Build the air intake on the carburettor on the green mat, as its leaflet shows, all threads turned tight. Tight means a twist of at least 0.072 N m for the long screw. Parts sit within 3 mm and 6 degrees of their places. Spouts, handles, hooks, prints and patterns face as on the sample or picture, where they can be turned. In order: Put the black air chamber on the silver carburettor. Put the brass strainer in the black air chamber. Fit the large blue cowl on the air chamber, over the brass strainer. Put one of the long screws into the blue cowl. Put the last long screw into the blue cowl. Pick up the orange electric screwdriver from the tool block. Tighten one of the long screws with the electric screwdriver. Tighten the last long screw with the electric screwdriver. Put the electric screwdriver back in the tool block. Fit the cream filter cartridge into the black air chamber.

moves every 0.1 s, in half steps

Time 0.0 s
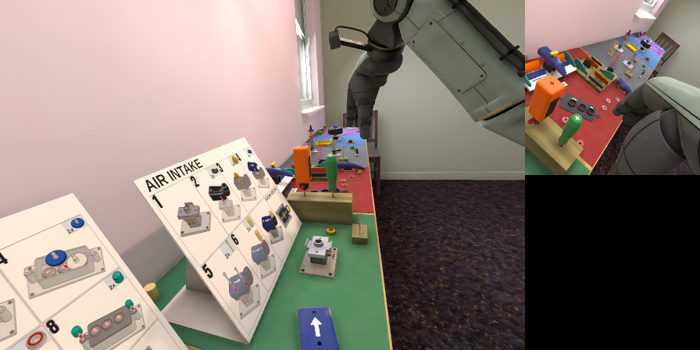C516 R556520397494599509516493598115t519487648i527625649m505626650r484626645e609527326

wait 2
Ri501500500m501500500r500488501
Ri502500500m502500500r500451492
Ri503500500m502500500r502430465
Rm502500500r503439437
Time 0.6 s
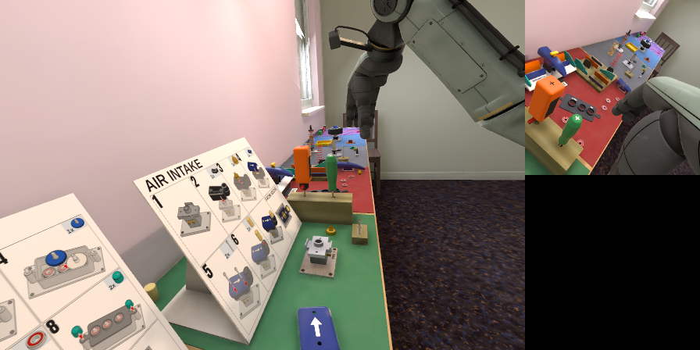C516 R556520397494599509516493598115t519487648i529625649m507626650r483578637e609527326

Rr504471444
hold
Rr500500491
hold
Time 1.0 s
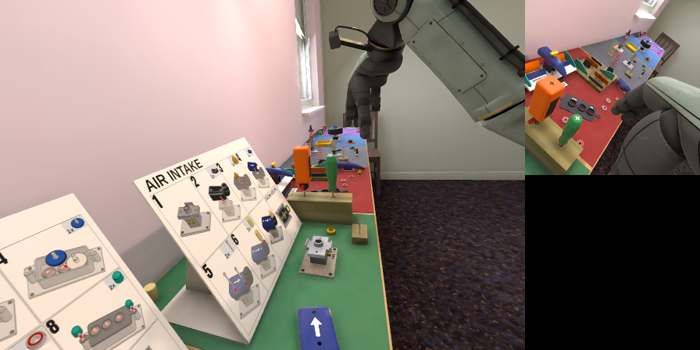C516 R556520397494599509516493598115t519487647i530625649m508626650r487549581e609527326

B505500500
Rr500500499 B516500500
B528500500
B533500500
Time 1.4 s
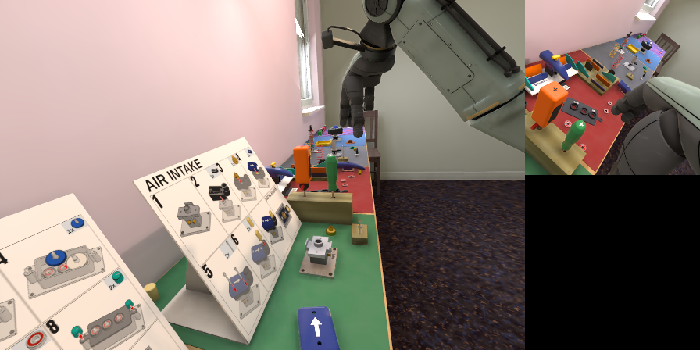C516 R552519400493599509516492598115t519487647i530625649m508626650r487549580e603527329

B528500500
B515500500
hold
hold
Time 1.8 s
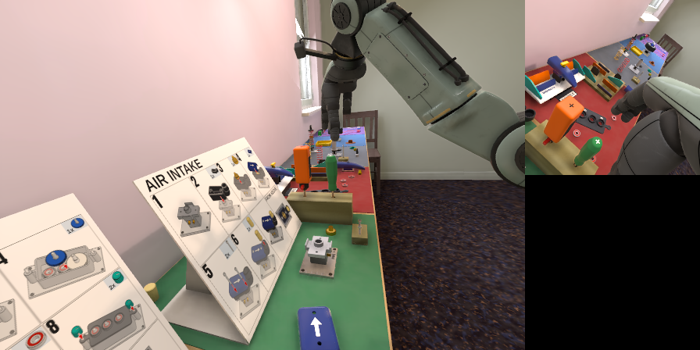C516 R543521405494599508516493598115t519487647i530625649m508626650r487549580e596527334

hold
hold
hold
hold
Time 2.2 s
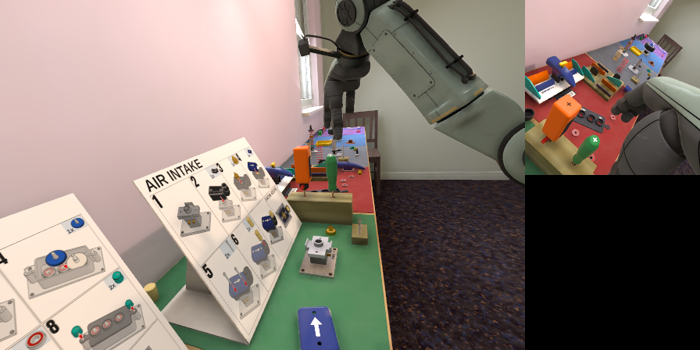C516 R544520404494599508516493598115t519487647i530625649m508626650r487549580e597527333

hold
hold
hold
R490502509499496497500t500501500i500497501m500499500
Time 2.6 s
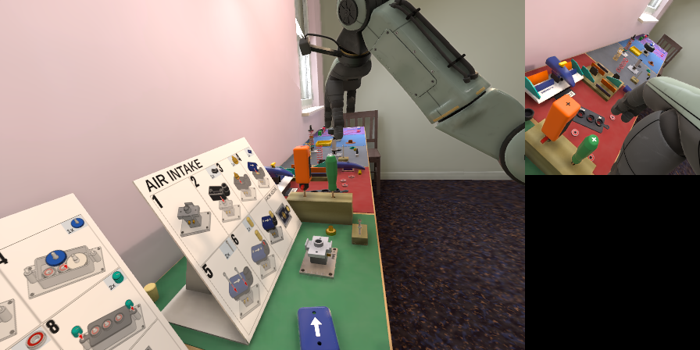C516 R544520404494599509516493598115t519487647i530625649m508626650r487549580e597527333

R483500517500488496500t500504501i500493501m500496500
R473496526499480491500t500507501i500490501m500492500
R463496535500476487500t500510501i500489500m500490500
R459498542500472487500t500511500i500490499m500489500
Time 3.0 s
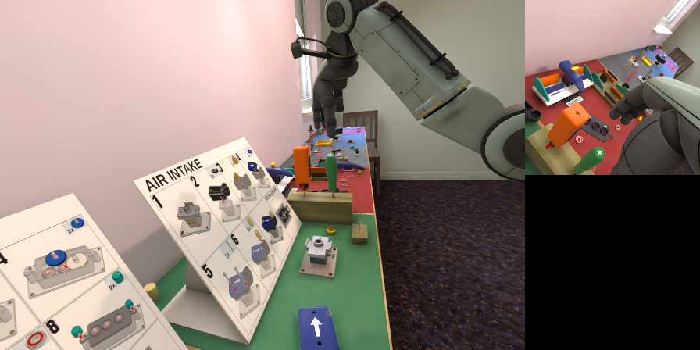C516 R540520409498600507504493600106t520492649i530616650m508620650r487549580e593524338

R456498543499470487500t500511500i500490500m500489500
R457496542499470487500t500511500i500490500m500489500
R457496542500470487500t500511500i500490500m500489500
R457498542500470487500t500511500i500489500m500489500
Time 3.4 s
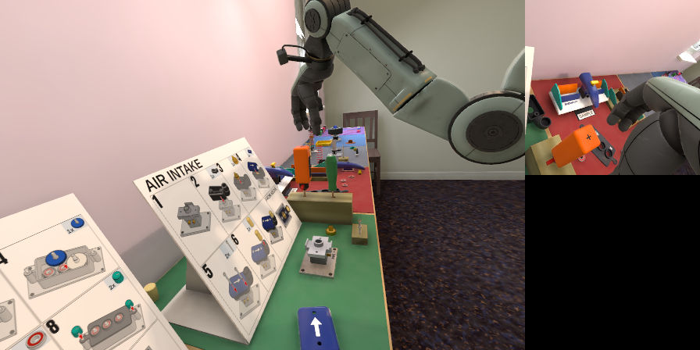C516 R530519419509599507478495598076t520508649i530601650m508604650r487549580e586519345

R455498541500470487500t500511500i501489500m500489500
R454498543500470487500t500510500i500489500m500489500
R456498543500470487500t500510500i500495500m500489500
R457496542500470489500t500508500i500496500m500495500
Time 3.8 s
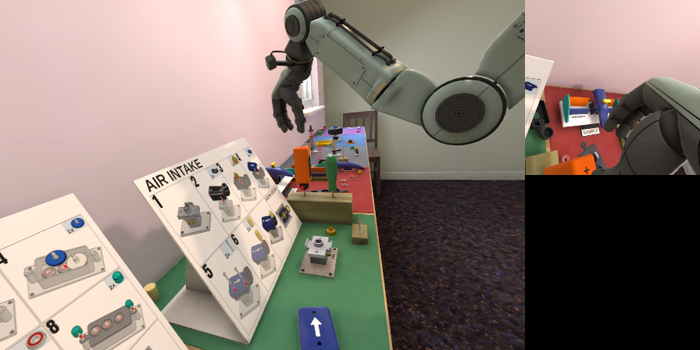C516 R520519429518598509456499590050t520520649i531589650m508591650r487549580e580512352

R461496537500472489500t500502500i500498500m500496500
R471498527499480491500t500502500
R480498518500486496500t500505499i500496499m500495499r500500499
R490500509501492498500t500501500i500499500m500499500r500499500
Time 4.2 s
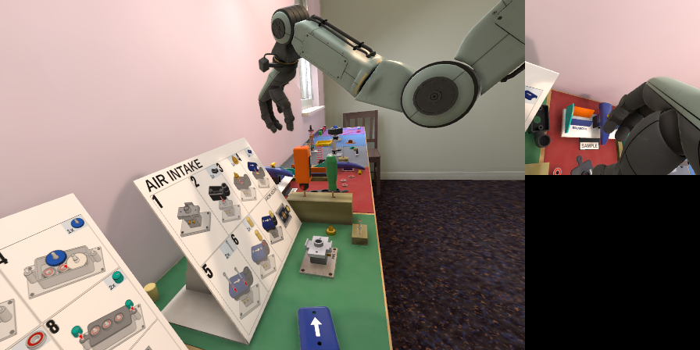C516 R513518435523597511443504582042t520525649i531586650m508586650r487549579e576506358

Rt500501500
Ri500502500r500500501
Ri500501500
R498502499
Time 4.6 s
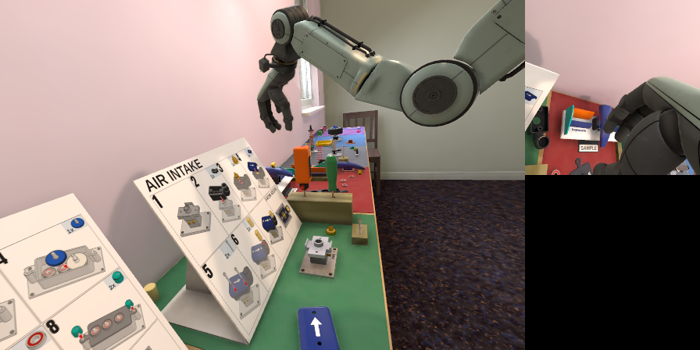C516 R513518436523597512442504581041t520526649i531587650m508586650r487548580e576505358

R494516504
R492536510
R488560515
R482582519500498500500
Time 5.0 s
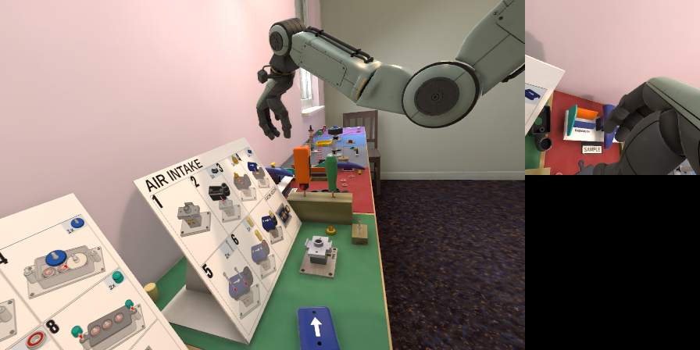C516 R511526438523596512442504581041t520526649i531587650m508586650r487548580e576506357

R480594520
R482598519
R488596515
R491592512
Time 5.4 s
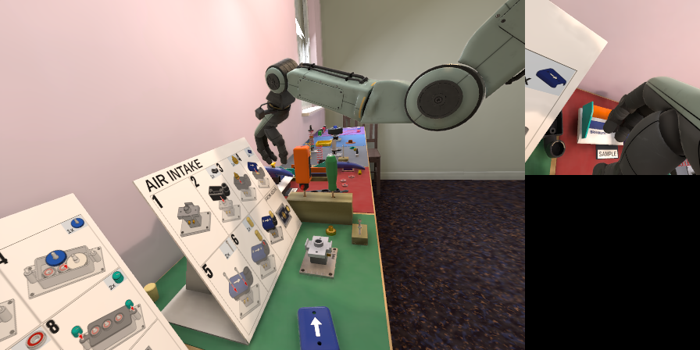C516 R507547442524596512441505581041t520526649i531587650m508586650r487548580e577507357

R493572508
R496548505
R497522501
R500506500
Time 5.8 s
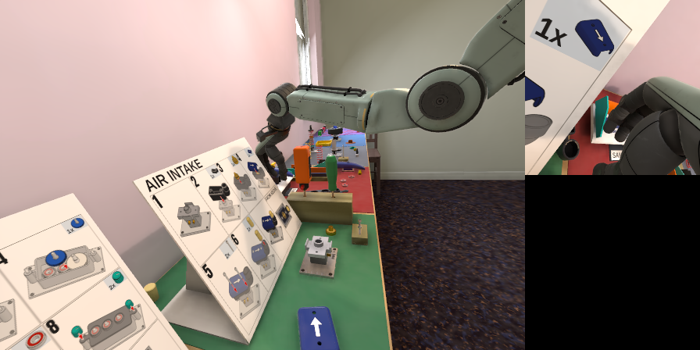C516 R506558443524596512441504581041t520526649i531587650m508586650r487548580e578508357

hold
hold
R497514497
R492528493
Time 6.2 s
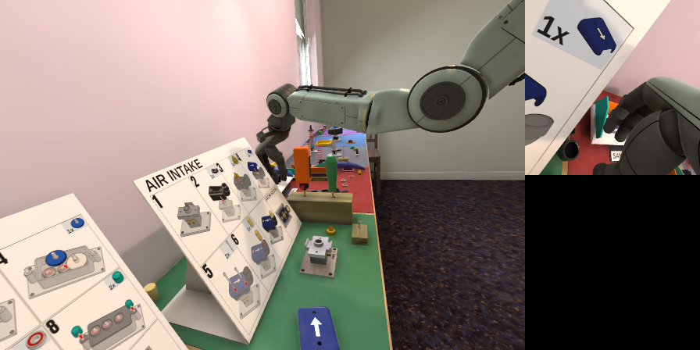C516 R506559443523597512441504581041t520526649i531587650m508586650r487548580e578508356

R487540489
R485546488
R490546492
R495542496
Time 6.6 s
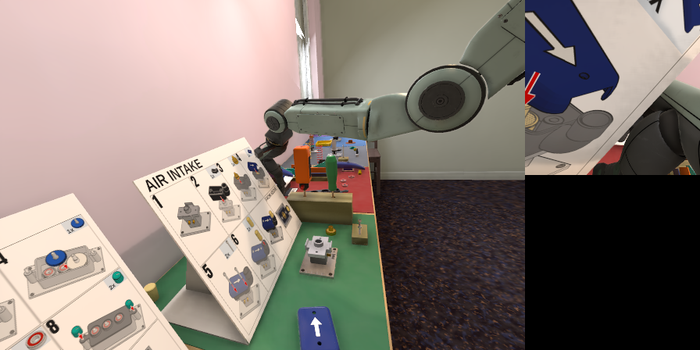C516 R504569441524596512441504581041t520526649i531587650m508586650r487548580e577508356

R498538499
R500536500
R502528501
R502520501
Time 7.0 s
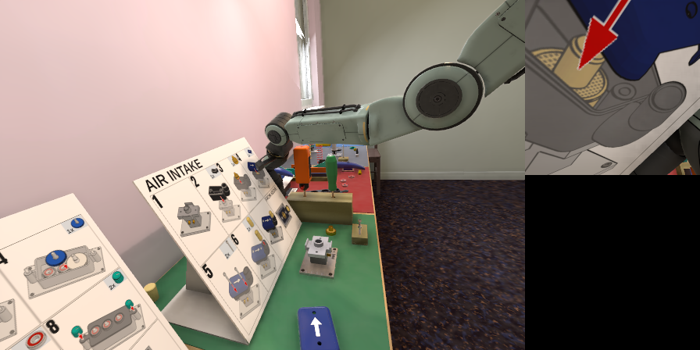C516 R503577441523596512441504581041t520526649i531587650m508586650r487548580e576507356

hold
R500502500
Rt500502500i500498500m500498500
Rt500505500i500495500m500495500
hold
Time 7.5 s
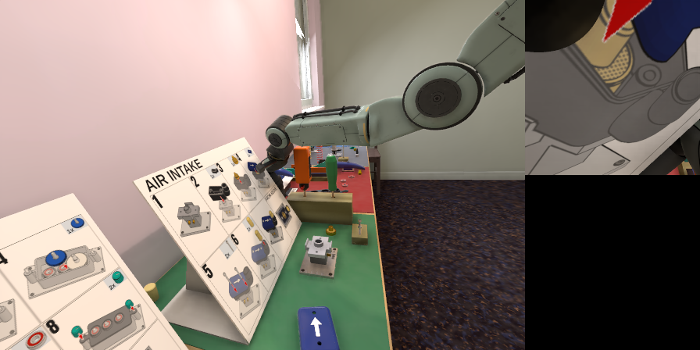C516 R503578441523597512441504581038t520528649i531585650m508584650r487548580e576507356

Rt500504500i500495500m500495500
Rt500504500i500495500m500495500
Rt500504500i500495500m500495500
Rt500504500i500495500m500495500
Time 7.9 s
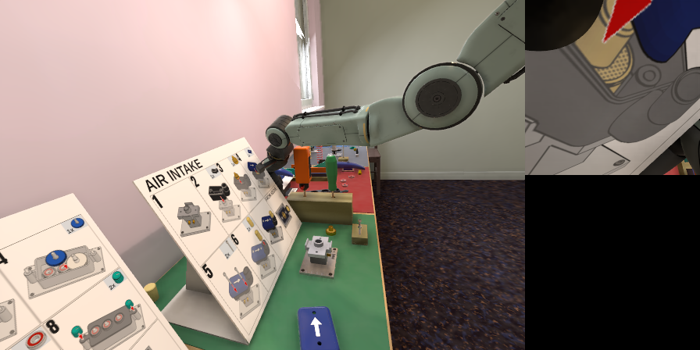C516 R503578441523597512441504581027t520532649i531578650m508578650r487548580e576507356

Rt500499500i500495500m501500500
Ri500498500
Rt500508498i500498499m500496498r500500499
Rt501517496i499495498m499492497r500500496
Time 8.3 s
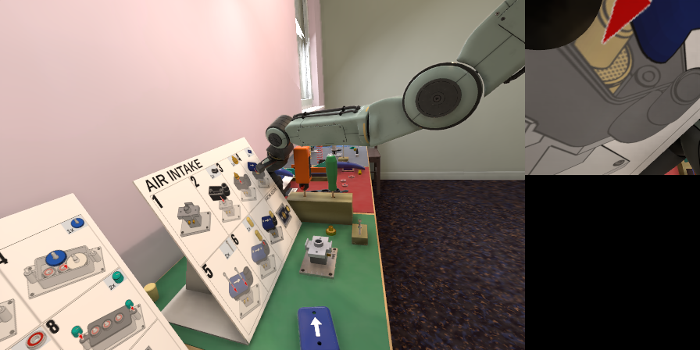C516 R503578441523597512441504581026t520532649i531576650m509578650r487548580e576507356

Rt501513497i499497499m499494498
Rt501513497i499495499m500494498r500500496
Rt501513497m500493498r500500497
Ri499494498r500500497
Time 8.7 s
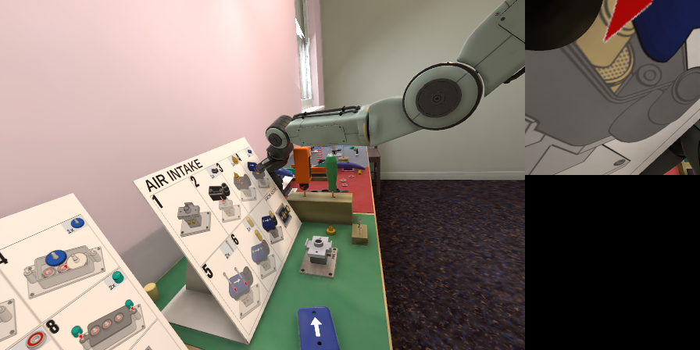C516 R503578441523597512441504581024t520534648i531576650m508577650r487549575e576507356

Rr500500497
Rr500500497
R500498500r500501497
R500480500
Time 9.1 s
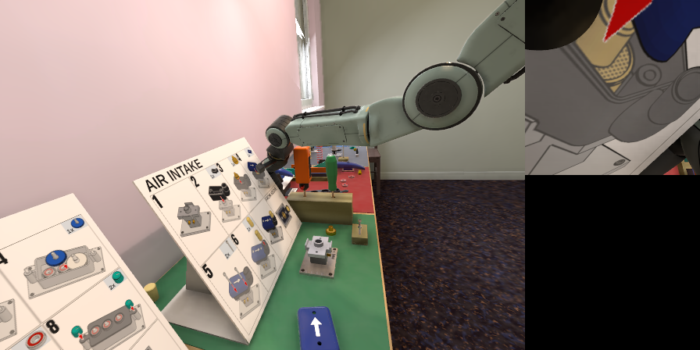C516 R503578441523597512441504581023t520534649i531576650m508577650r487549571e576507356

R500458500500498500500r500501497
R506428500500496500500
R515404499500494500500
R517392500500492500500t501515496i499493498m500492497r499502499
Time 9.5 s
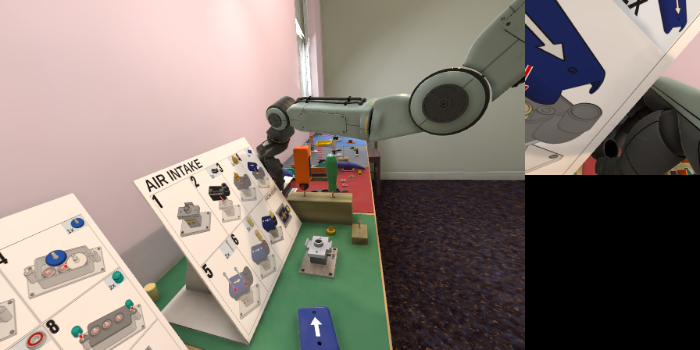C516 R505563441522597513439503579023t520534649i531576650m508577650r487550569e578509355

R519392501500490500500t501517496m500491497
R521392501500490500500t502519495i499492498m499490496
R521392501498490499500
R522390499498490499500r500500499
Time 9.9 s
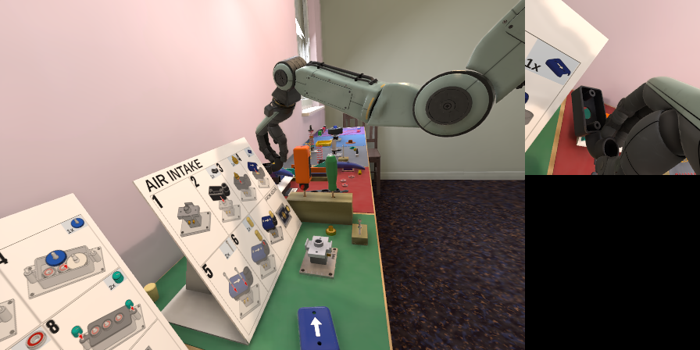C516 R509540441521597515433503574023t520535649i531576650m508577650r486552568e580510356

R523392496499490497500t501518495i499491497m500490496
R531400480499490497500
R535410462498488499500
R539436446498478499500
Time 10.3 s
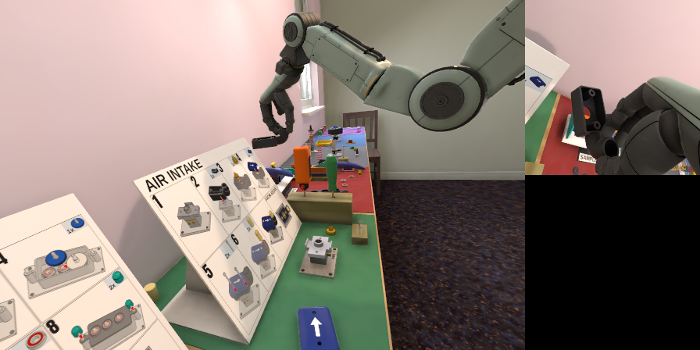C516 R516518436519597517426503568022t520535649i531576650m508577650r486552567e580508359

R540466434499468497500
R540492427499464497500
R536508426498462499500
R536518426498462499500
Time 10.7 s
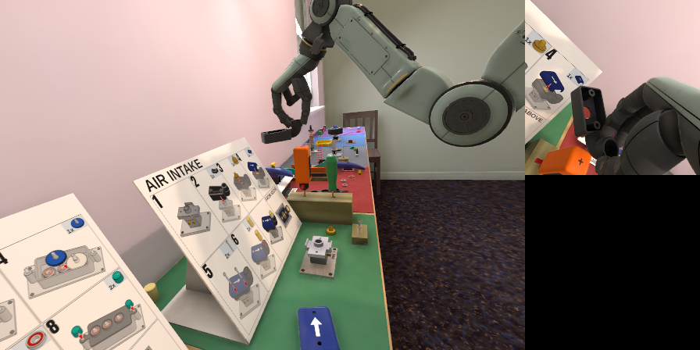C516 R524514421514596522411503546022t520535649i531576650m508577650r486552567e588516353

R534524425498462499500
R530532426498462499500
R527538429498462499500
R521548433496462499500
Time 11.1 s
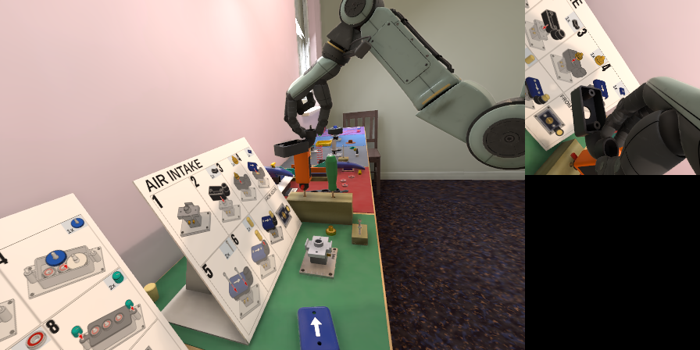C516 R530521405507596526402503518022t520535649i531576650m508577650r486552567e598524344

R515560437496462499500
R506570445498462499500
R499576451498464499500
R495582457498464499500
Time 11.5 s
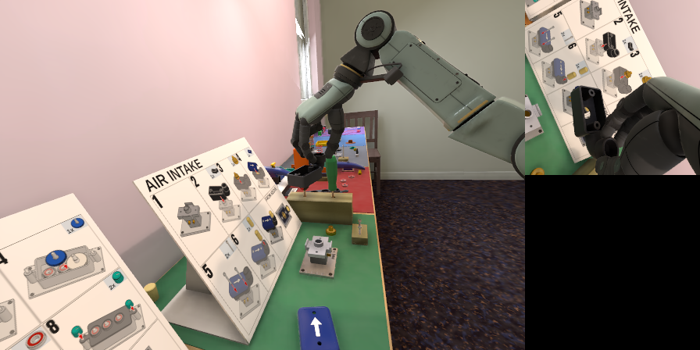C516 R532536392501596526401504490022t520535649i531576650m508577650r486552567e607529334

R491584462500462500500
R492582465500462500500
R492578469498466499500
R494562481497474501500
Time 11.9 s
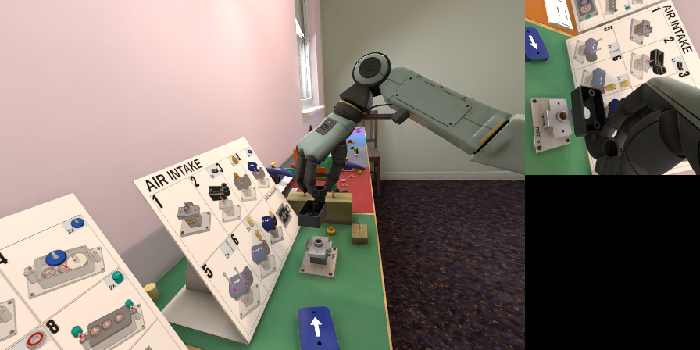C516 R529554385494596526407505463022t520535649i531576650m508577650r486552567e612532329

R498544493499482502500
R500522500
R500506500
hold
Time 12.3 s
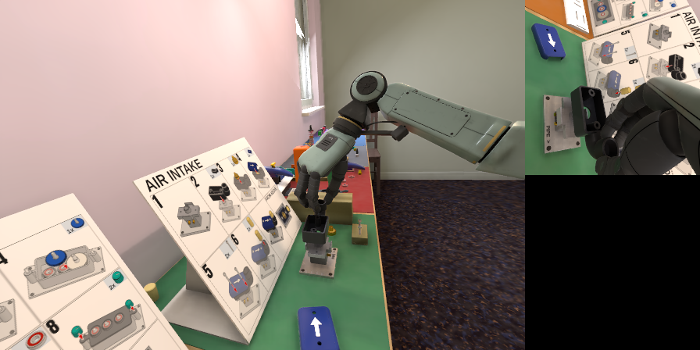C516 R529560384491596525411504455022t520535649i531576650m508577650r486552567e613532328

hold
R503506503495500502500
R506516507490500505500
R508522507485498507500
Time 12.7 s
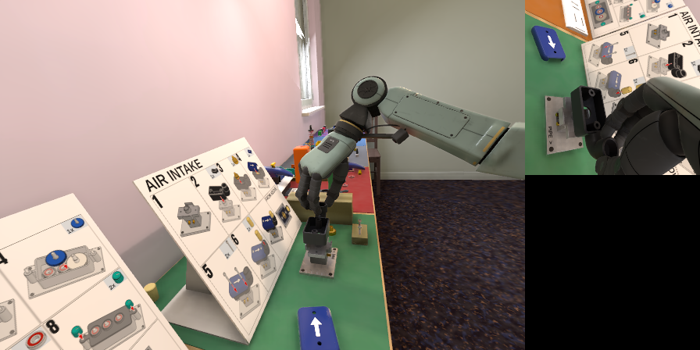C516 R529562384490597521411501455022t520535649i531576650m508577650r486552567e613532328

R508524507483498506500
R504522506488500504500
R501516503495500502500
R500510496
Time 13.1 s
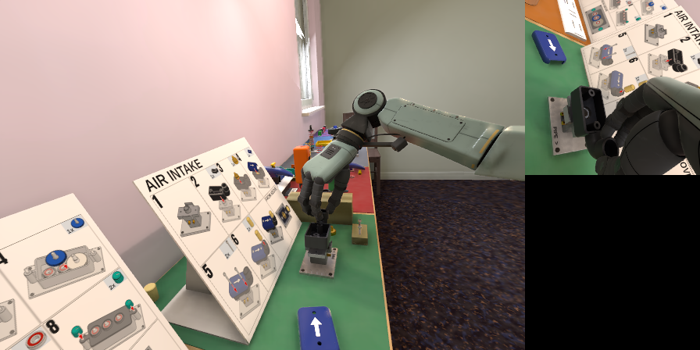C516 R530567385486598512411493455022t520535649i531576650m508577650r486552567e614532330

R499504491
R499502491507500498500
R498500493515500495500
R496500492515500495500
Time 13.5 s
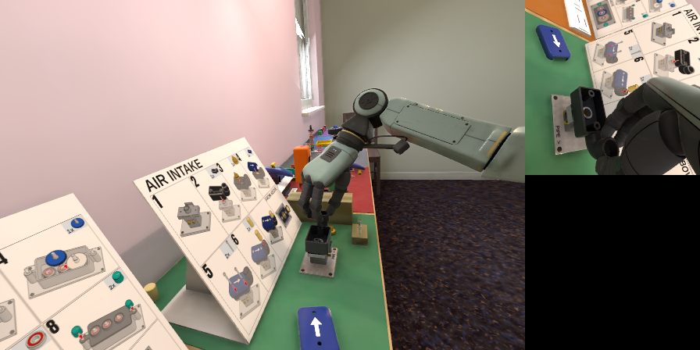C516 R530567383488597519411498454022t519535649i531576650m508577650r486552567e615532328

R498500495512500496500
hold
R500498500503500499500
hold
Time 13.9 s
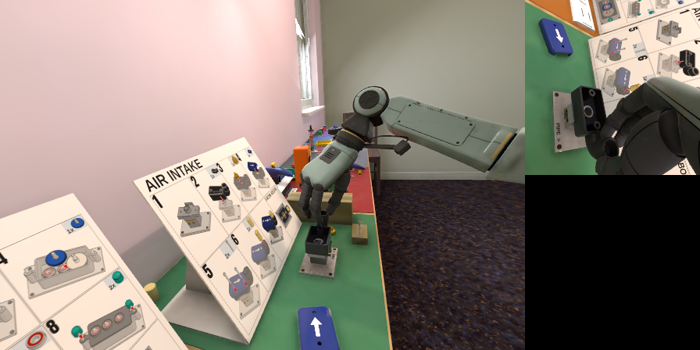C516 R530567383490597523411502454022t519535649i531575649m508577650r486552567e615533326

R500500500
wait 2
Rt501509498i499496499m500495498
Rt499500500i500499500m500499500
Rt500499500i500501500m500501500
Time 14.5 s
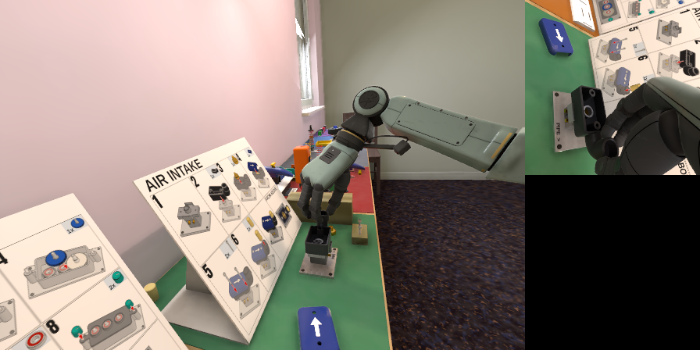C516 R530567383490597523411502454025t519533649i531576650m508577650r486552567e615533326

hold
Rt500500499i500501500m500501500
Rt500499500i500501500m500501500
Rt500496500i500506500m500505500r500500501
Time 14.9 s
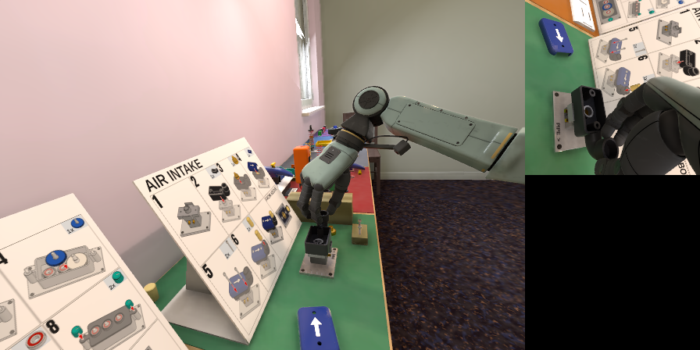C516 R530567383490597523411502454028t519532649i531578650m508579650r486552567e615533326

Rt500492500i500509500m500509499r500498506
Rt500494500m500507499r501497508
Rt500497500r501497508
Rr500499506
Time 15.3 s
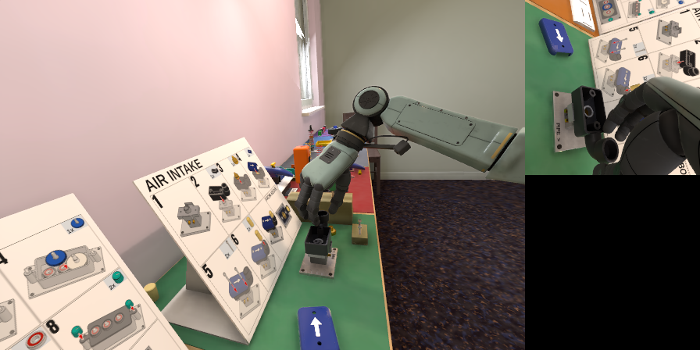C516 R530567383490597523411502454042t519525649i531586650m508587649r487548575e615533326

Rr500500505
R501494498m500499501
R501486496i499500500
R503474493
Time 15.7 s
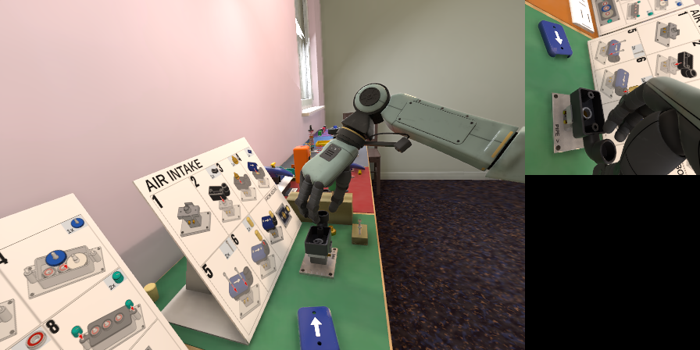C516 R530566383490597524411502454042t519526649i531586650m508586650r487549579e615533326

R504458489
R504456489
R503466493
R501482496
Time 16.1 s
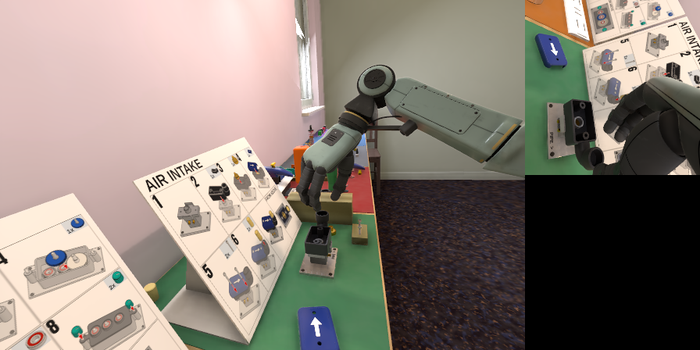C516 R531557381490597524411502454041t519526649i530586650m508586650r487549579e615532326

R501492498
hold
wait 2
Rt500499500i500502501m500500499
Rt500491502i498511503m499490494
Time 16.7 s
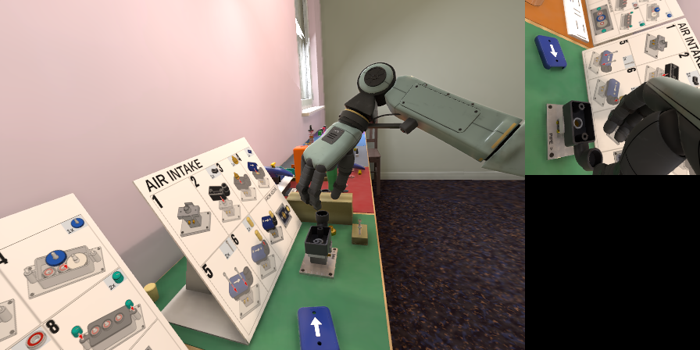C516 R531556380490597524411502454042t519526649i530587650m508586650r487549579e614532326

Rt500478502i495522502m498474474
Rt500469500i494531499m499468452
Rt500471497i493527496m501478452
Ri493516496m501492471
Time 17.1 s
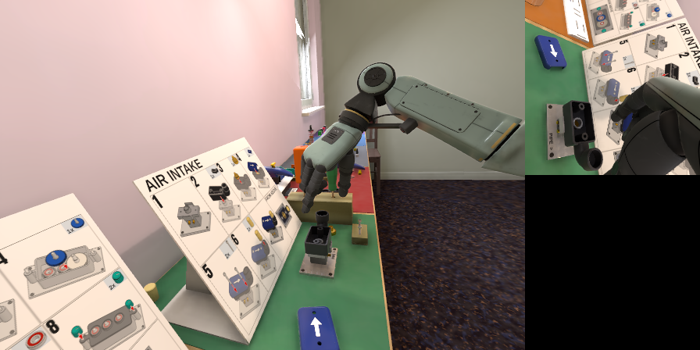C516 R531556380490597524411502454066t519500650i525615652m507555613r487549579e614532326

Rm501500486
Ri498503499m501500494
hold
Rm500500498
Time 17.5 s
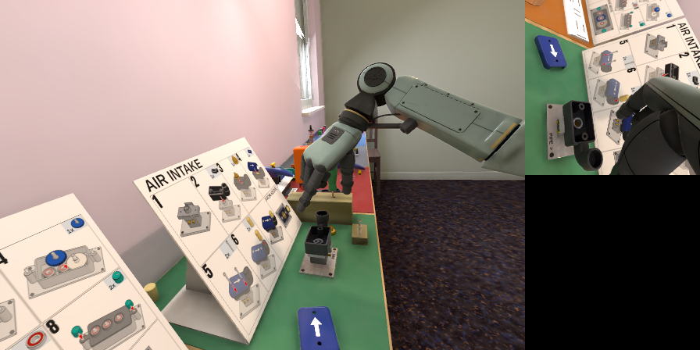C516 R531556380490597524411502454082t519488648i520625649m508552590r487549579e614532326

hold
R501502503499500504500t501507501i500497501
R504506506498502512500t501511501i500494501
R507510511496508518500t500513501i499491501
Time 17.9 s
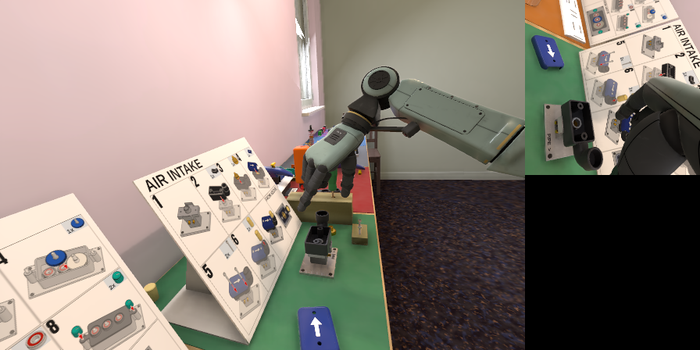C516 R531557381485596522410496456071t520496649i520620650m508553590r487549579e616533326

R510512514496512518500t500512500i500490500
R509516516496514518500t500511500i500490500
R508518518496518518500t500511500i500490500
R509520521496520516500t500511500i500490500
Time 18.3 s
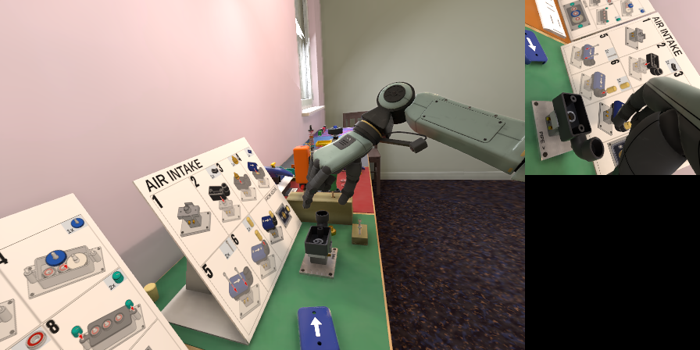C516 R533560384476595521408484466053t520508649i520608650m508553590r487549579e621534321

R509520521497522514500t500511500i500489500
R509520521498522510500t500510500i500489500
R508520520497522507500t500509500i500489500
R507520522494524504500t500508500i500489500
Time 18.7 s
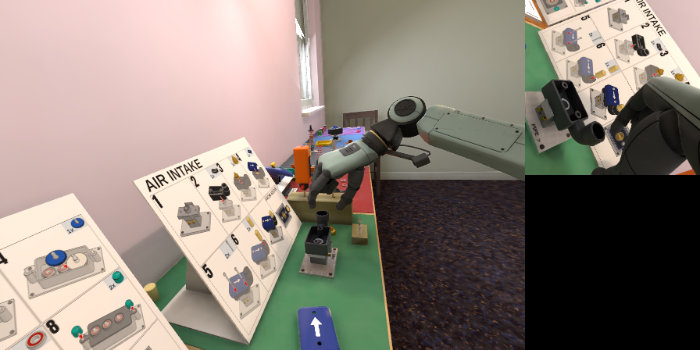C516 R535565390472593523405475484032t520522649i520593650m508553590r487549579e625534316

R507520522492524499500t500509500i500489500
R505520521489524494500t500509500i501489500
R505518521486524491500t500509500i501489500
R505516521482522485500t500501500i500497500
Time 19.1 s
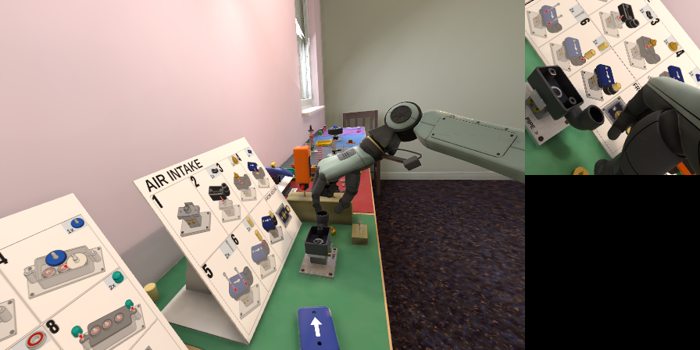C516 R536570394481597518402480504015t520532649i521580650m508553589r487549579e625534317

R502514522479520482500t501508498i501492498m500500498r500500498
R499512519478516479500t500501500i500499500m500500501r500500501
R499508515477512476500t500500499i500501500m500500501r500500501
R498504510482508480500t500505499i500496499m500500499r500500499
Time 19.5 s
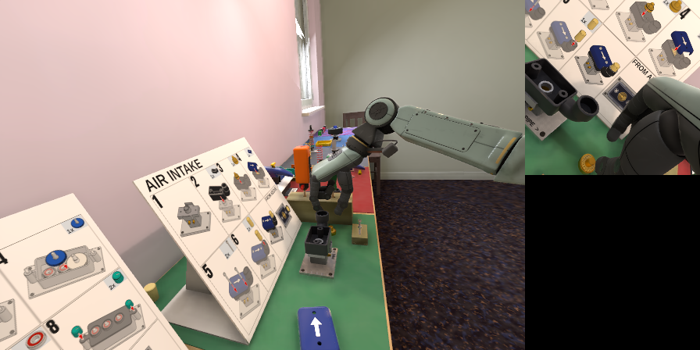C516 R537572398498600502402497518013t520534648i521579650m508552590r487548580e618533326

Rt499500500i500501500m499500500r500500501
Rt500499500m499500500r500499500
Rt500505499i500495499m500500499r500500499
R500498500500500500500t501513497i501486497m501500496r500500496
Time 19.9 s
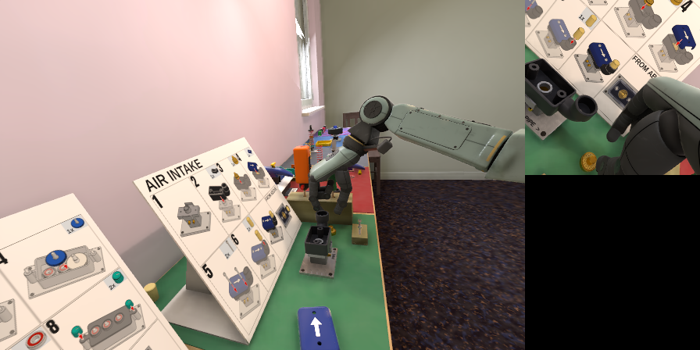C516 R537572398500600500402500518007t520537647i521575649m508553588r487548579e616532328

Rt501517495i502484495
Rt500495502i499506502m500500502r500500502
R500510500t499489503i498510503m500500503
R502524501
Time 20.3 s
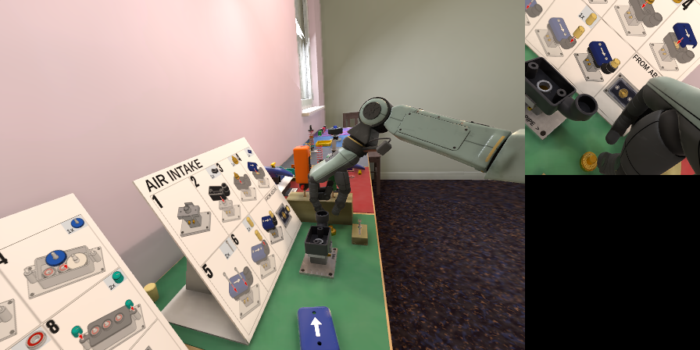C516 R537573398500600500402500518004t520540648i521573649m508552588r487548579e616532328

R502536501i499503501m500500501
R500544500
R500540500
R500528500
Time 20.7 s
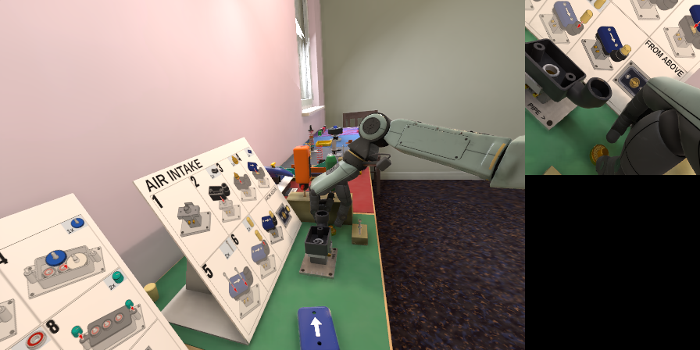C516 R537582398500600500402500518010t519535648i521576650m508552589r487548580e617532327

R500516500
hold
hold
Rt500501500i500498500
Rt500504500i501495500
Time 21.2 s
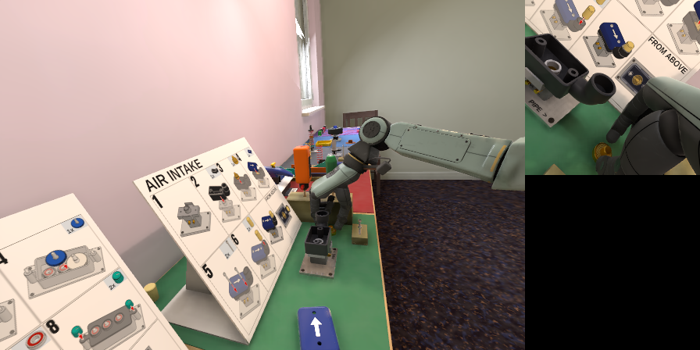C516 R537584398500600500402500518009t519536648i521576650m508552589r487548580e617533327

hold
Rt500504500i501495500
Rt500503500i500495500
Rt500503500i500495500
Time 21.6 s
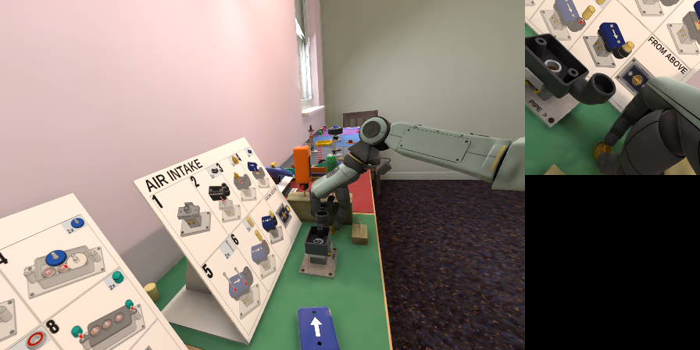C516 R537584398500600500402500518002t520540648i521570650m508552589r487548580e617533327

Rt500503500i501495500
Rt500501500i500498499
Rt500502499i500497498m500500498r500500497
Ri500498499m500500496
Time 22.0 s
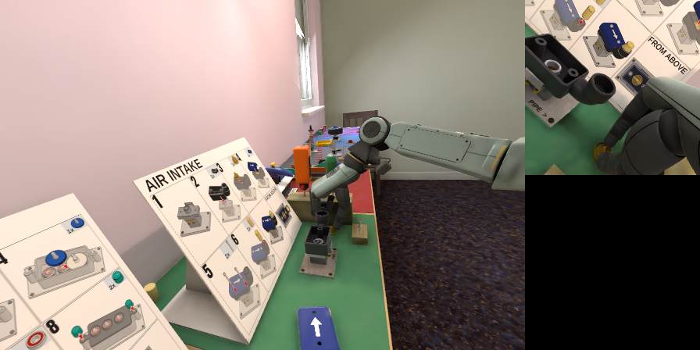C516 R537584398500600500402500518001t519540649i522568650m508553588r487548578e617533327

Rt501505499i501496499r500500496
Rm500500497r500501497
hold
R500496500
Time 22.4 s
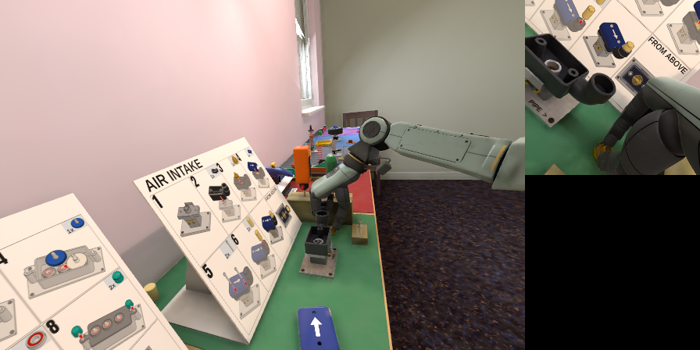C516 R537584398500600500402500518000t520541649i522568650m508553585r487549575e617533327

R500482500500496500500
R500464500500492500500
R500438500500482500500
R500416500500472500500
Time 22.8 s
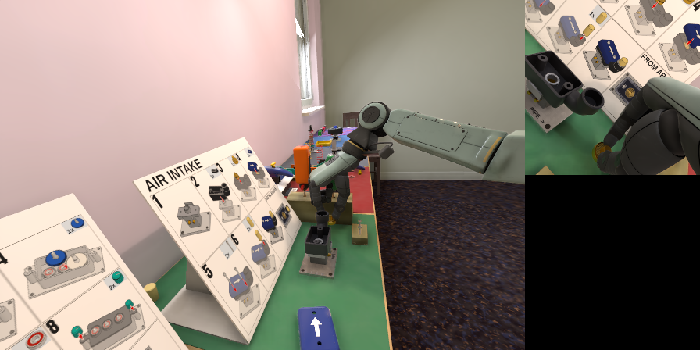C516 R537573398500600501400500508000t520541649i522568650m508553585r487549575e616532329

R499404497500468500500
R493408489498466499500
R480436461498464499500
R466468432498464499500
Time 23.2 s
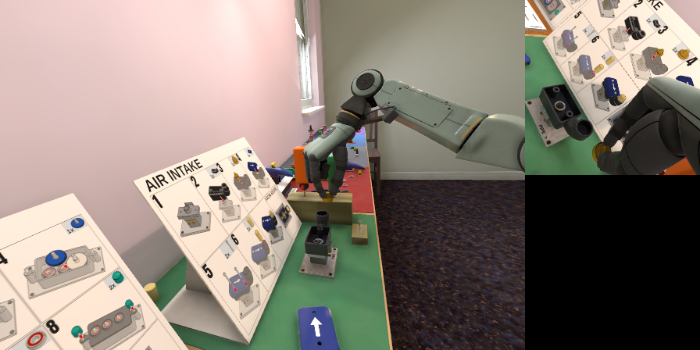C516 R534557392499600501402500482000t520541649i522568650m508553585r487549575e611530336

R457494414499466497500
R456510411498466499500
R457518414498466499500
R463522422498470499500
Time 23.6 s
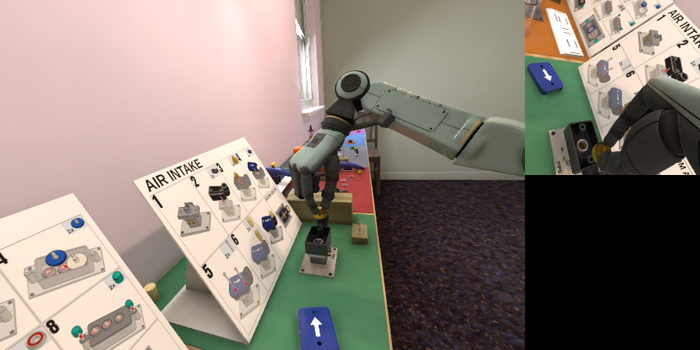C516 R526558375501600501408501460000t520541649i522568650m508553585r487549575e607530333

R478528451497478501500
R492532482499486502500
R499522497499494502500
hold
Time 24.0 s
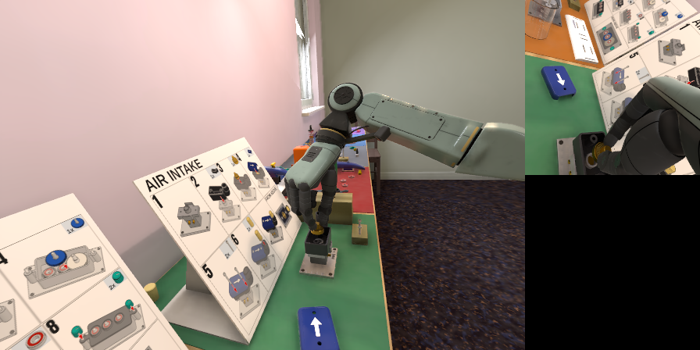C516 R523564369500600500414500450000t520541649i522568650m508553585r487549575e607530331

hold
hold
R500512500
R500524500
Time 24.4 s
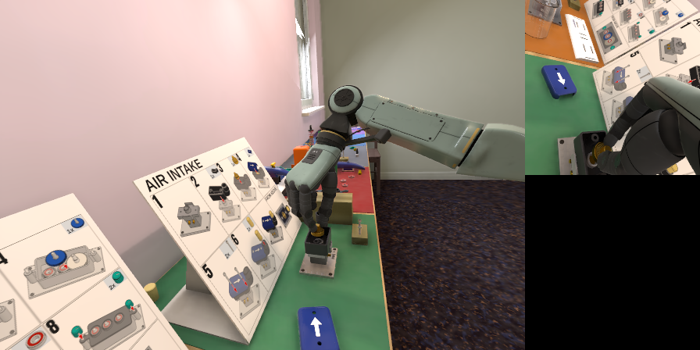C516 R523566369500600500413500450000t520541649i522568650m508553585r487549575e607530331

R501526503
R499522502
R500520500
R500516500
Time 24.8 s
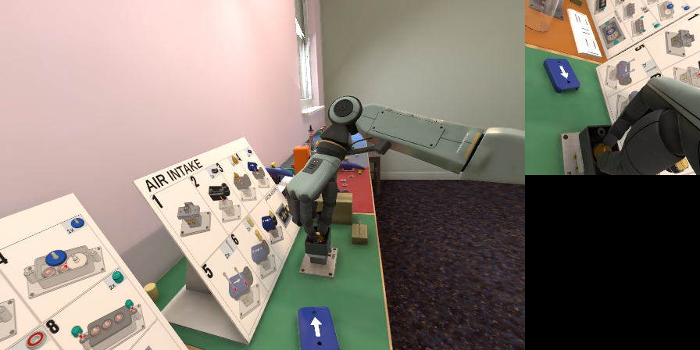C516 R523571369500600500413500450000t520541649i522568650m508553585r487549575e608530331

R500510500
hold
hold
Rt501503499i500497499m500500499
Rt500501500i500499500
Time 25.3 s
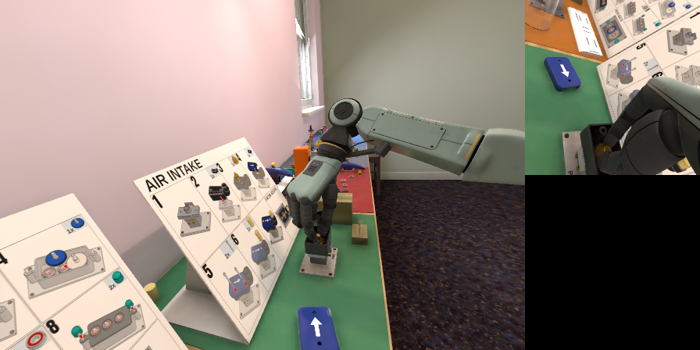C516 R523572369500600500413500450000t520541649i522568650m508553584r487549575e608530330

Rt500499500i500501500m500500501
Rm500500501
Rt500499500i500501500
Rt500499500i500501500
Rt500497500i500503500
hold
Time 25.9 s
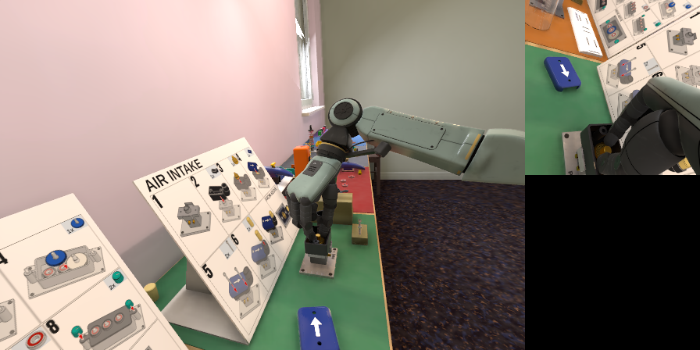C516 R523572369500600500413500450005t520538649i522571650m508553585r487549575e608530330

Rt500498500
hold
R500498500
R500492500
R500484500
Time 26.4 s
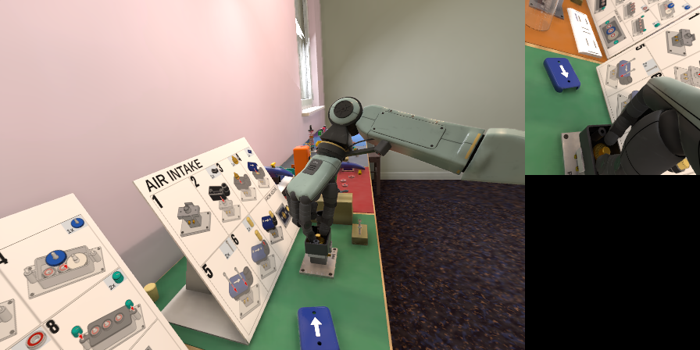C516 R523571369500600500413500450006t520537649i522572650m508553585r487549575e608530330

R503474499t500501500i499502500m500500501r500500502
R500464500t500502500m500500502r500499503
R500462500m500500503r500499504
R500468500
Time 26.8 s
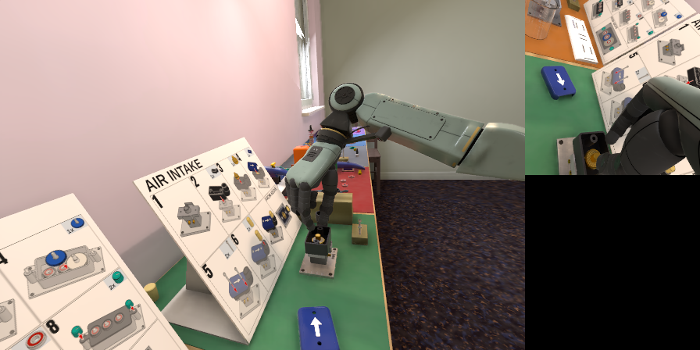C516 R523563369500600500413500450006t520538649i521574650m508553587r487548578e607530331

R500482500m500500502r500500502
Rm500500502
hold
hold
R499500491502502507500t500497500i500503500
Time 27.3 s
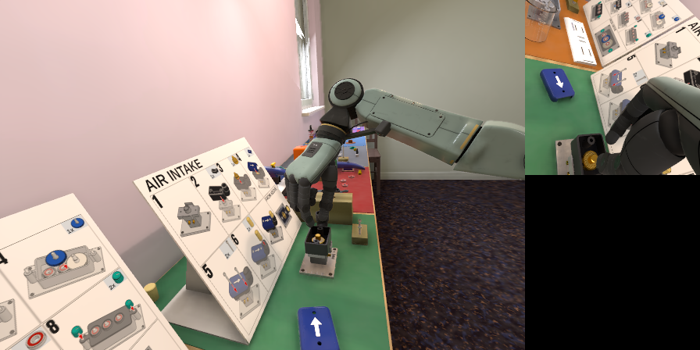C516 R523562369499600500413500450006t520539649i521574650m508553589r487549579e606530332

R497502480503506514500t500493500i499506500
R495504468503512516500t500490500i499509500
R494504459501516515500t500489500i499511500
R490506453497518514500t500489500i499511500
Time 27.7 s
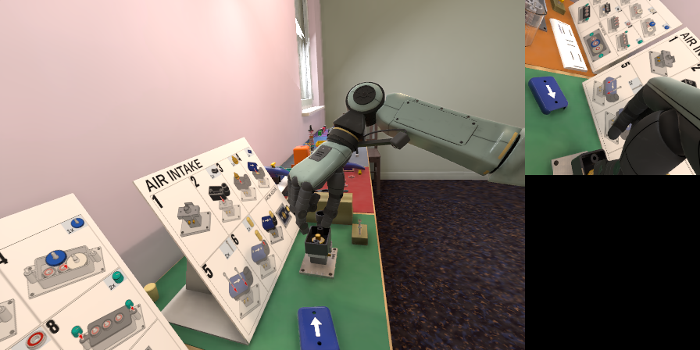C516 R521562361488599502409490459022t520528649i520585650m508553590r487549579e614533324

R488506451495520513500t500489500i499512500
R487506448494520511500t500488500i500511500
R487508448493522508500t500489500i500510500
R487510448490522505500
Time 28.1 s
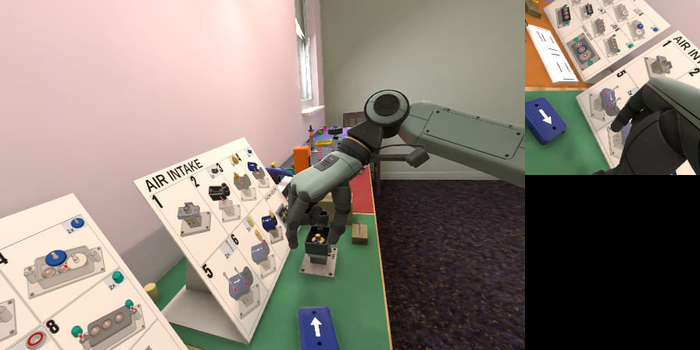C516 R518564351482598500405483473040t519516649i520597650m508553590r487549579e623534315

R487514450487520501500
R488520453484520498500
R487524455480520497500
R486528458478518492500
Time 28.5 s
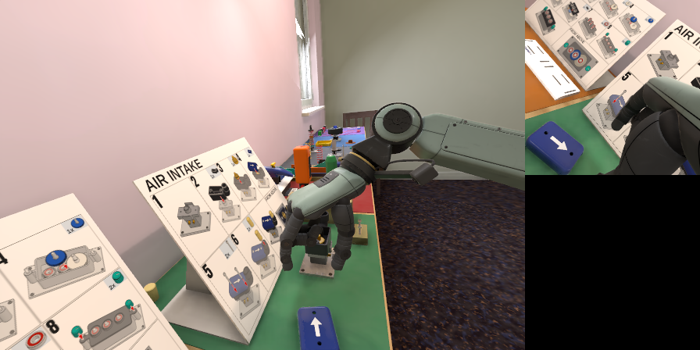C516 R515568340483598491402482491045t519512649i520600650m508553590r487549579e627535311

R487528461474516488500
R487528467471514487500
R488528474470510484500
R490524481470506484500
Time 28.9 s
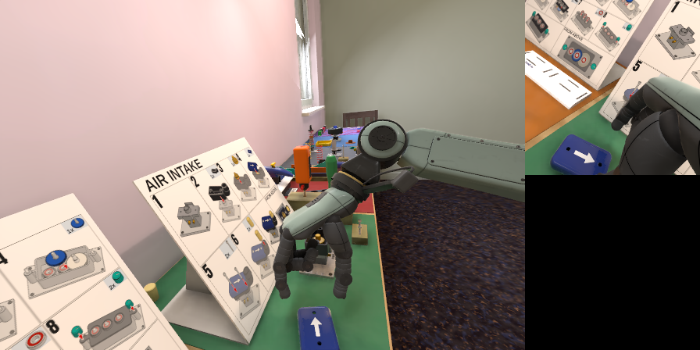C516 R512575331493595469400494504045t519512649i520600650m508553590r487549579e624534313

R492516486473502486500
R498508495485500490500
hold
hold
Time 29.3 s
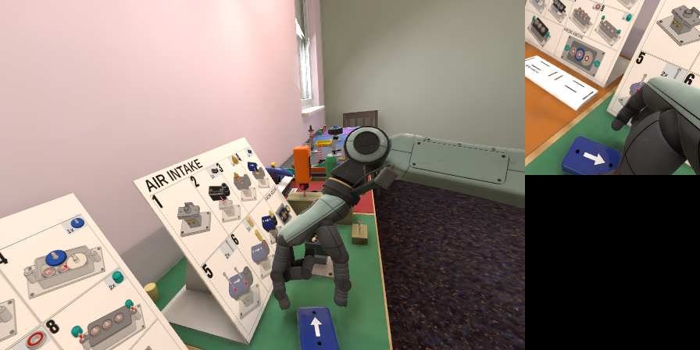C516 R512576329498591459400500505045t519512649i520600650m508553590r487549579e619534315

hold
R500512494500498500500
R500526489500496500500
R499534485500496500500
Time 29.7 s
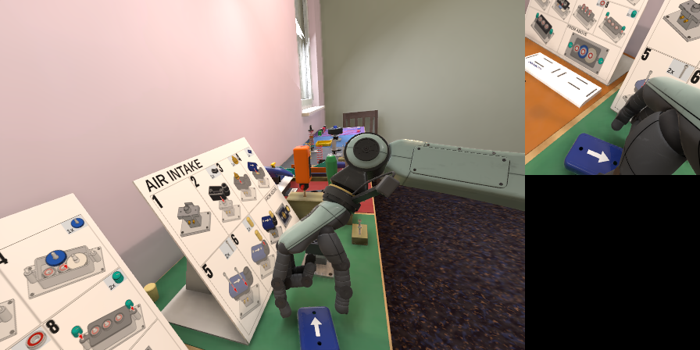C516 R512580328499591459400500503045t519512649i520600650m508553590r487549579e619534315

R500536483
R500528487
R501518492
hold
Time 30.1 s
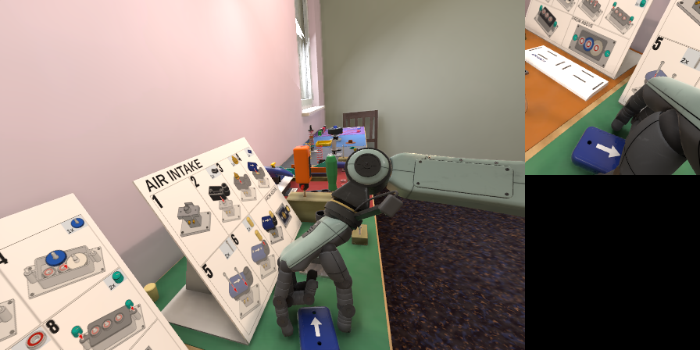C516 R512586325499591459400500503045t519512649i520600650m508553590r487549579e620534315

hold
R500500500
Rt500505500i500498500
Rt500507500i500496500
hold
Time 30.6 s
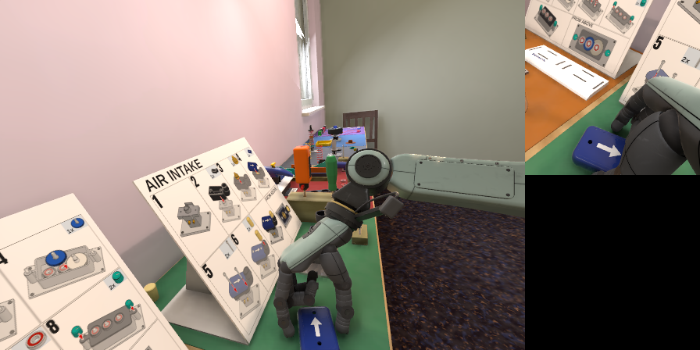C516 R512586325499591459400500503039t519517649i520597650m508553590r487549579e620534314

Rt500505500i500496500
Rt500504500i500495500
Rt500504500i500495500
Rt500503500i500494500
Rt500501499i500497499
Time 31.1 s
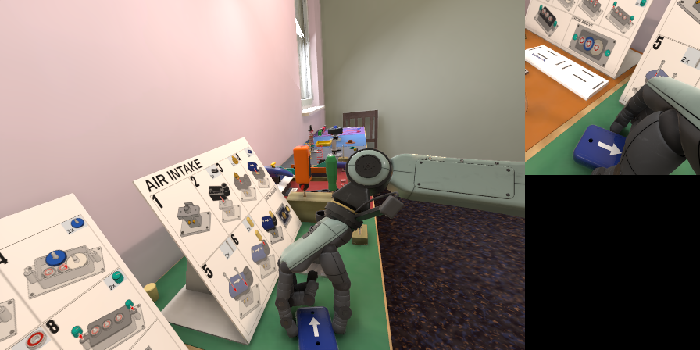C516 R512586325499591459400500503033t519521649i520592651m508553590r487549579e620534314

Rt501506499i501493499m500500498r500500498
Rt501512498i501489498m500499496r500500496
Rt501513498i501488498
Rt501514498i501487498m500500496r500500496
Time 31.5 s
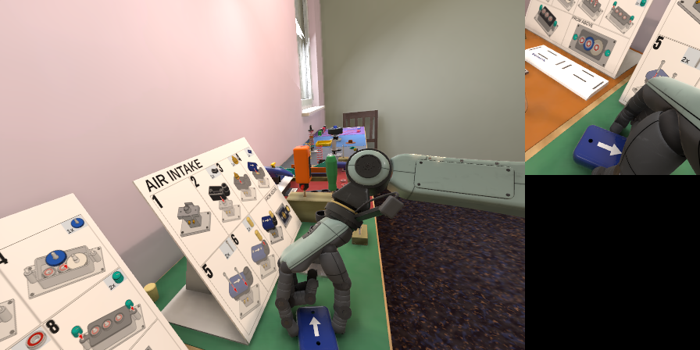C516 R512586325499591459400500503031t520521648i519591650m508552586r487549576e620534314

Rm500500496r500500497
Rm500500496r500500497
Rm500500496r500501497
R500490500
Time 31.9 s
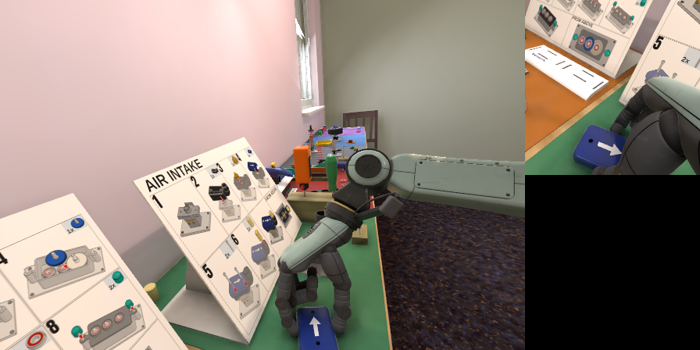C516 R512586325499591459400500503031t520522648i519591650m508552581r487549572e620534314

R500474500500502500500m500500496r500501497
R504458512500506500500
R509440533500512500500t500513498m500501497r500501497
R514432554500514500500
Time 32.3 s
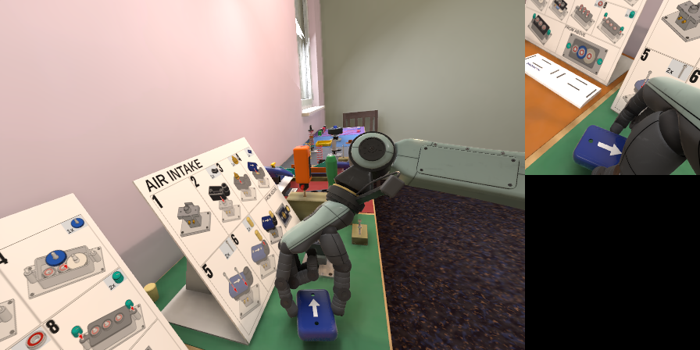C516 R513579327497591460400500507031t520522648i519591650m508552578r487550570e621534314

R518434566500514500500
R519444575498516499500m500501499r500501499
R522460583499516497500
R524474590501514498500
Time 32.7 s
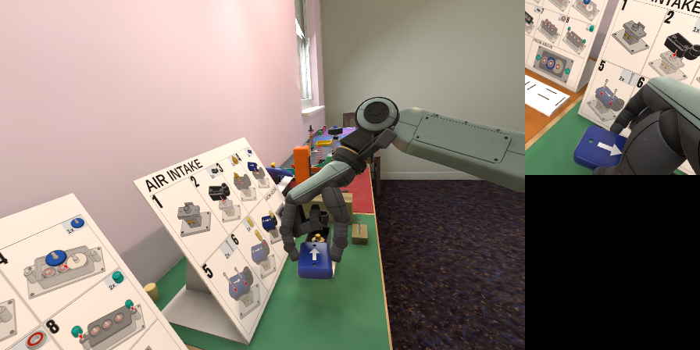C516 R517564345492591460402500520031t519522648i519591650m508554576r487551568e620534317

R523482592500514500500
R523488592500516500500
R524494590501516498500
R519504569503512499500
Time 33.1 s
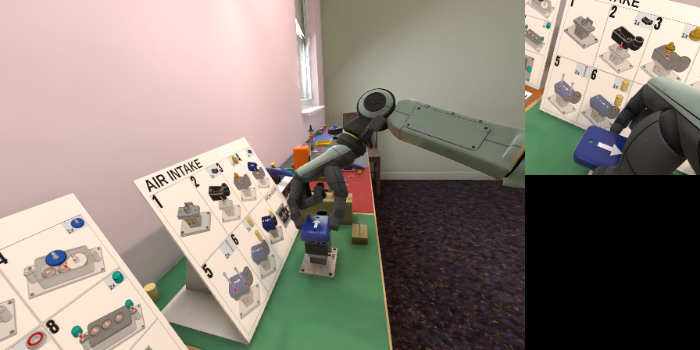C516 R522561365487591461405500532031t519522648i519591650m508554576r487551567e617533322

R509522533503508499500
R501526509
hold
hold
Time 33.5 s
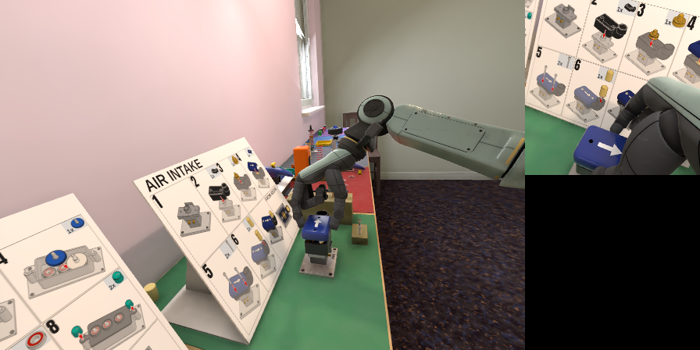C516 R524565370486591462406500535031t519522648i519591650m508554576r487551567e618533323

R500500500
R500500500500502500500
hold
R501500498
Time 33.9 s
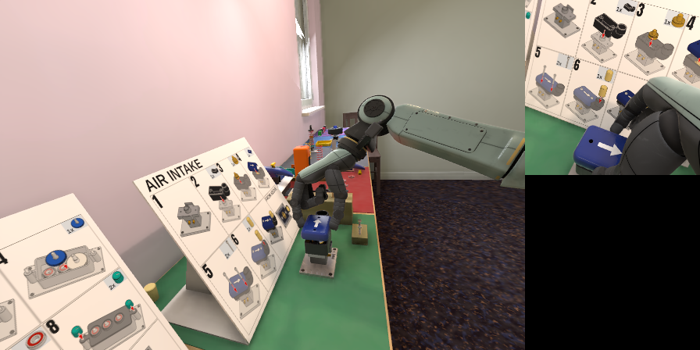C516 R524565370486591462407500536031t519522648i519591650m508554576r487551567e618533323

R501506498500498500500
R502514501
R502518501499498502500
R500520500
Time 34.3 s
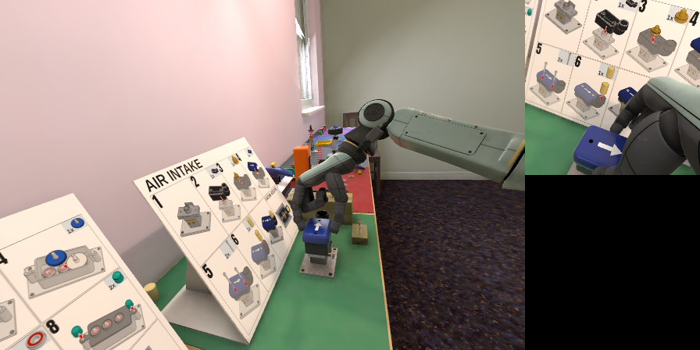C516 R524568370486591462406500534031t519522648i519591650m508554576r487551567e618533322

R500518500
R500516500
R500514500
hold
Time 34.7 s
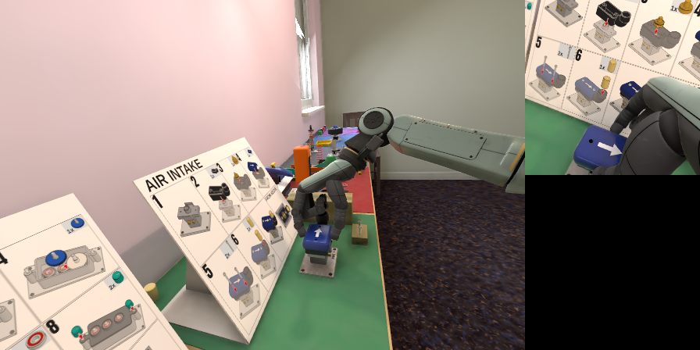C516 R524571370486591462406500534031t519522648i519591650m508554576r487551567e618533322

hold
Rt500510499i501490499
Rt500503500i500497500
Rt500499500i500501500
hold
Rt500499500i500501500
Rt500499500
Rt500497500i500503500
Rt500493500i500507500m500499504r500499503
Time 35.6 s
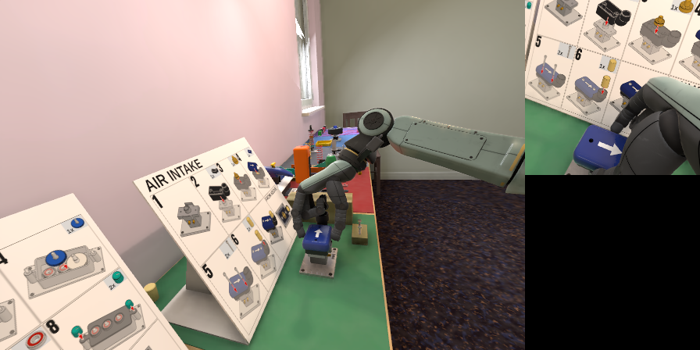C516 R524572370486591462406500534036t519519648i519593650m508554576r487551567e618533322

Rt500492500i500508500m500500507r500497507
Rt500495500i500504500m500500507r500497509
Rm500500507r500498508
Rm500499506r500500506
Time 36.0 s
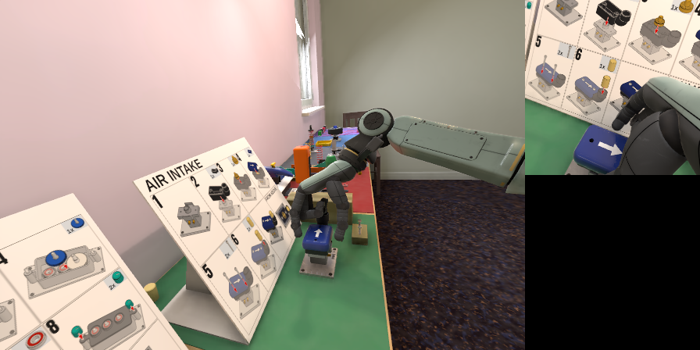C516 R524572370486591462406500534045t519512649i519600650m508553584r487548576e619533322

R502496501m500499505r500500504
R504482508r500500504
R505468515m500500502r500500502
R506460517r500501500
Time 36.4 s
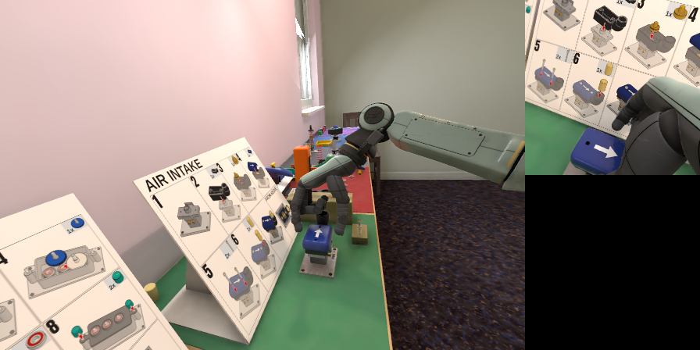C516 R524569371486591462406499534045t519512648i519600650m508552589r487548581e618533323

R506460517r500500499
R503476510r500500499
hold
hold
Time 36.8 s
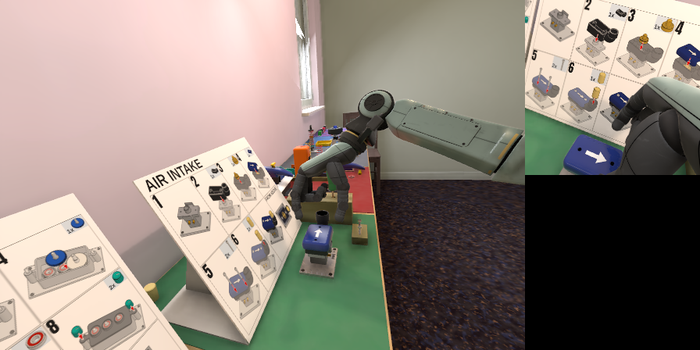C516 R525562373486591462406499534045t519512648i519600650m508553590r487548580e617533325

R506492500513500500500t500502500i500498500
R516486502526498503500t500506500i500495500
R526480503532496506500t500509500i500492500
R532478506533494504500t500511500i500490500
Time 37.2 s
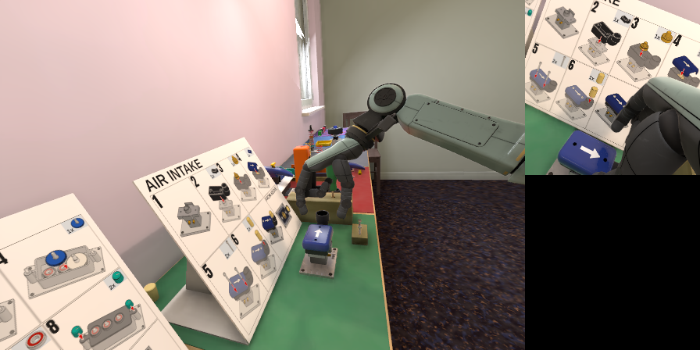C516 R528560375484596477406492532038t519517649i519595650m508553590r487548580e621534320

R537480510531492503500t500511500i500489500
R543484512527490502500t500510500i501489500
R546490513524488498500t500509500i501488500
R548496516522488498500t500509500i501489500
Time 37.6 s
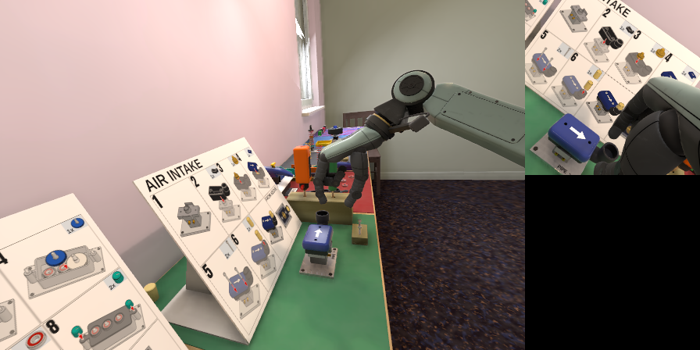C516 R538556378484599497404485523019t519529649i520582650m508553590r487548580e626535314

R544510514518488496500t501508500i501495500
R538526512515486495500t500503500i500497500
R532534512514486492500t500503500i500499500
R530538511514488492500t500501499i500495499m500500499r500500499
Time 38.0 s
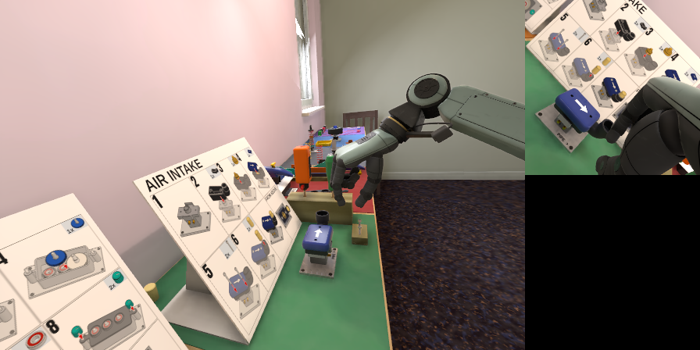C516 R547561381487599508402486511009t519536649i521576650m508553590r487548580e629535310

R525538507512488490500t500501500i500499500m499500500r500500499
R519536505511490489500t500502500i500498500
R516528504510494491500t501506499i501495499m500500498r500500498
R511520504507496492500t500499500i500501500m500500501r500500501
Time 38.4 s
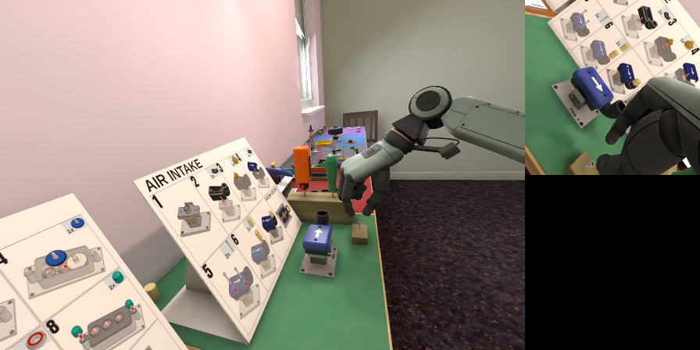C516 R552568383493598516400492503005t520538648i521572650m508553589r487548579e630535308

R506512502505498493500t500499500m500500501r500500501
hold
hold
hold
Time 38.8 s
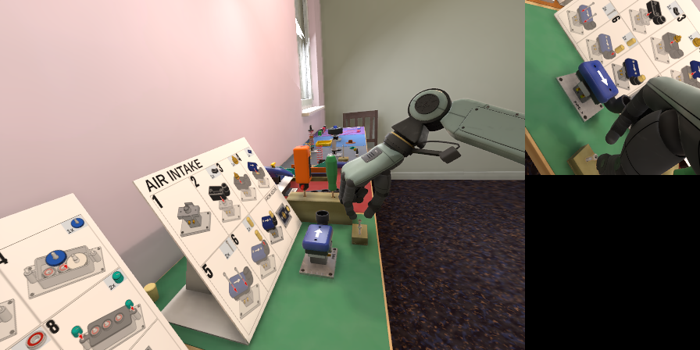C516 R552570383495598518400495502007t520538648i521574650m508553590r487548580e631535308

R500510500
R501524503
R500532506
R500532506
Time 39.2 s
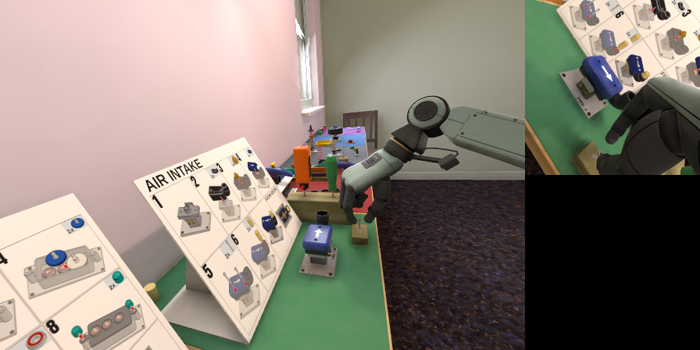C516 R552574384495598518400495502007t520538648i521574650m508553590r487548580e631535307

R500526506
R499518502
R500508500
hold
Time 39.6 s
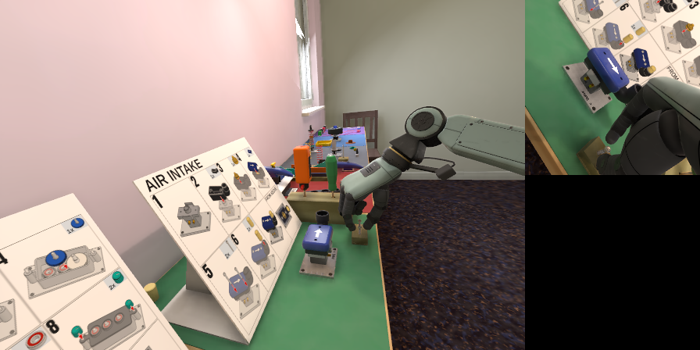C516 R552579385495598518400495502007t520538648i521574650m508553590r487548580e631535307

hold
Rt500501500i500499500
Rt500504500i500496500
hold
Rt500504500i501495500
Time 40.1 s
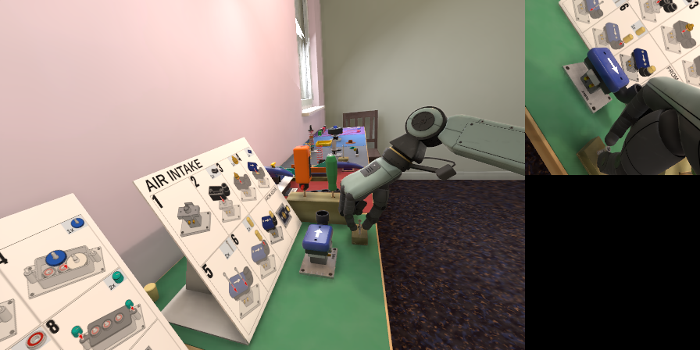C516 R552579385495598518400495502002t520541648i521571650m508553590r487548580e631535307

Rt500503500i501495500
Rt500503500
Rt499503500i500495500
Rt500501499i500498499m500500499r500500499
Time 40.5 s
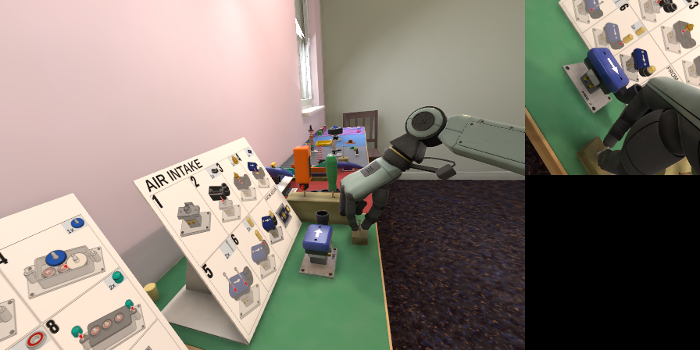C516 R552578385495598518400495502000t519543649i522568651m508553590r487548580e631535307

Rm500500498r500500498
Rm500500497
Rt501501500r500500498
Rm500500498
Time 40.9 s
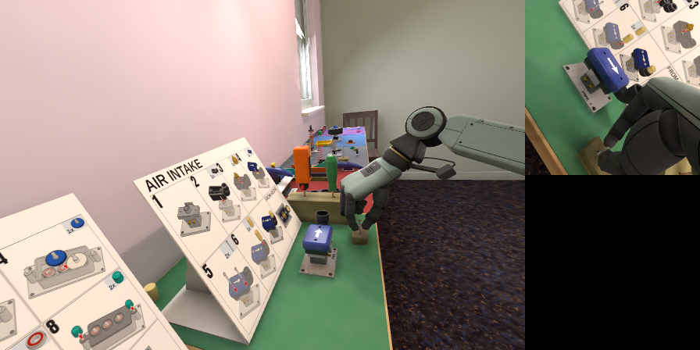C516 R552579385495598518400495502000t520542648i522567650m508553587r487548577e631535307

hold
R500498500
R500484500
R496466499
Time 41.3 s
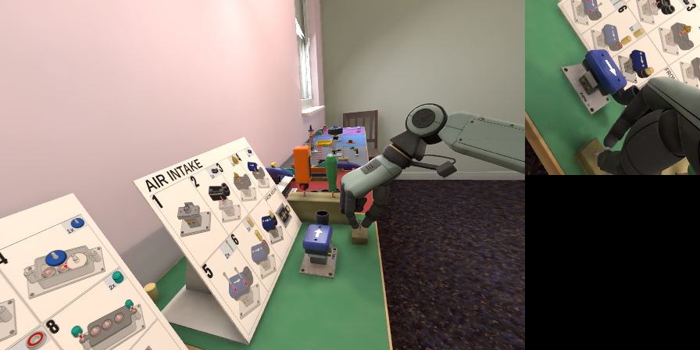C516 R552576385495598518400495502000t520542648i522567650m508553586r487548577e631535307

R481452487500502500500
R463444473500504500500
R443446459500504500500
R427452449500504500500
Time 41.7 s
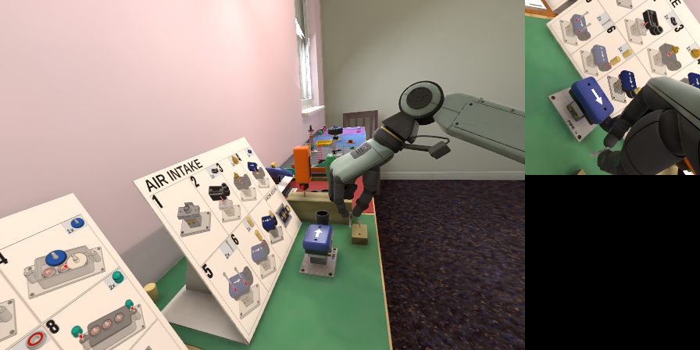C516 R545566379496598518400495504000t520542648i522567650m508553586r487548577e630535309

R420456445500506500500t500502500
R420458445497506501500
R422460445499504502500
R428466448499504502500t500502499
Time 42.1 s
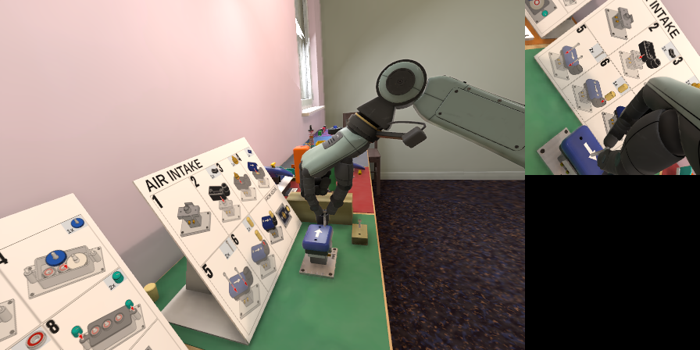C516 R525555366497598519400495509000t520542649i522567650m508553586r487548577e624534314

R453494465i500499500
R480520486500502500500
R496520499
R500508500499500502500
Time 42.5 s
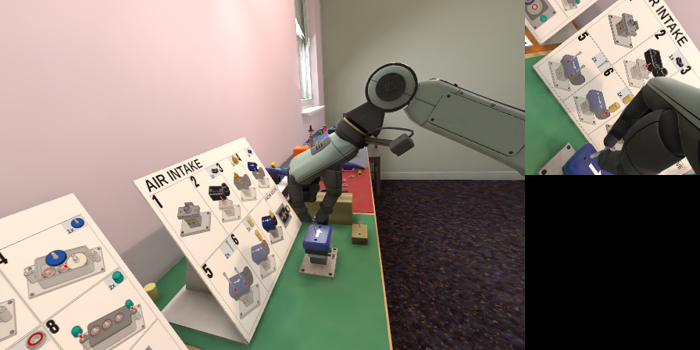C516 R521557362497598519401495510000t520542648i522568650m508553586r487548577e622534314

hold
hold
R503508499
R505518498501500503500
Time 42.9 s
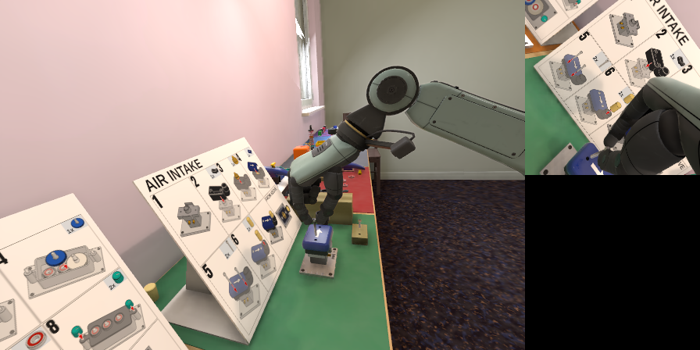C516 R521559362497598518401495510000t520542648i522568650m508553586r487548577e622534314

R502518501
R499512504
R497510503
R497512501
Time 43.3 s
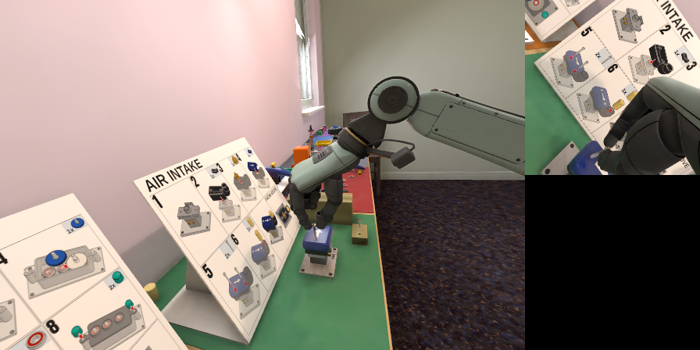C516 R520562363496598519401494510000t520542648i522568650m508553586r487548577e624534313

hold
hold
hold
hold
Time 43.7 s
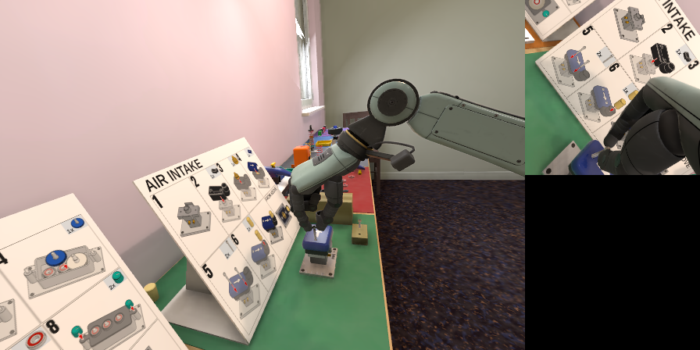C516 R520563363496598519401494510000t520542648i522568650m508553586r487548577e624534313

R500508500
R500516500
R500520500
R502518501
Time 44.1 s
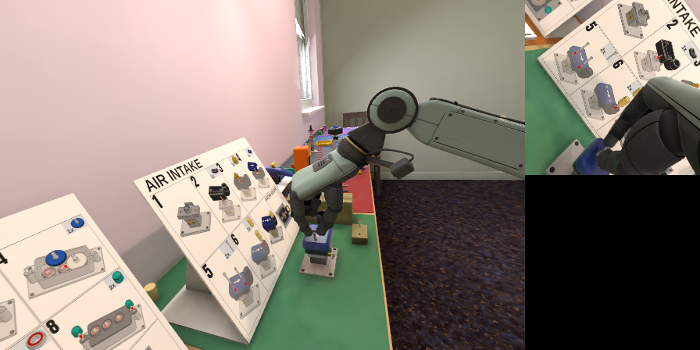C516 R521566363496598519401494510000t520542648i522568650m508553586r487548577e625535313

R500512500
R500504500
hold
hold
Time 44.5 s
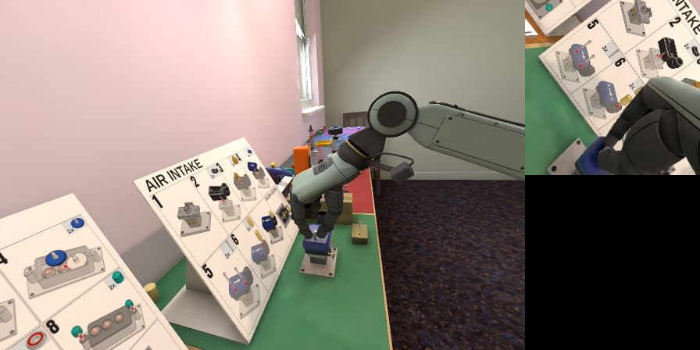C516 R521567363496598519401494510000t520542648i522568650m508553586r487548577e625535312

Rt500501500i500499500
Rt499500500i500499500
Rt500499500i500501500
Rt500499500
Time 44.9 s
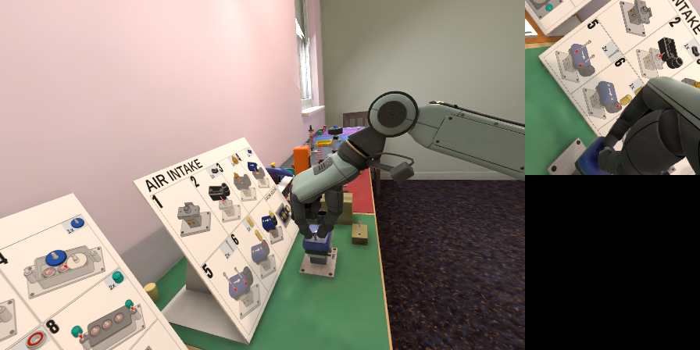C516 R521567363496598519401494510000t519542648i522568650m508553586r487548577e625535312

Rt501499500i500502500
Rt501498500i500502500
Rt500496500i499505500m500500501
Ri499505500m500500502r500500501
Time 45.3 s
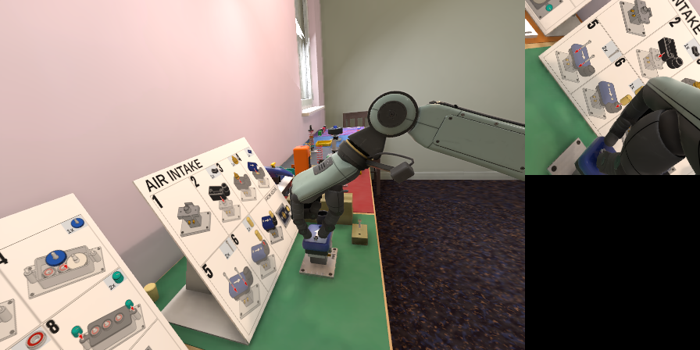C516 R521567363496598519401494510004t520539648i521571650m508553587r487548577e625535312

Rt499499500r500500502
Rm500500502
R501492498r500500502
R501478496
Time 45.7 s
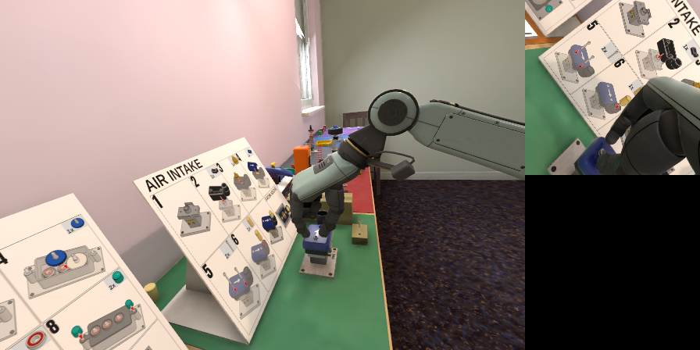C516 R521566363496598519401494510006t519538648i521574650m508553589r487548579e625535312

R500468494
R500468494
R501476496
R501488498
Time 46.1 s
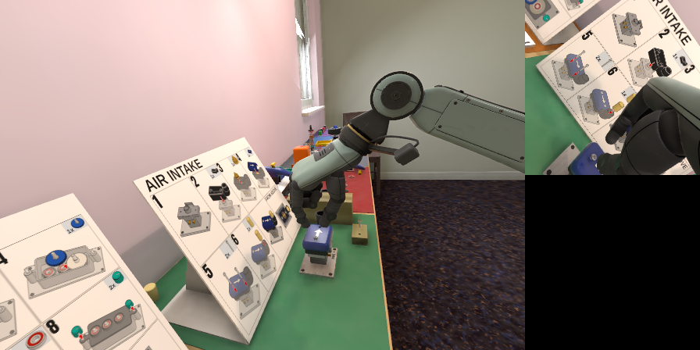C516 R521560361496598519401494510006t519539648i521574650m508553589r487548580e624534313

hold
Rt500499500
hold
R509498505499498508500
R522494515501494522500
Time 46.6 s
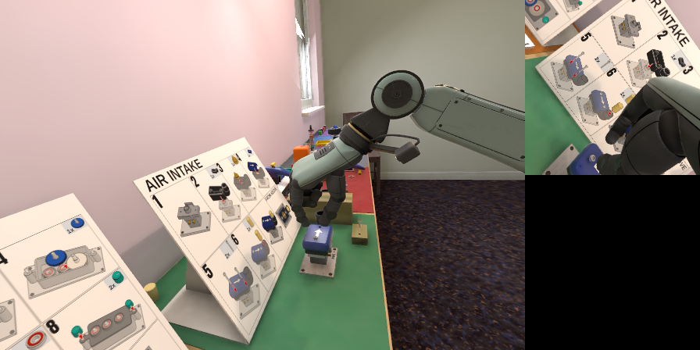C516 R521559362493598518401492510007t519538648i521574650m508553589r487548580e625535312

R540490530500492528500
R557486542501492526500
R564486552504494518500
R568492559507496511500
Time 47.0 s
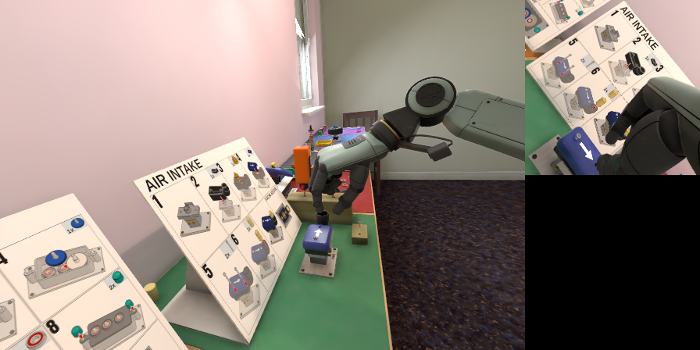C516 R532556370474595519404473504007t519538648i521574650m508553589r487548580e634534305

R571502563506496502500
R569518562505496493500
R566534559503498486500
R557550553501500479500
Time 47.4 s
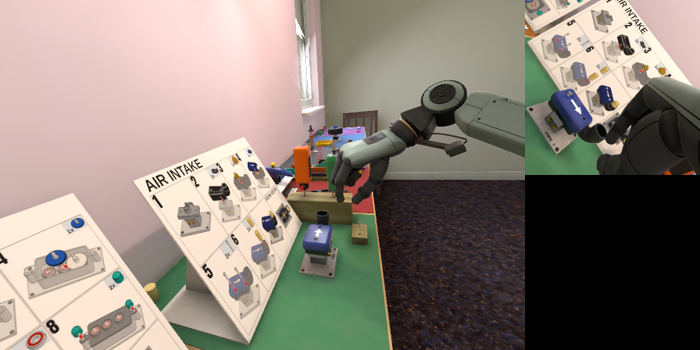C516 R547560384475595521403475500007t519538648i521574650m508553589r487548580e632534305

R543556544498500476500
R529546532493502472500
R518528520493502474500
R507512509
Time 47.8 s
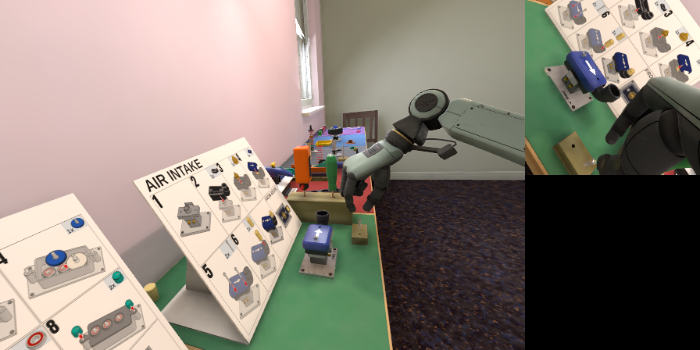C516 R555569391493598518400493501007t519538648i521574650m508553589r487548580e628535312

R502502501
hold
hold
R499512502
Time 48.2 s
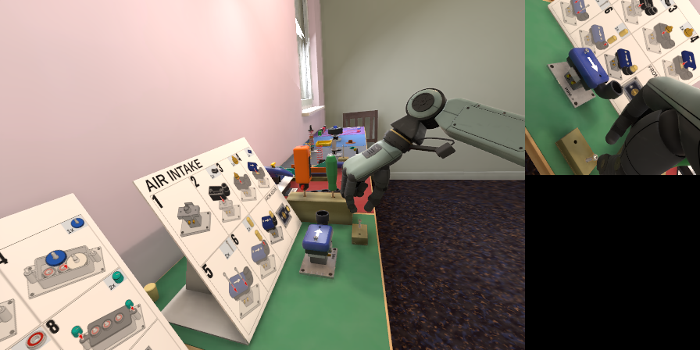C516 R556570391495598518400494501007t519538648i521574650m508553589r487548580e628535312

R500526504
R500532506
R498532506
R498526506
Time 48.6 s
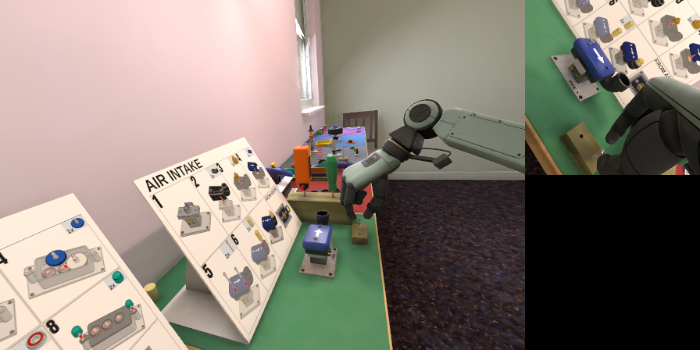C516 R555576392495598518400494501007t519538648i521574650m508553589r487548580e628535312

R499518502
hold
R500502500
Rt500501500i500497500
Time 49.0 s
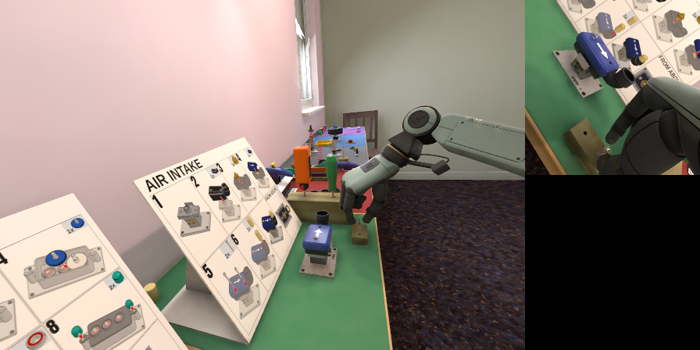C516 R555579393495598518400494501007t519538648i521574650m508553589r487548580e628535312

Rt501504500i501494500
hold
Rt500504500i501494500
Rt500504500i501494500
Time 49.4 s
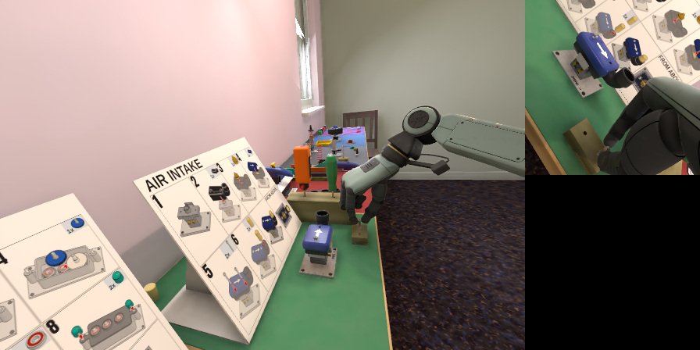C516 R555579393495598518400494501000t520542648i522568651m508553589r487548580e628535312

Ri501494500
Rt500501500i500497499
Ri500498498m500500498r500500498
hold
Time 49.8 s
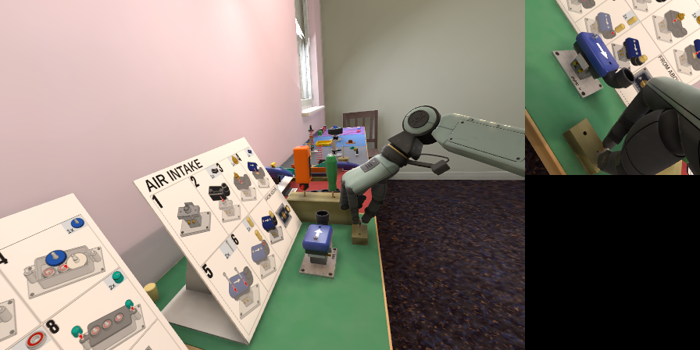C516 R555578393495598518400494501000t519541649i522565651m508553588r487548579e628535312

Rm500500498r500500498
hold
hold
R500484500
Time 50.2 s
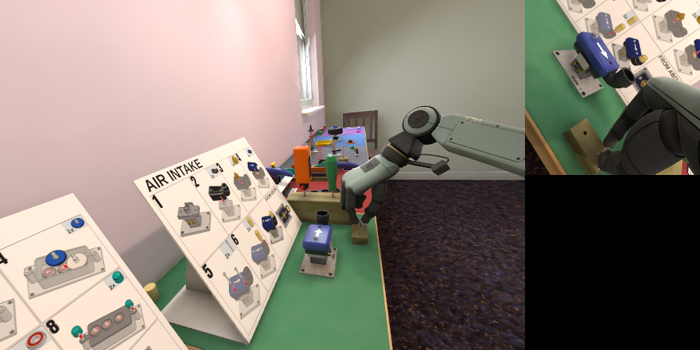C516 R555578393495598518400494501000t519541649i522566650m508553587r487548578e628535312

R498464499
R488442493498502499500
R476428485498504499500
R458424476500506500500
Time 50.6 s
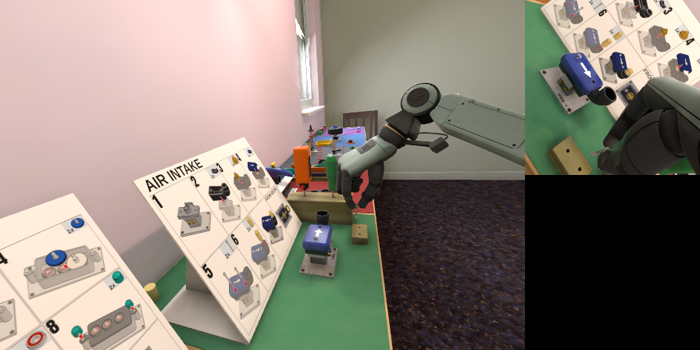C516 R551565391495598518400495503000t519541649i522566650m508553587r487548578e627535314

R442430466500506500500
R426446458500506500500
R416466452500504500500
R413480448500504500500
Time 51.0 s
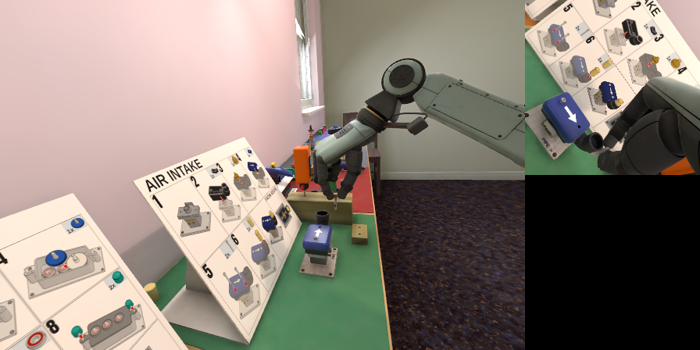C516 R535554381497598518400495508000t519541649i522566650m508553587r487548578e623534317

R419490453499504502500
R448512468499504502500
R479528488
R497524497
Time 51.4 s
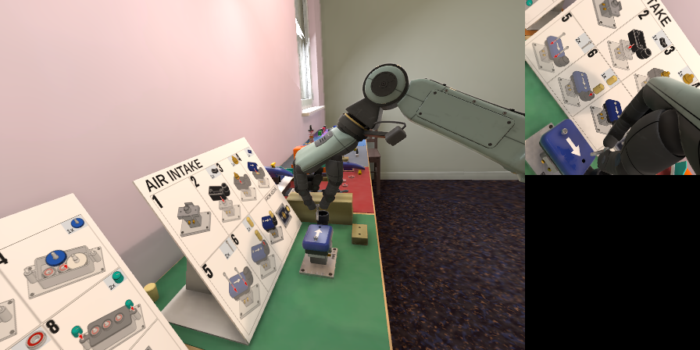C516 R525557375497598518401495510000t519541649i522566650m508553587r487548578e620534318

hold
hold
hold
R500506500502500494500
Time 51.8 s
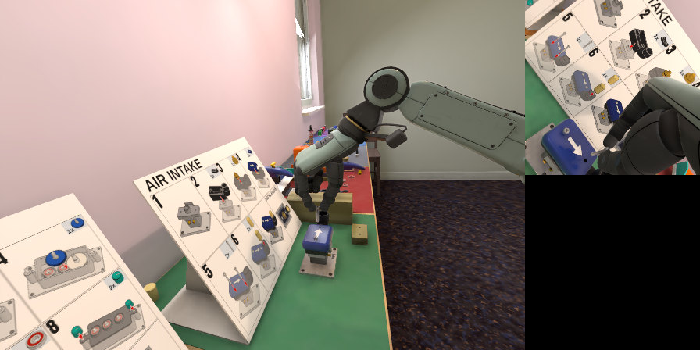C516 R525558375497598518401495510000t519541649i522566650m508553587r487548577e620534317

R501510498504500489500
R499510497505500487500
R499510497505500487500
R500512500
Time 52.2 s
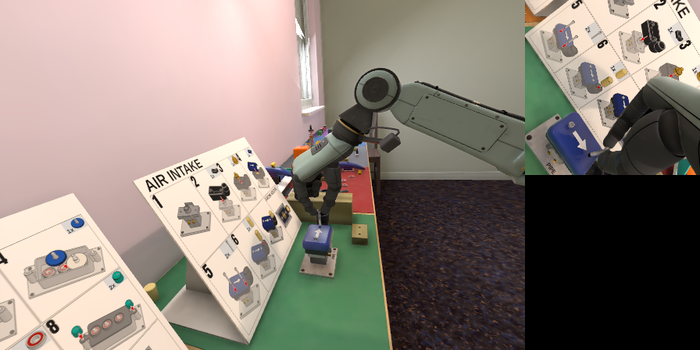C516 R525560375506597522401504510000t519541649i522566650m508553587r487548577e618534318

R499512504499500497500
R499510504
R499508502
R500506500
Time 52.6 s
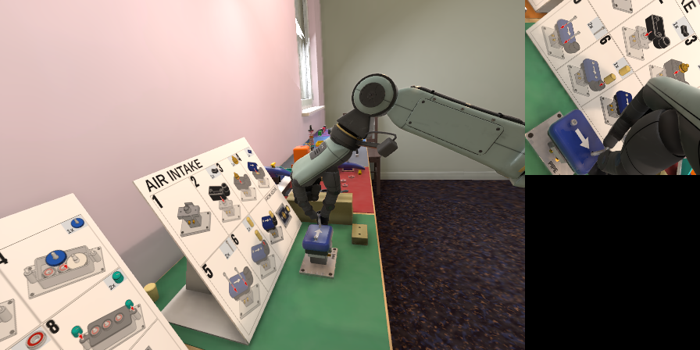C516 R525562375507598521401505510000t519541649i522566650m508553587r487548577e617534318

hold
hold
R500508500
R500516500
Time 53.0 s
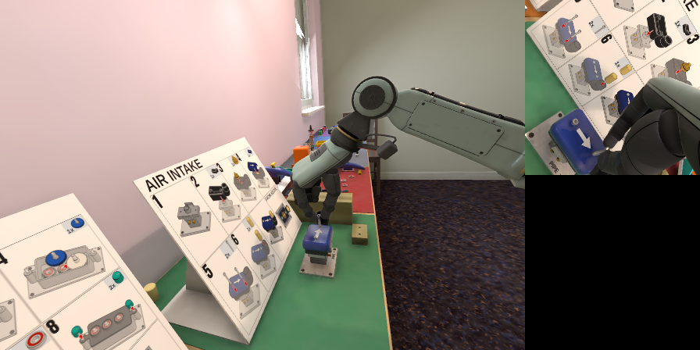C516 R525564375507598521401505510000t519541649i522566650m508553587r487548577e618534318

R500520500
R500518500
R500512500
hold
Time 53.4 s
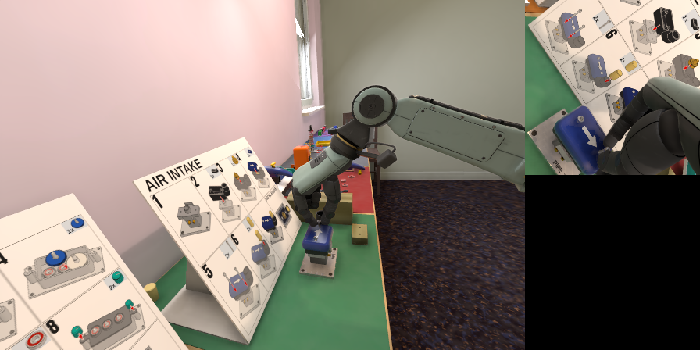C516 R525567375507598521401505510000t519541649i522566650m508553587r487548577e619534318

hold
hold
Rt500501500i500499500
Rt501500500i500499500
Rt500499500i500501500
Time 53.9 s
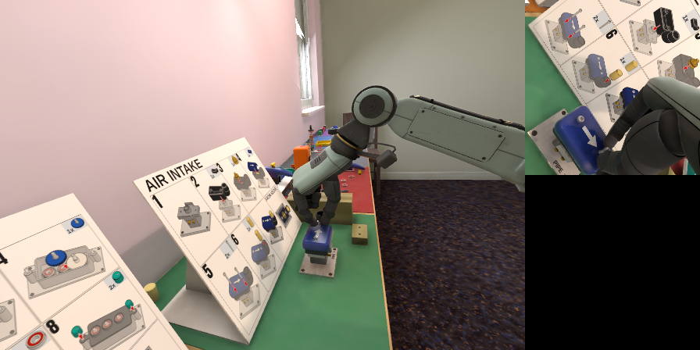C516 R525567375507598521401505510000t519541649i522567650m508553587r487548577e619534318

Rt500499500
Rt500499500i500502500
Rt500498500
Rt500496500i499506500
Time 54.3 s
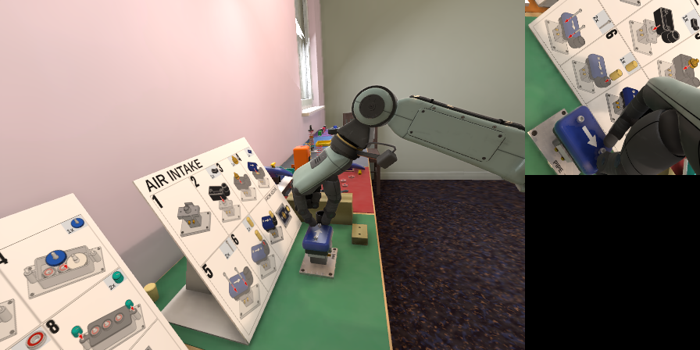C516 R525567375507598521401505510003t519539649i522568650m508553587r487548577e619534318

Rt500498500m500500501r500500501
Ri499505500m500500502r500500502
hold
R499492497
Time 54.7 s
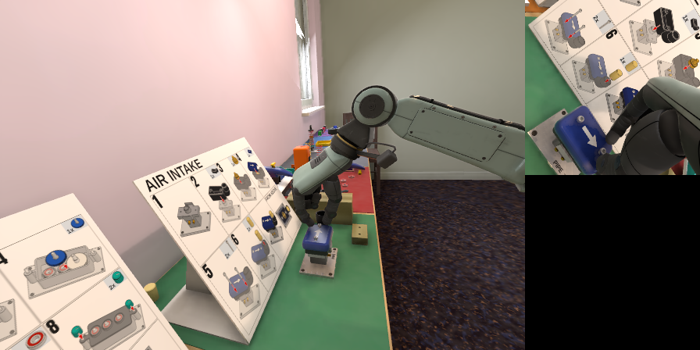C516 R525567375507598521401505510007t519537649i521573650m508553589r487548579e619534318

R498478495
R498470493t500501499
R498468493
R498474495
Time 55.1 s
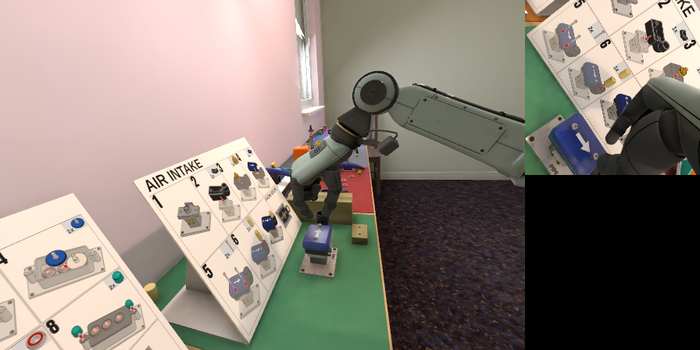C516 R525560374507598521401505510006t519538648i521574650m508553589r487548579e617534318

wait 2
R500500500
hold
Rt500498501i500503501m500499501
Rt500488503i500516503m499500513
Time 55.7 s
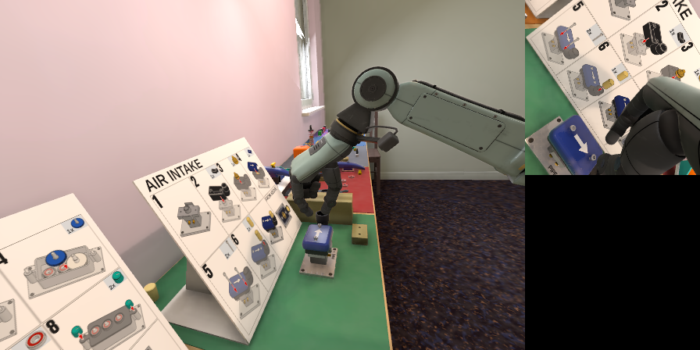C516 R525560374507598521401505510006t519538648i521574650m508553589r487548579e617534318

Rt500470503i503533503m498517541
Rt500458500i506540500m499543555
Rt501463497i506531497m499567545
Rt500476496i507521496m502551521
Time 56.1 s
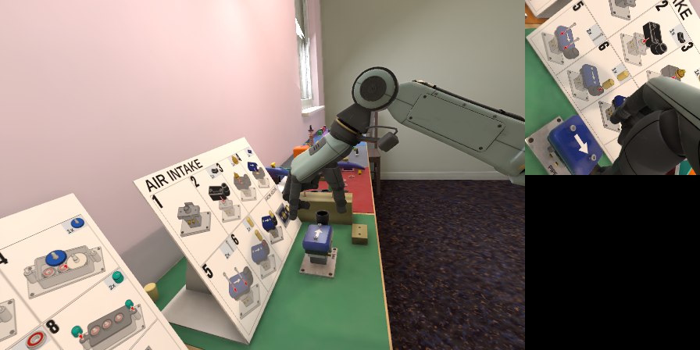C516 R525560374507598521401505510086t519498650i526615652m506591646r487548579e617534318

Rt500489497m502534503
Rm502514499
hold
hold
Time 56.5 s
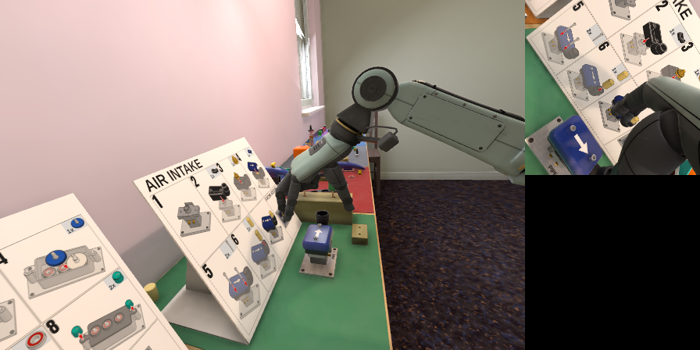C516 R525560374507598521401505510115t519487647i530623650m508626650r487548579e617534319

hold
R500498500
R500490500e500490500
R500476500e500476500
R500462500e500464500
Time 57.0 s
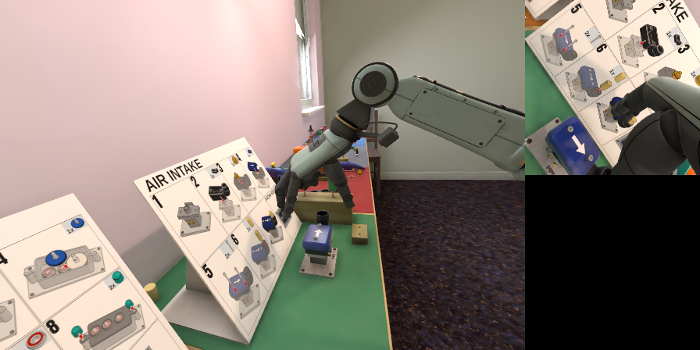C516 R524557374507598521401505510115t519487647i530623650m508626650r487548579e617531319

R500452500e497460501
R500450500e497460501
R500456500e500460500
R500460500e500460500
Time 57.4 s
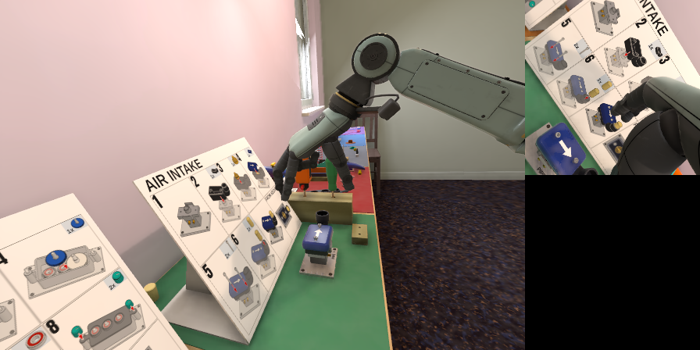C516 R524546374507598521401505510115t519487647i530623650m508626650r487548579e616522319

R500462500e501460498
R500462500e501460498
R500462500e503460499
R500464500e503460499
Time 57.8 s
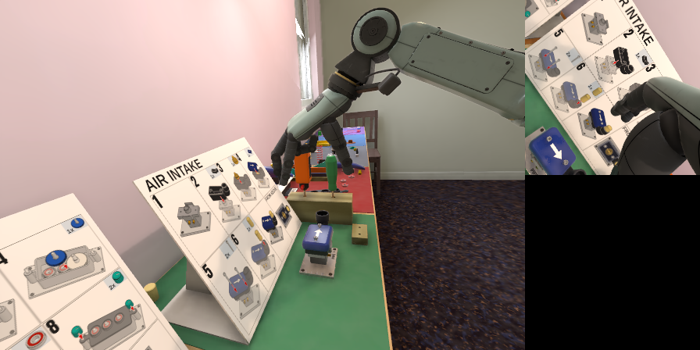C516 R524538374507598521401505510115t519487647i530623650m508626650r487548579e616513319

R500472500e506460496
R500486500
hold
hold
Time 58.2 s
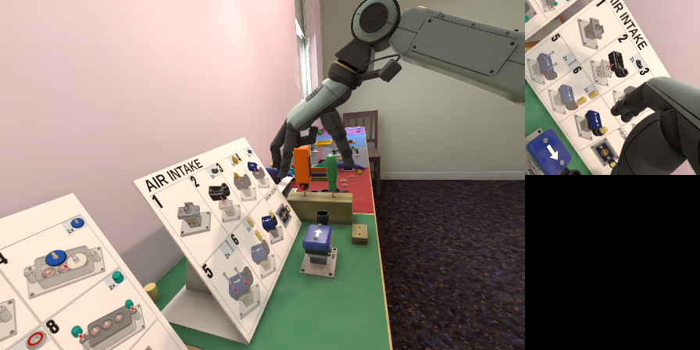C516 R525534374507598521401505510115t519487647i530623650m508626650r487548579e617508319

R500498500
hold
hold
hold
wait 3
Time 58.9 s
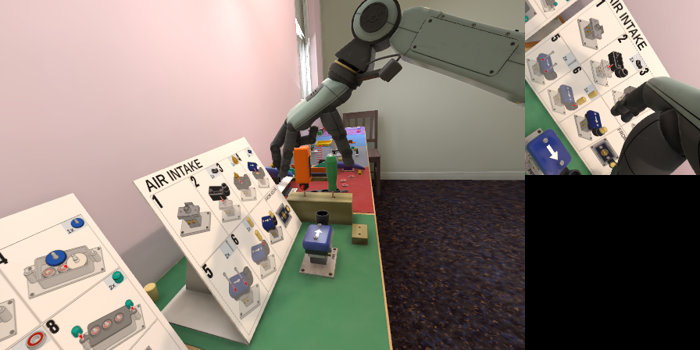C516 R525534374507598521401505510115t519487647i530623650m508626650r487548579e617508318

hold
R503498516499498515500t500508501i501498500m500497500
R505496532498498529500t500511501i501494500m500493500
R509492550498502533500t500513501i500492500m500490500
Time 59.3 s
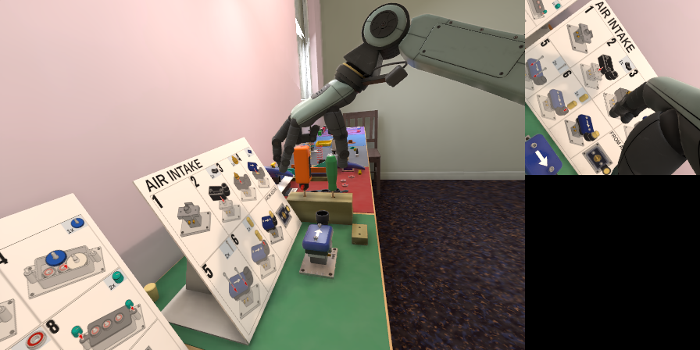C516 R524534377496598520401494509108t520494648i531620651m508623650r487548579e620508317

R509490567500506530500t500511500i500492499m500489500
R506490577502508524500t500511500i500492499m500489500
R502490580502510518500t500511500i500491500m500489500
R502490582500512511500t500511500i500490500m500489500
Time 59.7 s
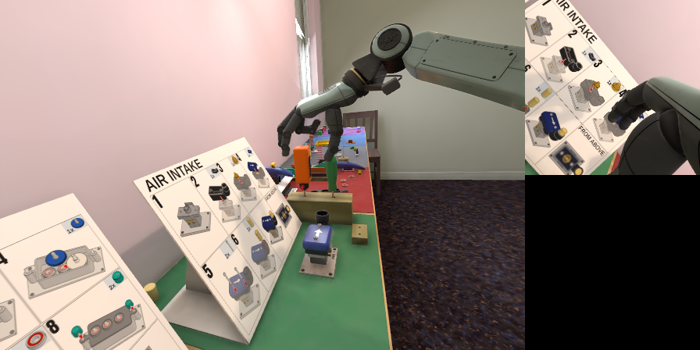C516 R525531395478595521405475516078t520510649i531607650m508607650r487548579e621508319

R501488584500512504500t500506500i500489500m500489500
R501488584497514497500t500504500i500489500m500489500
R499486583493514491500t500503500i500496500m500495500
R496488580486512486500t500503500i500496500m500495500
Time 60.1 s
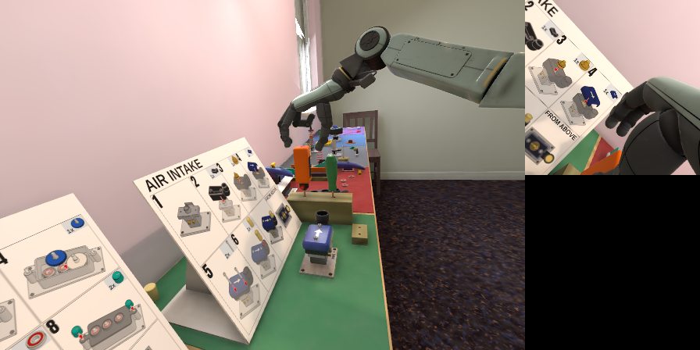C516 R525528414483597518406479526062t520515649i531596650m508596650r487548579e614506331

R496488573481512482500t500503500
R497490561476510478500t500501500i500498500m500499500
R495492541477506476500t500501500i500498500m500499500r500500499
R499494521487504484500t500502500i500499500r500500501
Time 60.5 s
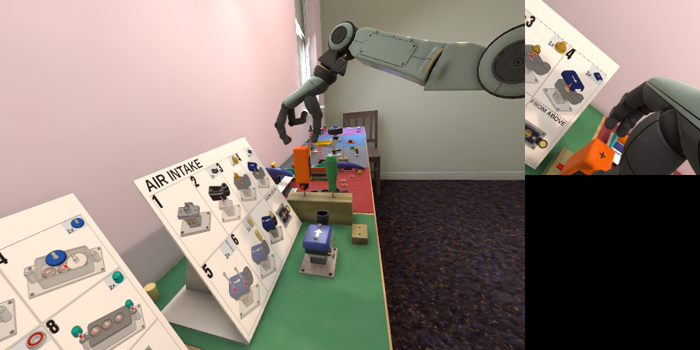C516 R525527425499600502406499534058t520517649i531594650m508594650r487548579e602497350

Rr500500499
R501498498500500500500t500501500r500500501
hold
R500502500
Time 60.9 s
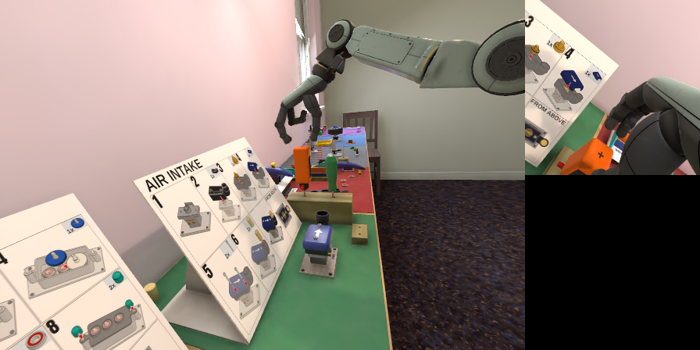C516 R525526425500600501406500534056t520518649i531594650m508594650r487548580e601496351

R500516500
R501530498
R501540498501500503500
R503548499
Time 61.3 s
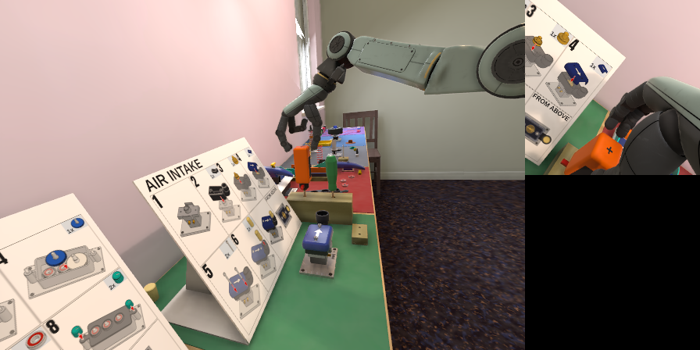C516 R525534425499600501406499534056t520518649i531594650m508594650r487548580e602497350

R502548501
R500544500
R500532500
R500520500
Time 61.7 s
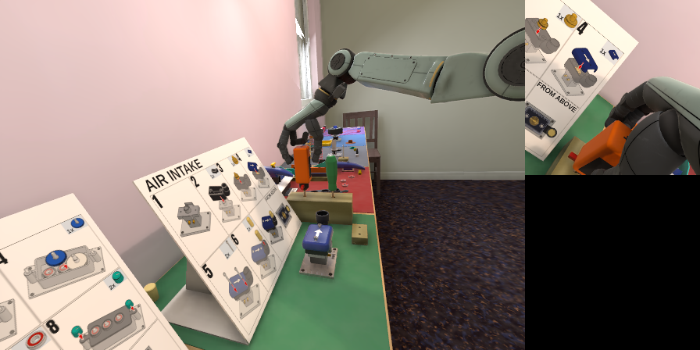C516 R525542425499600501406499534056t520518649i531594650m508594650r487548580e604498348

R500508500
R500502500
hold
Rt500501500i500498500m500498500
Rt500505500i500495500m500495500
Ri500495500
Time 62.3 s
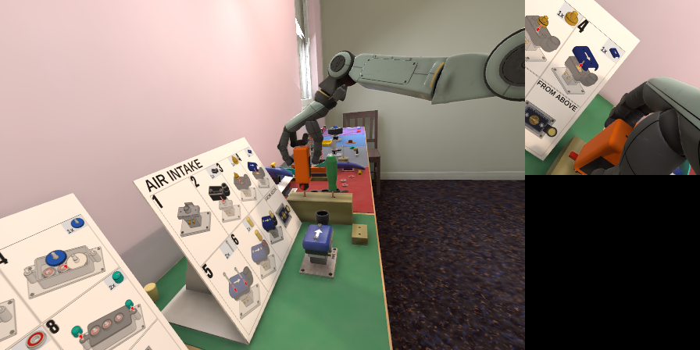C516 R525543425499600502406499534053t520520649i531592650m508592650r487548580e604498348

Ri500495500m500495500
Rt500504500i500494500m500495500
Rt500504500i500495500m500495500
Ri500494500m500495500
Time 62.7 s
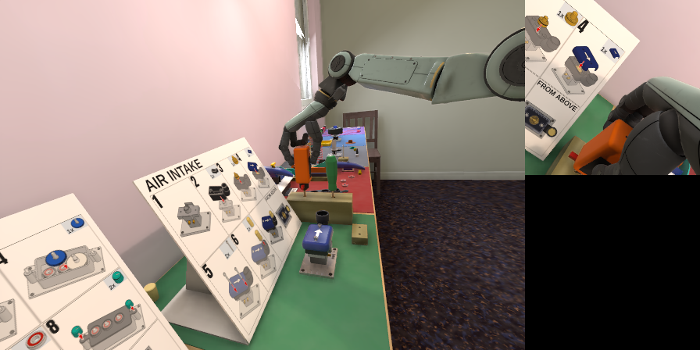C516 R525543425499600502406499534041t520525649i531585650m508585650r487548580e604498348

Rt500499500i500494500m500495500
Rt500501500i500499500m500499500
Rt501516497i499494498m500495498r500500498
Rt502531492i499488496m500490496r500500496
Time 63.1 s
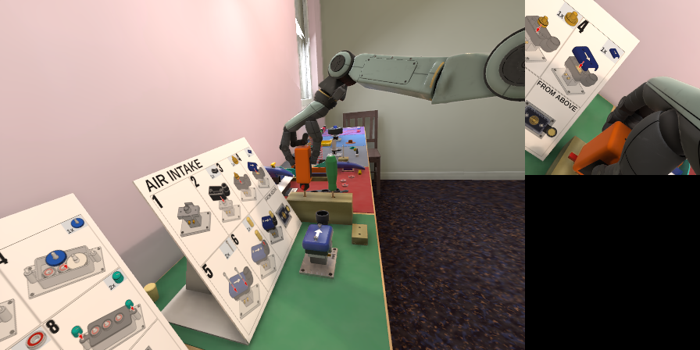C516 R525543425499600502406498534039t520525649i531583650m508583650r487548580e604498348

Rt504539487i498482494m499484493
Rr500500496
Ri498480494m499482493r500500497
Rt504537488r500500497
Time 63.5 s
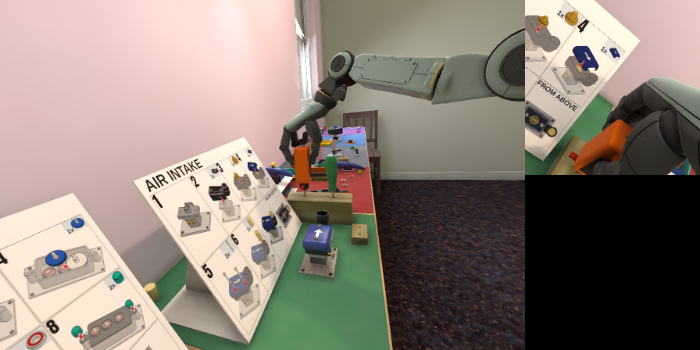C516 R525543425499600502406499534035t520528648i531583650m508583649r487548575e604498348

Rr500500497
hold
R500496500r500501497
R500482500
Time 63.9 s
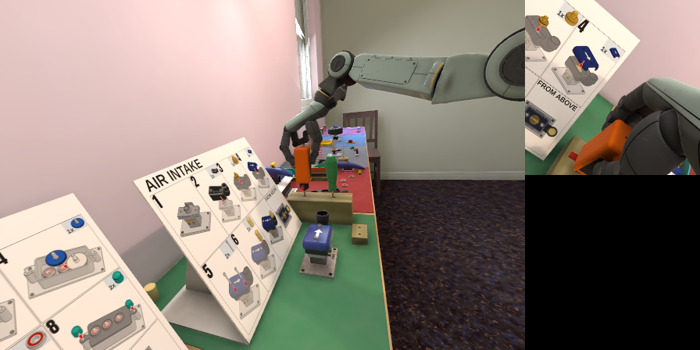C516 R526543425499600502406499534035t520528648i531582650m508582649r487549571e604498348

R500460500r500501497
R500436500
R500420496r500501498
R498424478500504500500
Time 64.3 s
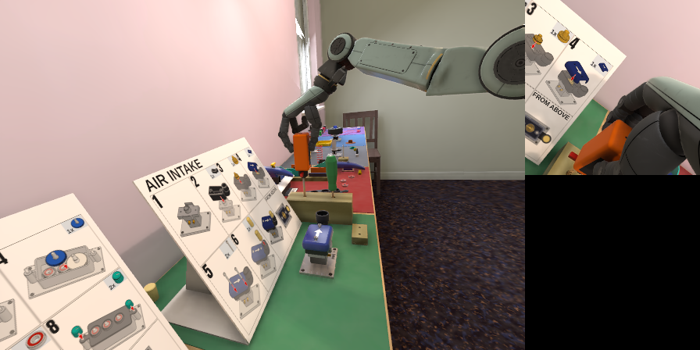C516 R525531425499600502406498534035t520528648i531582650m509582649r487550568e602498349

R496438454498510499500
R494462425498512499500r500502499
R493480405498514499500
R493488397498514499500
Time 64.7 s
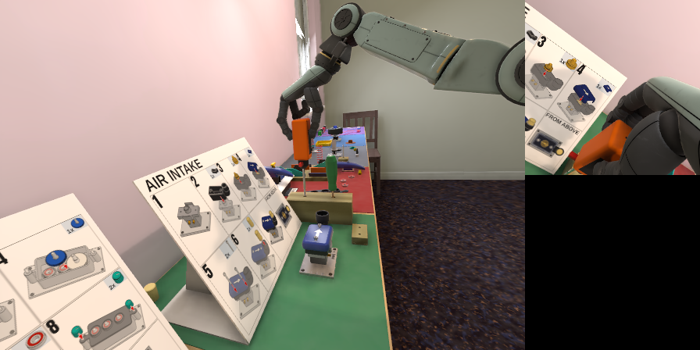C516 R524522410499600501409499543035t520528648i531582650m509582649r487552567e604501341

R493488397498514499500
R493488399498514499500
R493488399498512499500
R493488399498512499500
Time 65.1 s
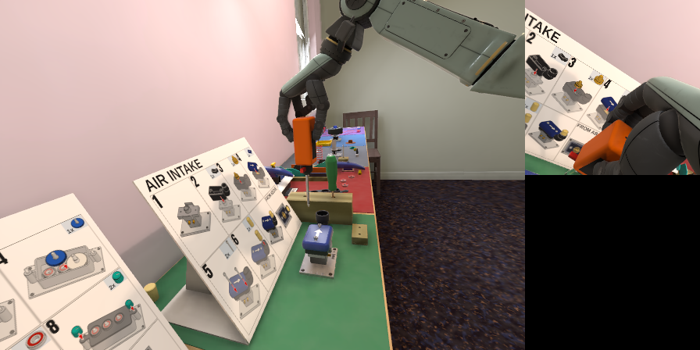C516 R523519387499600501415499552035t520528648i531582650m509582649r487552567e608506327

R491488398498514499500
R492490401498514499500
R493494410498512499500
R496510443498508499500
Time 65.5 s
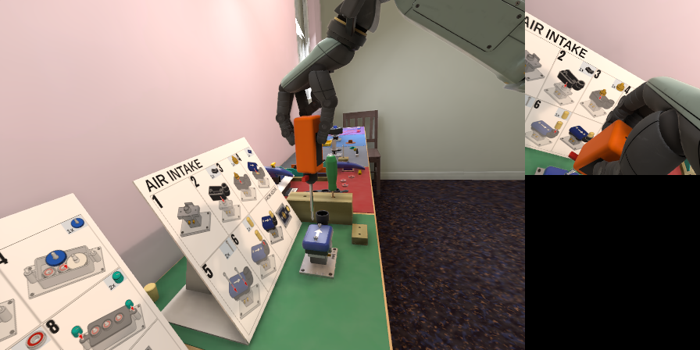C516 R521518366500600501421499561035t520528648i532582650m509582649r487552567e612507318

R499526478498506499500
R499522497
hold
hold
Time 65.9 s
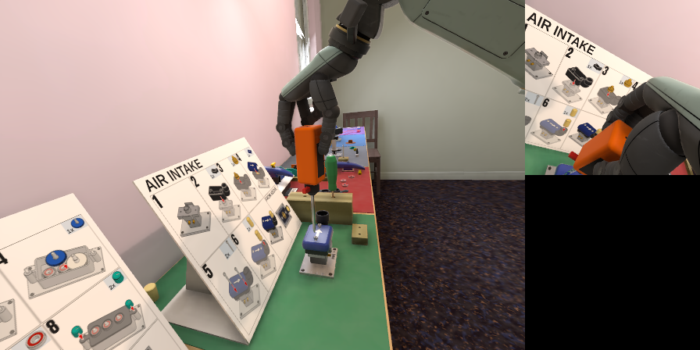C516 R521522363500600500422500563035t520528648i532582650m509582649r487552567e615508317

Rt505537487i497480494
R502498501
R502506501
R502514501498500499500
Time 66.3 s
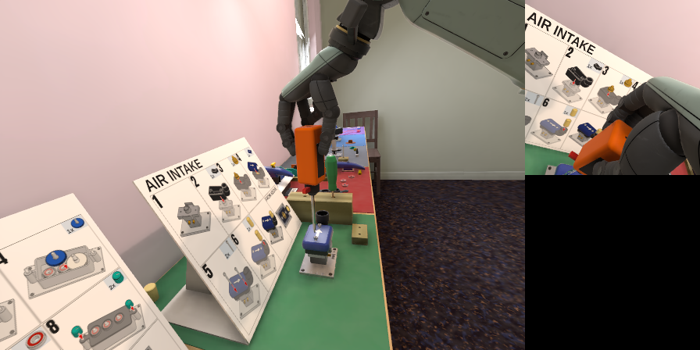C516 R521523363500600500422500563035t520528648i531582650m508582649r487552567e615508317

R502514501
R500510500
R500510500
R501512498
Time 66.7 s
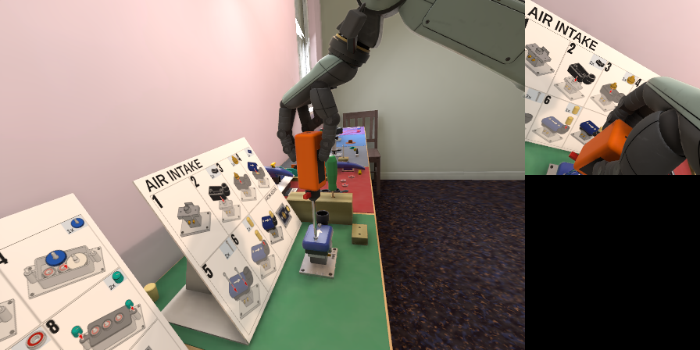C516 R521525363500600499422500563035t520528648i531582650m508582649r487552567e616508316

hold
R500512500
hold
hold
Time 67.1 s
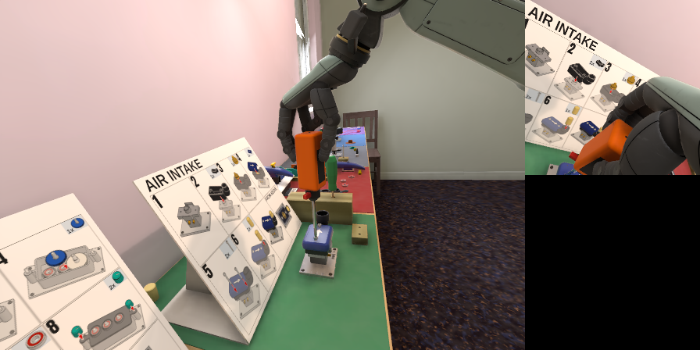C516 R521525363500600499422500563035t520528648i531582650m508582649r487552567e616508316

R503512499
hold
hold
R500512500
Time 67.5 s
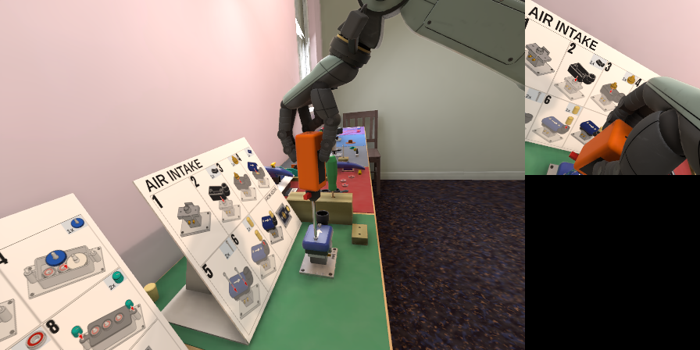C516 R521525363500600499422500563035t520528648i531582650m508582649r487552567e616508316

hold
hold
hold
hold
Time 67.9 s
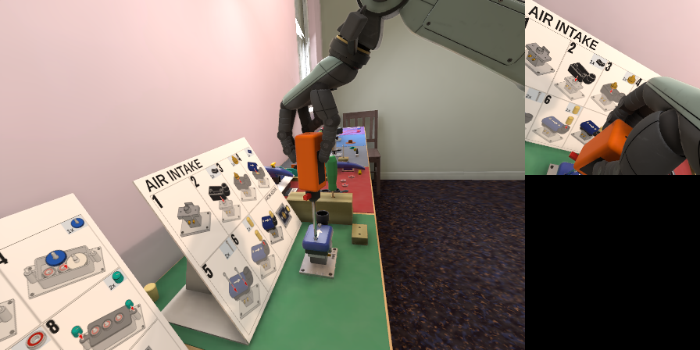C516 R521525363500600499422500563035t520528648i531582650m508582649r487552567e616508316

R502512501
hold
hold
hold
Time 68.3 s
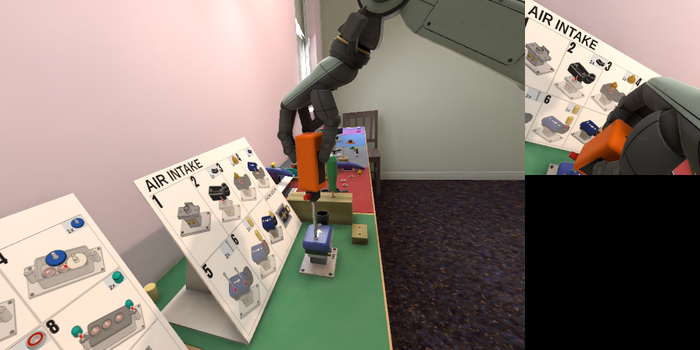C516 R521526363500600499422500563035t520528648i531582650m508582649r487552567e616508316

hold
hold
hold
hold
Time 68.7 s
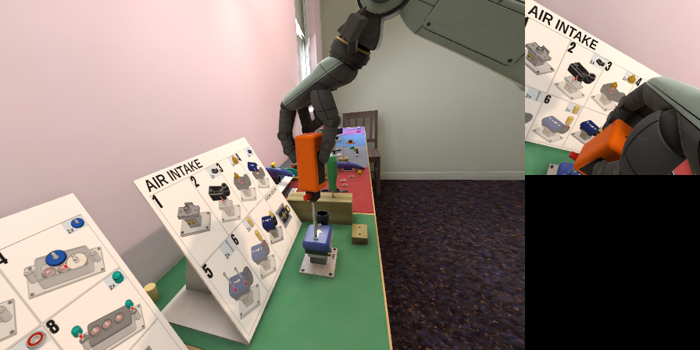C516 R521526363500600499422500563035t520528648i531582650m508582649r487552567e616508316

R501512498
hold
hold
hold
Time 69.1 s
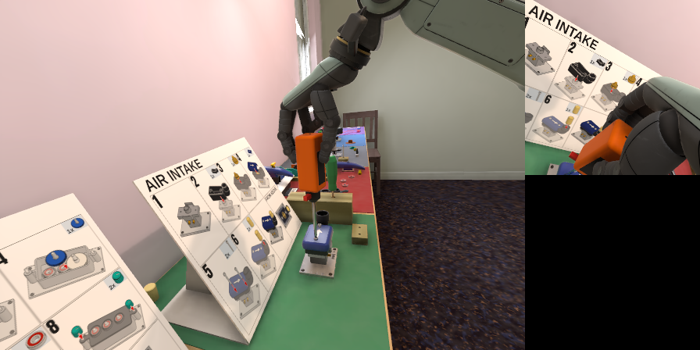C516 R521526363500600499422500563035t520528648i531582650m508582649r487552567e616508316

hold
hold
hold
hold
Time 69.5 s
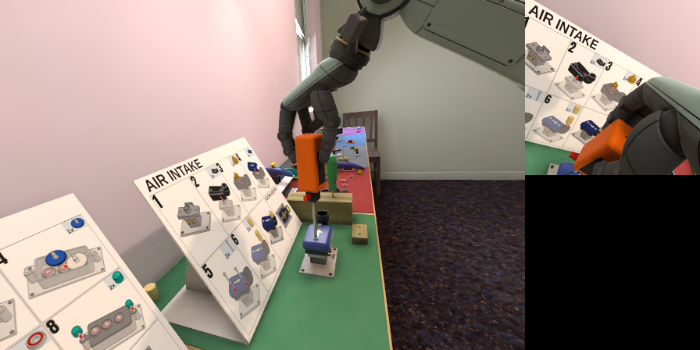C516 R521526363500600499422500563035t520528648i531582650m508582649r487552567e616508316

hold
hold
hold
hold
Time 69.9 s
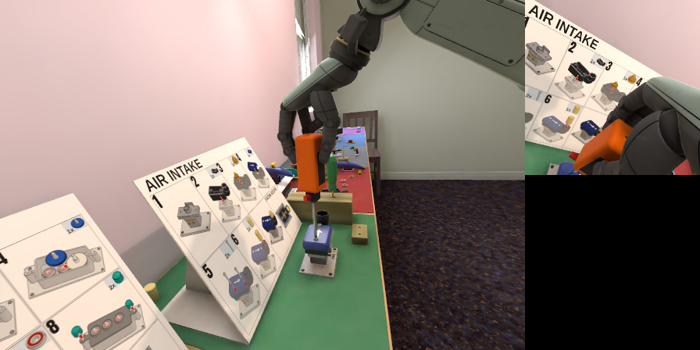C516 R521526363500600499422500563035t520528648i531582650m508582649r487552567e617508316

hold
R502510501
hold
hold
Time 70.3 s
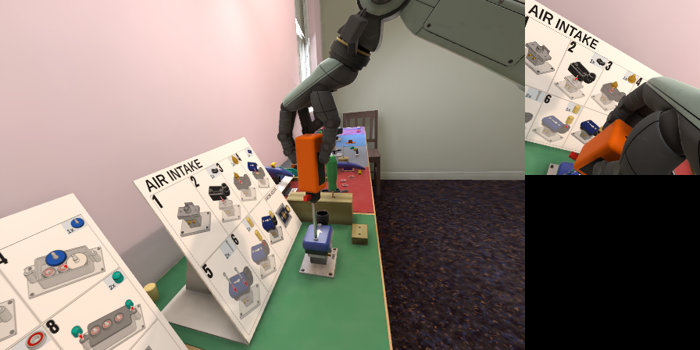C516 R521526363500600499422500563035t520528648i531582650m508582649r487552567e617508316

R501510498
hold
hold
hold
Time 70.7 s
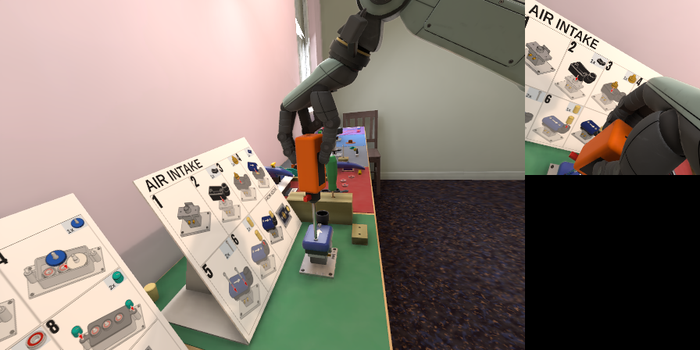C516 R521526363500600499422500563035t520528648i531582650m508582649r487552567e617508316

hold
hold
hold
hold
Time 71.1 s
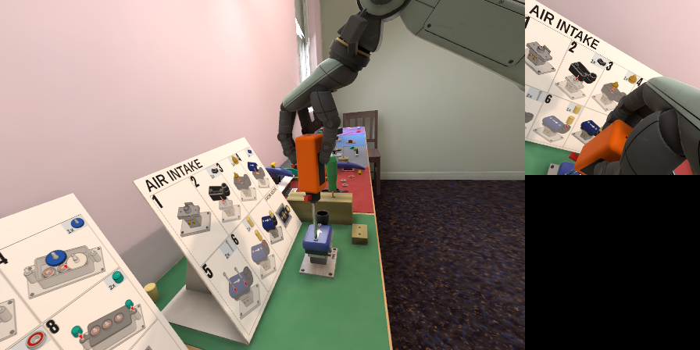C516 R521526363500600499422500563035t518528648i531582650m509583649r487552567e617508316

hold
Rt509538488i497482495
Rt512538488
Rt516538487i497484495m498480493
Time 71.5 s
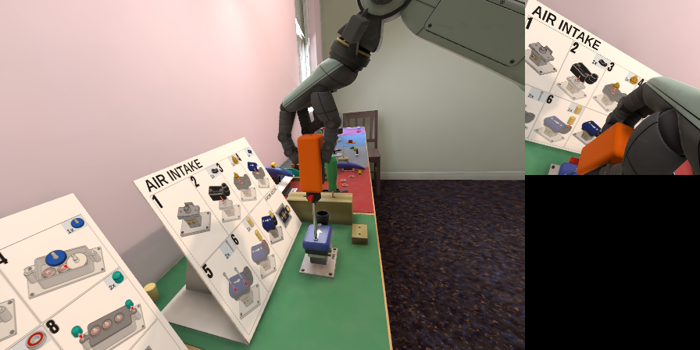C516 R520526362499600499421500562035t510527648i531578649m510584649r487552567e617508316

R503510503
Rt520539487
hold
Rt521539487
hold
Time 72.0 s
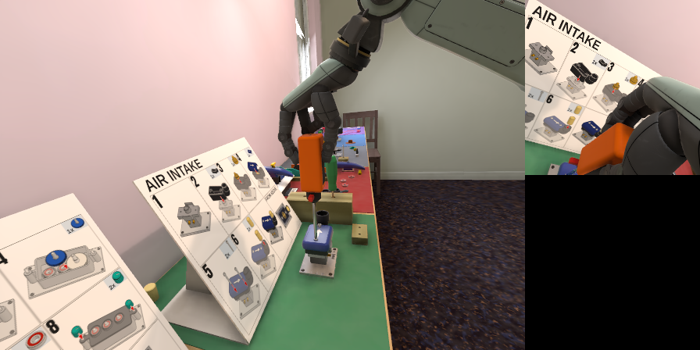C516 R521526363499600500421500561035t511527648i531578649m510584649r487552567e617508316

Rt522540487
hold
Rt523540486
R502508501501500498500
R502504501501494498500t524540486m497479493
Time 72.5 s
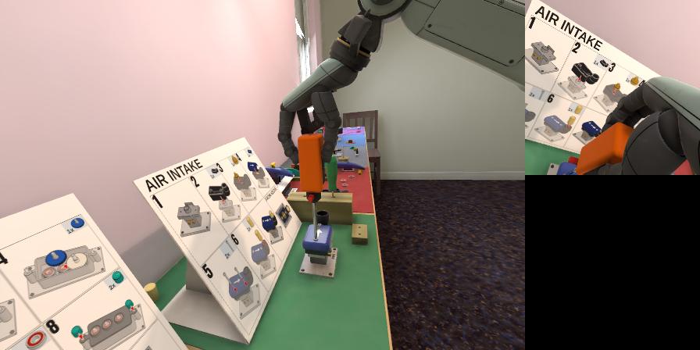C516 R521526363500600500419500559035t513527648i531579649m510584649r487552567e617508316

R502500501498488499500
R500494500498480499500
R500492500500476500500t522540486i497483495
R500492500500474500500
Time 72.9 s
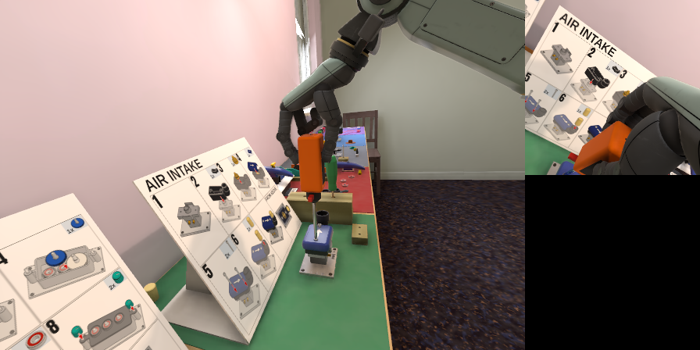C516 R521526363500600499409501542036t521526649i531581650m508581650r487552567e617508317

R501490498500474500500m499483493
R499490497500474500500
R499490497500474500500t511540486i497480494
R501488498500474500500
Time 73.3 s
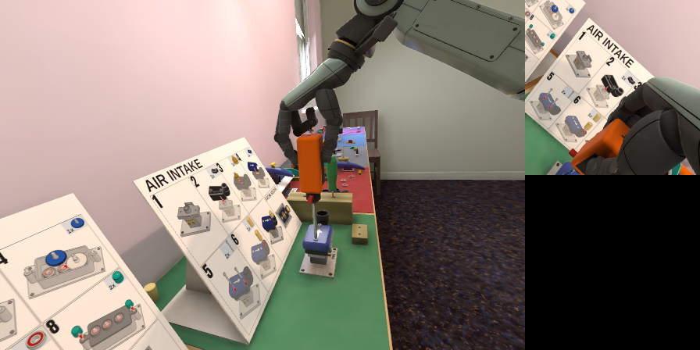C516 R521526363501600500402501520035t530528649i529583650m507579649r487552567e615508319

R502488501500480500500t505538486i498478493m499486494
R502488501500488500500t502538486
Rt500537487
R503498499498500499500t497537487m500489495
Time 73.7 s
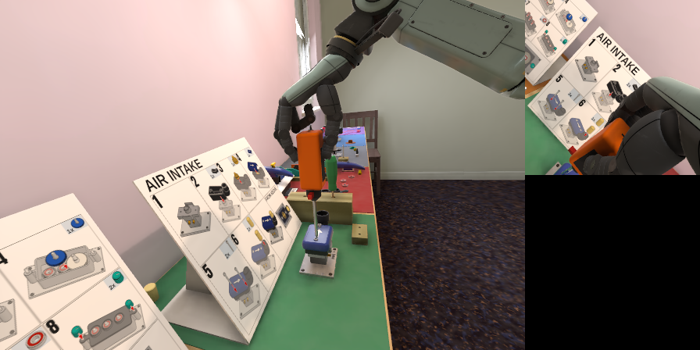C516 R521524363500600500401500512034t533528649i529584650m507578649r487552567e613507321

Rt496537487
Rt495537487
hold
Rt495537487m500487495
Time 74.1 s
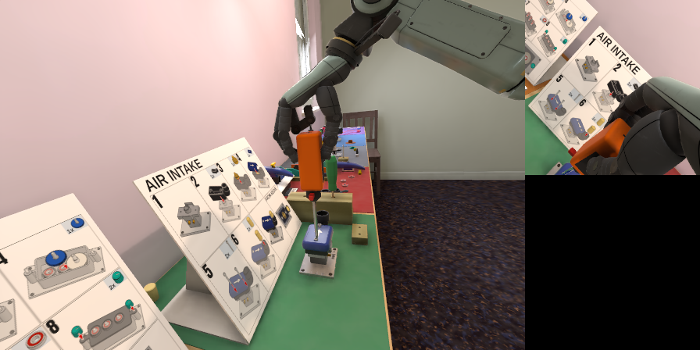C516 R521525363500600499401501512034t529528649i529584650m507580649r487552567e613507321

hold
R503498499
Rt498536487m500485493
hold
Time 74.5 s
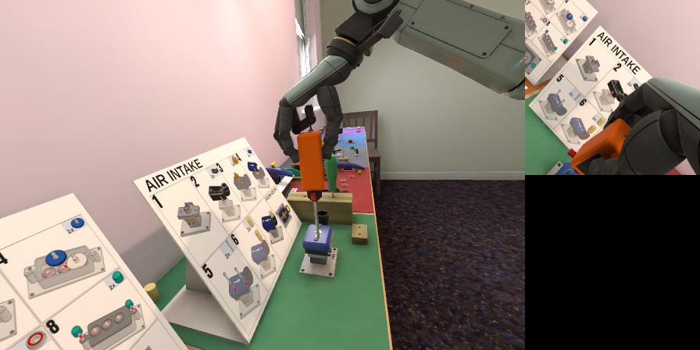C516 R521525363501600499401501512035t525528649i529584650m507581650r487552567e614507321

Rt497536487i499478493
hold
R502494505500502500500
R508486518500506500500
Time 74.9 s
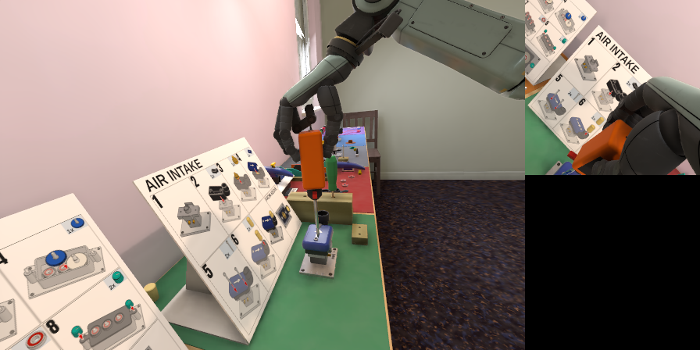C516 R521524364501600499401501513035t521528648i530583650m507582649r487552567e614507321

R514474537500514500500
R521462557500522500500
R523472558500522500500
R513502535500516500500
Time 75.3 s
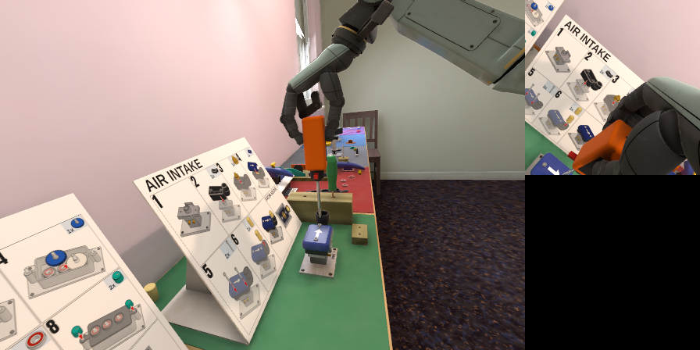C516 R526519375500600499404500528035t521528648i530582650m507582649r487552567e612507324

R505520510501510498500
R500514500
hold
R500498500502500501500
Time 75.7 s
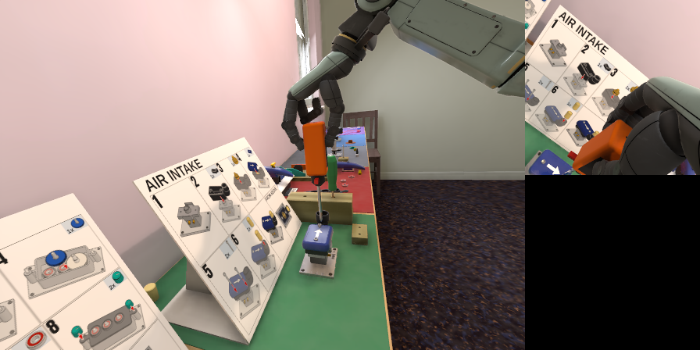C516 R526522375501600499405501531035t521528648i530582650m507582649r487552567e613507324

hold
hold
Rt500537487i498480494
hold
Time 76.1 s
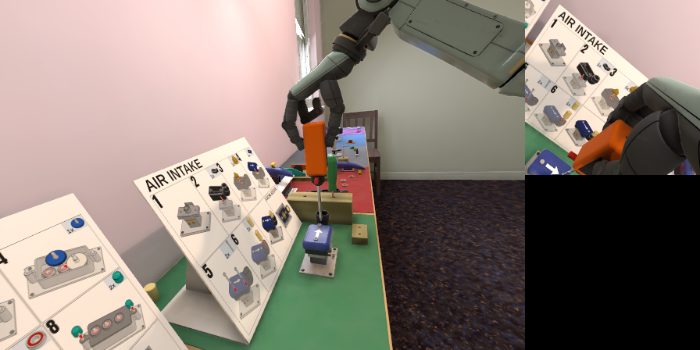C516 R526522375501600500405501531035t520528648i530582650m507582649r487552567e613507323

R499496497
hold
hold
hold
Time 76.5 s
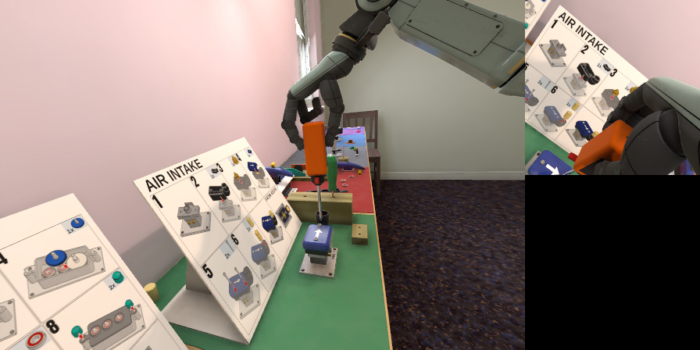C516 R526522375501600500405501531035t518528648i531582650m507583650r487552567e613507323

R500506500
R499514497502500501500
R501516498t503536488m500481493
R501512498
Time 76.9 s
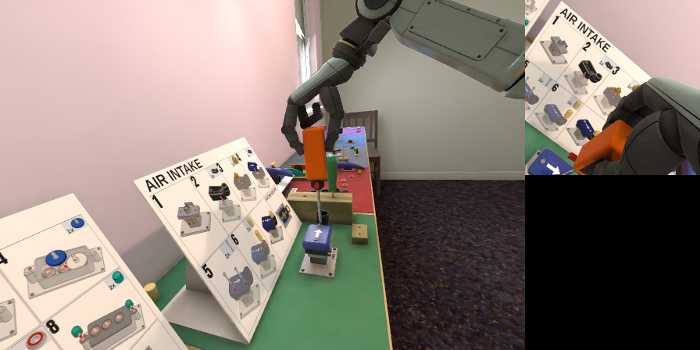C516 R525524375500600501405500531035t518528648i531582650m508583650r487552567e614507322

R500512500
R501516498
R503516499500500500500
hold
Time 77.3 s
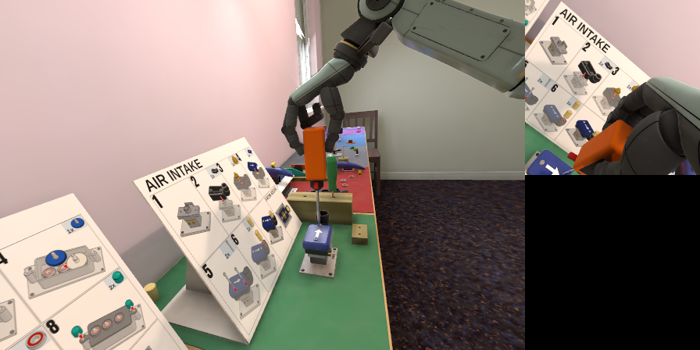C516 R525525375499600501405499531035t518528648i531582650m508583649r487552567e615507322

R500516500t504537487
hold
R503516499
hold
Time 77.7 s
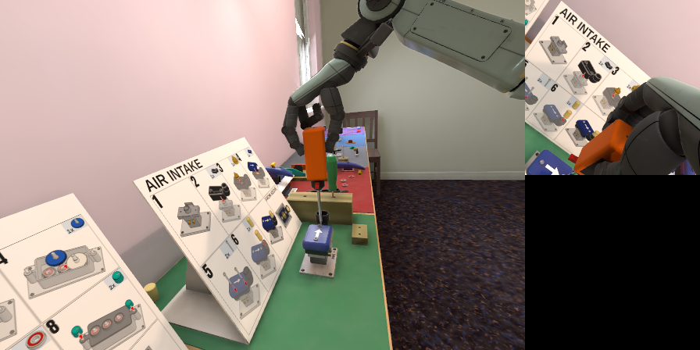C516 R526525375499600501405499531035t518528648i531582650m508583649r487552567e615507322

hold
Rt505537488
hold
hold
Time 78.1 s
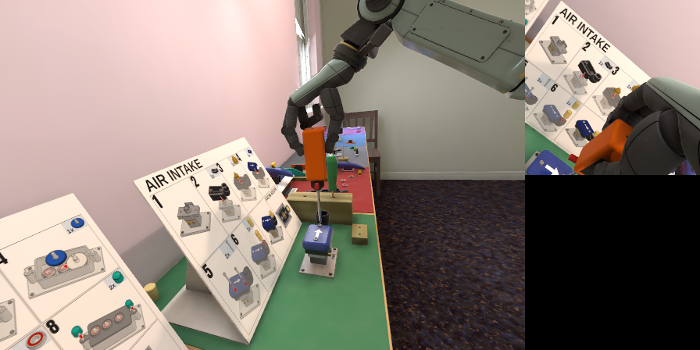C516 R525525375499600501405499531035t518528648i531582650m508583649r487552567e615507322

hold
hold
R500516500
hold
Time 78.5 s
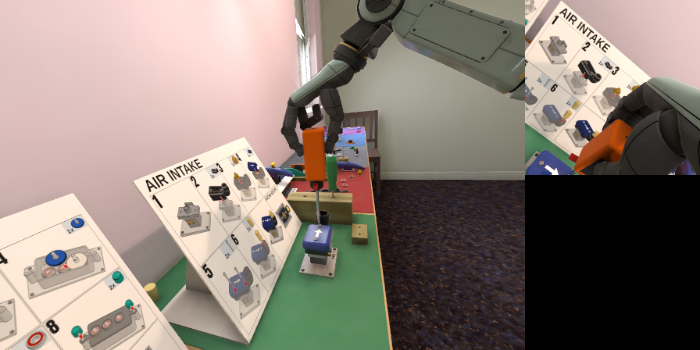C516 R525525375499600502405499531035t519528648i531582650m508583649r487552567e615507322

hold
hold
hold
Rt506537488m499482494
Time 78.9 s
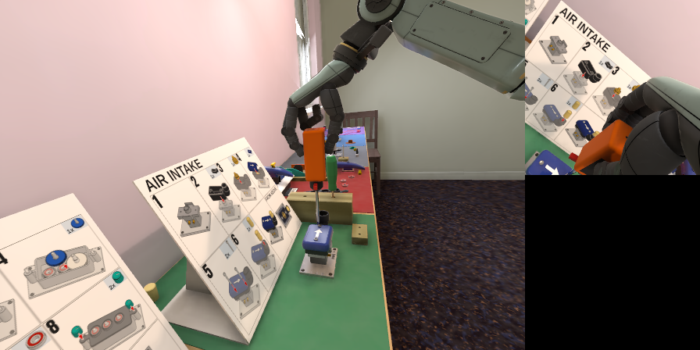C516 R525525375499600502405499531035t519528648i531582650m508582649r487552567e615507321

hold
hold
hold
hold
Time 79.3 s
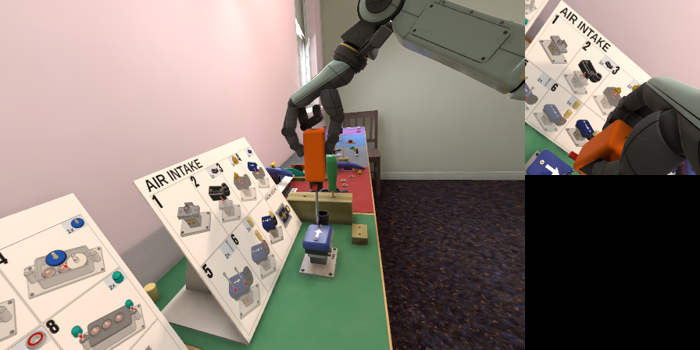C516 R525525375499600501405499531035t521527648i531582650m508582649r487552567e615508321

hold
hold
hold
R498514499
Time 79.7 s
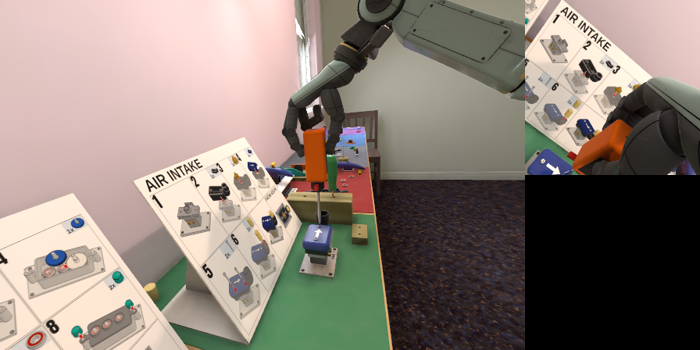C516 R525525375499600501405499531035t521527648i531582650m508582649r487552567e615507322

hold
hold
hold
hold
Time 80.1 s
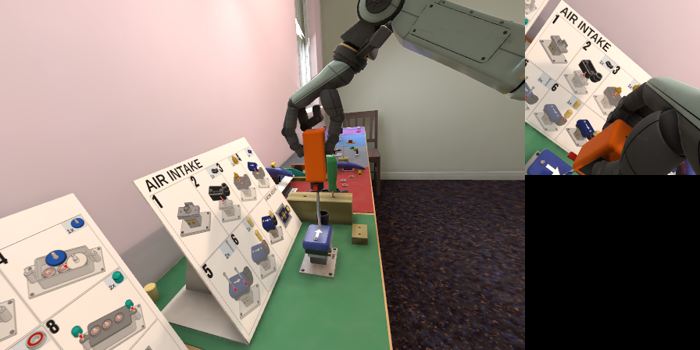C516 R525525375499600501405499531035t521527648i531582650m508582649r487552567e615507321

hold
Rt503537487m499483494
hold
hold
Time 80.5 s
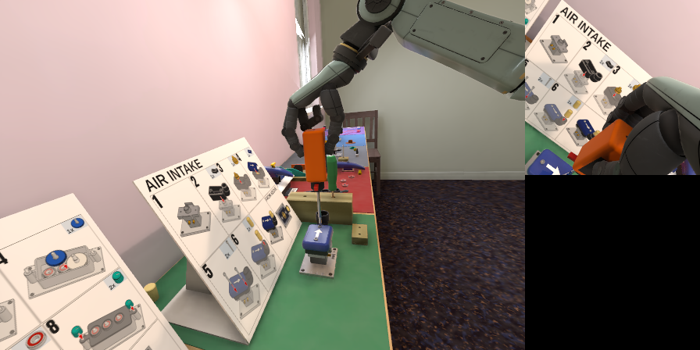C516 R525526375499600501405499531035t521528648i531582650m508582649r487552567e615507322

hold
hold
hold
hold
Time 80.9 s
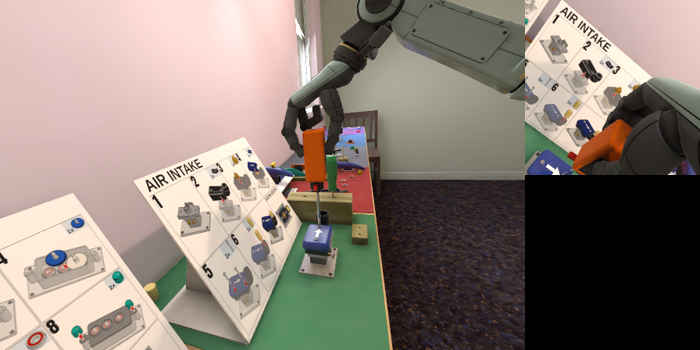C516 R525526375499600501405499531035t521528648i531582650m508582649r487552567e615507322

hold
hold
hold
hold
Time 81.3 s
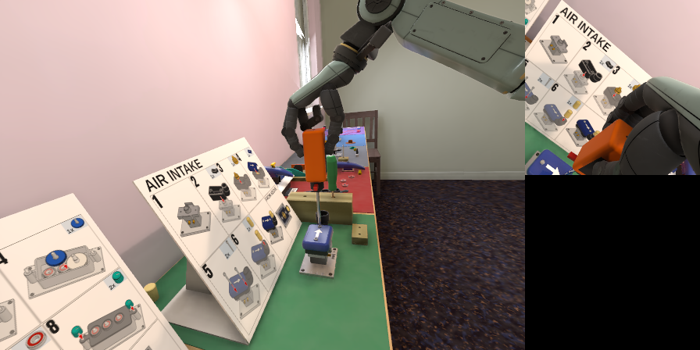C516 R525526375499600501405499531035t521528648i531582650m508582649r487552567e615507321

hold
hold
Rt502537488
hold
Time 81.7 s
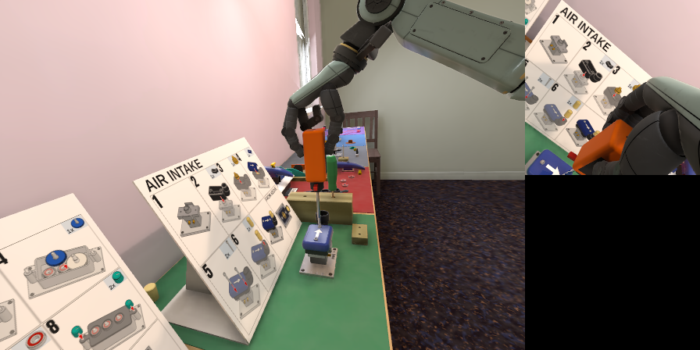C516 R525526375499600501405499531035t520528648i531582650m508582649r487552567e615507321

hold
hold
hold
hold
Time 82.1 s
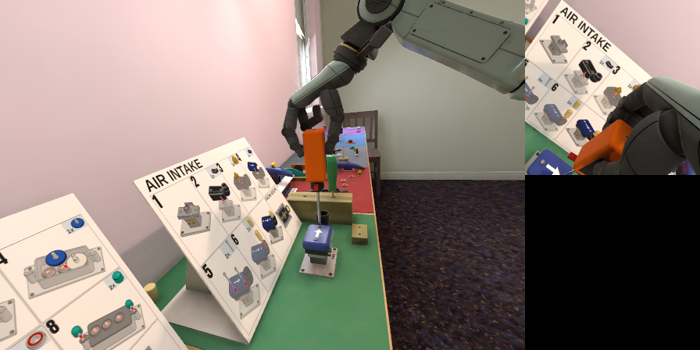C516 R525526375499600501405499531035t520528648i531582650m508582649r487552567e615507321

hold
hold
hold
hold
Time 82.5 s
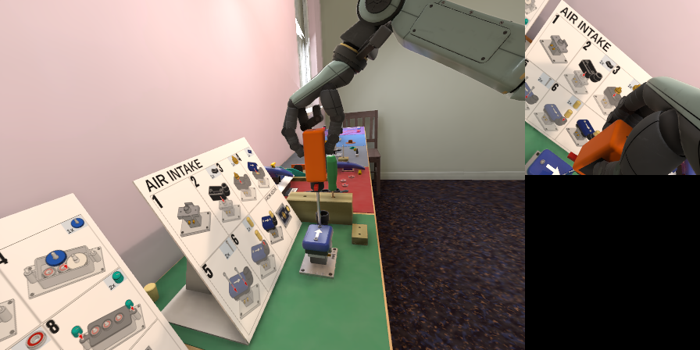C516 R525526375499600501405499531035t520528648i531582650m508582649r487552567e615507322

hold
hold
R503516499
hold
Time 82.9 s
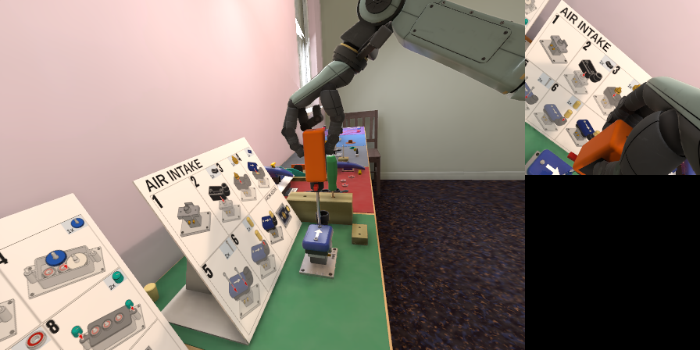C516 R525526375499600501405499531035t520528648i531582650m508582649r487552567e615507321

hold
hold
hold
hold
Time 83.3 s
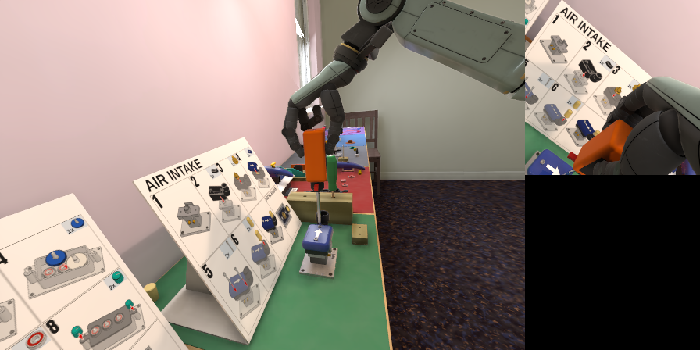C516 R525526375499600501405499531035t520528648i531582650m508582649r487552567e615508321

hold
hold
hold
R500516500
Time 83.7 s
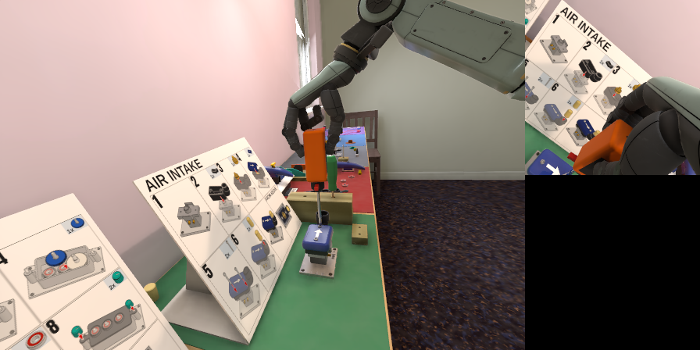C516 R525526375499600501405499531035t520528648i531582650m508582649r487552567e615508321

hold
hold
hold
hold
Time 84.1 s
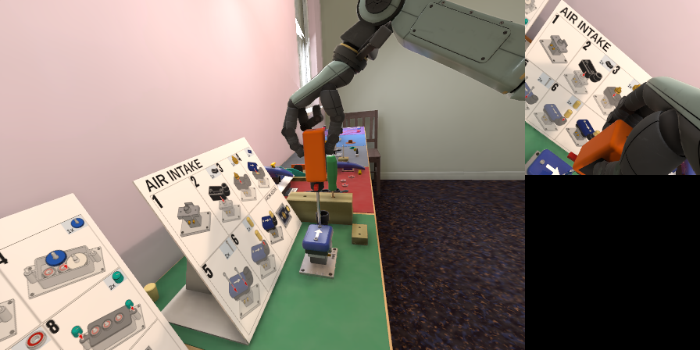C516 R525526375499600501405499531035t520528648i531582650m508582649r487552567e615507322

hold
hold
hold
hold
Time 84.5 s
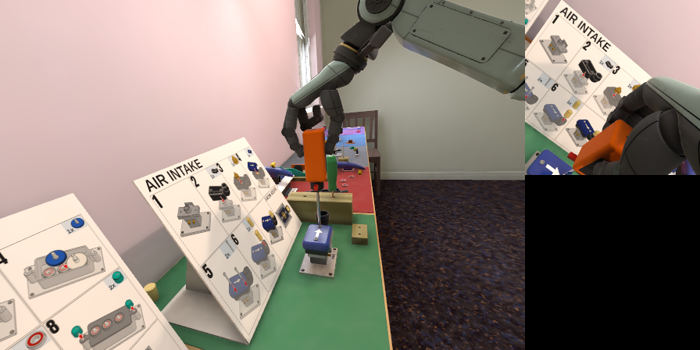C516 R525526375499600501405499531035t520528648i531582650m508582649r487552567e615507321

hold
hold
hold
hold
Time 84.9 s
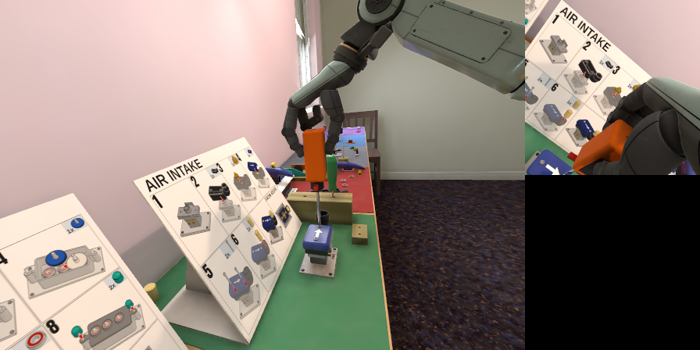C516 R525526375499600501405499531035t520528648i531582650m508582649r487552567e615507321

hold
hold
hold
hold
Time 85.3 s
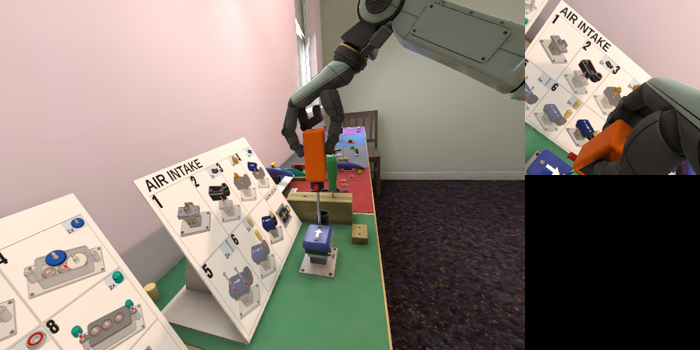C516 R525526375499600501405499531035t520528648i531582650m508582649r487552567e615507321

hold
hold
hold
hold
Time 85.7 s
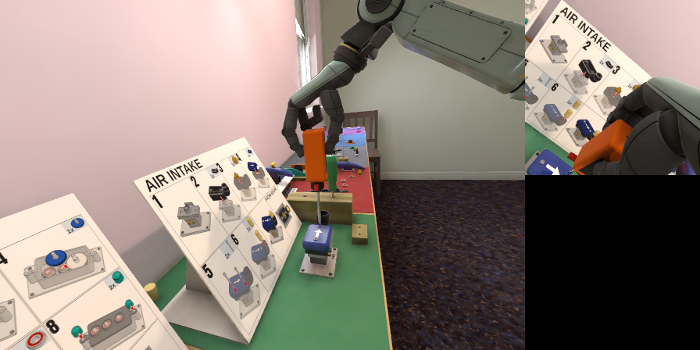C516 R525526375499600501405499531035t520528648i531582650m508582649r487552567e615507321

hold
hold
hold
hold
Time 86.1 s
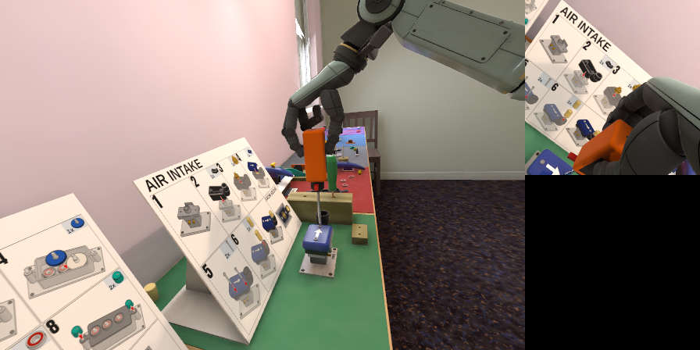C516 R525526375499600501405499531035t520528648i531582650m508582649r487552567e615507321

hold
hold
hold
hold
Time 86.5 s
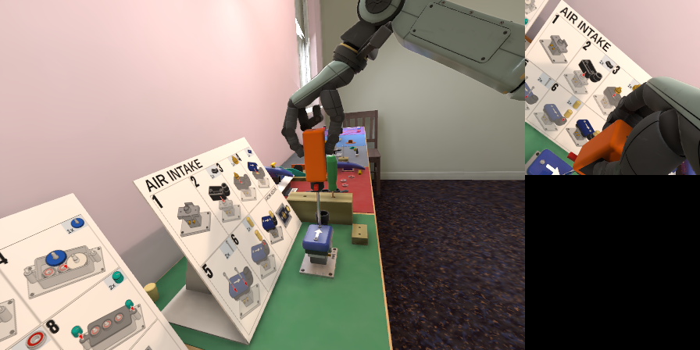C516 R525526375499600501405499531035t520528648i531582650m508582649r487552567e615507321

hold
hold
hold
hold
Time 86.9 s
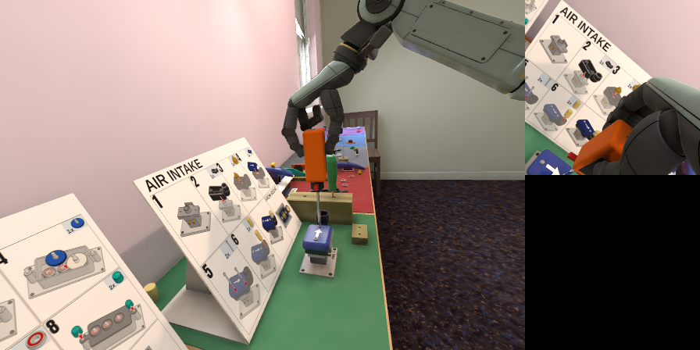C516 R525526375499600501405499531035t520528648i531582650m508582649r487552567e615507321

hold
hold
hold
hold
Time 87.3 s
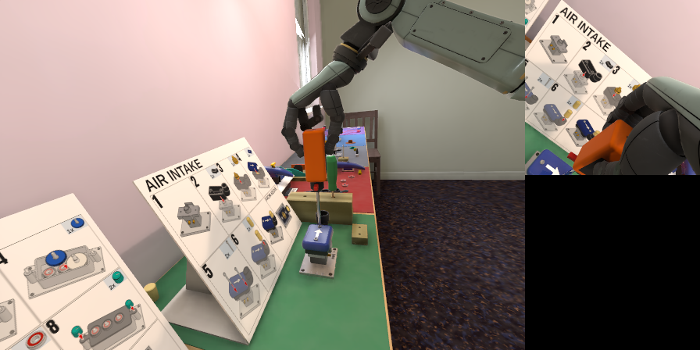C516 R525526375499600501405499531035t520528648i531582650m508582649r487552567e615507321

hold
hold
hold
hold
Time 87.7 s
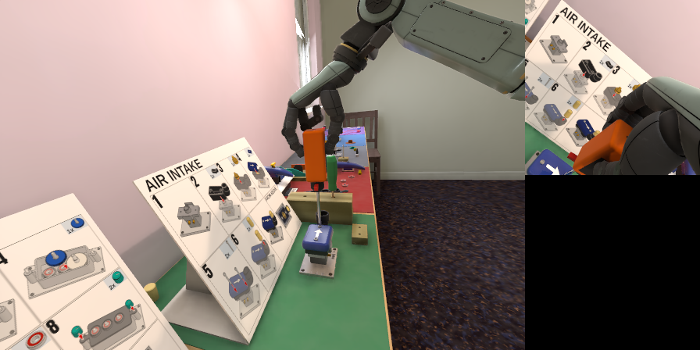C516 R525526375499600501405499531035t520528648i531582650m508582649r487552567e615507321

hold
R501510498
R501502498
R500496500
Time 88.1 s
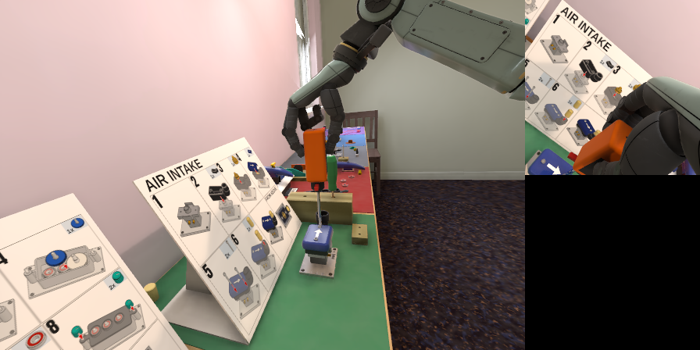C516 R525525375500600501405500531035t520527648i531582650m508582649r487552567e615508322

R501490503
R502490501
hold
hold
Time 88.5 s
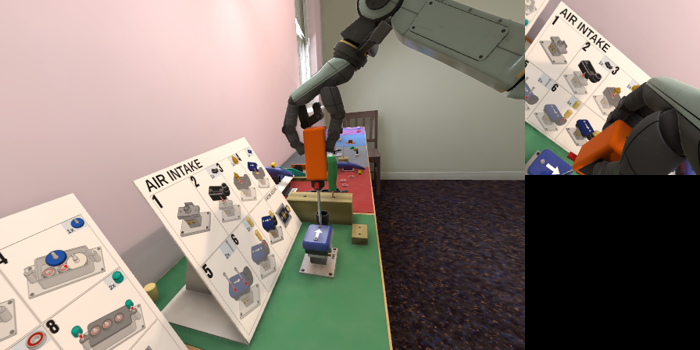C516 R526524375500600501405499531035t520527648i531582650m508582649r487552567e615507322

hold
hold
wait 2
R502498501
hold
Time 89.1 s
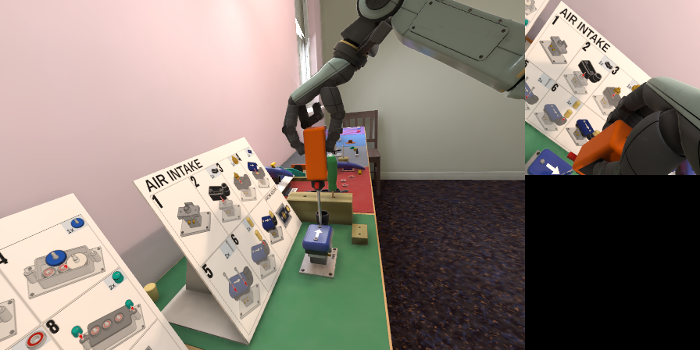C516 R526524375500600501405499531035t520527648i531582650m508582649r487552567e615507322

hold
hold
R499502502
R499506502
R500508500
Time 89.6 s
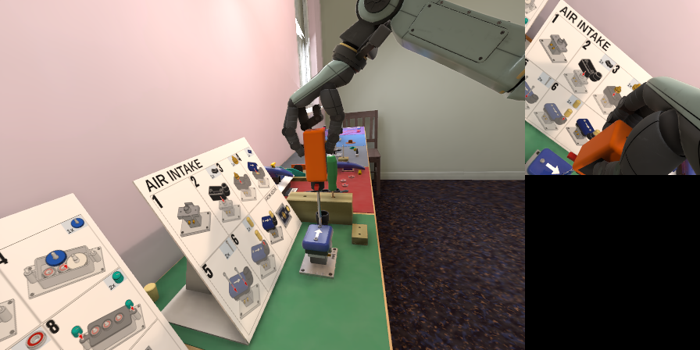C516 R526525376500600501405500531035t520527648i531582650m508582649r487552567e615507322

R500508500
R500514500
R500516500
R501516498
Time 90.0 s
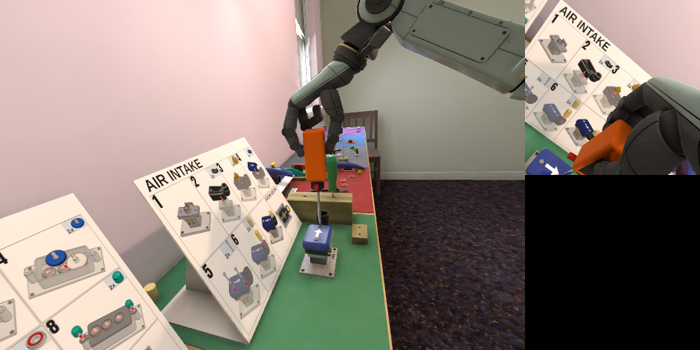C516 R525526376499600501405499531035t519528648i531582650m508582649r487552567e615507322

hold
hold
hold
hold
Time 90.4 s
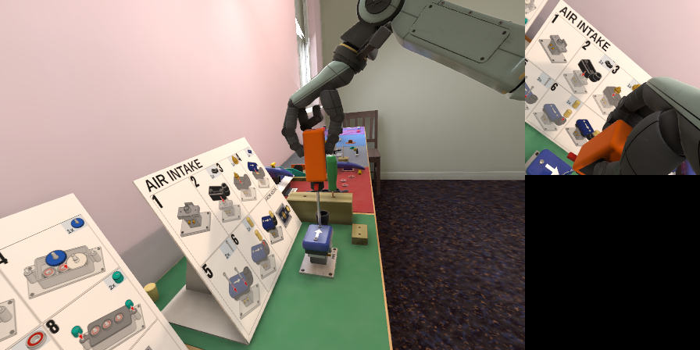C516 R525526376499600501405499531035t519528648i531582650m508582649r487552567e615507322

hold
hold
hold
hold
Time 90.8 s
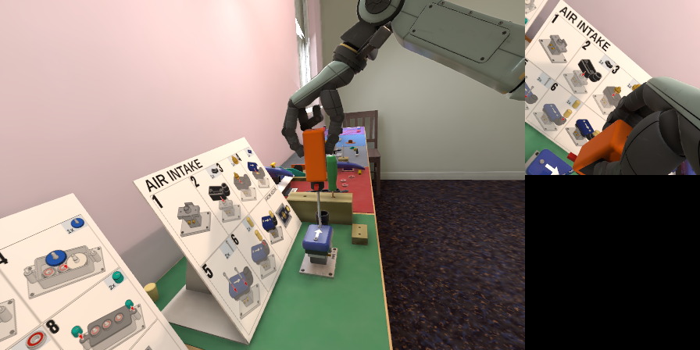C516 R525526376499600501405499531035t519528648i531582650m508582649r487552567e615507322

hold
hold
Rt505537488
hold
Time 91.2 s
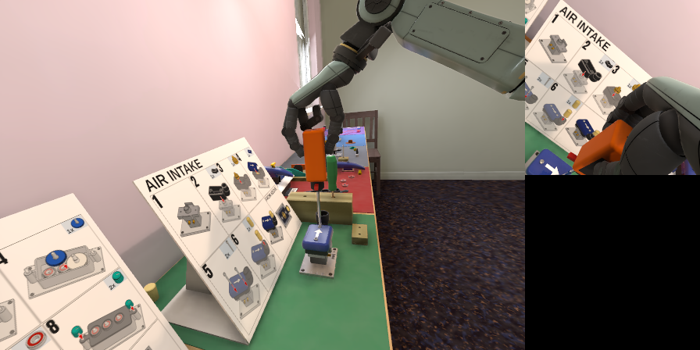C516 R525526376499600501405499531035t520528648i531582650m508582649r487552567e615507322

hold
hold
hold
hold
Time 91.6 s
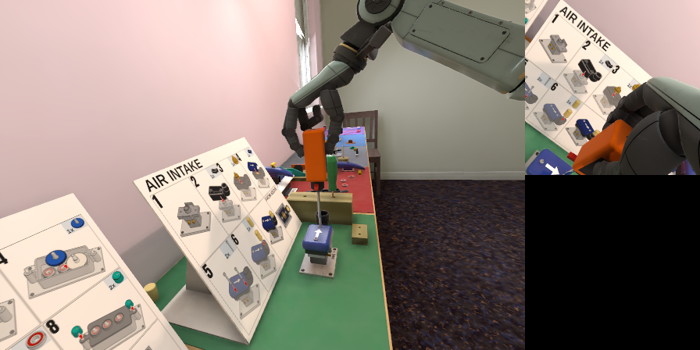C516 R525526375499600501405499531035t520528648i531582650m508582649r487552567e615507322

hold
hold
hold
hold
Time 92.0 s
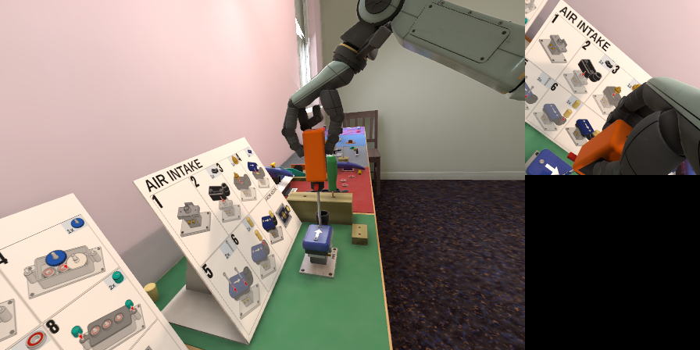C516 R525526376499600501405499531035t520528648i531582650m508582649r487552567e615507322

hold
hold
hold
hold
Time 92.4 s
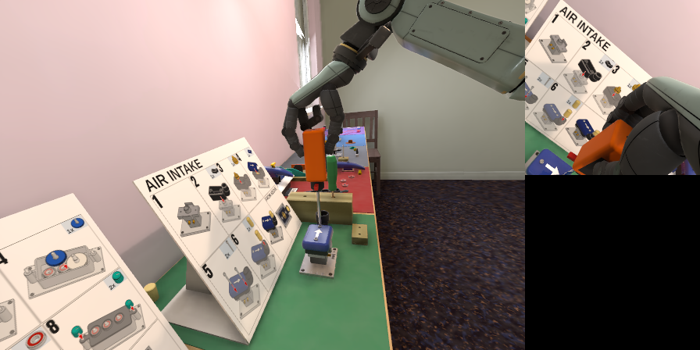C516 R525526376499600501405499531035t520528648i531582650m508582649r487552567e615507322

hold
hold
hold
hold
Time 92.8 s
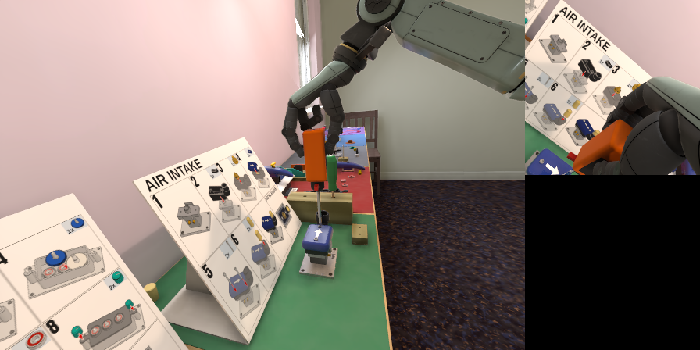C516 R525526375499600501405499531035t520528648i531582650m508582649r487552567e615507322

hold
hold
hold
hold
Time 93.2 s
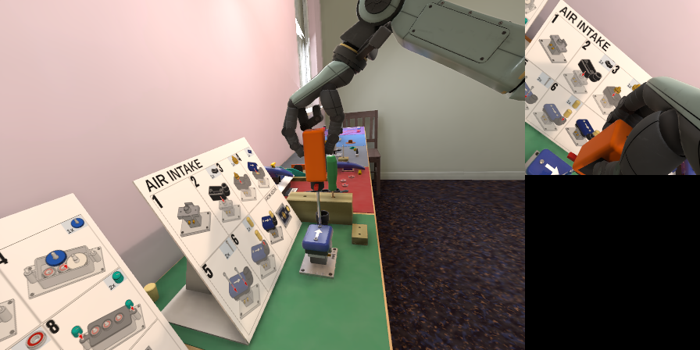C516 R525526376499600501405499531035t520528648i531582650m508582649r487552567e615507322

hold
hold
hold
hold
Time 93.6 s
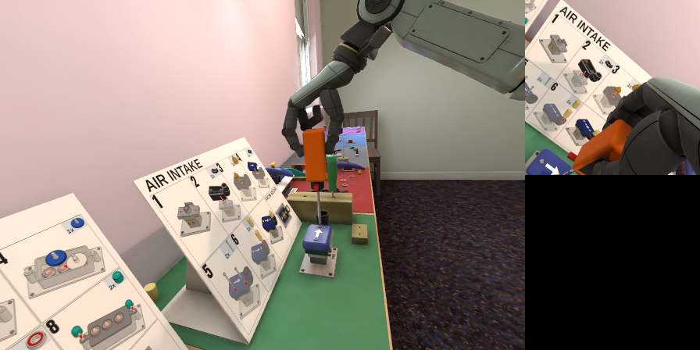C516 R525526376499600501405499531035t520528648i531582650m508582649r487552567e615507322

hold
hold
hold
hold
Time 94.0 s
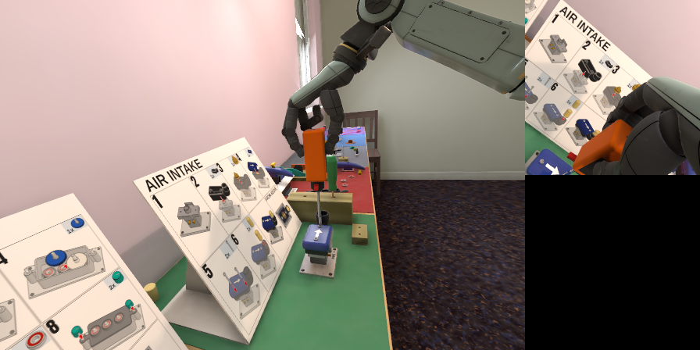C516 R525526375499600501405499531035t520528648i531582650m508582649r487552567e615507322

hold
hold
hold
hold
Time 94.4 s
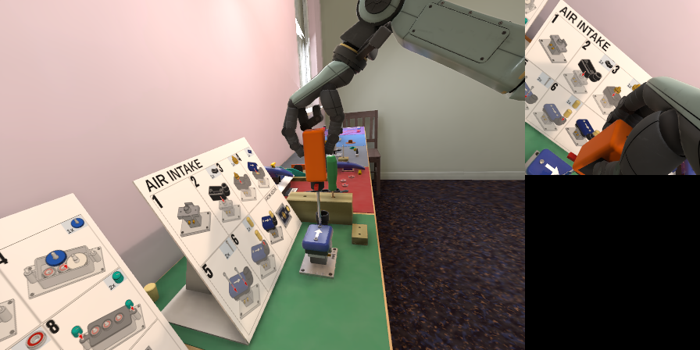C516 R525526376499600501405499531035t520528648i531582650m508582649r487552567e615507322

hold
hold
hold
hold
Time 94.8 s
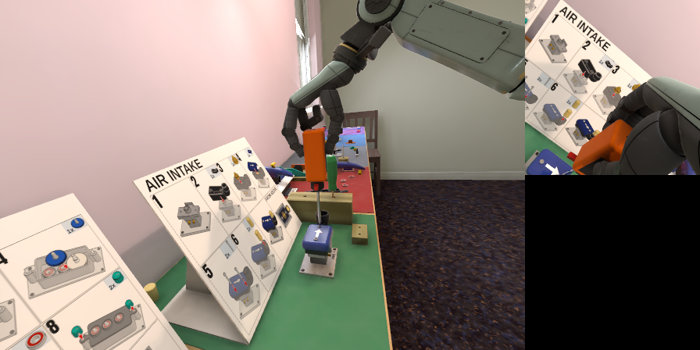C516 R525526376499600501405499531035t520528648i531582650m508582649r487552567e615507322

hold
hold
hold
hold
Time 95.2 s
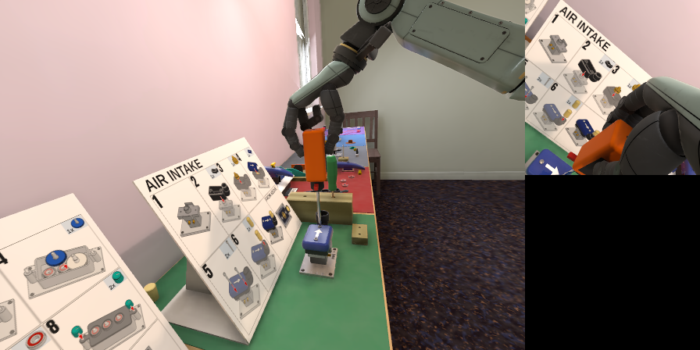C516 R525526376499600501405499531035t520528648i531582650m508582649r487552567e615507322

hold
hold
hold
R500510500
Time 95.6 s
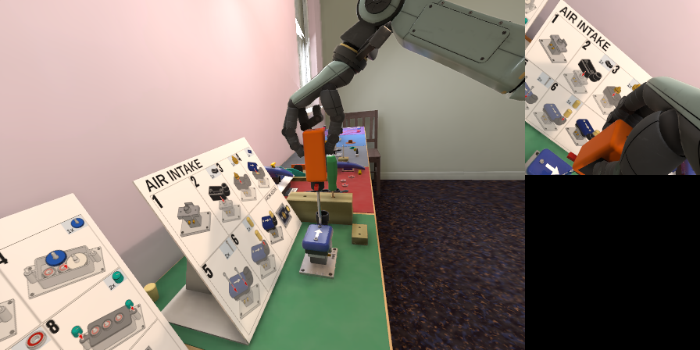C516 R525526375499600501405499531035t520528648i531582650m508582649r487552567e615507322

R500502500
R500494500
R500488500
R500488500
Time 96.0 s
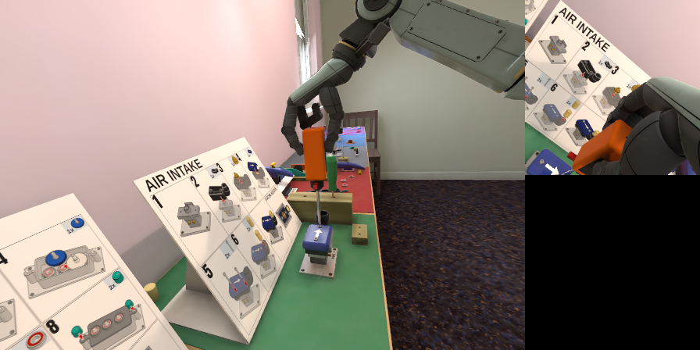C516 R525524376500600501405500531035t520527648i531582650m508582649r487552567e614507322

R503492499
hold
hold
R500500500500506500500
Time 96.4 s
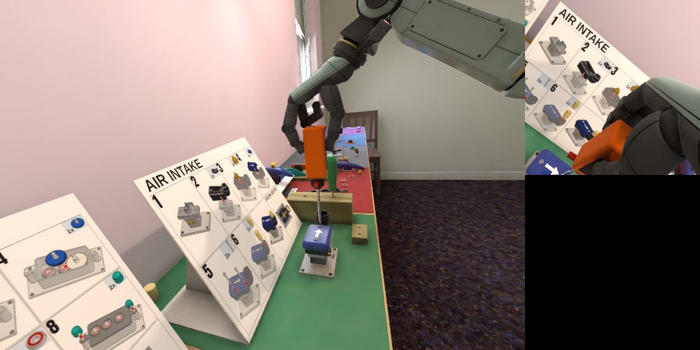C516 R525524376500600501405499531035t520527648i531582650m508582649r487552567e614507322

R500498500500514500500
R500498500500524500500
R501498498500530500500
R501498498500534500500t502537488i497480494
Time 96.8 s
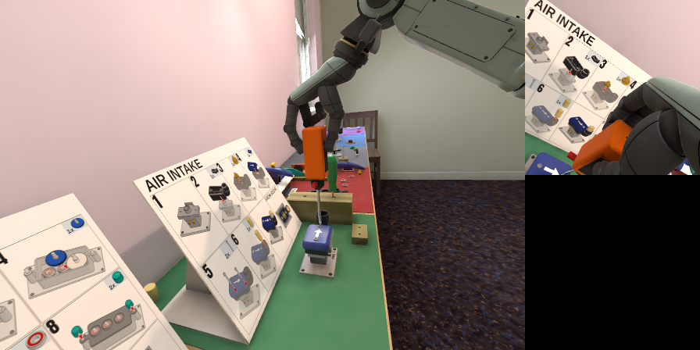C516 R526524375500600501413500549035t520527648i531582650m508582649r487552567e615508320

R500498500500536500500
R500498500500536500500
R500498500502536501500
R500498500502536501500
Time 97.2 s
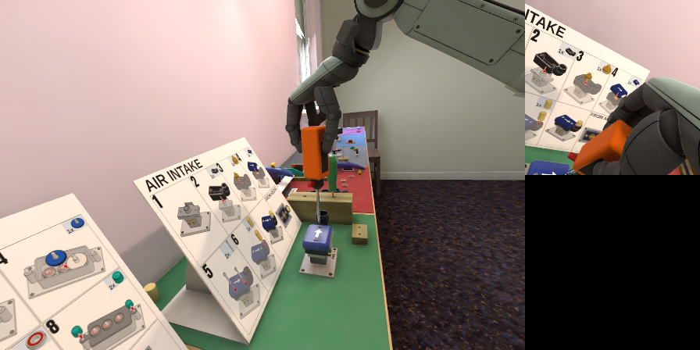C516 R525524376500600501430499571035t520527648i530582650m508582649r487552567e615508318

R501498498500536500500
R501498498500536500500
R500500500501536498500
R500500500501536498500
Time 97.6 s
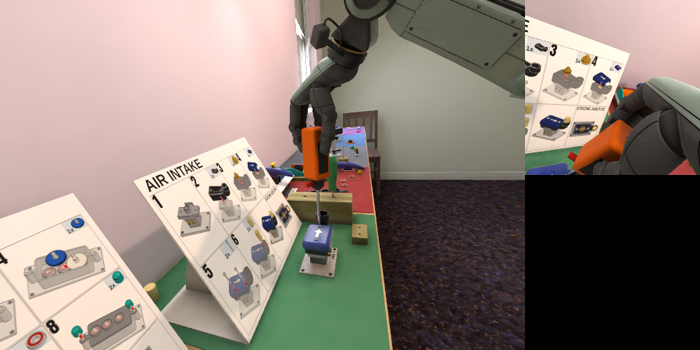C516 R526524375500600501453499588035t520527648i530582650m508582649r487552567e613508318

R500498500500534500500
R500498500500534500500
R500498500500536500500
R501498498500536500500
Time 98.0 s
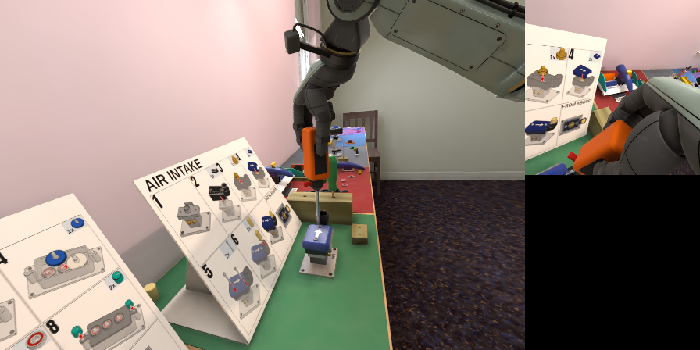C516 R526524375500600501479499598035t520527648i530582650m508582649r487552567e608507318

R501498498498532499500
R500498500499524497500
R499496502501518498500
hold
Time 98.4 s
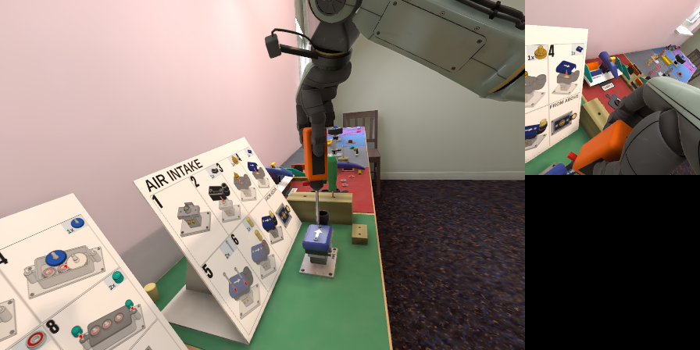C516 R526524375501600501496499600035t520527648i530582650m508582649r487552567e604505319

R501498498500502500500
hold
hold
R501498503501500498500
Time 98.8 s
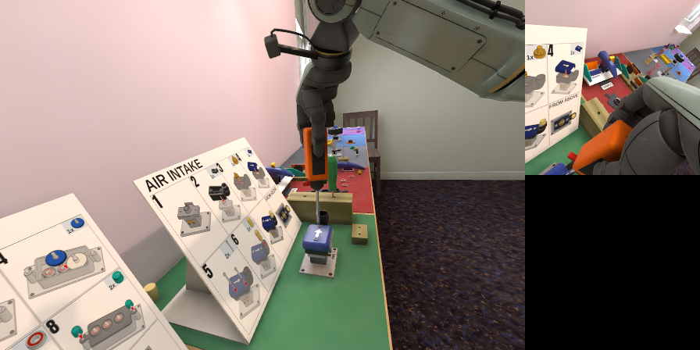C516 R526524375501600501496499600035t520527648i530582650m508582649r487552567e603505319

R500498504501500496500
hold
hold
hold
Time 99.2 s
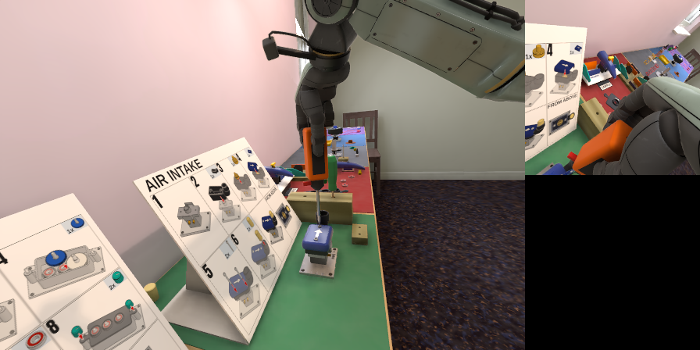C516 R526524376502600501496499600035t520527648i530582650m508582649r487552567e603505319

R502502501
R502506501
R500508500
R500506500
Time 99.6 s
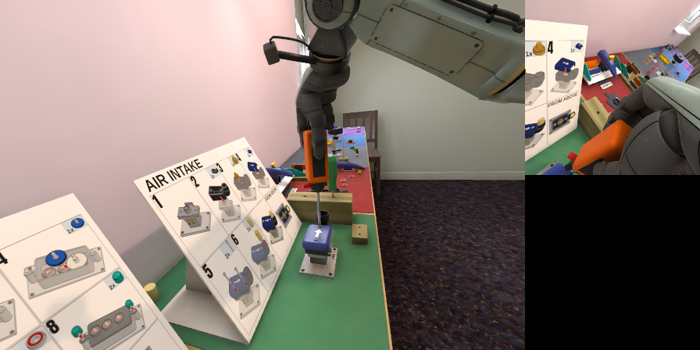C516 R526526376502600501496499600035t520527648i530582650m508582649r487552567e603505319

R501506498
R501508498
hold
hold
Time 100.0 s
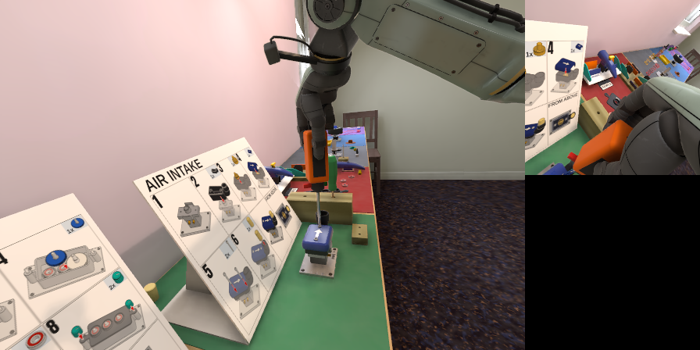C516 R526526376502600502496499600035t519528648i530582650m508582649r487552567e603505319

hold
R502508501
hold
R503510499
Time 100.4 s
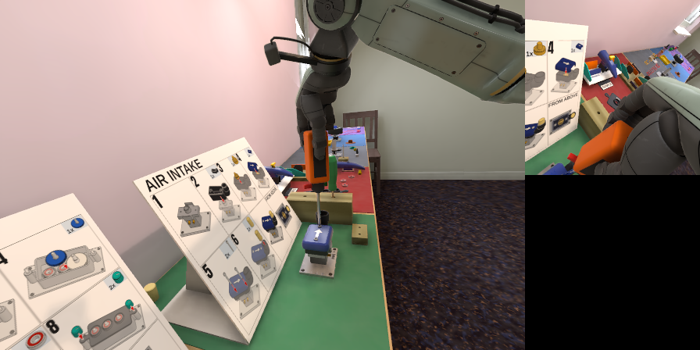C516 R526526376502600502496499600035t517527648i530581650m508583649r487552567e604505319

hold
hold
Rt509537488i498483495m499481493
R502510501t513538488
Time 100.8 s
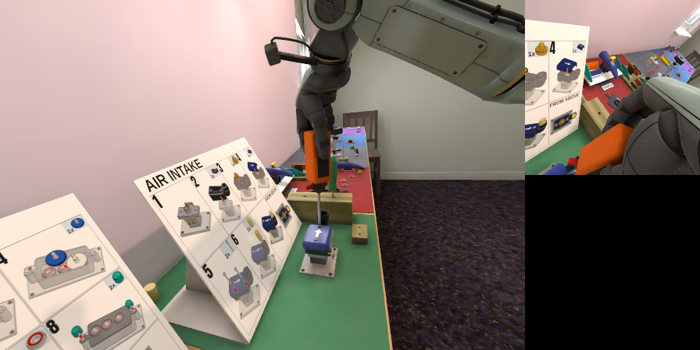C516 R525526376502600502495498600035t509527647i530578649m509584649r487552567e604506319

hold
R504510501t519539488i499487496
Rt521539488m498480493
hold
R502512501t522540488
hold
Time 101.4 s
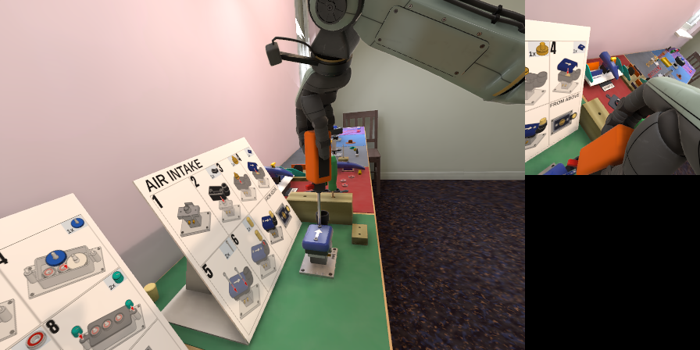C516 R526526376502600502494498600034t509526648i531577649m509584649r487552567e604506319

Rt523540487i497487496
Rt524540487
hold
R502508501501500498500t525541486
R502506501501494498500
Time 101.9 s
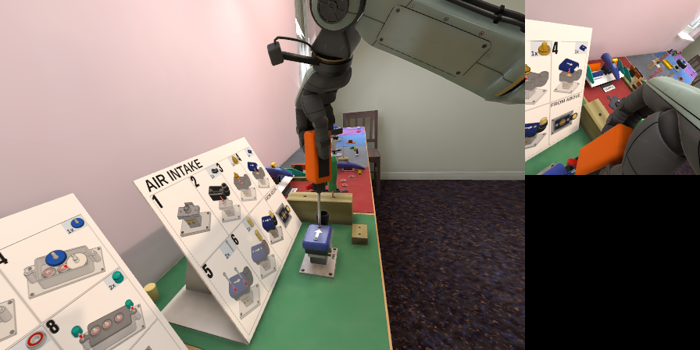C516 R526526376502600503491498600035t511526648i530577649m509583649r487552567e605506319

R502500501498486499500t526541486m498480492
R502496501498480499500
R499494502500476500500
R497494501500474500500i497483494
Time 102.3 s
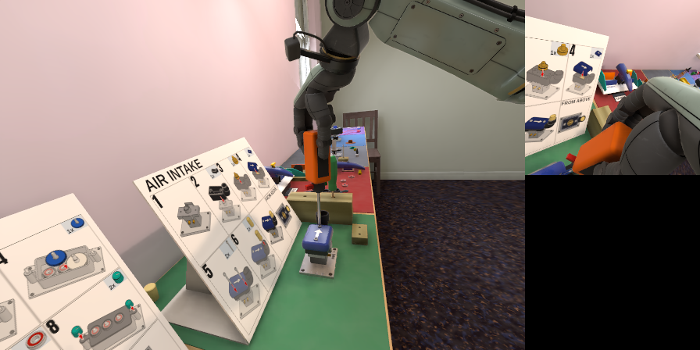C516 R526526376502600502471499596036t520526649i530580650m508582649r487552567e609507318

R498492499502474501500
R498492499501474503500
R499490502499474502500t512540486m499483493
R499490502500476500500
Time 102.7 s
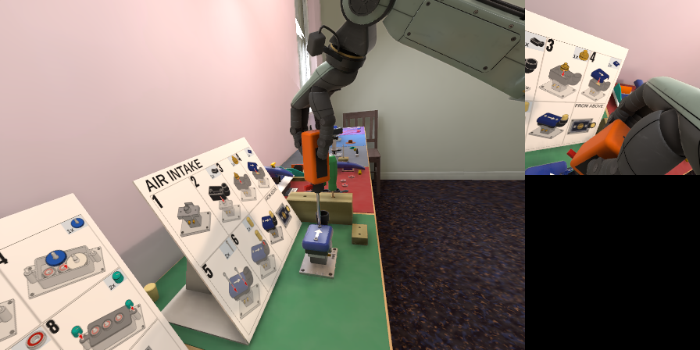C516 R526526376502600502450499587035t528527649i529582650m508579649r487552567e613508318

R500490500502482501500t506539487m499485494
R500490500501488503500t503538486i499479493m499486494
Rt501538487
Rt499537487m500487494
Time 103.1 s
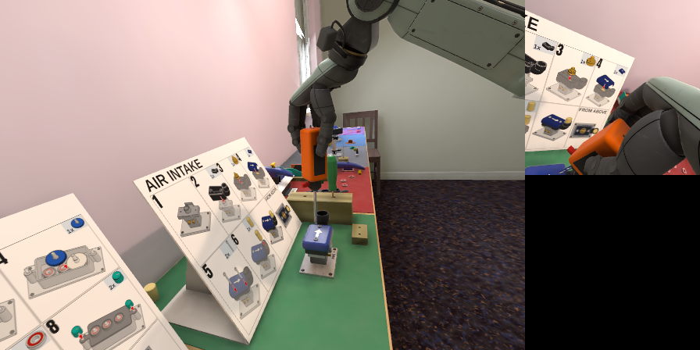C516 R526525376501600503444498583034t532528649i529583650m507578649r487552567e614508318

Rt497537487
R501500498
Rt496537487
hold
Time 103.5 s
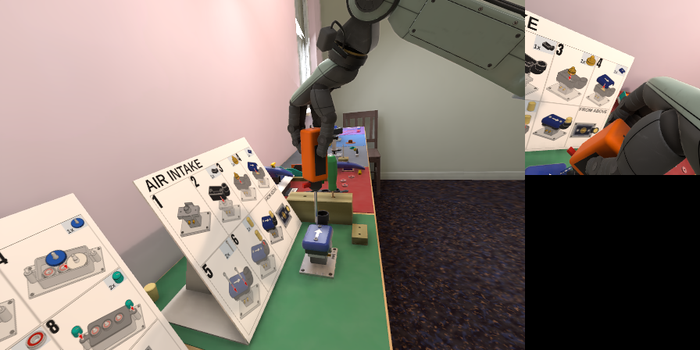C516 R526525376501600503444498583034t529528649i530583650m508579649r487552567e614508318

R503498499t496537487
hold
hold
Rt498537488i498479494
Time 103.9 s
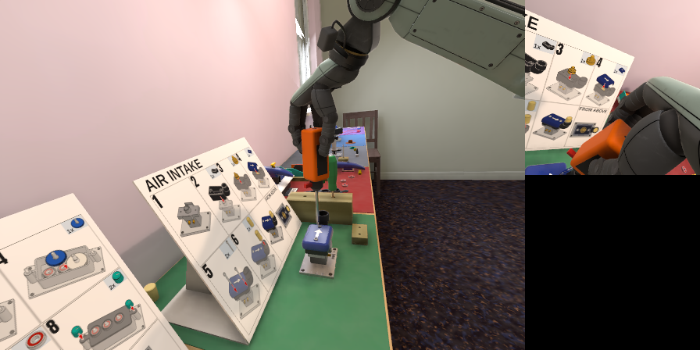C516 R526525376501600503444498583035t526528649i530583650m508581649r487552567e614508318

hold
Rt498537488
R501488498
R501472498t499538487
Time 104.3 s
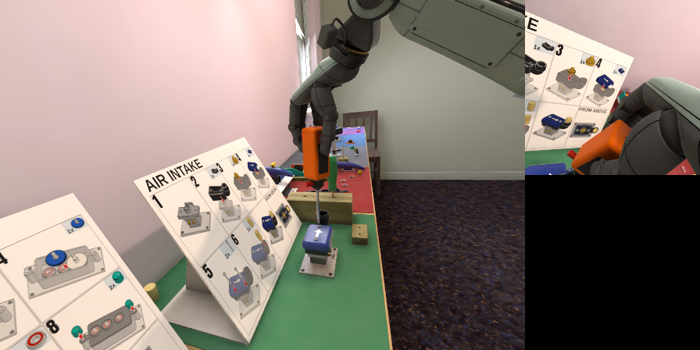C516 R526523376501600503444498583035t523527649i530582650m508581649r487552567e614508318

R500462511500494500500
R500460530501482498500
R501470556499472497500
R499488583498468499500t500538487i499480494
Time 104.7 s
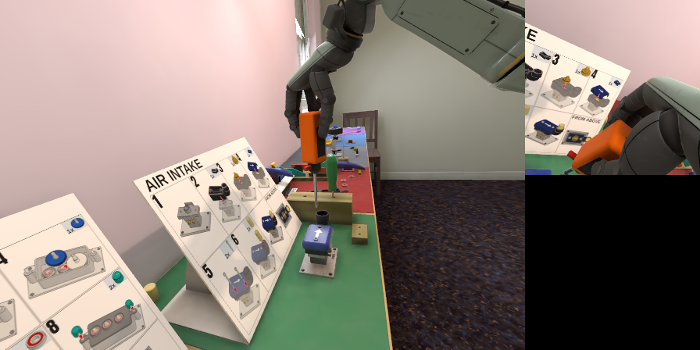C516 R526517384502600503432499573035t522527649i530582650m508582649r487552567e609506323

R499500600500464500500
R500504604500462500500
R498506604500464500500
R498506604500464500500
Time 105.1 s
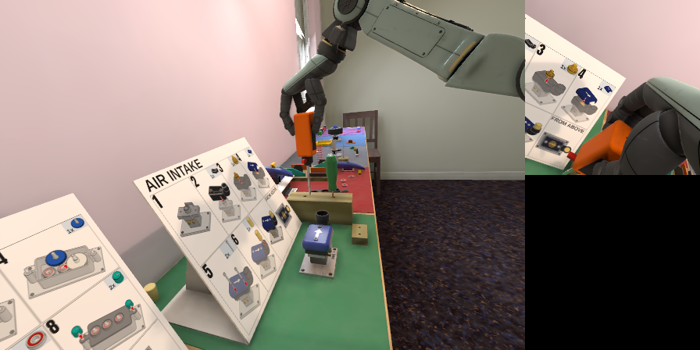C516 R525518407502600502414500551035t520527649i531582650m508582649r487552567e604502337

R498504602500464500500
R499504600502464501500
R499514577502470501500
R500528540500480500500
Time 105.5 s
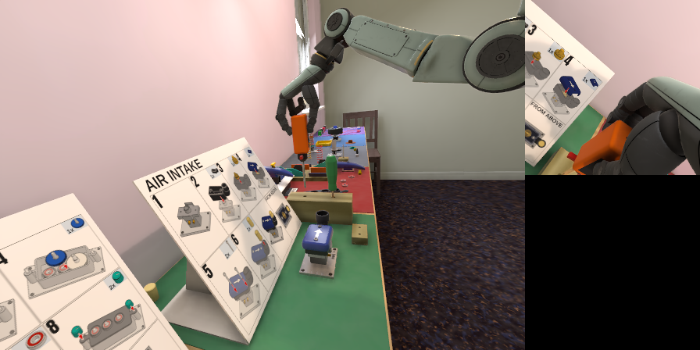C516 R525521427501600502404501528035t519528649i531582650m508583649r487552567e600495353

R498528510500488500500
R499512497
hold
hold
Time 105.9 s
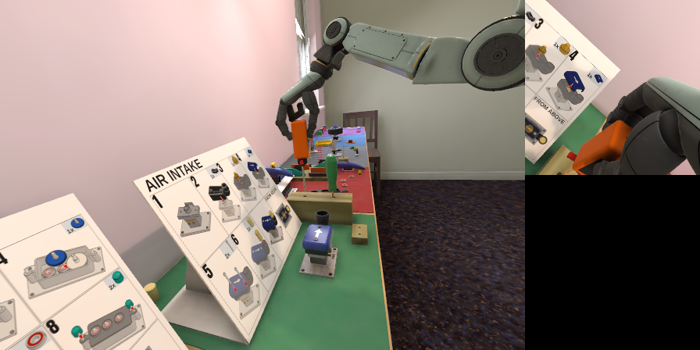C516 R525524427501600502403501525035t520527649i531582650m508583649r487552567e600494355

hold
hold
hold
R499496497
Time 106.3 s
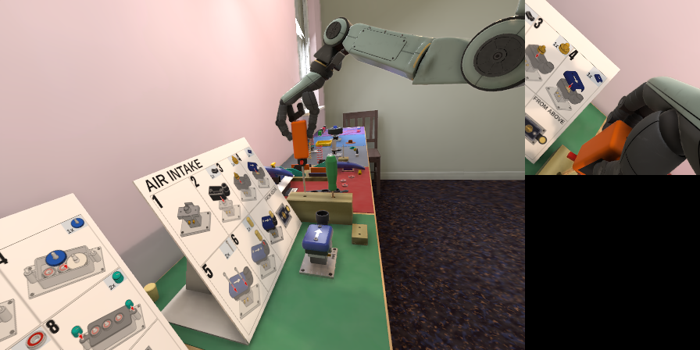C516 R525524427501600502403501525035t519527649i531582650m508583649r487552567e600494355

hold
hold
hold
R501508498
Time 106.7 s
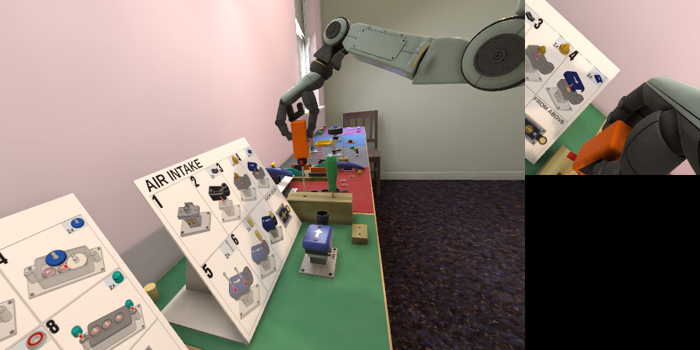C516 R525524427501600502403501525035t519528649i531582650m508583649r487552567e600494355

R501518496499500502500
R501522496
R501518498
hold
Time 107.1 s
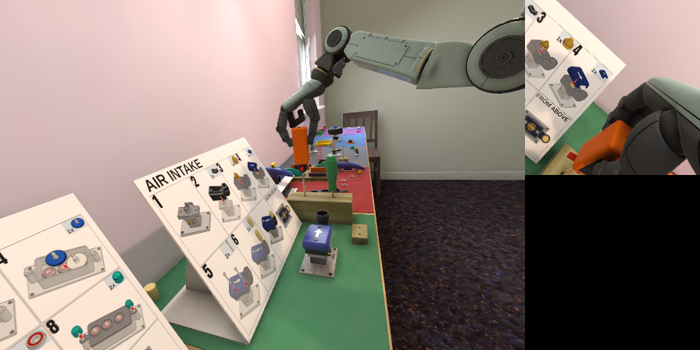C516 R525529426501600502403500525035t519527649i531582650m508583649r487552567e601495353

R500500500
hold
hold
R501516498
R501536498
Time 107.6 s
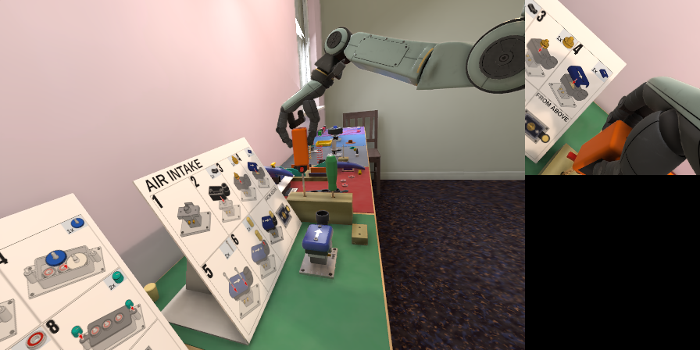C516 R525531426500600502403500525035t519528649i531582650m508583649r487552567e601495353

R501550498
R500552500
R500542500
R500524500
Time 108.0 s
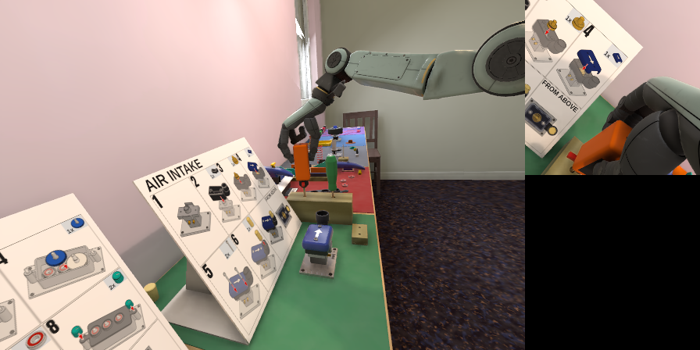C516 R525542426501600502403500525035t519528649i531582650m508583649r487552567e602496351

hold
hold
R501500498t502529491i498486496m500486495
Rt500510498i499495499m500495499
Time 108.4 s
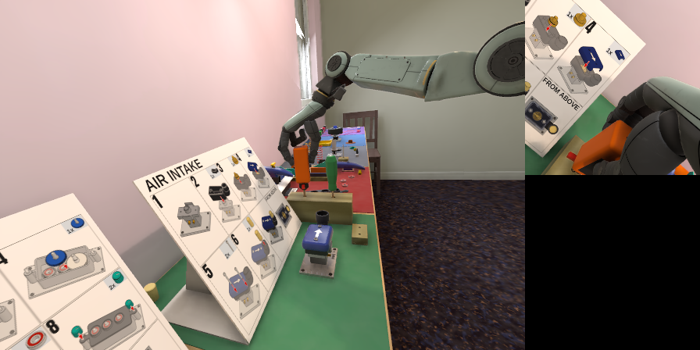C516 R525543426500600502403500525036t520527649i531582650m508583649r487552567e602497351

Rt500499500i500501500m499500500
Rm499501500
Ri500501500m500501500
Rt500501500i500501500m500501500
Rt500498500i500503500m500503500
Rt500494500i500507500m500507500r500498504
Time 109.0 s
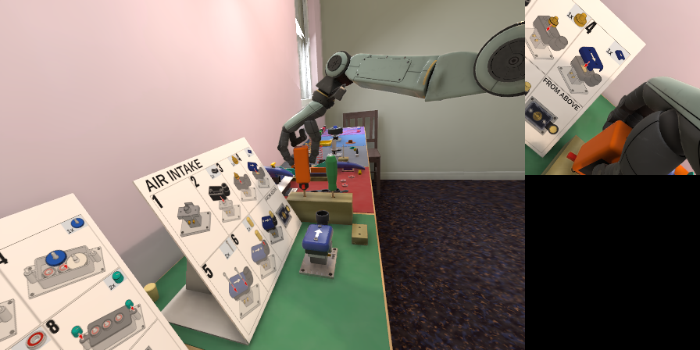C516 R525543426500600502403500525041t519525649i531584650m508585650r487552567e602497351

Rt500492500i500510500m500511500r500498506
Rt500495500i500507500m500507500r500499506
Ri500503500m500502500r500499507
Rt500501500r500499506
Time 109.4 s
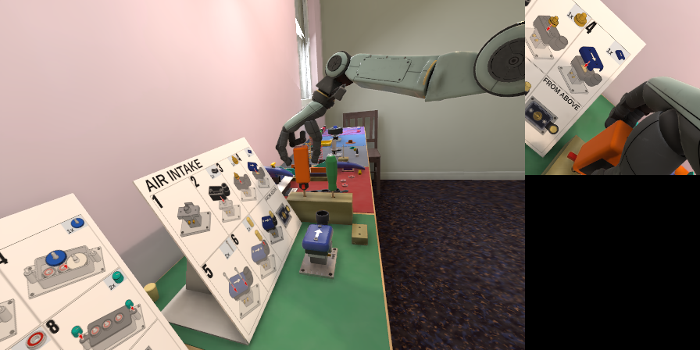C516 R525543426500600502403500525057t519518649i531593650m508594650r487550574e602497351

R500498500r500498505
R500484500r500499503
R500468500
R500448500
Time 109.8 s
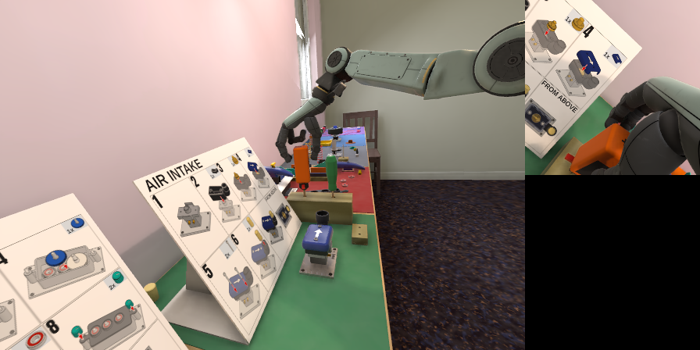C516 R525540426500600502403500525055t519519649i531593650m508593650r487548579e602496351

R501436498
R501442498
R498458499
R498478499
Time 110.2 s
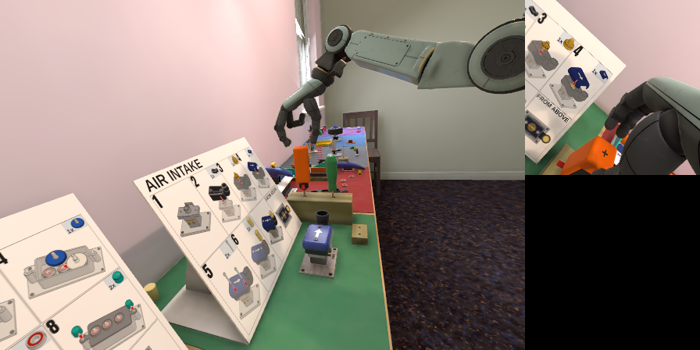C516 R525528426500600502403500525055t519519649i531593650m508593650r487549579e601495353

hold
hold
hold
hold
R500484500
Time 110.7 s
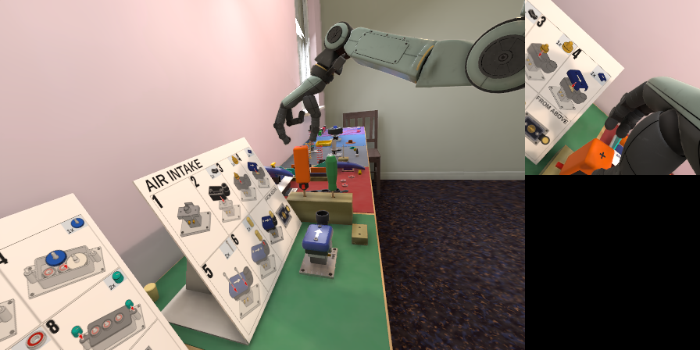C516 R525527426500600502403500525055t519519649i531593650m508593650r487549579e600495353

R501468498500498500500
R501462485501494498500
R504466465499488497500
R507486436498480495500
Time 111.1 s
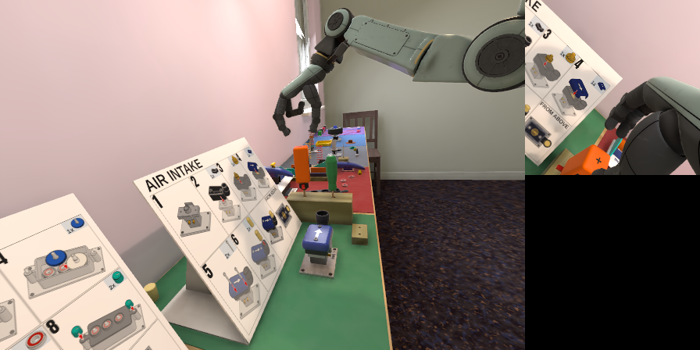C516 R525519422501600502402501520055t519519649i531593650m508593650r487549579e600495354

R509506412498476495500
R510516399500476496500
R511518397498476495500
R510518399498476495500
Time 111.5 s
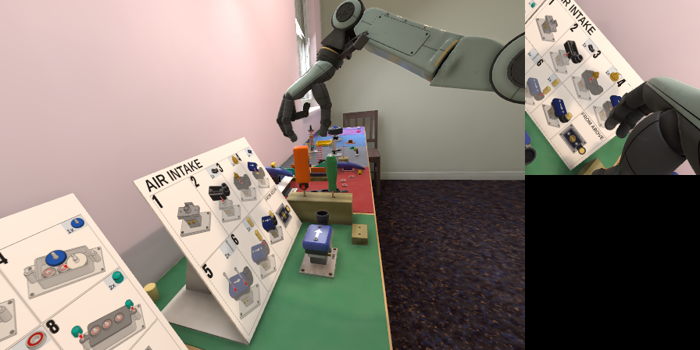C516 R528522401504600502400504502055t519519649i531593650m508593650r487549579e603500343

R512516400498476495500
R512518400498476493500
R510518399496476492500
R510518399496476494500
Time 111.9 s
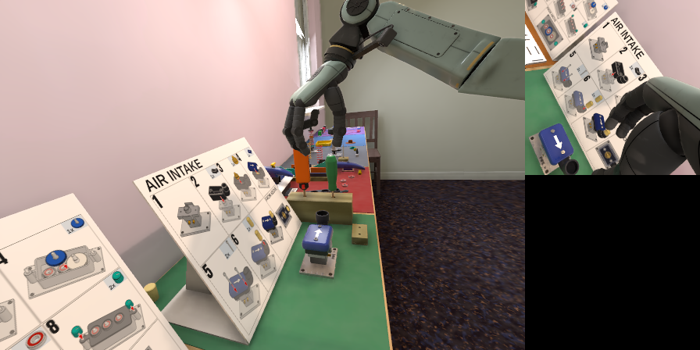C516 R530525382508600503401508486055t519519649i531593650m508593650r487549579e608504332

R510518399498476495500
R510516399498476495500
R512516400498476495500
R511518402498476495500
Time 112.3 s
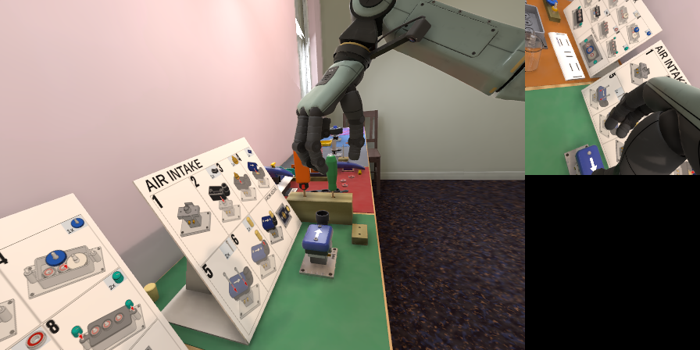C516 R533529357512599504407512466055t519519649i531593650m508593650r487549579e613507322

R511516402496476494500
R510516399496476494500
R510518399498476495500
R511516402498476495500
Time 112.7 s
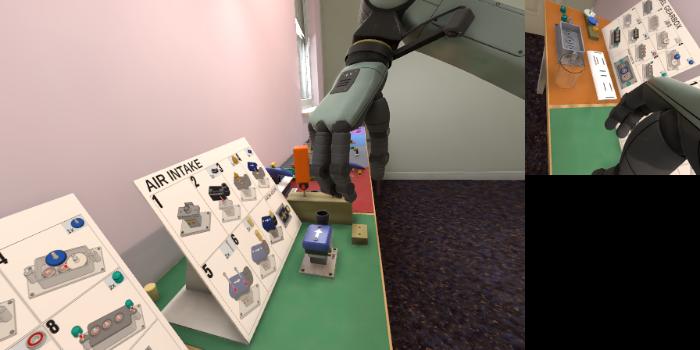C516 R535532338515599506414516451055t519519649i531593650m508593650r487549579e619508316

R511514408497478497500
R508512428497484497500
R505508453497488497500
R500504477
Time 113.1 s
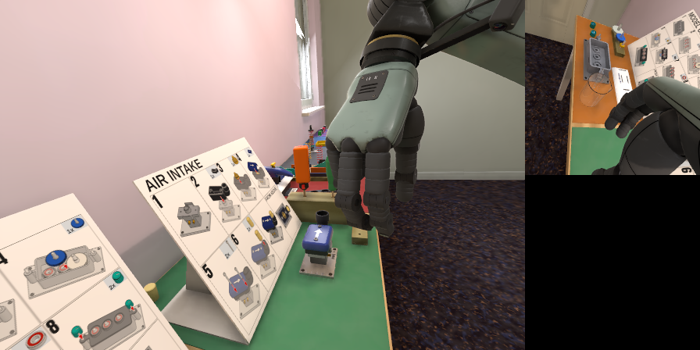C516 R537535319517598508423518438055t519519649i531593650m508593650r487549579e622509313

hold
hold
hold
R485494505501500503500t500504500i500496500m500496500
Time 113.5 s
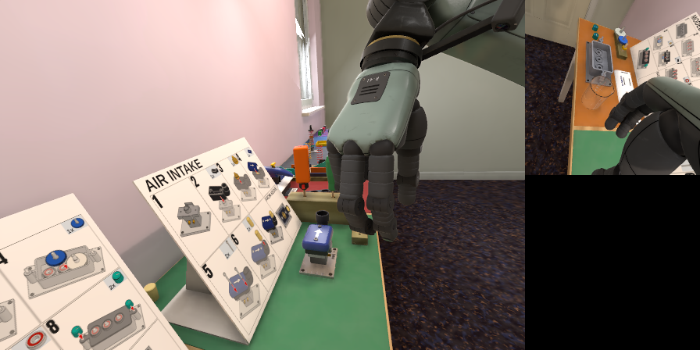C516 R537535318517598507424518438055t519519649i531593650m508593650r487549579e622509313

R464486510504498506500t500505500i500495500m500495500
R440476518507498509500t500505500i500495500m500495500
R422470526508498512500t500505500i500495500m500495500
R412466529508496512500t500504500i500496500
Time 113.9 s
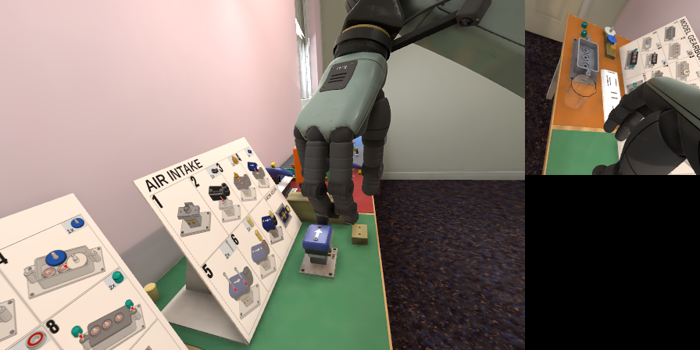C516 R525531322511599512423516438044t519524649i531587650m508587650r487549579e612507316

R410464529510496512500t501509498i500496499m500496499r500500499
R410462529512498515500t500501500i500499500m500499500r500500501
R411464527512498515500t499500500
R410464529510496514500t499498501r500500501
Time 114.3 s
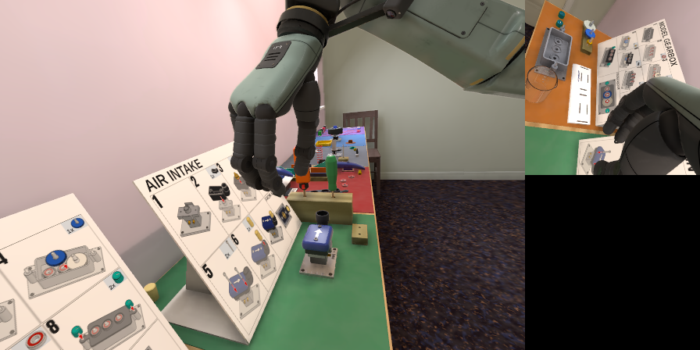C516 R504523329501598520424514437037t520528649i531585650m508585650r487548580e596503320

R410464529510496514500t500499500
R410464529512498515500
R410466529512498515500
R410464529509496516500
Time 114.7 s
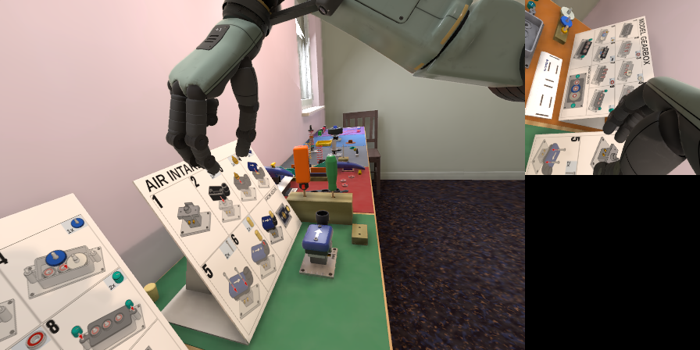C516 R486516335492596527424512436038t519527649i531585650m508585650r487549580e581496323

R413464527509496516500
R414466530512496515500
R417468527510498514500
R435474521508498512500
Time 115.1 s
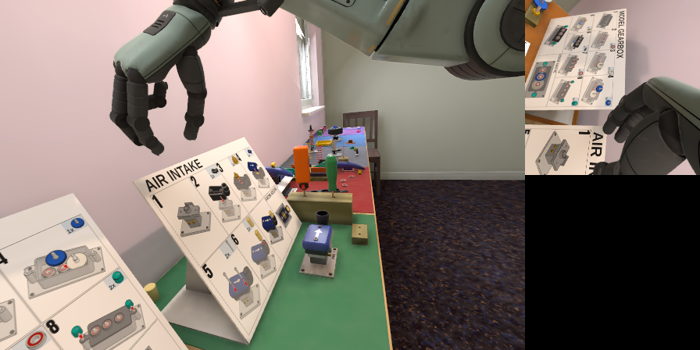C516 R464507342481592534425508435038t519527649i531585650m508585650r487549580e569488326

R456484514505498508500
R480492508
R497498503501500503500
R502500501
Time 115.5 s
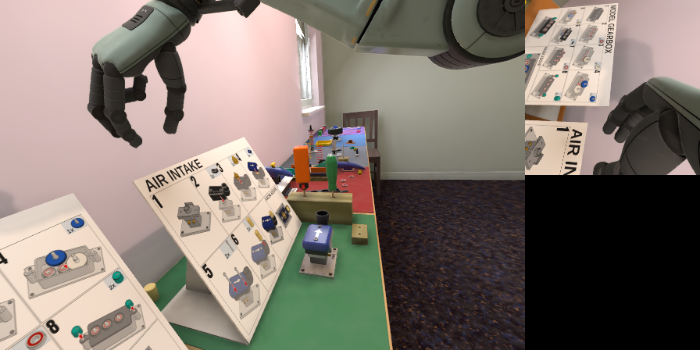C516 R458505344478591536425507434038t519527649i531585650m508585650r487549580e565485327

hold
hold
R501502503
B500500501
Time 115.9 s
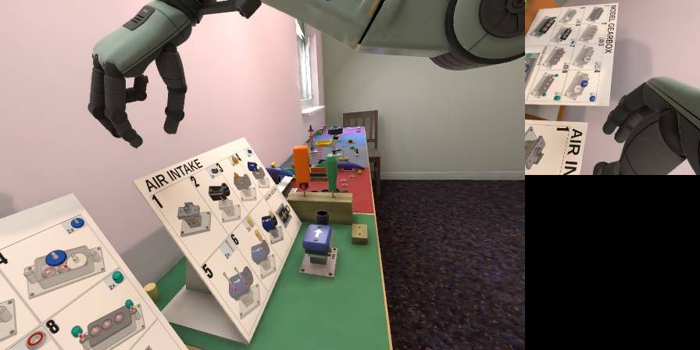C516 R458505344477590536425507434038t519527649i531585650m508585650r487549580e566485327

hold
B500500502
R501500503 B500500503
R500500504 B500500504
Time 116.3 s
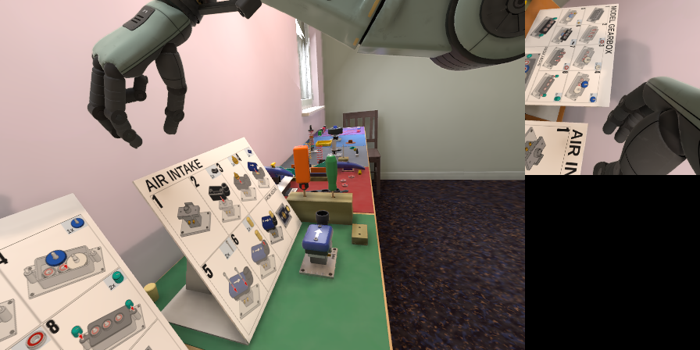C516 R458505344477590536425507434038t519527649i531585650m508585650r487549580e566485327

R502500507500502500500 B500500504
R501498509 B500500505
R502498511 B500500506
R504500512500502500500 B500500506
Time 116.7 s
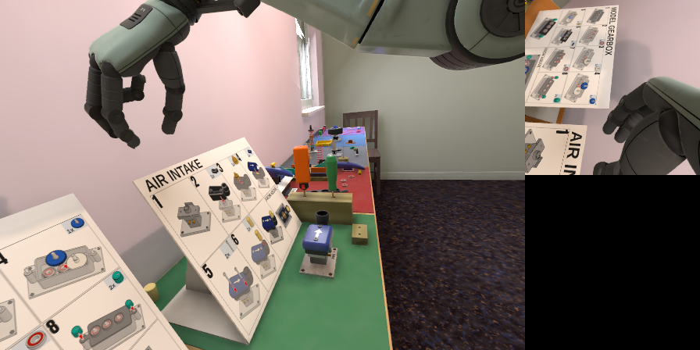C516 R458505343477590536426507434038t519527649i531585650m508585650r487549580e565485326

R504500512 B500500506
R503500514500502500500 B500500507
R503500516500502500500 B500500507
R504500518500504500500 B500500508
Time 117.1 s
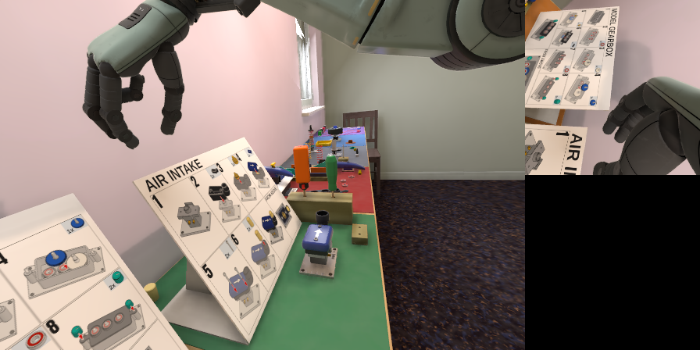C516 R457505342477591536426507433038t519527649i531585650m508585650r487549580e565485326

R505500521 B500500509
R505500521500502500500 B500500509
R505500521500504500500 B500500509
R506500524500504500500 B500500510
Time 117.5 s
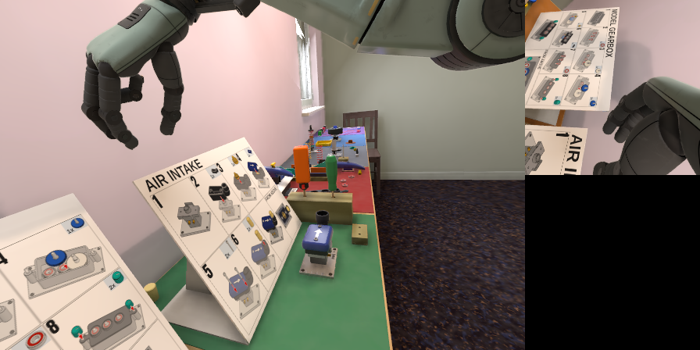C516 R457505342477591535426507433038t519527649i531585650m508585650r487549580e565486326

R505500526500504500500 B500500511
R505500526500504500500 B500500512
R505498526500504500500 B500500512
R507500528500504500500 B500500512
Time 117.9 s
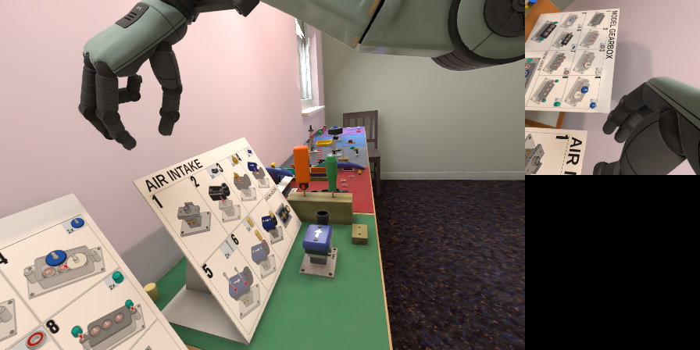C516 R457505341476591535426507433038t519527649i531585650m508585650r487549580e565486325

R507500533502506501500 B500500513
R509500533502506501500 B500500514
R507498533500504500500 B500500514
R508500535500506500500 B500500514
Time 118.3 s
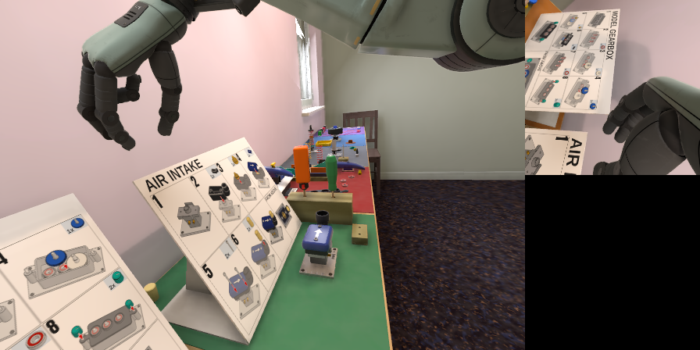C516 R457505340476590535426507433038t519527649i531585650m508585650r487549580e565486324

R508500537500506500500 B500500515
R509500538500506500500 B500500515
R509498540500506500500 B500500516
R509500540500506500500 B500500516
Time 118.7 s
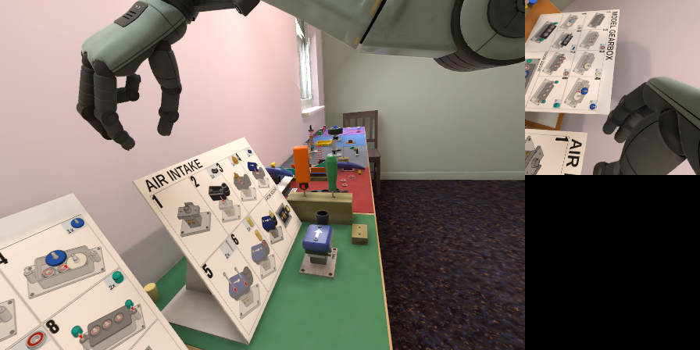C516 R457505340476590535426507433038t519527649i531585650m508585650r487549580e565486324

R508500541500506500500 B500500517
R510500542501506498500 B500500517
R509500544501506498500 B500500518
R509500544500508500500 B500500518
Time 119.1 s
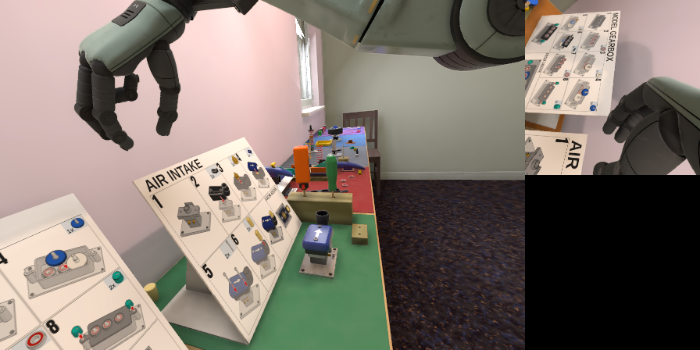C516 R457505339476591535427507432038t519527649i531585650m508585650r487549580e564486323

R511500545502508501500 B500500518
R510500547502508501500 B500500519
R510500548500508500500 B500500519
R510500548500508500500 B500500520
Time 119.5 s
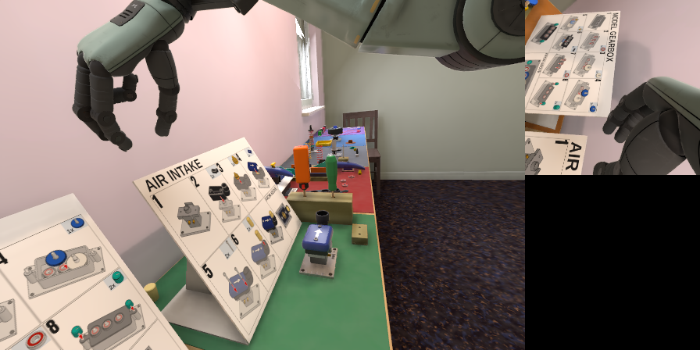C516 R457505339476590535427507432038t519527649i531585650m508585650r487549580e564486322

R512500549500508500500 B500500520
R511500551500508500500 B500500521
R512498554500508500500 B500500521
R512498554500508500500 B500500521
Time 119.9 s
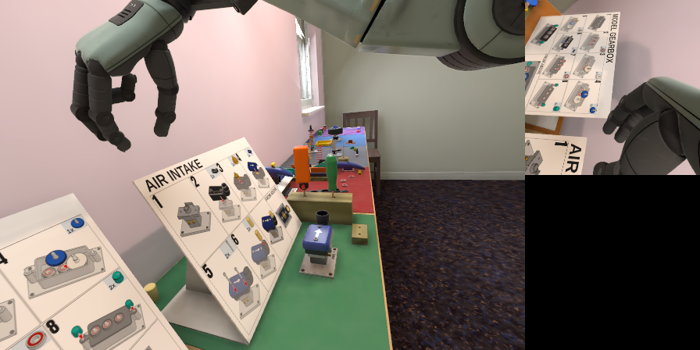C516 R457505338476591535427507432038t519527649i531585650m508585650r487549580e564486321

R511500555500508500500 B500500521
R511500555500508500500 B500500521
R511500555503508499500 B500500522
R511500555503508499500 B500500523
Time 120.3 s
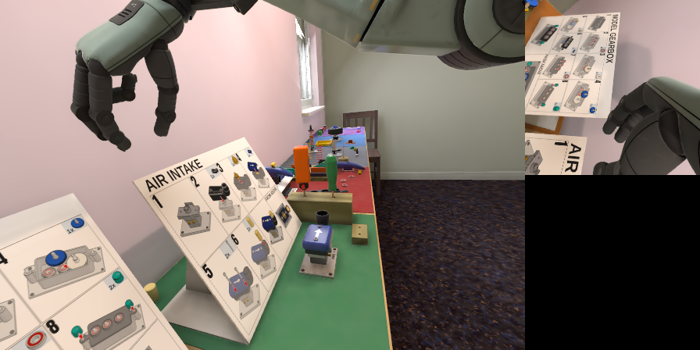C516 R457505338476590535427507432038t519527649i531585650m508585650r487549580e564486320

R511500555500510500500 B500500523
R513500558500510500500 B500500523
R514500559500508500500 B500500523
R514500561500510500500 B500500523
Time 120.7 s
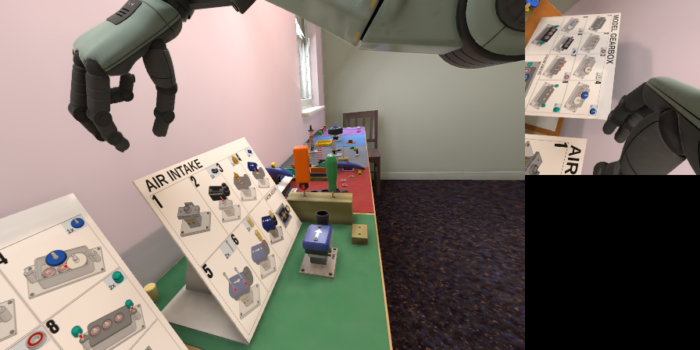C516 R456505338476590535427507432038t519527649i531585650m508585650r487549580e563486319

R514500561500510500500 B500500523
R514500561500510500500 B500500523
R514500561500510500500 B500500524
R512500560502510501500 B500500524
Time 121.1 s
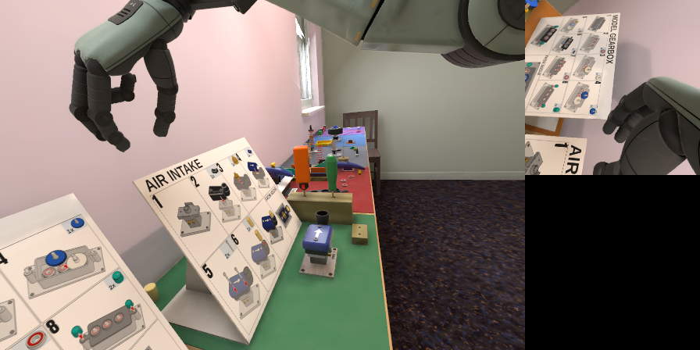C516 R457505338476591535427506432038t519527649i531585650m508585650r487549580e563485319

R512500560503508499500 B500500524
R515500563501510498500 B500500525
R515500563500510500500 B500500525
R513500562500510500500 B500500525
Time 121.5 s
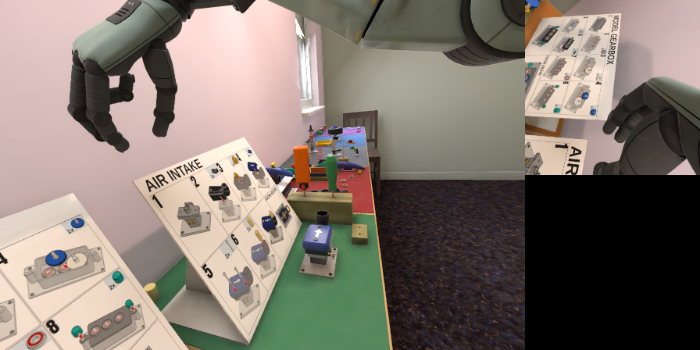C516 R456505337476591535427507432038t519527649i531585650m508585650r487549580e563485318

R514498565500510500500 B500500525
R514498565500510500500 B500500525
R514500565502510501500 B500500525
R512500566502510501500 B500500525
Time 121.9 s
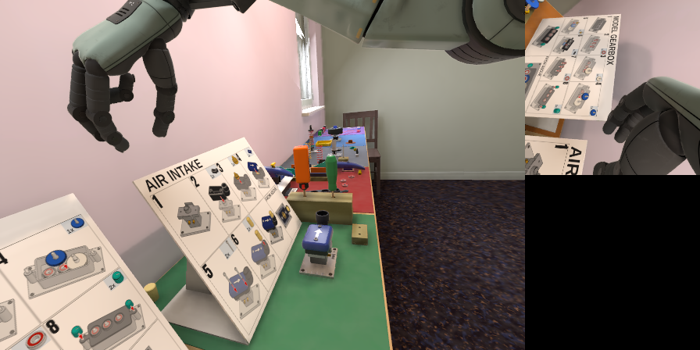C516 R456505337476591535428507431038t519527649i531585650m508585650r487549580e563485317

R514500567500510500500 B500500525
R514498565500510500500 B500500525
R514500565500510500500 B500500525
R514500565500510500500 B500500525
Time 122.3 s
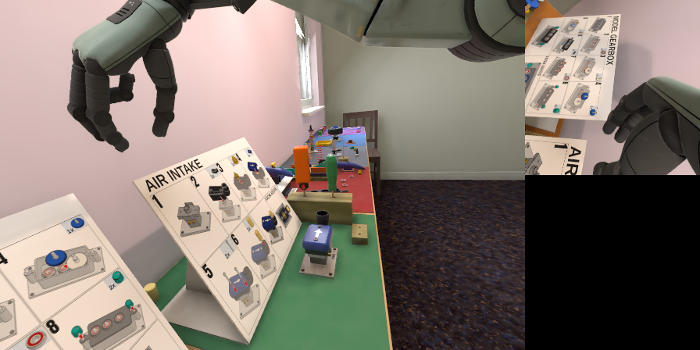C516 R456505337475591535428507431038t519527649i531585650m508585650r487549580e563484316

R514500565502510501500 B500500525
R514498565502510501500 B500500525
R514500565501512498500 B500500525
R512500564501512498500 B500500525
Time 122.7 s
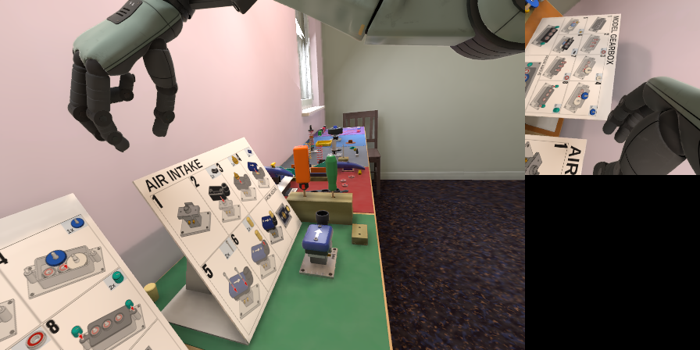C516 R456505337476590535427507432038t519527649i531585650m508585650r487549580e563484316

R512500564500510500500 B500500525
R514500565500510500500 B500500525
R516500566500510500500 B500500525
R515498563502510501500 B500500524
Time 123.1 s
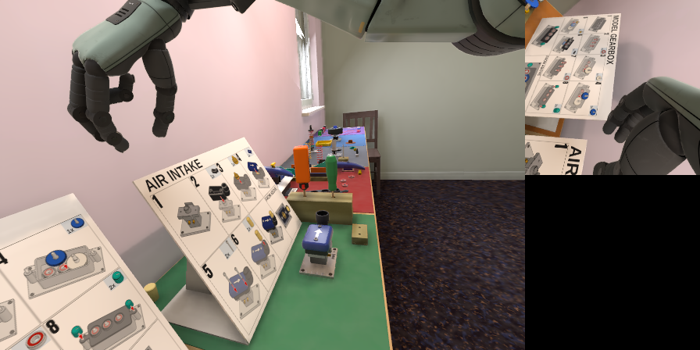C516 R456505337476591535427507432038t519527649i531585650m508585650r487549580e563483315

R514498565502510501500 B500500524
R512500564500510500500 B500500525
R513500562500510500500 B500500525
R513500562500510500500 B500500524
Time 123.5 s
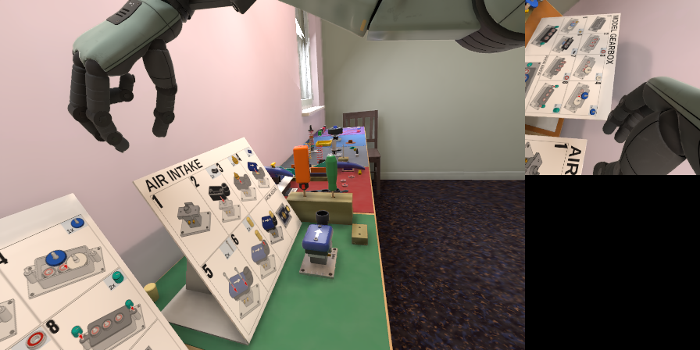C516 R456505337476591535427507432038t519527649i531585650m508585650r487549580e563482314

R515500563500510500500 B500500523
R515498563502510501500 B500500523
R515500563502510501500 B500500524
R514500561501510498500 B500500524
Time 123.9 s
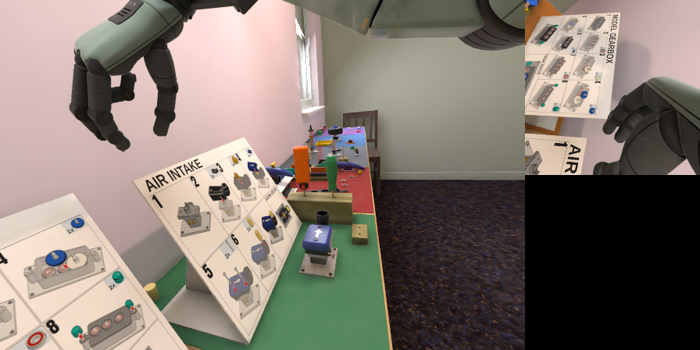C516 R457505338475590535427507432038t519527649i531585650m508585650r487549580e564482314

R512500560501508498500 B500500523
R512500560500508500500 B500500523
R514500561500510500500 B500500522
R514498561500510500500 B500500522
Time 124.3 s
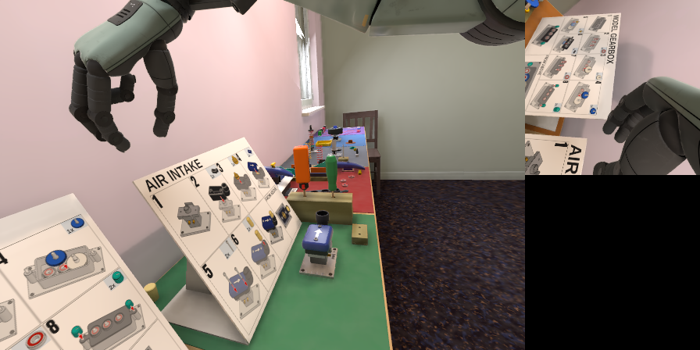C516 R456505338476591535427507432038t519527649i531585650m508585650r487549580e564481313

R514498561500510500500 B500500522
R513500556502510501500 B500500522
R511500555502508501500 B500500521
R511500555500508500500 B500500521
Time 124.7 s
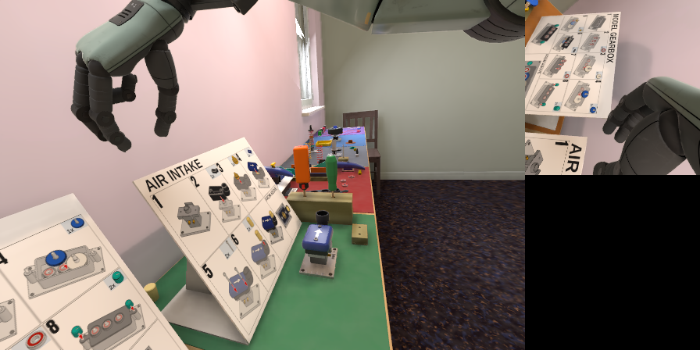C516 R457505338476590535427507432038t519527649i531585650m508585650r487549580e564480313

R513498558500510500500 B500500521
R513500556500510500500 B500500521
R512500554500508500500 B500500520
R513500552502508501500 B500500519
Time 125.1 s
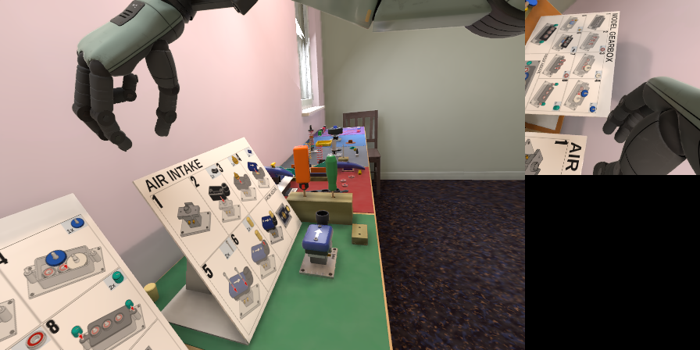C516 R457505339476591535427507432038t519527649i531585650m508585650r487549580e564479313

R513500552502508501500 B500500519
R513500552500508500500 B500500519
R510498548500508500500 B500500519
R510500548501508498500 B500500518
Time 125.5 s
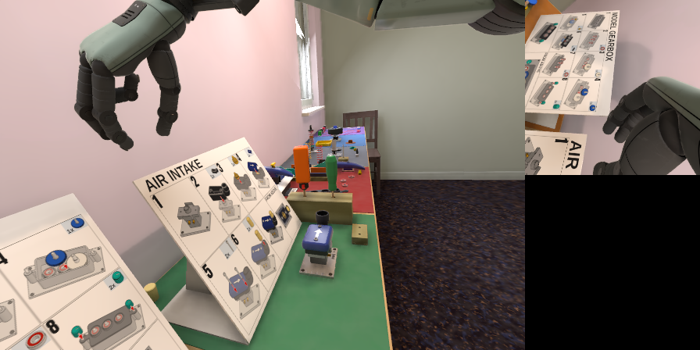C516 R457505339476590535426507433038t519527649i531585650m508585650r487549580e565478313

R512500549501508498500 B500500518
R512498549500508500500 B500500517
R511498545500506500500 B500500517
R511500545500506500500 B500500516
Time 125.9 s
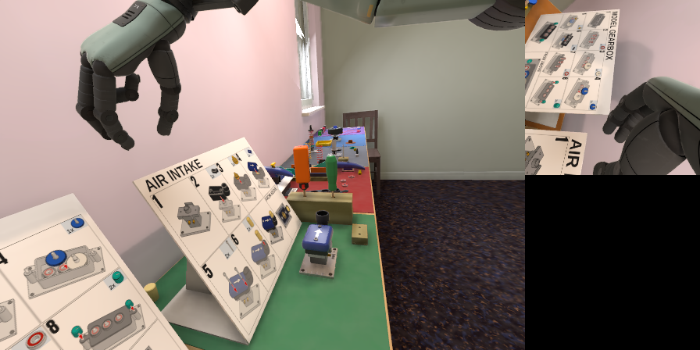C516 R457505340477591535426507433038t519527649i531585650m508585650r487549580e564477313

R510500542500506500500 B500500516
R509500544502508501500 B500500515
R508500541502506501500 B500500515
R509500540500506500500 B500500514
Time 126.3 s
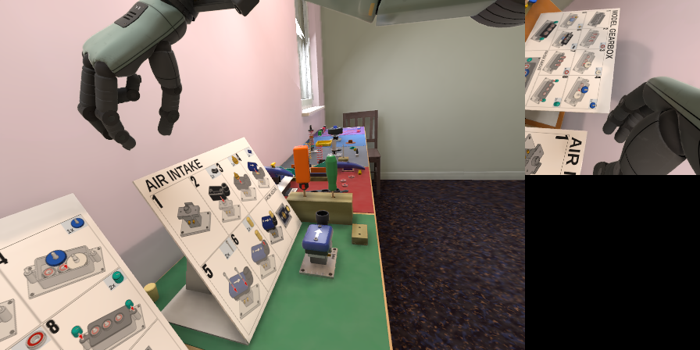C516 R457505341476590536426507433038t519527649i531585650m508585650r487549580e565477313

R509498538500506500500 B500500514
R509500538500506500500 B500500513
R508500535500506500500 B500500513
R507500533500506500500 B500500512
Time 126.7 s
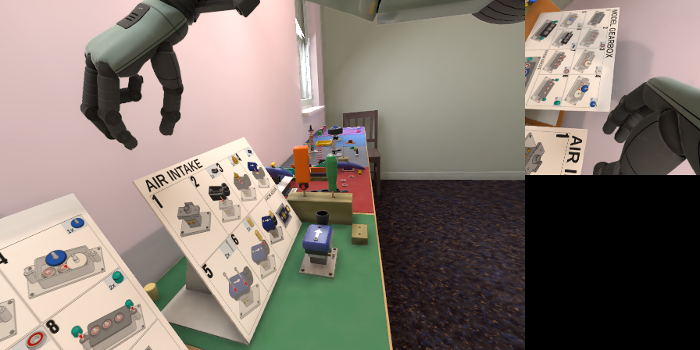C516 R457505341477591535426507433038t519527649i531585650m508585650r487549580e565476313

R507500533500506500500 B500500512
R509498533 B500500511
R508498531500504500500 B500500511
R507500528500506500500 B500500511
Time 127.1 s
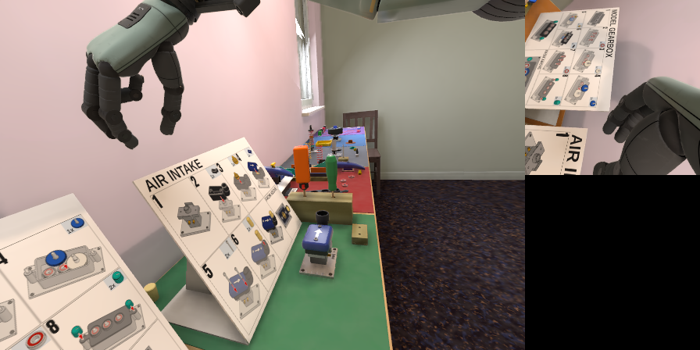C516 R457505342477591535426507433038t519527649i531585650m508585650r487549580e565475313

R507500528 B500500510
R507500528502504501500 B500500509
R507500526502504501500 B500500508
R506500524500504500500 B500500508
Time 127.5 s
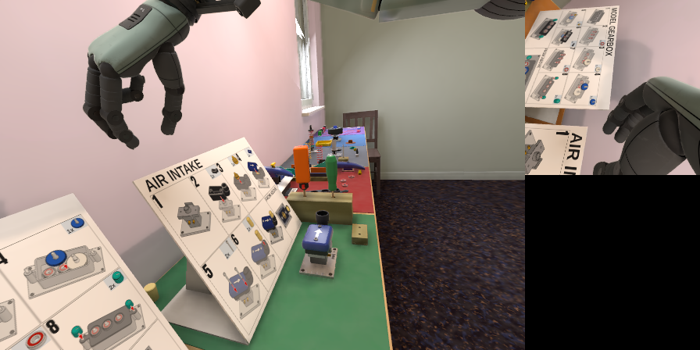C516 R457505342477590536426507434038t519527649i531585650m508585650r487549580e566475313

R505498521500504500500 B500500507
R506500519 B500500507
R506500519500502500500 B500500506
R504500518500504500500 B500500506
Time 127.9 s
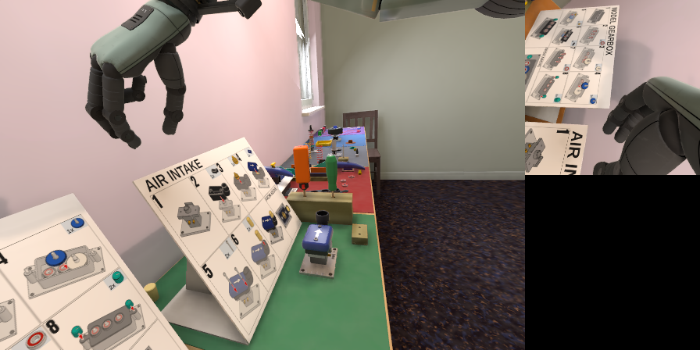C516 R458505343477590536426507434038t519527649i531585650m508585650r487549580e566474313

R503500516 B500500505
R503500514500502500500 B500500504
R503498514500502500500 B500500504
R504498512500502500500 B500500504
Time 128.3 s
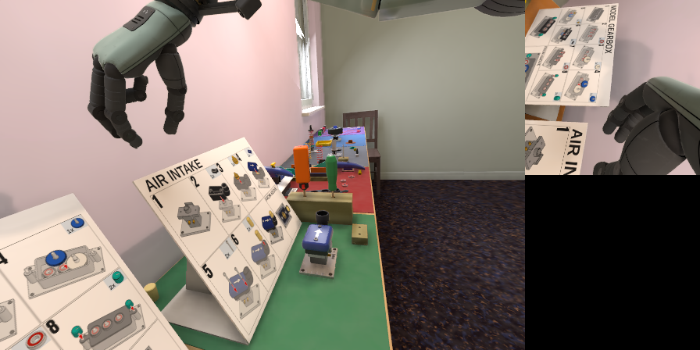C516 R458505344477590536425507434038t519527649i531585650m508585650r487549580e566474314

R504500508
R502500507500502500500 B500500502
R502500507
R502498507
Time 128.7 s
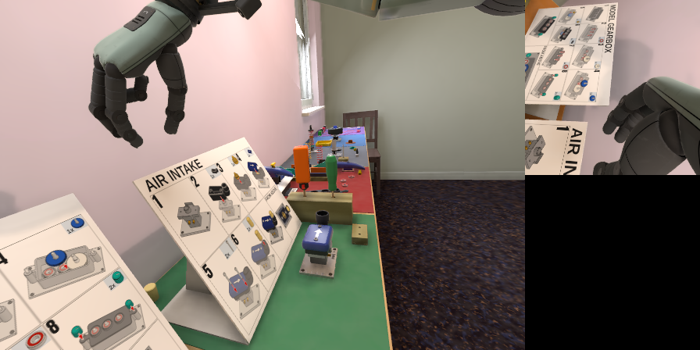C516 R458505345477590536425507435038t519527649i531585650m508585650r487549580e566474314

R501500503
R501500498
R499500491 B501500499
B501500498
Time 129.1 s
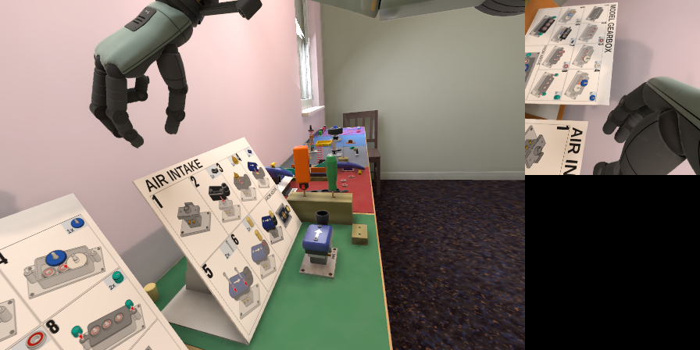C516 R458505344477591536425507435038t519527649i531585650m508585650r487549580e566474314

R500500496500498500500 B501500497
B502500496
R503498499 B502500495
R501498496 B502500494
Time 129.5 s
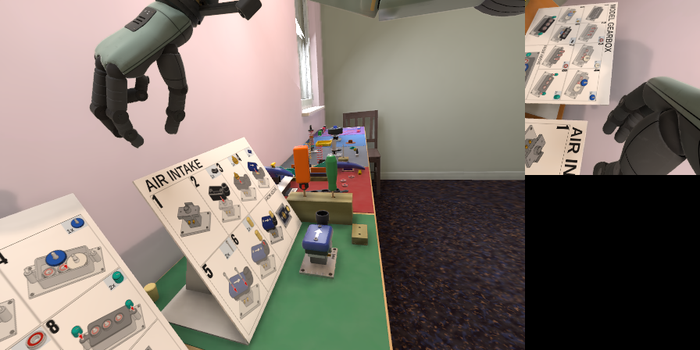C516 R458505345477591536424507435038t519527649i531585650m508585650r487549580e566474314

R501500492500498500500 B503500493
R501500492 B503500493
R500500489500496500500 B503500493
R499500487 B504500492
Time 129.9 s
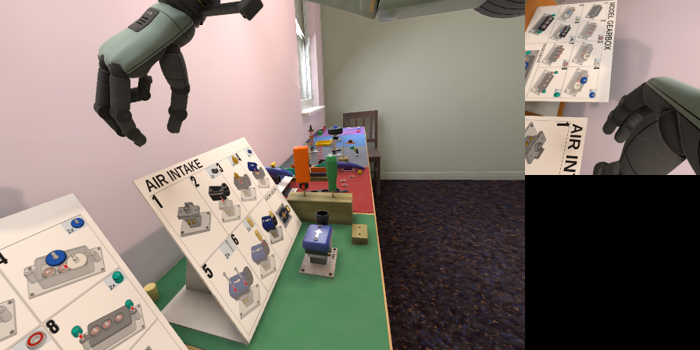C516 R458505346477590536424507435038t519527649i531585650m508585650r487549580e565474314

R500500487500498500500 B504500491
R501500485500496500500 B504500490
R499500485 B505500490
R499500485500496500500 B505500489
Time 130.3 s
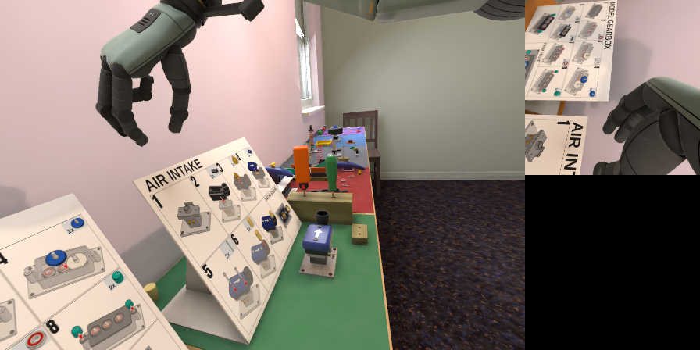C516 R459505347477590536424507435038t519527649i531585650m508585650r487549580e565475313

R500500483500496500500 B505500488
R500500483500496500500 B506500487
R499498480500496500500 B506500487
R498498478500494500500 B506500486
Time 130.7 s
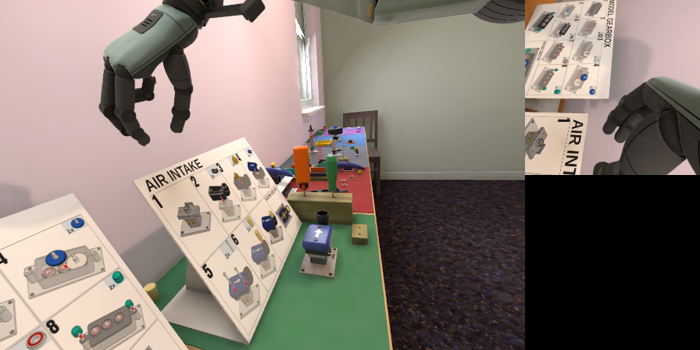C516 R459505348478590536423507436038t519527649i531585650m508585650r487549580e564476312

R498500476500494500500 B507500485
R500500477500494500500 B507500485
R499500474500494500500 B507500485
R499500474500494500500 B507500484
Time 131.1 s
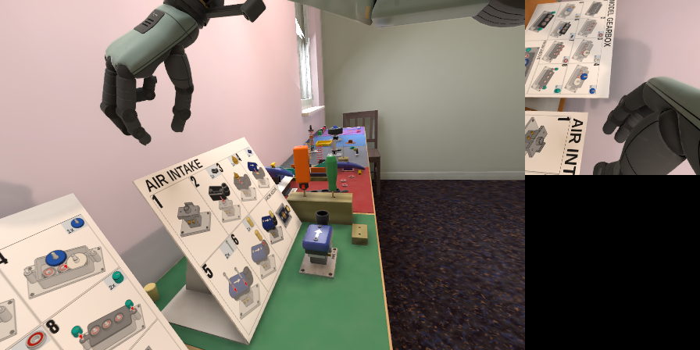C516 R459505348477590537424507436038t519527649i531585650m508585650r487549580e563477312

R499500474500494500500 B508500483
R498500471500494500500 B508500482
R496500471500494500500 B508500482
R497500469500494500500 B508500481
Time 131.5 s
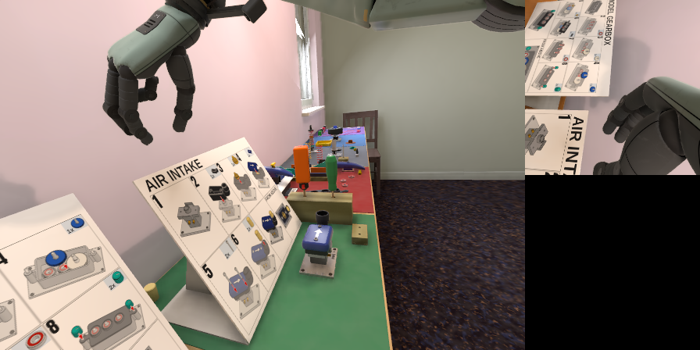C516 R460505349478590537423507436038t519527649i531585650m508585650r487549580e562478310

R499500468498492499500 B509500481
R499500468498492499500 B509500480
R497500467500492500500 B509500480
R497500467500492500500 B509500479
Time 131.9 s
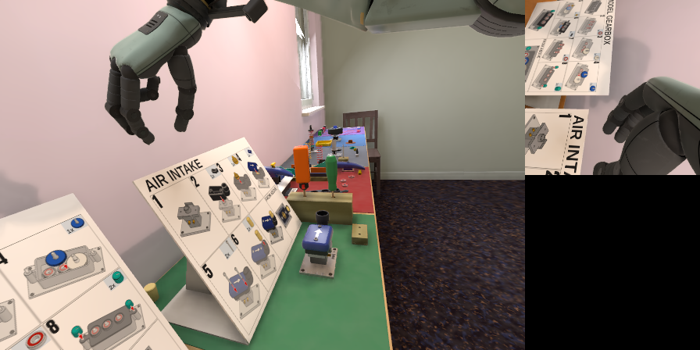C516 R460505350478590537423507437038t519527649i531585650m508585650r487549580e561480309

R498500465500492500500 B510500479
R497500463500492500500 B510500479
R495500462500492500500 B510500478
R497500463500492500500 B510500477
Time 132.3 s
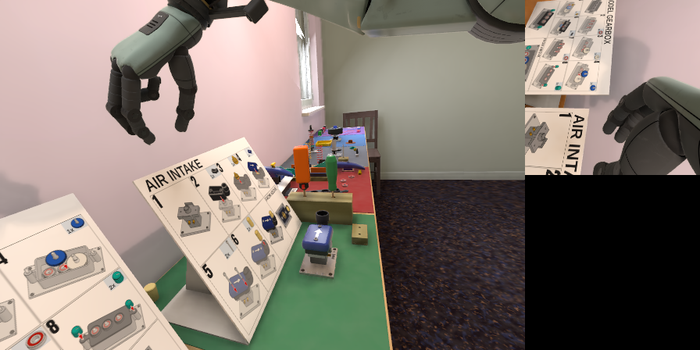C516 R460505350478590537423507437038t519527649i531585650m508585650r487549580e560481308

R497500463500492500500 B510500477
R498500461498492499500 B510500478
R498498461498490499500 B510500477
R496498460500490500500 B511500476
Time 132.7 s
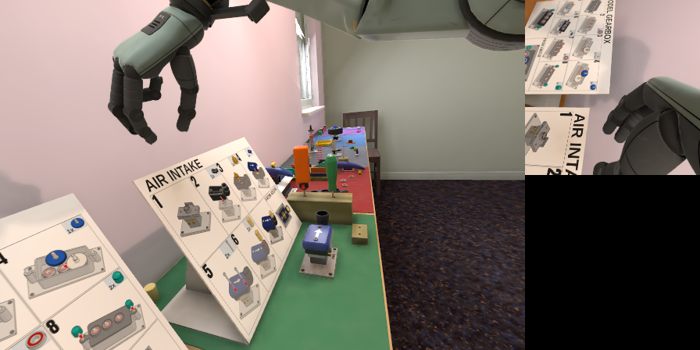C516 R461505351478590537423507437038t519527649i531585650m508585650r487549580e558483307

R496500460500492500500 B511500476
R496502458500492500500 B511500476
R497502456500490500500 B511500476
R496500458500490500500 B511500476
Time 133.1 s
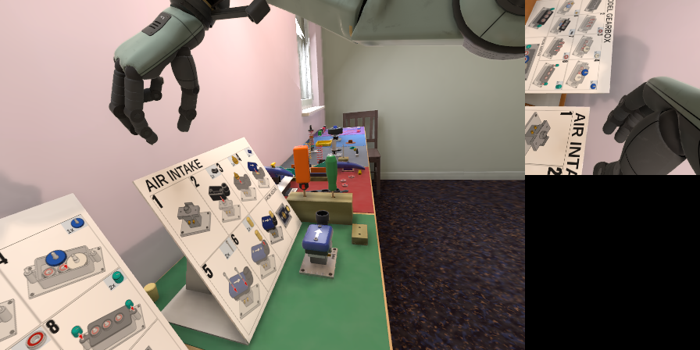C516 R461505351478590537422507437038t519527649i531585650m508585650r487549580e556485305

R496498458500490500500 B511500475
R495500456498490499500 B511500475
R495500456498490499500 B511500475
R495500457500490500500 B511500475
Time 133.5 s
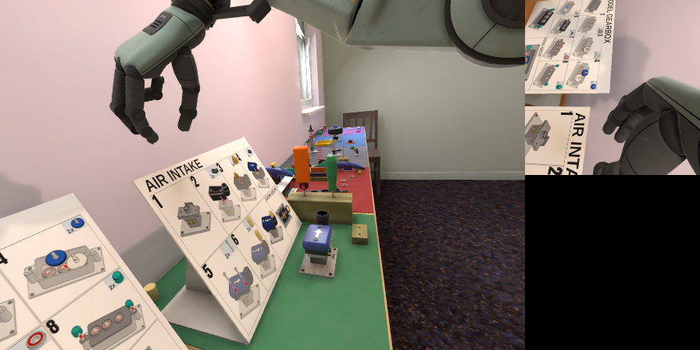C516 R461505351478590537422507437038t519527649i531585650m508585650r487549580e554487304

R495500456500490500500 B511500475
R497500456500490500500 B511499475
R497500456500490500500 B512499475
R495500456498490499500 B512500476
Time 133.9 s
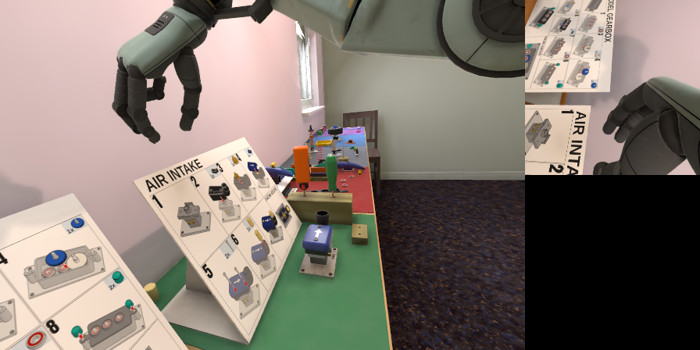C516 R462505351478590537422507438038t519527649i531585650m508585650r487549580e552489303

R494500453498490499500 B511500476
R494500453500490500500 B511499475
R496500458500490500500 B511499475
R496500458500490500500 B511499476
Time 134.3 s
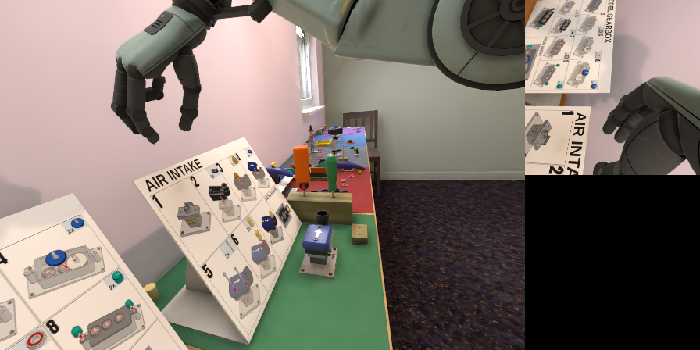C516 R462505351478590537422507438038t519527649i531585650m508585650r487549580e550491302

R493500455500490500500 B511499476
R493500455500490500500 B511499476
R495500456498490499500 B511500477
R495500456498490499500 B511500477
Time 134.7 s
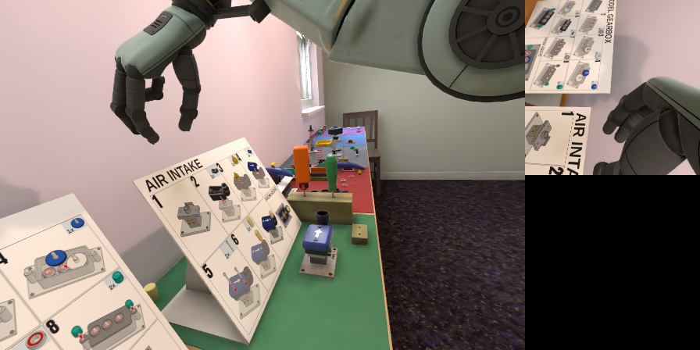C516 R462505350478590537422507437038t519527649i531585650m508585650r487549580e548493301

R495500456500490500500 B511500476
R496500458500490500500 B511499476
R496500460500492500500 B511500476
R494500459498492499500 B510500477
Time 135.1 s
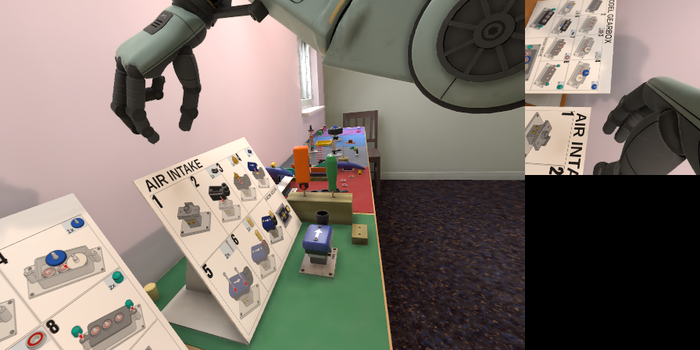C516 R462505350478590538422507438038t519527649i531585650m508585650r487549580e546495300

R495500457498490499500 B510500478
R496500458500490500500 B510500478
R496500458500490500500 B510500478
R496500460500492500500 B510500478
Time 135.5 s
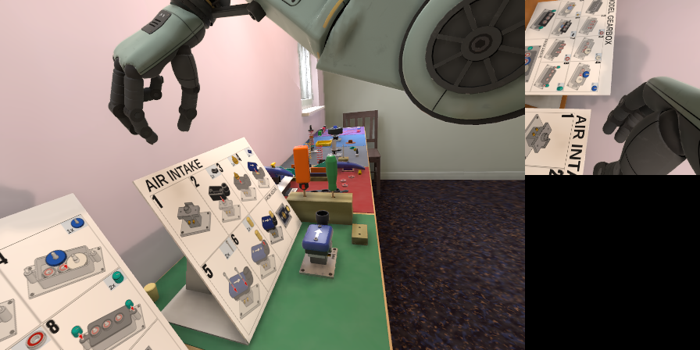C516 R462505350478590537423507437038t519527649i531585650m508585650r487549580e544496300

R495500462500492500500 B510500479
R495500462498490499500 B509500479
R495500462498492499500 B509500479
R494500464500492500500 B509500480
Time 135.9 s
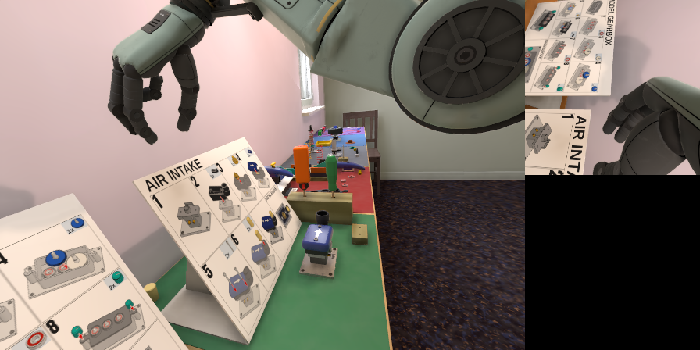C516 R461505349479590537422507437038t519527649i531585650m508585650r487549580e542497299

R494500464500492500500 B509500481
R496500464500492500500 B508500481
R496500464500492500500 B508500482
R495500466498492499500 B508500482
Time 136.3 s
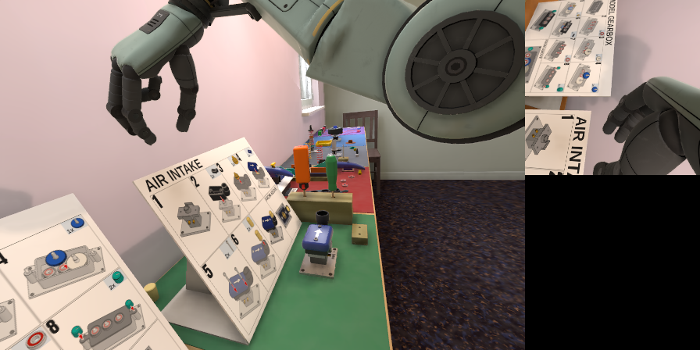C516 R461505349478590537423508437038t519527649i531585650m508585650r487549580e541499299

R495500468498492499500 B508500483
R497500469500492500500 B508500483
R497500469500494500500 B507500484
R497500469500494500500 B507500484
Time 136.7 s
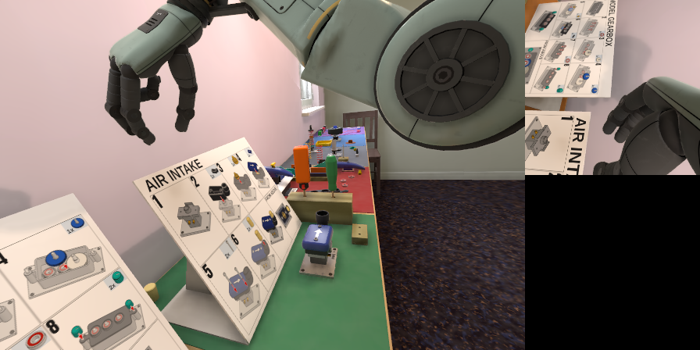C516 R461505348479590537423508437038t519527649i531585650m508585650r487549580e539500298

R496500471499494502500 B507500485
R495500473499494502500 B507500486
R495500473500494500500 B506500487
R496500475498494499500 B506500487
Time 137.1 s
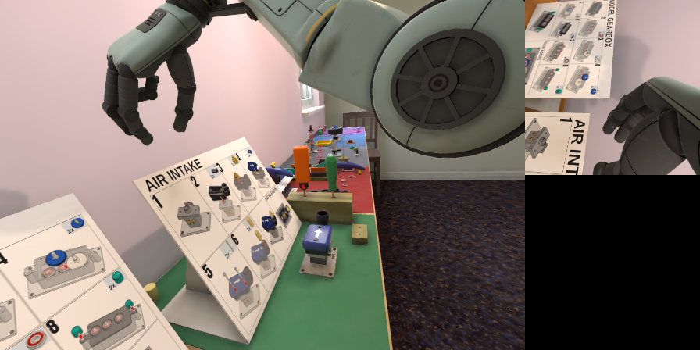C516 R460505348478590537423507437038t519527649i531585650m508585650r487549580e538501298

R496500475498494499500 B505500488
R496500477500494500500 B505500488
R497500480500494500500 B505500489
R497498480500496500500 B505500490
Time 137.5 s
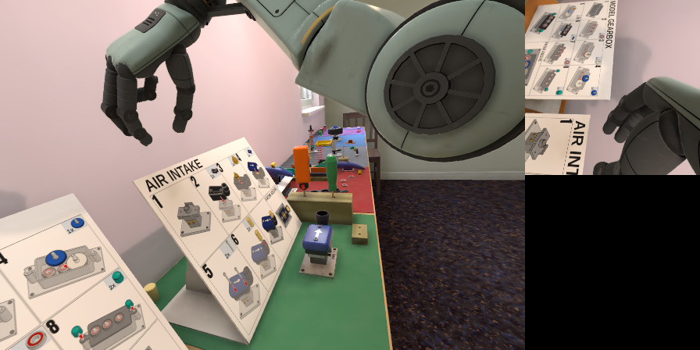C516 R460505347478590537424507436038t519527649i531585650m508585650r487549580e537501298

R497500480500496500500 B504500491
R496500482500496500500 B504500491
R497500484500496500500 B504500492
R499500485500496500500 B503500493
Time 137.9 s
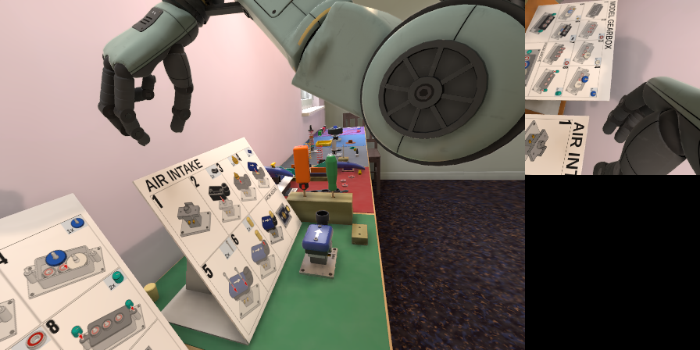C516 R460505347478590537424507436038t519527649i531585650m508585650r487549580e536502298

R497500484 B502500494
R497500486500498500500 B502500495
R497500490500496500500 B503500495
R497500490 B502500496
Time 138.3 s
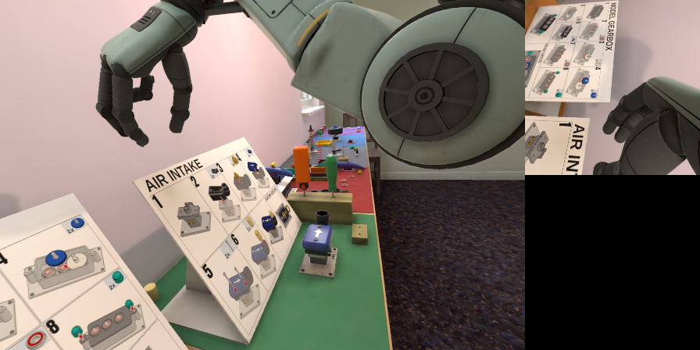C516 R460505346478590537424507435038t519527649i531585650m508585650r487549580e536502297

R496500492 B501500497
R498500493 B501500498
R500498494500498500500 B501500498
R498500495
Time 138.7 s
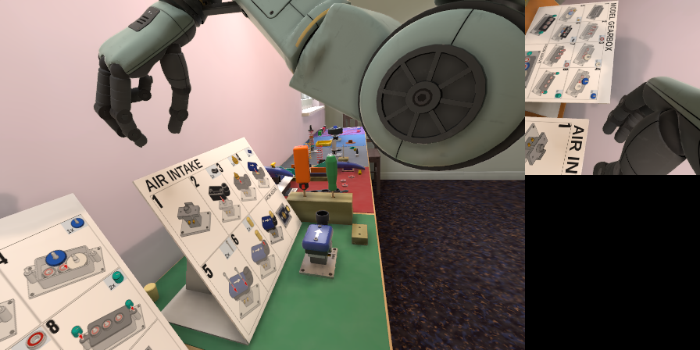C516 R459505345477590537424507435038t519527649i531585650m508585650r487549580e535503297

R497500497
R497500497
hold
hold
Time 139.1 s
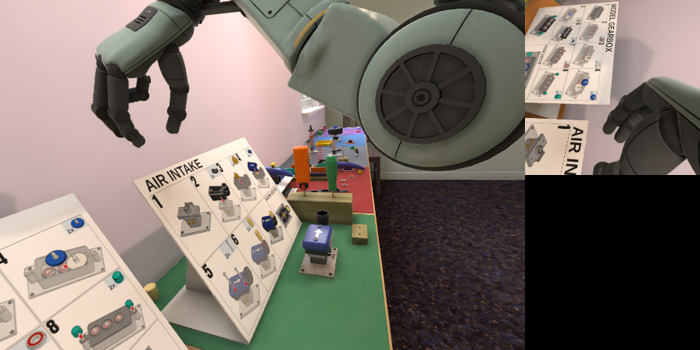C516 R459505345477590537424507435038t519527649i531585650m508585650r487549580e535503297

hold
R500496500
R500488500e500488500
R500480500e501478498
R500480500e501478498
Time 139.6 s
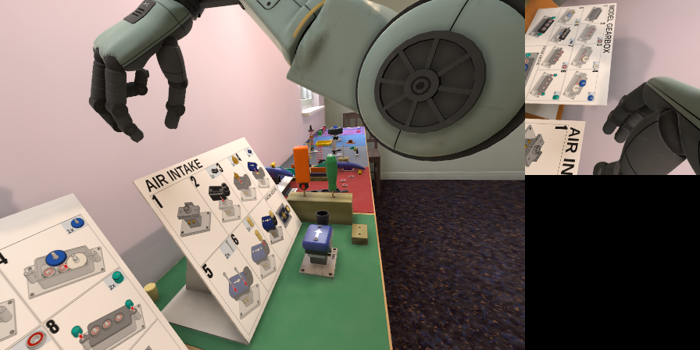C516 R458502345477590537424507435038t519527649i531585650m508585650r487549580e535500297

hold
hold
hold
hold
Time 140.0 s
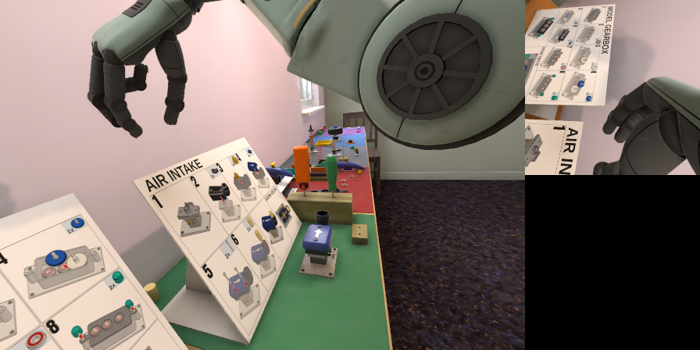C516 R459501345477590536424507435038t519527649i531585650m508585650r487549580e535499297

R485508501498498493500t500502500i500498500m500498500
R469520503497498486500t500506499i500497499m500497499r500500499
R446534508493496478500t500501500i500499500m500499500
R433544509492494471500t500505499i500497499m500498499
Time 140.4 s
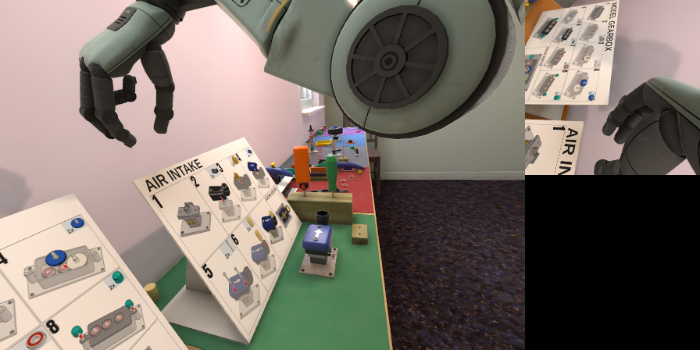C516 R452506345486593533427513433032t520531648i531582649m508583649r487549580e528496301

R440550507496492471500t501511498i499494499m500495499r500500497
R457554505500490472500t500501500i500499500m501500500r500500501
R481554506505488474500t500496501i500502501r500500501
R496554505510486478500m500503501
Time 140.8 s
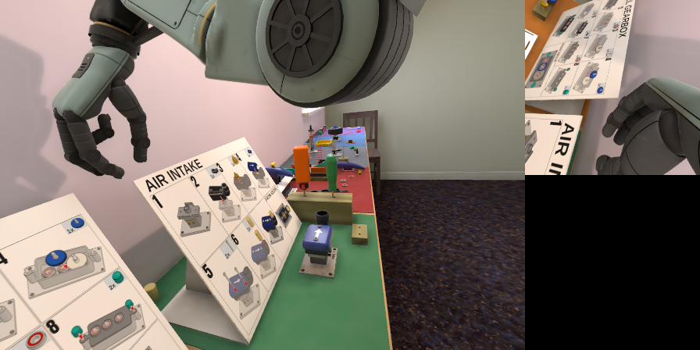C516 R443518347505594532437528428028t520534648i530581649m508582649r487548579e516490305

R502556505512484479500
R502556507512482479500
R501556509514480480500
R500556511516478480500
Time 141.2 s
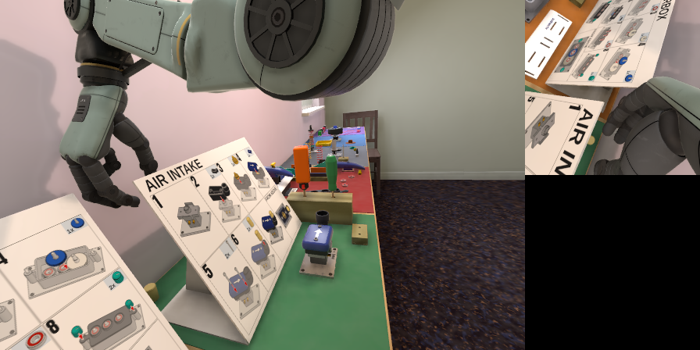C516 R444529349515590541450542424033t520530649i530582650m508583650r487549580e512488303

R500556513518476481500
R500554513516474485500
R496550511515472488500
R492546510512470492500
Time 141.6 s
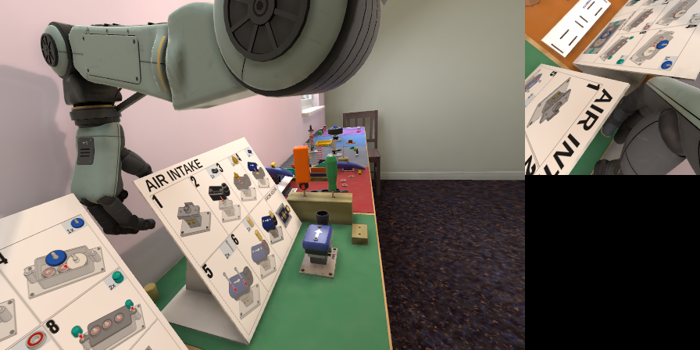C516 R444542353517581556475559423033t520530649i530582650m508583650r487549580e509487301

R493534508508476495500
R494520504505484498500
R497510501503490499500
hold
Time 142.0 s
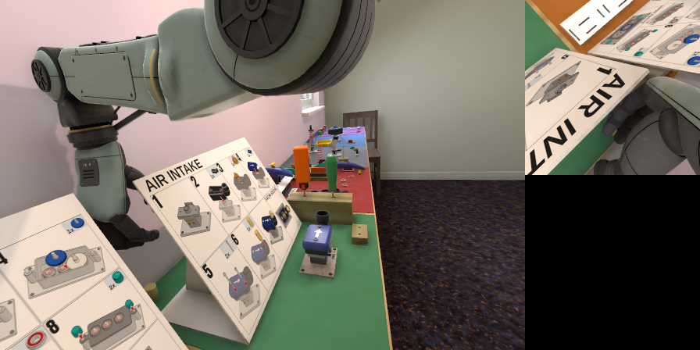C516 R442547354511578562487563423033t520530649i530582650m508583650r487549580e508487300

hold
hold
R497506501502494501500t500498500i500501500m500501500
R495514502502486501500
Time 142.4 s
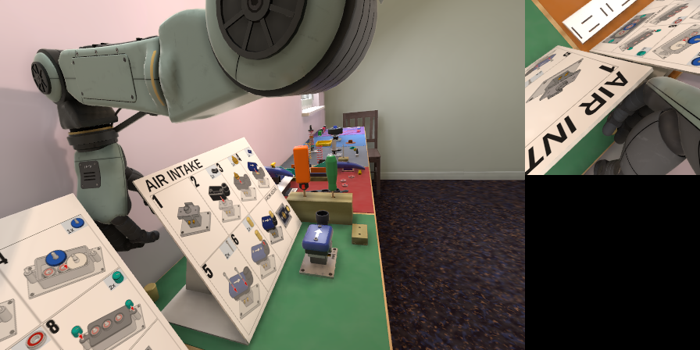C516 R442548355509577563490563423034t519529649i530583650m508583650r487549580e509487300

R494522504503476499500t500499500i500501500
R492526505503468499500
R492528504500464500500
R494526504497464501500
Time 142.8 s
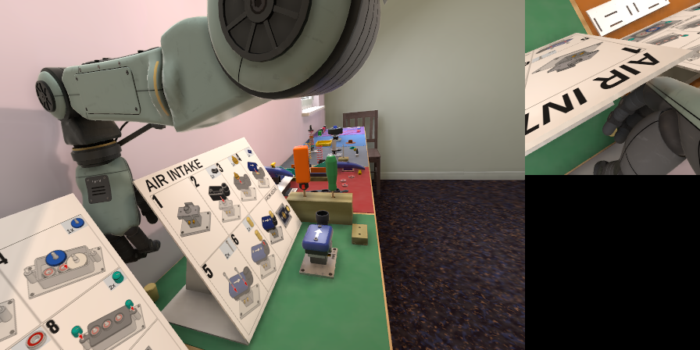C516 R439554356493577563509564424036t519529649i531583650m508584650r487549580e509488299

R497526503496464500500
R500526500494464500500
R501524498492464499500
R501524496492464499500
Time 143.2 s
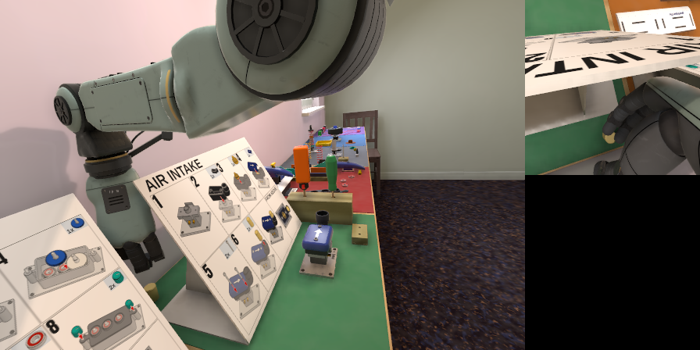C516 R439560355477580555531560426036t519529649i531583650m508584650r487549580e510488300

R498526495492464499500
R497530490490466498500
R496530488488470498500
R496530488488474498500
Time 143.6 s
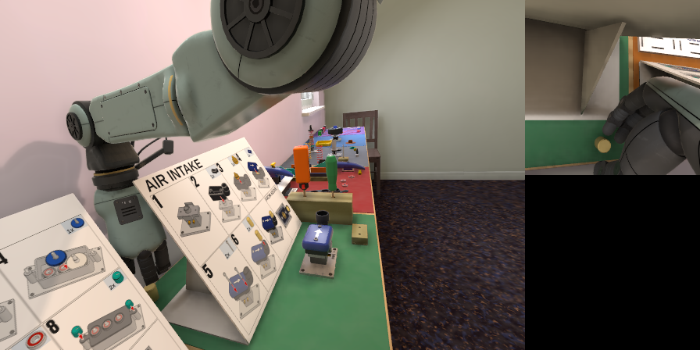C516 R437567352466584541549553431036t519529649i531583650m508584650r487549580e509487301

R497526490490480498500
R500522489492488499500
R503514493494494500500
hold
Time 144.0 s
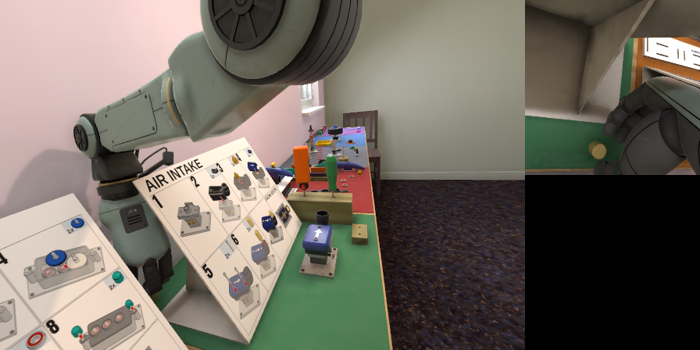C516 R437571351463587534556549433036t519529649i531583650m508584650r487549580e507485303

hold
hold
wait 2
R497500501
hold
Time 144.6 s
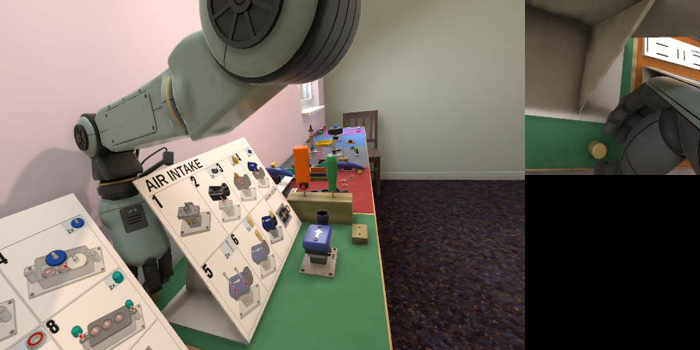C516 R437571351463587534555550433036t519529649i531583650m508584650r487549580e507485304

hold
hold
R500506500497504501500
R501512503492506504500
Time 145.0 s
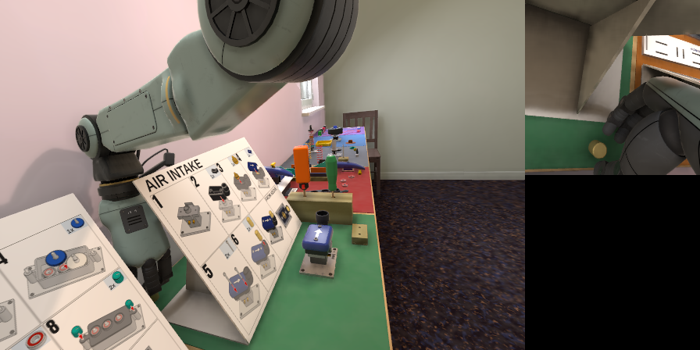C516 R437572351463587533554549431036t519529649i531583650m508584650r487549580e507484304

R501514503490508505500
R501516503490510505500
R501516503492512505500
R499516502492514505500
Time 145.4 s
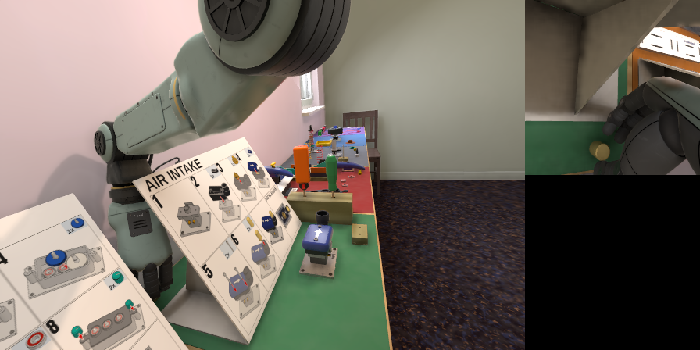C516 R437576351462588530546546424036t519529649i531583650m508584650r487549580e506482307

R497518501492514504500
R497518503492516504500
R495516502491518501500
R493514502493520502500
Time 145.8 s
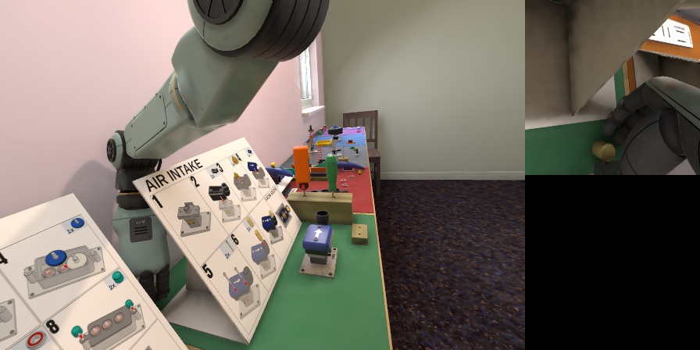C516 R436579352465589529534541416036t519529649i531583650m508584650r487549580e503478312

R491512501496524500500
R494514500496526500500
R494508500497522501500
R498506499498516499500
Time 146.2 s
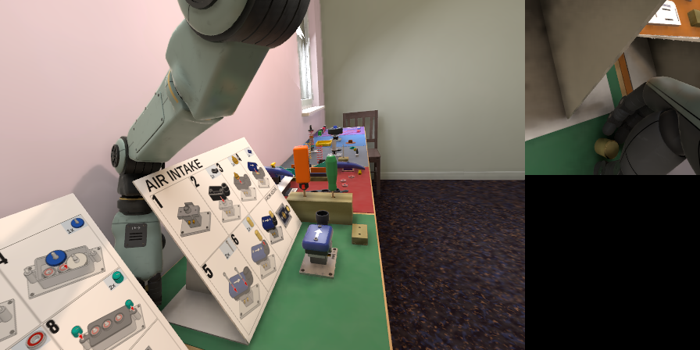C516 R435582352470590533519539410036t519529649i531583650m508584650r487549580e500474314

R498502499500508500500
hold
hold
hold
Rt500504500i500496500m500497500
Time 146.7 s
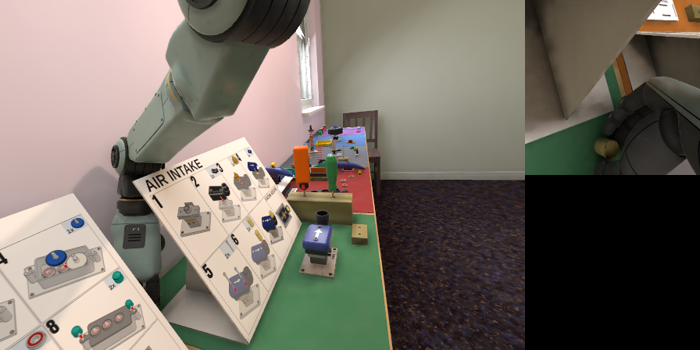C516 R435582352471589534517539410036t519529649i531583650m508584650r487549580e500474314

Rt500505500i500495500m500495500
Rt500505500i500495500
Rt500504500i500495500m500495500
Rt500504500i500495500m500495500
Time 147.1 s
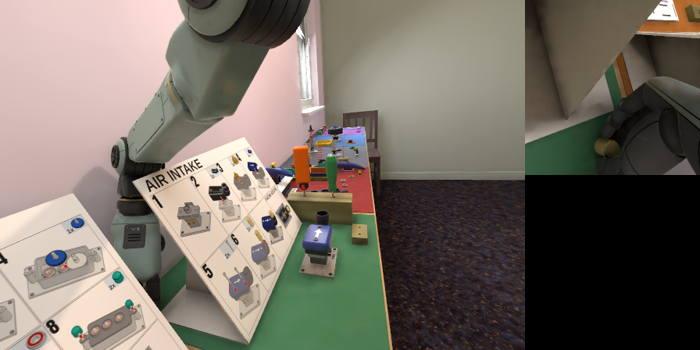C516 R435582352471589534517539410025t520534649i531578650m508578650r487549580e500474314

Rt500504500i500495500m500495500
Rt500504500i500494500m500495500
Rt500499500i500494500m501500500
Rt500505499i500498499m500498499
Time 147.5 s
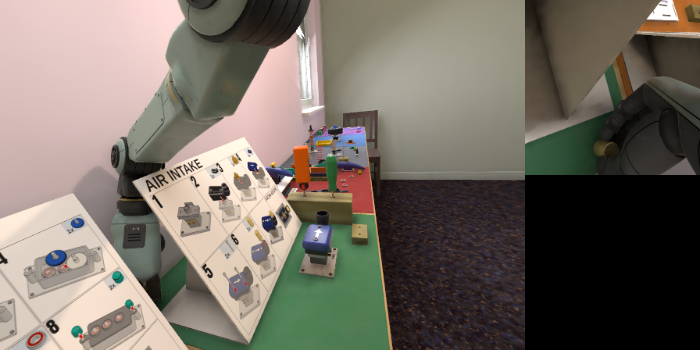C516 R435582352471589534517539410019t520535649i531572651m508574650r487549580e500474314

Rt501510497i499498498m500497498r500500497
Rt501513496i499498498m499496498r500500496
Rt501510497
Ri500496499m500494498r500500497
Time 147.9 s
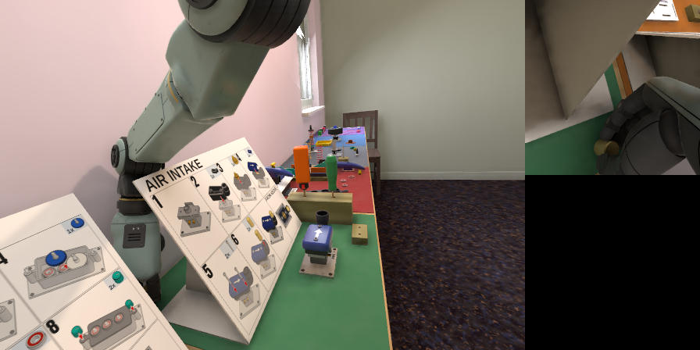C516 R435582352470589534517539410017t520538648i531573650m508575650r487549576e500474314

Rr500500497
Ri499495499r500500497
Rt500509498r500500497
Rr500501497
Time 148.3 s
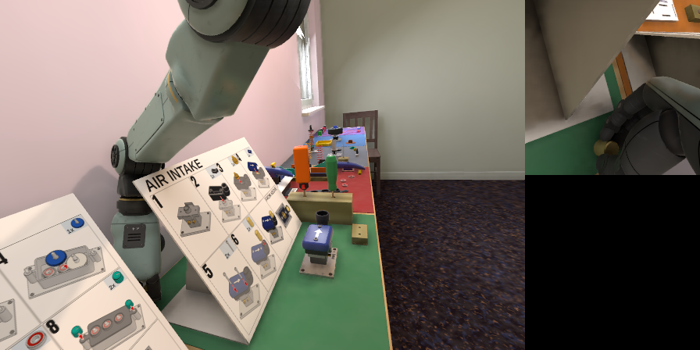C516 R435582352470589533517539410017t520537648i531572650m508575650r487549573e500474314

R501500503500498500500t500510498m500494498r500501497
R502498501500494500500t501511498r500501497
R502494501500486500500t501511497r500501497
R504492500502480501500t501512497m500493497
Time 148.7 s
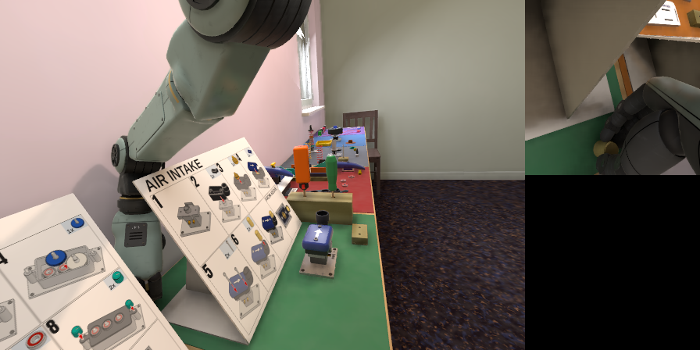C516 R435582352469590532522539411016t520538649i530571650m508575650r487550569e500474315

R506492500502480501500i499496499r500502499
R507494498503484499500i500496499m499496498
R503496499503490499500t500504499
Rt500497501i501501500m500501501r500499501
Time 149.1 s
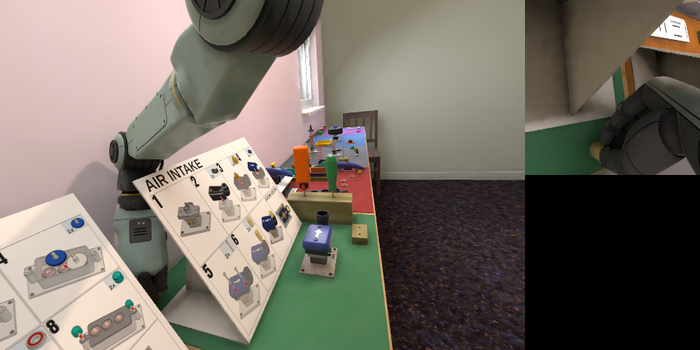C516 R436580352465589529532541415001t521548646i530567649m508569647r487552568e502477313

R500500500r500499502
Rt500498501i500501501m500500501r500499503
Rt500501500i500499500m500499500
Rt499497501i500502501m500501501r500498510
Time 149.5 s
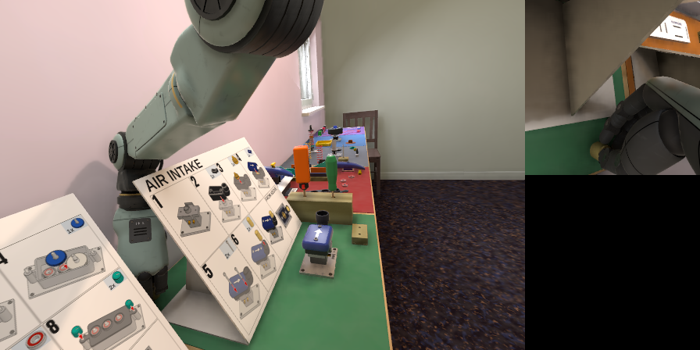C516 R436580352465589529533541415004t520545647i530568649m508569649r487551571e502477313

Rt499499502i500499501m500498502
Rt499500501i500498501m500497501
Rt500503501i500495500m500496500
Rt500505500i500494500m500494500
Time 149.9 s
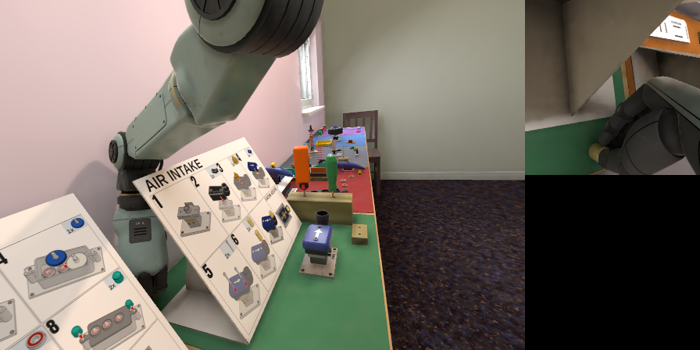C516 R436580352465589529533541415003t520545649i531566650m508567650r487549579e502477313

Rt500497500i500505500m500504500
Rt500491500i500510500m500509500
Rt500486499i500515500m500515499
Rt500487500i500512500m500513500
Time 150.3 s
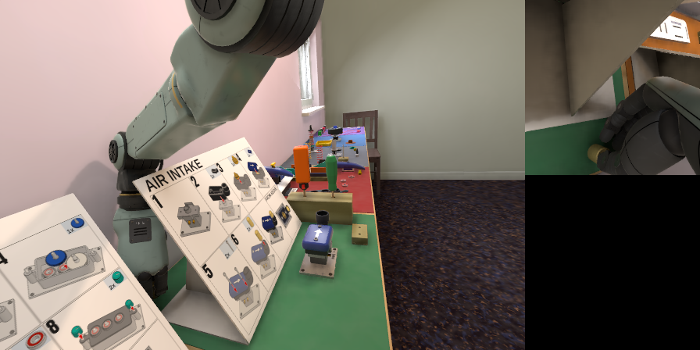C516 R436580352465589529533541415017t520538649i531574650m508574650r487549579e502477313

Ri500509500
hold
hold
hold
R499498502
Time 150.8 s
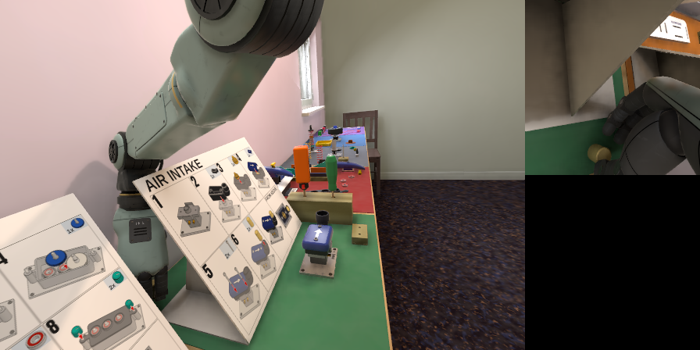C516 R436580352465589529533541415033t519530649i531583650m508582650r487549579e502477313

R498498506
R498498506
hold
hold
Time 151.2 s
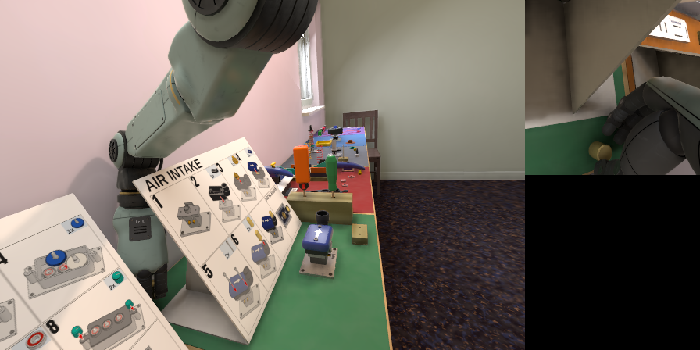C516 R435580353465589529533541415033t519530649i531583650m508582650r487549580e502476314

hold
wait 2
R503500499
hold
R500498500
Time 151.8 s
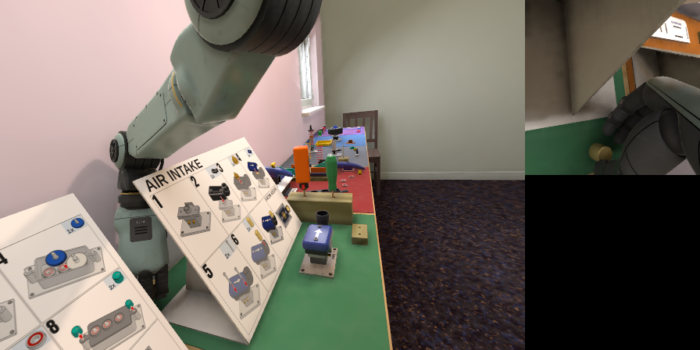C516 R436580352465589529533541415033t519530649i531583650m508582650r487549580e502477313

hold
hold
hold
Re503512497
Re509526493
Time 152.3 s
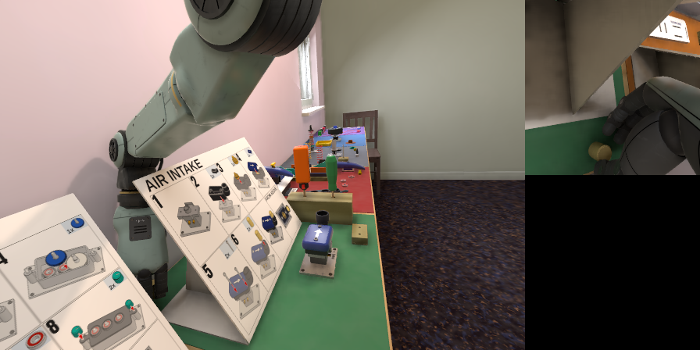C516 R435579353465589529533541415033t519530649i531583650m508582650r487549580e502477313

Re512534492
Re512534492
Re508528495
R500500500e505518498
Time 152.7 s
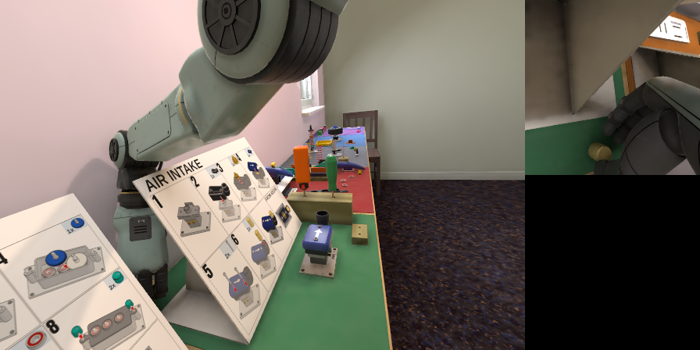C516 R436579353465589529533541415033t519530649i531583650m508582650r487549580e505484311

Re502508501
hold
hold
R505502504498500499500
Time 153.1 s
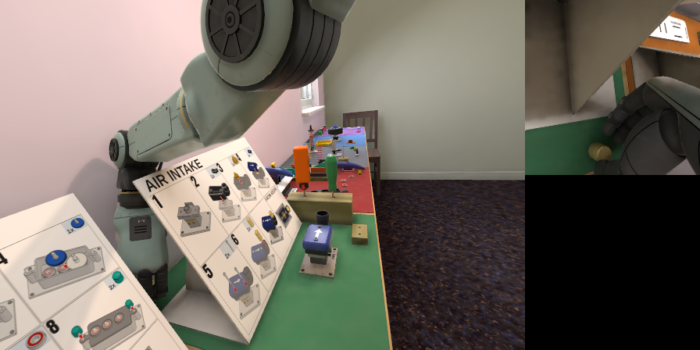C516 R436579353465589529533541415033t519530649i531583650m508582650r487549580e505485311

R510502508496500499500
R511502511494502498500
R512504509495502496500
R510502508495502496500
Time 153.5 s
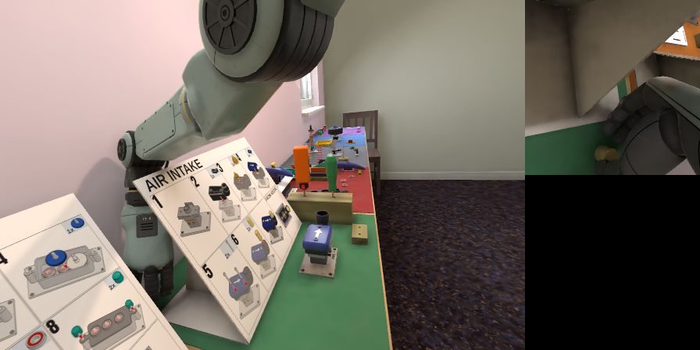C516 R438580354467591526533537413033t519530649i531583650m508582650r487549580e504483314

R512502507495502496500
R512502507495502496500
R513504505495502496500
R510506502495504496500
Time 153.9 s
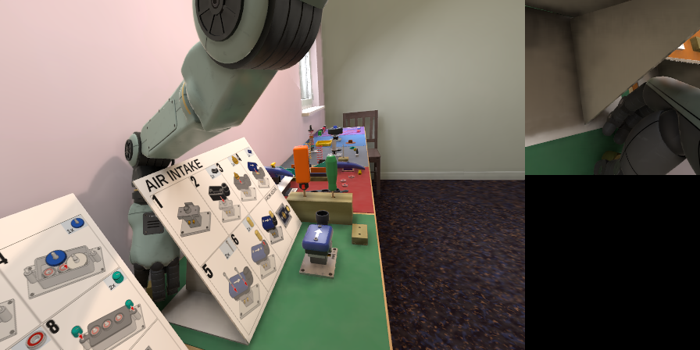C516 R441581356470592523532533411033t519530649i531583650m508582650r487549580e502479318

R506506500494508498500
R499506497496512499500
R491504497498514499500
R486502497499514502500
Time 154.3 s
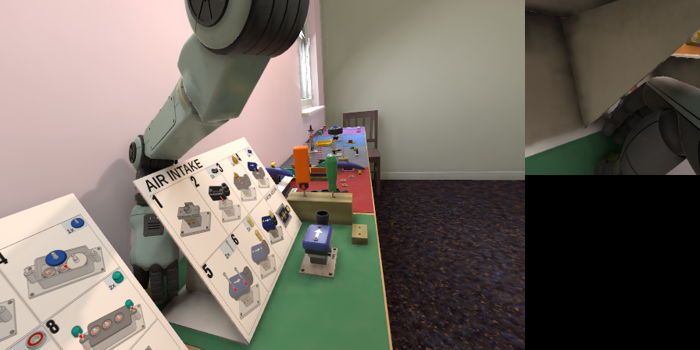C516 R441582355473593523525530408033t519530649i531583650m508582650r487549580e500475321

R486502497499512502500
R486504497501510503500
R485502499503510503500
R487504495501512503500
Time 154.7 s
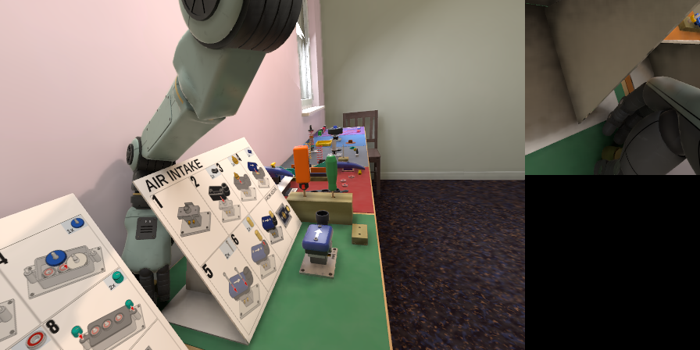C516 R438583355473593526517531406033t519530649i531583650m508582650r487549580e499475320

R484502496501512503500
R485502499503510503500
R488502498501508503500
hold
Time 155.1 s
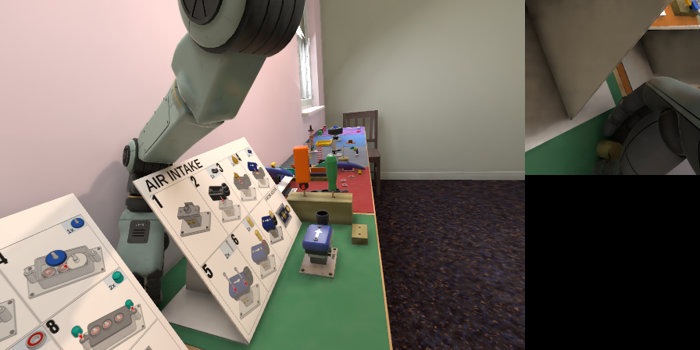C516 R435583354474592529508532406033t519530649i531582650m508582650r487549580e499475319

R497500501
hold
R500500500502500501500
hold
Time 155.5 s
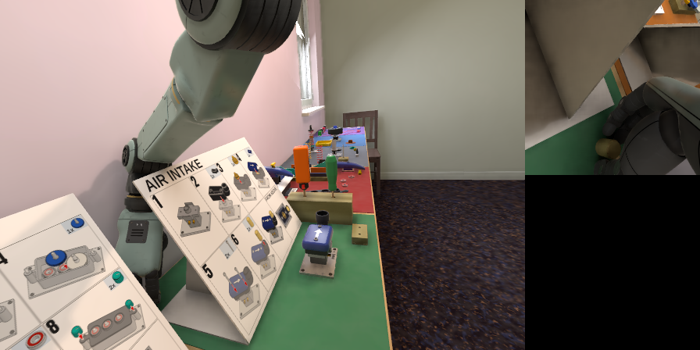C516 R434583355474592530508533406033t519530649i531582650m508582650r487549580e499476319

hold
Rt500503500i500498500m500498500
Rt500506500i500495500m500495500
Rt500506500i500495500m500495500
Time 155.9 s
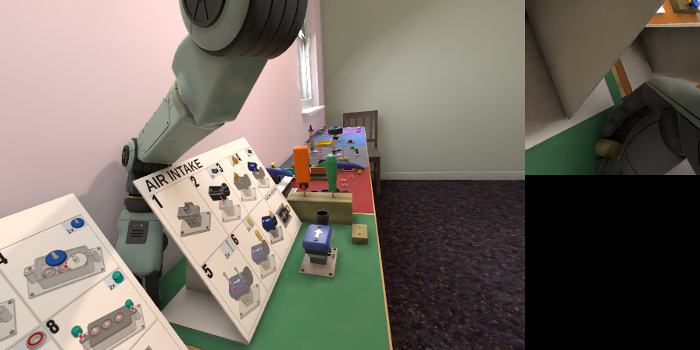C516 R434583354474592530508533406031t520531649i531581650m508581650r487549580e500476318

Rt500505500i500495500m500495500
R500500500t500504500i500495500m500495500
Rt500504500i500495500m500495500
Rt500499500i500494500m500500499
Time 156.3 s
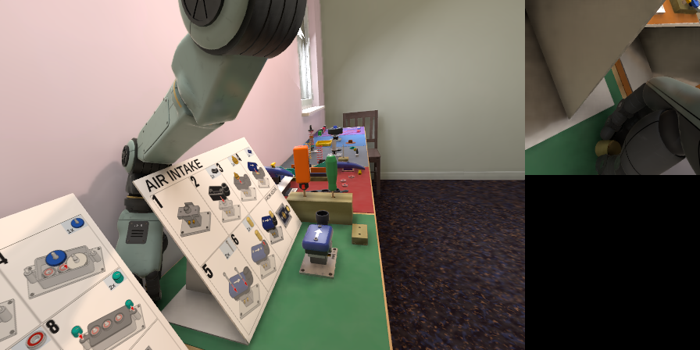C516 R434583354474592530508533406019t520536649i531574650m508575651r487549580e499476319

Rt500502499i500499499m500498499
Rt501511497i499496499m500494498r500500499
Rt502520494i499494497m500491497r500500496
Rt501519494i499493497m500491496
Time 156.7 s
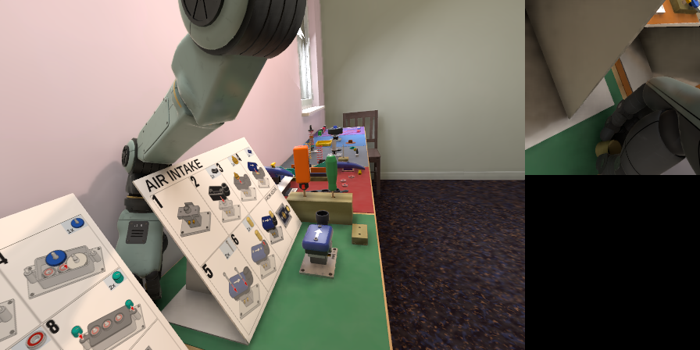C516 R434583354474592530508533406016t520538648i530572650m508575650r487549578e499476319

Ri499492497r500500496
Rt501516495i499493498m499490496r500500497
Rr500500497
Rr500500497
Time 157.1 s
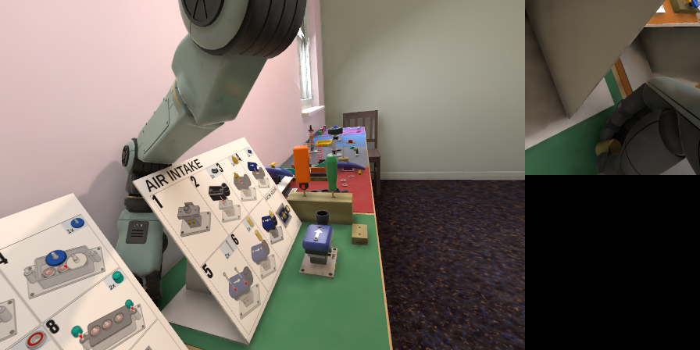C516 R434583354474592530508533406015t520539648i531572649m508575650r487549574e499476319

R500500500r500501497
R501498503502494501500
R505494504504488501500r500501497
R511490506504482500500
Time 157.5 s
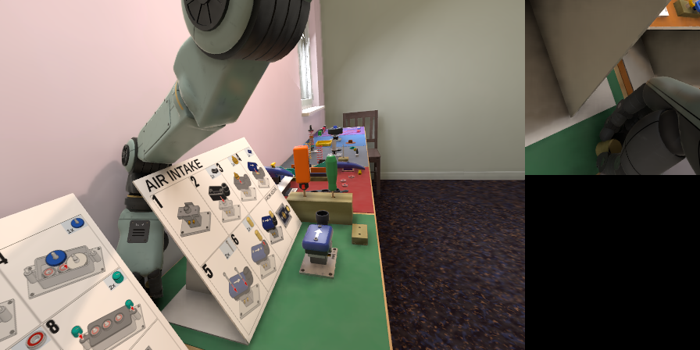C516 R435583355472591530512534407014t520540648i531572649m508575650r487550570e501478317

R514488509506476500500
R512486509510472502500r500501498
R510486508511472500500t500517495m500489495
R505490504509478499500t501519494i498492497m500488495r499502499
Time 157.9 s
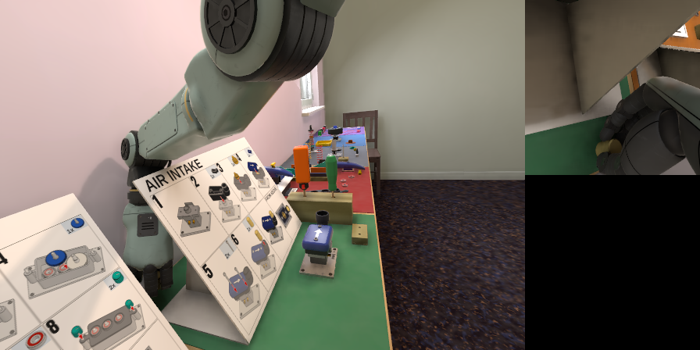C516 R437580357466589529530540413014t520540648i531572649m508575650r487551568e505483314

R502494501506484500500t501520493i498491497m500487494
R502496501
hold
R500500500
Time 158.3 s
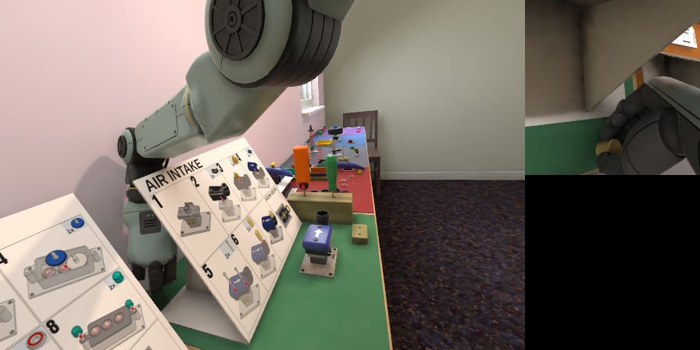C516 R438579357463588529536542417014t520540648i531572649m508575650r486552567e506485313

hold
R500500500500498500500
R500496500503494499500
R500488500506488500500
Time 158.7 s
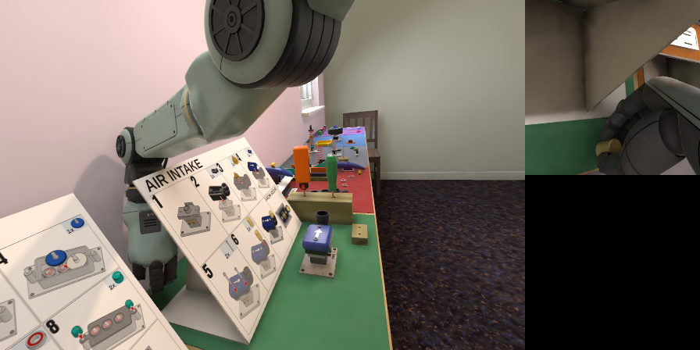C516 R437578357463588529539544419014t520540648i531572649m508575650r486552567e506485313

R498480499506482500500
R500472500507480498500
R497462501509486499500
R498462499507494498500t500521493m499486494
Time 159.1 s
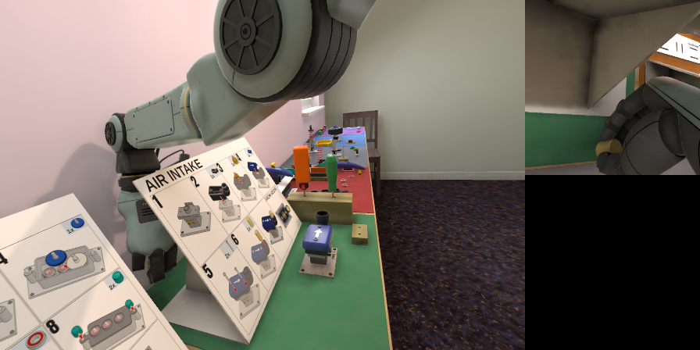C516 R437571357459586530548548427014t520540648i531572649m508575650r486552567e508488309

R499464497508504496500t501522493i498490497
R499464497508514496500m499485493
R498466495508524496500
R498466493510530495500
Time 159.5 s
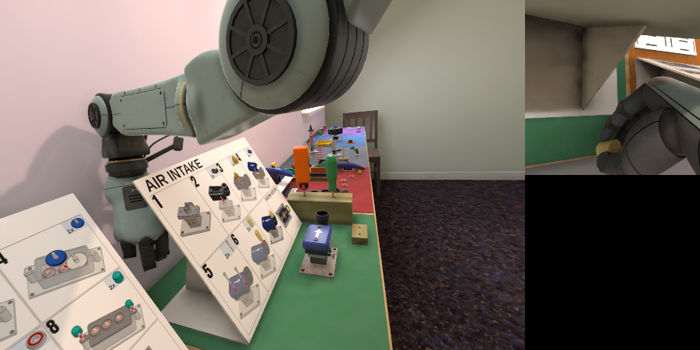C516 R437563357466585540540551424014t520540648i530571650m508575650r486552567e509490306

R500466494510534495500
R500468494508536496500
R500470494508536496500
R502470494508536496500
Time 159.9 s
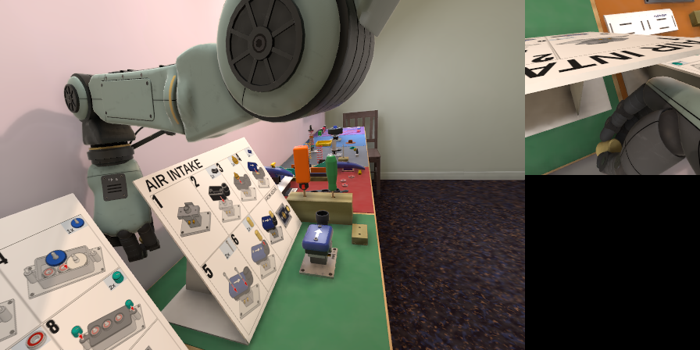C516 R438556356482583553520555419014t520540648i530571650m508575650r486552567e509492303

R504468495506536496500
R505468493503536497500
R505466493503536497500
R508466495503536499500
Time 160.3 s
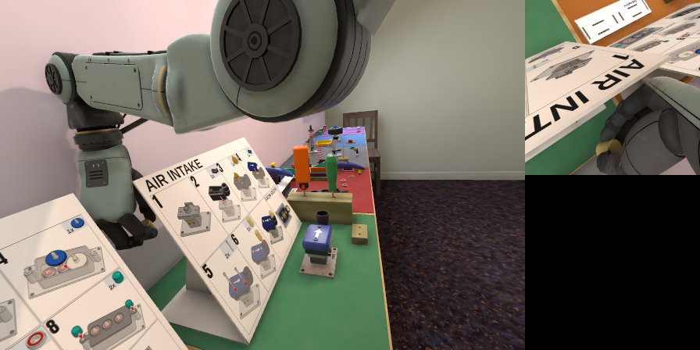C516 R440548355499582558498558418014t520540648i530571650m508575650r486552567e508492302

R506462496502532501500
R508464495500528500500
R507462494499524502500t500522492
R507460494500522506500
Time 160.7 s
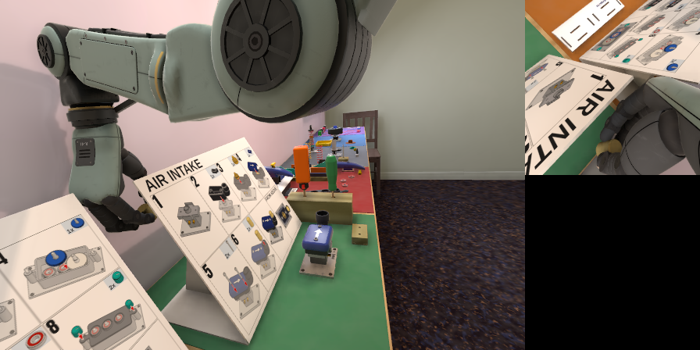C516 R442540353510582557480558421014t520540648i530571650m508575650r486552567e508492302

R507450492500524511500
R508440490500524513500
R505436487500522517500
R502436488502520518500
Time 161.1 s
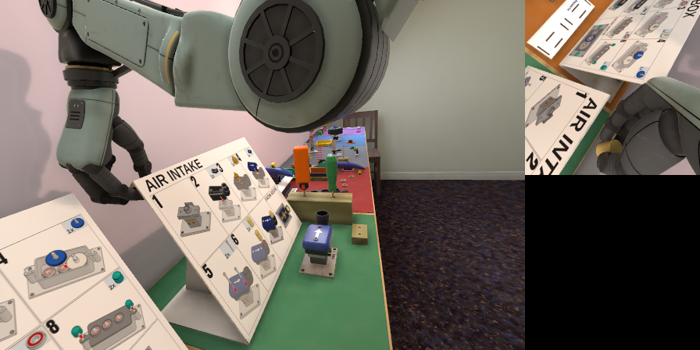C516 R443527351510583555460554426014t520540648i530571650m508575650r486552567e511494301

R502436490506518519500
R501436492505516521500
R507446498503520520500
R515458510503524520500
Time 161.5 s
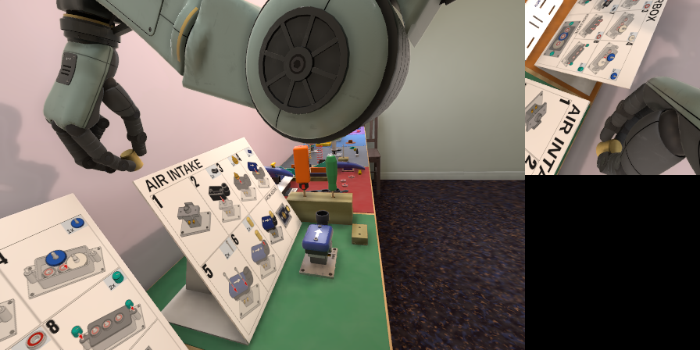C516 R444513350505582557441549435014t520540648i530571650m508575650r486552567e514496300

R519464518501528522500
R526468522501530522500
R550478527499532519500
R574490530498532516500
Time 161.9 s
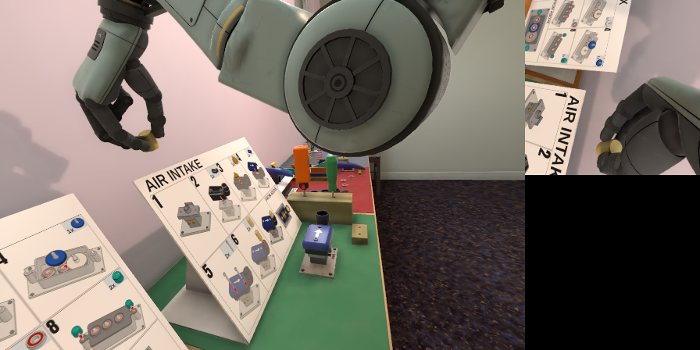C516 R453508355505583555421537452014t520540648i530571650m508575650r486552567e521499299

R590502533496532516500
R598516534497532514500
R597530536494528511500
R592542534489524507500
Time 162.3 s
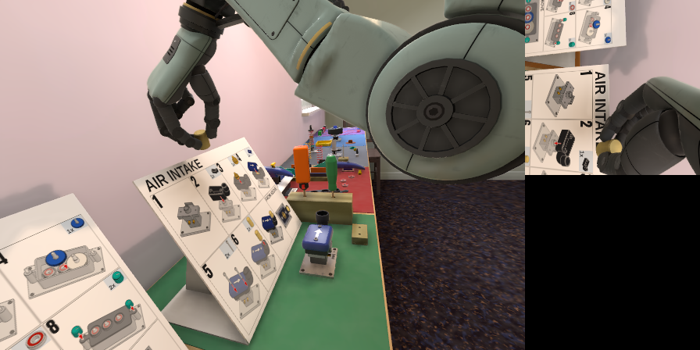C516 R474512363508586550409526469014t520540648i530571650m508575650r486552567e536505296

R587552535487524506500
R583558535487522506500
R584560533487522506500
R584562533487522506500
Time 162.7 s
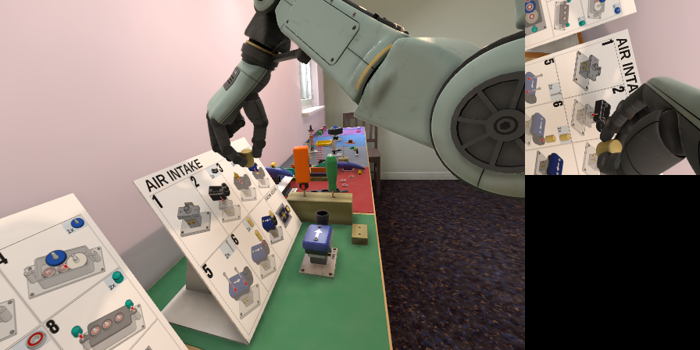C516 R493525370511592538403519483014t520540648i530571650m508575650r486552567e547508292

R584562533486520503500t500521493i499491497m500484492
R582560533486520503500
R581560534487522506500
R583562535487522506500
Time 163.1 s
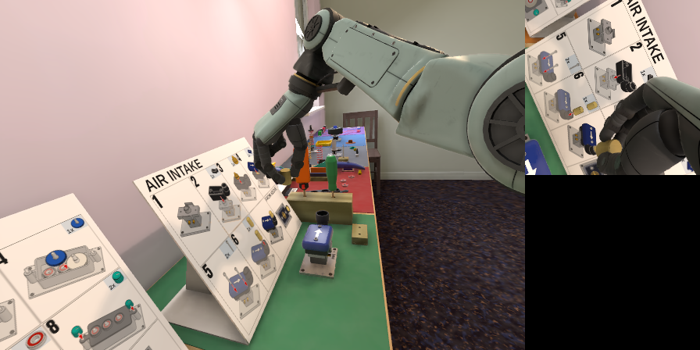C516 R510538376512596527401514495014t520540648i531571649m509575650r486552567e553509290

R584560533486522503500
R580558532488520504500
R561554525490516503500
R539548517493510502500
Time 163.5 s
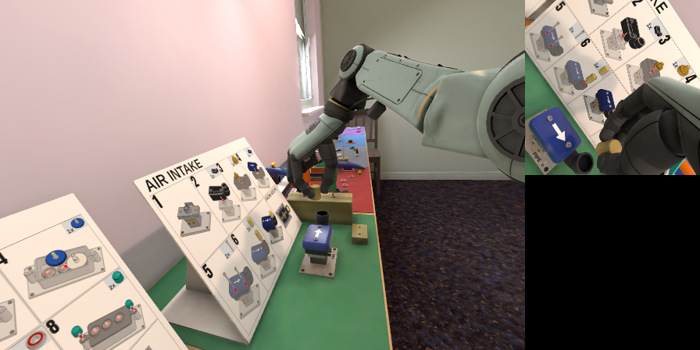C516 R526551382511598515401510509014t520540648i531571649m509575650r486552567e557508292

R518540509
R506534502
R501520498
hold
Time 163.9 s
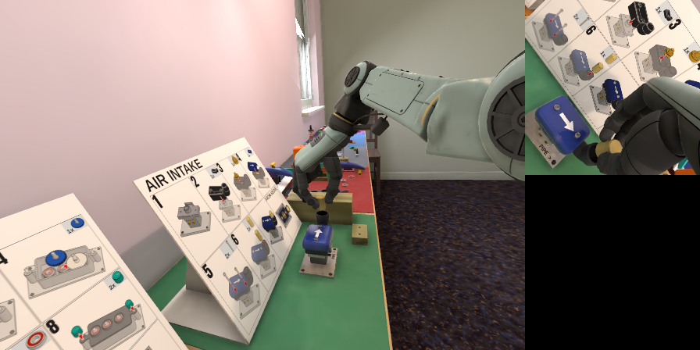C516 R529558383511598514401510511014t520540648i531571649m509575650r486552567e558508292

hold
hold
R502508501
R504516500
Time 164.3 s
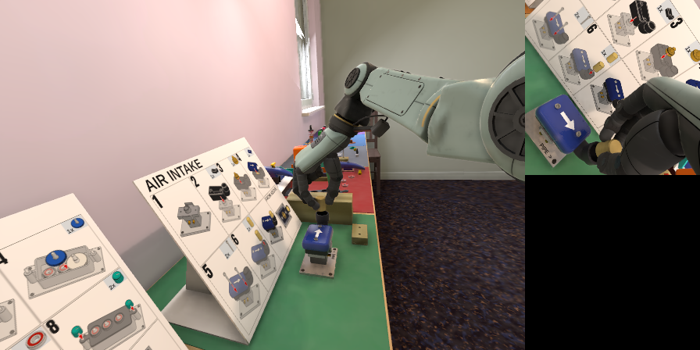C516 R529559383511598514401510511014t520540648i531571649m509575650r486552567e558508292

R503518499
R501514498
R500514500
R500514500t501522492i498492497
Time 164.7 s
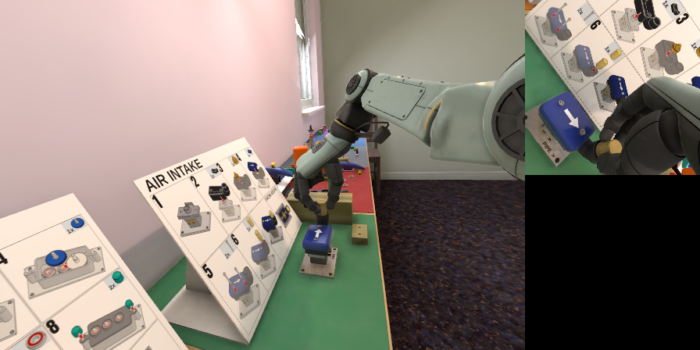C516 R530562383511598514401510511014t519539648i531570649m509574649r486552567e558508291

hold
R500512500
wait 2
R500506500
R500502500t501518495i499496499m499488495
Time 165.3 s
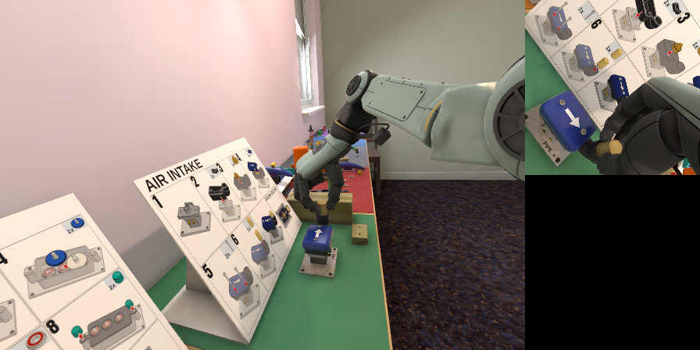C516 R530562383511598515401510511014t519539648i531570649m509574649r486552567e558508291

Rt500506499i500498500m500496499
Rt500499500i500500499m500500499
Ri500501500m500501500
Rt500499500
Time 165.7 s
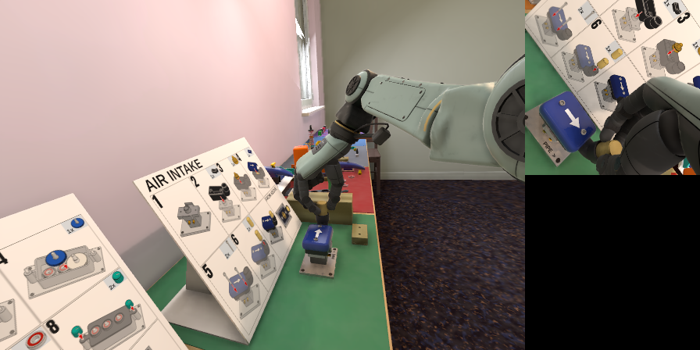C516 R529562383511598514401510511017t519537649i531570649m509575649r486552567e558508291

Ri500501500m500501500
Rt500498500i500503500m500503500
Rt500495499i500509500m500507500r500498503
Rt500494500i500511501r501497507
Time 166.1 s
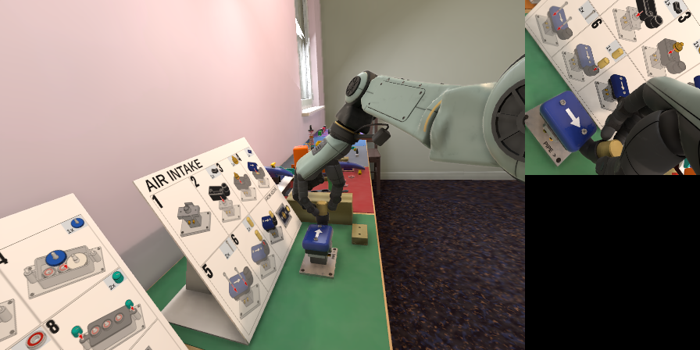C516 R530563383511598514401510511026t519533648i531577649m509580649r486551569e558508291

Rt500496500i500507501m500503501r501497508
Rr501498508
R501496503497500503500i500499500r500499505
R501494503491500507500t501501500i500499500r500500504
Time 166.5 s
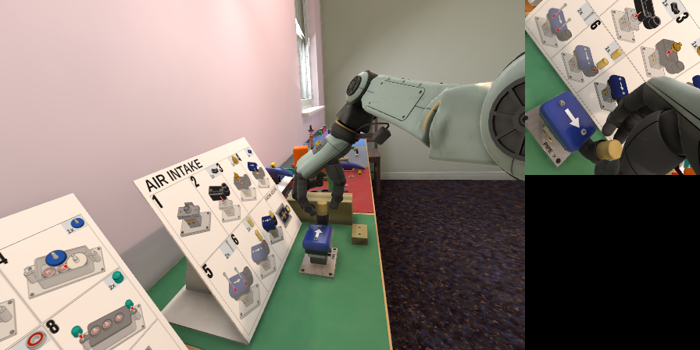C516 R530562383510599512401508510032t519530648i531581650m509582650r487548578e558508292

R502492505488502510500
R504492508482502513500
R504492508485500512500
R503494503488500508500
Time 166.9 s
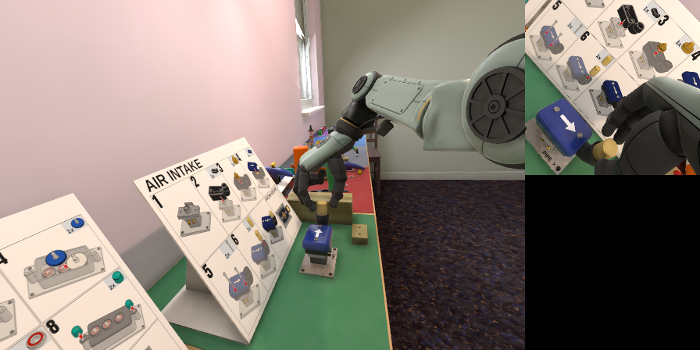C516 R530561384501600501401501510031t520531648i531581650m509581650r487549580e559507299

hold
hold
R500500500
hold
hold
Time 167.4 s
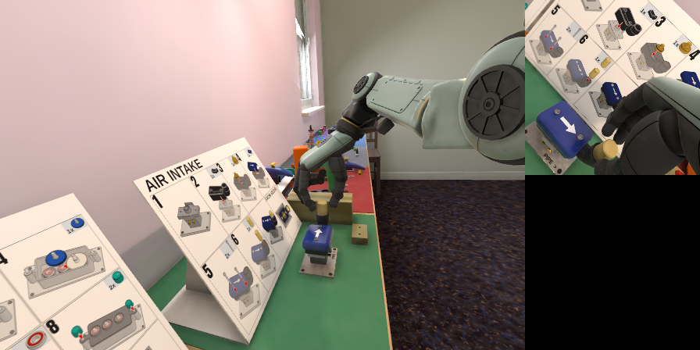C516 R530560384500600500401500511031t520531648i531581650m509581650r487549580e559506300

hold
R500498500t500503500i500496500m500496500
R498498499t500504500i500495500m500494500
Rt500504500i500495500
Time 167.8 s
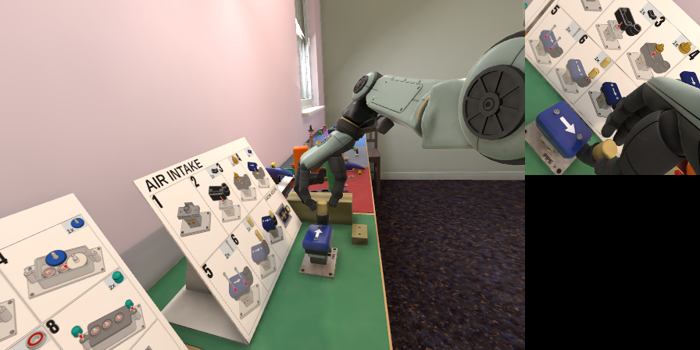C516 R530560384500600500401500511025t520534648i531578650m509578650r487549580e559506300

Rt500504500i500495500m500494500
R500506500t500503500i500495500m500494500
R500512500t499500500i500495500m500494500
R500514500t500498500m500499499
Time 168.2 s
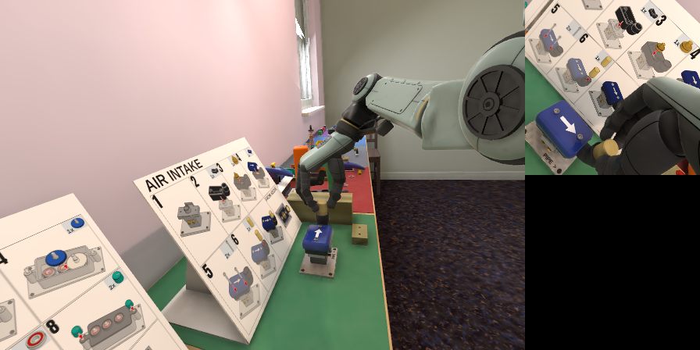C516 R530561384500600500401500511018t520536649i531573650m509572651r487549580e559506300

R500516500t500509498i499496499m499496498r500500499
R501516498t502520494i498492497m499492496r500500496
R503512499t502526492i498488495m499488495
Ri498488495r500500496
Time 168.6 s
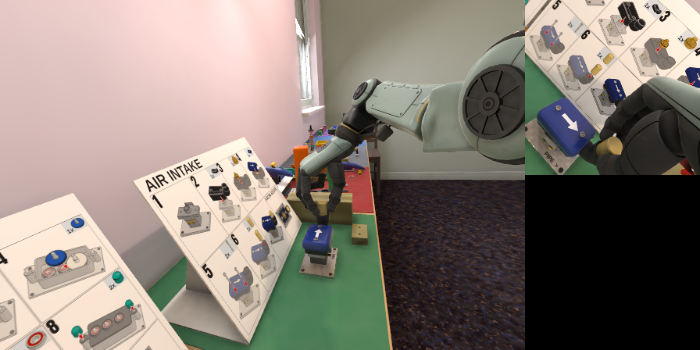C516 R530564384500600500401500510014t519538648i531572650m508571649r487549577e559506300

R500508500i498487495m499488495r500500497
Rr500500497
Rr500500497
Ri497488496m500489495r500501497
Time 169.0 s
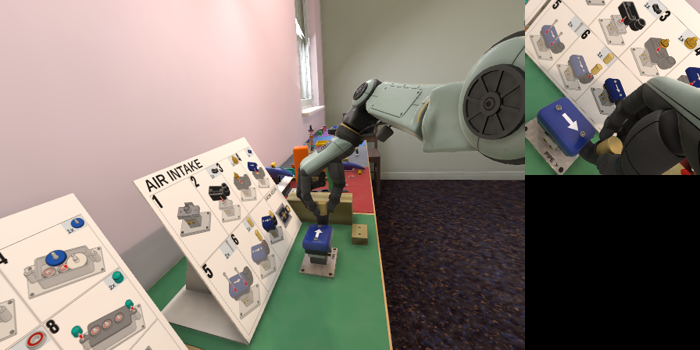C516 R530564384500600500401500511013t519538648i532571650m507570649r487549572e559506300

hold
Rr500501497
R500504500
R500500500r500501497
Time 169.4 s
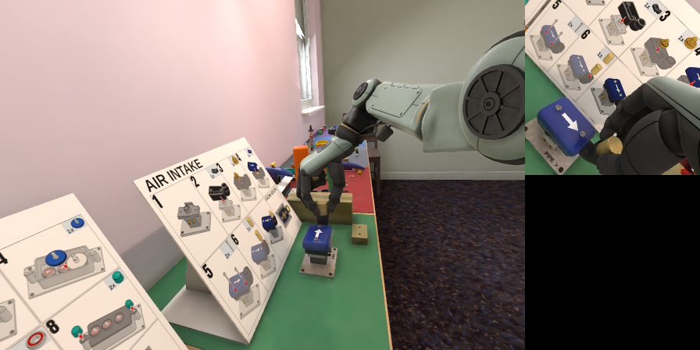C516 R530564384500600500401500511013t519538648i531572650m507570649r487550569e559506300

R500496500
R500494500
Rt501516495i498490497m500492497r499501499
hold
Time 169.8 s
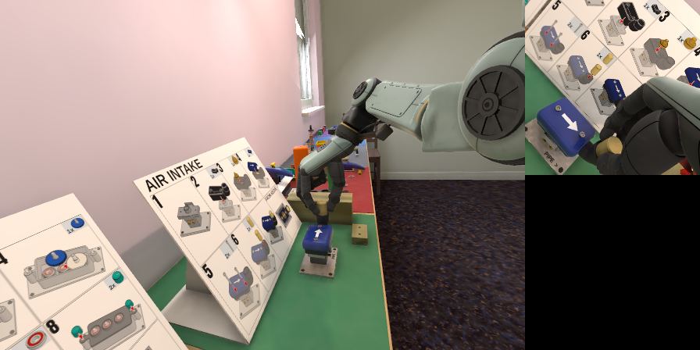C516 R530563384500600500401500511014t519538648i531572650m507571650r486551567e559506300

hold
hold
R500498500t501512496i499493497m500494497
Rt500504499i499498499m500498499
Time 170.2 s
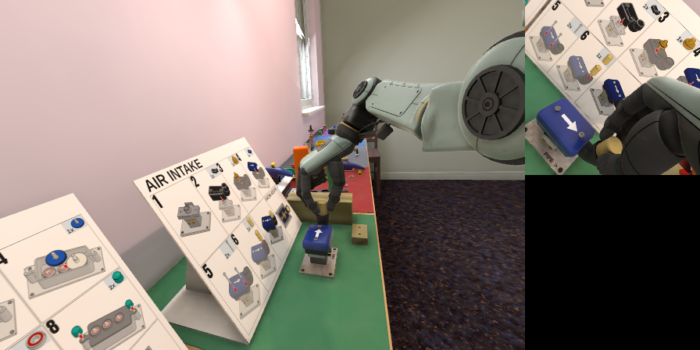C516 R530563384500600500401500511014t519538648i531572650m508571650r486552567e559506300

Rt500499500i500501500m500501500
hold
Ri500501500m500501500
Rt500499500i500501500m500501500
Rt500497500i500503500m500503500
Rt500493500i500508500m500509500r500499504
Rm500509500r500499506
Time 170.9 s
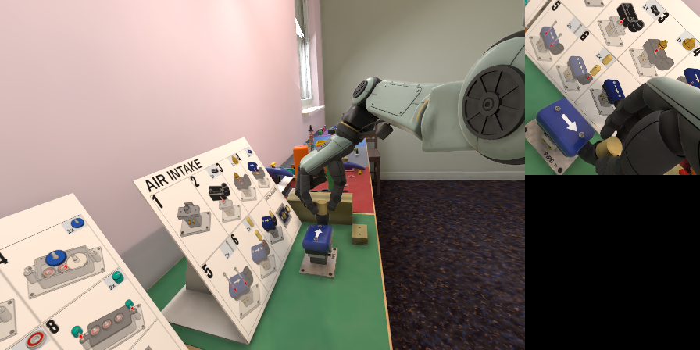C516 R530563384500600500401500511024t519533648i531577650m507576650r486551568e559506300

Rt500497500i500504500m500506500r500499507
Rr501499507
Rt500501500m501500500r501499506
R500498500r501498505
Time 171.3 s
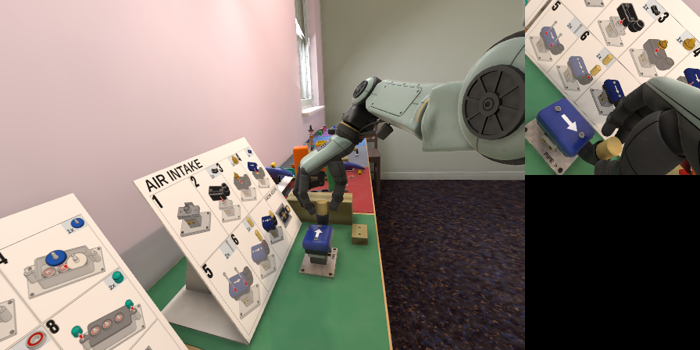C516 R530563384500600500401500511032t519530648i531581650m508582650r487550577e559506300

R500484500r500499503
R498468499
R489466500
R478474501
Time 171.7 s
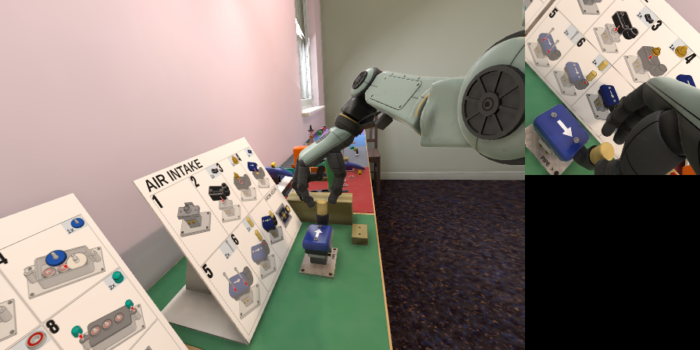C516 R529557384500600500401500511032t519531648i531581650m508582650r487548580e559506300

R471488502
R471504502
R482512502
R494516500
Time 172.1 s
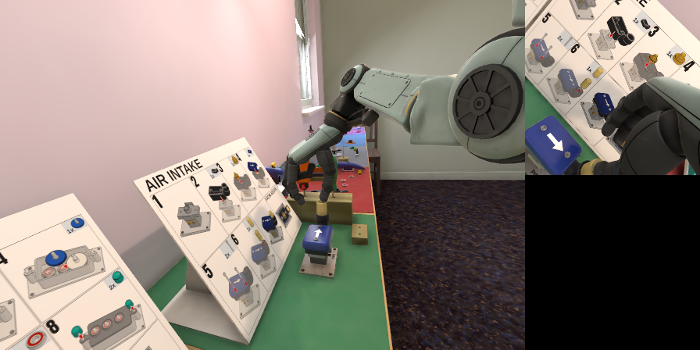C516 R524556385501600500401501511034t519528649i531581650m508582650r487549580e557506301

R498520499t500503500
R498520499t500504500
R498522499t501507500
R498526499t500509499
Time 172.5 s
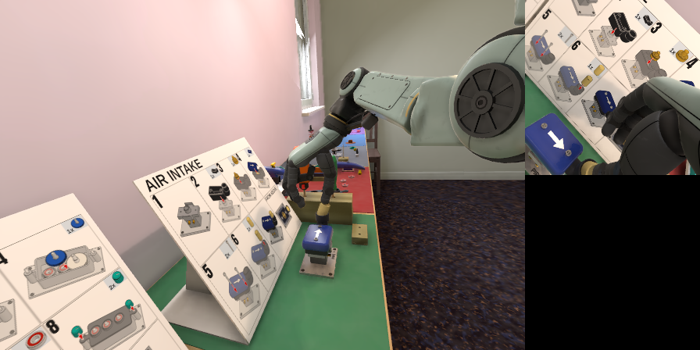C516 R524558385502600500401502511037t520525649i531581650m508582650r487549580e557506301

R497530497t500510499
R497534497t500511499
R496534499t500512499
Rt500512498
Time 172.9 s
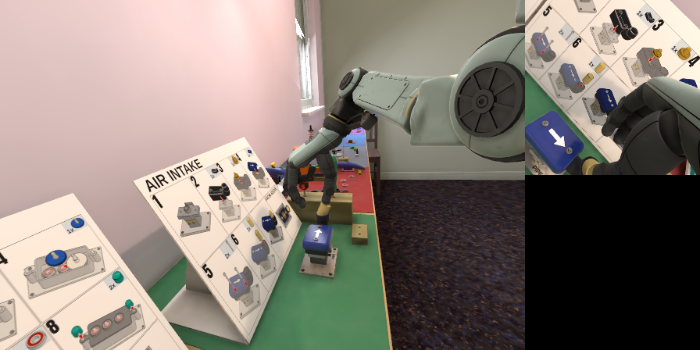C516 R524558385503600500401503511037t519525650i531581650m508582650r487549580e557506302

Rt501515498
R493530495t501517497
Rt501518497
Rt501519497
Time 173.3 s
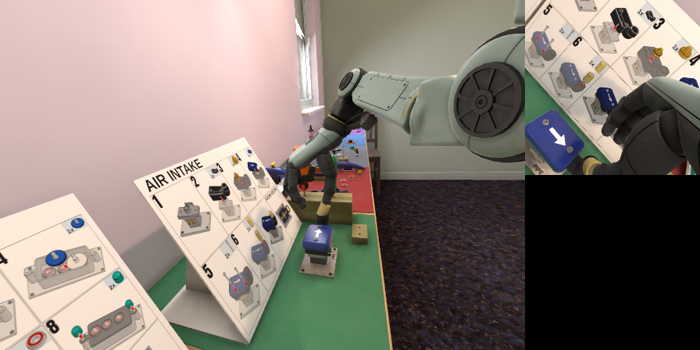C516 R524558385504600500401504511037t519525649i531581650m508582650r487549580e557506302

Rt501520497
Rt502521496
Rt502522496
Rt502523496
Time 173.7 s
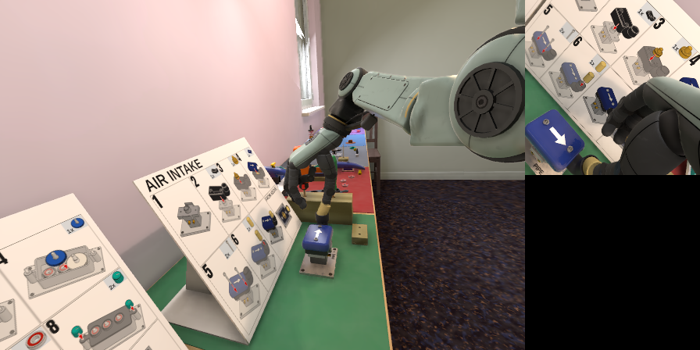C516 R525559385504600500401504511037t519525649i531581650m508582650r487549580e557506302

Rt502524495
Rt502524495
Rt502525494
Rt502526494
R491526497t503526494
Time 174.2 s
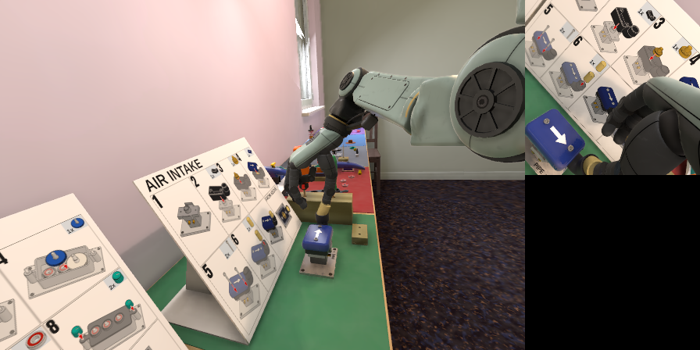C516 R525559385504600500401504511036t519527649i531581650m508582650r487549580e557506302

R489524496t503527494
R488520498t503527493
R488516498t503528493
R488512498
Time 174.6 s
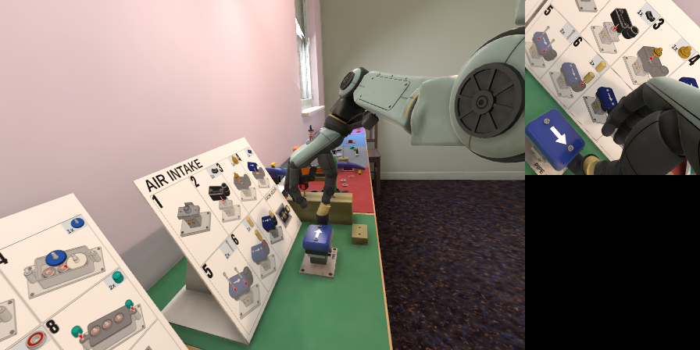C516 R525558385504600500401504511032t519530649i531581650m508582650r487549580e557506302

R488512498t503526493
R489510496
R491510497t503520494
R494508500t502509497
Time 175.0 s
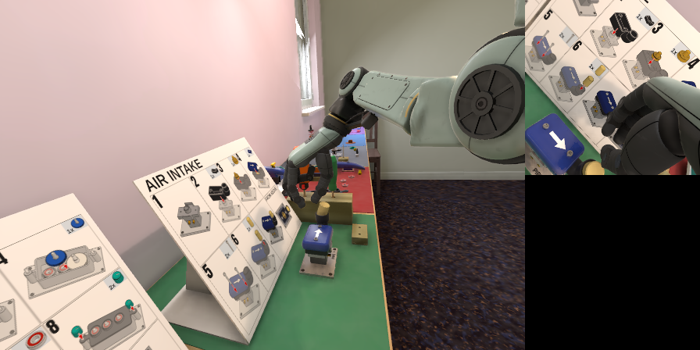C516 R523558384502600500401502510010t521552643i531581650m508582650r487549580e557506301

R499494502t499485505
R504490500t498479506
R504490500t498481505
R500492500
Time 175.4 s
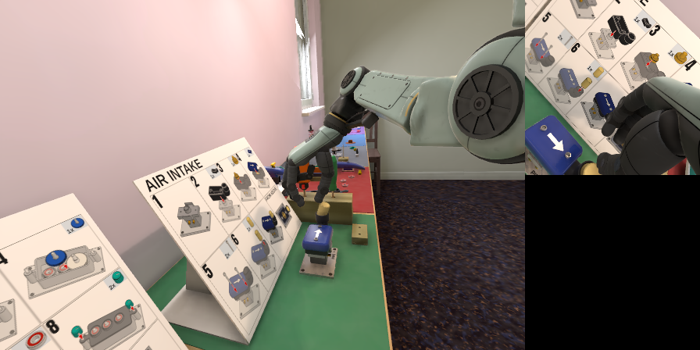C516 R524557385500600500401500510025t520537648i531581650m508582650r487549580e557506301

R500494500t499493501
R500496500t500498500
hold
R499500497
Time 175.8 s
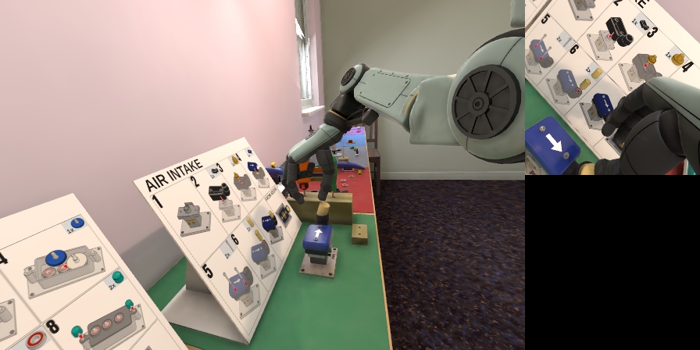C516 R524556385500600500401500511031t520531649i531581650m508582650r487549580e558506301

hold
hold
hold
Rt500497500i500503500m500502500
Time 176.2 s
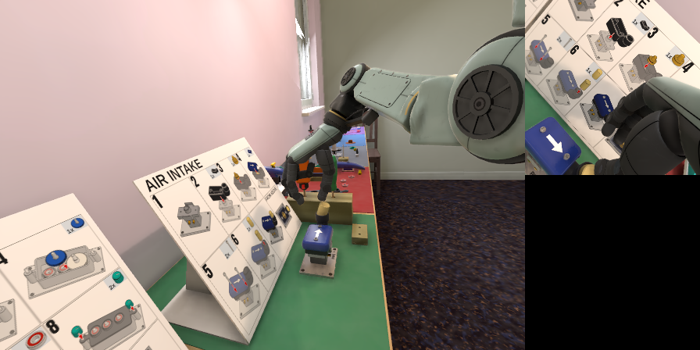C516 R523556385500600500401500511031t520531649i531581650m508582650r487549580e557506301

Rt500494500i500506500m500506500
Rt500491500i499509500m500509500
Rt500491500i499509500m500509500
Ri500506500
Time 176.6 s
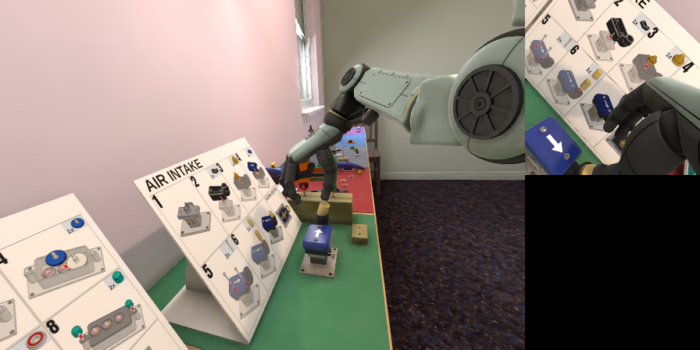C516 R523556384500600500401500511048t519523649i530590650m509590650r487549580e557506301

hold
hold
R500500500
R500500500500502500500
R504500500500506500500
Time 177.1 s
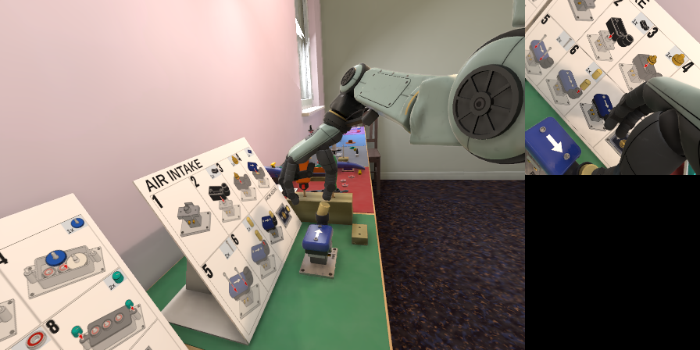C516 R523556385500600500401500511053t519520649i531593650m509593650r487549580e557506301

R507498498499514502500
R511498498501522503500
R516496497501528503500
R517498496501532503500
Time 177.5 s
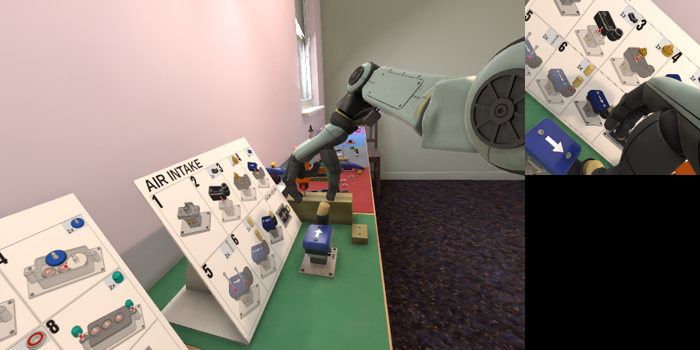C516 R526555384499600500404499526053t519520649i531593650m509593650r487549580e558507296

R516498497502532501500
R517498496502532501500
R514498497501528503500
R511502498501522503500
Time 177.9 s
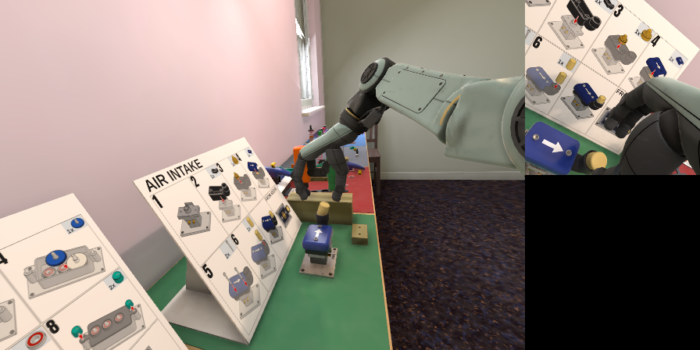C516 R529555384497600501413497549053t519520649i531593650m509593650r487549580e559509287

R509510499500514500500
R504522500500506500500
R497526501500502500500
R495522502
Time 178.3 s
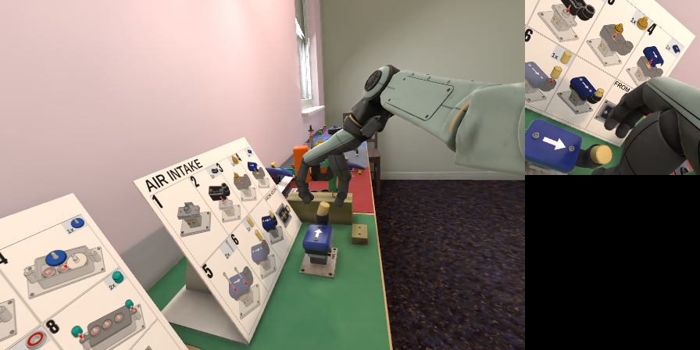C516 R530559384497600501416497555054t519520649i531593650m509593650r487549580e559510285

R497516501
hold
hold
Rt500503500i500498500m500498500
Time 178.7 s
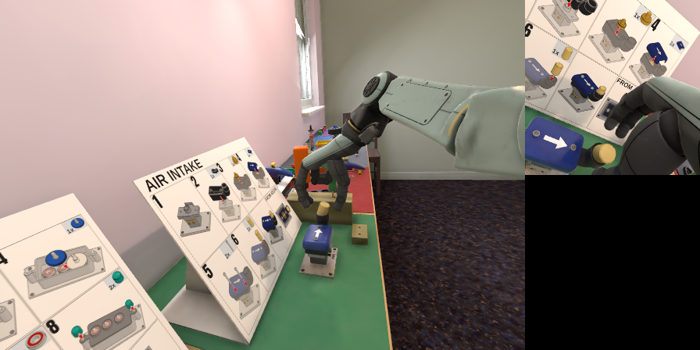C516 R530561384497600501416497555053t519520649i531593650m509593650r487549580e559510285

Rt500506500i500495500m500495500
Rt500506500i500494500m500495500
Rt500505500i500494500m500495500
Rt500504500i500494500m500495500
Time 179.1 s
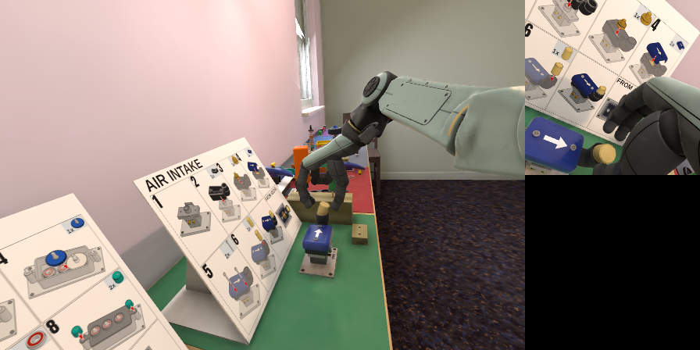C516 R530561384497600501416497555041t520526649i531586650m508587650r487549580e559510285

Rt500503500i500494500m500495500
Rt500503500i500494500m500494500
Rt500504500i500494500m500494500
Rt500504500i500494500m500494500
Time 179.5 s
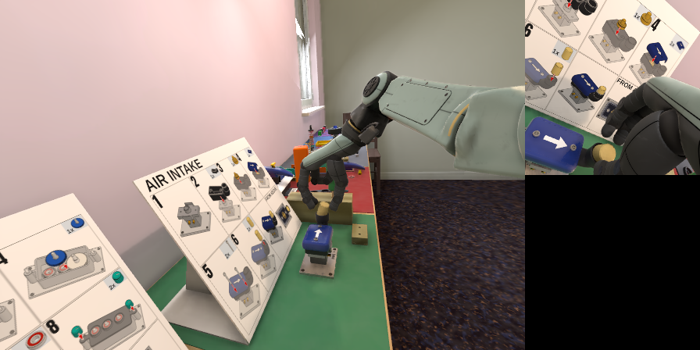C516 R530561384497600501416497555030t520530649i531578650m508580650r487549580e559510285

Rt500504500i500494500m500494500
Rt500499500i500494500m500494500
Ri500494500m500494500
Ri500493500m500494500
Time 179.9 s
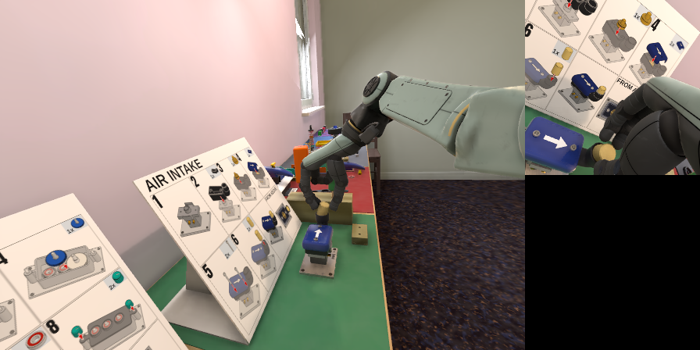C516 R530561384497600501416497555023t520529649i531571650m508572650r487549580e559510285

Ri500493500m500494500
Ri500493500m500494500
Ri500497500m500494500
Rt500503500i499497499m500499499
Rt500509499i498494498m499497498r500500499
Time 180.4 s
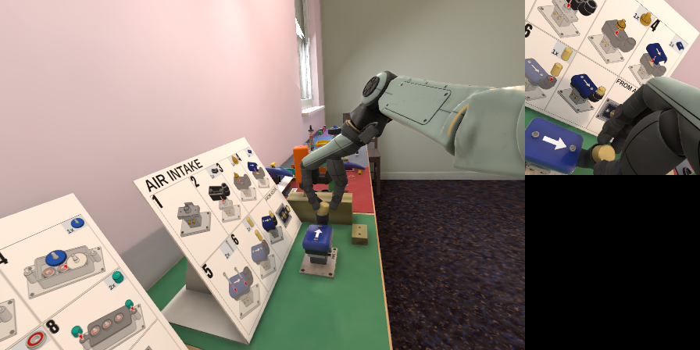C516 R530560384497600502416497554018t520529649i531566651m509567650r487549580e559510285

Rt501517496i498491496m499494496r500500496
Rt501519495i498490496m499492496
Rt502519495i498488496m499490496r500500496
Rt501516496i497489496r500500497
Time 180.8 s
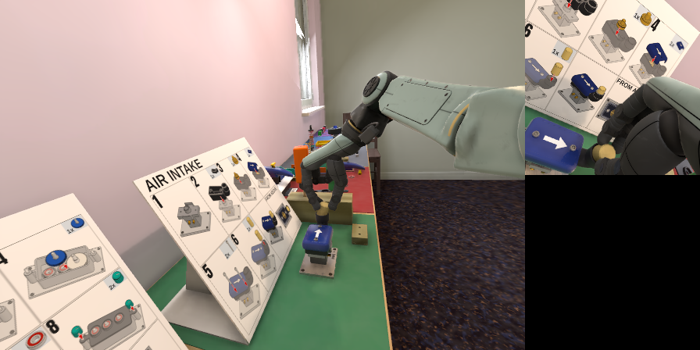C516 R530560384497600502416497555015t519532649i532565651m508567650r487549575e559510285

Rt501515497i497490497m500491497r500500497
Rt501517496i497490496m500491496r500500497
R500502500t502519495i497489496r500501497
Rt502521494i497488495m499490495r500501497
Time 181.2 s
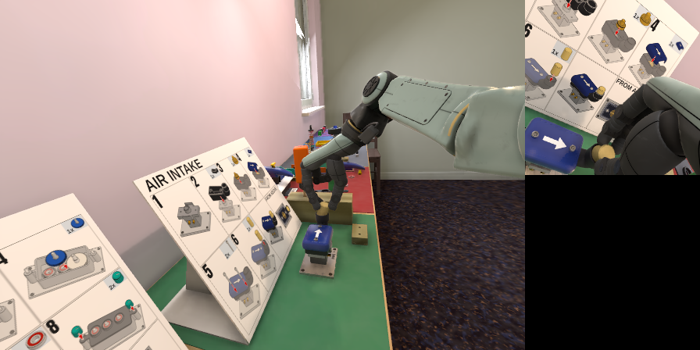C516 R530560384497600502416497555015t520532649i532564651m508566650r487549571e559510285

R497502501r500501497
R493500502r500501497
R490500503
R490498505
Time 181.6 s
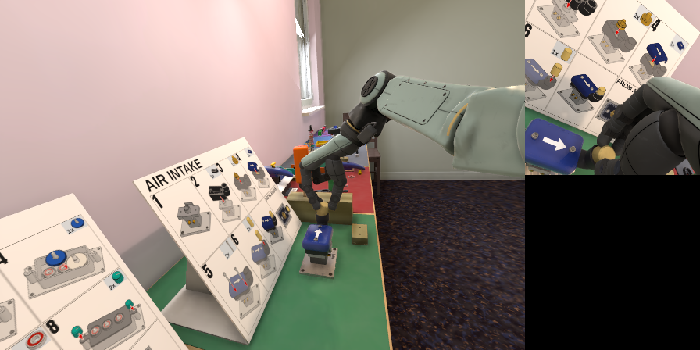C516 R529560384497600501416497555014t519530649i531562650m507564650r487550568e559510285

R490498505t502523494i497491497m500492496r500502499
hold
hold
hold
R497502501
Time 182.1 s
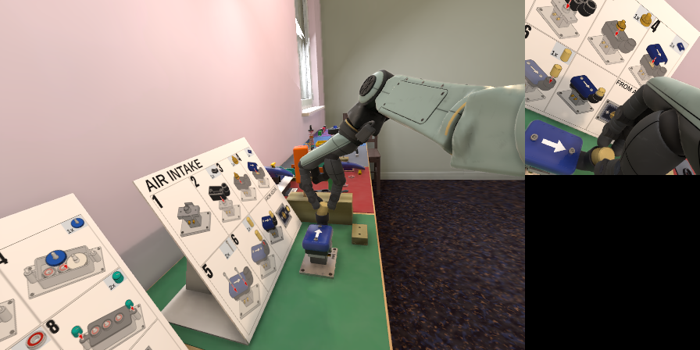C516 R529560384498600501416497555014t519529649i530562650m507563649r487552567e559509286

R502502501m500494497
R504504500
R505504498t501518496i498493497m500495497
Rt500505499i499497499m500498499
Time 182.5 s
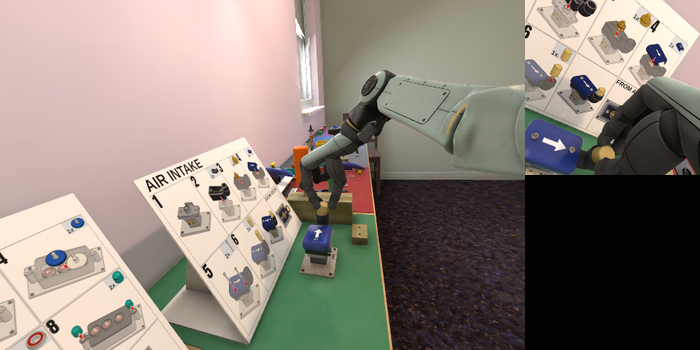C516 R529560384497600502416497555014t519531649i531564651m508565650r487552567e559510285

R503506499t500498500i500499500m500499500
Ri500499500m500499500
Rt500498500i499499499m500500499
R502504501t500498500i499500499
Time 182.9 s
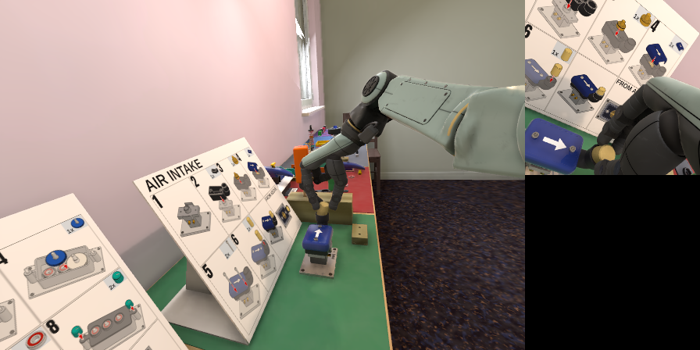C516 R530560384497600502416497554017t519529649i531565651m508566650r487552567e559510285

Rt500496500i499503499m500503499
Rt500494500i500510500m500509500r500498503
Rt501494500i500514499m500518500r500497507
R500500500t501494500i499520498m500517500r500497508
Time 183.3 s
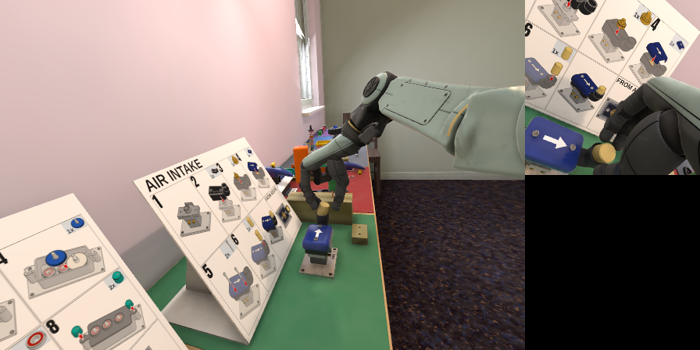C516 R530561384497600501416497555031t519524649i531574650m508575649r487550570e559510285

Rt501497500i500512499m500510500r500498508
Rt500500499i500505500r500499506
Rt500502500
R501500498503500503500t500503500
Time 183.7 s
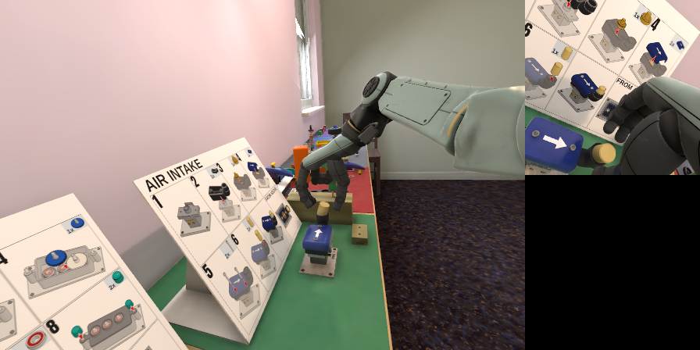C516 R530561384497600501416497555044t520522648i530585650m508585649r487548579e559510285

R503500497508500507500t500503500
R507502494512500513500t500503500
R509504493516500519500t500503500
R509506493518500521500t500503500
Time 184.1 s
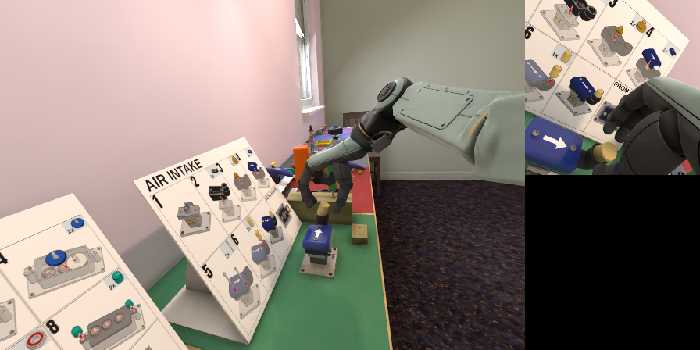C516 R531561383487599510417484554040t520525648i530585650m508585649r487548579e559510280

R507504494518500521500
R506504496515500516500
R505502498509500510500
R503502499504500506500
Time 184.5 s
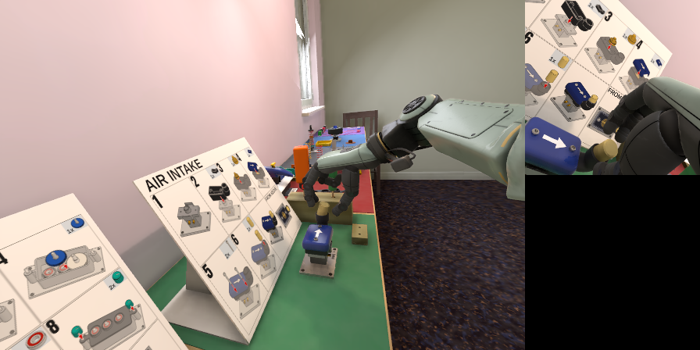C516 R531561383475595521420468551039t520527648i530585650m508585649r487548579e559511275

hold
hold
hold
Rt500503500i500498500m501498500
Rt500504500i500496500m501496500
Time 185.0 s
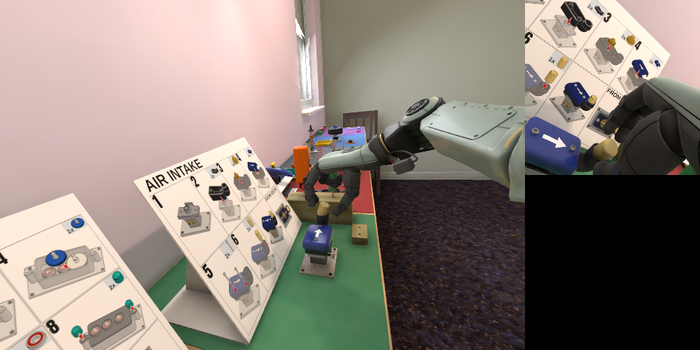C516 R531562383474594521421467551036t520528648i530584650m508584649r487548579e559511275

hold
Rt500504500i500496500m500496500
Rt499503500i500496500m500496500
Rt499503500i500496500m500496500
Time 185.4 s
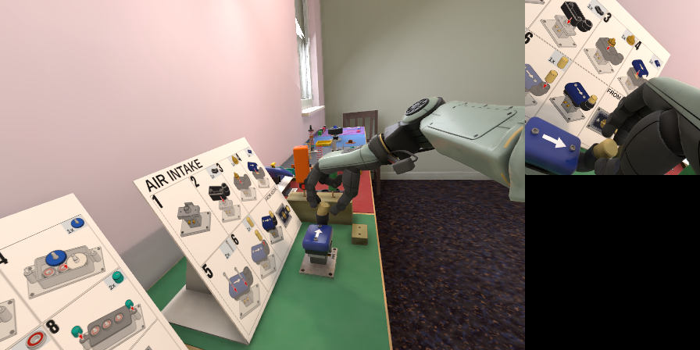C516 R531562383474594521420467551027t520533648i530579650m509579649r487548579e559511275

Rt500504500i500496500m500496500
Rt500504500i500496500m500496500
Rt500504500i500496500m500496500
Rt500504500i500496500m500496500
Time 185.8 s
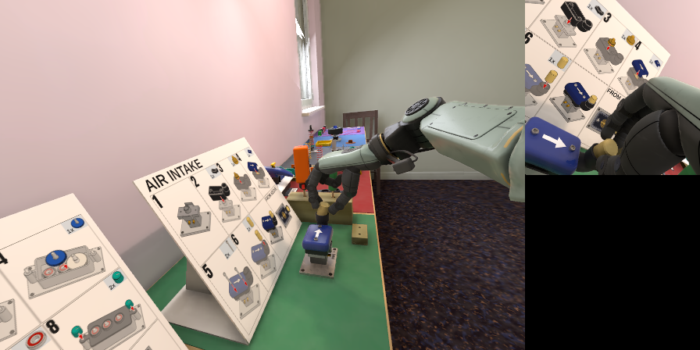C516 R531562383474594521420467551018t520537649i531574650m509574650r487548579e559511275

Rt500499500i500498500m500496500
Rt500506498i500497499m499498499
Rt502520493i499491497m499492496r500501498
Rt504533487i498485494m499487493r500500496
R498498499499500497500
R497496501496500494500i497484494m499487494r500500497
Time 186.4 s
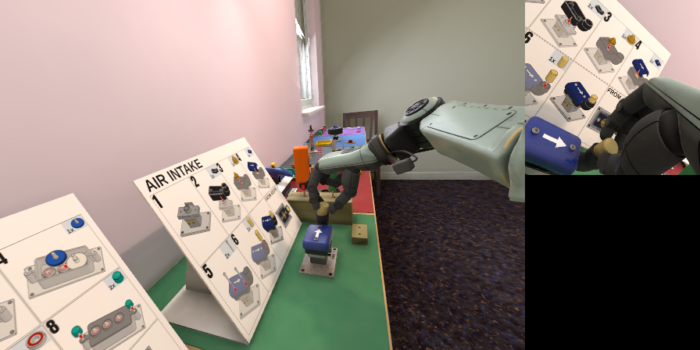C516 R531562383475595521420468551013t520540648i531573649m508572648r487548576e559511275

R495492502493500491500t504531488r500500497
R495490502492500488500t504533487i496483494m499486494r500500497
R495490502492500488500t504535485i497482493m500485493r500501497
R497490503493500489500r500501497
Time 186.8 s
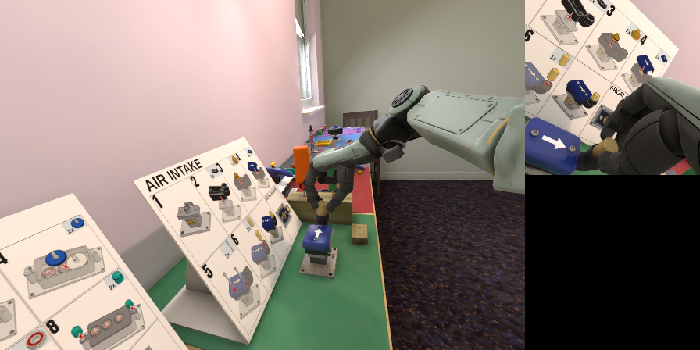C516 R531561383483597515418478553013t520540648i531573650m508572649r487549572e559510277

R497492501496500492500t504534485r500501497
hold
Rr500501497
hold
hold
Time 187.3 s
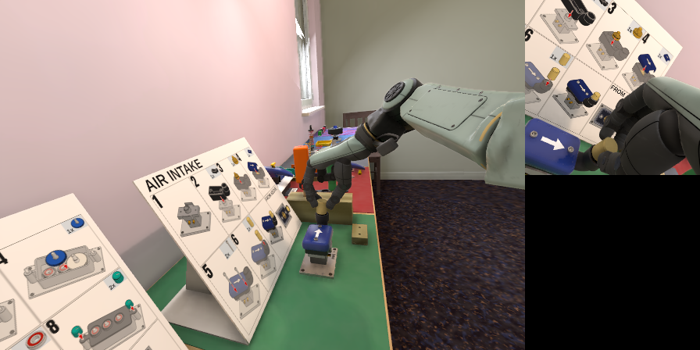C516 R531560383486598513417481553013t520540648i532573650m509572649r487550568e559510278

R499500502497500497500r500501499
R497498501494500493500
R497494503492500493500
R496494505491500490500
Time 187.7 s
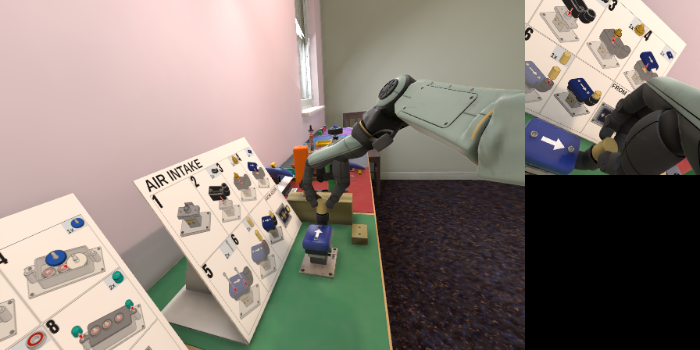C516 R530559383490599510417486554013t520540648i532573650m509572649r487551567e559510280

R496494505491500490500
R499494504492500493500
hold
hold
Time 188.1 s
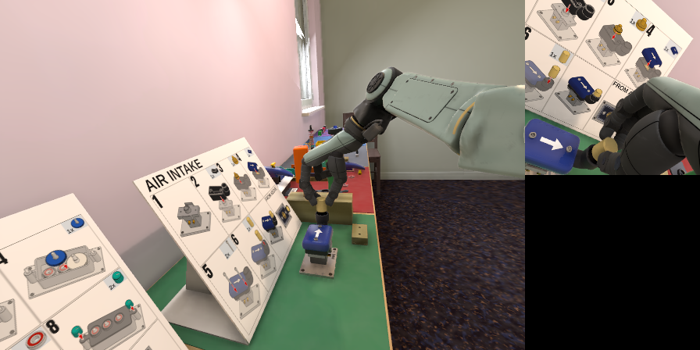C516 R530558384495600504416494554013t520540648i532573650m509572649r487551567e559510284

hold
R498506499503500499500
R498512499t505534485i496481492
R500514500
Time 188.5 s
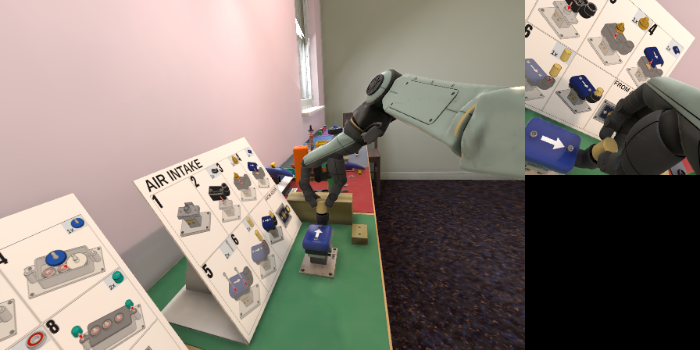C516 R530559384496600505416494554013t520540648i532573650m509572649r487551567e559510283

R500512500
R500510500
R501514498
R500518500
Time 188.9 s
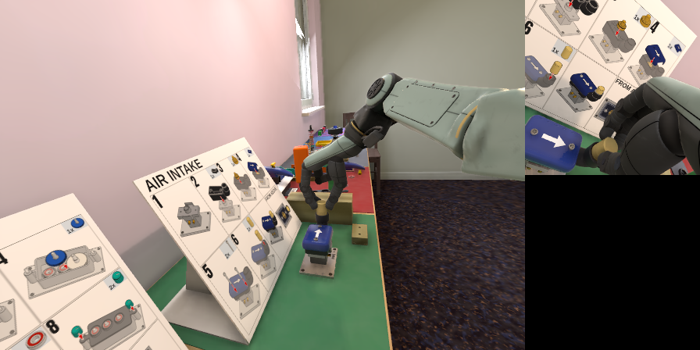C516 R530561384496600506416493554013t520540648i532573649m509572649r487551567e559510283

R498520499
hold
hold
R499518497
R499520497
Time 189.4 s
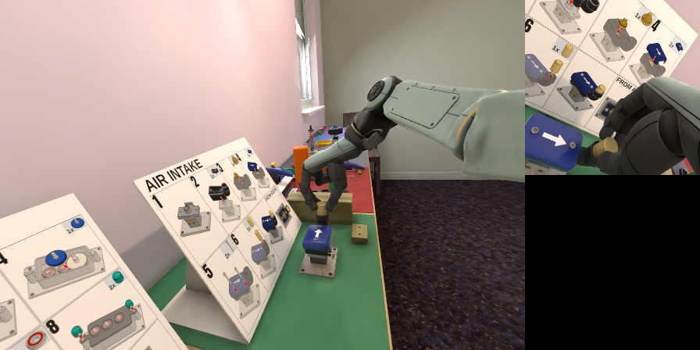C516 R530562384496600506416493554013t520540648i532572649m509572649r487551567e559510283

R499522497i496483494
R498524499
hold
hold
R499522497
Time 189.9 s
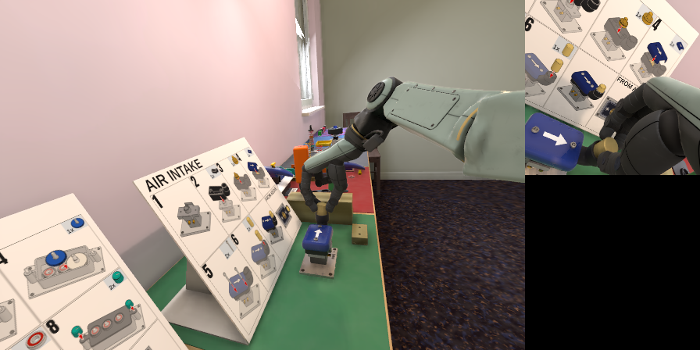C516 R530562384496600506416493554013t520540648i532573649m509572649r487551567e559510283

R499526497
R498530499
R498530499
R498530499
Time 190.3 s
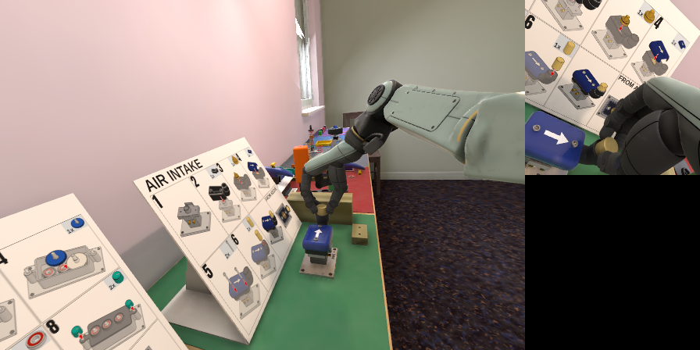C516 R530564384495600506416493554013t520540648i532573649m509572648r487551567e559510283

R498530499
hold
hold
R500518500
R501512498
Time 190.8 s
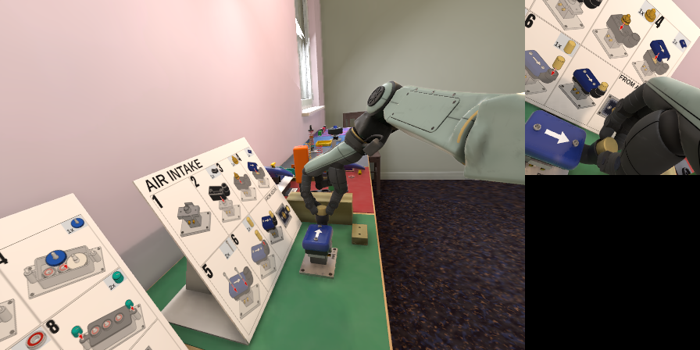C516 R530564384496600506416493554013t520540648i532573649m509572648r487551567e559510283

R498506499
R498500499t503526490i497487496m498488495
Rt501509498i499496499m499496499
Rt500499500i500501500m501500500
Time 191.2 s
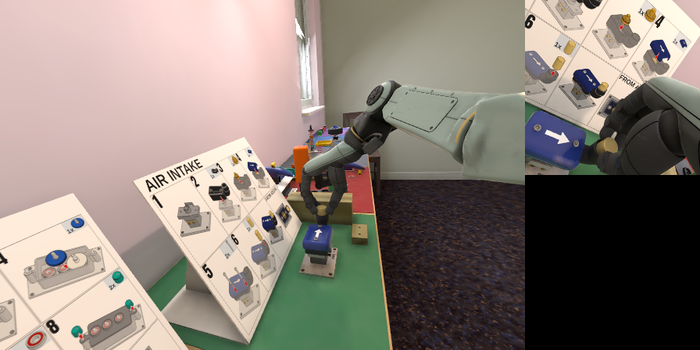C516 R530564384496600505416494554014t520539648i532573650m508572649r487551567e559510283

R500500500m501501500
hold
Rt500500499i500501499m500501499
Rt500498500i500503500m500503500
Rt500497500i500504500m500504500
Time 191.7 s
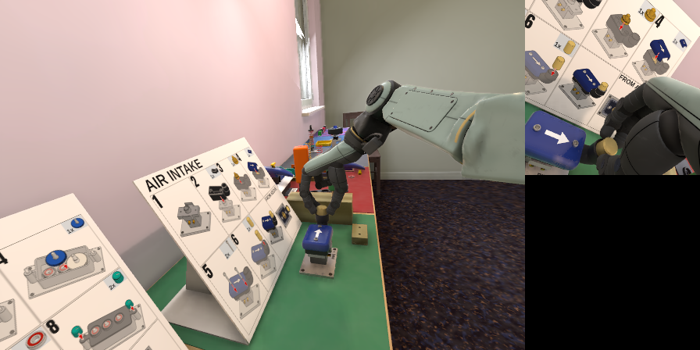C516 R530564384496600505416494554019t520537648i532576649m509575649r487551567e559510283

Rt500497500m500504500
Ri500501500m500502500r500499502
Rt500498500i499500500r500499506
R501496498t500499501i499500500m500501501r500498509
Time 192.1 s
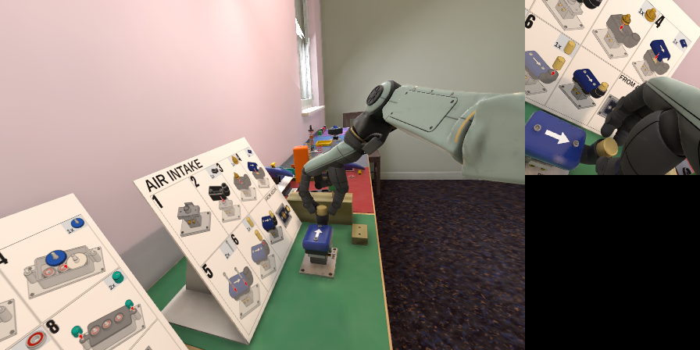C516 R530564384496600505416494554025t520534648i532579650m509578649r487550569e559510283

R499490497i499499500m499500501r500498511
Rt500503501i499496501m499496501
Rt500505500i499496500
Rt500505500i500495500m500495500r500500501
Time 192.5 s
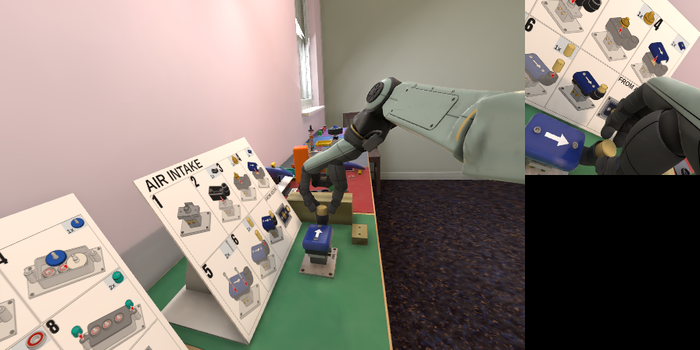C516 R530563384496600505416494554023t520535649i531577650m508577650r487548580e559510283

Rt500505500i500494500m500498500
Rt500500499i500499500
Rt501514496i499494498m500493497r500500498
Rt503527490i498488495m499487494r500500496
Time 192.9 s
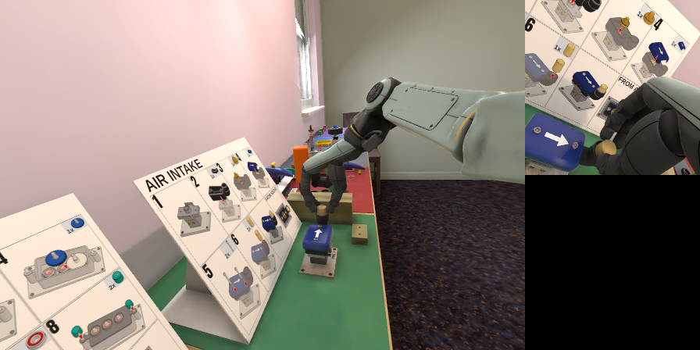C516 R530563384496600505416494554016t520539648i531573650m508574650r487548579e559510283

Ri498487495m499487494
R500506500t503526490i498487495m499487494r500500496
R500512500t503525491r500500497
R500518500t503527490i497486495m500487494r500500497
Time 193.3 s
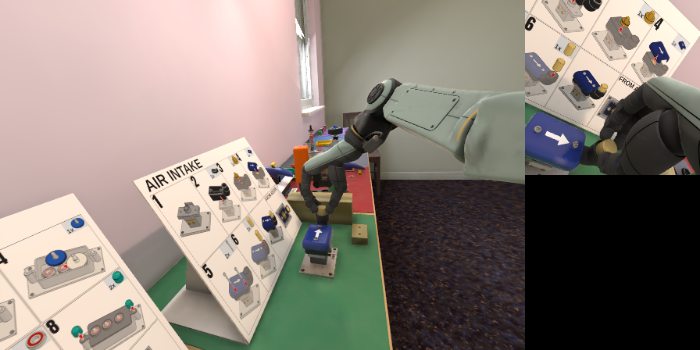C516 R530563384496600506416493554013t520540648i531573649m507573649r487548574e559510283

R500524500t504530488i497484494m500485493r500500497
Rt504534486i497483494m499483493r500501497
Rt504535484i497482493m499482492r500501497
Rr500501497
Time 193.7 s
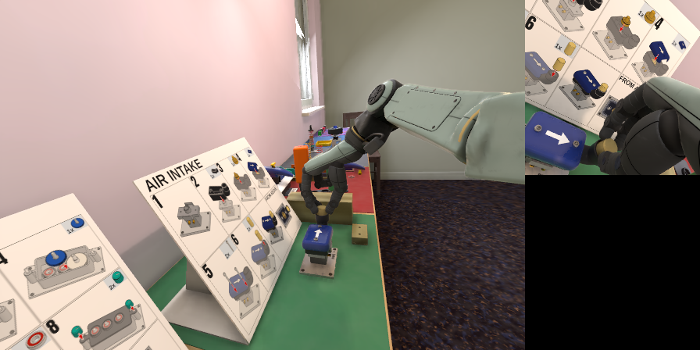C516 R530563384496600506416493554012t520541647i532572649m507572649r487549571e559510283

Rr500501497
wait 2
Rr500502499
R497516501
R497506501
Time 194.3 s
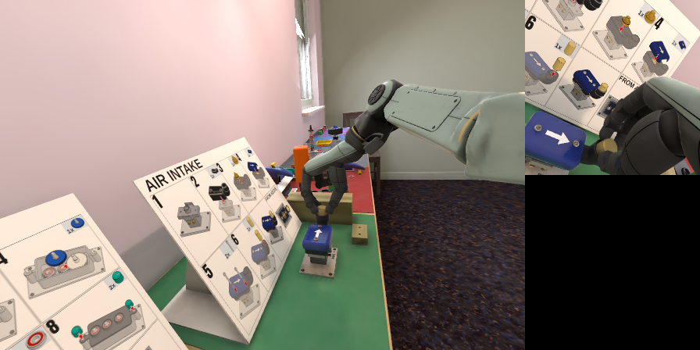C516 R530563384496600506416493554012t520541647i532572649m508572649r487552567e559510283

R500498500
R500498500
hold
R500498500
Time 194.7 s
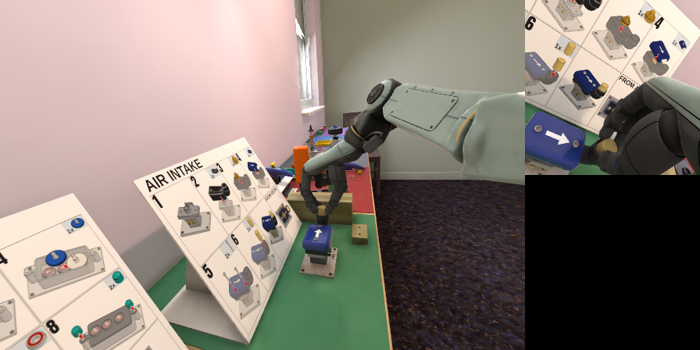C516 R530563384496600505416494554012t520541647i532572649m508573649r487552567e559510283

hold
hold
hold
R499496502
hold
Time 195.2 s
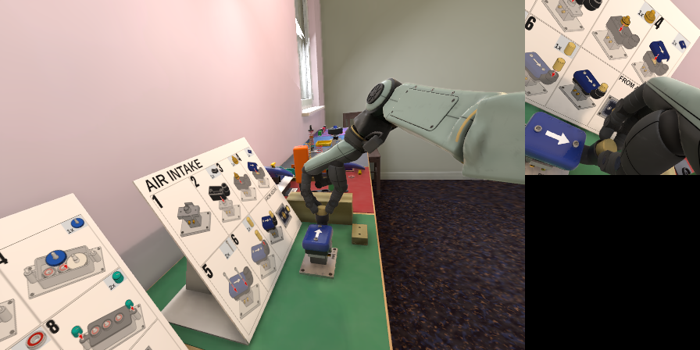C516 R530563384496600505416494554012t520541647i532572649m508573649r487552567e559510283

hold
Rt502518494i498491497m500491496
Rt499500500i500499500m500499500
Rt500499500i500501500m500501500
hold
Rt500501499i500501499m500501499
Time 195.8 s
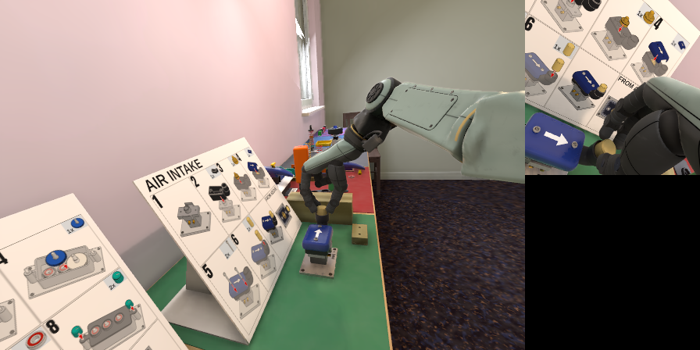C516 R530563384496600505416494554017t520538648i533574650m508574650r487552567e559510283

Rt500500499i500501500m500501500
Rt500496500i500505500m500505500r500500501
Rt500491500i500510500m500508500r500498505
Rt500490501i498509500m500509500r500499506
Rt500493501i498505500r500499506
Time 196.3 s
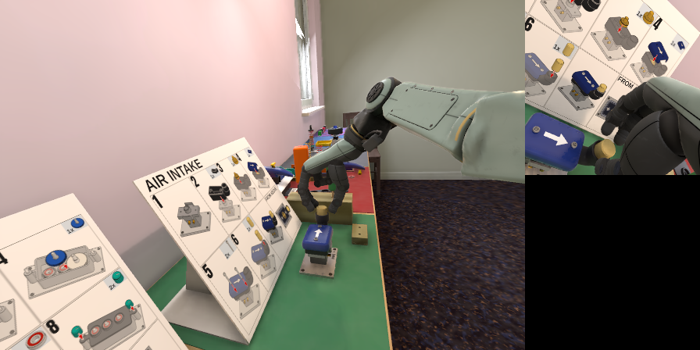C516 R530563384496600505416494554033t520531648i532583649m508582650r487551571e559510283

Rt500498501r500499506
Rr500498505
R501494498t500497500i500503500m500503500r500498505
R501482498t500493500i500507500m500507500
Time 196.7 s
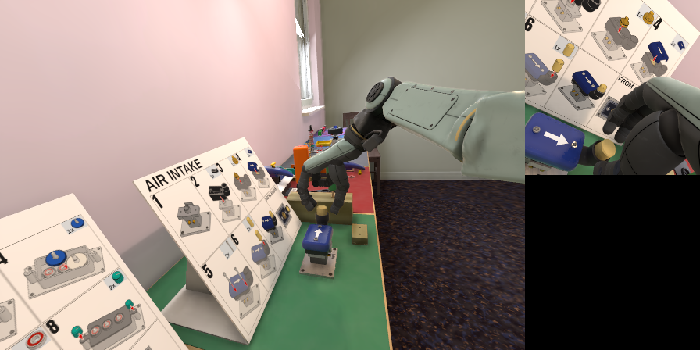C516 R530562384496600505416494554038t520528649i531584650m508585650r487549578e559510283

R501464498t500490500i500510500m500510500
R501446496t500489500i500511500m500511500
R501436496t500489500i500510500m500510500
R503434497
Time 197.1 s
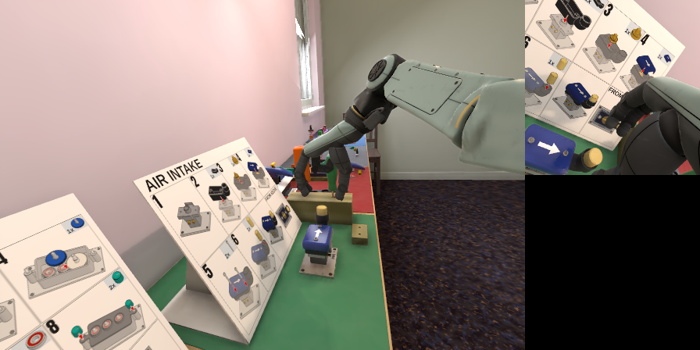C516 R530551383496600506416494554063t519516649i531597650m508597650r487548580e559510283

R503444497t500496500
R501458498
R501476498
R500490500
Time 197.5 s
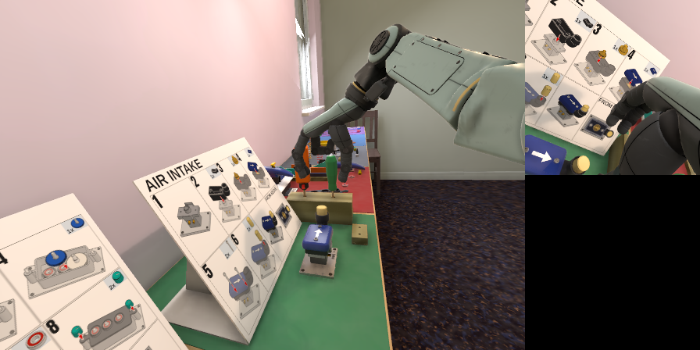C516 R531542383496600506416494554070t519512649i531600650m508601650r487548580e559510285

hold
hold
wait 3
R500502500
hold
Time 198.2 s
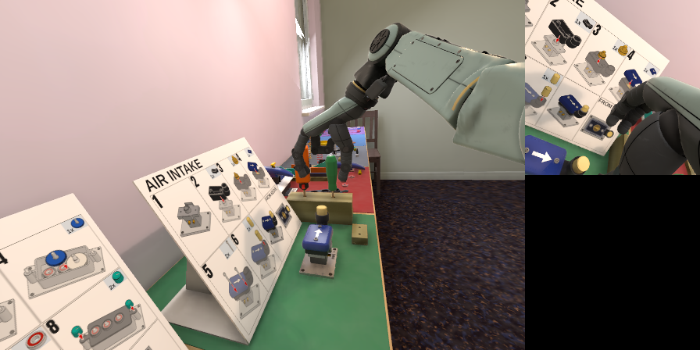C516 R531542383496600505416494554070t519511649i531600650m508601650r487548580e559510285

hold
hold
hold
hold
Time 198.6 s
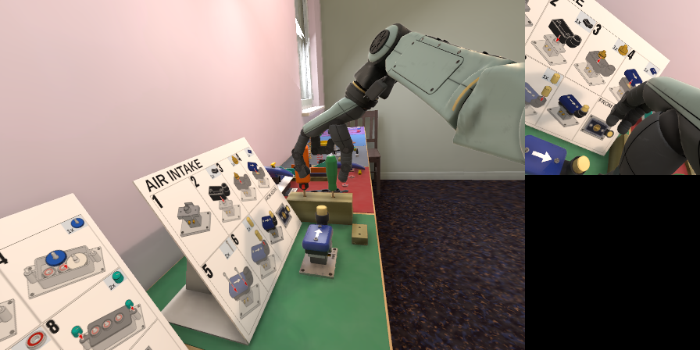C516 R531542383496600505416494554070t519511649i531600650m508601650r487548580e559510285

hold
hold
hold
hold
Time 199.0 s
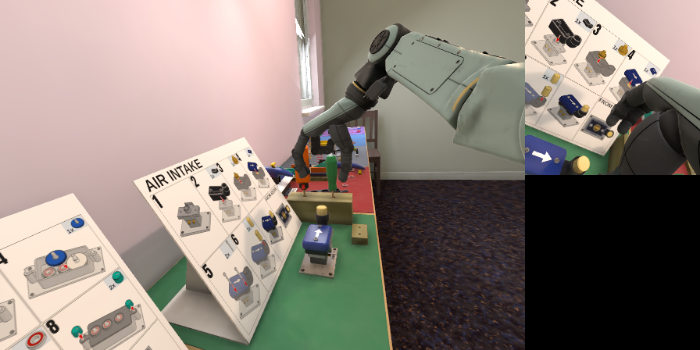C516 R531542383496600505416494554070t519511649i531600650m508601650r487548580e559510285

done
